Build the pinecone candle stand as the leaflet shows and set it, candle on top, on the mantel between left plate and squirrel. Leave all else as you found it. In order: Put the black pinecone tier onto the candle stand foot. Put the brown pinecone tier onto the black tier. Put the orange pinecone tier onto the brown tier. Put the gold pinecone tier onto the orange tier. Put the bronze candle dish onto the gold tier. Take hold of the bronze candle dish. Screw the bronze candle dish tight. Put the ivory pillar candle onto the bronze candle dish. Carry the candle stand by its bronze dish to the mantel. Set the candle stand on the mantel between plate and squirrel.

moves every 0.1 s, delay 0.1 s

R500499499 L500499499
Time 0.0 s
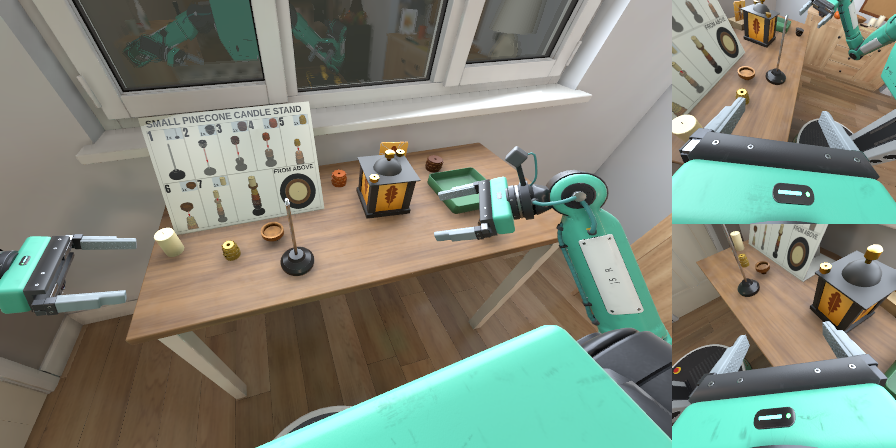C546 R558598351421553532532491594110e633627268 L414594315585540534539496408110e347595208 E481546

R500498499 L500498499
R501495499e500496501 L500495499e500496501
R501491499e500491500 L501491499e500492501
R500486499e500486500 L501486499e500487501
R500483499e500482500 L500483499e501484501
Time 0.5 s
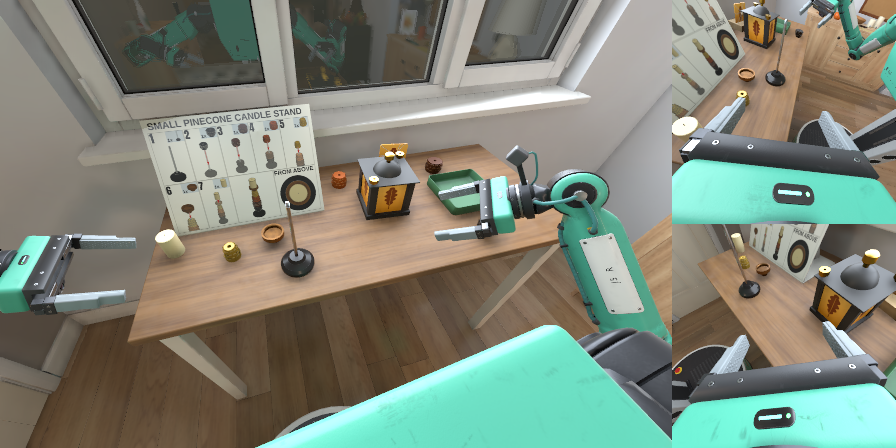C546 R558598351421553532532491594110e633628268 L414594315585540534539496408110e347596208 E481546

R500479500e500479501 L500479499e500480501
R501475499e501477502 L500475499e500479501
R501473499e501476503 L500473499e500478502
R500473499e501476503 L500473499e500478502
R500476499e500477502 L501476499e500478501
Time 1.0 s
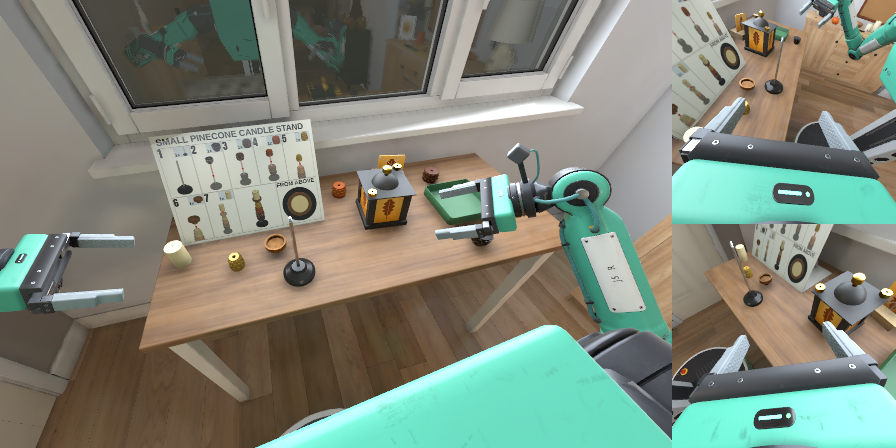C546 R558596351421553532532491594110e633627269 L414593315585540534539496408110e347595209 E481546

R500478499e500478500 L501478499e500479501
R501478499e500478500 L500478499e500479501
R500477499e500478501 L500477499e500479501
R500478499e500479500 L500478499e500479501
R500478499e500478501 L500478499e500479501
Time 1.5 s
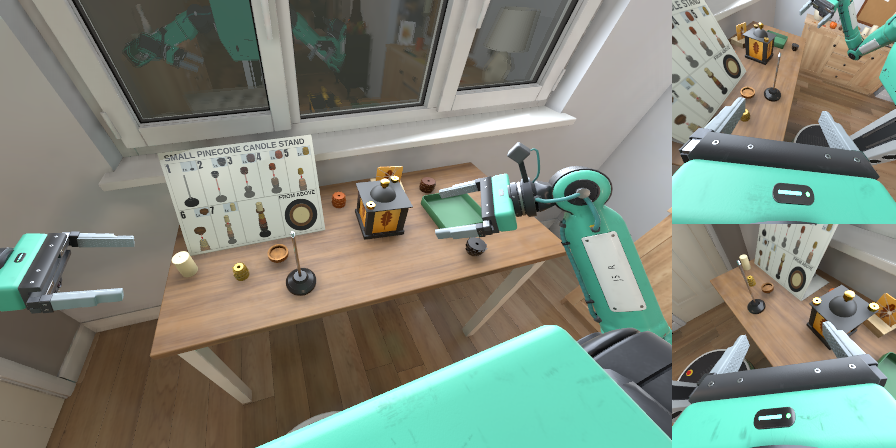C546 R558596351421553532532491594110e633628269 L414593315585540534539496408110e347596209 E481546

R501479499e500479500 L500479499e500480501
R501479499e500479500 L501479499e500480501
R500478499e500479501 L501478499e500480501
R500478499e500479501 L500478499e500480501
R500479499e500479500 L500479499e500480501
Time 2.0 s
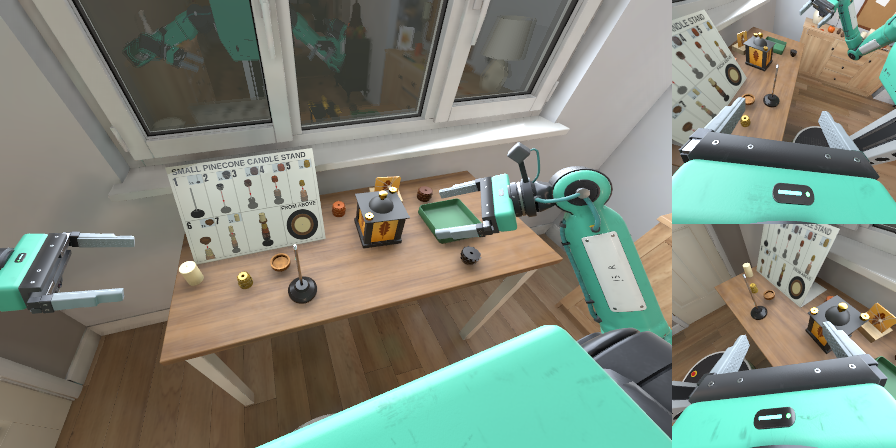C546 R558596351421553532532491594110e633626269 L414593315585540534539496408110e347594209 E481546

R501479499e500479501 L500478499e500480501
R500479499e500479501 L501478499e500480501
R500479499e500479500 L500479499e500480501
R500479499e500479500 L500480499e500480501
R501478499e500479501 L500479499e500480501
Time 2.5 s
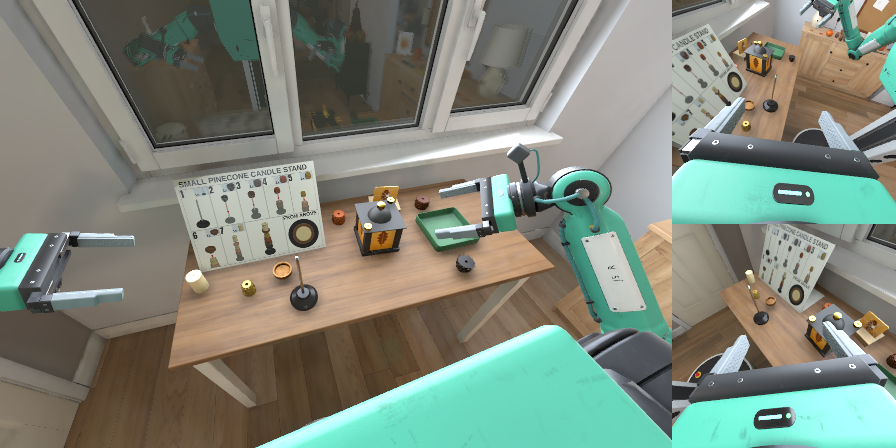C546 R558596351421553532532491594110e633627269 L414593315585540534539496408110e347594208 E481546

R501478499e500479501 L501478499e500480501
R500479499e500480501 L501479499e500481501
R500480499e500480500 L500479499e500481501
R500479499e500479500 L500479499e500481501
R501479499e500479500 L500478499e500480501
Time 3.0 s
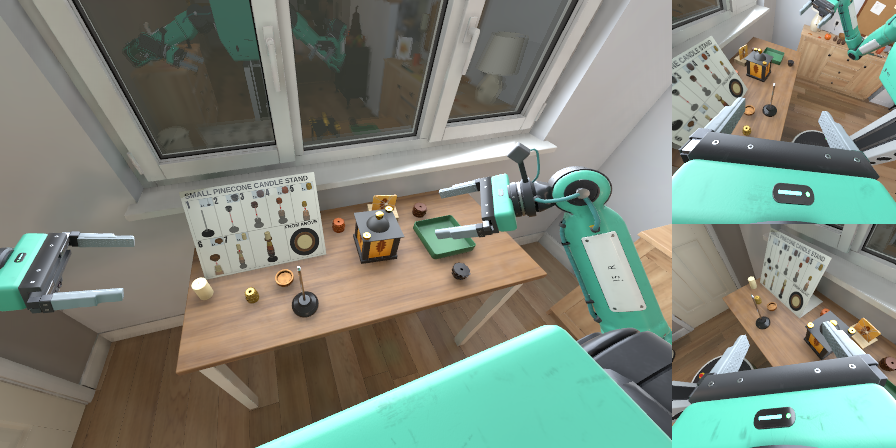C546 R558596351421553532532491594110e633627269 L414593315585540534539496408110e347594208 E481546

R501479499e500479501 L501479499e500480501
R500479499e500479501 L500479499e500480501
R500480499e499480500 L500480499e501481500
R500483499e498481498 L500483499e501481500
R501487499e498485497 L501488498e501485500
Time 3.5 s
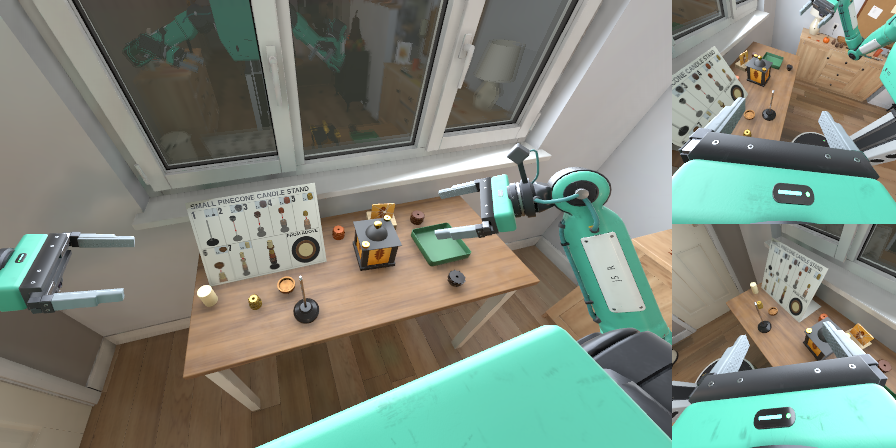C546 R558597351421553532532491594110e633627268 L414594315585540534539496408110e347595208 E481546

R501492499e500491499 L501492498e500491500
hold
hold
R500498499
hold
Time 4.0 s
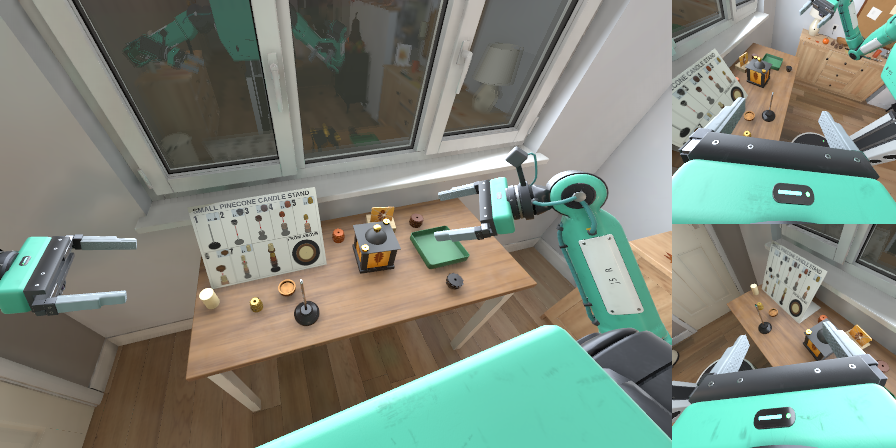C546 R558598351421553532532491594110e633627268 L414594315585540534539496408110e347595208 E481546

hold
B501499501
L500499499 B507493508
B518482521
B529471533
B536464541
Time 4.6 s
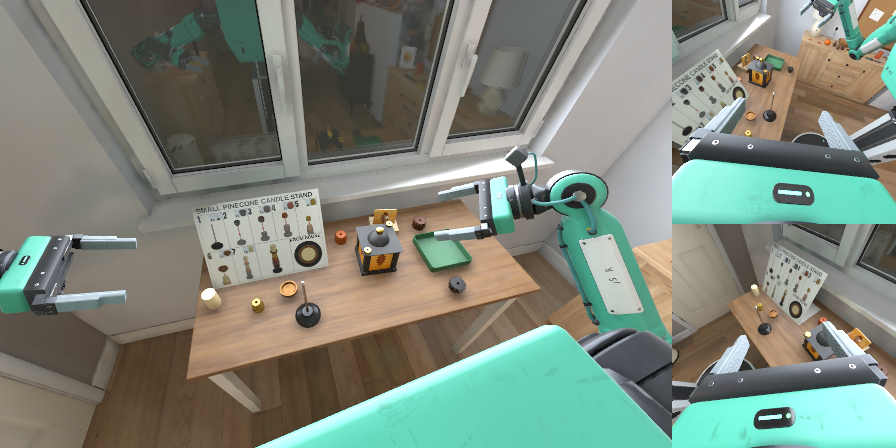C545 R558597352421553532532490594110e634627275 L414594316585539535539496408110e349595211 E481546

B538463542
B535465540
B527473532
B516484520
hold
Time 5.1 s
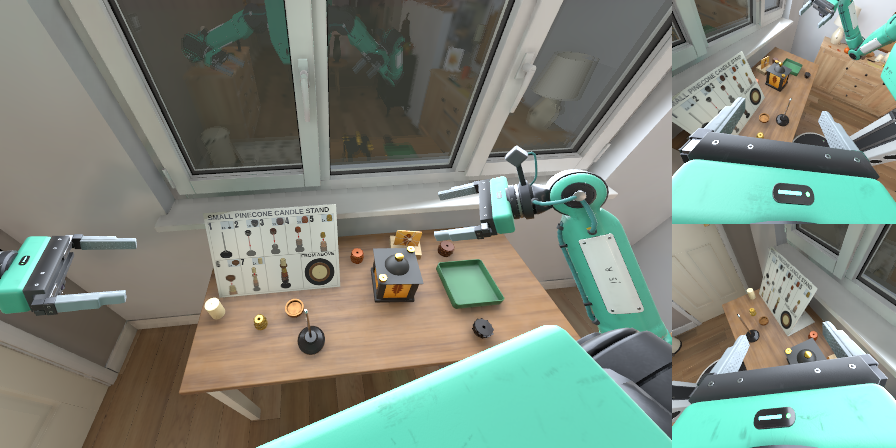C546 R557598350421553531532491594110e632627267 L414594314585540534539496408110e346594206 E481546

hold
hold
hold
hold
hold
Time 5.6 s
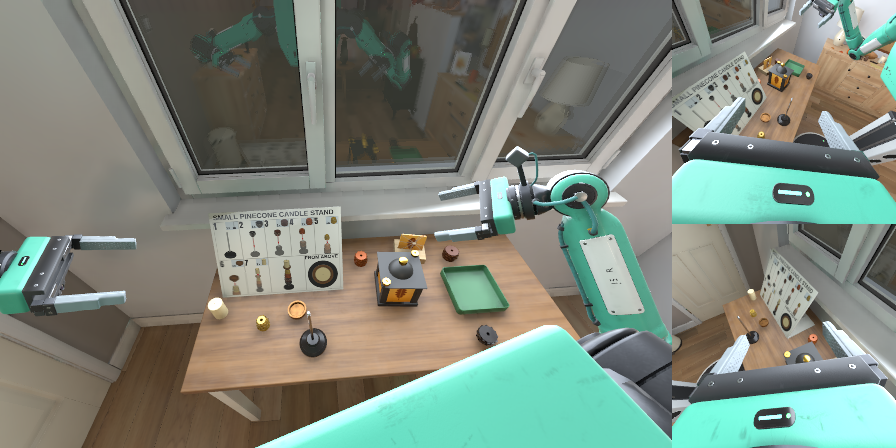C545 R558598351421553532532491594110e633627268 L414594315585540534539496408110e347595209 E481546

hold
hold
hold
hold
R505506497500501500500
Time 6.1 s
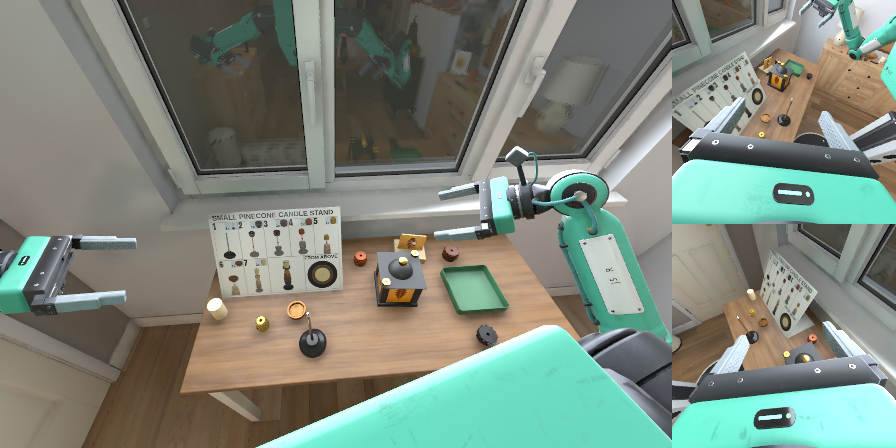C545 R558598351421553532532491594110e633627268 L414594315585540534539496408110e347595208 E481546

R511513494499503500500
R519524488499507500500
R526533484498510499500
R530539482498512499500
R532541483497513499500
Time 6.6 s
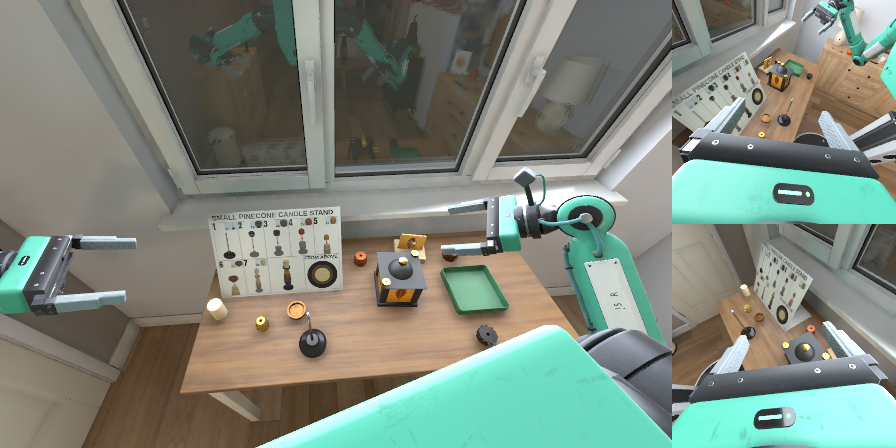C546 R567610346425554539542493590110e626635248 L414594315585540534539496408110e347595208 E481546

R532542483497514499500
R532541483497515499472
R533542483497516499500
R533542483496516499500
R533543483496517498500
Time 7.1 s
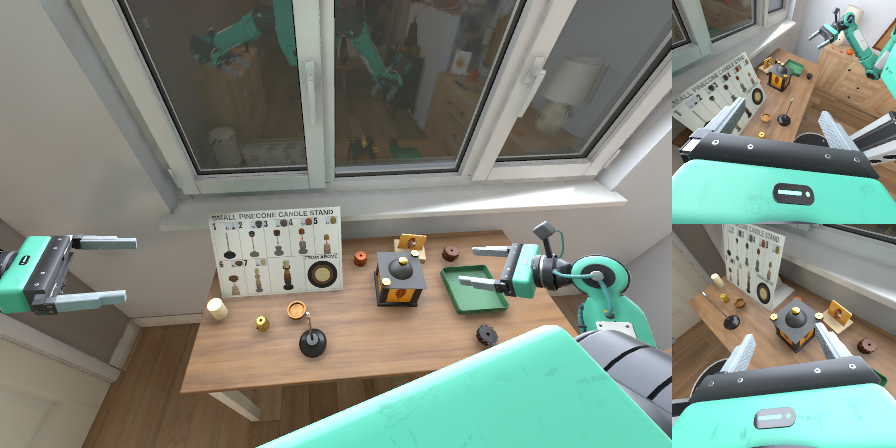C545 R584632338439557555565497576082e612639220 L414594315585540534539496408110e347595208 E481546

R533543484497517498500e466503464
R532543484497517499500e466503470
R532544484497516499500e468503474
R533544484496516499500e471502479
R532545484496516499500e472502484
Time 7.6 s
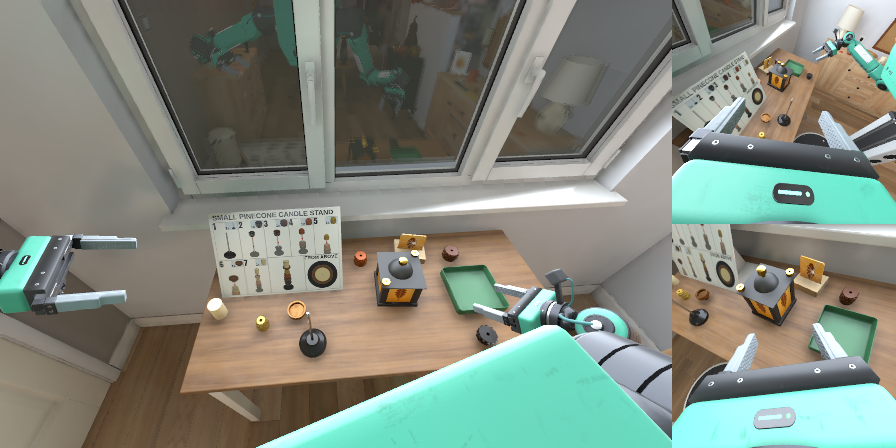C545 R601655330458562567584499554082e595640205 L414594315585540534539496408110e347595209 E481546

R531545485497515499500e474502488
R530546485497514499500e476503492
R527545485498512499500e479504496
R524543486498510499500e482505498
R516534489498507499500
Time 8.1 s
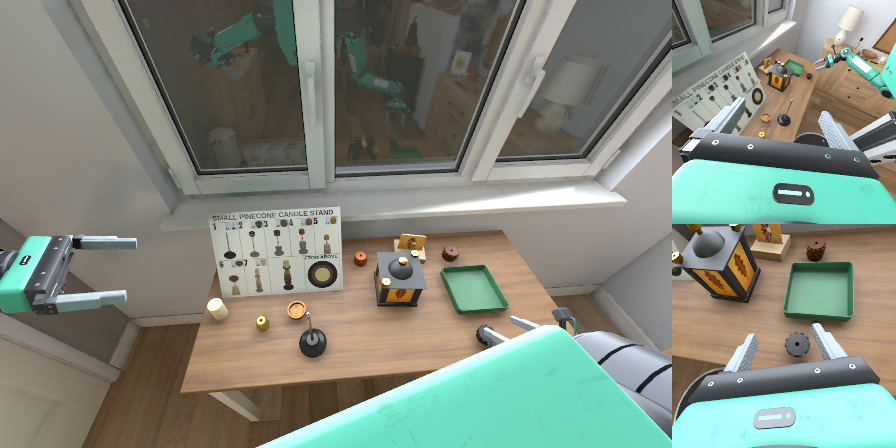C545 R616680322476566572595500531082e583642201 L414595315585540534539496408110e347595209 E481546

R509523493
R504511497
hold
hold
R500500499
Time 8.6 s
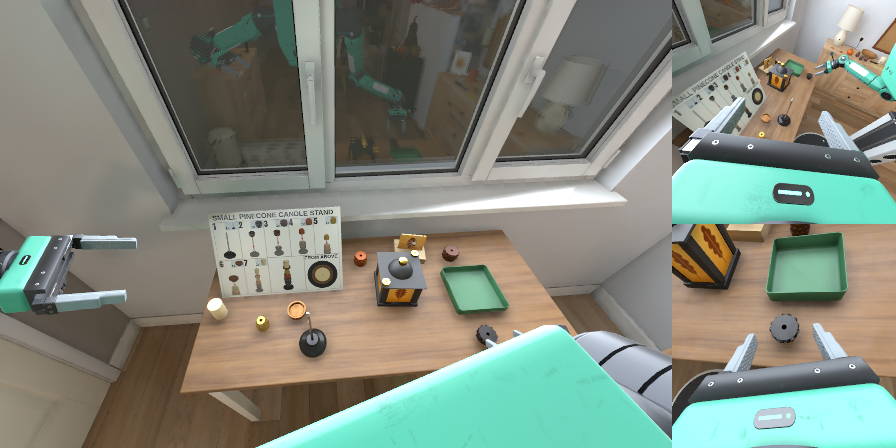C545 R619688320480567572596500527082e582642201 L414594315585540534539496408110e347595209 E481546

R500501500
R499506503500501500500
R498512507
R496521512
R495527515
R495527516
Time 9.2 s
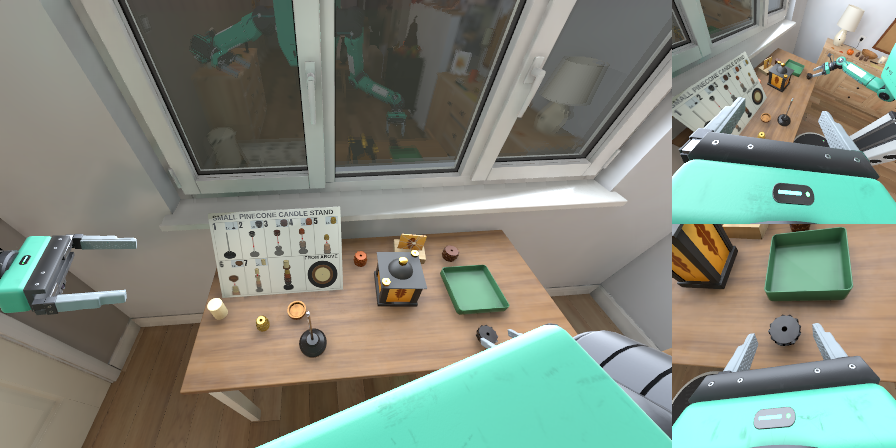C545 R617696325480567572596500526082e580646206 L414594315585540534539496408110e347595209 E481546

R497522514
R497516510e495508513
R499510506
hold
R501501500
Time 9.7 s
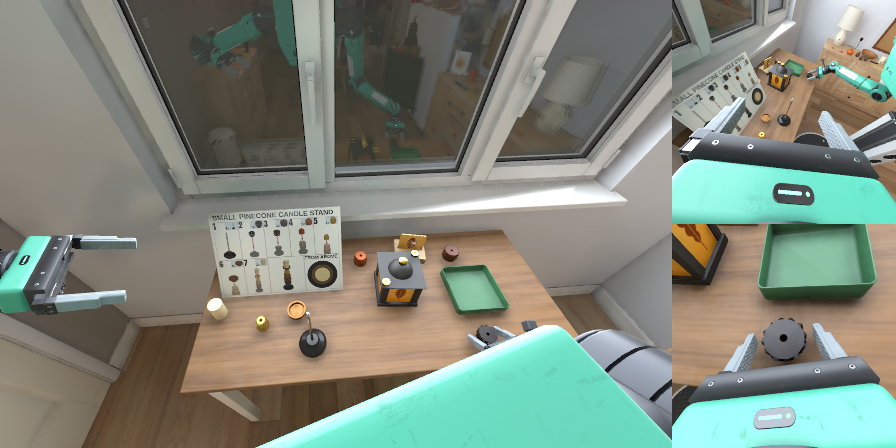C545 R616704329480567572596500526082e579649212 L414594315585540534539496408110e347595209 E481546

R500500500500500500464
hold
hold
hold
hold
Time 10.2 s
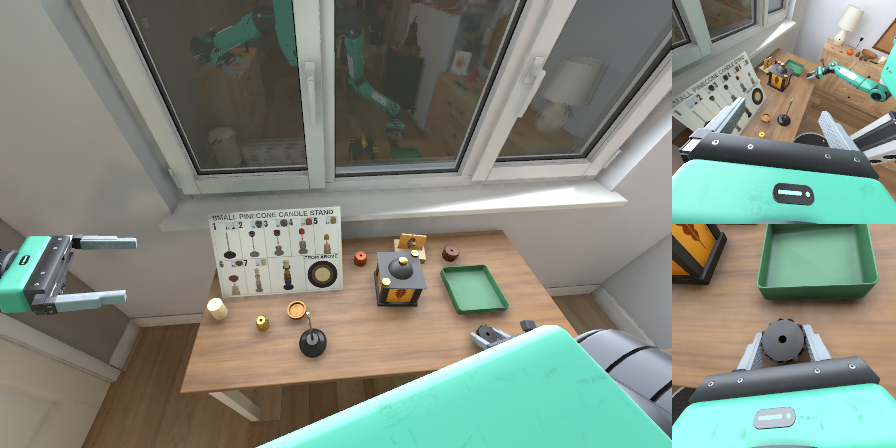C545 R616704330480567572596500526056e579649212 L414594315585540534539496408110e347595209 E481546

hold
hold
hold
R502499499
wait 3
R499493501
R496484504
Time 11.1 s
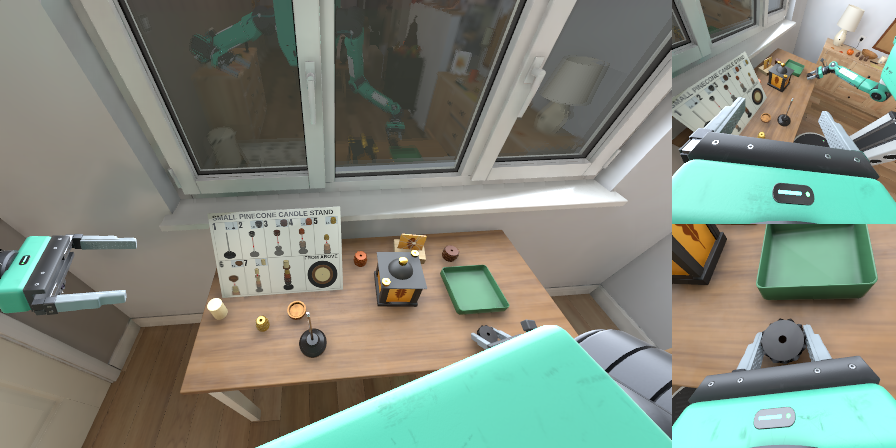C545 R616704329480567572596500526056e579649212 L414594315585540534539496408110e347595209 E481546

R487473508501498500500
R477465510501495500500
R466463509500491500500
R459467507500488500500e502499499
R454471505500486501500e501500501
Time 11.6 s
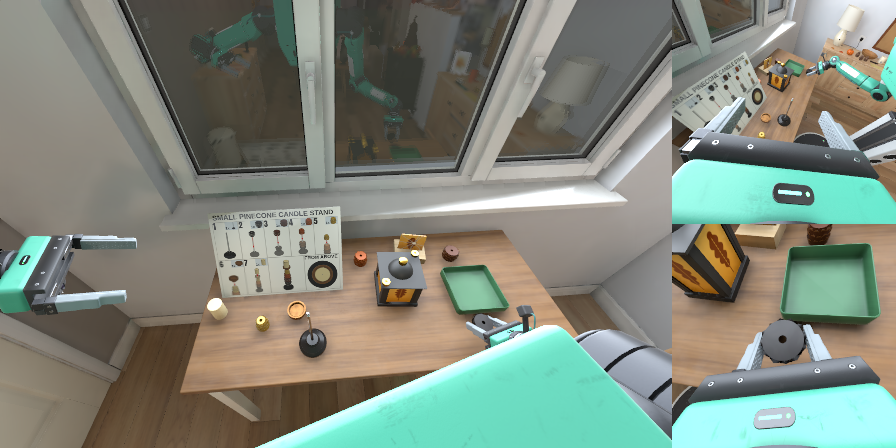C545 R604688334475567570594499535056e580648210 L414594315585540534539496408110e347595209 E481546

R450474503500485501500
R450477500500484501500
R450478498500483501500
R448479497500482501500e507501506
R449480495501482501500e506503508
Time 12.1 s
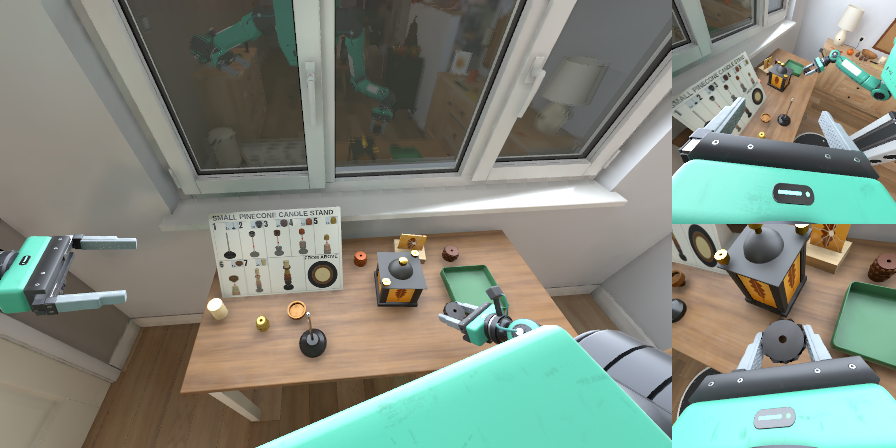C545 R578676335456567560580500560056e583648212 L414594315585540534539496408110e347595209 E481546

R448480493501481501500e508503510
R448480492500481500500e509504513
R448481491500481500500e508504517
R449482490500481501500e507506519
R449482489500481501500e505507522
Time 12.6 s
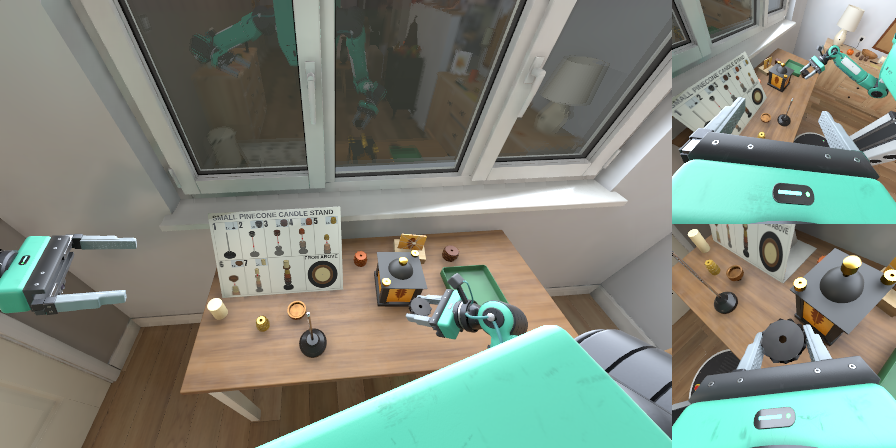C545 R550666331439567542556499583056e587650218 L414594315585540534539496408110e347595208 E481546

R449482488500482501500e502509525
R449482488500483501500e499510528
R449482489500483501500e495511531
R449482490500484500500e490510534
R450483490500485500500e486511535
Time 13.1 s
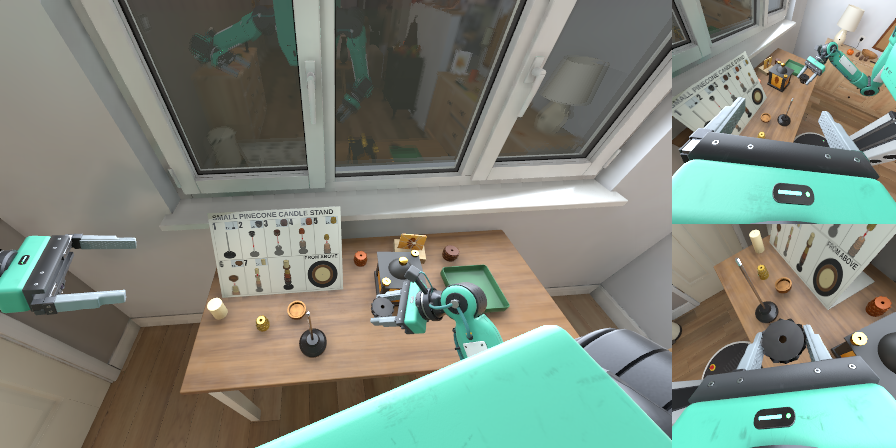C545 R523657326428567521528500596056e585655232 L414594315585540534539496408110e347595208 E481546

R451483491500487501500e482511535
R456484492500489501500e479510532
R466487495500493501500e480506524
R478491498
R491495499
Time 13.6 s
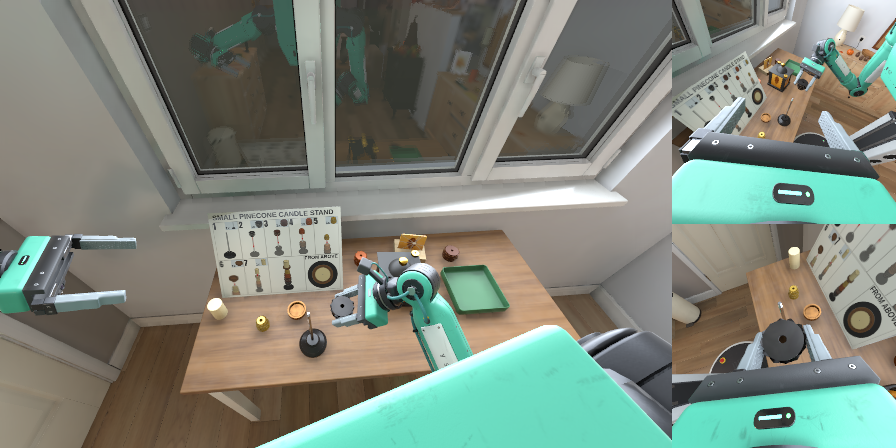C546 R500650322426567507509500600056e577659246 L414594315585540534539496408110e347595208 E481546

hold
hold
hold
R493500501
R484500502
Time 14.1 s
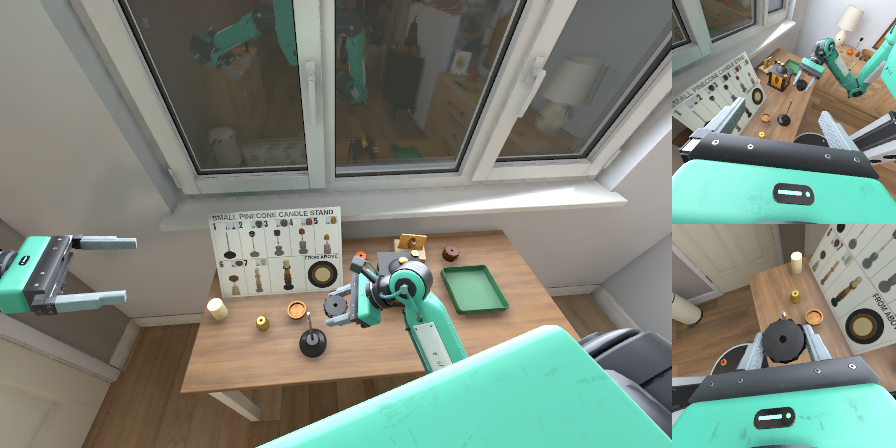C545 R498649322426567507509500600056e575659247 L414594315585540534539496408110e347595208 E481546

R474500502
R469501502e475503510
R472504502e477502506
R479506502e484501503
R490509500e494500499
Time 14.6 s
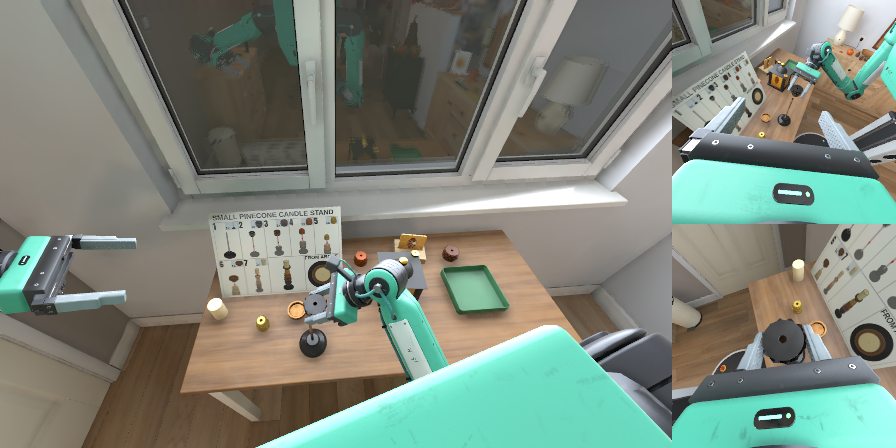C546 R484651324426567507509500600056e566661250 L414594315585540534539496408110e348595208 E481546

R498512499e500500495
R501521499e504499491
R502530500e507498488
R502538500e508498486
R502542499e507498487
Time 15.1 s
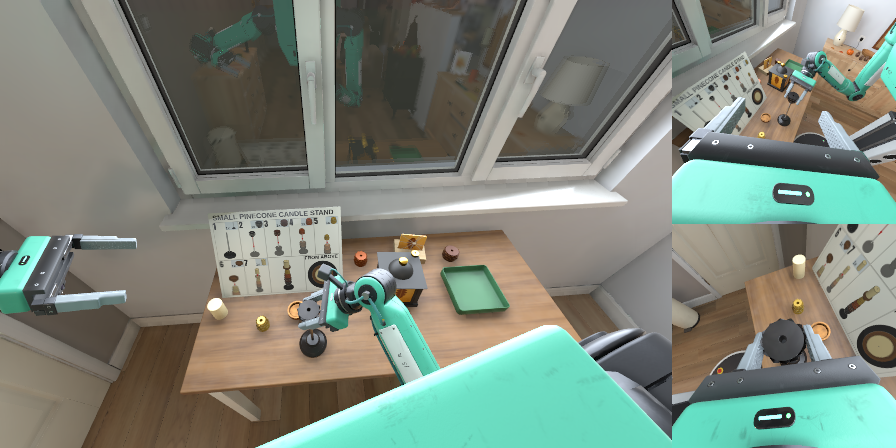C545 R482662324426566507509500600056e568660245 L414594315585540534539496408110e347595208 E481546

R502544499e506498488
R502543499e504498490
R502543499e503499493
R501541499e502499495
R502533499e501500498
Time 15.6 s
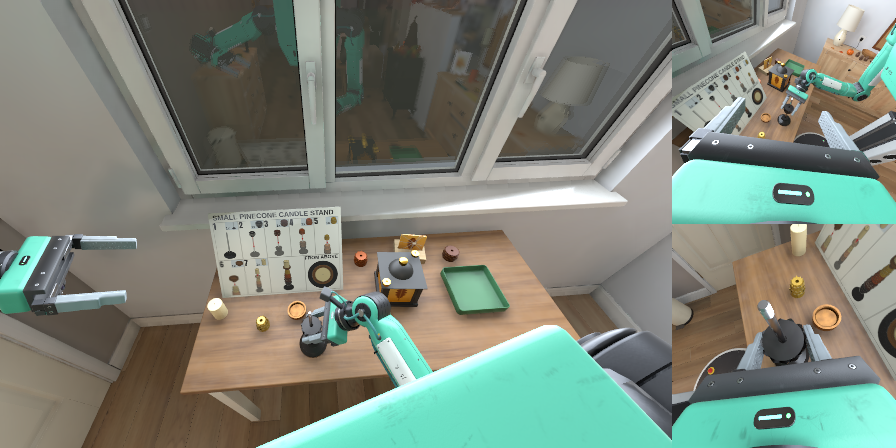C545 R483686324426567507509500600056e570659240 L414594315585540534539496408110e347595208 E481546

R501523499e500500499
R501514499e499500500
R501508499
hold
R501500500
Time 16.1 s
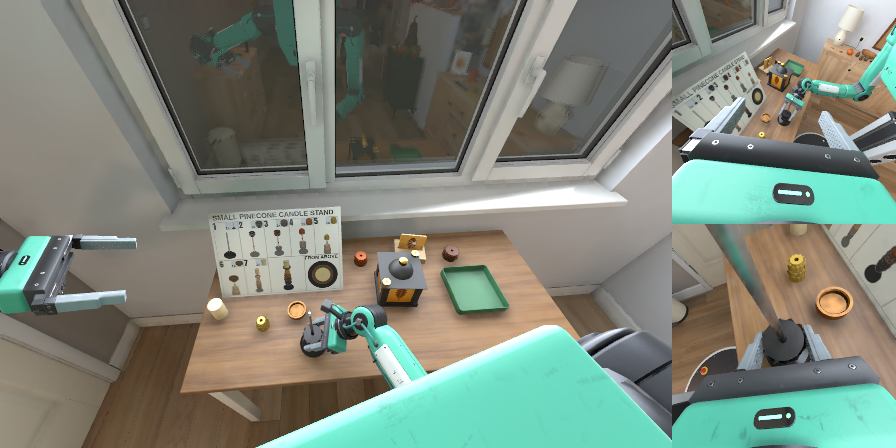C545 R483696324426567507509500600056e570659239 L414594315585540534539496408110e347595208 E481546

hold
hold
R501500500500500500526
hold
hold
R501499499
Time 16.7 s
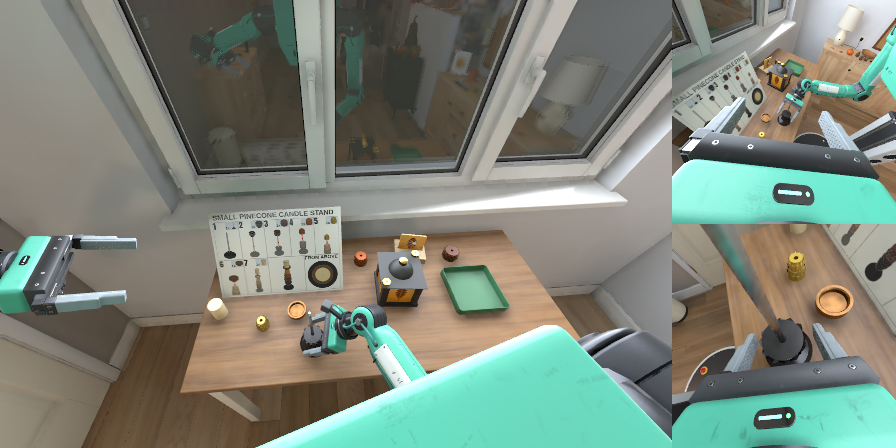C545 R483696324426567507509500600082e570659239 L414594315585540534539496408110e347595208 E481546

R505496499
R511492499
R521486499
R533478498e521496494
R543473500500503500500e525494491
R547472502499507499500e525493488
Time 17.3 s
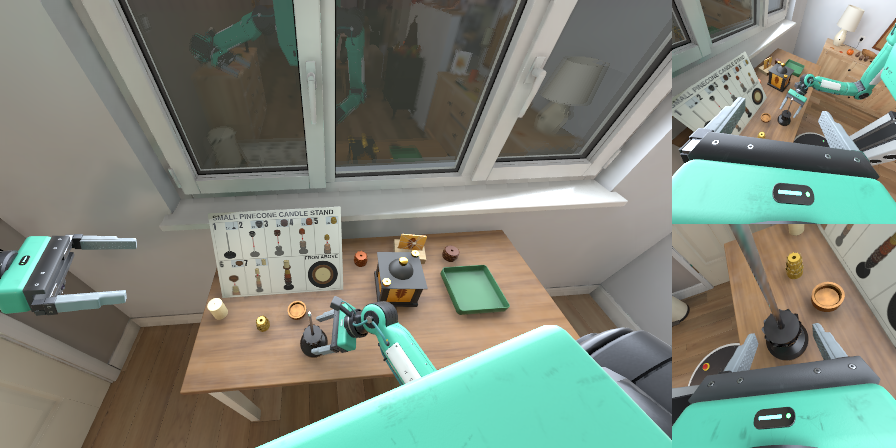C546 R493688323426567507510500600082e579657236 L414594315585540534539496408110e347595208 E481546

R548473505499510499500e522492487
R548473507499511499500e520492487
R549475510499512499500e518492490
R549477513498513499500e516493493
R550478516498514499500e514494495
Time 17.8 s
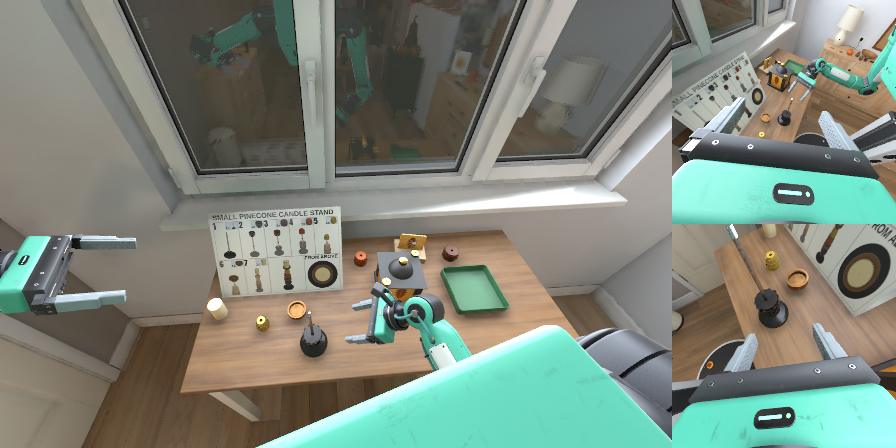C545 R518675327430569520529501596082e590653230 L414594315585540534539496408110e347595208 E481546

R550481519499514498500e512495499
R550484522499514498500e511497503
R549485526499515498500e509498507
R548488529498516498490e507500511
R549491530498516498500e506501514
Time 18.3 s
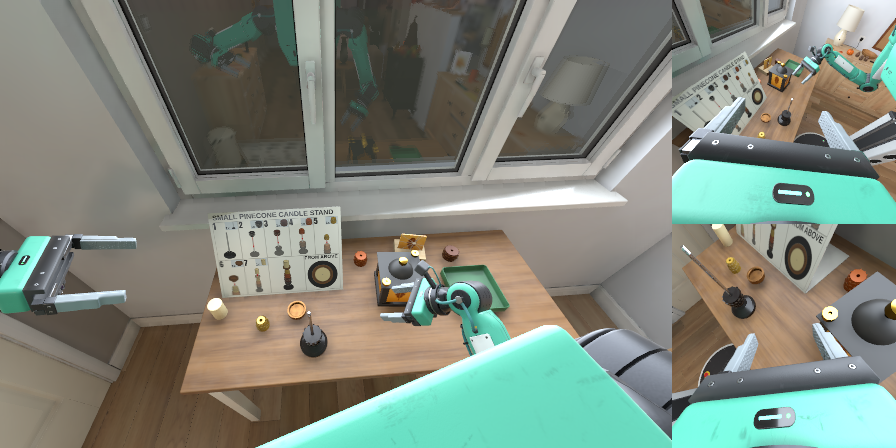C545 R544665339439571535553503585081e595651232 L414594315585540534539496408110e347595208 E481546

R549494532499516498500e505502516
R548497533499516498500e505502519
R547500534499516498500e504502521
R546503534498517498500e502503522
R546506535498517498500e501503524
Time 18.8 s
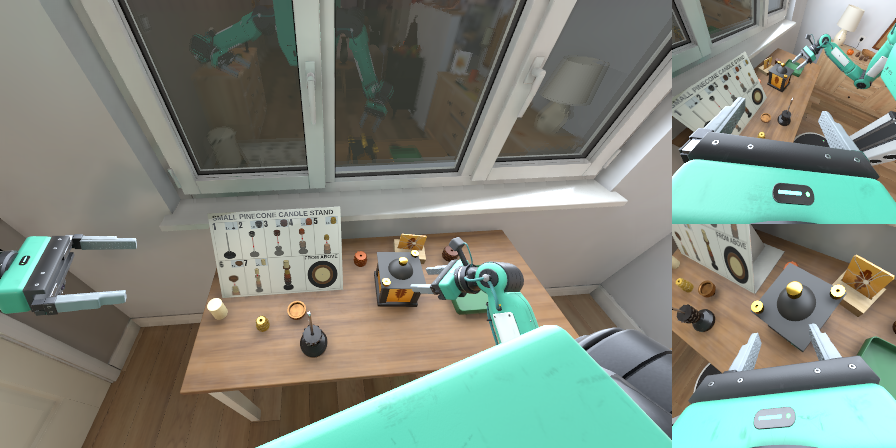C545 R569663356454574549575503566072e598652241 L414594315585540534539496408110e347595208 E481546

R545509536499516497500e501502525
R543512536499515497500e500502526
R542515536499515498500e498502527
R540518536499515498500e498501528
R539520536499514498500e497500530
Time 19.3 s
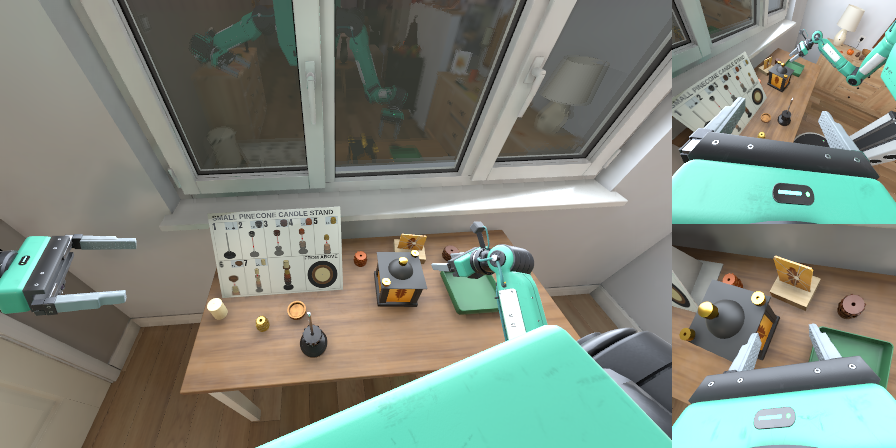C546 R592669375471577557591503542072e598653255 L414594315585540534539496408110e347595208 E481546

R538521536499513498500e497500532
R537522537499513498500e497498534
R534523536499512498500e497496534
R531524537499511498500e497495536
R523521531499508498500e497495532
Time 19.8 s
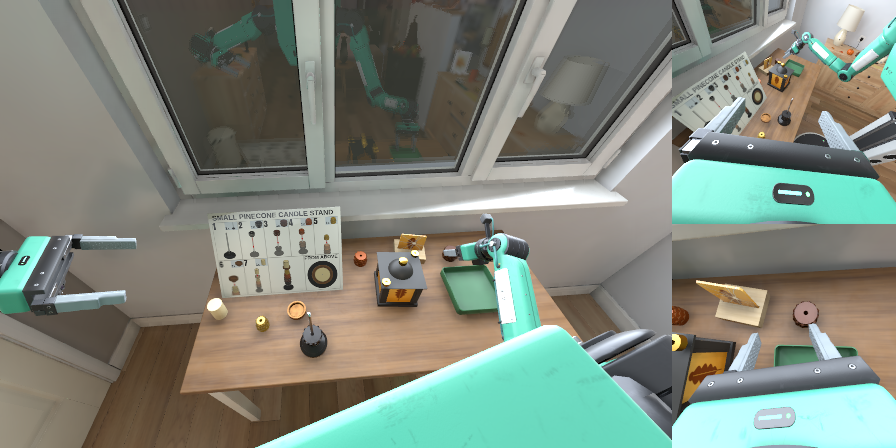C546 R611681394486579560598501520072e597652273 L414594315585540534539496408110e347595208 E481546

R513516522500505498500
R505510512
R501504504
hold
R500499499500500500500
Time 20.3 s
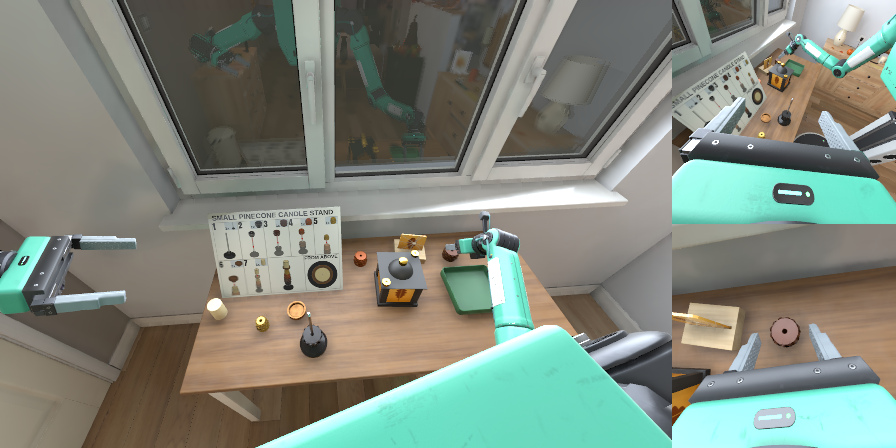C546 R616687402492579561599500514072e596650279 L414594315585540534539496408110e347595208 E481546

hold
R499503501
R499509503
R498517505
R498524507
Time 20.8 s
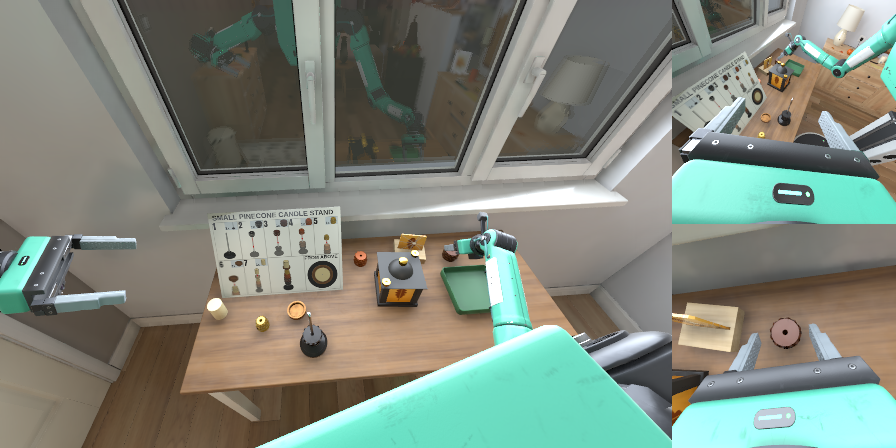C546 R616691404491579560599500514072e596650280 L414594315585540534539496408110e347595208 E481546

R498526508
R498524507e491499512
R499519505
R499514503
R500508502
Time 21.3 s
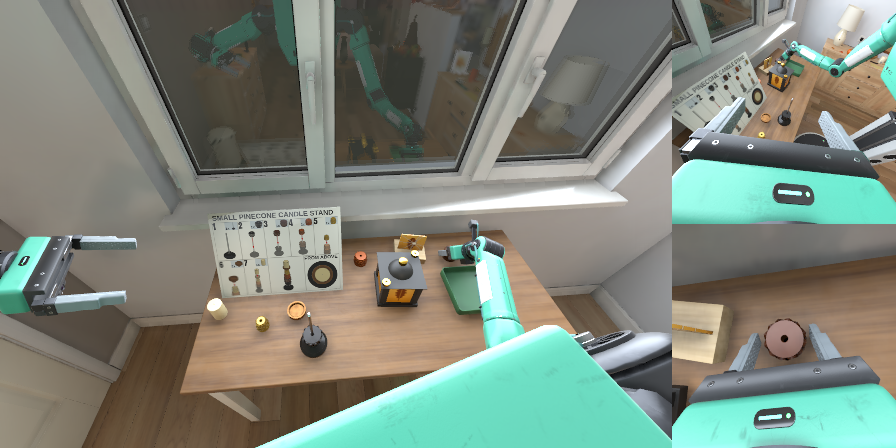C546 R615703408491579560599500514072e593650285 L414594315585540534539496408110e347595208 E481546

hold
R500500500500501501500
R500499499500501501474
hold
hold
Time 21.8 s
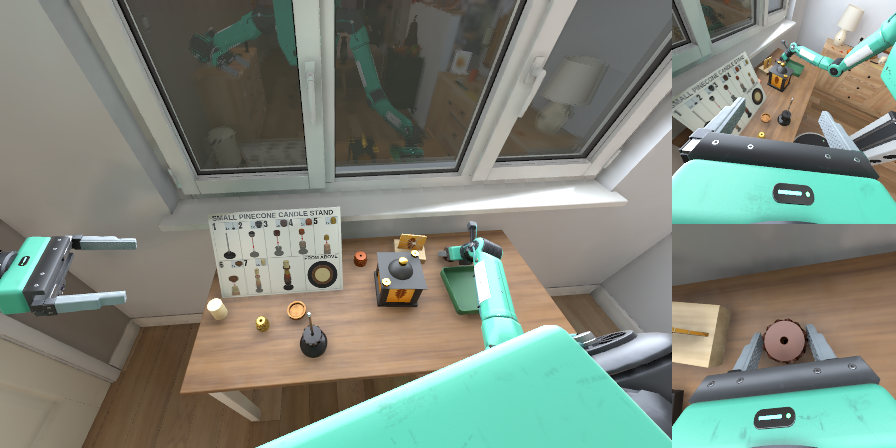C546 R615704408491579560599501513056e592650286 L414594315585540534539496408110e347595208 E481546

hold
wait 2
R501491497
R501483495
R502474492
R502469490
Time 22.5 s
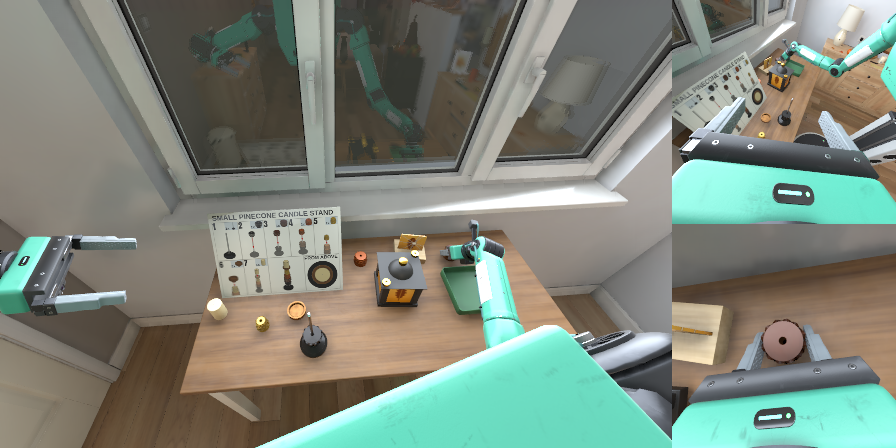C546 R615700406491579560599501513056e594650283 L414594315585540534539496408110e347595208 E481546

R502467489e505502490
R501468489e503502491
R499471488e503502491
R497472485500499500500e504501488
R487469479501496500500e504502483
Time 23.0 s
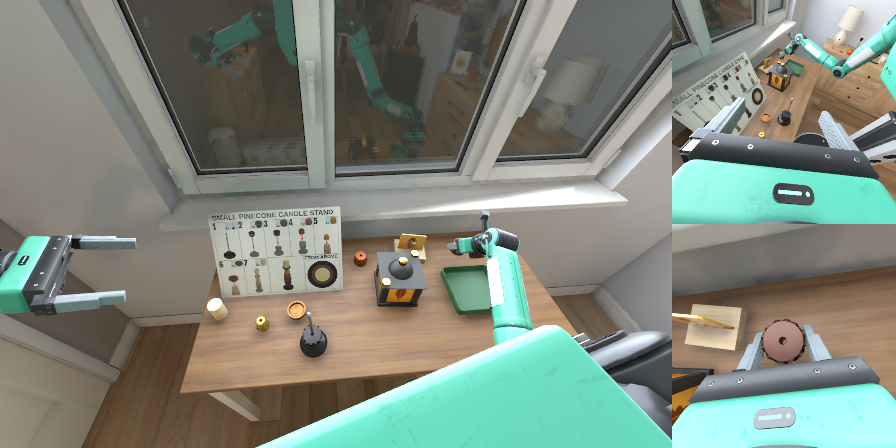C546 R615684401491579561599500513056e596651277 L414594315585540534539496408110e347594208 E481546

R477464473500493500500e504503479
R468464471500489500500e505502480
R462466472500486501500e505501483
R458470474500485501500e505500486
R456472474500484501500e505499489
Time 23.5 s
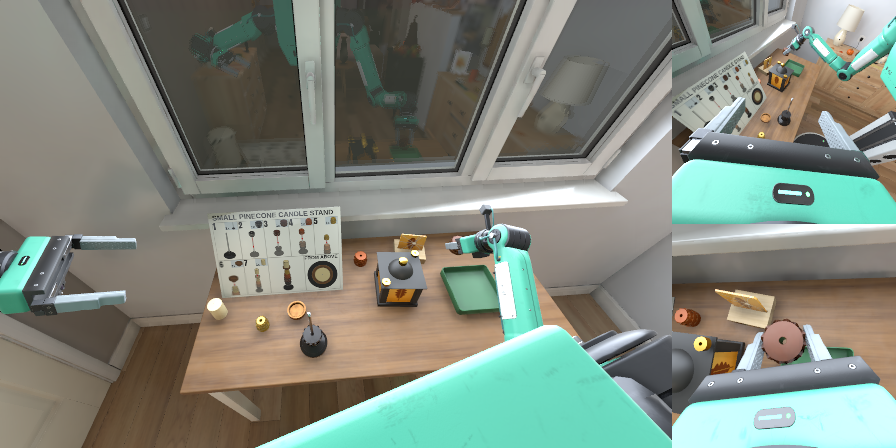C546 R600666387481579559595500530056e599652266 L414594315585540534539496408110e347595208 E481546

R456474473500482500500e505499491
R455475472500481500500e505499494
R453478471500481501500e504499495
R453480471500481501500e503499496
R452483470500480501500e502499498
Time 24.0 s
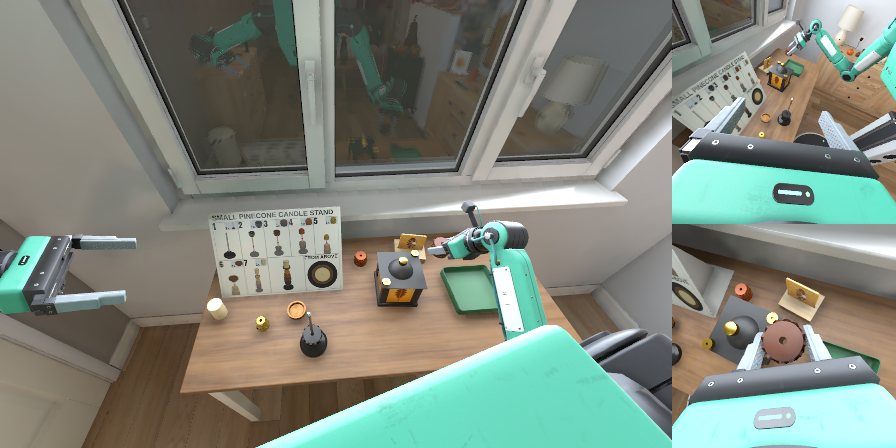C546 R576654373464579550581500558056e601652262 L414594315585540534539496408110e347595208 E481546

R452486469500480501500e502499499
R453489469500481501500
R453491468500480501500e499500501
R453493467499480501500e496501503
R452495467500480500500e495502504
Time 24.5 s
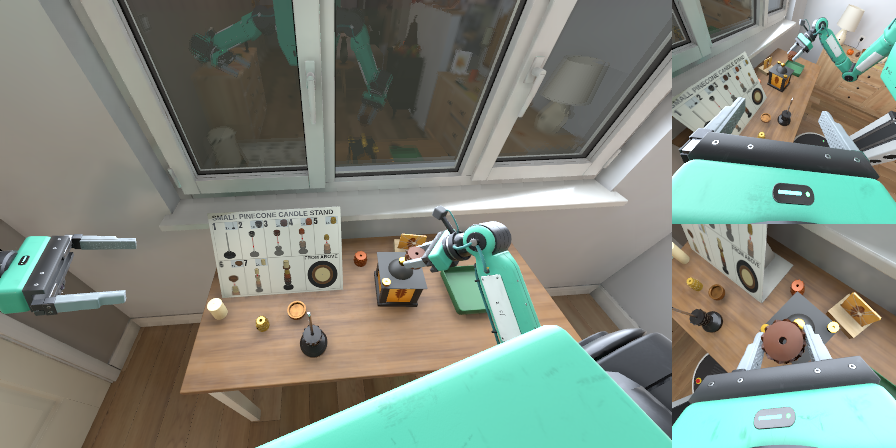C546 R551648357449579535556500583056e601652261 L414594315585540534539496408110e347595208 E481546

R452497467500481500500e494502504
R453499466500482501500e492503504
R453500465500482501500e489504505
R453500466500482501500e487505507
R453500467500483501500e484505509
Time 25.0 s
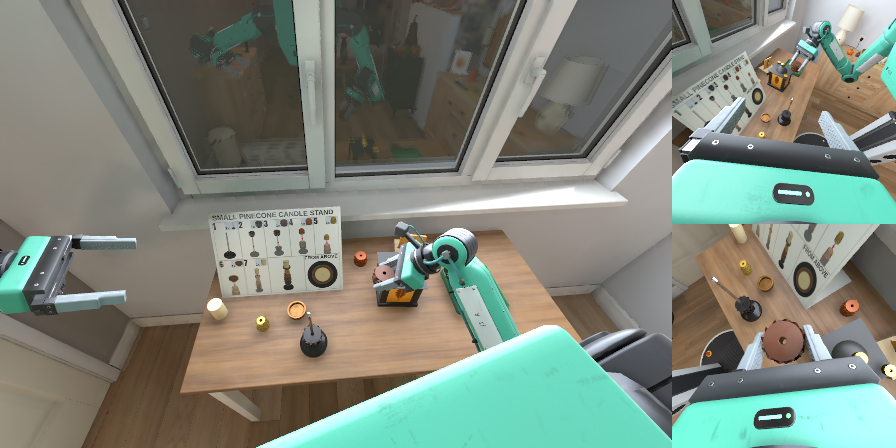C546 R523647338440579514523500597056e596653262 L414594315585540534539496408110e347595208 E481546

R453500469500485501500e481505509
R453500470500486501500e478506510
R456500473500488500500e476506510
R466500480500493500500
R477499489500497501500
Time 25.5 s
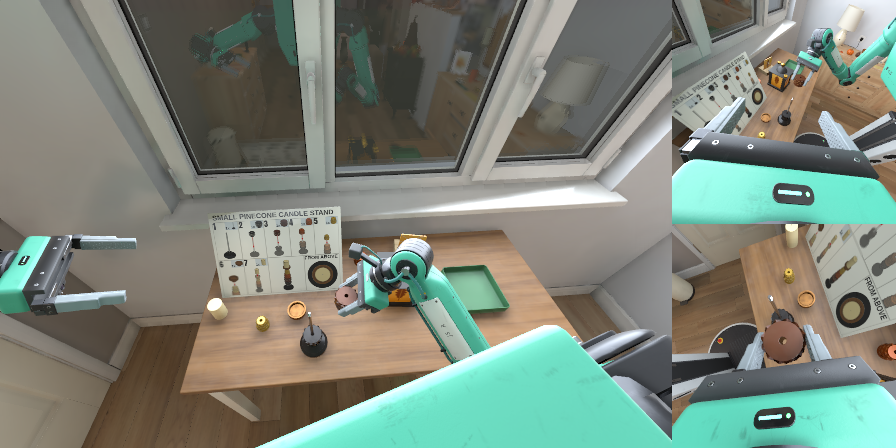C546 R502648325439579501502500600056e586656266 L414594315585540534539496408110e347595208 E481546

R489499496
R498499499
hold
hold
R494500499
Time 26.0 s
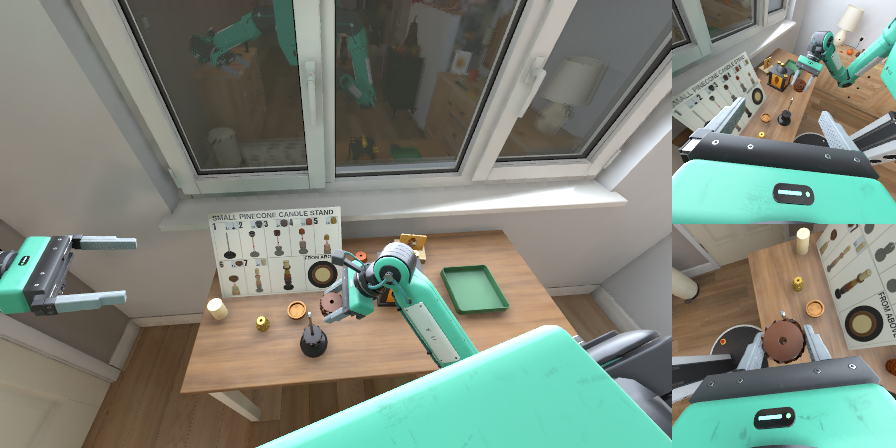C546 R497648324438579500500500600056e584657267 L414594315585540534539496408110e347595208 E481546

R486500499
R476501500
R471502500e474504508
R476505500e478504503
R485509499
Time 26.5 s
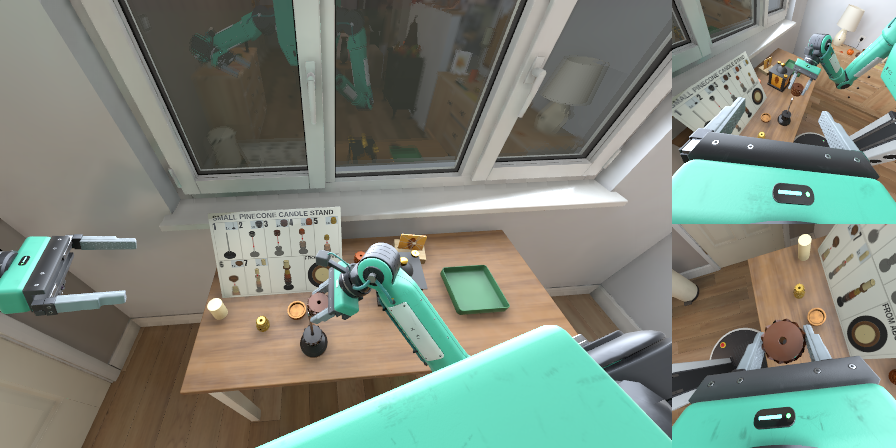C546 R486649324438579500500500600056e575658269 L414594315585540534539496408110e347595208 E481546

R494511499
R500514499
R502522499
R502532499e508500485
R501537500e507500483
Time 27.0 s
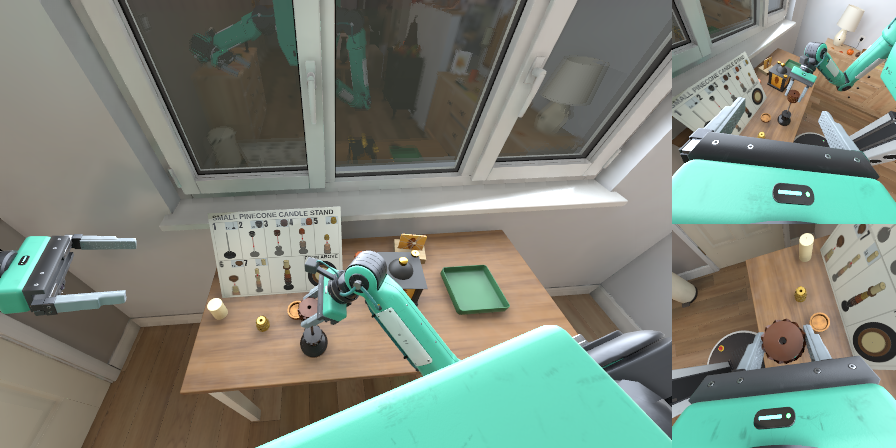C546 R484659324438579500500500600056e577659265 L414594315585540534539496408110e347595208 E481546

R501540499e507500484
R502541499e507500486
R502539499e505500488
R502531499e503499491
R502520499e501499495
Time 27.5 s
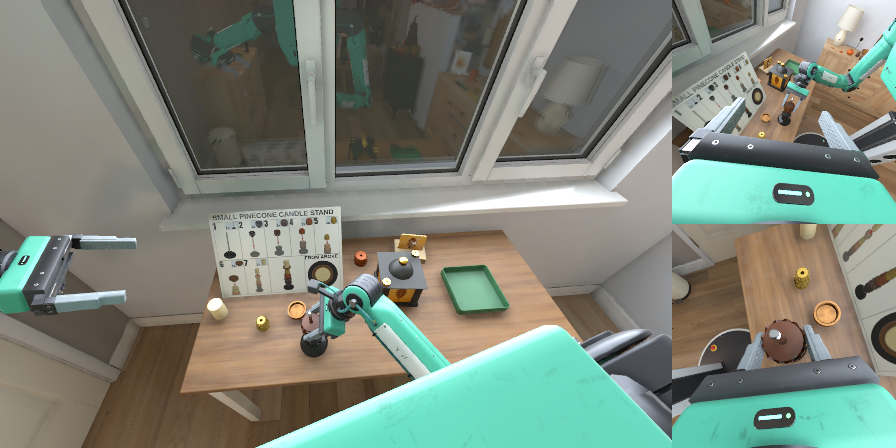C546 R484680324438579500500500600056e580659257 L414594315585540534539496408110e347595208 E481546

R502512499
R502508500
hold
hold
hold
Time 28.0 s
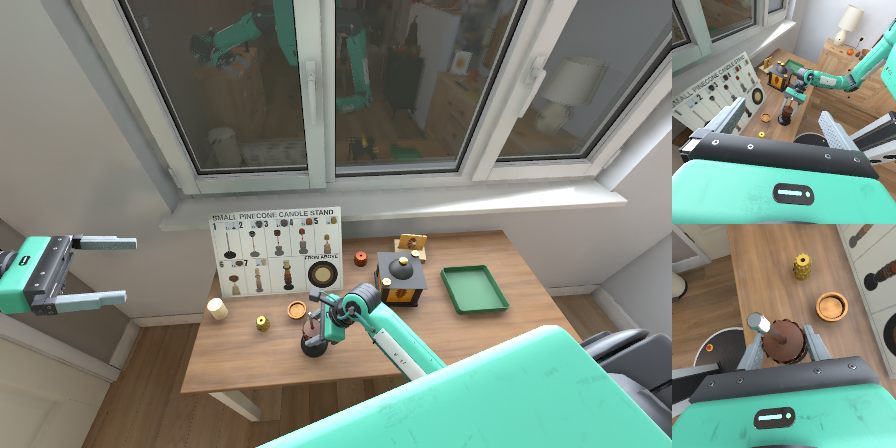C546 R484685324438579500500500600056e581659256 L414594315585540534539496408110e347595208 E481546

R501499499
R501499499500500500516
hold
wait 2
R502499500
R509497500
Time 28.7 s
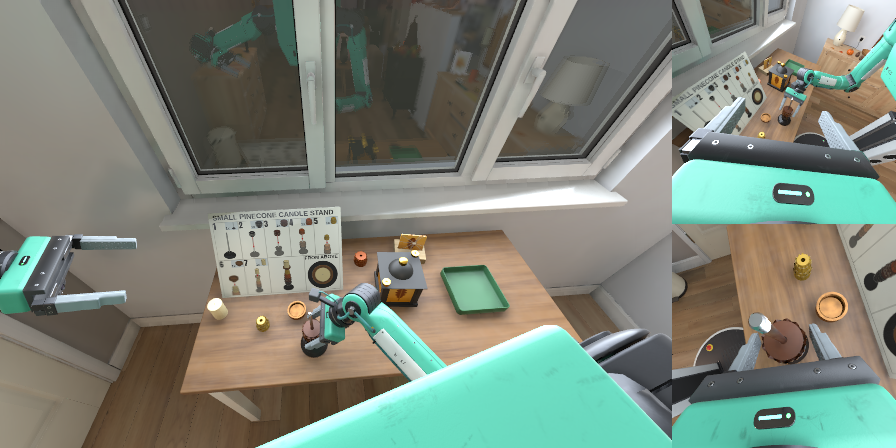C546 R484685324438579500500500600072e581659256 L414594315585540534539496408110e347595208 E481546

R518494500
R532489503e521495499
R543485508500501499500e528492500
R549482513499502497500e530490506
R549481519499504495500e527490512
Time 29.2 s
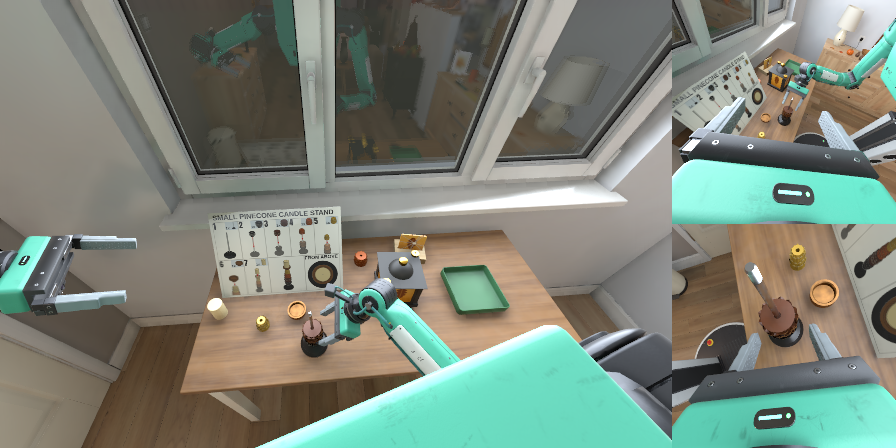C545 R498680326439579501502500600072e593655256 L414594315585540534539496408110e347595208 E481546

R546480527499505494500e521491519
R542480532499505493500e516492526
R537480538498505492500e511492534
R533481541498506491496e506492539
R529482544498507491500e501491542
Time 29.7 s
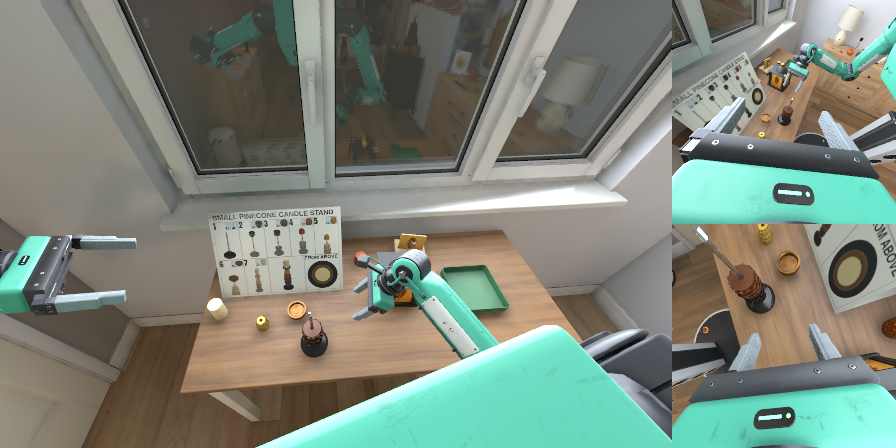C546 R520670342449586503511502599072e601651270 L414594315585540534539496408110e347595208 E481546

R526483546499507491500e499490543
R524483549499507491500e496488545
R523484549499506491500e497484546
R520487550499506491500e505476549
R518490551499506491500e503475548
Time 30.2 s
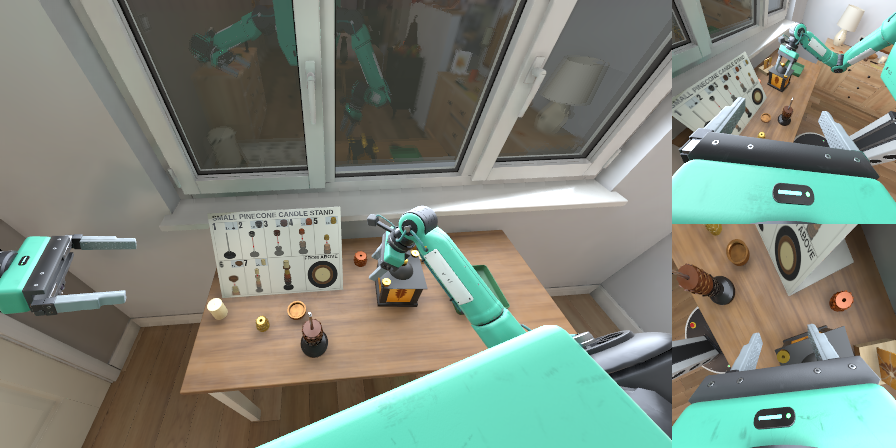C546 R533661367464593506523503597068e601643294 L414594315585540534539496408110e347595208 E481546

R516494553499506492500e492479545
R510498554499506492500e481483542
R503501552499505493500e476483539
R497504548500504494500e473484535
R493505534501503496500
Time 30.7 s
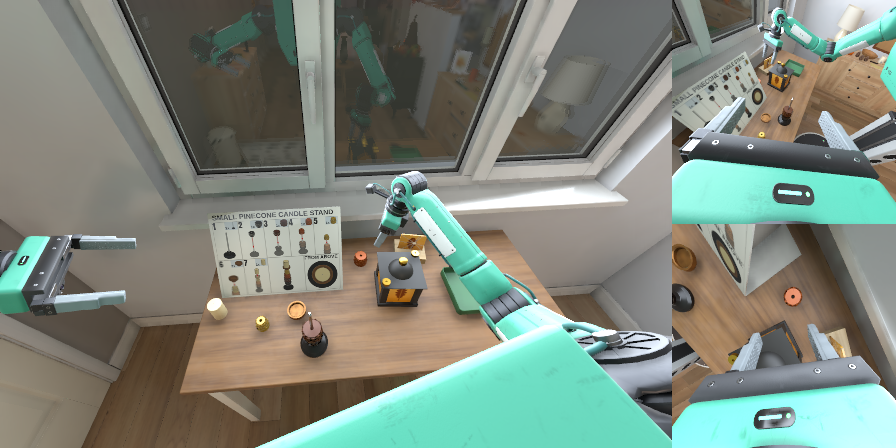C546 R539660395478597506533502594068e593633315 L414594315585540534539496408110e347594207 E481546

R490505519
R493503507
hold
hold
R500500499500500500500
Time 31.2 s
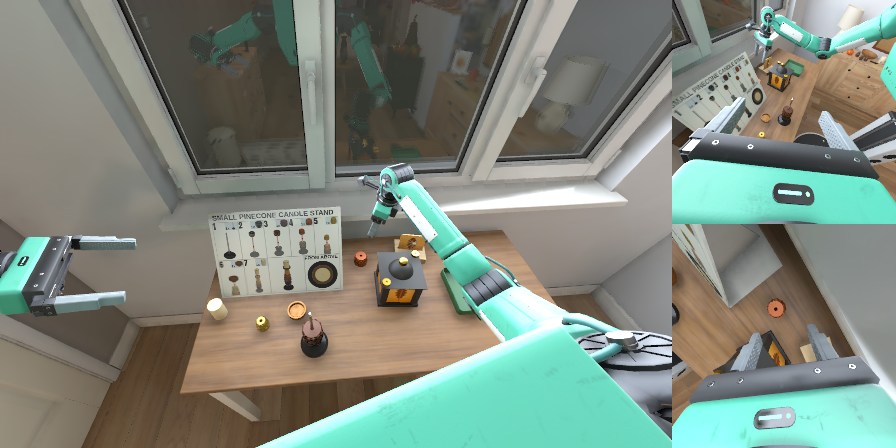C546 R536662403481598507535500594068e589631319 L414594315585540534539496408110e347594207 E481546

hold
R500500499
R499505498
R497512498
R495521497
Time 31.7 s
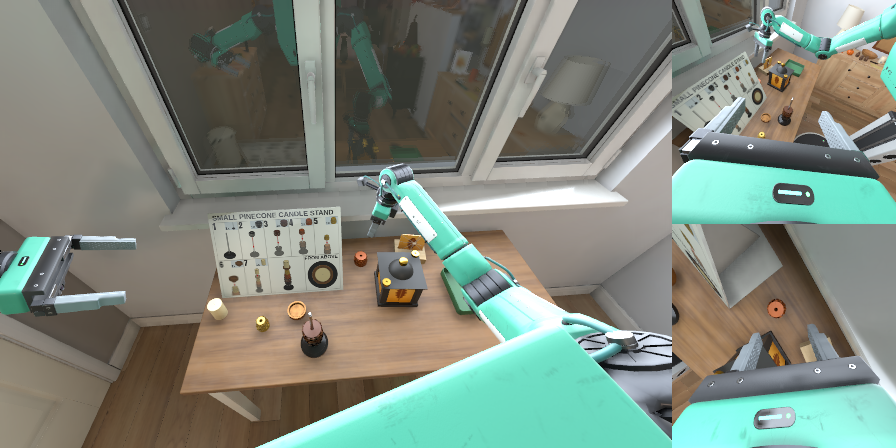C546 R535664402481598507535500594068e588632318 L414594315585540534539496408110e347594207 E481546

R494527497
R493530496e490509494
R493529496e488509494
R494529496500500499500e490508495
R494528497
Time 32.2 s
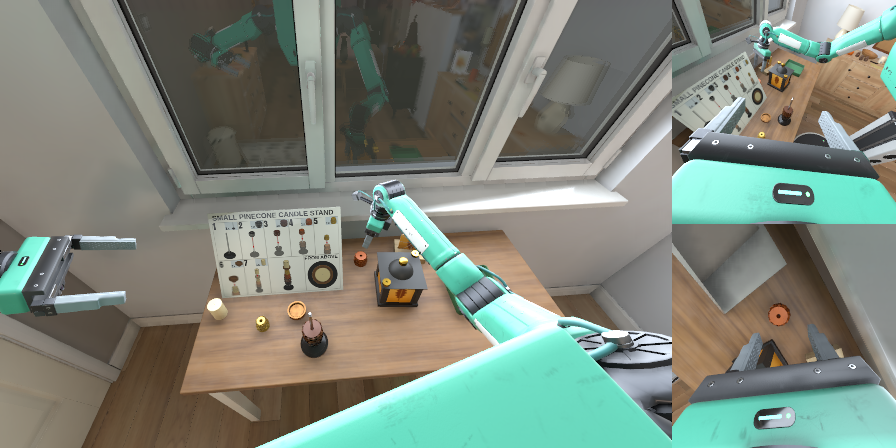C546 R531680401482598506535501594068e584636315 L414594315585540534539496408110e347594207 E481546

R495529497
R496528497
R496527497
R496525498
R496524498
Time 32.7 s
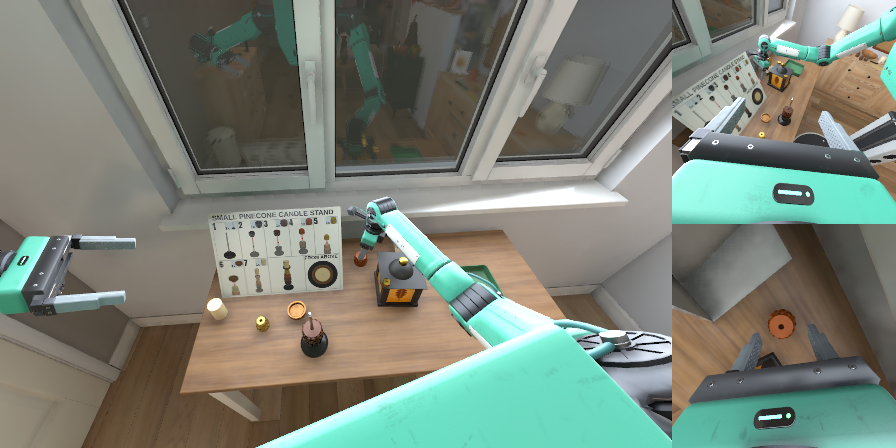C546 R529693400482598506535501594068e581638313 L414594315585540534539496408110e347594207 E481546

R497522498e489505497
R498517498
R498511498
R500505499
hold
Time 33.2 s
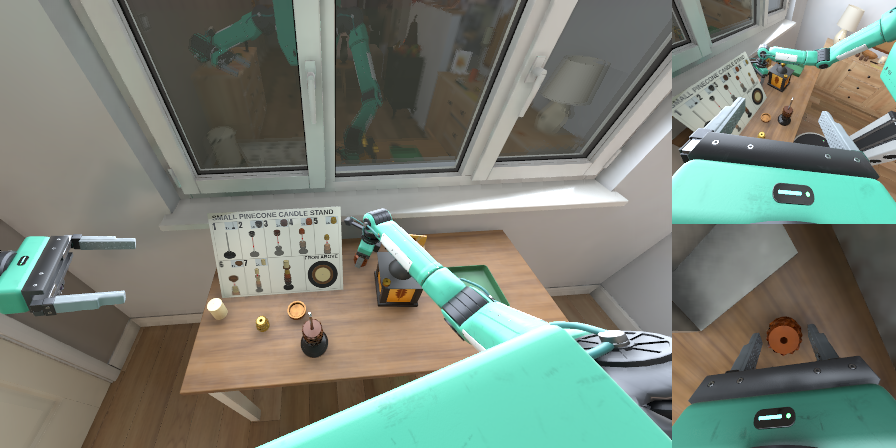C546 R527703400482598506535500594068e578640312 L414594315585540534539496408110e347594207 E481546

hold
R501499499500500500474
hold
hold
hold
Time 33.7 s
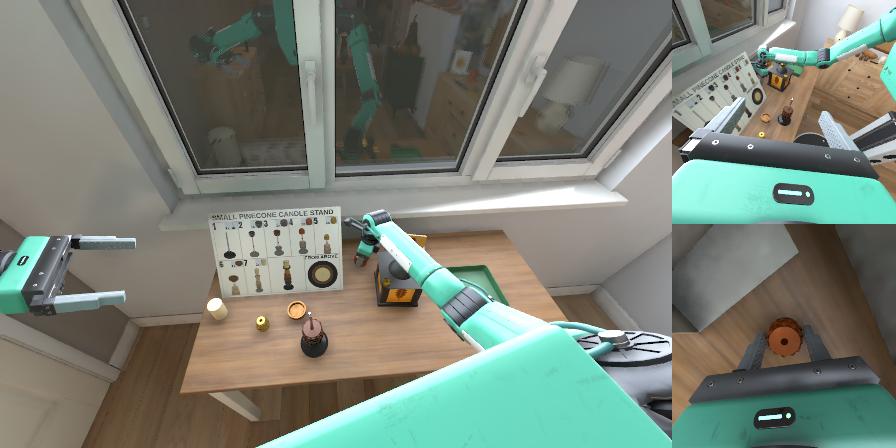C546 R527703400482598506535500594050e578640312 L414594315585540534539496408110e347594207 E481546

hold
hold
R502491500
R504482501
R505473502
R506468501
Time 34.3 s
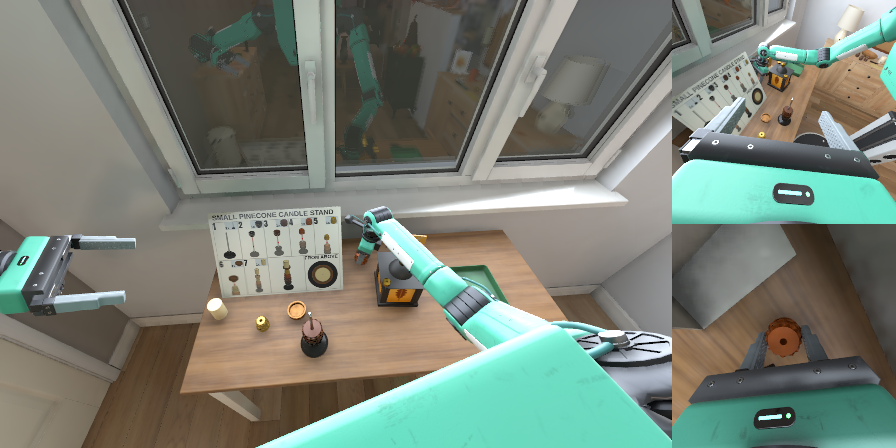C546 R528697400483598506535500594050e580639313 L414594315585540534539496408110e347594207 E481546

R506466501e506494504
R506465502e505494505
R506466502e505493506
R506466501e506493507
R506468500e505493506
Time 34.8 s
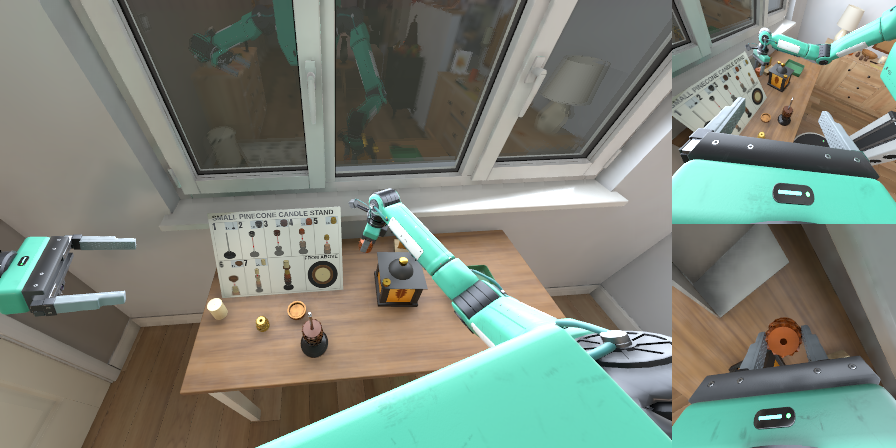C546 R531679401482598507535500594050e584636315 L414594315585540534539496408110e347594207 E481546

R504469499
R500464494
R496460488e513488509
R491457479500498500500e520483510
R488457471500495500500e521482509
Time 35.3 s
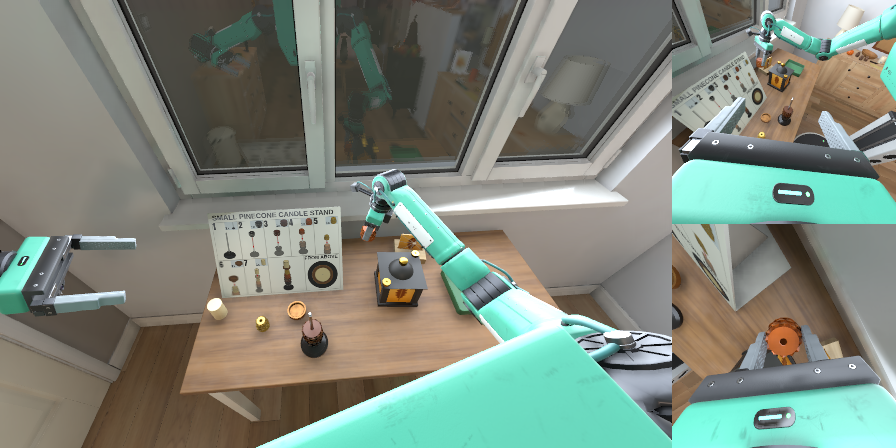C546 R530660396483598507534500594050e591630318 L414594315585540534539496408110e347594207 E481546

R485459465500494501500e520481509
R483462462499494501500e519480510
R482465460499493500500e519475513
R482466458499492500500e519470515
R482468456499492501500e514472514
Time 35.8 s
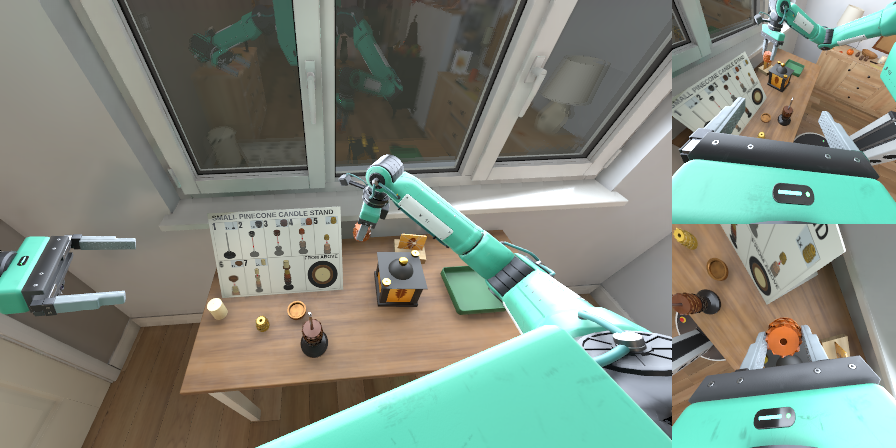C546 R520641377482598505523499597050e602618324 L414594315585540534539496408110e347594207 E481546

R481469455499492501500e510472515
R480471455499492500500e506471517
R480473454499492500500e501473517
R480478452499492501500e496481514
R479482450499492501500e491484514
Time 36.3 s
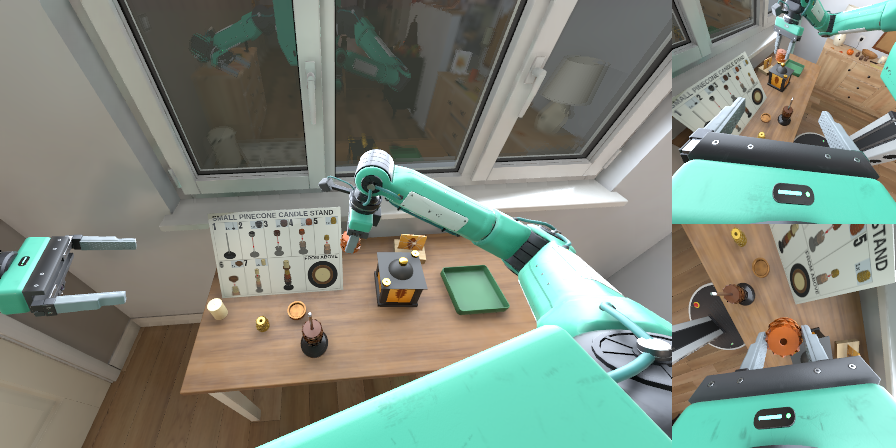C546 R510627354481598502509500600050e605605331 L414594315585540534539496408110e347594207 E481546

R479491449499492500500e487489513
R480502450499493500500e483500509
R482518454500493500500
R484532460500493501500
R487541470499494501500
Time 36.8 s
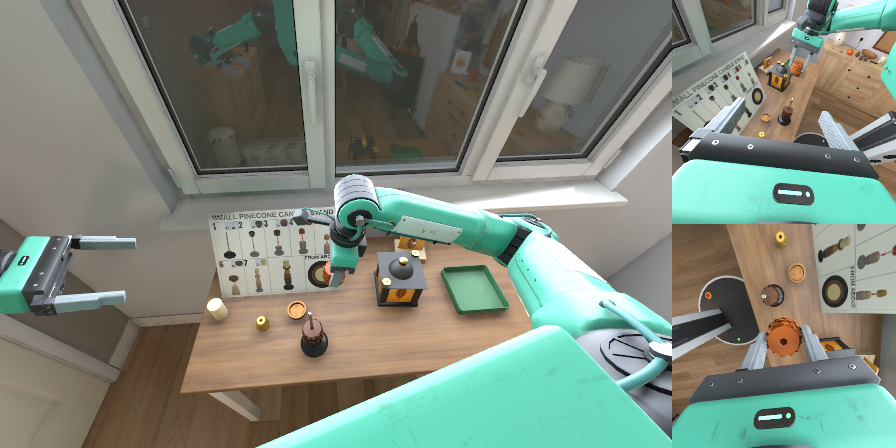C546 R499632330481598499496500600050e598607334 L414594315585540534539496408110e347594208 E481546

R490543480499495501500
R493535488
R497523495
R499511498
R501503499
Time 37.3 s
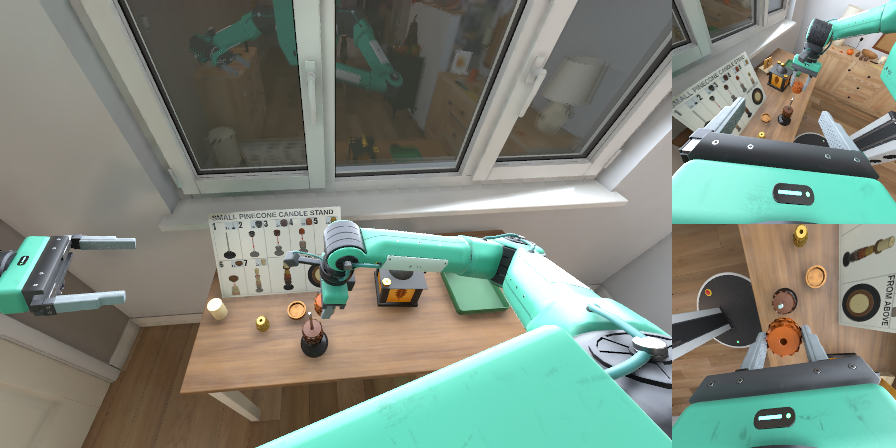C546 R495648324481598498491501600050e596615329 L414594315585540534539496408110e347594208 E481546

hold
hold
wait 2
R493499499
R485500498
R478503497
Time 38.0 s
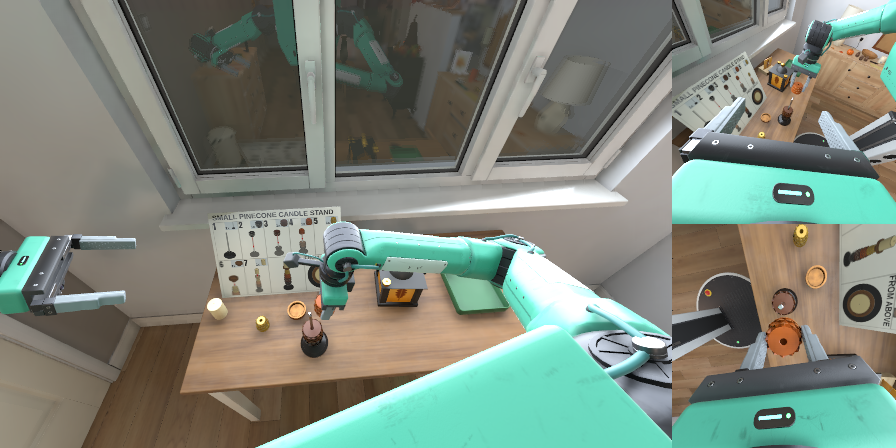C546 R493648324481598498491501600050e593616330 L414594315585540534539496408110e347594208 E481546

R477505496
R485508497
R495512498
R501520499
R502527499
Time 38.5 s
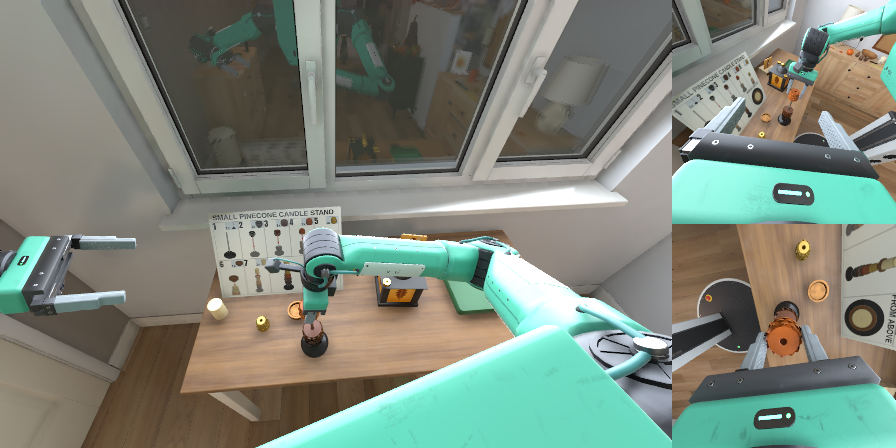C546 R486653324481598498491501600050e587620330 L414594315585540534539496408110e348594208 E481546

R501535499
R501539499
R501533500
R502523499
R502514499
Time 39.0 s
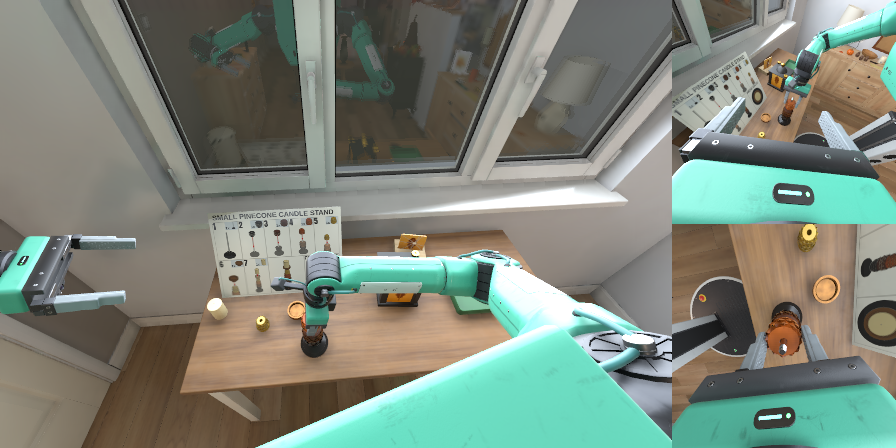C546 R486671324481598498491501600050e589625325 L414594315585540534539496408110e347594208 E481546

R501509499
hold
hold
hold
hold
hold
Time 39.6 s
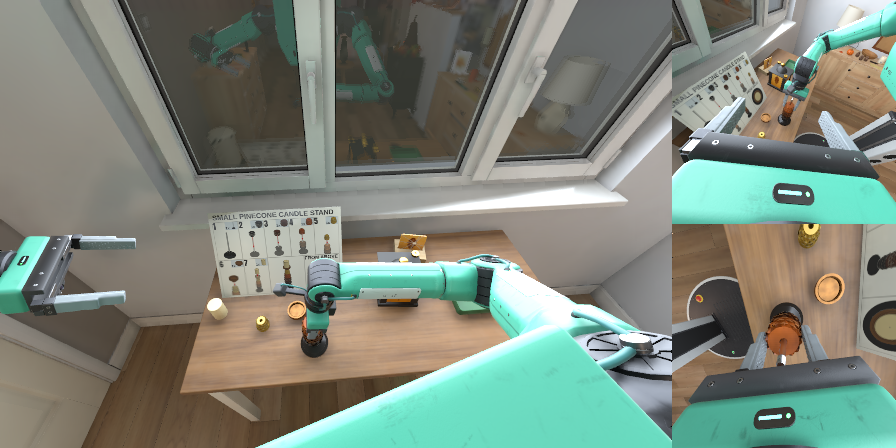C546 R486674324481598498491500600050e589625324 L414594315585540534539496408110e347594208 E481546

hold
R502498500
hold
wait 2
R501500499500500500518 L504506500
R502499499 L506515502499499501500
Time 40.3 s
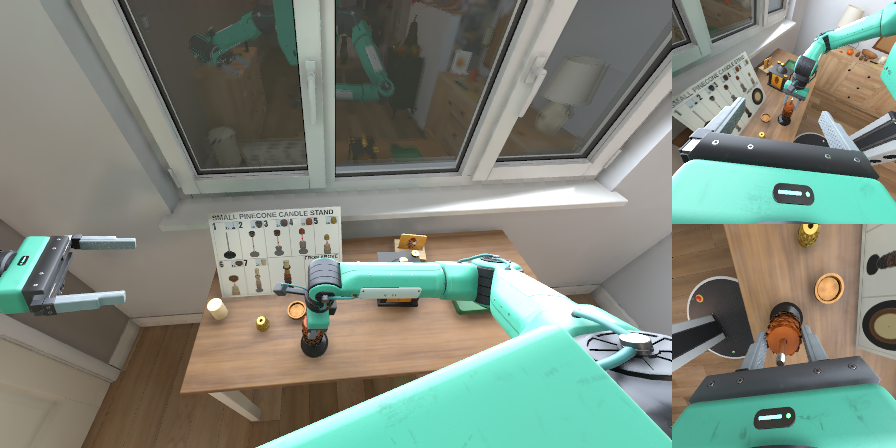C546 R486674324481598498491500600061e589625324 L414595315585540534539496408110e347595208 E481546

R506494500 L510528506499498503500
R512486502 L513539509499496505500
R521476504 L515547509498495505500
R529467506500500501500 L516549509497495505460
R533462511500500504500 L516550509497495506460
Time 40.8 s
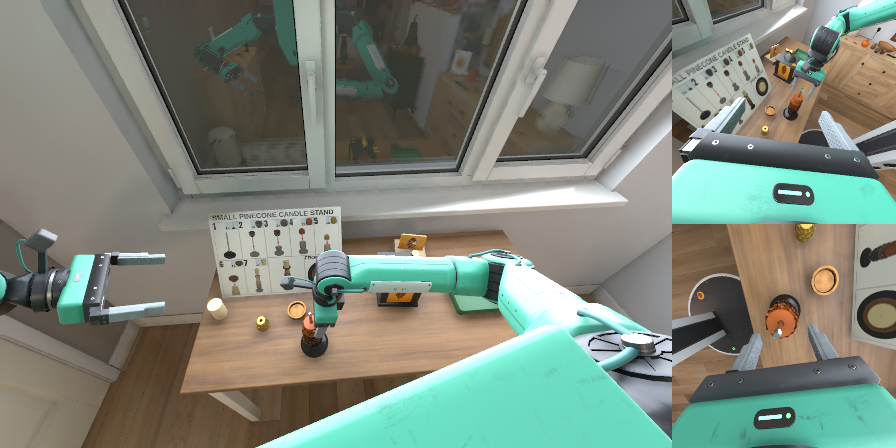C546 R494665325480598498491500600068e597620325 L420616319580547538545495411102e350602210 E481546

R534461515499499507500 L516550510497495507464
R533463520499499510500 L515550510497494507500
R531466524498499511500 L514549509497494507500
R529469530498499512500 L514550508497494507500
R526473535498499513500 L514550508497494507500
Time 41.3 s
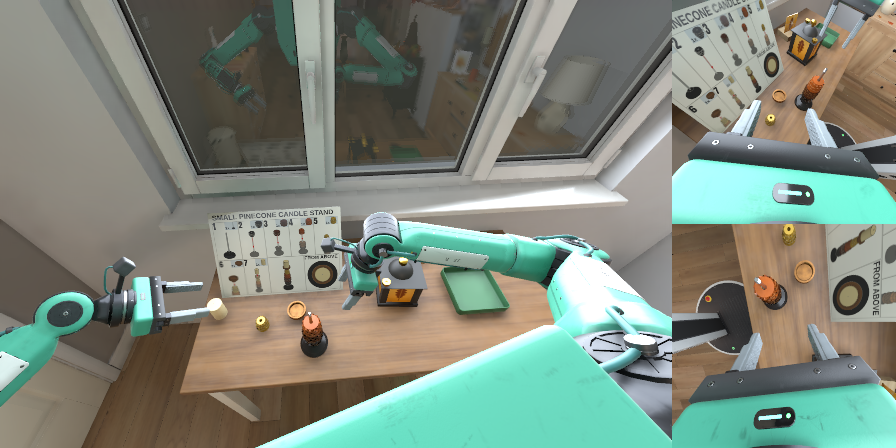C546 R510646337463593496490500599068e621604320 L428643325570558543554497416066e355612215 E481546

R526476539498499513500 L514551508496494507500
R525477541499499513500 L513550508497494507500
R526478542499500514500 L513550508497494507500
R527480540498500514500 L513549508497495506500
R529482539498499513500 L512549508498496505500
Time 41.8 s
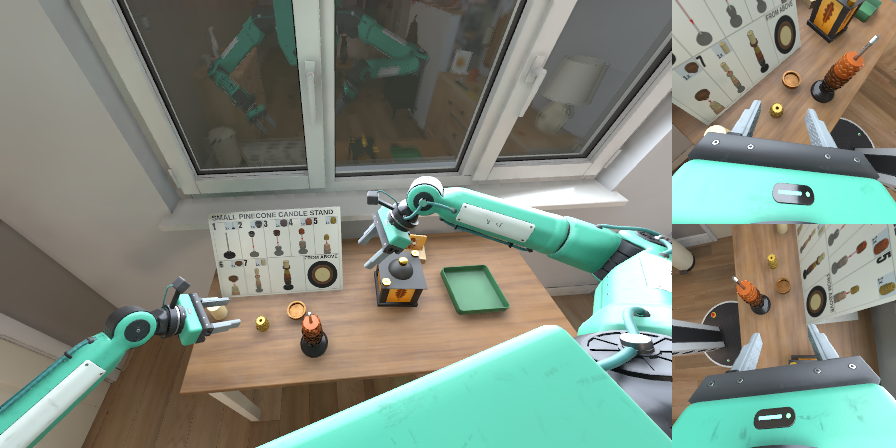C546 R524634358442581493488500599068e634593312 L435671329558568545562499422066e364624221 E481546

R531483539499499512500 L511546508498496505500e519520511
R531485537499499510500 L508533505
R530486535499500509500 L505521503
R522490525500500507500 L502510501500499501500
R514493516500500504500
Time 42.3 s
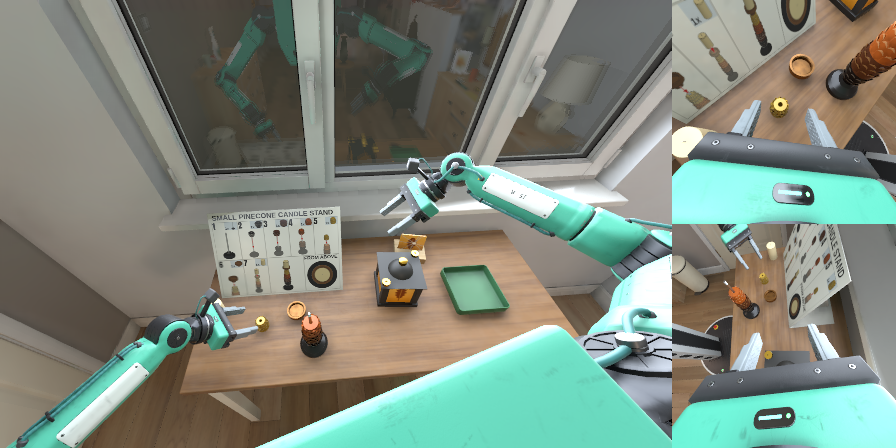C546 R539627377428569491487500599068e637590309 L439687332553572546565500424066e370631224 E481546

R506496507
hold
hold
R500499498
hold
hold
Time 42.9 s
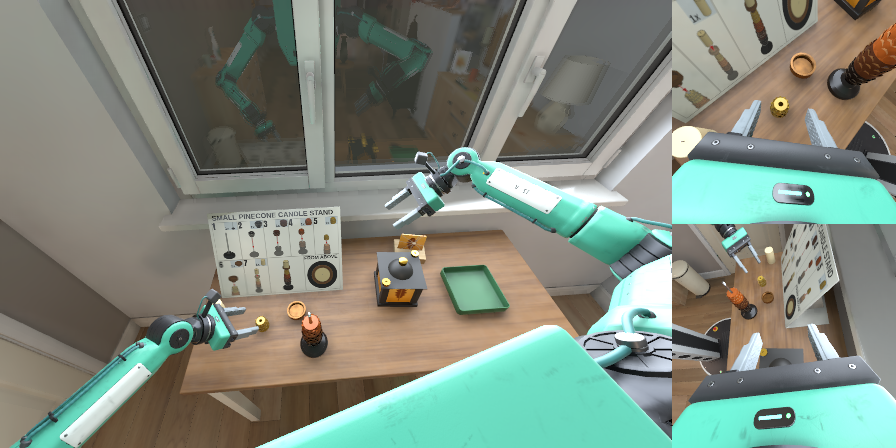C546 R541626379428568491487500599068e637590309 L439687332552572546566500424066e371631224 E481546

R499499498
R498499498 L499498498
hold
hold
hold
L501506502
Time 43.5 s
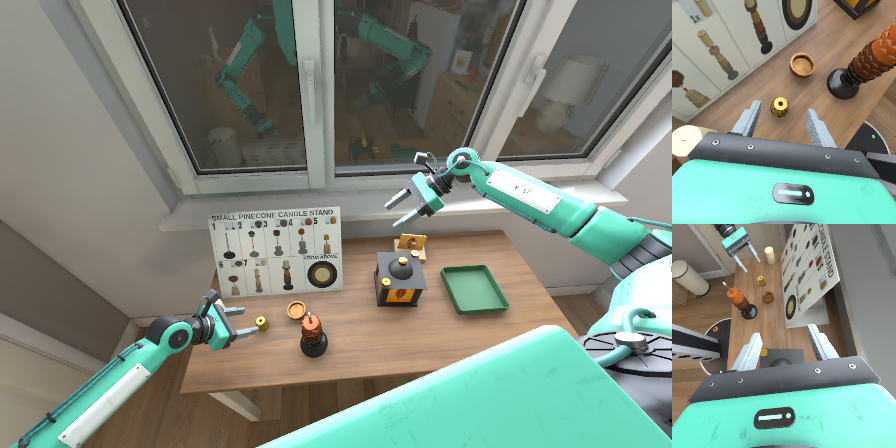C546 R541626379428568491487500599068e637590309 L439687332552572546566500424066e370631224 E481546

L503514505
L507523509500500499500
L510529511
L512529511
L510524509
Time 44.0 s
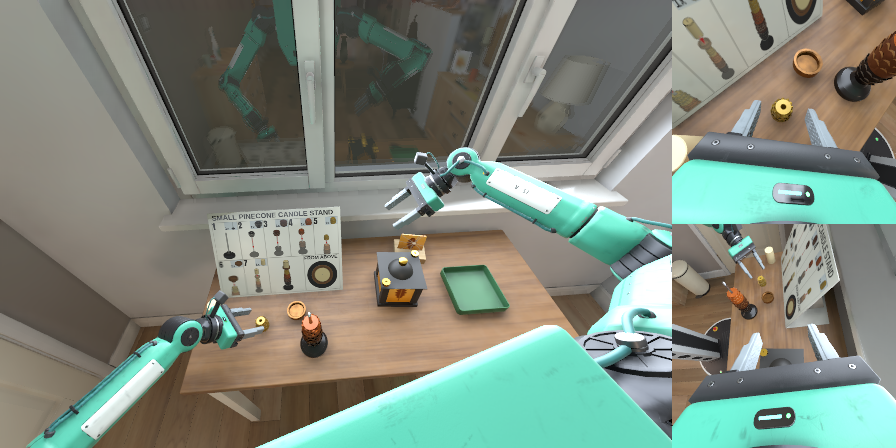C546 R541626379428568491487500599068e637590309 L442697336553571545565499424066e378637228 E481546

L507516506
L504510503
L502505501
hold
hold
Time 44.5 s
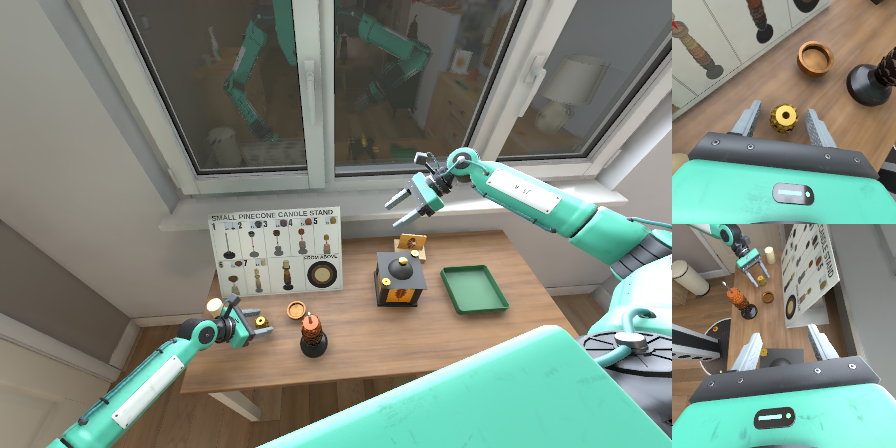C546 R541626379428568491487500599068e637590309 L445704339553571545565499424066e381639231 E481546

L499499499501500500464
Le498498502
hold
hold
hold
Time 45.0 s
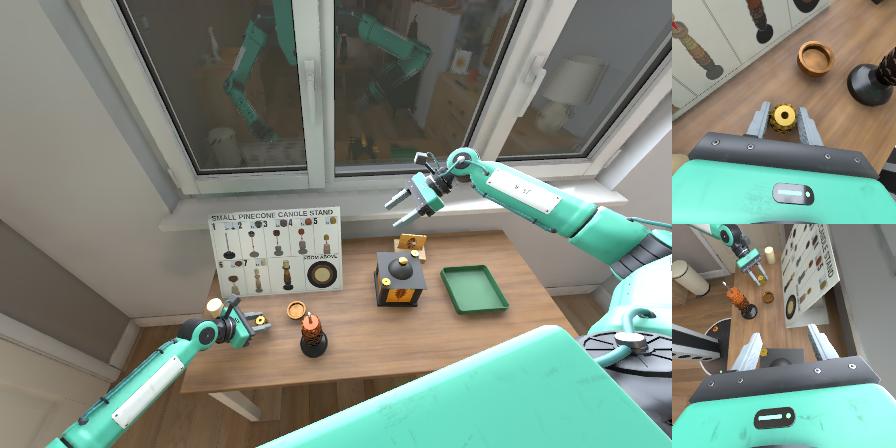C546 R541626379428568491487500599068e637590309 L445704339553571546565500424040e381639231 E481546

hold
L501490499
L502480498
L506465495500502500500
L511454491500505500500
L516448486500508500500e484486504
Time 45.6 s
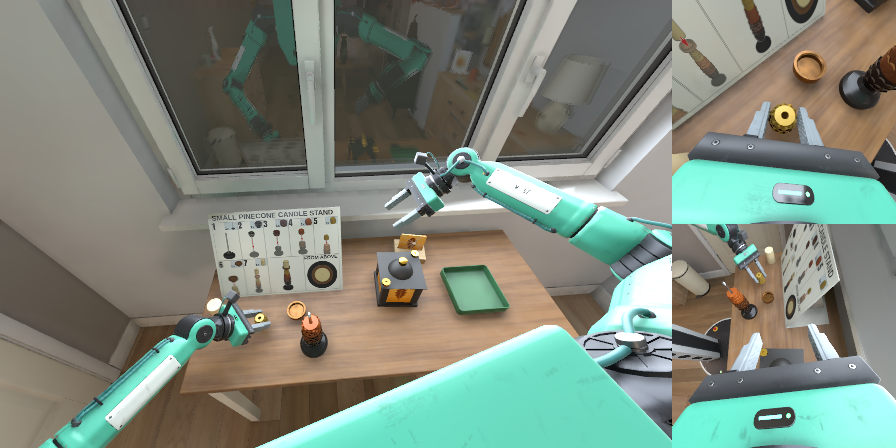C546 R541626379428568491487500599068e637590309 L447694338554571545564500423040e377636230 E481546

L520449481500511500500
L524451477500513499500
L526452475500514499500
L528454474499515500500
L531455475499514500500
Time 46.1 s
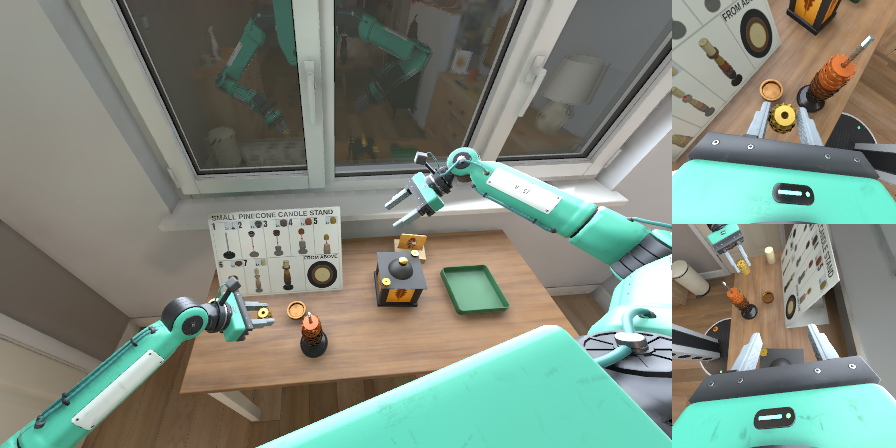C546 R541626379428568491487500599068e637590309 L458668328562571533547501412040e371630233 E481546

L534459479500513500500e502494522
L535463483500511499500e506496526
L529473492
L520484498500502500500
L510492500500501500500
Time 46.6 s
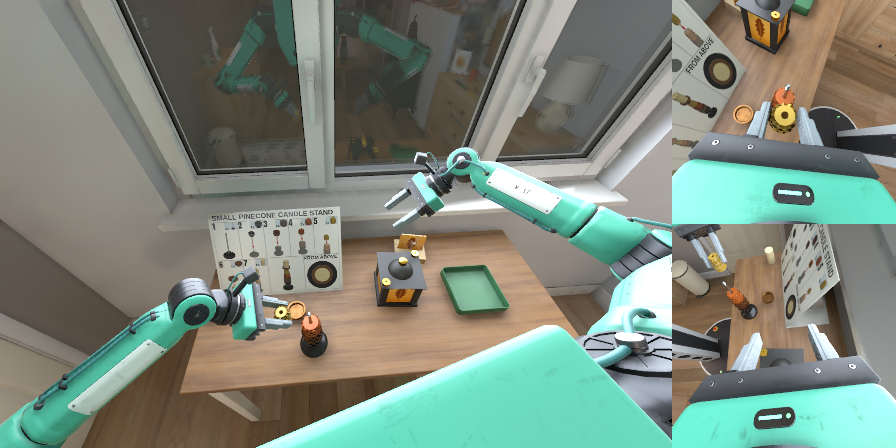C546 R541626379428568491487500599068e637590309 L475650320567571522531500405040e374629244 E481546

L503497499
hold
hold
L507499501
L516500505
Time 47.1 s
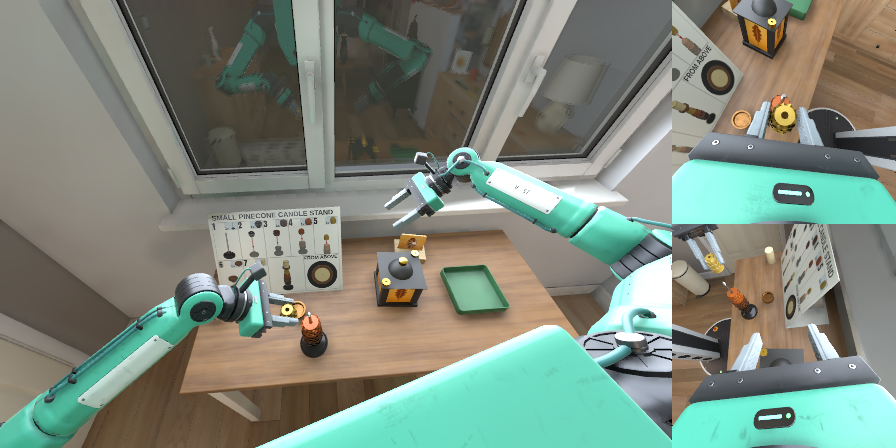C546 R541626379428568491487500599068e637590309 L477649320567571521531500405040e375629246 E481546

L524501508
L526503508
L518507505
L507511501
L501518499
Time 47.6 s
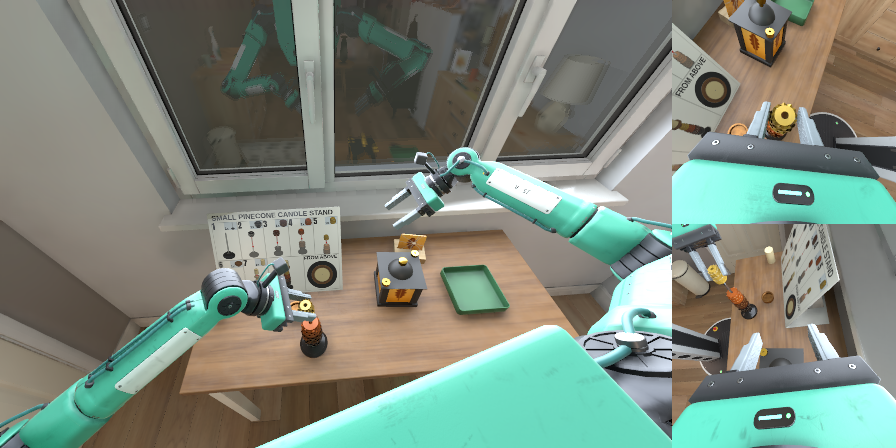C546 R541626378428568491487500599068e637590309 L487652324567571521531500405040e383634251 E481546

L500523499
L499525499
L499522499e501503494
L499516499
L499509499
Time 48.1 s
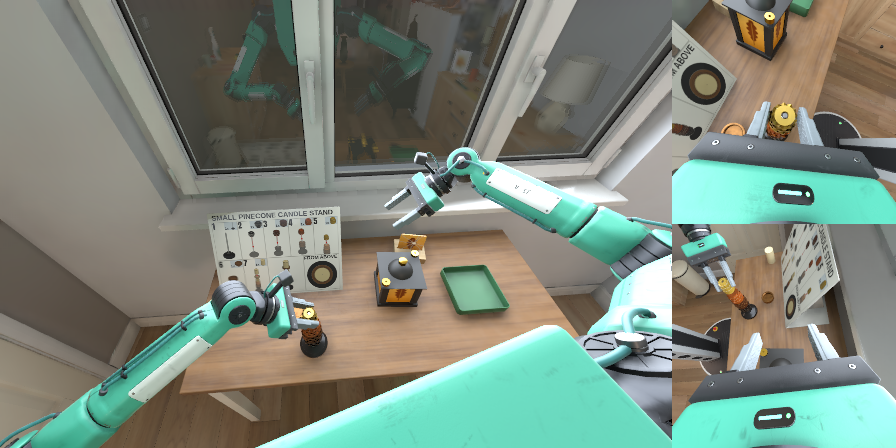C546 R541626379428568491487500599068e637590309 L488664324567571521531500405040e385636248 E481546

L499504499
hold
hold
L499500499500500500526
hold
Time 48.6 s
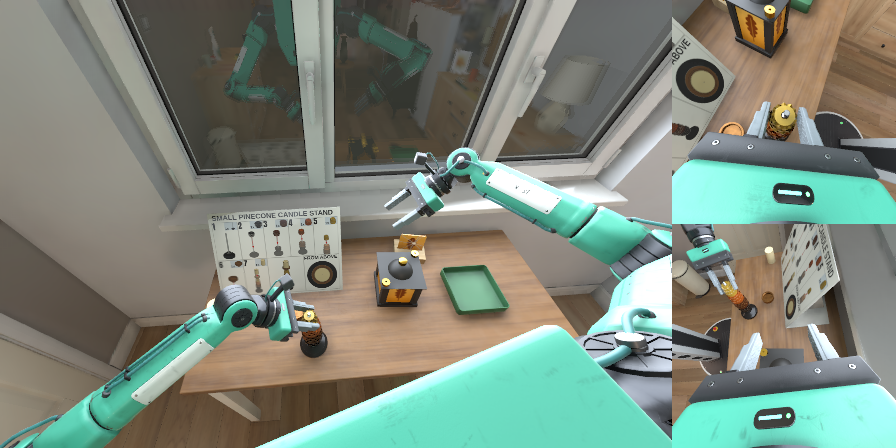C546 R541626379428568491487500599068e637590309 L488665324567571521531500405043e385637247 E481546

hold
hold
L495499497
L488499495
L474501493
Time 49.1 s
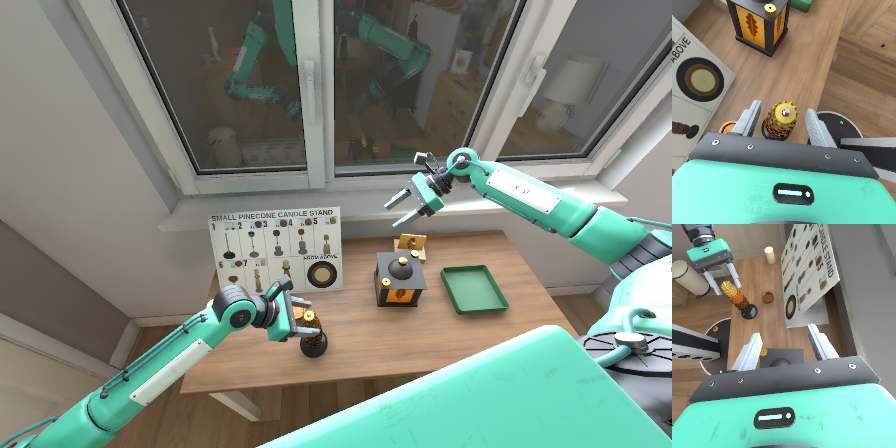C546 R541626378428568491487500599068e637590309 L485666323567571521531500405066e383636246 E481546

L459503491500499500500
L451510496501496499510
L453520506501491499500e480491475
L460530518501488499500
L470536527501486498500
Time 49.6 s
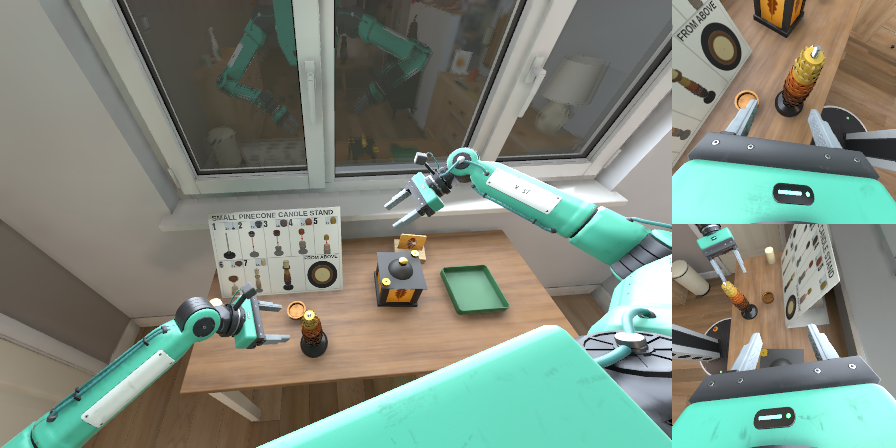C546 R541626379428568491487500599068e637590310 L463674325565570529541500409076e373632234 E481546

L480541531501485498500
L489544531501486499500
L496539525501489499500
L502529515501494500500
L503517507
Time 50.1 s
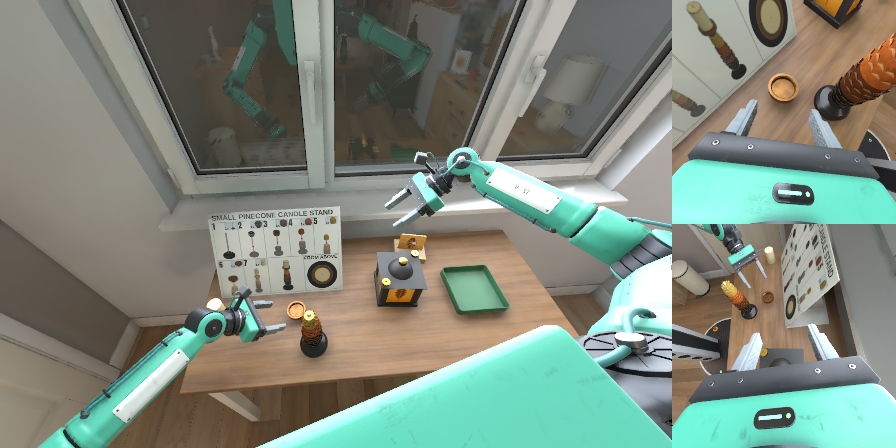C546 R541626379428568491487500599068e637590309 L458694339559568543558500419076e382639234 E481546

hold
hold
L500499499
hold
L503501501500499500500
L509503504e507503507
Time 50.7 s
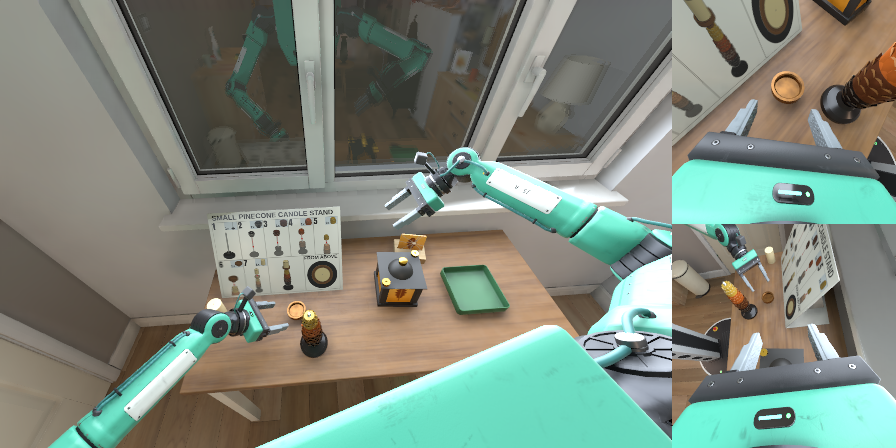C546 R541626379428568491487500599068e637590309 L458696340559569543559500419076e384640235 E481546

L516507508500498499500e513505512
L520511512
L522513514
L519513514501499500500
L515511512
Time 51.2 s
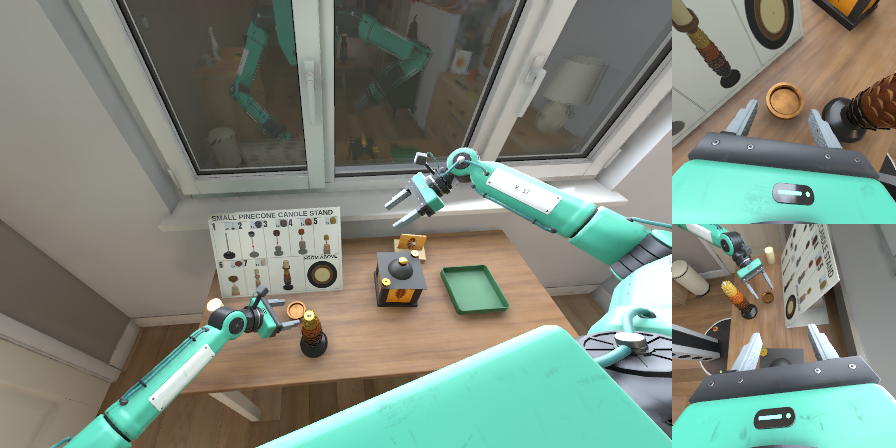C546 R541626379428568491487500599068e637590309 L468703346558568544561500421076e393644242 E481546

L511508508
L506503504
hold
hold
hold
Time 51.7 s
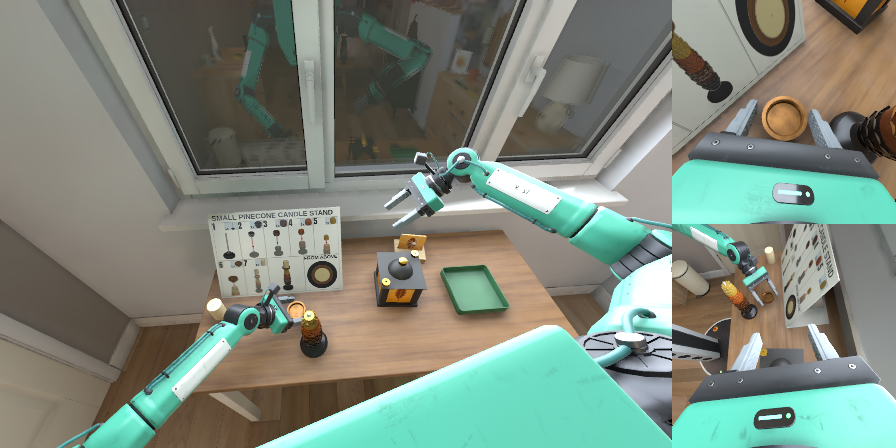C546 R541626378428568491487500599068e637590309 L472705349558568545561500421076e397645244 E481546

L499500499500500500474
hold
L500499499
hold
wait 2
L494495495
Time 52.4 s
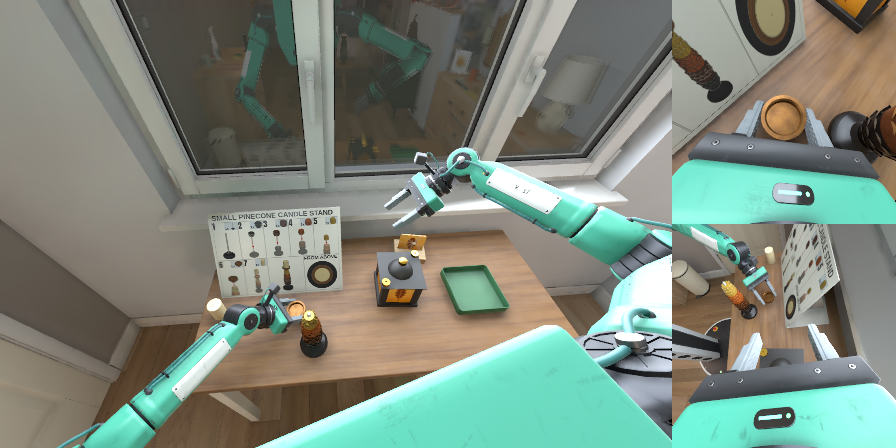C546 R541626378428568491487500599068e637590309 L472705349558568545561500421059e397645244 E481546

L488490490
L482485485
L480482483e477491486
L479482482
L480483483
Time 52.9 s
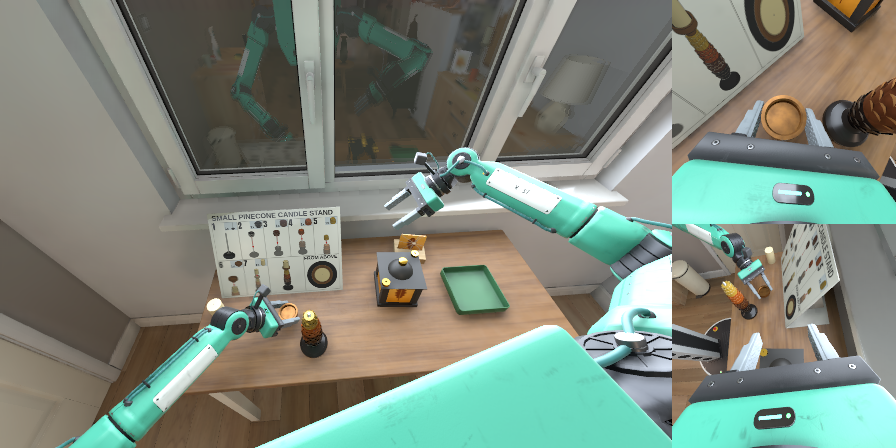C546 R541626378428568491487500599068e637590309 L464699343558568545561500421059e387642237 E481546

L485482488
L492479492500501500500
L496468492500504500500
L497459489500508500500
L498457487500513500500
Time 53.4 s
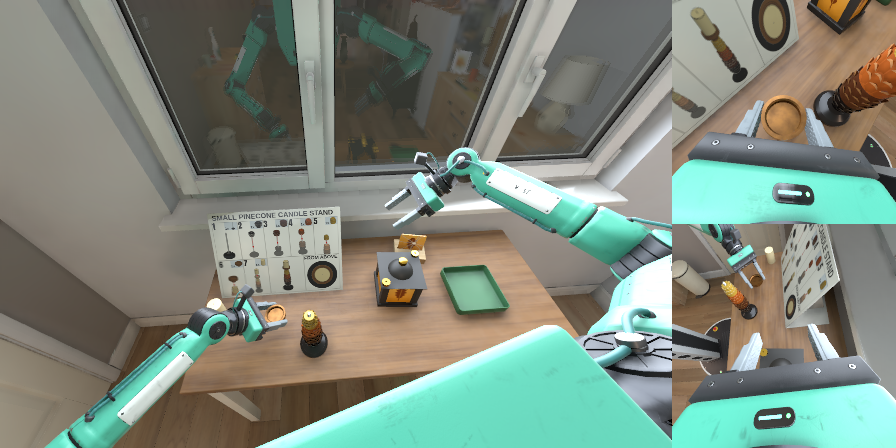C546 R541626379428568491487500599068e637590309 L458686337559568543558500419059e379637233 E481546

L500460485500517500500e480479513
L504465483500520500500e483480515
L506467483500520499500
L508468482500520499500
L510468482500519500500
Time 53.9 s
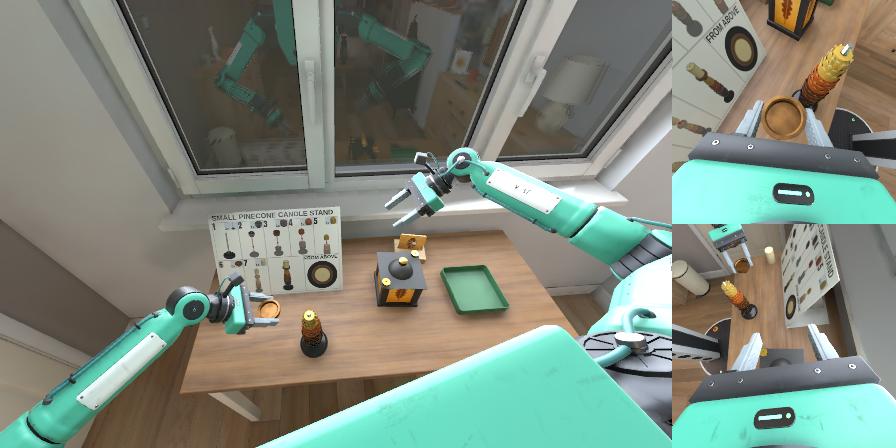C546 R541626379428568491487500599068e637590309 L460667330570568523530500405059e371628239 E481546

L514467482500519500500
L517466484500518500500
L517472489500512500500
L514481495
L508491498
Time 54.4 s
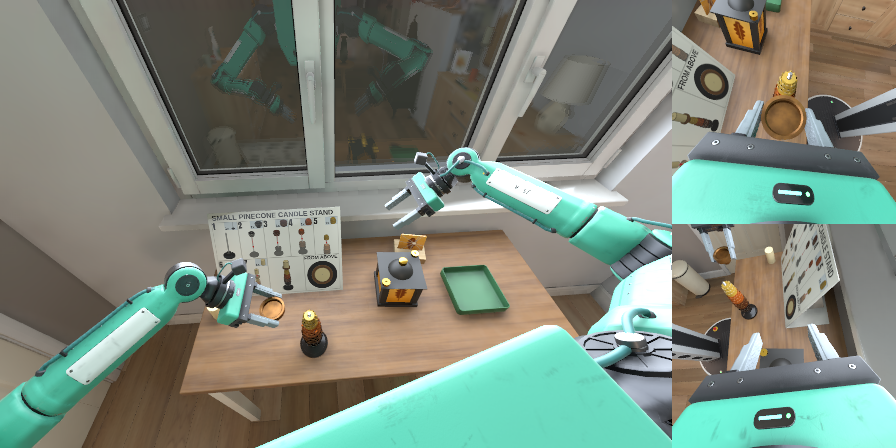C546 R541626378428568491487500599068e637590309 L468651323573568503504500400059e371624248 E481546

L502496498
hold
hold
L506499500
L513499500
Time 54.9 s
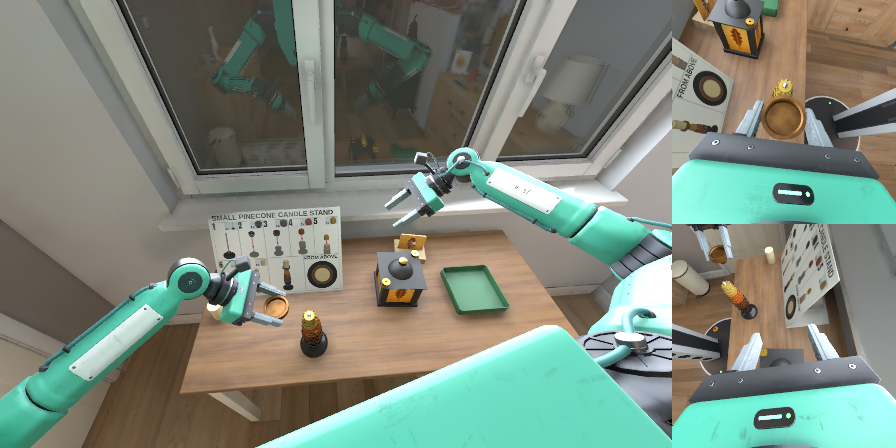C546 R541626378428568491487500599068e637590309 L469650323573568503504500400059e372624249 E481546

L522500500
L527500500
L530500500
L528500500
L522503500
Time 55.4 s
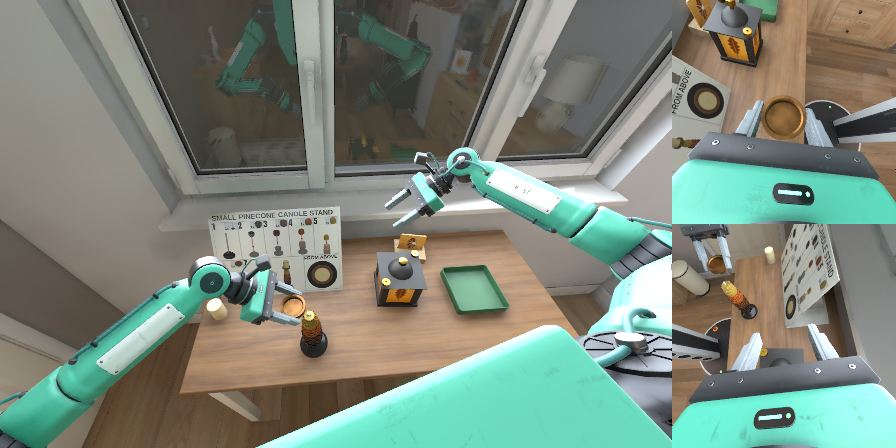C546 R541626378428568491487500599068e637590309 L483650323573568503504500400059e380628255 E481546

L514506499
L506508499
L501508498
L499507499
L499506500
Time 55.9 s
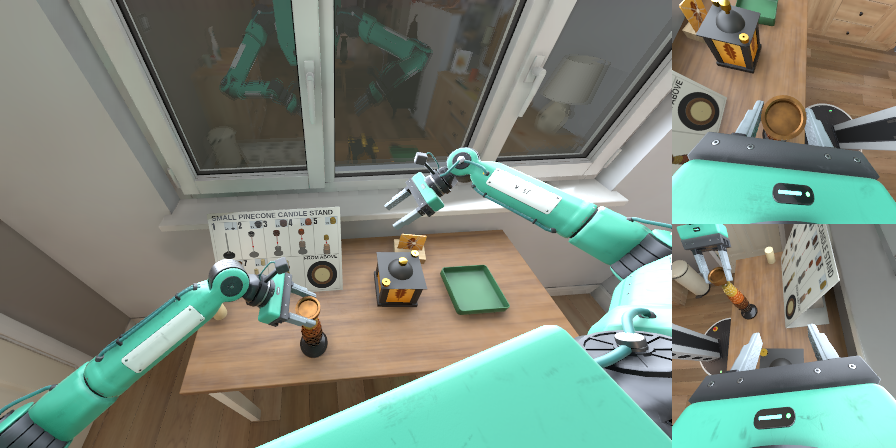C546 R541626378428568491487500599068e637590309 L488654323573568503504500400059e383630256 E481546

hold
hold
L499499499500500500500
hold
hold
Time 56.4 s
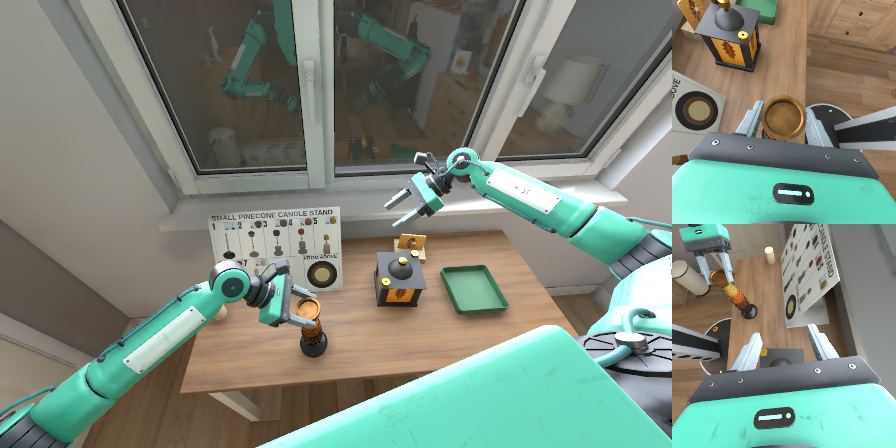C546 R541626379428568491487500599068e637590309 L488654323574568502504500400059e383630256 E481546

hold
hold
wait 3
L499499499500500500517
hold
hold
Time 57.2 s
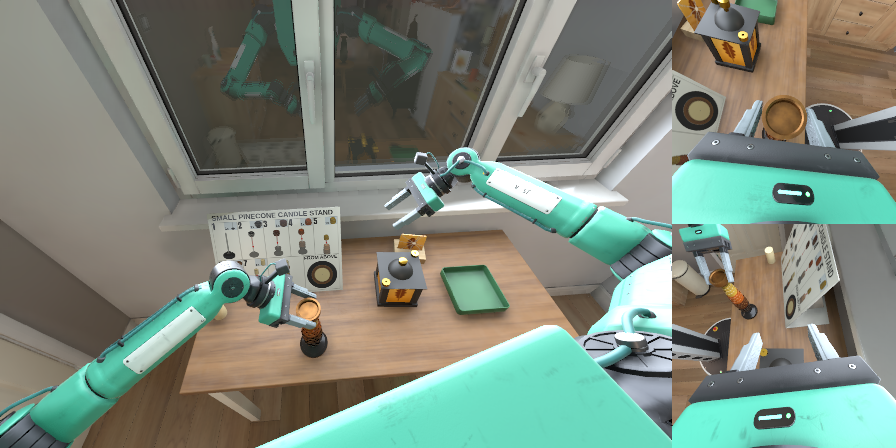C546 R541626378428568491487500599068e637590309 L488654323574568503503500400076e383630256 E481546

hold
hold
L499501499500500503500
L499503499500500506500
L499503499500500510500
L498501499500500514500
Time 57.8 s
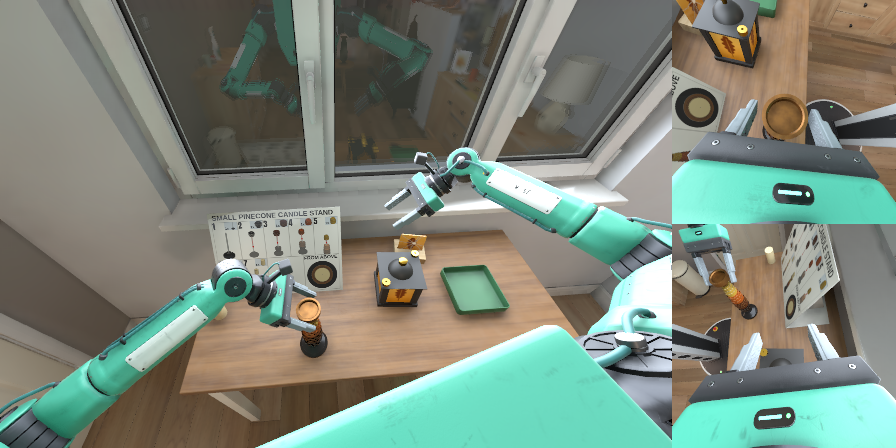C546 R541626378428568491487500599068e637590309 L488656323568573502504500400076e383629259 E481546

L497500499499500517500
L497500499499500518500
L497500499500500517500
L497500498500500517500
L496500498499500518500
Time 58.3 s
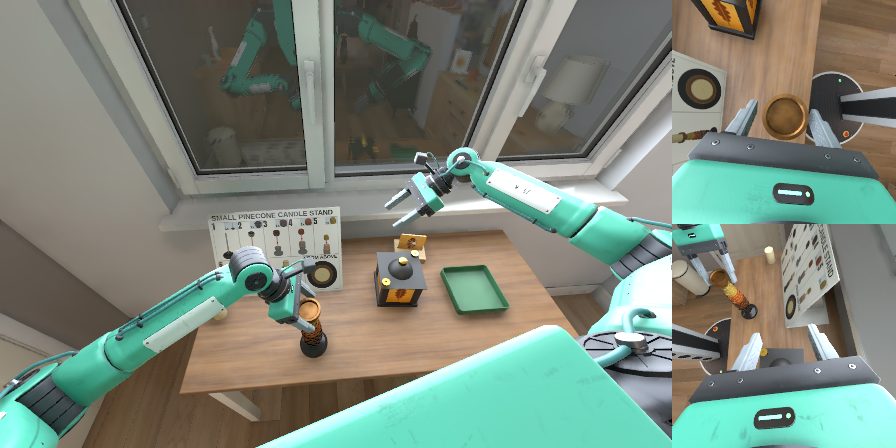C546 R541626378428568491487500599068e637590309 L486656323542591502504500400076e387623271 E481546

L496499499499500518500
L496498500500500518500
L496498499500500518500
L497498499499500517500e517485524
L497498499499500515500
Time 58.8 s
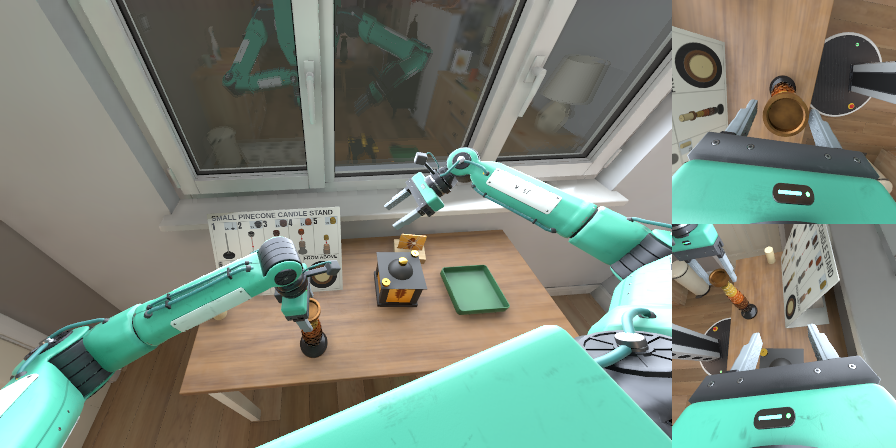C546 R541626378428568491487500599068e637590309 L485656323511599500504500400076e396616284 E481546

L497498498500500511500
L498499498500502507500
L499499498500508503500
L499499499500512501500
L499500499500509500500
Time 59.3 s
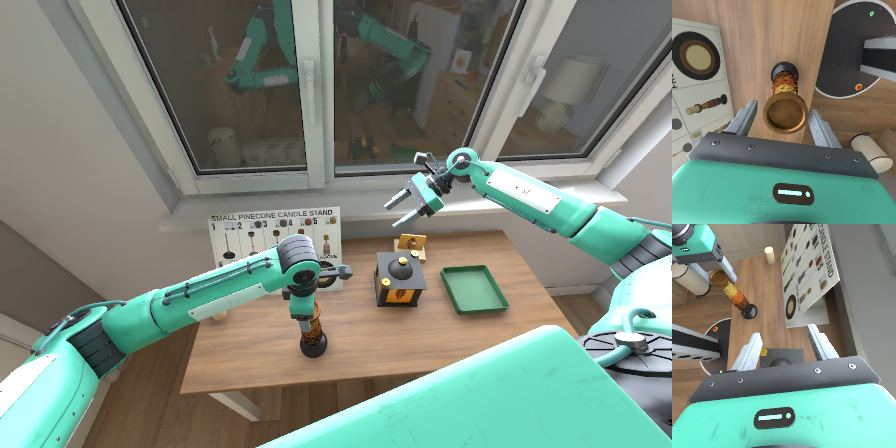C546 R541626378428568491487500599068e637590309 L484655323499600500494500400076e399613288 E481546

hold
hold
L500498498
L501497497
L502497497
hold
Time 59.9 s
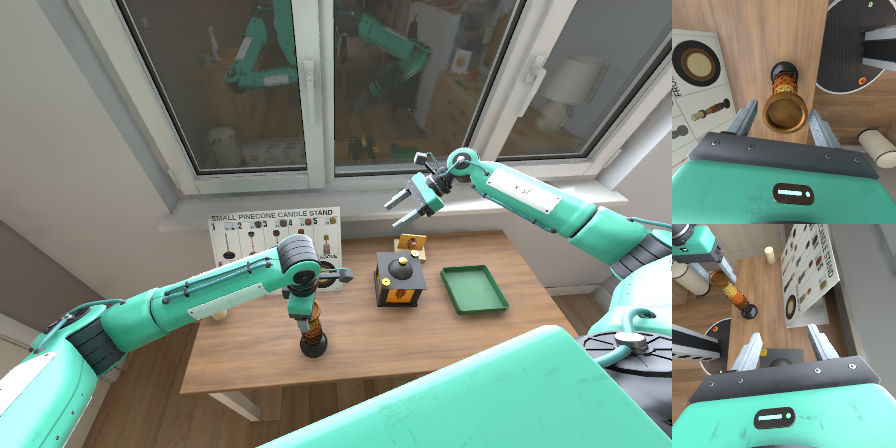C546 R541626378428568491487500599068e637590309 L485655323500600500491500400076e399612289 E481546

hold
L499499499500500500470
hold
hold
hold
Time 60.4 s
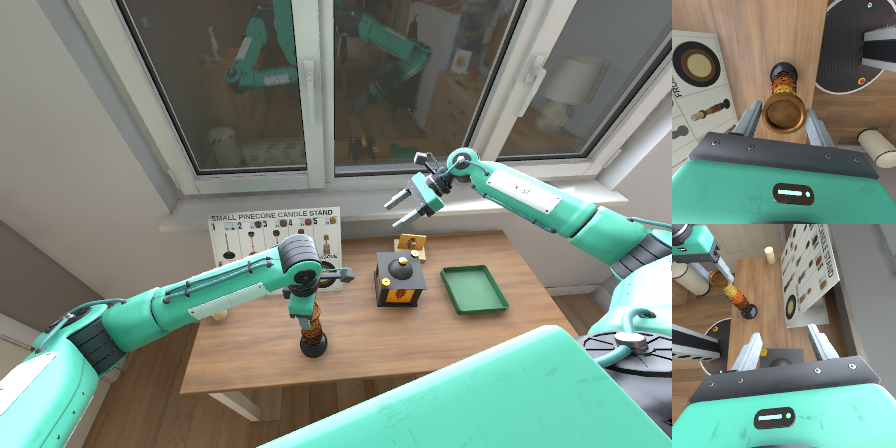C546 R541626378428568491487500599068e637590309 L485655323499600500491500400059e399612289 E481546

L500499498500504500500
L499500498500523500500
L499501498500544500500e495482509
L499501498500555500500
L499502498499557500500
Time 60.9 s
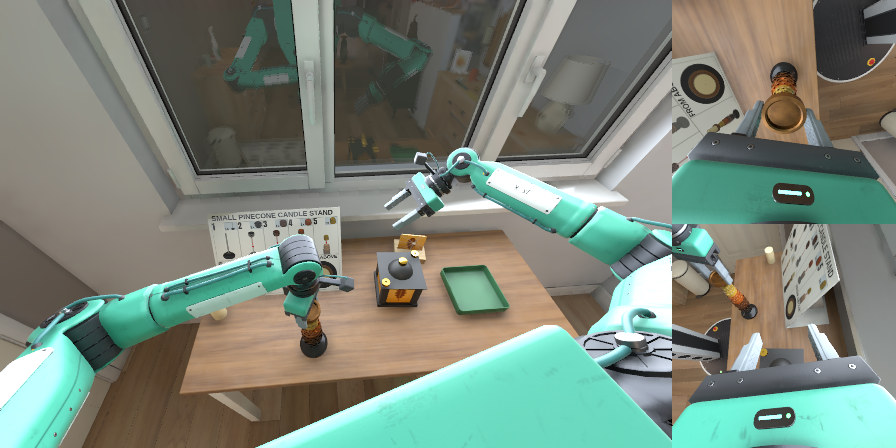C546 R541626378428568491487500599068e637590309 L485655323500600500451500413059e398606292 E481546

L499503498499557500500e497479510
L499503498499557500500
L499504498499557500500
L499504498499557500500
L498504498499557500500e500481508
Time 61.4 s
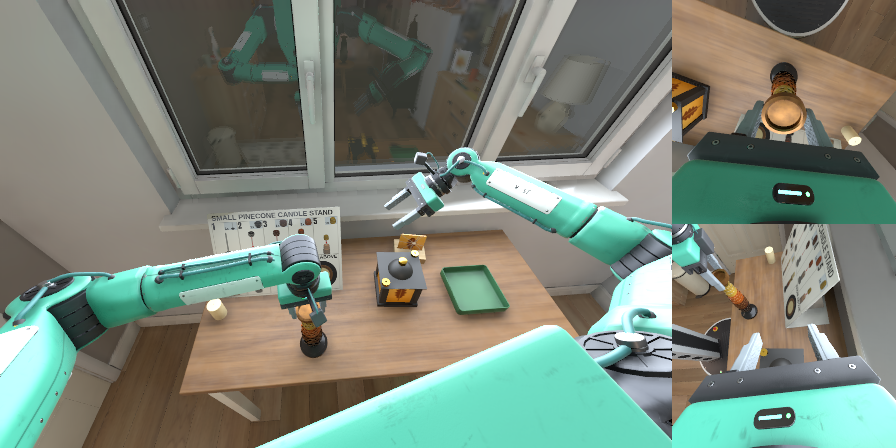C546 R541626378428568491487500599068e637590309 L485655323500600501400500499059e396596296 E481546

L498504498499558501500
L498504497499557501500
L498504497499557500500
L498504498499557500500
L498504498499558501500e502484506
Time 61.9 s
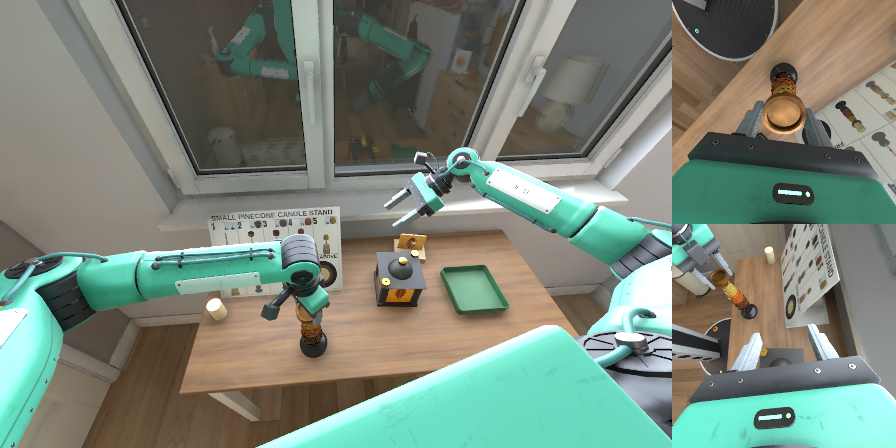C546 R541626378428568491487500599068e637590309 L485655323500600500449500586059e396587299 E481546

L498504498499557501500e503484506
L498504498499556500500e503486505
L498504498499557500500e503486505
L498504498499557500500
L498504498499558501500
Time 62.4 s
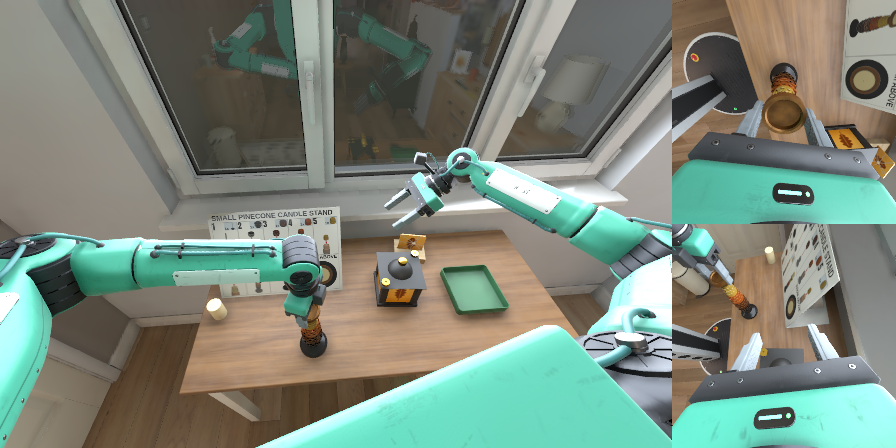C546 R541626378428568491487500599068e637590309 L485655323500600501549499587059e397578302 E481546

L497504498499557501500
L497504498499557501500
L497504498499557501500e505489504
L497504498499558501500e505489504
L498504498499557501500e506491504
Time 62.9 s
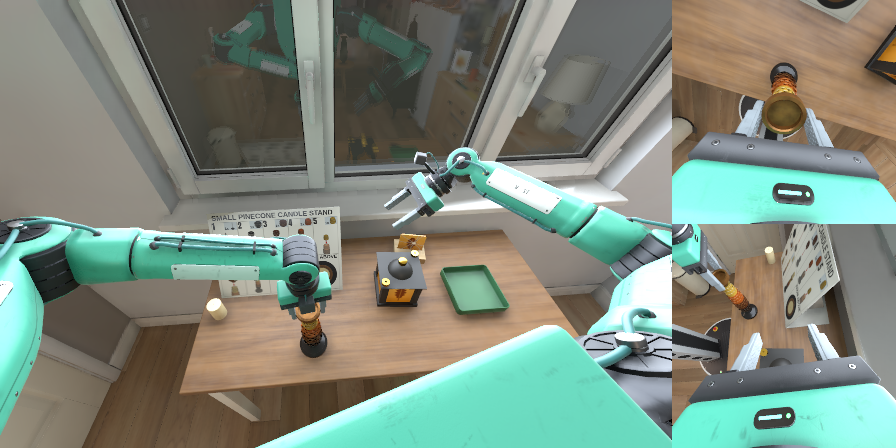C546 R541626378428568491487500599068e636590309 L485655323501600500600499501059e398572304 E481546

L498504498499557501500e506491504
L498504498500554501513e507492504
L498504498500534501500
hold
hold
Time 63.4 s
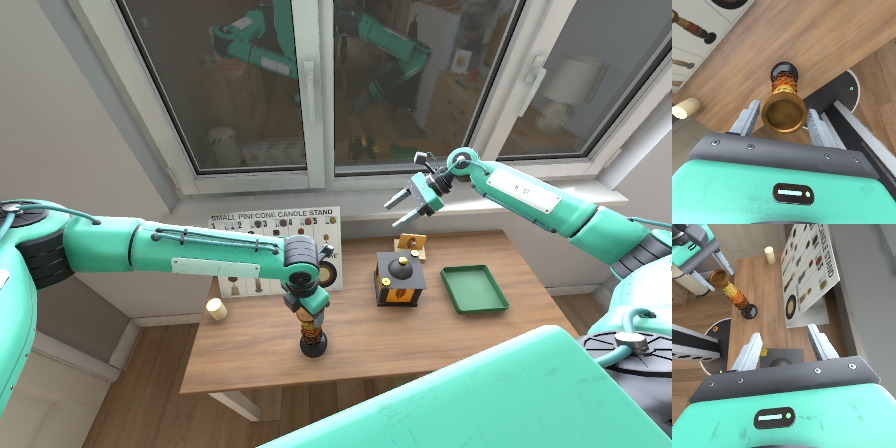C546 R541626378428568491487500599068e637590309 L485656323500600500569500428072e400568305 E481546

L499499498500496500500
L499498498500477500500
L500498499500456500500
L500498499501445500500
L499498499501443500500e499509498
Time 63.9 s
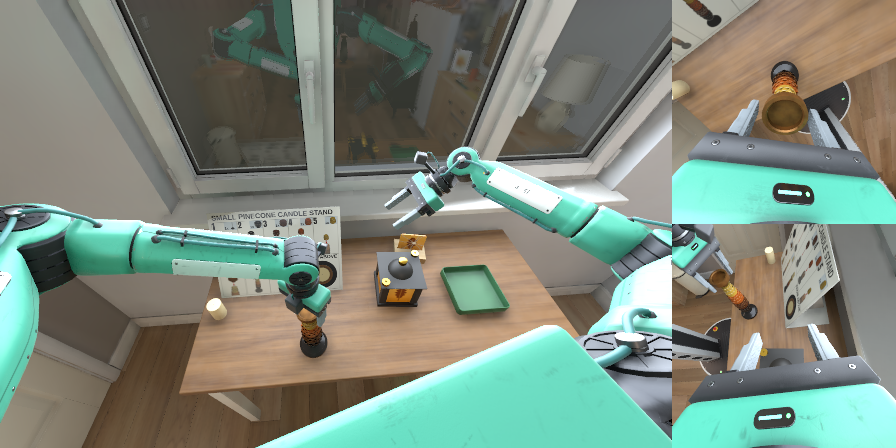C546 R541626378428568491487500599068e637590309 L485655323500600500593500462072e398571304 E481546

L499498499501443501500
L500498499501443501500
L500499498500443500500
L500499499500443500500e498512497
L499499499501443500500
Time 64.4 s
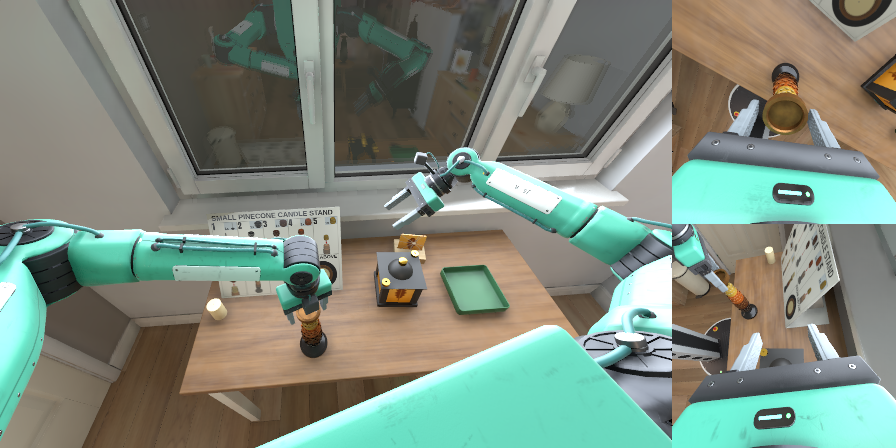C546 R541626378428568491487500599068e637590309 L485655323500600500579501561072e397577302 E481546

L500499499501443500500
L499499498501443500500
L500500499500443501500e500513497
L500500499500443501500
L500499499501443500500
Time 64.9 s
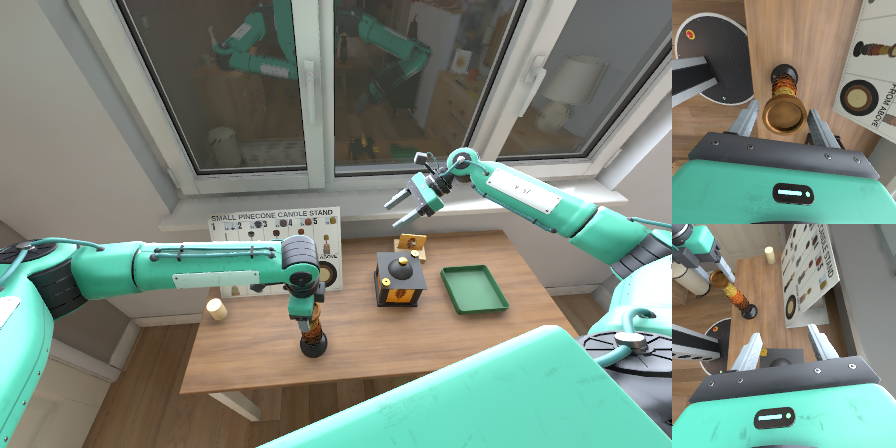C546 R541626378428568491487500599068e637590309 L485655323499600500486500599072e396584300 E481546

L499499498501443500500
L499499498501443500500e500515495
L500500499500443500500
L500499499500443500500
L500500499501443500500e502516495
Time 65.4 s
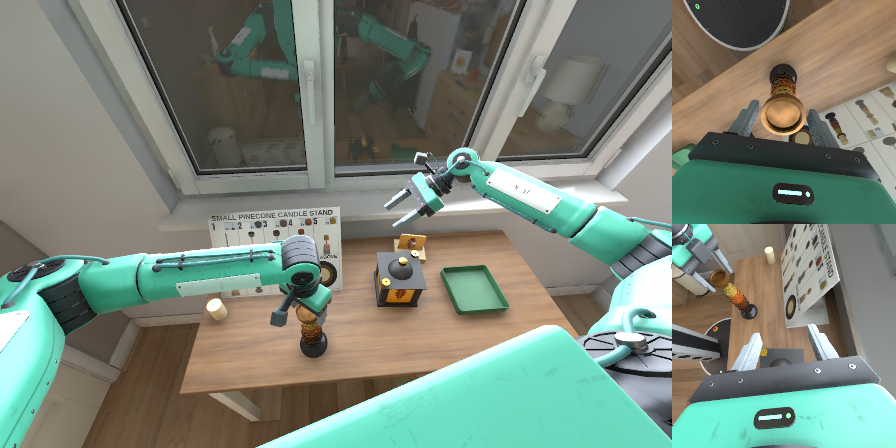C546 R541626378428568491487500599068e637590309 L485655323500600500408500538072e396594297 E481546

L499499499501443500500
L499499499501443500500
L499499499500443500500
L500500499500442500500e504519493
L500500499501442500500
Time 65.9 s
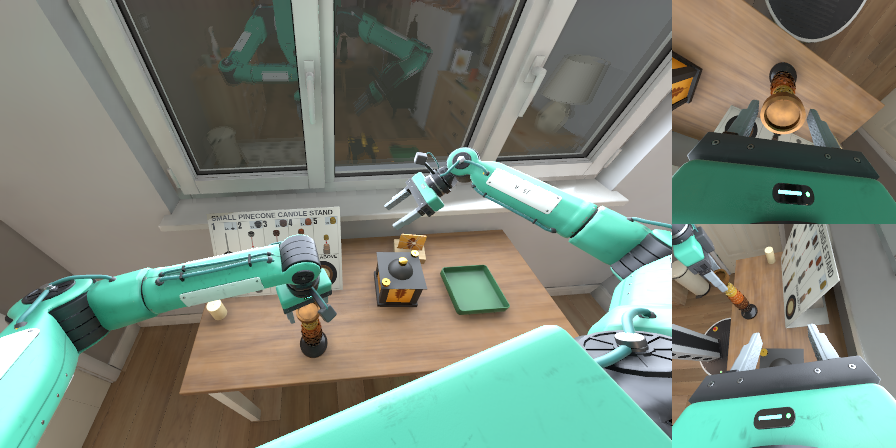C546 R541626378428568491487500599068e637590309 L485655323500600499421499439072e397603293 E481546

L500499499501443500500
L500499498501447500500
L499499498500467500500
L499499499500487500500
hold
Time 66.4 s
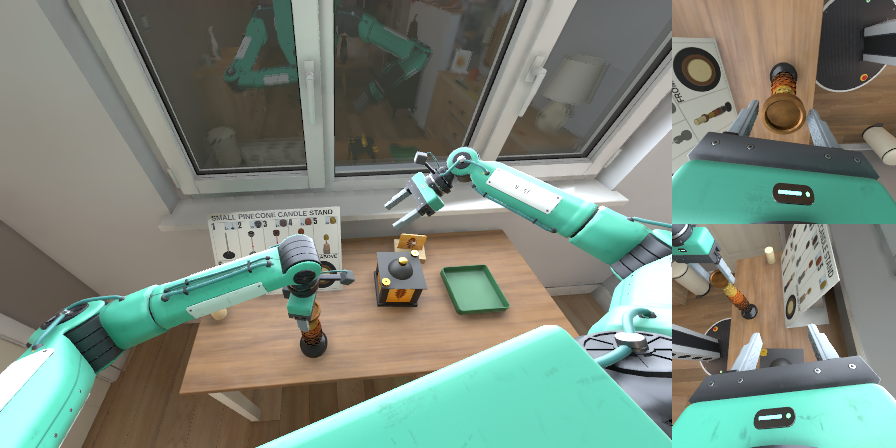C546 R541626378428568491487500599068e637590309 L485655323500600500491500400072e399611289 E481546

hold
L500499499501500500474
hold
hold
hold
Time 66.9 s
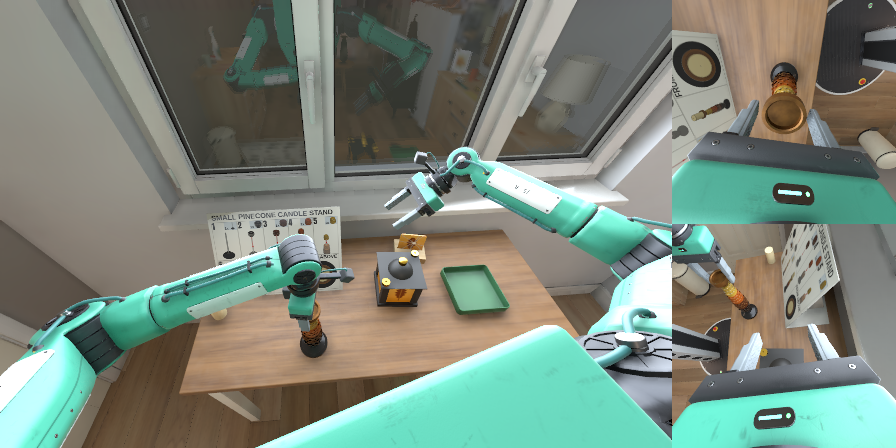C546 R541626378428568491487500599068e637590309 L485655323500600500491500400072e399611289 E481546

hold
hold
hold
hold
L499500498500504500500e500495503
L499500498500522500500e498488506
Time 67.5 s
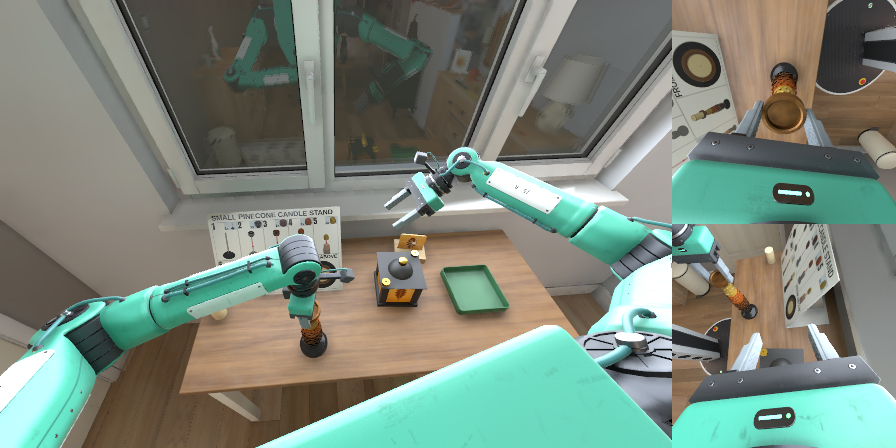C546 R541626378428568491487500599068e637590309 L485655323500600500491500400059e399610290 E481546

L499501498499541500500
L499502498499551500500
L499502498499554500500e497481509
L499503498499553501500
L499504498499553501500
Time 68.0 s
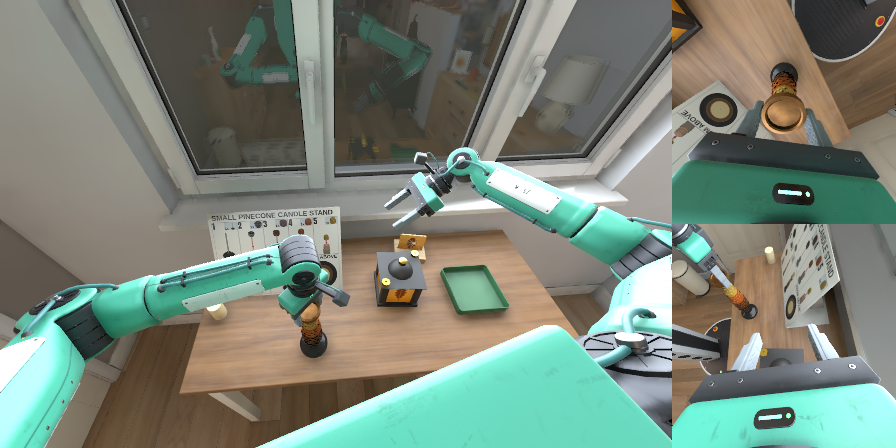C546 R541626378428568491487500599068e637590309 L485655323500600501423500436059e396601294 E481546

L499504498499553501500e499483508
L498504498499553501500e500482508
L498504498499553501500e500483507
L498504498499554501500e501484507
L498504498499554501500e502485507
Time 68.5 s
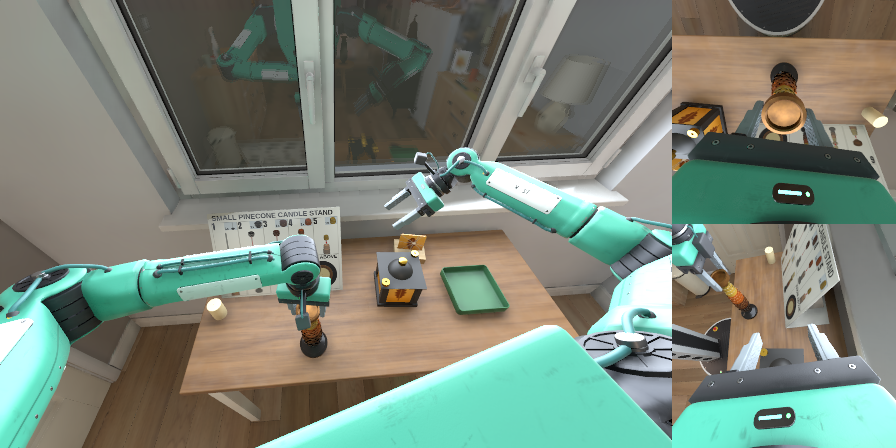C546 R541626379428568491487500599068e637590309 L485655323500600500404500528059e395592298 E481546

L498504498499553501500e502486506
L498504498500553501500e503486506
L498504498500553501500e502487505
L498504498500554501500e503488505
L498504498500554501500e504488505
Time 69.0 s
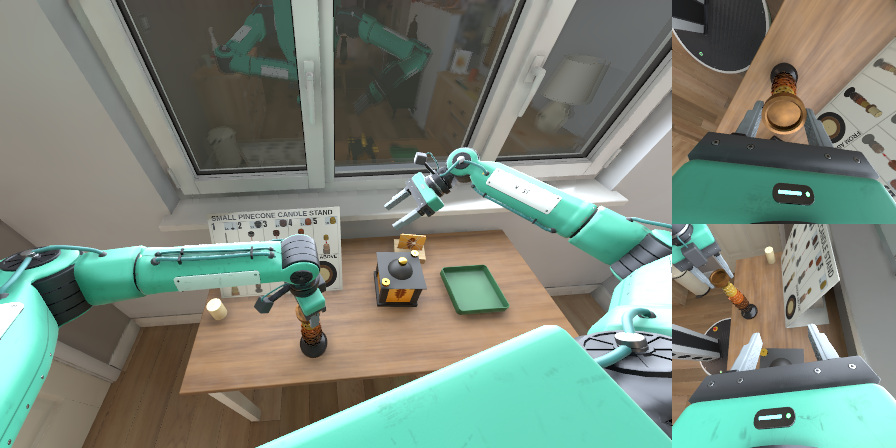C546 R541626378428568491487500599068e637590309 L485655323500600500468500595059e396584300 E481546

L498504498500554501500e504488505
L498504498500554501500e505489505
L498505498499553500500e503490504
L498505498499553500500e504490504
L498505498499554500500
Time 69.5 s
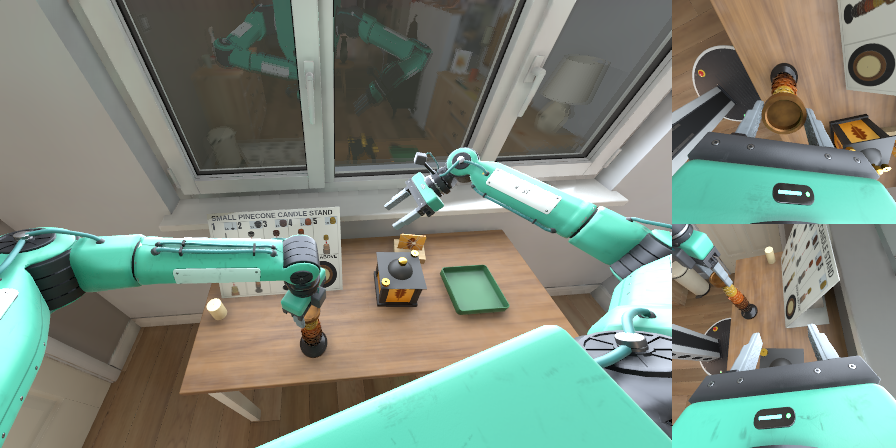C546 R541626378428568491487500599068e637590309 L485655323500600500561500579059e397576303 E481546

L498505498499553501500
L498505498499553501500
L497505498499553500500
L498505498499553500500e504492503
L498505498499554501500e506491504
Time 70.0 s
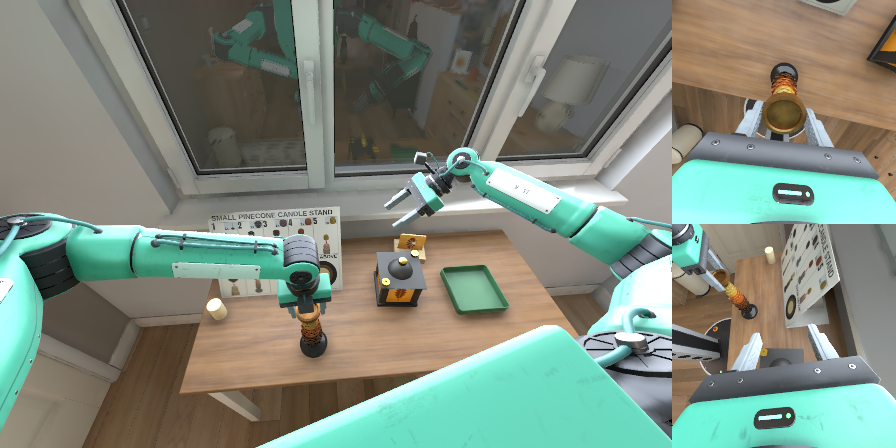C546 R541626379428568491487500599068e636590309 L485655323500600500600500495059e398571304 E481546

L498505498500554501500e507491504
L498505498499549500513e503494502
L498505498499531500500e504497502
L498505498500513501500e502502501
Le500505500
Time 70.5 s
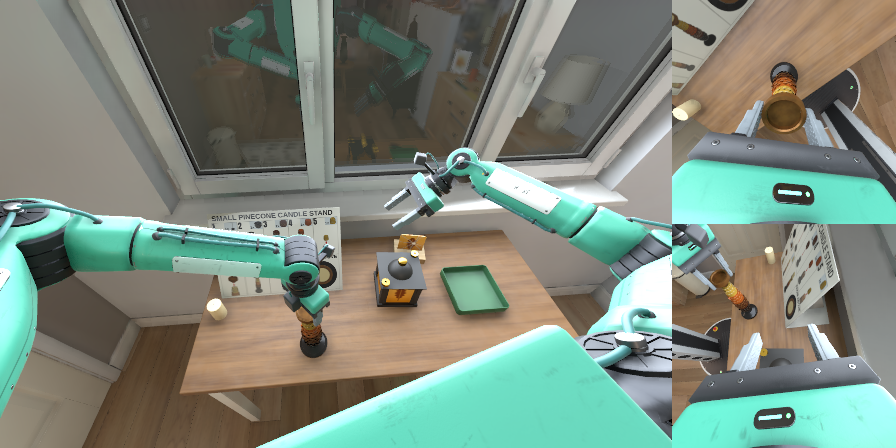C546 R541626379428568491487500599068e636590309 L485655323500600500568500427059e400567305 E481546

hold
hold
L500498498500496500500
L500498498500477500500
L500498498501455500500e499505499
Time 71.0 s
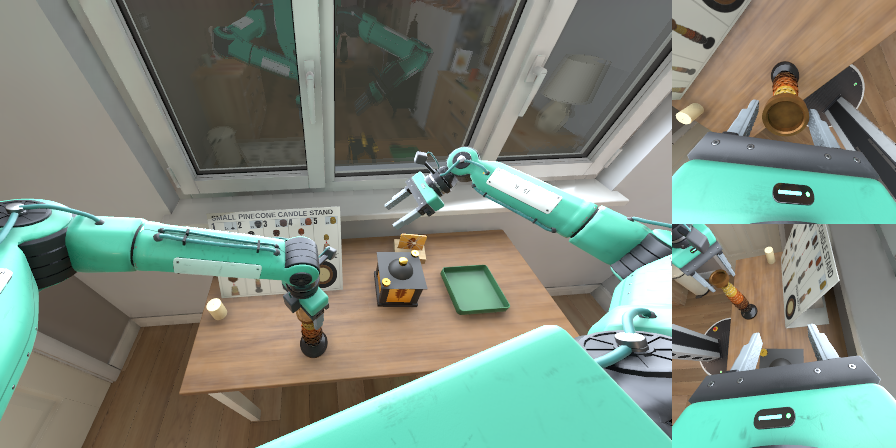C546 R541626378428568491487500599068e637590309 L485656323499600500571500430072e400569304 E481546

L499498499501445500500
L499497499501443500500
L500498499500443500500
L500498498500443501500
L500498499501443501500e499510498
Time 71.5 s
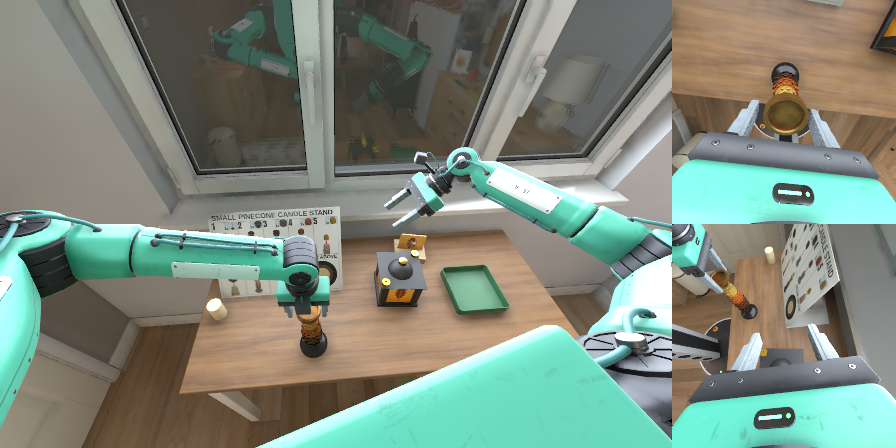C546 R541626378428568491487500599068e637590309 L485655323500600500597500522072e398574303 E481546

L500499499501443500500
L500500499501443500500
L499500498500443500500e499512497
L499499499500443500500
L499499499501443501500
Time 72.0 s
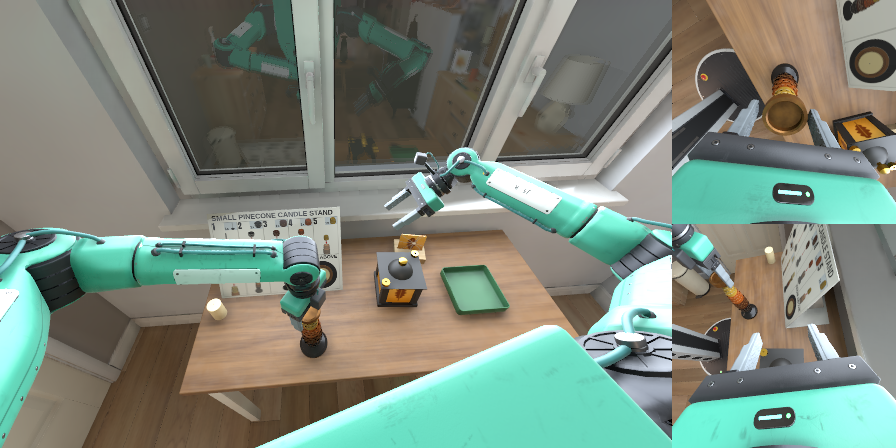C546 R541626378428568491487500599068e637590309 L485655323500600500529500596072e397580301 E481546

L500500498501443501500
L500499498501443500500
L500499499500444500500e499514496
L499500499500443500500
L500500499501443500500
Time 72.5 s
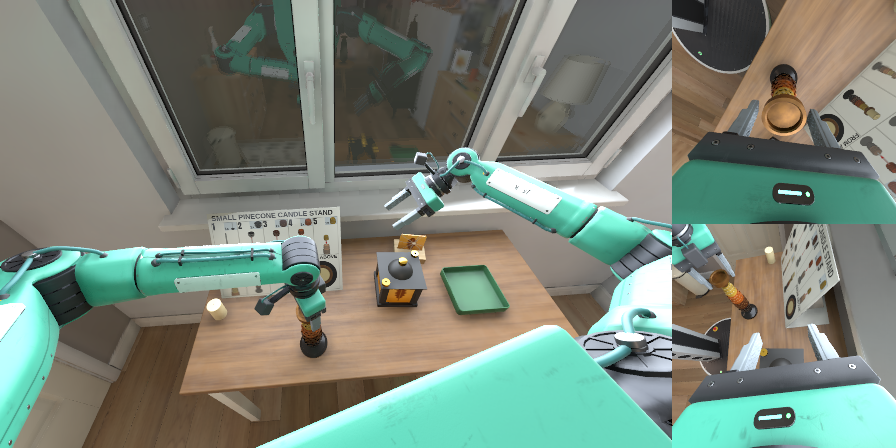C546 R541626378428568491487500599068e637590309 L485655323499600500433500574072e396588299 E481546

L500499499501443500500
L499499499501443500500e501514495
L499499499500442500500
L499499499500443500500
L500500499501443500500
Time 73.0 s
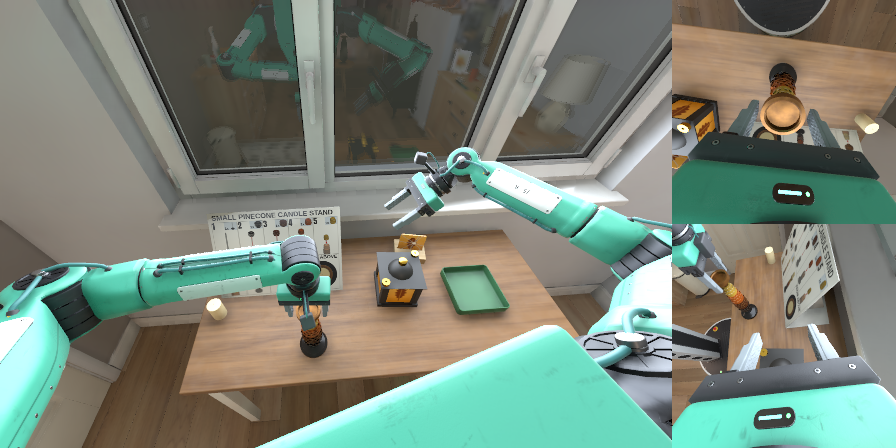C546 R541626378428568491487500599068e637590309 L485655323500600500402500478072e396597295 E481546

L500500499501443500500
L500499498501443500500e504518493
L500499498501443500500
L500499499501447500500
L499500499500467500500
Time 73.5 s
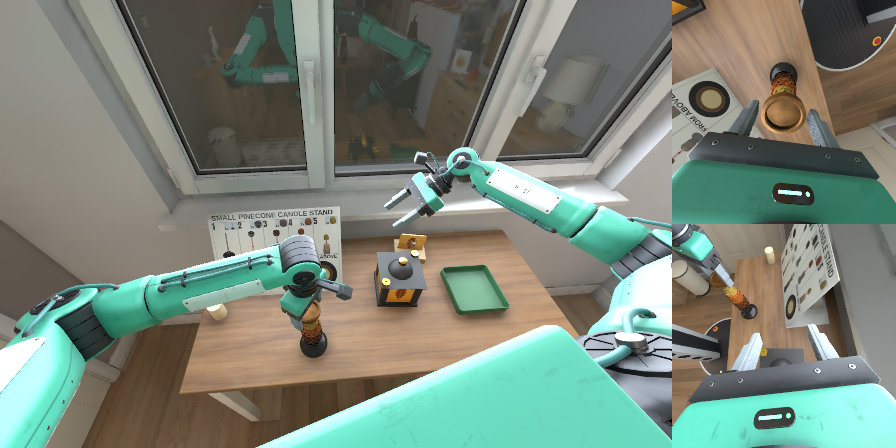C546 R541626378428568491487500599068e637590309 L485655323500600500469500405072e398608291 E481546

L499499499500487500500
hold
hold
L500500499500500500474
hold
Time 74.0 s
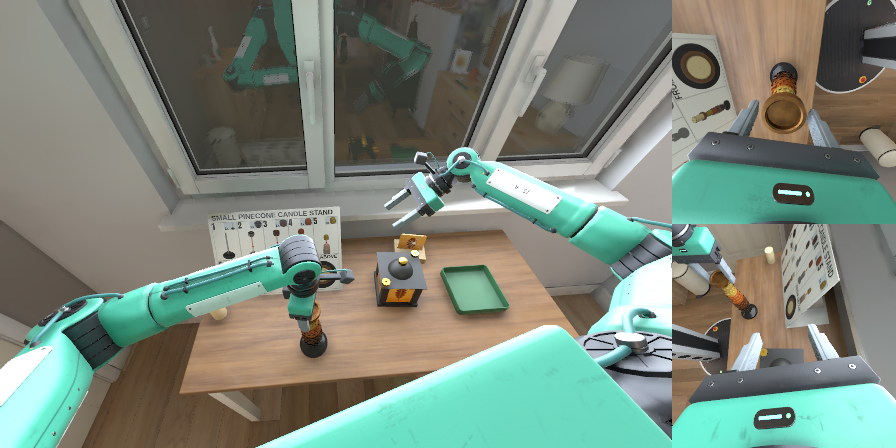C546 R541626378428568491487500599068e637590309 L485655323500600500489500401072e398609290 E481546

hold
hold
L499499499500504500500
L499500498500522500500e497489505
L499500498500541500500
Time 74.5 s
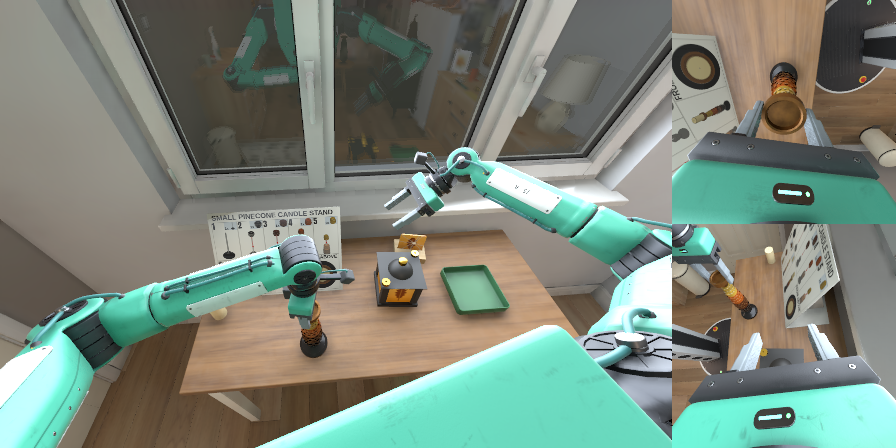C546 R541626378428568491487500599068e637590309 L485655323500600500484500401059e398608291 E481546

L499501498500551500500
L499502498500553500500e497481509
L499503498499553500500
L499503498499553500500
L499503498499553500500
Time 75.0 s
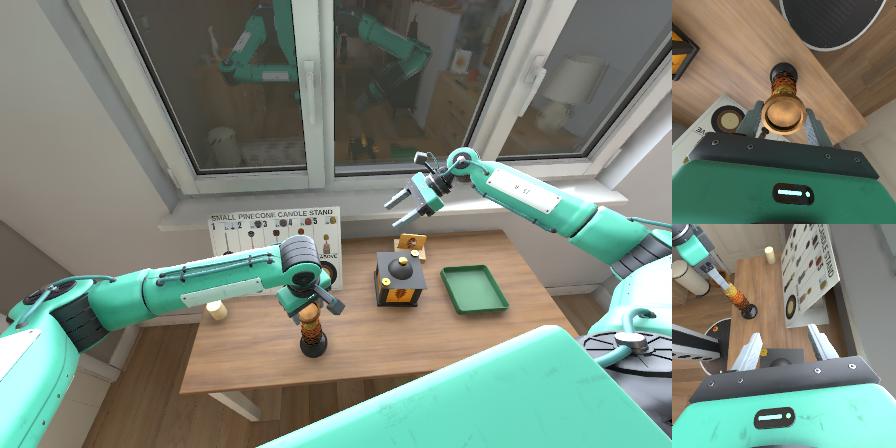C546 R541626378428568491487500599068e637590309 L485655323500600500411500454059e396598295 E481546

L499503498499553500500e500482507
L498503498499553500500
L498503498500554500500
L499503498500553500500
L498504498500553501500e503485507
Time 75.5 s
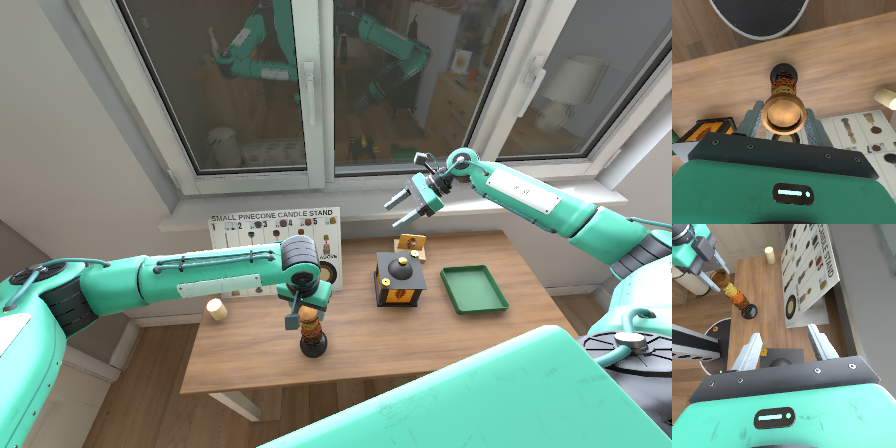C546 R541626378428568491487500599068e637590309 L485656323500600500412500547059e396590298 E481546

L498504498499553501500e503484507
L498504498499553500500e504486506
L499503498499553500500
L498503498500554500500
L498503498500553500500
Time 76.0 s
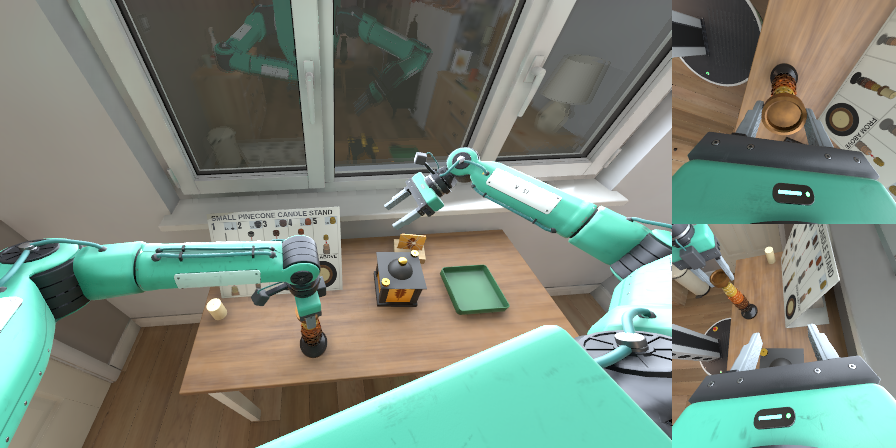C546 R541626378428568491487500599068e636590309 L485655323500600500489500599059e396581301 E481546

L498503498500554500500
L498503498499554500500e506488505
L498503498499553501500
L498503498499553501500
L498503498499553500500
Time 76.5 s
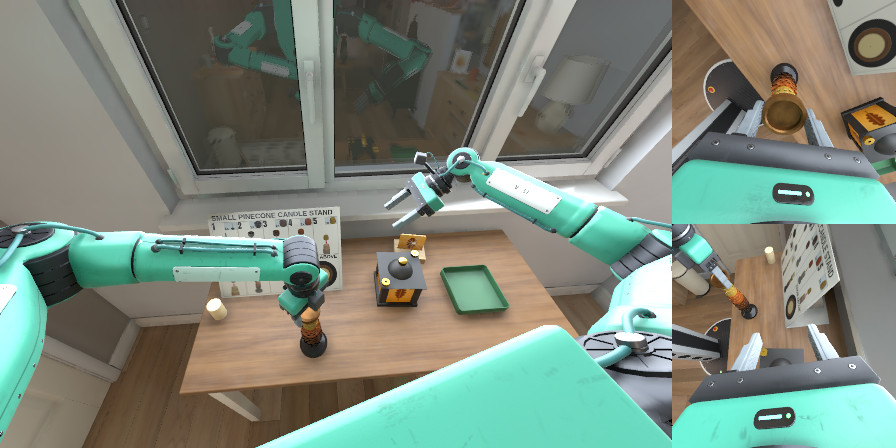C546 R541626378428568491487500599068e636590309 L485656323500600500576500564059e398575303 E481546

L498503498499553500500e503490503
L498503498500553500500
L498503498500553500500
L498503498500553501500
L498503498499553501500e507492504
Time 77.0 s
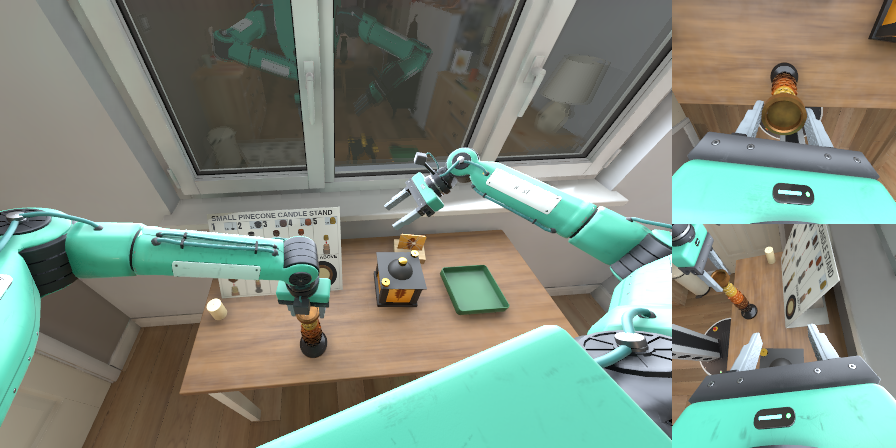C546 R541626378428568491487500599068e636590309 L485656323500600500596500473059e399570304 E481546

L498503498499549500513
L498503498500531500500
L498503498500513500500
hold
L500499499500496500500
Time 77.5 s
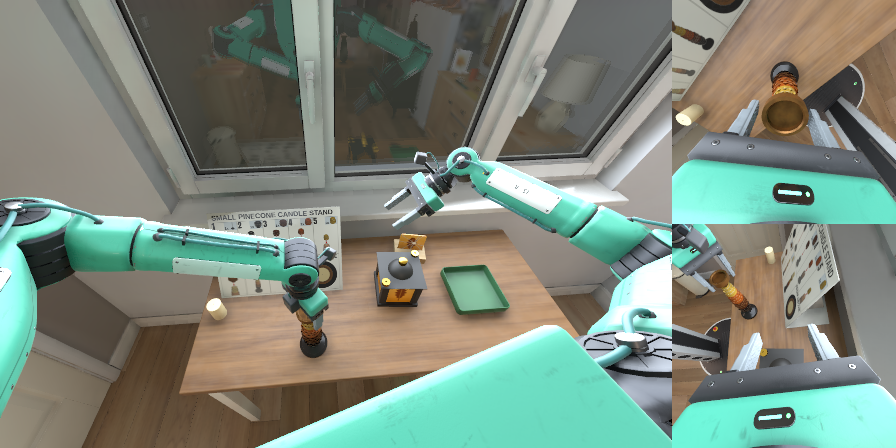C546 R541626378428568491487500599068e637590309 L485657323500600500566500425072e400568305 E481546

L501498499501476500500
L500498499501456501500e501505500
L499498498500445500500
L499497499500443500500
L499498499501442500500
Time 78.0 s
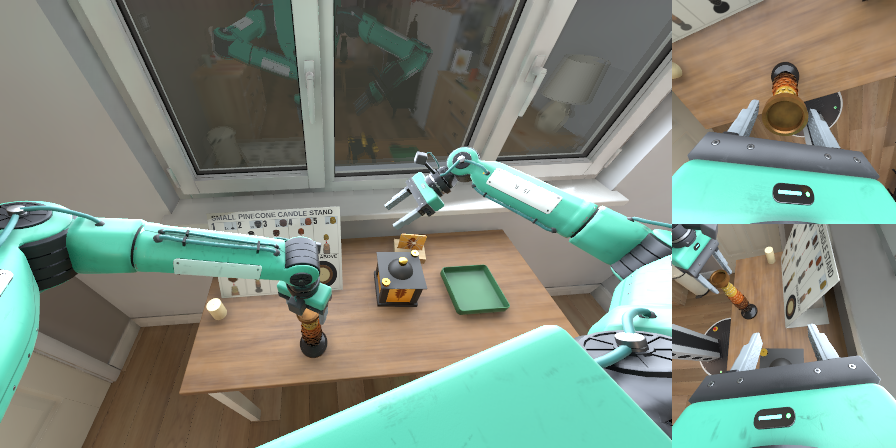C546 R541626378428568491487500599068e637590309 L485656323500600500598500479072e398571304 E481546

L500498499501443501500e498509498
L500499498501443501500
L500499499501443500500
L500500498500443500500e498513497
L500499499500443500500
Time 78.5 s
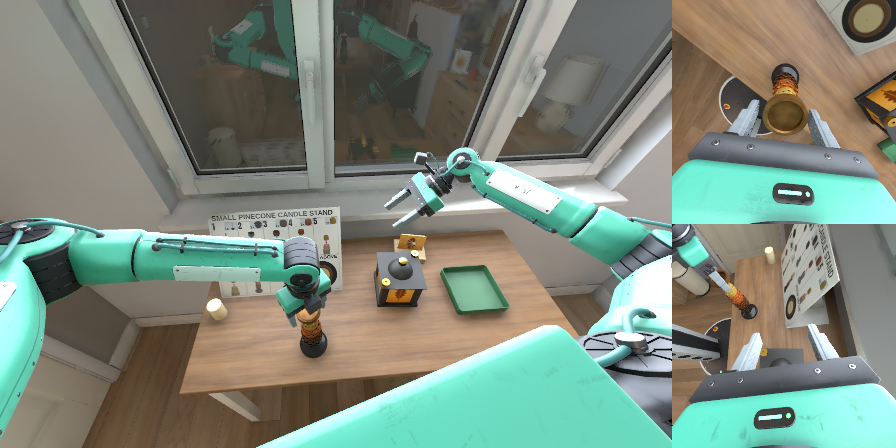C546 R541626378428568491487500599068e637590309 L485656323500600500559500581072e397577302 E481546

L499499499501443500500
L499499499501443500500e500512497
L499499498500443500500
L500499499500443500500
L500500499500443501500
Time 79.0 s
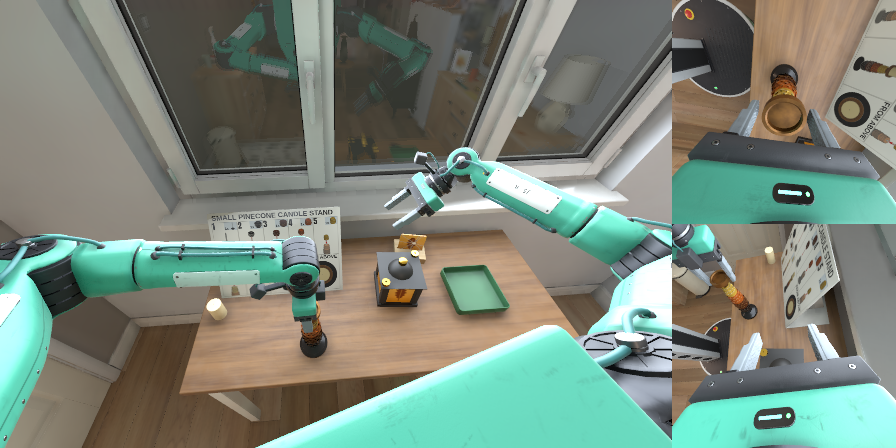C546 R541626378428568491487500599068e637590309 L485655323500600500470500595072e396584300 E481546

L500500499501442501500e502514497
L500499499501443500500
L500499499501444500500
L499500498500443500500
L499499499500443500500e501516494
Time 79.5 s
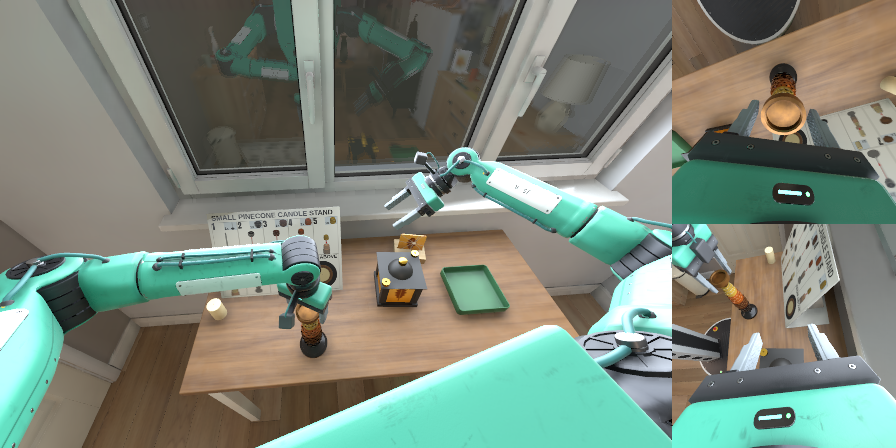C546 R541626378428568491487500599068e637590309 L485656323499600500402499521072e396593297 E481546

L499499499501443500500
L500499499501443500500
L500500498501443500500e503519493
L500499499501443500500
L500499499501443500500
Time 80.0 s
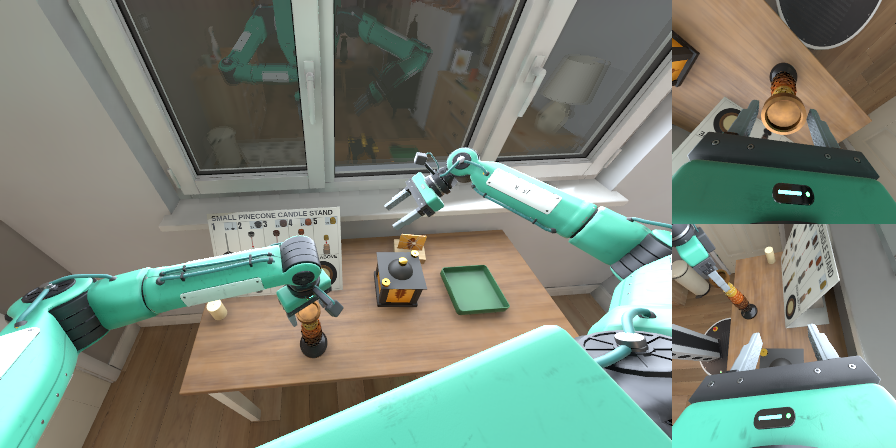C546 R541626378428568491487500599068e637590309 L485656323499600500432500427072e397602293 E481546

L499499499500446500500e505519492
L499500499500467500500
L500500499501488500500
hold
L499499498500500500500
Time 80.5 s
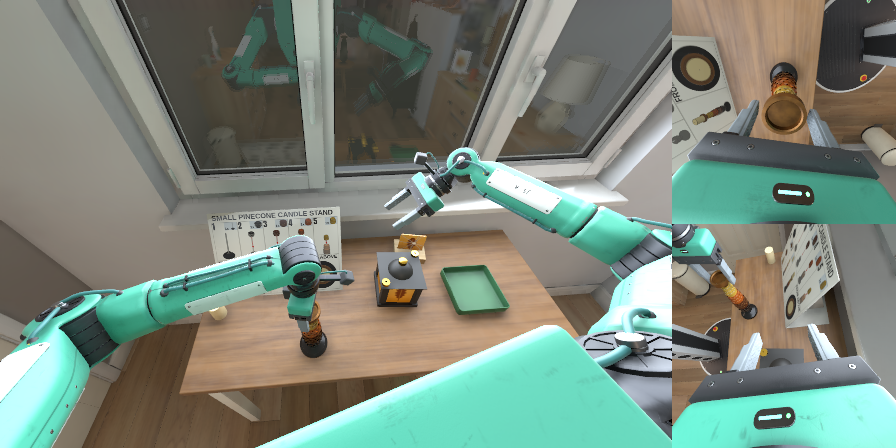C546 R541626378428568491487500599068e637590309 L485656323500600500487500401072e398608291 E481546

hold
L499499499
hold
L499498499500500500474
hold
hold
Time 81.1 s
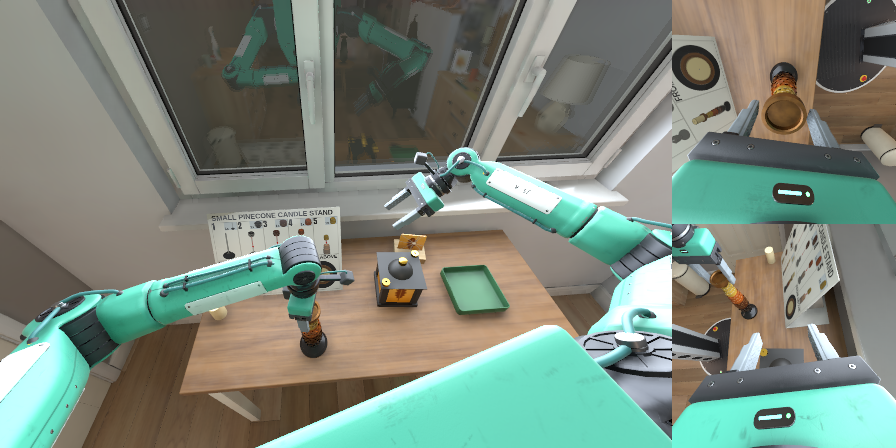C546 R541626378428568491487500599068e637590309 L485656323500600500487500401061e398607291 E481546

hold
L499499499500504500500
L499500498500522500500
L499500498500541500500e497484508
L499501498500550500500
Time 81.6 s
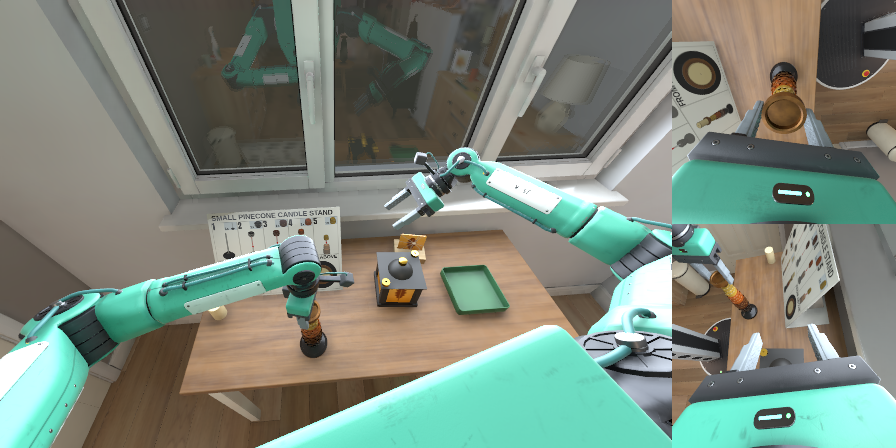C546 R541626378428568491487500599068e637590309 L485656323500600500467500406059e397604292 E481546

L499502499500553500500
L499503498499553500500e499482508
L499503498499554500500
L499503498500553500500
L499503497500553501500
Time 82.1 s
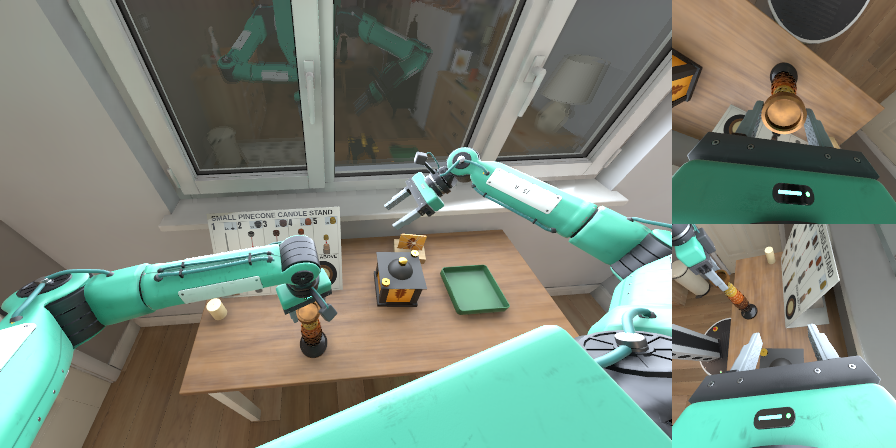C546 R541626378428568491487500599068e637590309 L485655323500600500404500474059e396595296 E481546

L498503497500553501500e501483507
L498504498499553501500
L498504498499553501500
L498504498500553501500
L497504498500553501500e503485506
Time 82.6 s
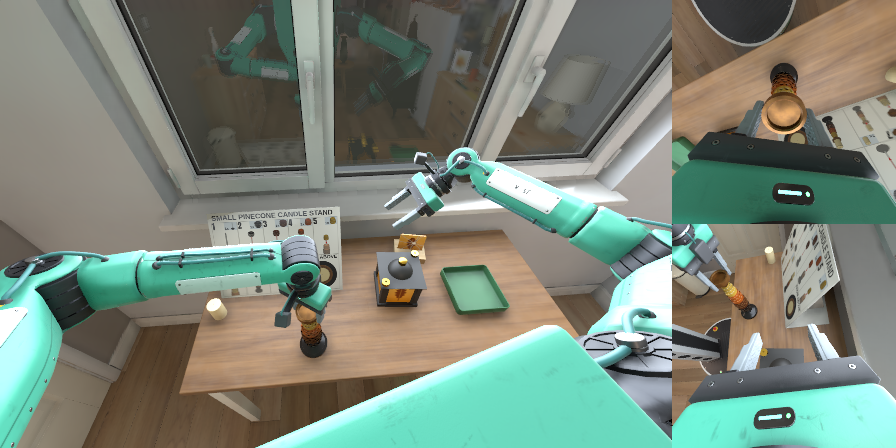C546 R541626378428568491487500599068e636590309 L485656323500600500424500564059e396587299 E481546

L497504498500553501500e503484506
L498504498500553501500e503487505
L498504498500553501500e505489505
L498504498499554500500e503489504
L497504498499553500500e504489504
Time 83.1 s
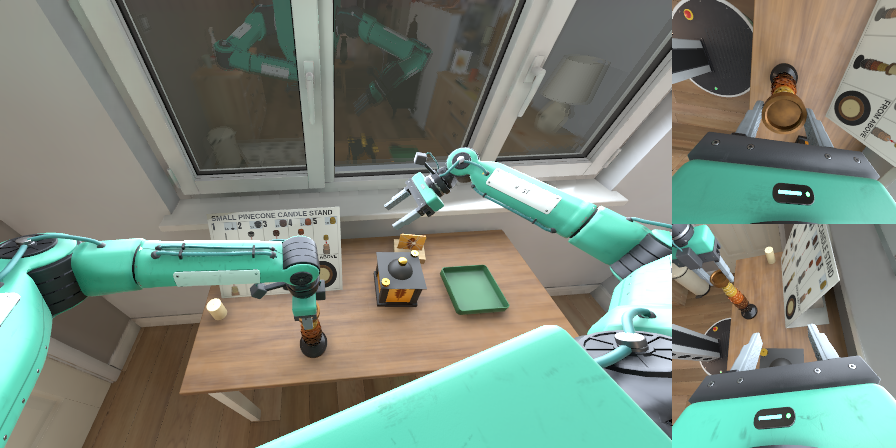C546 R541626378428568491487500599068e636590309 L485656323500600500510500600059e397579302 E481546

L497504498499553500500
L498504498499553501500
L498504498500553501500
L498504499499554501500
L498504499499553501500e505490504
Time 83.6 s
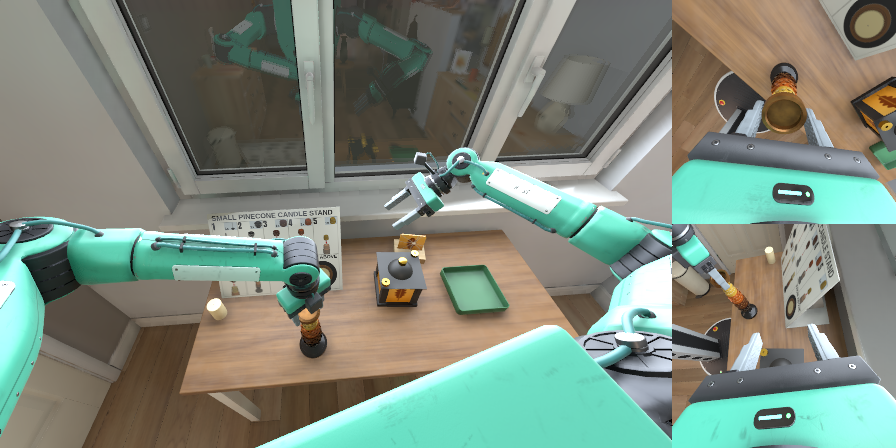C546 R541626379428568491487500599068e636590309 L485656323500600501588500548059e398573304 E481546

L498504499499553501500e505490504
L498504499500553501500e504492503
L498504499500553500500e505492503
L498504499500553500500
L498504499500550501513
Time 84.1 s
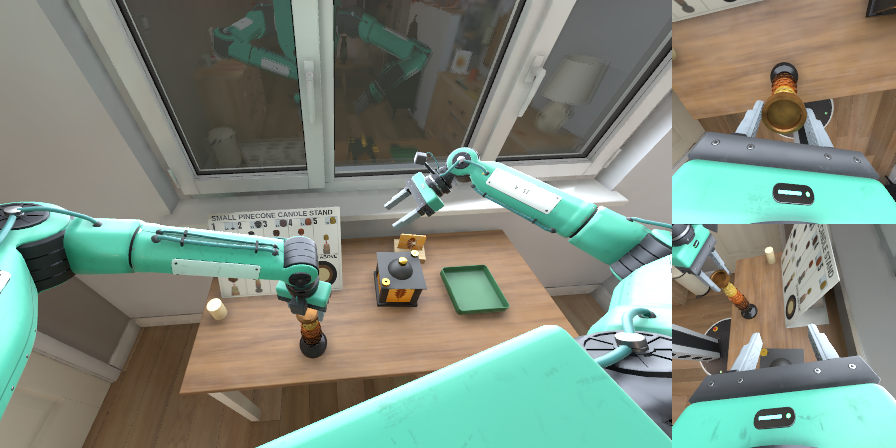C546 R541626379428568491487500599068e637590309 L485655323500600500589500455059e400567305 E481546

L498504499500532501500
L500501500500512500500
hold
L500498498500496500500
L500498498500477500500
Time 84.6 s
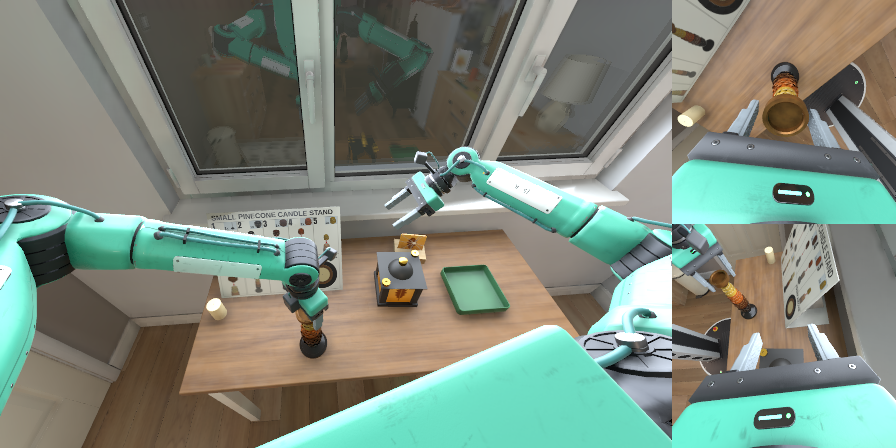C546 R541626378428568491487500599068e637590309 L485656323499600500566500425072e400566305 E481546

L499498499501456500500
L499498499501445500500e498509498
L499499498501443500500
L500498499500442500500e497508498
L500498499500443500500
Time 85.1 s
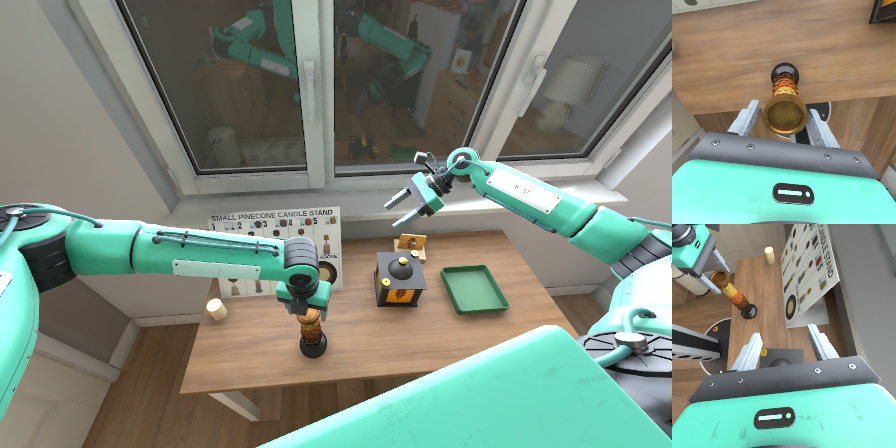C546 R541626378428568491487500599068e637590309 L485656322500600500600500500072e399571304 E481546

L500498499501443501500
L500499498501443501500
L500499499501443500500e497511497
L499500498500443500500
L499499499500443500500
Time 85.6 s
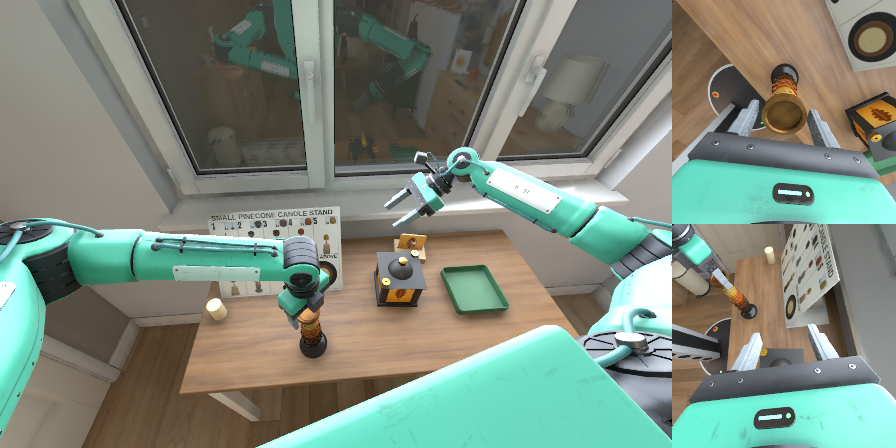C546 R541626378428568491487500599068e637590309 L485656323500600500551500586072e397577302 E481546

L499500499501443500500
L500499499501443500500e499511497
L500500498500443501500
L500499499500443500500
L500500499501443500500
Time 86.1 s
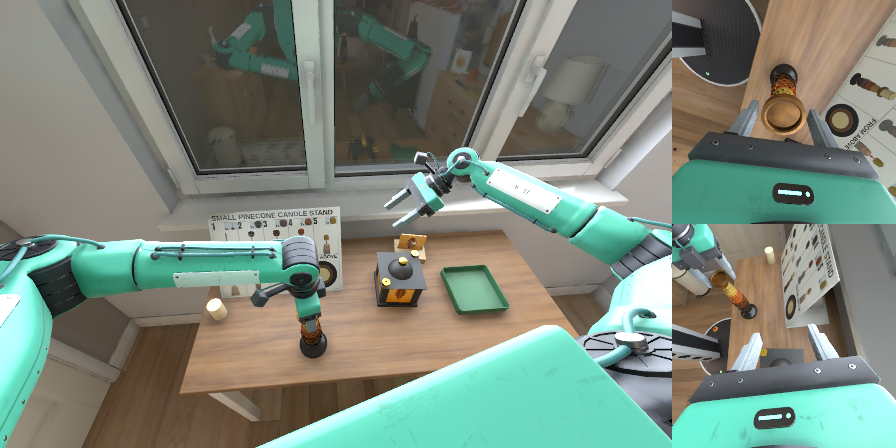C546 R541626378428568491487500599068e637590309 L485656323499600500451500587072e396584300 E481546

L499499499501443500500
L499499498500443500500e500515495
L499499499500443500500
L500499499501442500500
L500500499501444501500e501518494
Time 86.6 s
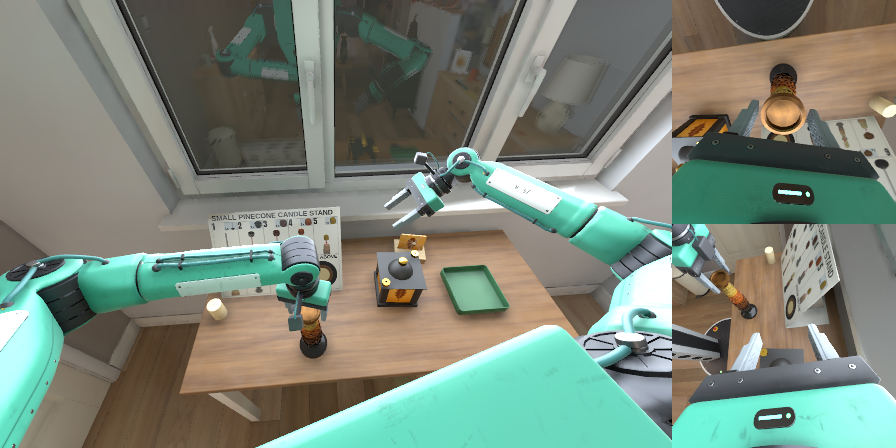C546 R541626378428568491487500599068e637590309 L485656323500600500400500501072e396593297 E481546

L500500499501443500500
L500499499500443500500e502517494
L499499498500443500500
L499499499501443500500
L500500499501447500500e504518492
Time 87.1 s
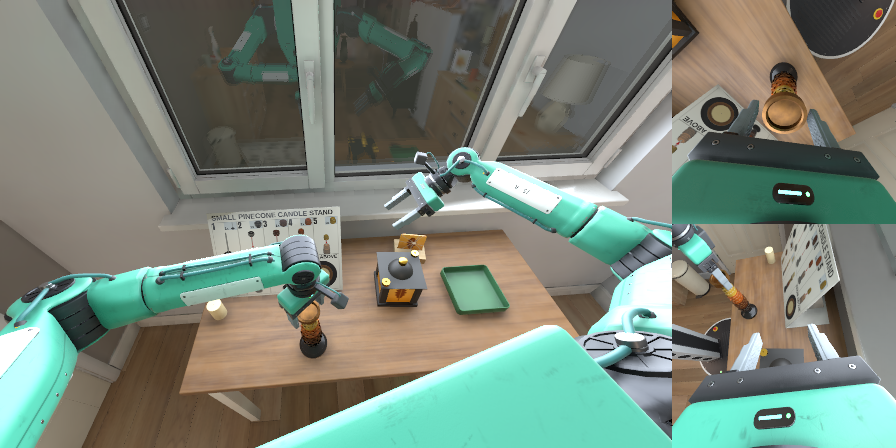C546 R541626378428568491487500599068e637590309 L485655323500600500449499414072e397603293 E481546

L500500499501467500500
L500499499500487500500
L499499498500498500500
hold
hold
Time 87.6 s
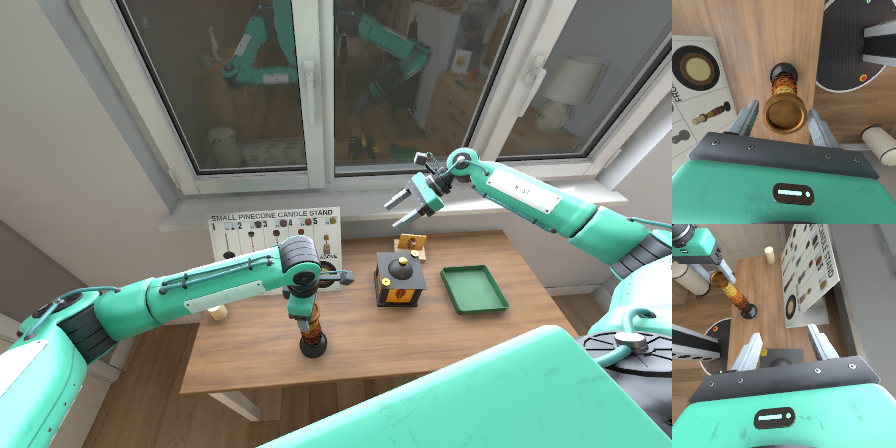C546 R541626378428568491487500599068e637590309 L485656323500600500487500401072e397606292 E481546

hold
L499499498500500500474
hold
hold
hold
L500499498500504500500
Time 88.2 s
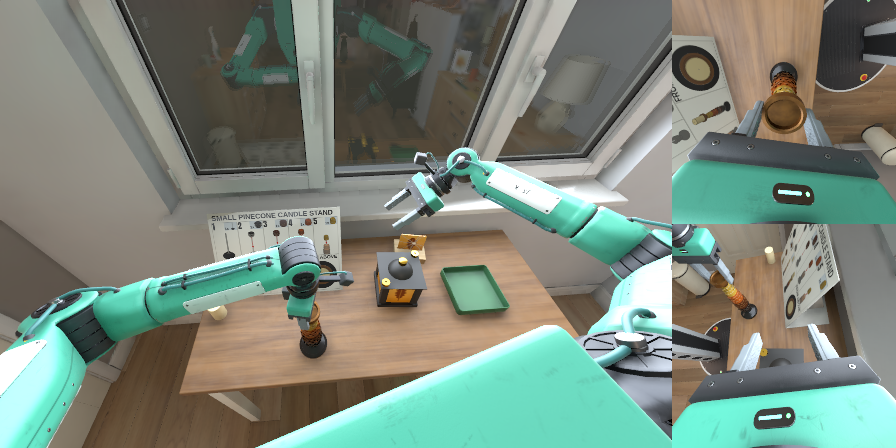C546 R541626378428568491487500599068e637590309 L485656322499600500487500401058e397606292 E481546

L499500498500522500500
L499501498500541500500
L499501498500551500500e497481509
L499502499500552500500
L499503499499553500500
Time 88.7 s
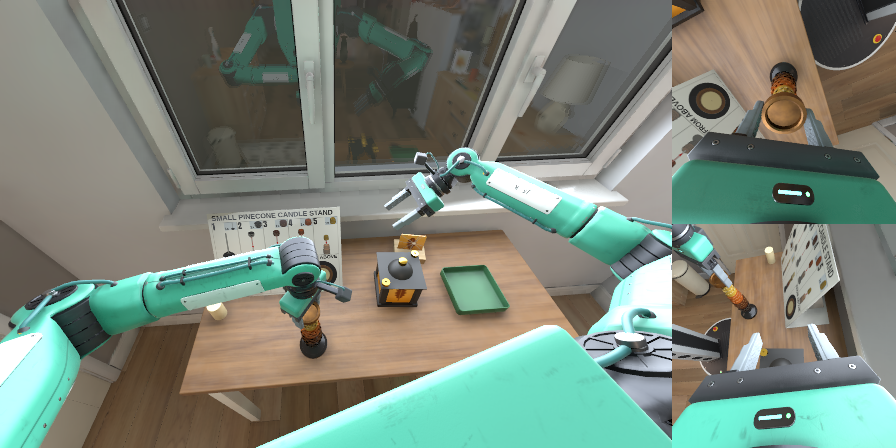C546 R541626378428568491487500599068e637590309 L485656322500600500434500425058e396599295 E481546

L499503498499554500500e500483507
L498504498500553500500
L498505498500553500500
L498505498499553500500
L498506498499553501500e502484507
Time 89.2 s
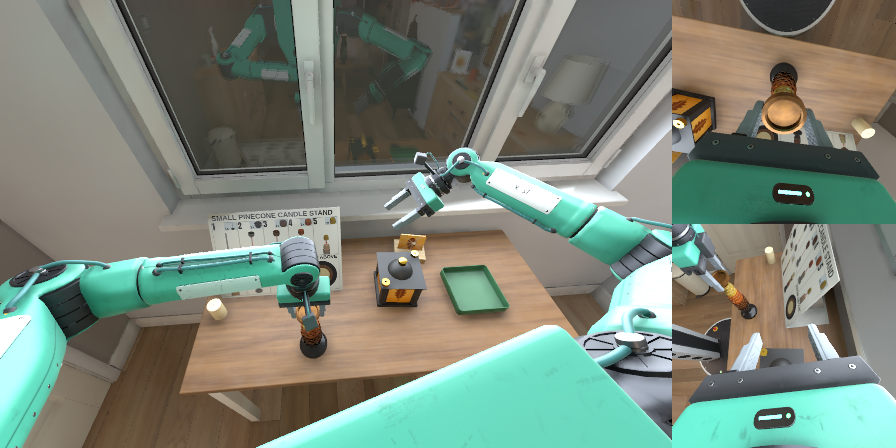C546 R541626378428568491487500599068e636590309 L485656323500600500401500513058e395590298 E481546

L498506498499553501500
L497506498499553500500
L497506498500553500500
L497506498500551501500
L497506498499539501500e503491504
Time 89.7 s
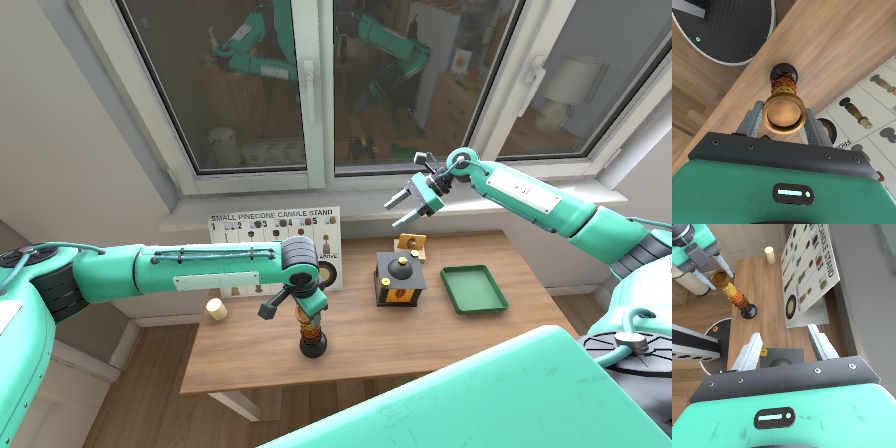C546 R541626379428568491487500599068e636590310 L485656323500600500454500589058e396583301 E481546

L497506498499526501500e502493503
L497506498500519501500
L497506498500517501500
L497506498500517501500
L497506498500517501500
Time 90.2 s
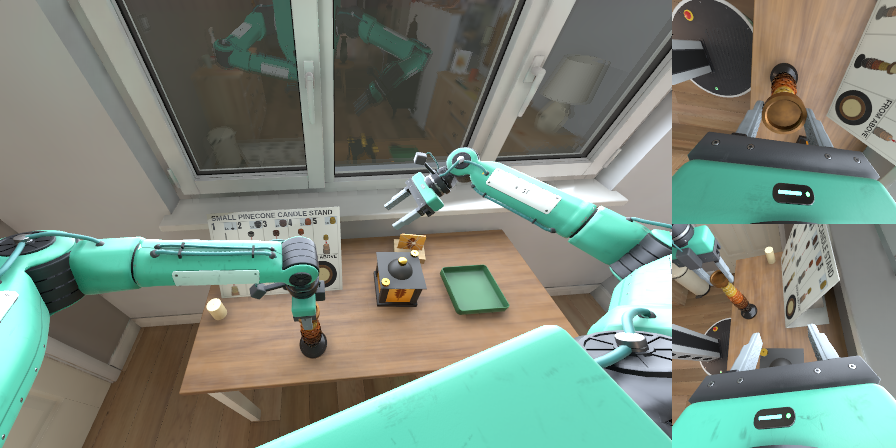C546 R541626379428568491487500599068e636590310 L485656323500600500498500600058e396579302 E481546

L497506498499517501500
L497506498499517501500
L497506498500517501500
L497506498499518501500
L497506499499518501500
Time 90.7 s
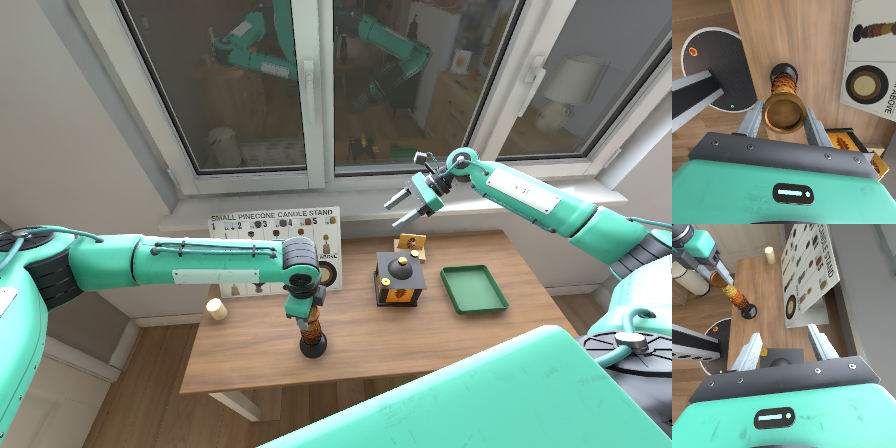C546 R541626379428568491487500599068e636590310 L485656323500600501530499595058e397577302 E481546

L497506498499517501500e503497502
L497506498499517501500e502496502
L497506498499517501500
L497506498499517501500
L497506499499517501500
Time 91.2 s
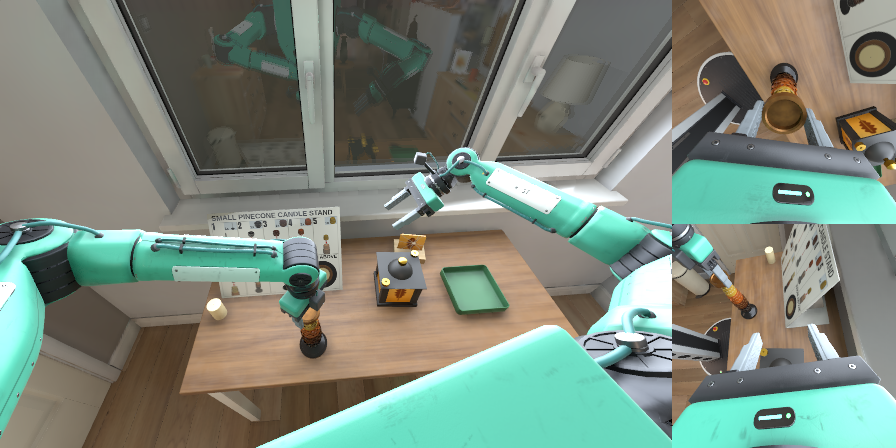C546 R541626379428568491487500599068e636590310 L485656323500600501559499581058e397575303 E481546

R499499499 L497506499499517501500
L497506499499517501500
L498506498499518500500
L500500499500497500500
hold
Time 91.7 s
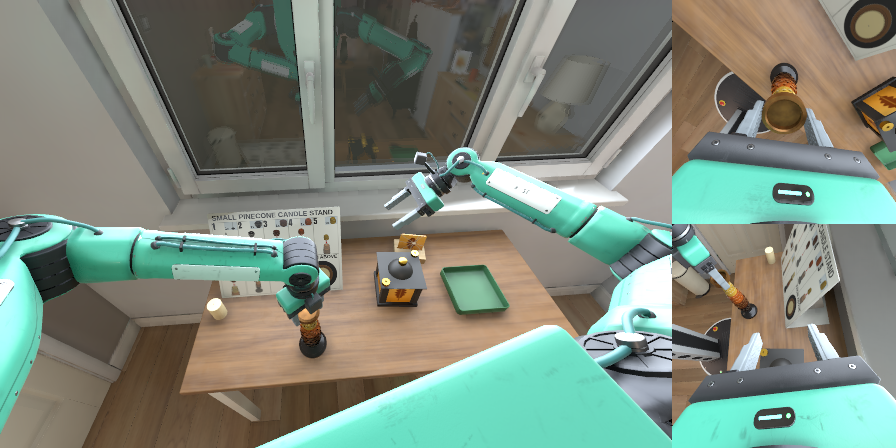C546 R541626379428568491487500599068e637590310 L485656323500600501580500560058e398574303 E481546

hold
L499500499
hold
L499500499500503500500
L499500499500519500500
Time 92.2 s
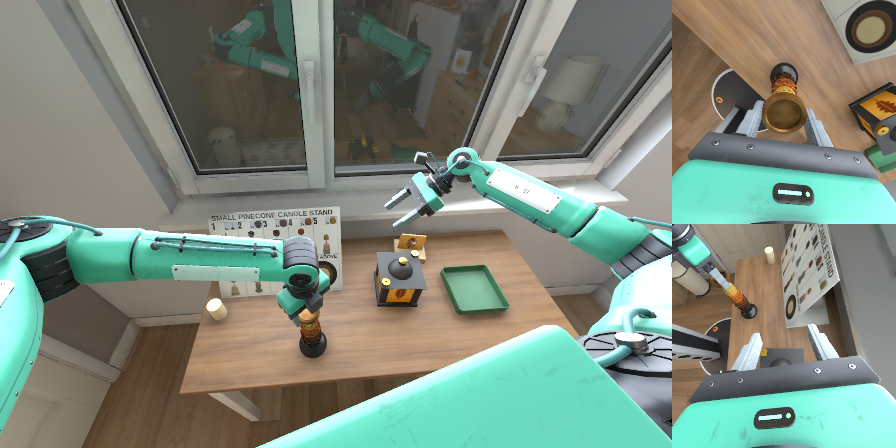C546 R541626378428568491487500599068e637590309 L485656323500600501574500567058e398574303 E481546

L499500499500536500500
L500500499500546500500e503490503
L500499499500491500500
hold
hold
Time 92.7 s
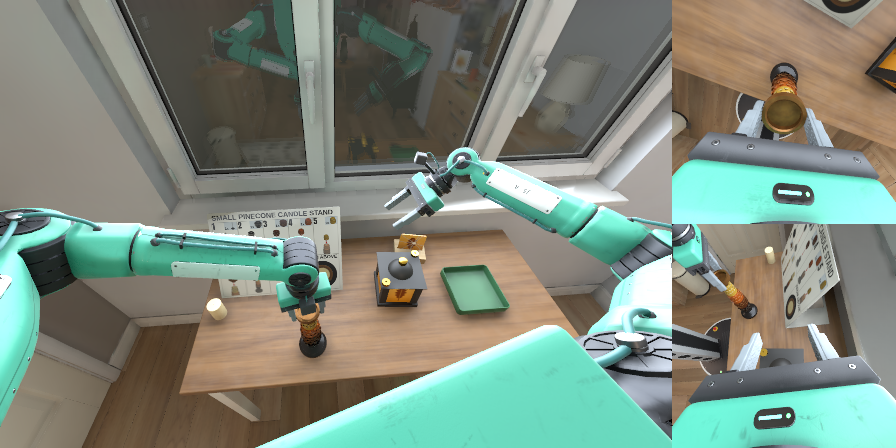C546 R541626378428568491487500599068e637590309 L485656323500600501586500551059e398573303 E481546

hold
L499499498
L499499498500500500518
hold
hold
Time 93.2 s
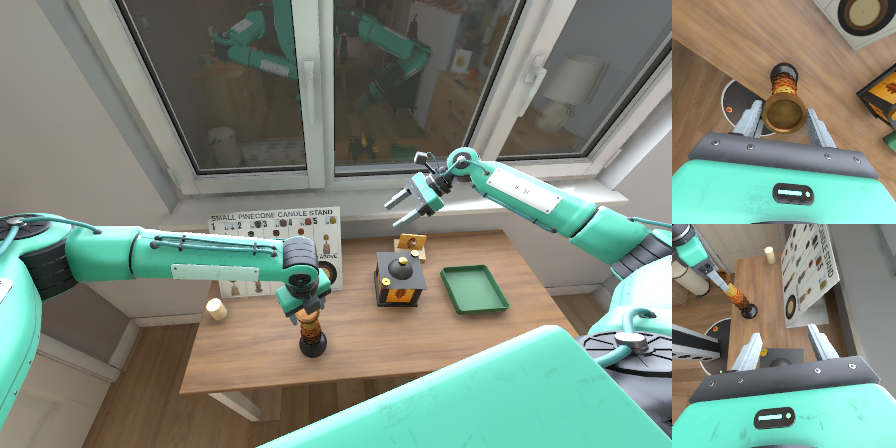C546 R541626378428568491487500599068e637590309 L485656323500600501585500553076e398573303 E481546

hold
L500499499500505500500
L500499499500524500500
L499500499500542500500
L499500499500551500500
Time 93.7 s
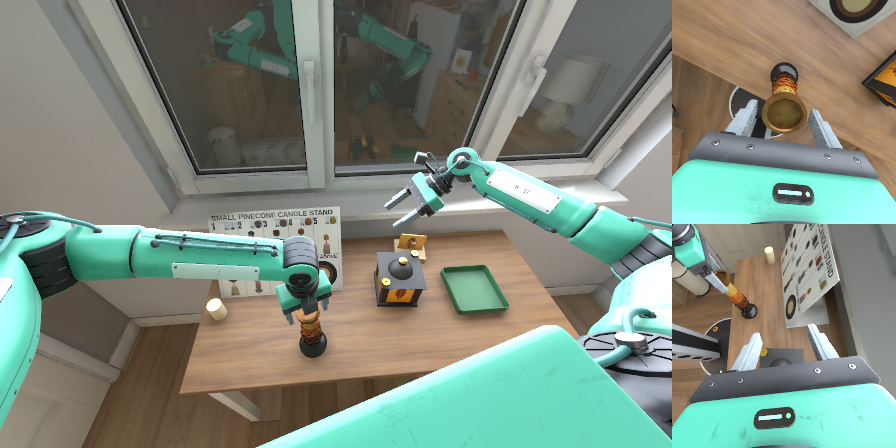C546 R541626378428568491487500599068e637590309 L485656323500600500597500523076e398572304 E481546

L499499499500552500500e504489503
L499499498500553500500
L499499499500552500500
L500499499500553500500
L499497499500548499500e504491502
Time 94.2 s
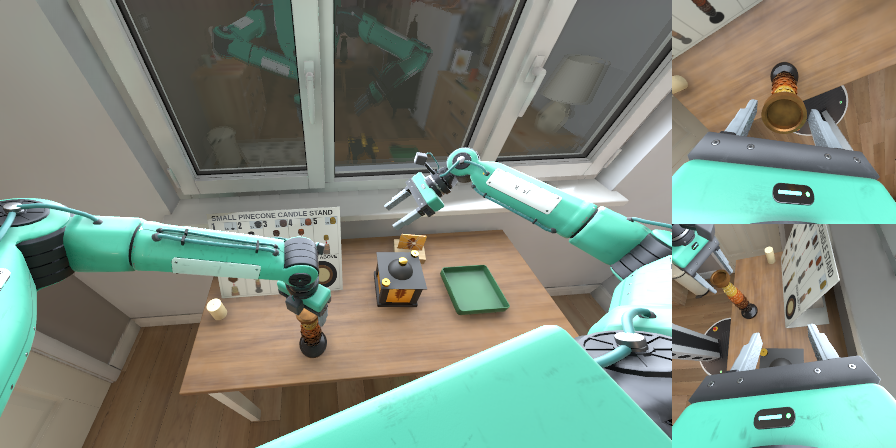C546 R541626378428568491487500599068e637590309 L485656323500600501575501434076e400567305 E481546

L498490498500529499500
L495481499
L484471501503499498500
L471465504505495497500
L459471507507492495500
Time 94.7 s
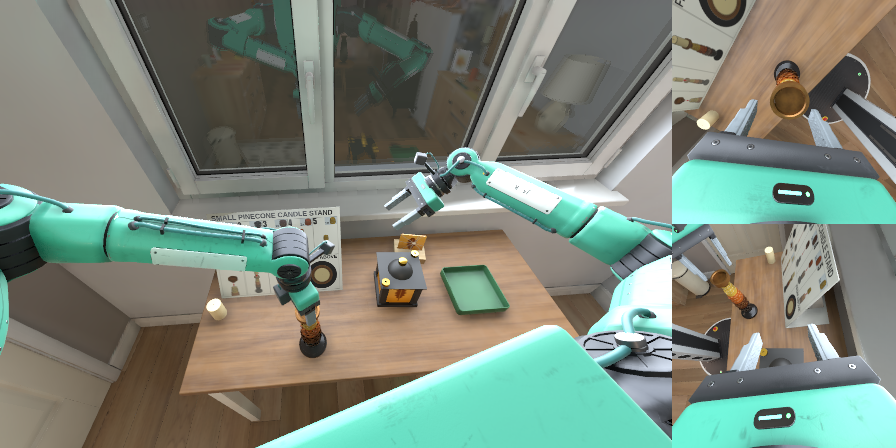C546 R541626378428568491487500599068e636590309 L478645324502600504558502418076e391558301 E481546

L451480509508491494494
L447490510509490493500
L447497510509490492500e451500456
L446503509510489492500
L447508509511489492500
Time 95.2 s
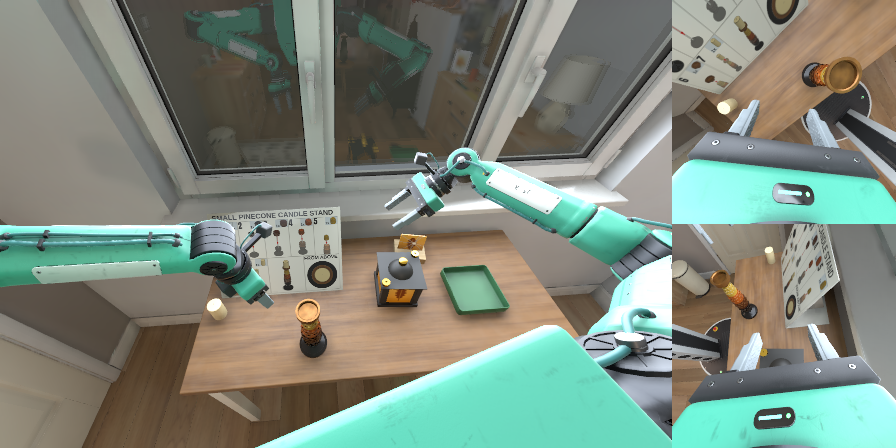C546 R541626378428568491487500599068e637590309 L451640330513597522572506431070e365556279 E481546

L449515508511488492500
L450519508511488492500
L452524507511488492500
L454529507511488492500
L457532506511489492500
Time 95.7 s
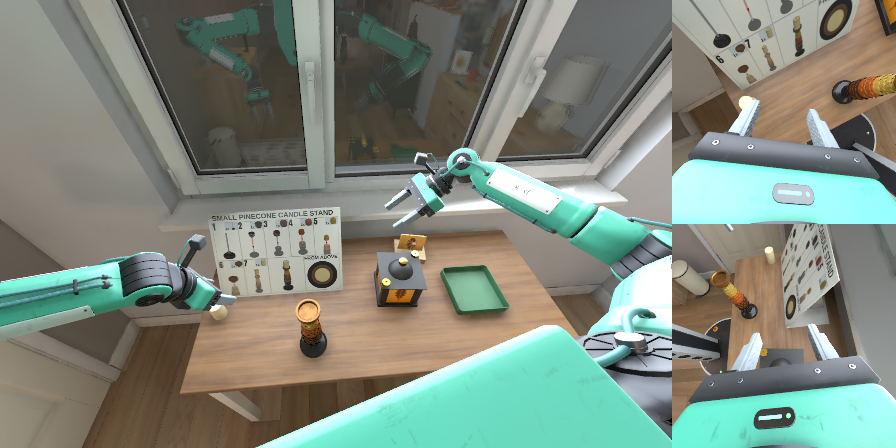C546 R541626378428568491487500599068e637590309 L426652335520588544586506449070e350568254 E481546

L459535505511489492500
L462538505510490493500
L465542505510490493500
R500499499 L471544506509491494500
L479543506507492495500
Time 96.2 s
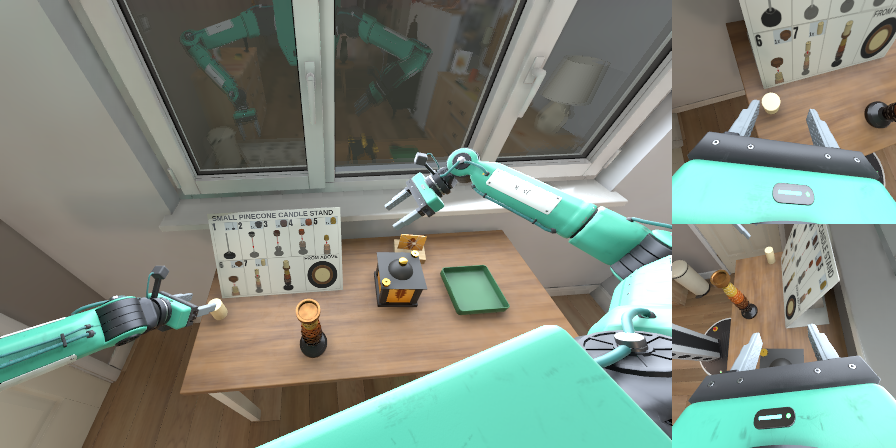C546 R541626379428568491487500599068e637590309 L406673338521576562594502466070e347584239 E481546

L489534505505495497500
L496522502
L500510501
hold
hold
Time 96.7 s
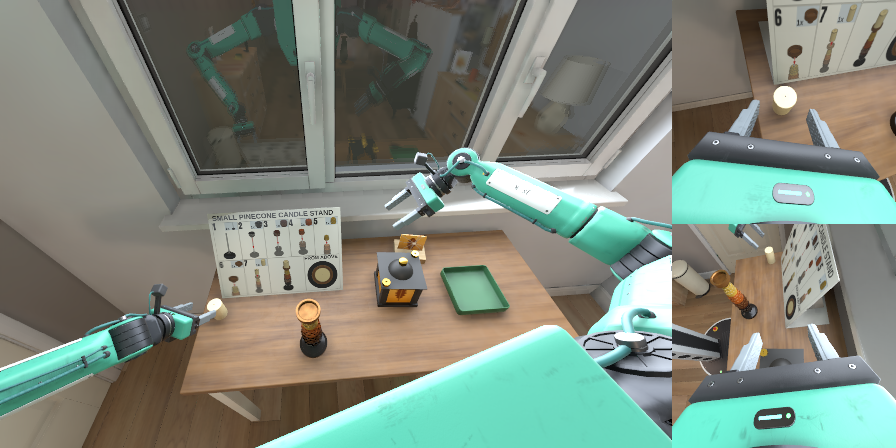C546 R541626379428568491487500599068e637590309 L403684339520573566595500470070e349593237 E481546

L501500500
L502505504
L504511508500499499500
L506521515
L508528519
L507528518501500500500
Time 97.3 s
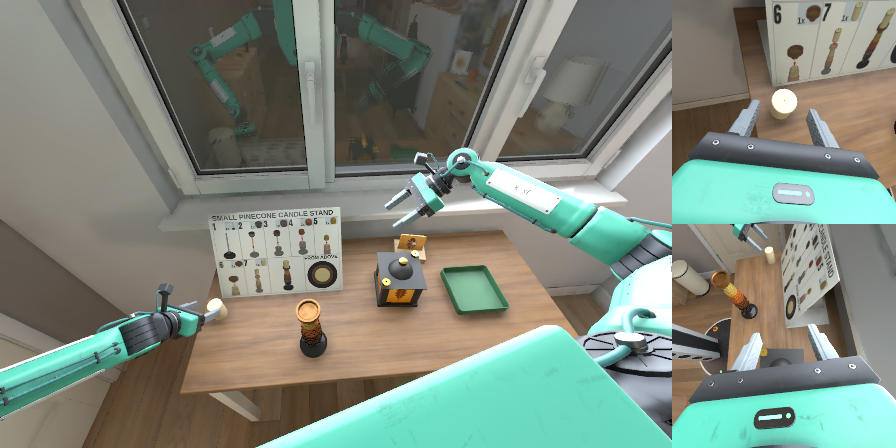C546 R541626379428568491487500599068e637590309 L405691344520573566596499471070e354599244 E481546

L505524514
L503517509
L502510505
L500504502
hold
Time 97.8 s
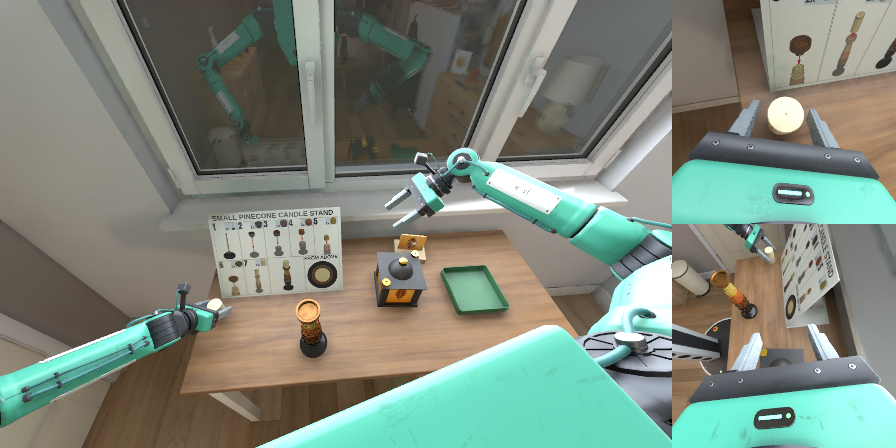C546 R541626378428568491487500599068e637590309 L407701350520572566596500471070e358606248 E481546

hold
L500499499500500500464
hold
hold
hold
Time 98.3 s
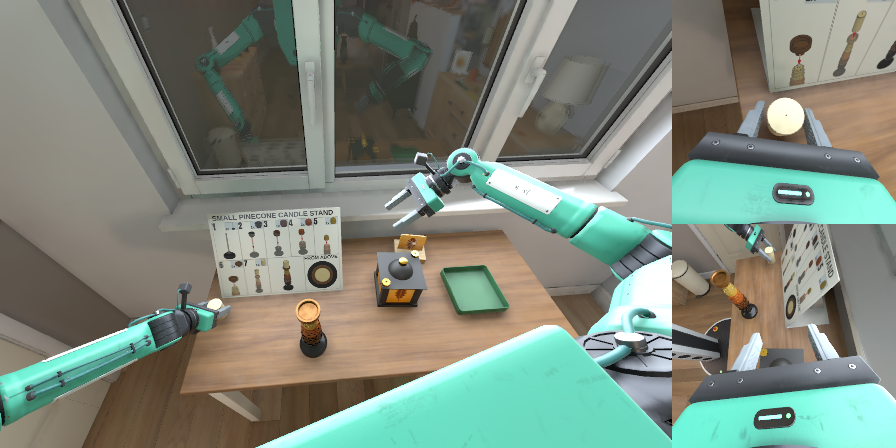C546 R541626378428568491487500599068e637590309 L407701351520572566596500471044e359606249 E481546

hold
hold
L500493494
L501485488
L507475479500502500500
L516468471500504500500
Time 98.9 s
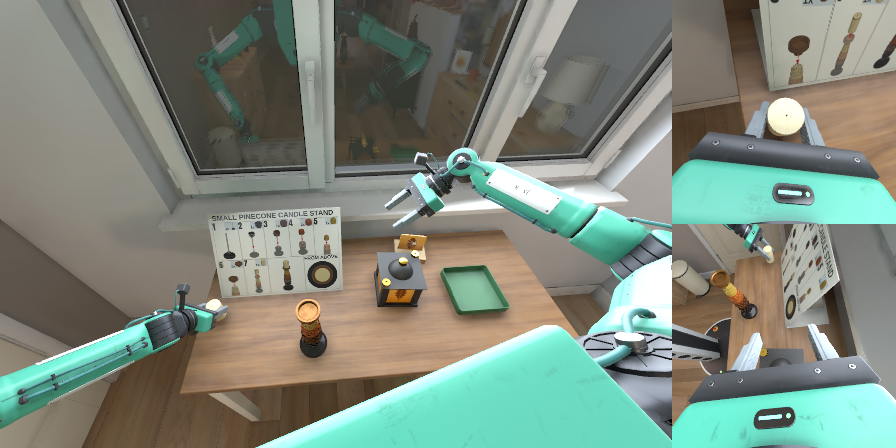C546 R541626378428568491487500599068e637590309 L407697347520572566596500471043e355602244 E481546

L527467466500506500500
L534470466500507500500e491491484
L539473468500509499500
L542475469500510499500
L543476470500510500500
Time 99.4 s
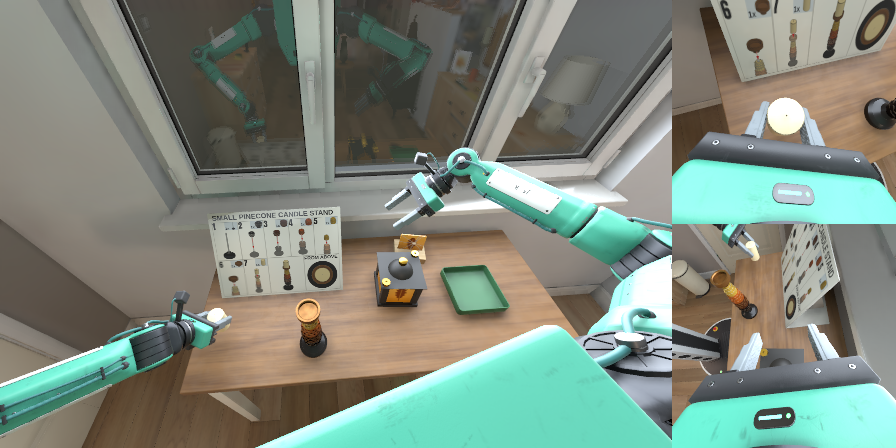C546 R541626379428568491487500599068e637590309 L423681331528572563591500459043e350597237 E481546

L544476471500511500500
L544474472500511500500
L543472474500511499500
L542469476500511499500
L541467478500511500500
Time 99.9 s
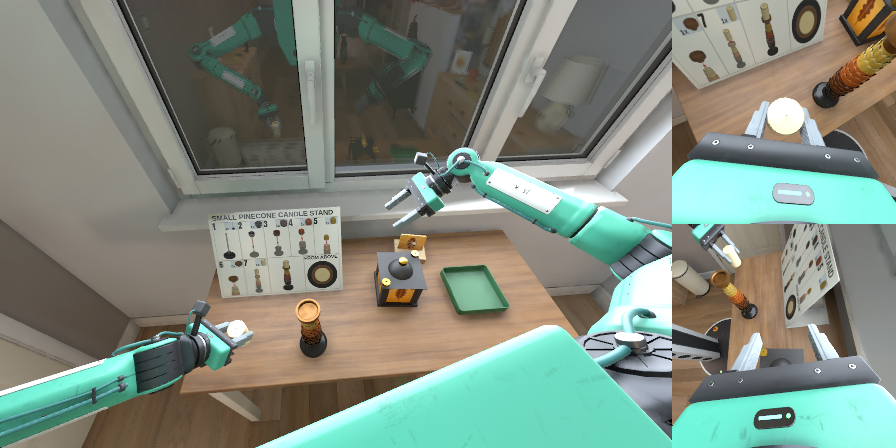C546 R541626379428568491487500599068e637590309 L446668317540572556582500443043e350594241 E481546

L539463482500510500500
L537461486500509500500
L536459491500509500500
L533461495500507500500
L524469500500504500500e509492526
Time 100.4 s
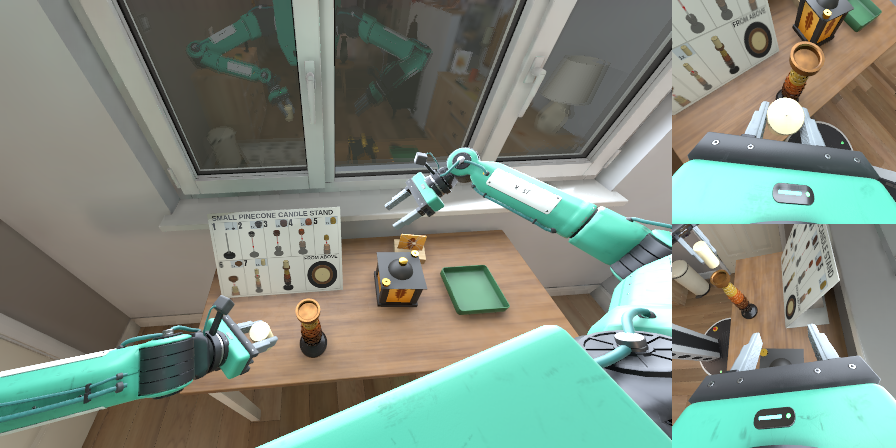C546 R541626379428568491487500599068e637590309 L466648310549572549571500429043e354588255 E481546

L514480502
L506490501
hold
hold
hold
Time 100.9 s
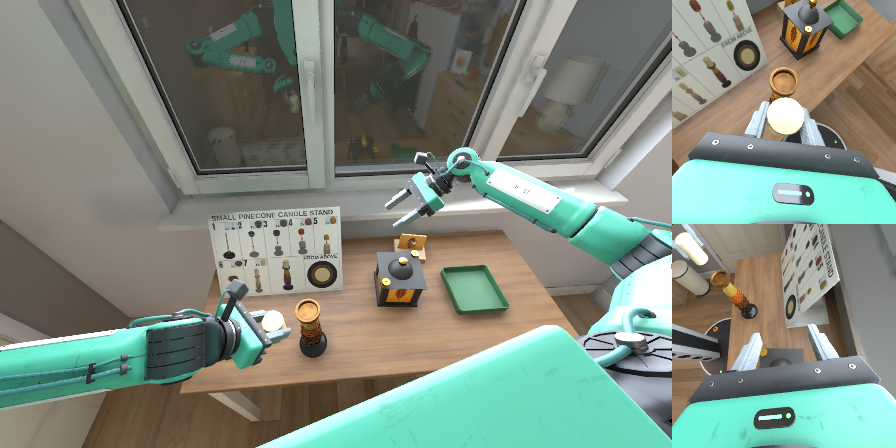C546 R541626379428568491487500599068e637590309 L472640310550572548569500428043e356587260 E481546

hold
L500499499
L502499502
L507499507
L513500513
L518501518
L521500521
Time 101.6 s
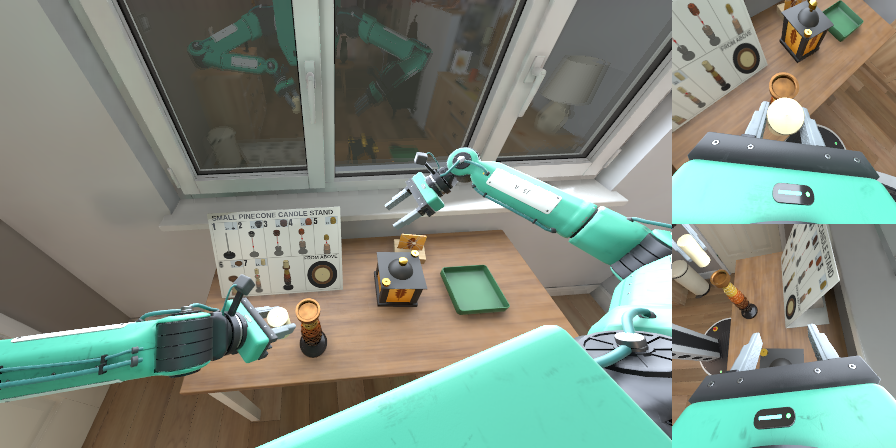C546 R541626379428568491487500599068e637590309 L476641315550572548569500428043e360588267 E481546

L522500522
L520502520
L516505516
L510507510
L504509503
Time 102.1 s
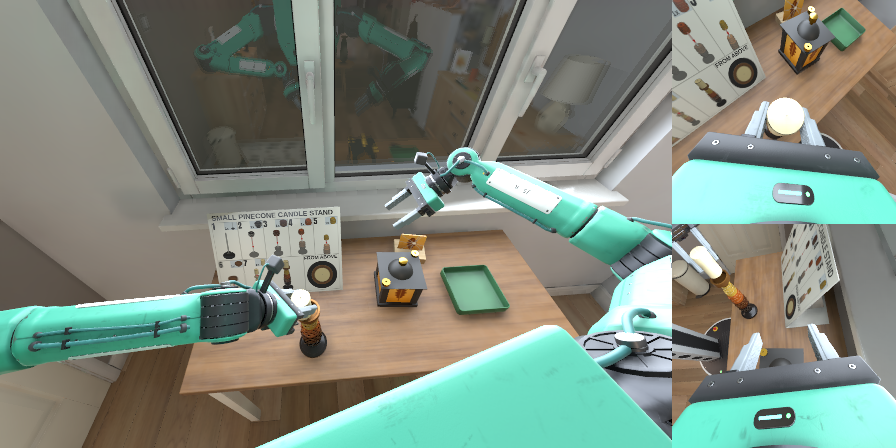C546 R541626378428568491487500599068e637590309 L486643325550572548569500428043e369591277 E481546

L501509499
L499507498
L499504499
hold
hold
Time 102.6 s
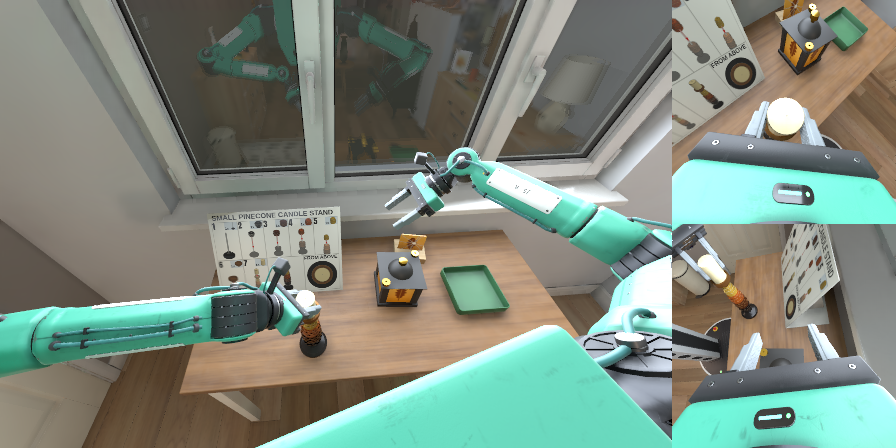C546 R541626379428568491487500599068e637590309 L487646326550572548569500428043e370593277 E481546

L499499499
hold
hold
hold
L500499499500500500537
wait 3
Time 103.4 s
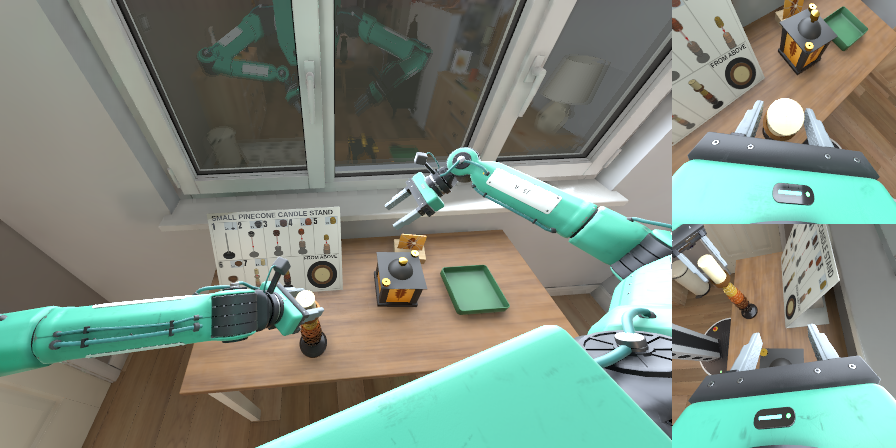C546 R541626378428568491487500599068e637590309 L487646326550572548569499428080e370593277 E481546

L499501498501500499500
L498505498502500498500
L498511498504500497500
L497516497506500495500
L497517496506500494500
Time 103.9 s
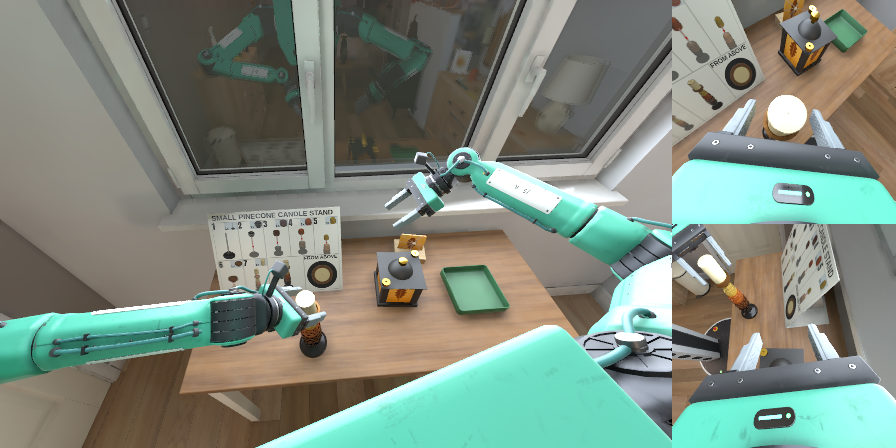C546 R541626378428568491487500599068e637590309 L487649326552569550569500428080e369598272 E481546

L497513496505500495500
L498508497504500496500
L499504498
hold
hold
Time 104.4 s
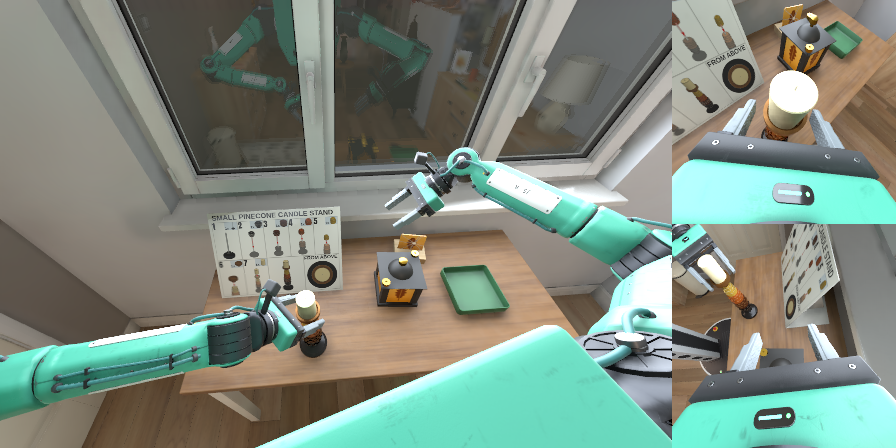C546 R541626379428568491487500599068e637590309 L486655325557562555569500428080e368605266 E481546

L500499499500500500464
hold
hold
hold
hold
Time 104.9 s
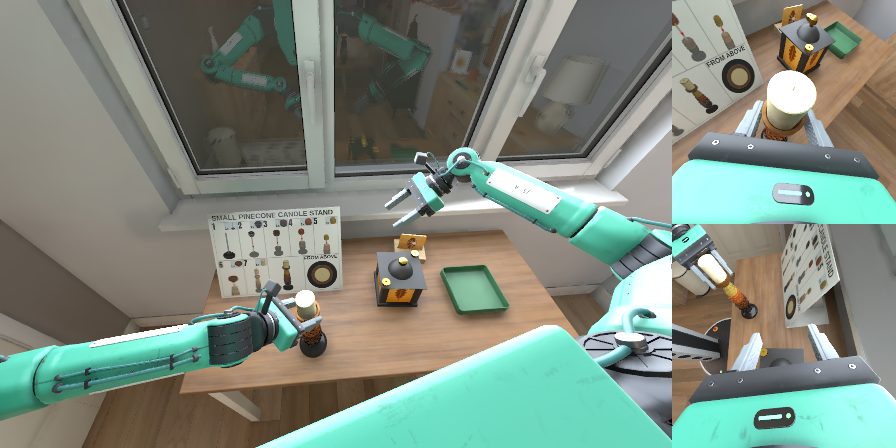C546 R541626379428568491487500599068e637590309 L486655325557562555569500428059e368605266 E481546

hold
R499498499 L499498499
R499494499e498497501 L499495499e500495501
R500489498e499491501 L499489499e500489501
R500482498e499485501 L500480499e500482501
R500477498e498481502 L500474498e499478500
R499473498e498479502 L499468497e498474501
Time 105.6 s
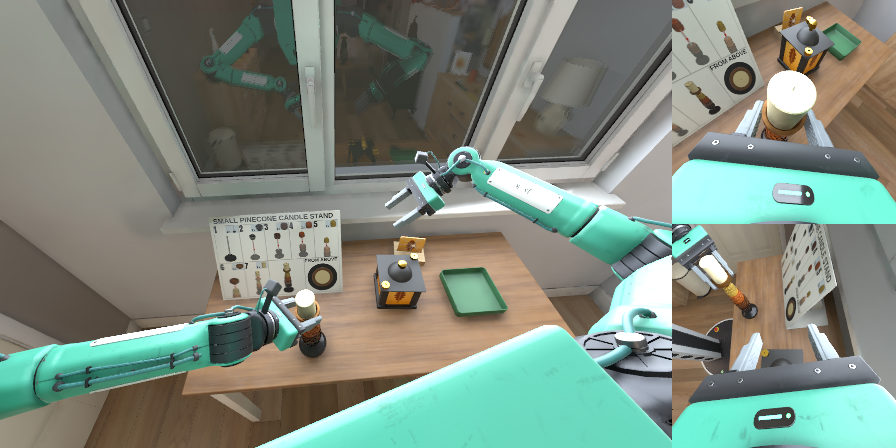C546 R541625378428568491487500599068e637590309 L486655325556562554569500428059e368604266 E481546

R499474498e498480502 L499470497e498474501
R499475498e498480502 L499472498e499475501
R499477498e498481502 L499476499e499478500
R500478498e498481502 L499477499e499478500
R500479498e498481502 L499477498e500479500
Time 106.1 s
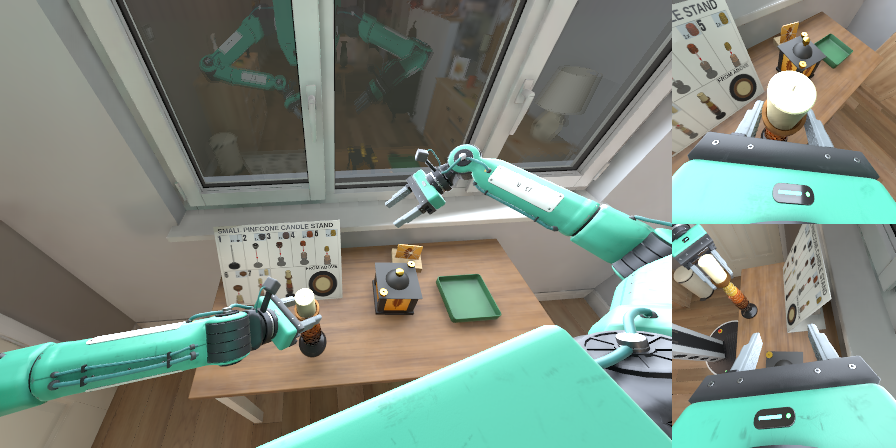C546 R541624378428568490487500599068e637589309 L486653325557562554569500428059e367603266 E481546

R499479498e498482502 L499477498e500479499
R499478498e497481502 L499476498e499478500
R499478498e498481502 L499476498e499478500
R500479499e498482502 L499478498e500479500
R500479499e498482502 L499478498e500479500
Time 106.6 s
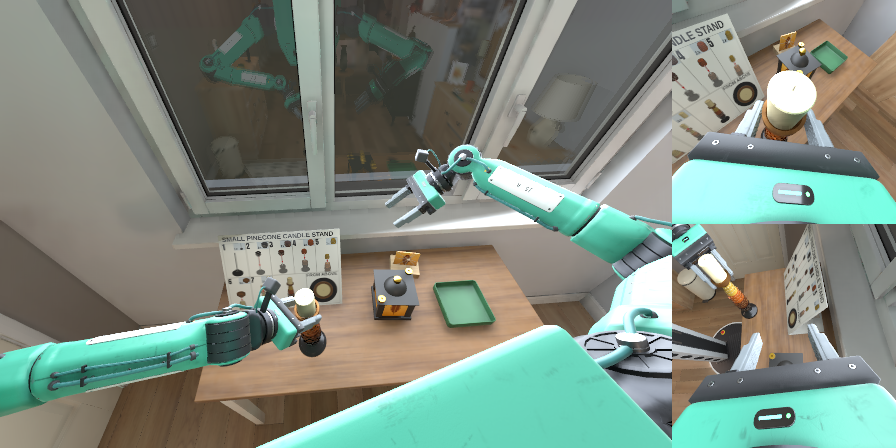C546 R541624378428568491487500599068e637589309 L486653325557562554569500428059e367603266 E481546

R499479498e498482502 L500478498e500479500
R499479498e498482502 L500477498e500478500
R499477498e498480502 L499475498e499477500
R500477498e498480502 L499475498e499477500
R500479498e498481502 L499478498e499479499
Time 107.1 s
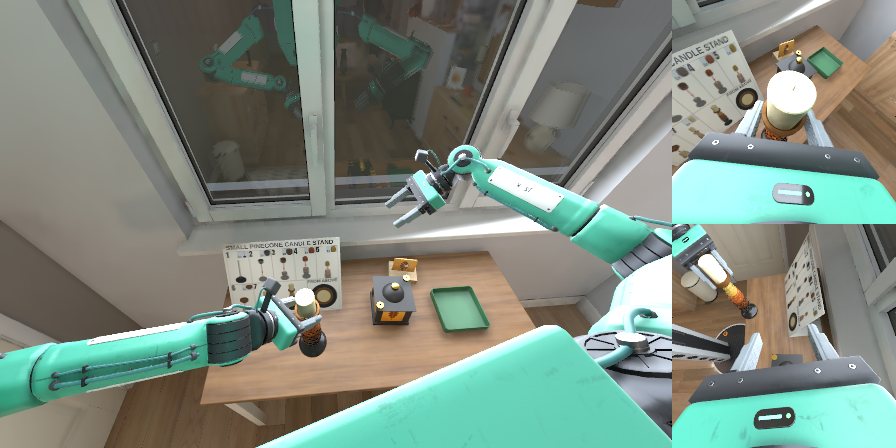C546 R541624378428568491487500599068e637589309 L486653325557562554569500428059e367603266 E481546

R499483498e497483502 L499481498e500481498
R499488498e497488502 L499487498e500486498
L499493498
hold
hold
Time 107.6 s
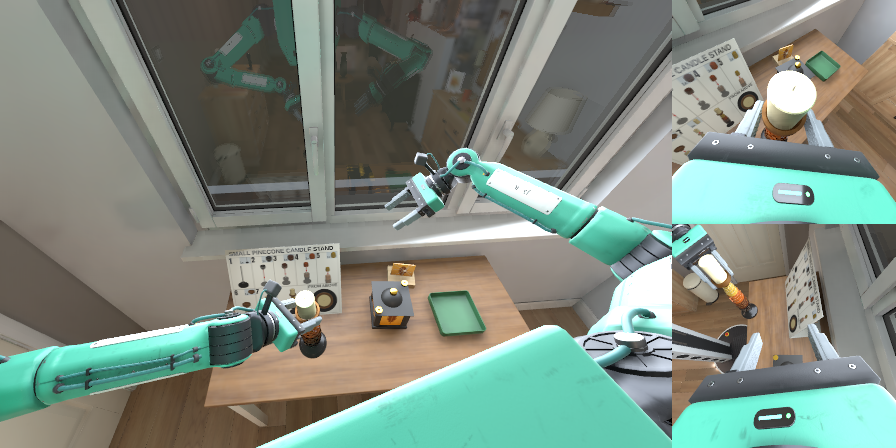C546 R541626378428568491487500599068e637590309 L486655325556562554569500428059e368605266 E481546

hold
hold
hold
L493496498501499499500
L486495498501497499500
L474494499500494500500
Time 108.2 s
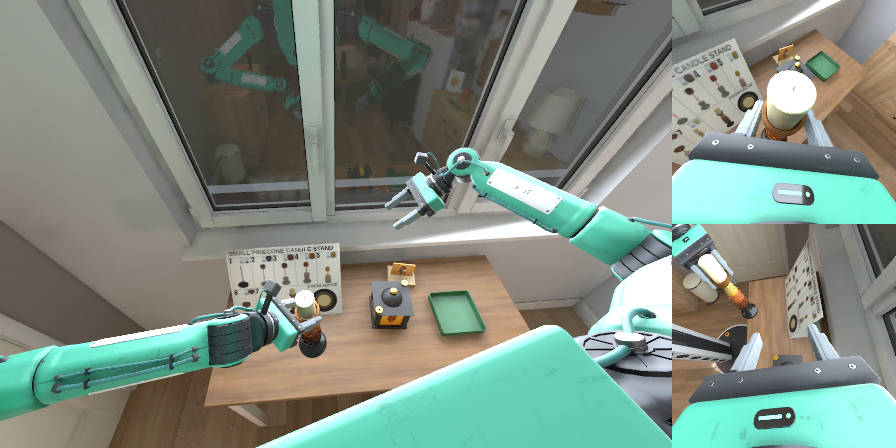C546 R541626378428568491487500599068e637590309 L483655325556561556571500429059e366605263 E481546

L464493501500490500500
L456493502501487500500
L453493501501486500500
L454493501500486499500
L460493501500488499500
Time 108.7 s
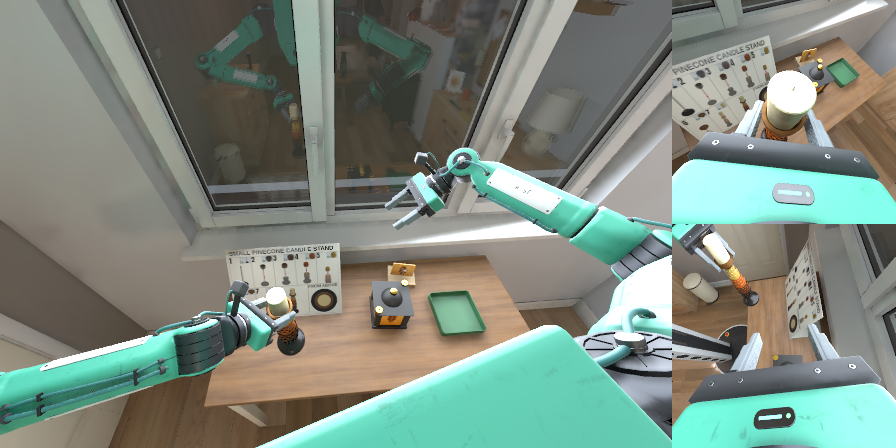C546 R541626378428568491487500599068e637590309 L464653326544562565583500444059e357601249 E481546

L471495500501492500500
L482496499501495500500
L492496499
hold
hold
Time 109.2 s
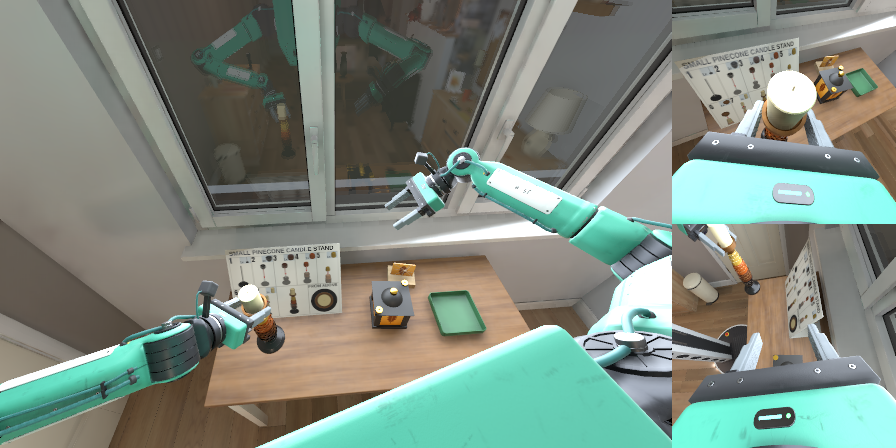C546 R541626378428568491487500599068e637590309 L453652327537562570589500454059e354599243 E481546

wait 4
L500497497
hold
hold
hold
E504491
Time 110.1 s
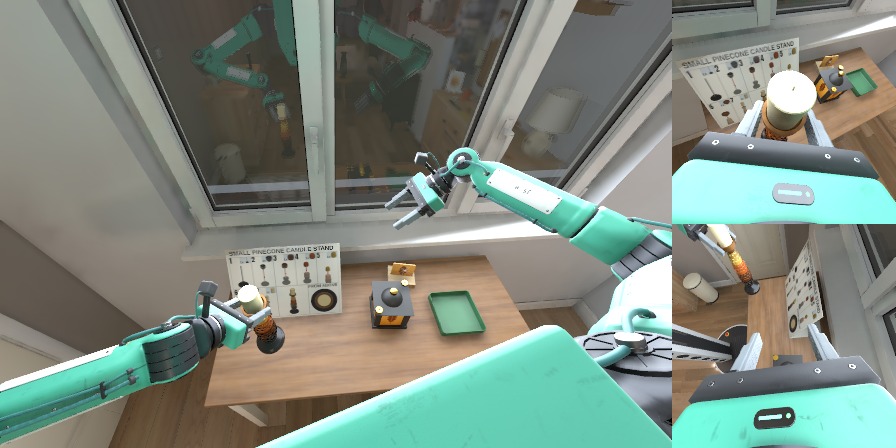C546 R541626378428568491487500599068e637590309 L453652327537562570589500454059e354600243 E481546

E515469
E529440
E539421
E537424
E526447
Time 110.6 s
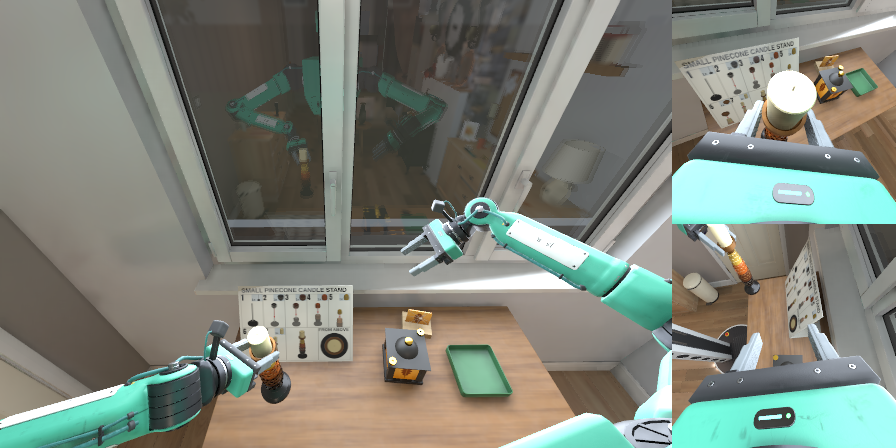C530 R560632370427568500500500600068e647596288 L466658331545562564582500443059e357605260 E489530

hold
hold
hold
hold
hold
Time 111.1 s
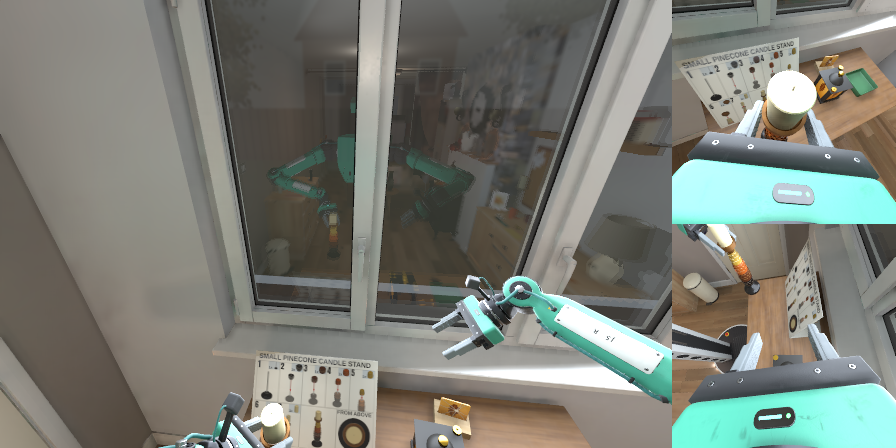C524 R567634367427568503505500600068e649598282 L471660332548562562579500439059e358608267 E491524

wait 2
B499498498
B498494493
B497489488
B496484483
B495480478
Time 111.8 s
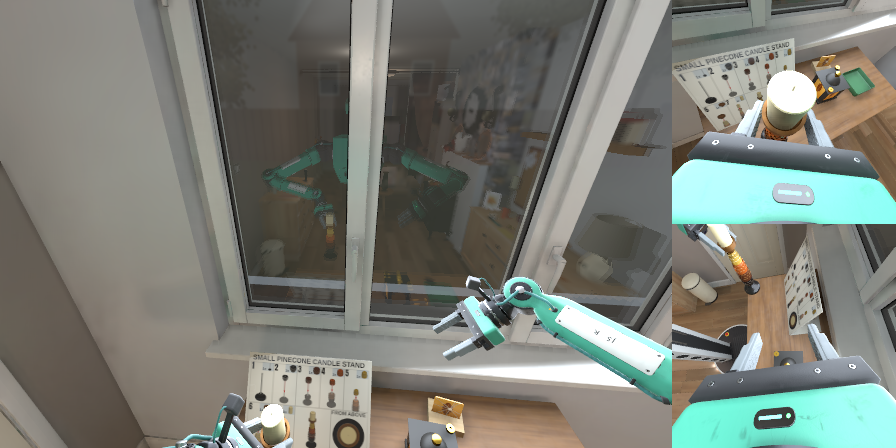C524 R567634367427569503505500600068e650598281 L471660332548562562579500439059e359607267 E491524

B493476473
B492472468
B491467463
B489463459
B488459455
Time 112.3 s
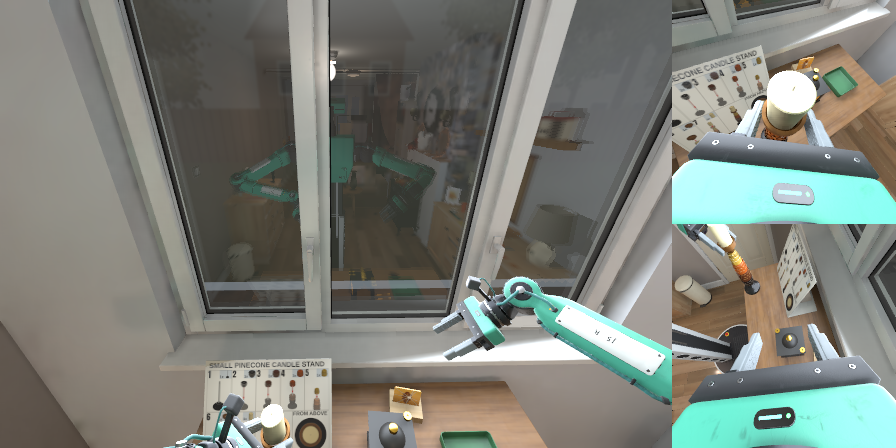C524 R567634367427569503505500600068e650598281 L471660332548562562579500439059e359608266 E491524

B486455450
B485452445
B484448441
B483446439
B482442435
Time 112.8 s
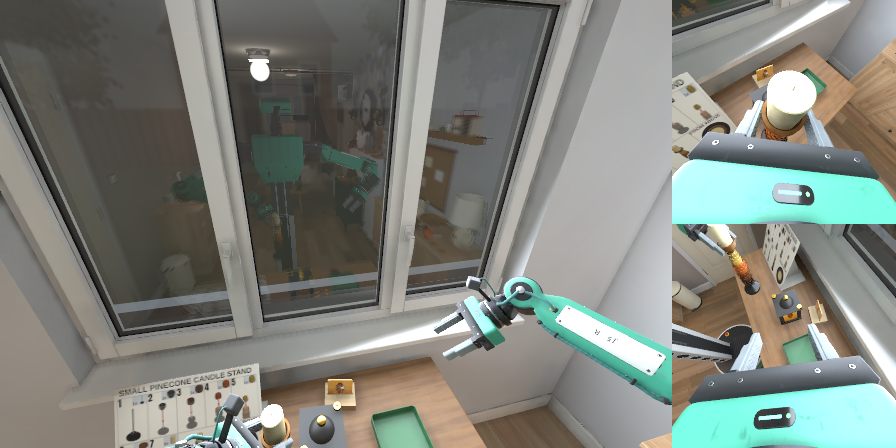C524 R567634367427569503505500600068e650598281 L471660332548562562579500439059e359608266 E491524

B480439431
B480437428
B479435426
L501496497 B478433425
B477431422
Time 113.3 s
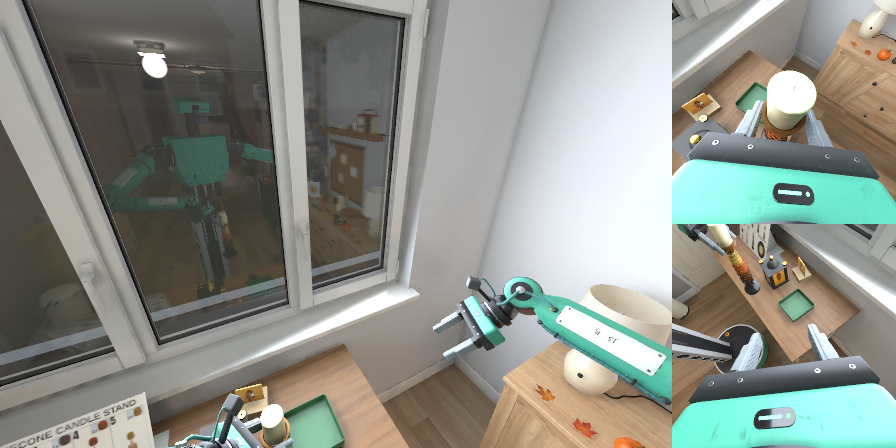C524 R567634366427568503505500600068e650598280 L471660331548562562579500439059e358608266 E491524

B477430420
B476428418
B475427418
B475426416
B476427417
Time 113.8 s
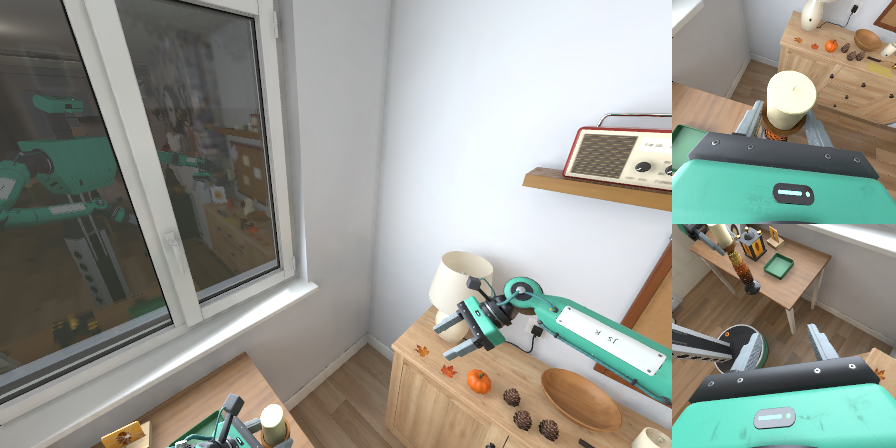C524 R567634366427568503505500600068e649597280 L471660331548562562579500439059e358608266 E491524

B475426416
B475426416
B476428418
B476428419
B476428419
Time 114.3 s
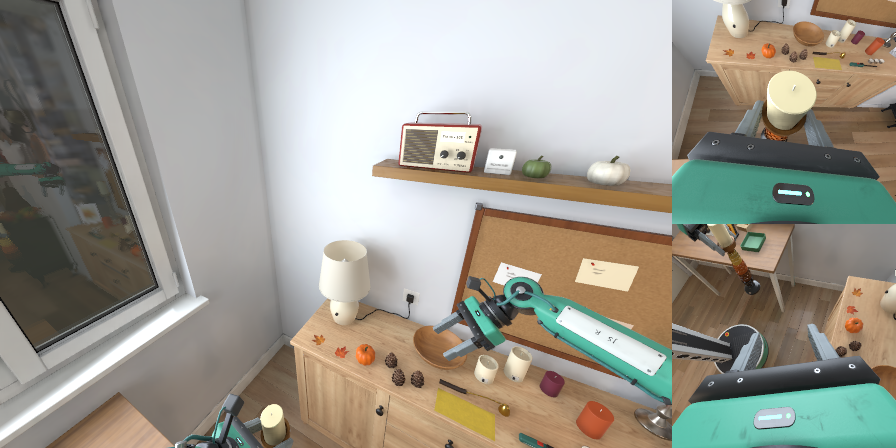C524 R567634366427568503505500600068e649597280 L471660331548562562579500439059e358608266 E491524

B476429419
B477431421
B478433424
B479435426
B479436428
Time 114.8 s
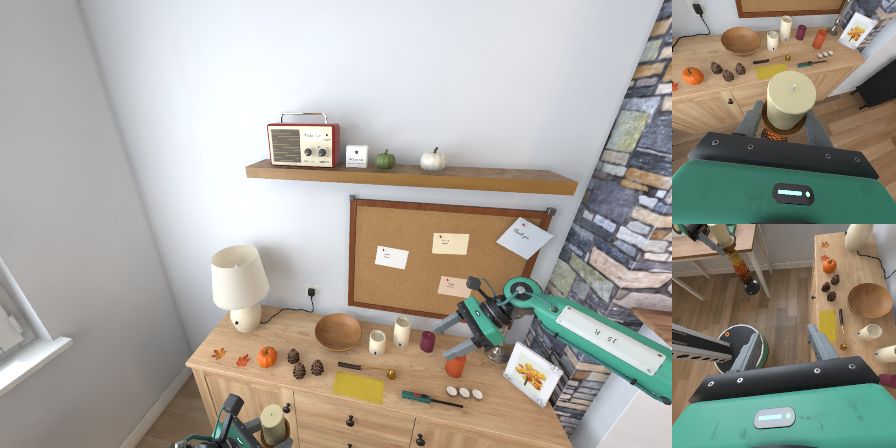C524 R567634366427568503505500600068e649598281 L471660331548562562579500439059e358607266 E491524

B480439432
B482443436
B482445437
B484448441
B485452446
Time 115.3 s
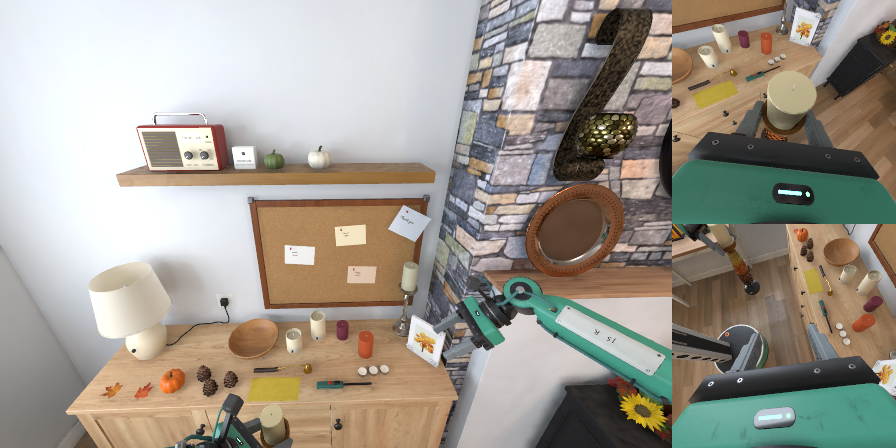C524 R566634367427568503505500600068e649598281 L471660332548562562579500439059e358607266 E491524

B486455449
B487458453
B489462458
B490467463
B492471467
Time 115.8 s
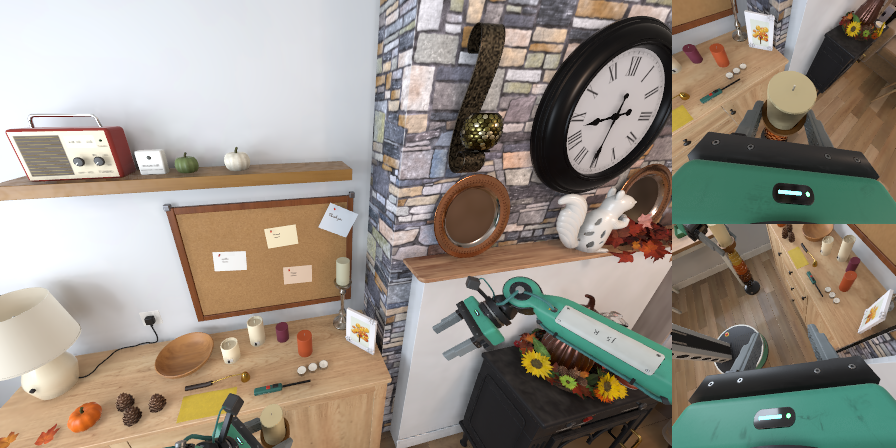C524 R566634367427568503505500600068e648598281 L470660332548562562579500439059e357607267 E491524

B493476473
B495480477
B496484483
B497488487
B498493493
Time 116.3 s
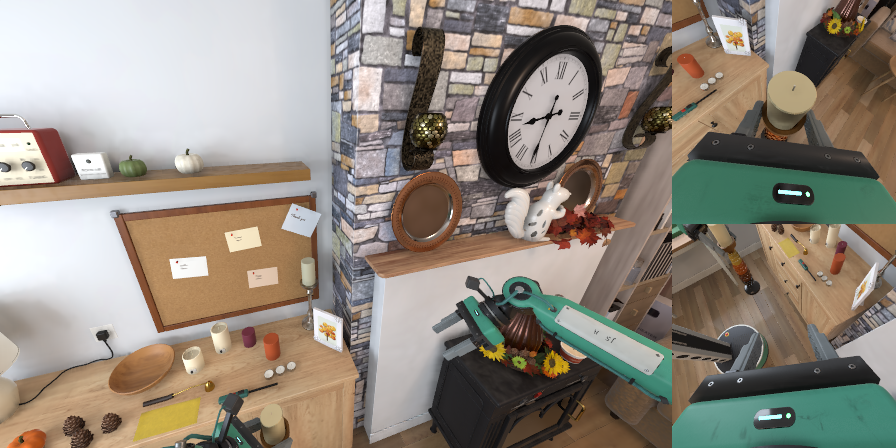C524 R566634367427568503505500600068e648598282 L470660332548562562579500439059e357607267 E491524

hold
hold
hold
hold
hold
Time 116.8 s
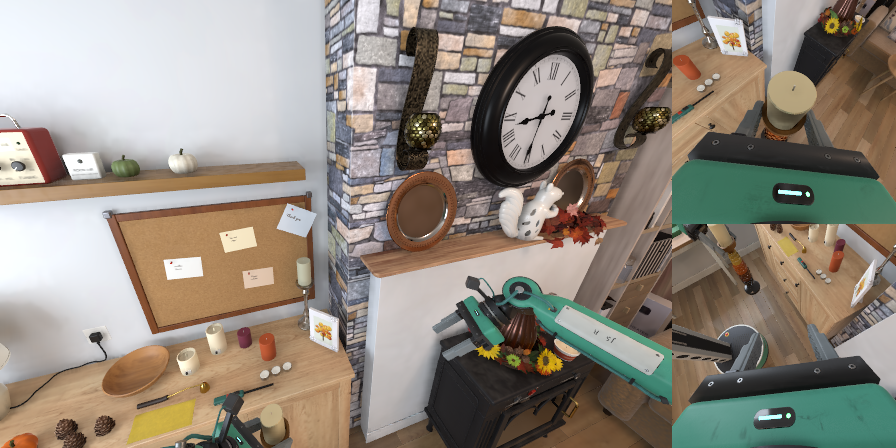C524 R567634367427568503505500600068e650598282 L471660332548562562579500439059e359607267 E491524

R501499498 L500497498
B501498500
B503493499
B506486498
B508480497
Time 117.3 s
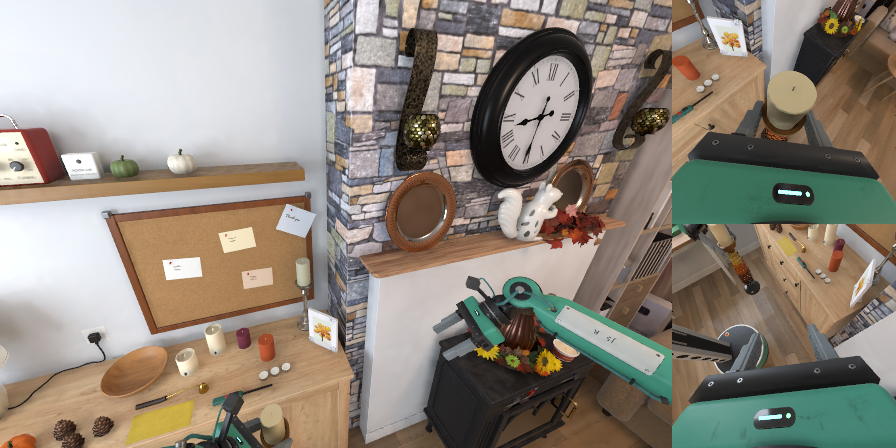C524 R567633367427569504505500600068e651598283 L471660332548561562579499439059e360607268 E491524

B511474496
B514467494
B516461494
B518456493
B520452492
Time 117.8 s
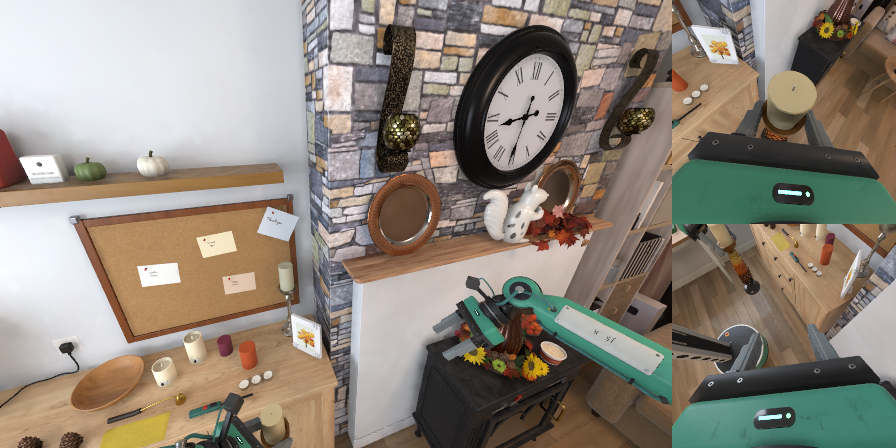C524 R567634367427569504505500600068e650598282 L471660332548562562579500439059e359607267 E491524

B522448491
B523443491
L501497498 B525439491
B527435490
B527434489
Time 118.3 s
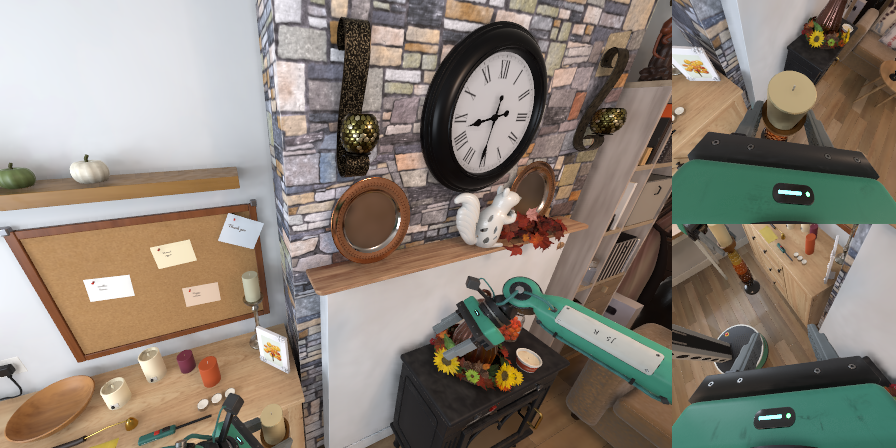C524 R567634367427569504505500600068e650598282 L471660332548562562579500439059e359607267 E491524

B527433489
B528431489
B528431489
B529431489
B529431489
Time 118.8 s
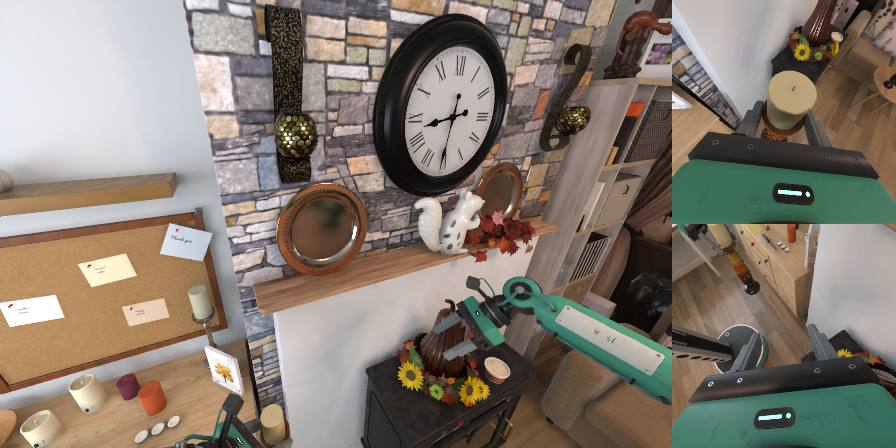C524 R567634367427568504505500600068e649598282 L471660332548562562579500439059e358608267 E491524

B528433489
B527434490
B526438490
B523442491
B522445491
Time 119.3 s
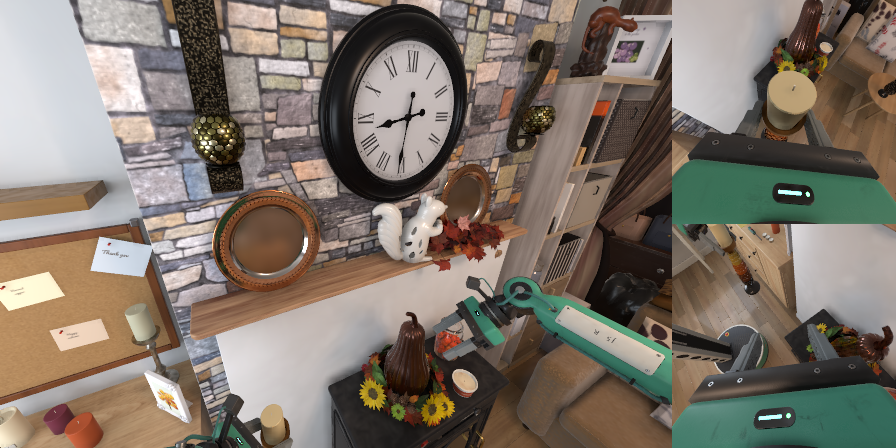C524 R566634367427568503505500600068e646598280 L471660332548562562579500439059e355607264 E491524

B521449492
B519455492
B517459493
B515465495
B512471496
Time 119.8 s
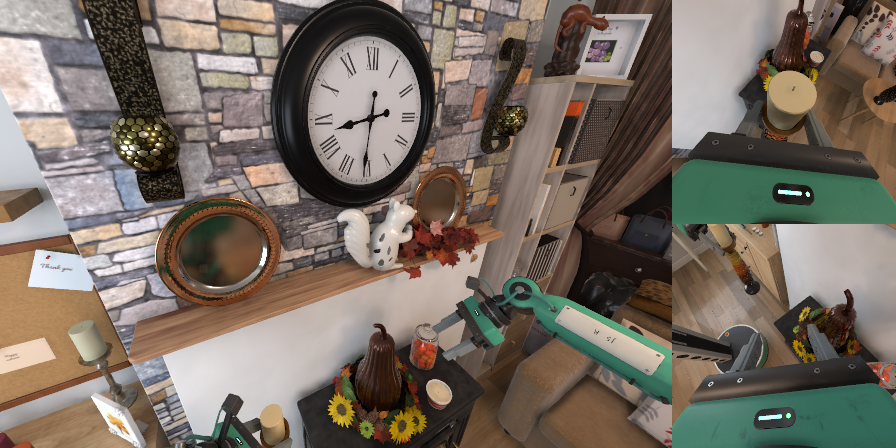C524 R566634367427568503505500600068e648598281 L470660332548562562579500439059e357607266 E491524

B509478496
B507484497
B504490499
hold
hold
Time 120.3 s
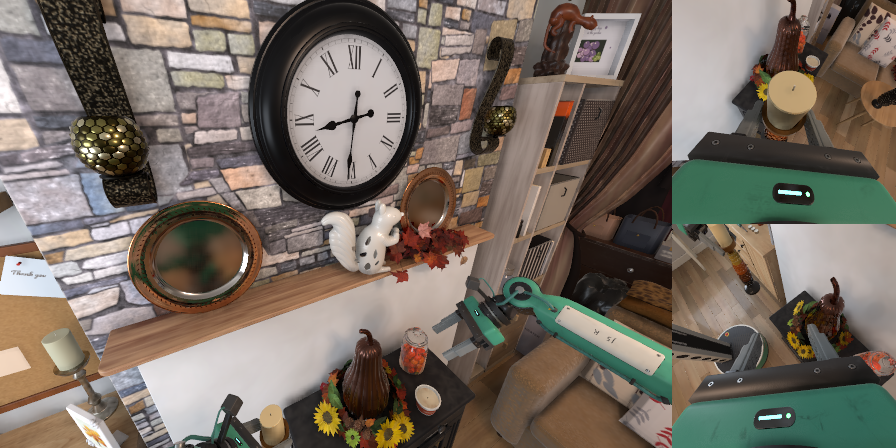C524 R566634367427568503505500600068e648598281 L470660332548562562579500439059e357607266 E491524

hold
hold
hold
hold
L499497498
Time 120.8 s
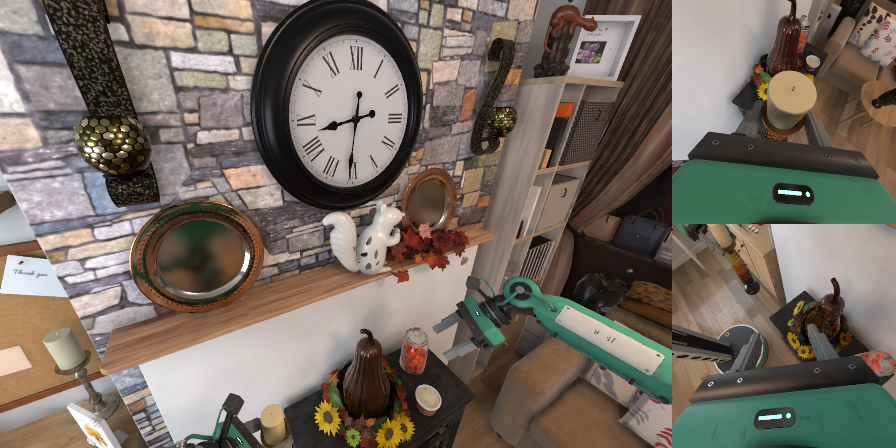C524 R567634367427568503505500600068e649598282 L471660332548562562579500439059e358607267 E491524

hold
L499497497
L505495498500499500500
L512491500500498500500
L524485502501495499500
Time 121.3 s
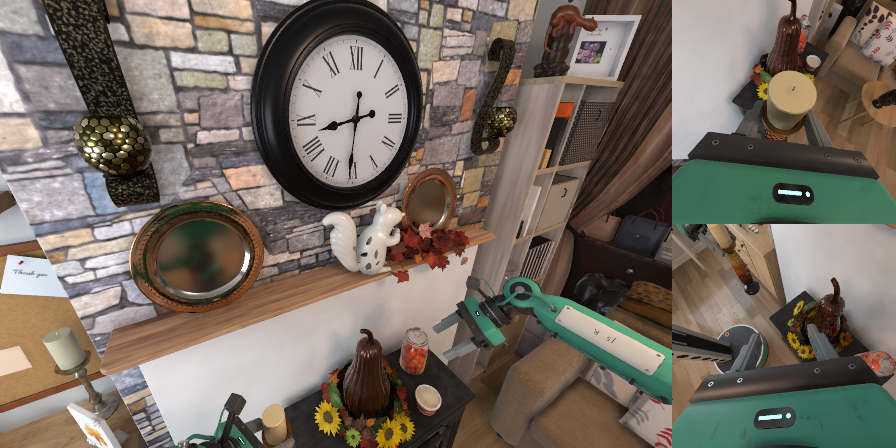C524 R567634367427568504505500600068e649598282 L473659332547562562580500440059e360608269 E491524

L534482503501493499500
L542479503501491499500
L543477504501490499500
L543476503501489499500
L540474505500489498500
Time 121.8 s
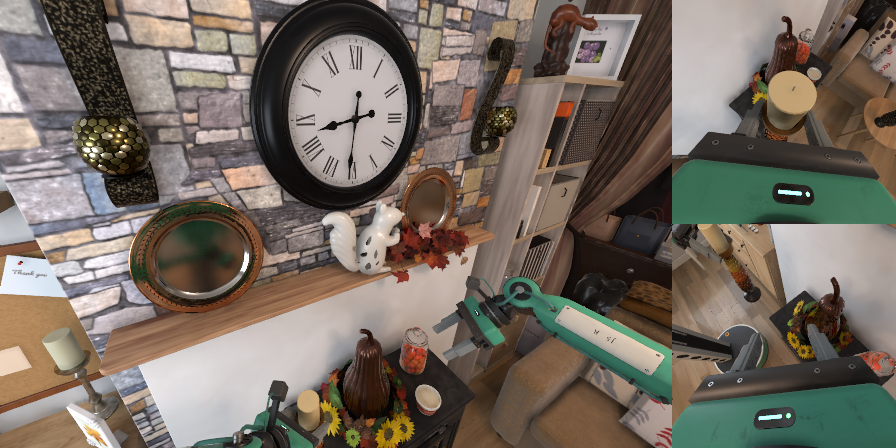C524 R567634367427568503505500600068e649598281 L493649335535562570589501454059e382619287 E491524

L531468510501488498500
L520461517501487499500
L508457522501487499500
L500455524501487499500
L493455526502486499500
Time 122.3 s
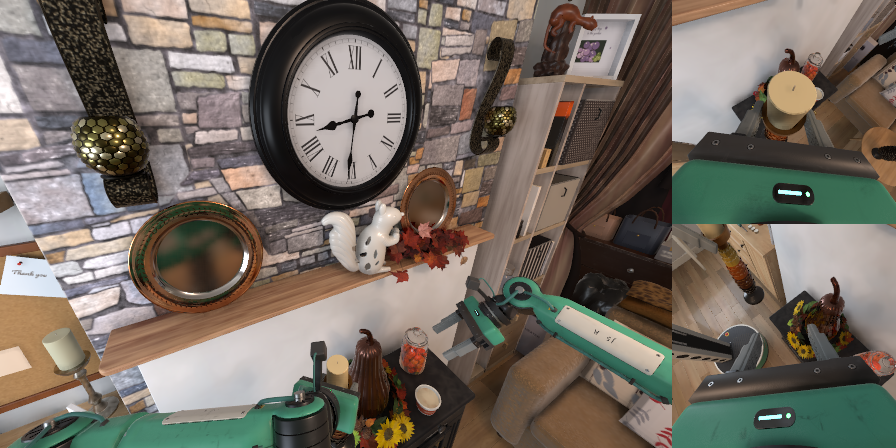C524 R566634367427568503505500600068e648598281 L503631345519563576597500476059e401617302 E491524

L490454526502486500500
L488456527501486500500
L487457528501486499500e515481515
L486460529502486499500
L485460530502487500500
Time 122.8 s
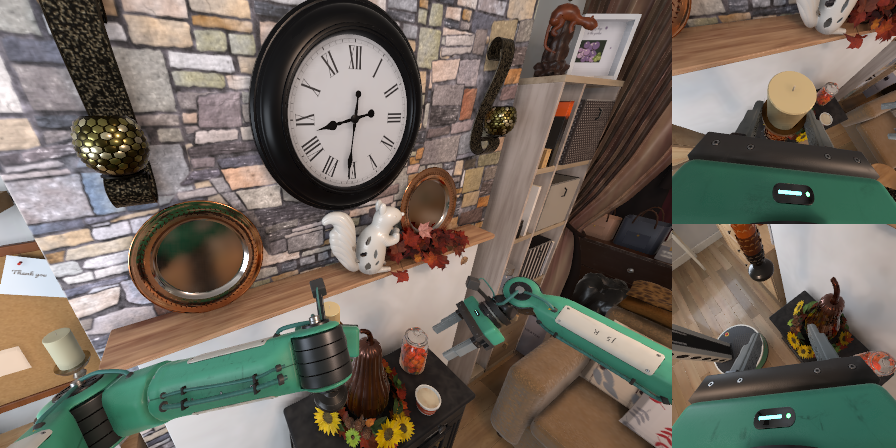C524 R566634367427568503505500600068e649598281 L497610360498562578600500502059e410606310 E491524

L483461532502487500500
L483462532501487499500
L482464532501488499500
L483464533502488500500
L482466533502489500500
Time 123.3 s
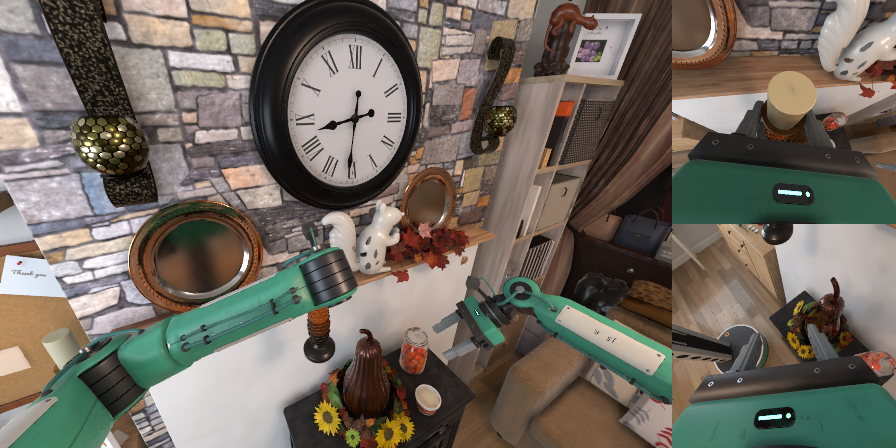C524 R566634367427568503505500600068e649598281 L488592378480562576597500525059e415593316 E491524

L482466534501490500500
L482468532501491500500
L484470529501492500500
L488477521501495500500
L493484512
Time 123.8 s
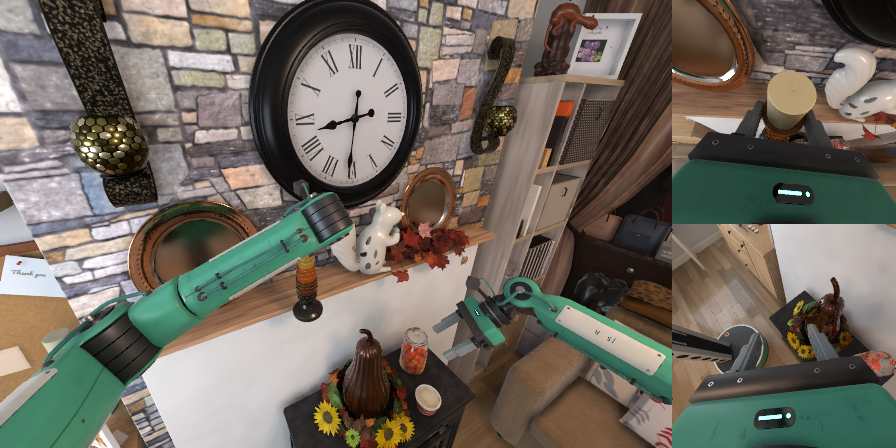C524 R566634366427568503505500600068e649598281 L480578395469562572592500540059e420581319 E491524

L496492504
hold
hold
hold
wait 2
L497496502
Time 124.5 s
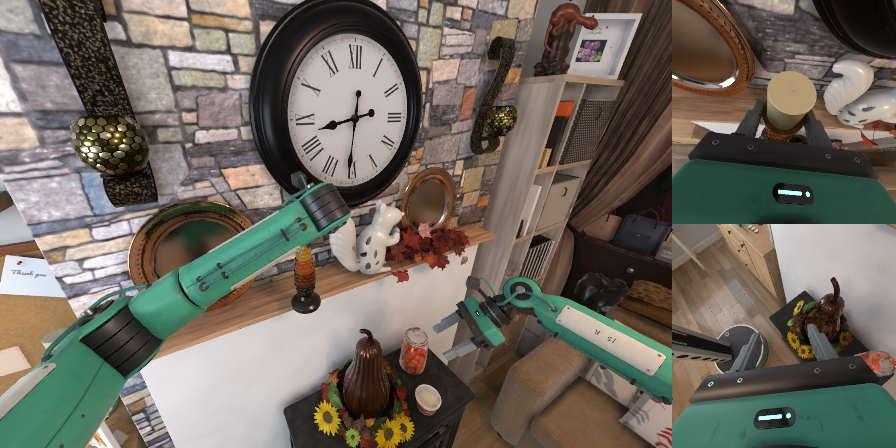C524 R566634366427568503505500600068e649598281 L479577397469562572592500540059e420580319 E491524

L494496509
L490496518
L487497527
L485496532
L485496533
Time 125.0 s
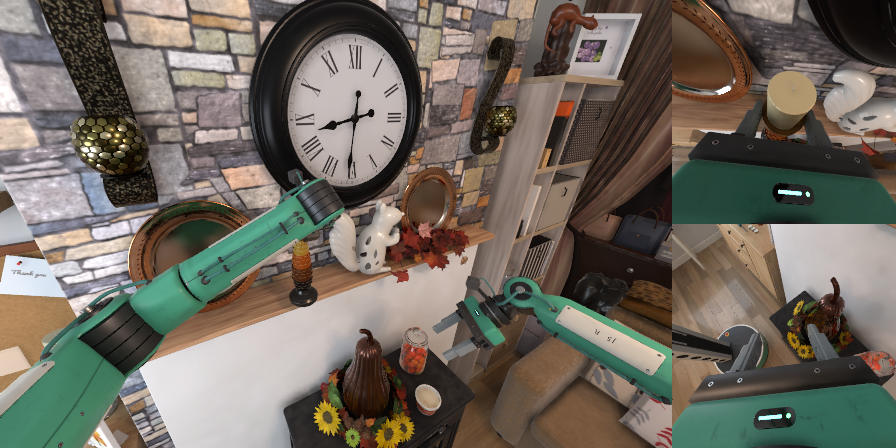C524 R566634367427568503505500600068e649598281 L475577408469562572592500540059e421578320 E491524

L485496531
L486496530
R499498497 L489499523
L492504514
L495508505
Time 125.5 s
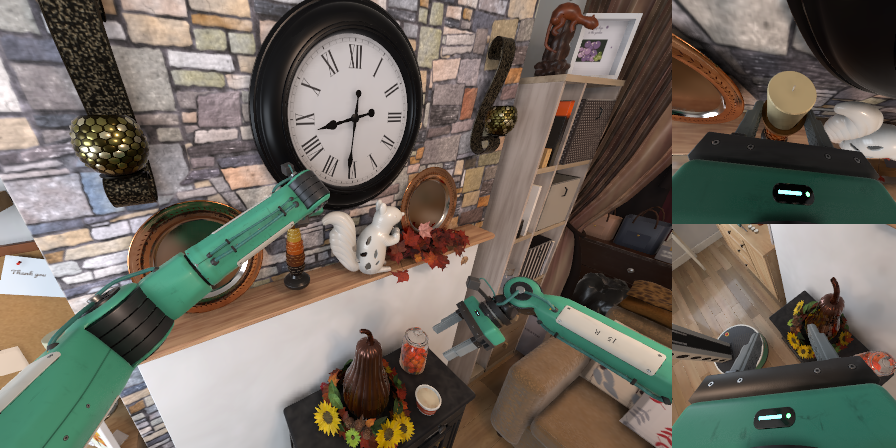C524 R566634366427568503505500600068e649597280 L468578424469562572592500540059e424575320 E491524

L498509500
L500504497
hold
hold
hold
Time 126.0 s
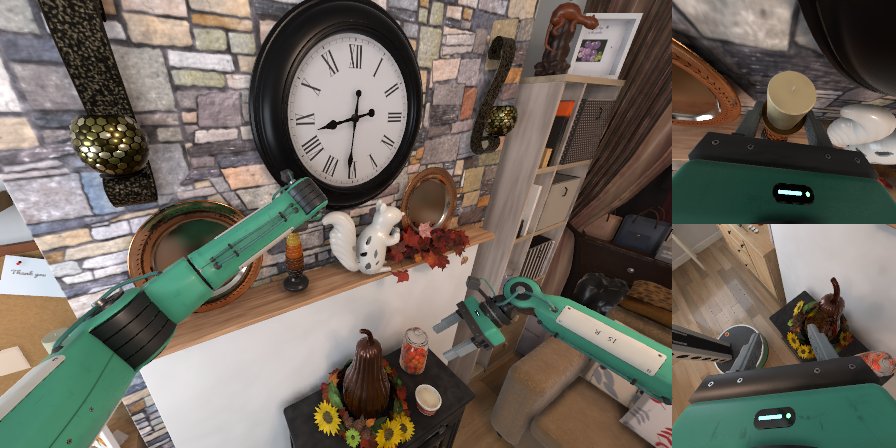C524 R566634366427568503505500600068e649597280 L468582425469562572592500540059e424577320 E491524

hold
hold
L498496496
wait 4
L499498497
L499500497
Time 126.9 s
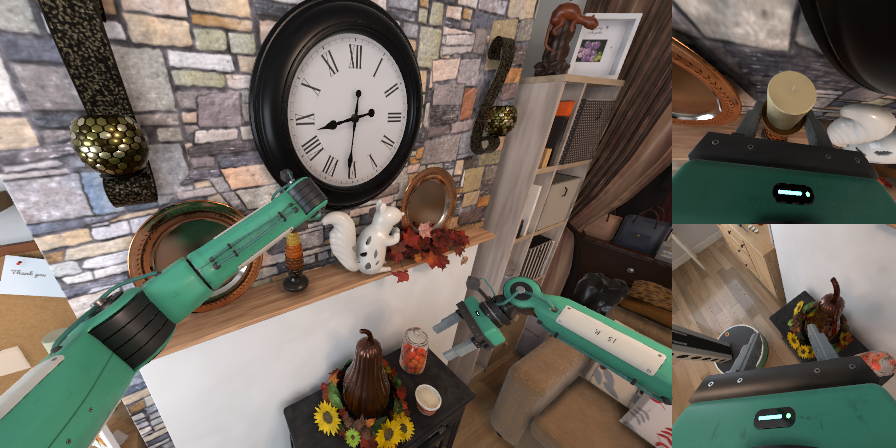C524 R566634366427568503505500600068e649597281 L468582425469562572592500540059e424577320 E491524

L499502497
L499502497
L499502496
L499502496
L499502497
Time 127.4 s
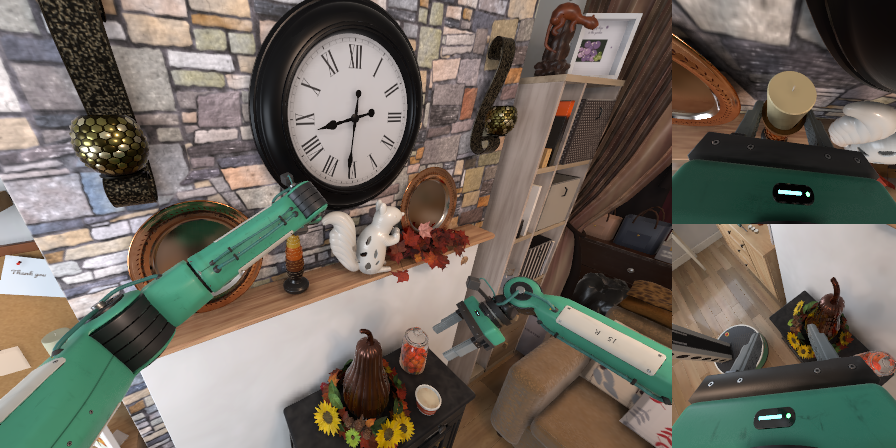C524 R566634366427568503505500600068e649597281 L468584425469562572592500540059e423578320 E491524

L499502497
L499502497
L499501497
L499497497
hold
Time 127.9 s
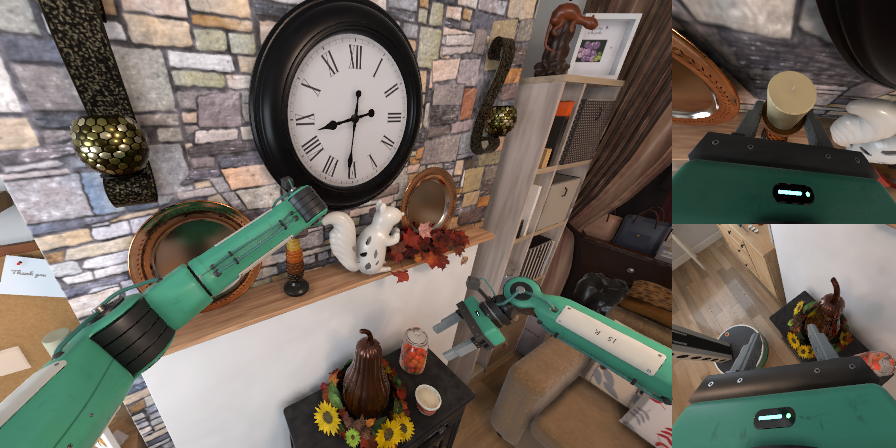C524 R566634366427568504505500600068e649598281 L468586425469561573592500540059e423579320 E491524

L499497498
hold
hold
hold
L499498497
L499500497
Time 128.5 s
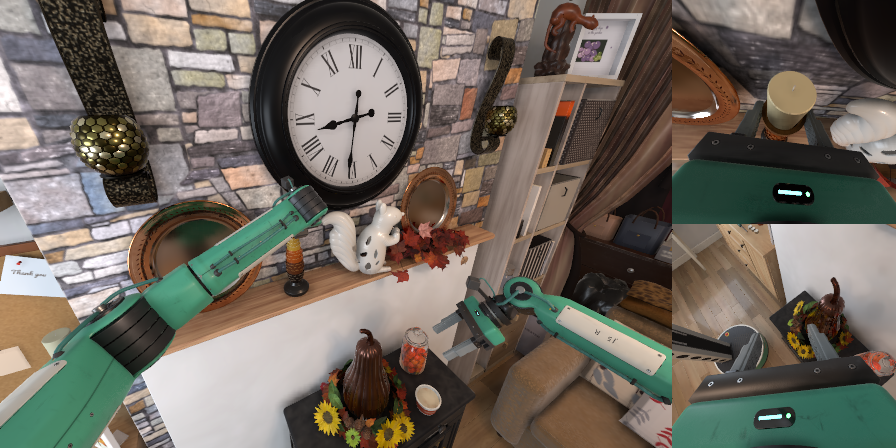C524 R566634366427568503505500600068e649598281 L468586425469562572592500540059e423579320 E491524

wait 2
L499501498
hold
L499497498
hold
L499497497501500500500
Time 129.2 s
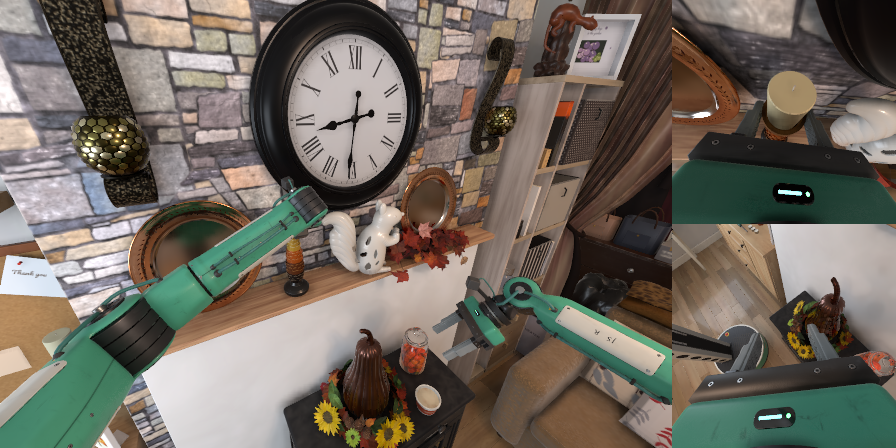C524 R566634367427568503505500600068e649598281 L468586425469562572592500540059e423579320 E491524

hold
L499497497
hold
hold
L499497497
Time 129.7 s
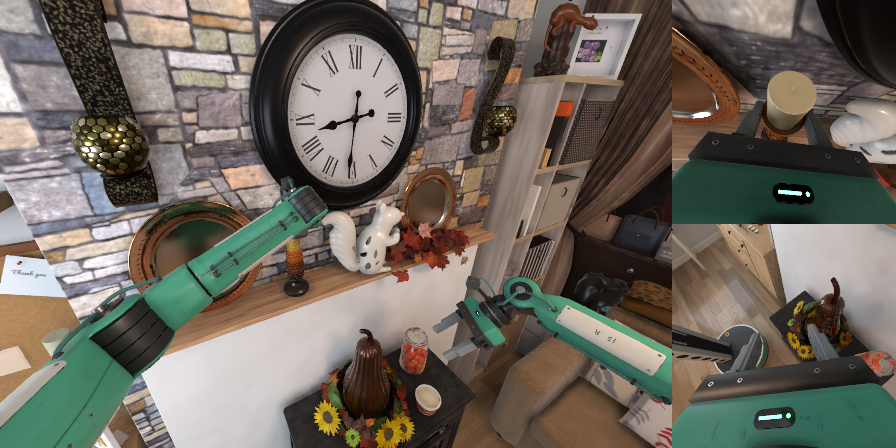C524 R566634366427568503505500600068e649598281 L468586425469561573592500540059e423579320 E491524

hold
hold
hold
L499499498500500500527
hold
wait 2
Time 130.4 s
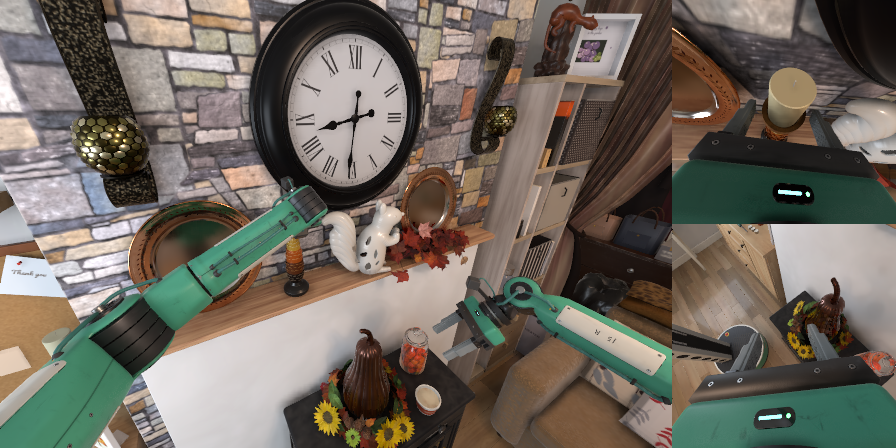C524 R566634367427568504505500600068e649598281 L468586425469561573592500540086e423579320 E491524

L499500497
L502501490
L505500482
L509499475
L511498470
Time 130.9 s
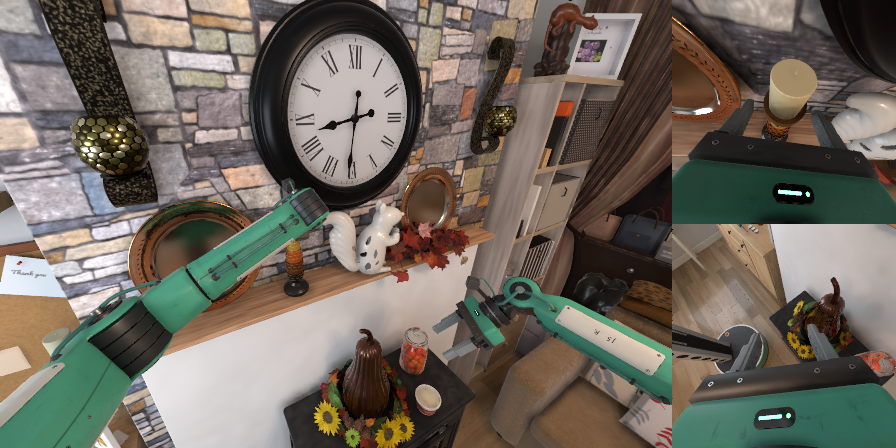C524 R566634367427568503505500600068e649598281 L470586420469561573592500540086e421581320 E491524

L512499468499500500500
L512501467
L514504462
L516505458
L518506454
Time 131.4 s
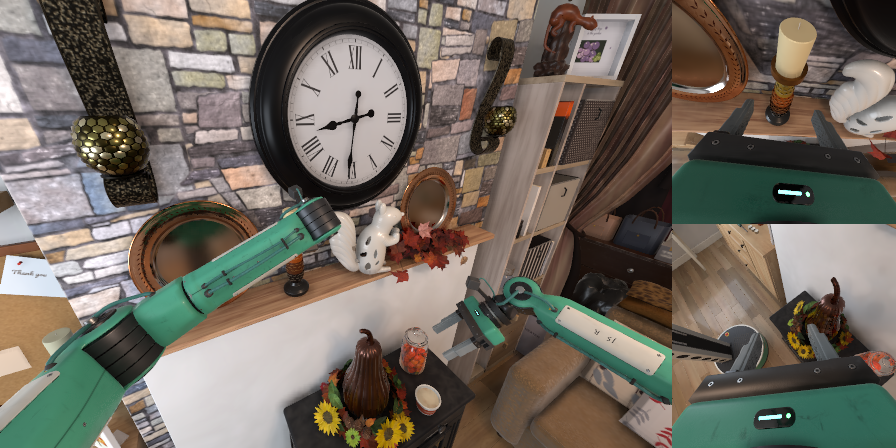C524 R566634367427568503505500600068e649598281 L477587403469561573592500539086e419586319 E491524

L517505456
L513504465
L508502478
L503501490
L500500496
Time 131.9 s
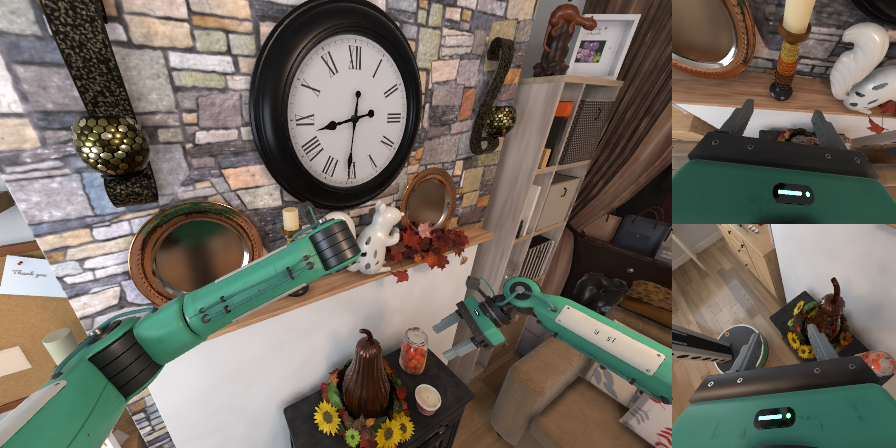C524 R566634367427568504505500600068e649598282 L485589387469561573592500539086e419589318 E491524

hold
hold
hold
hold
hold
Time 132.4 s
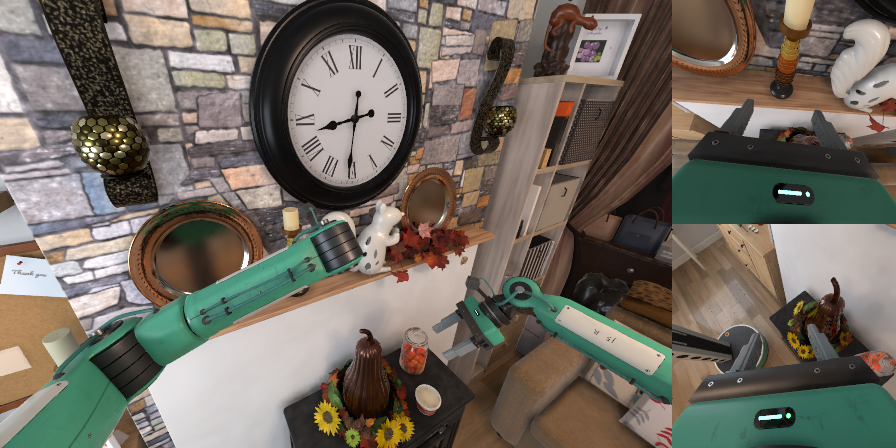C524 R566634367427568503505500600068e649598281 L485589386469562572592500540086e420589318 E491524

L499499499
hold
hold
hold
hold
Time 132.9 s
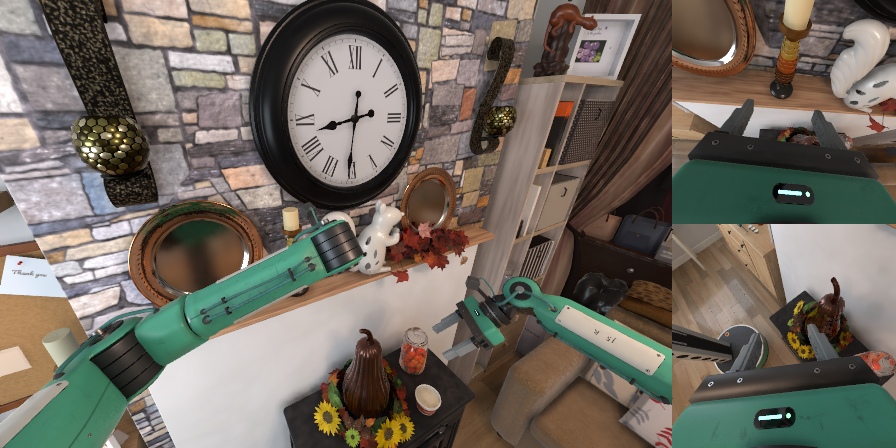C524 R566634367427568503505500600068e649598281 L485589386469562572592500540086e420589318 E491524

done
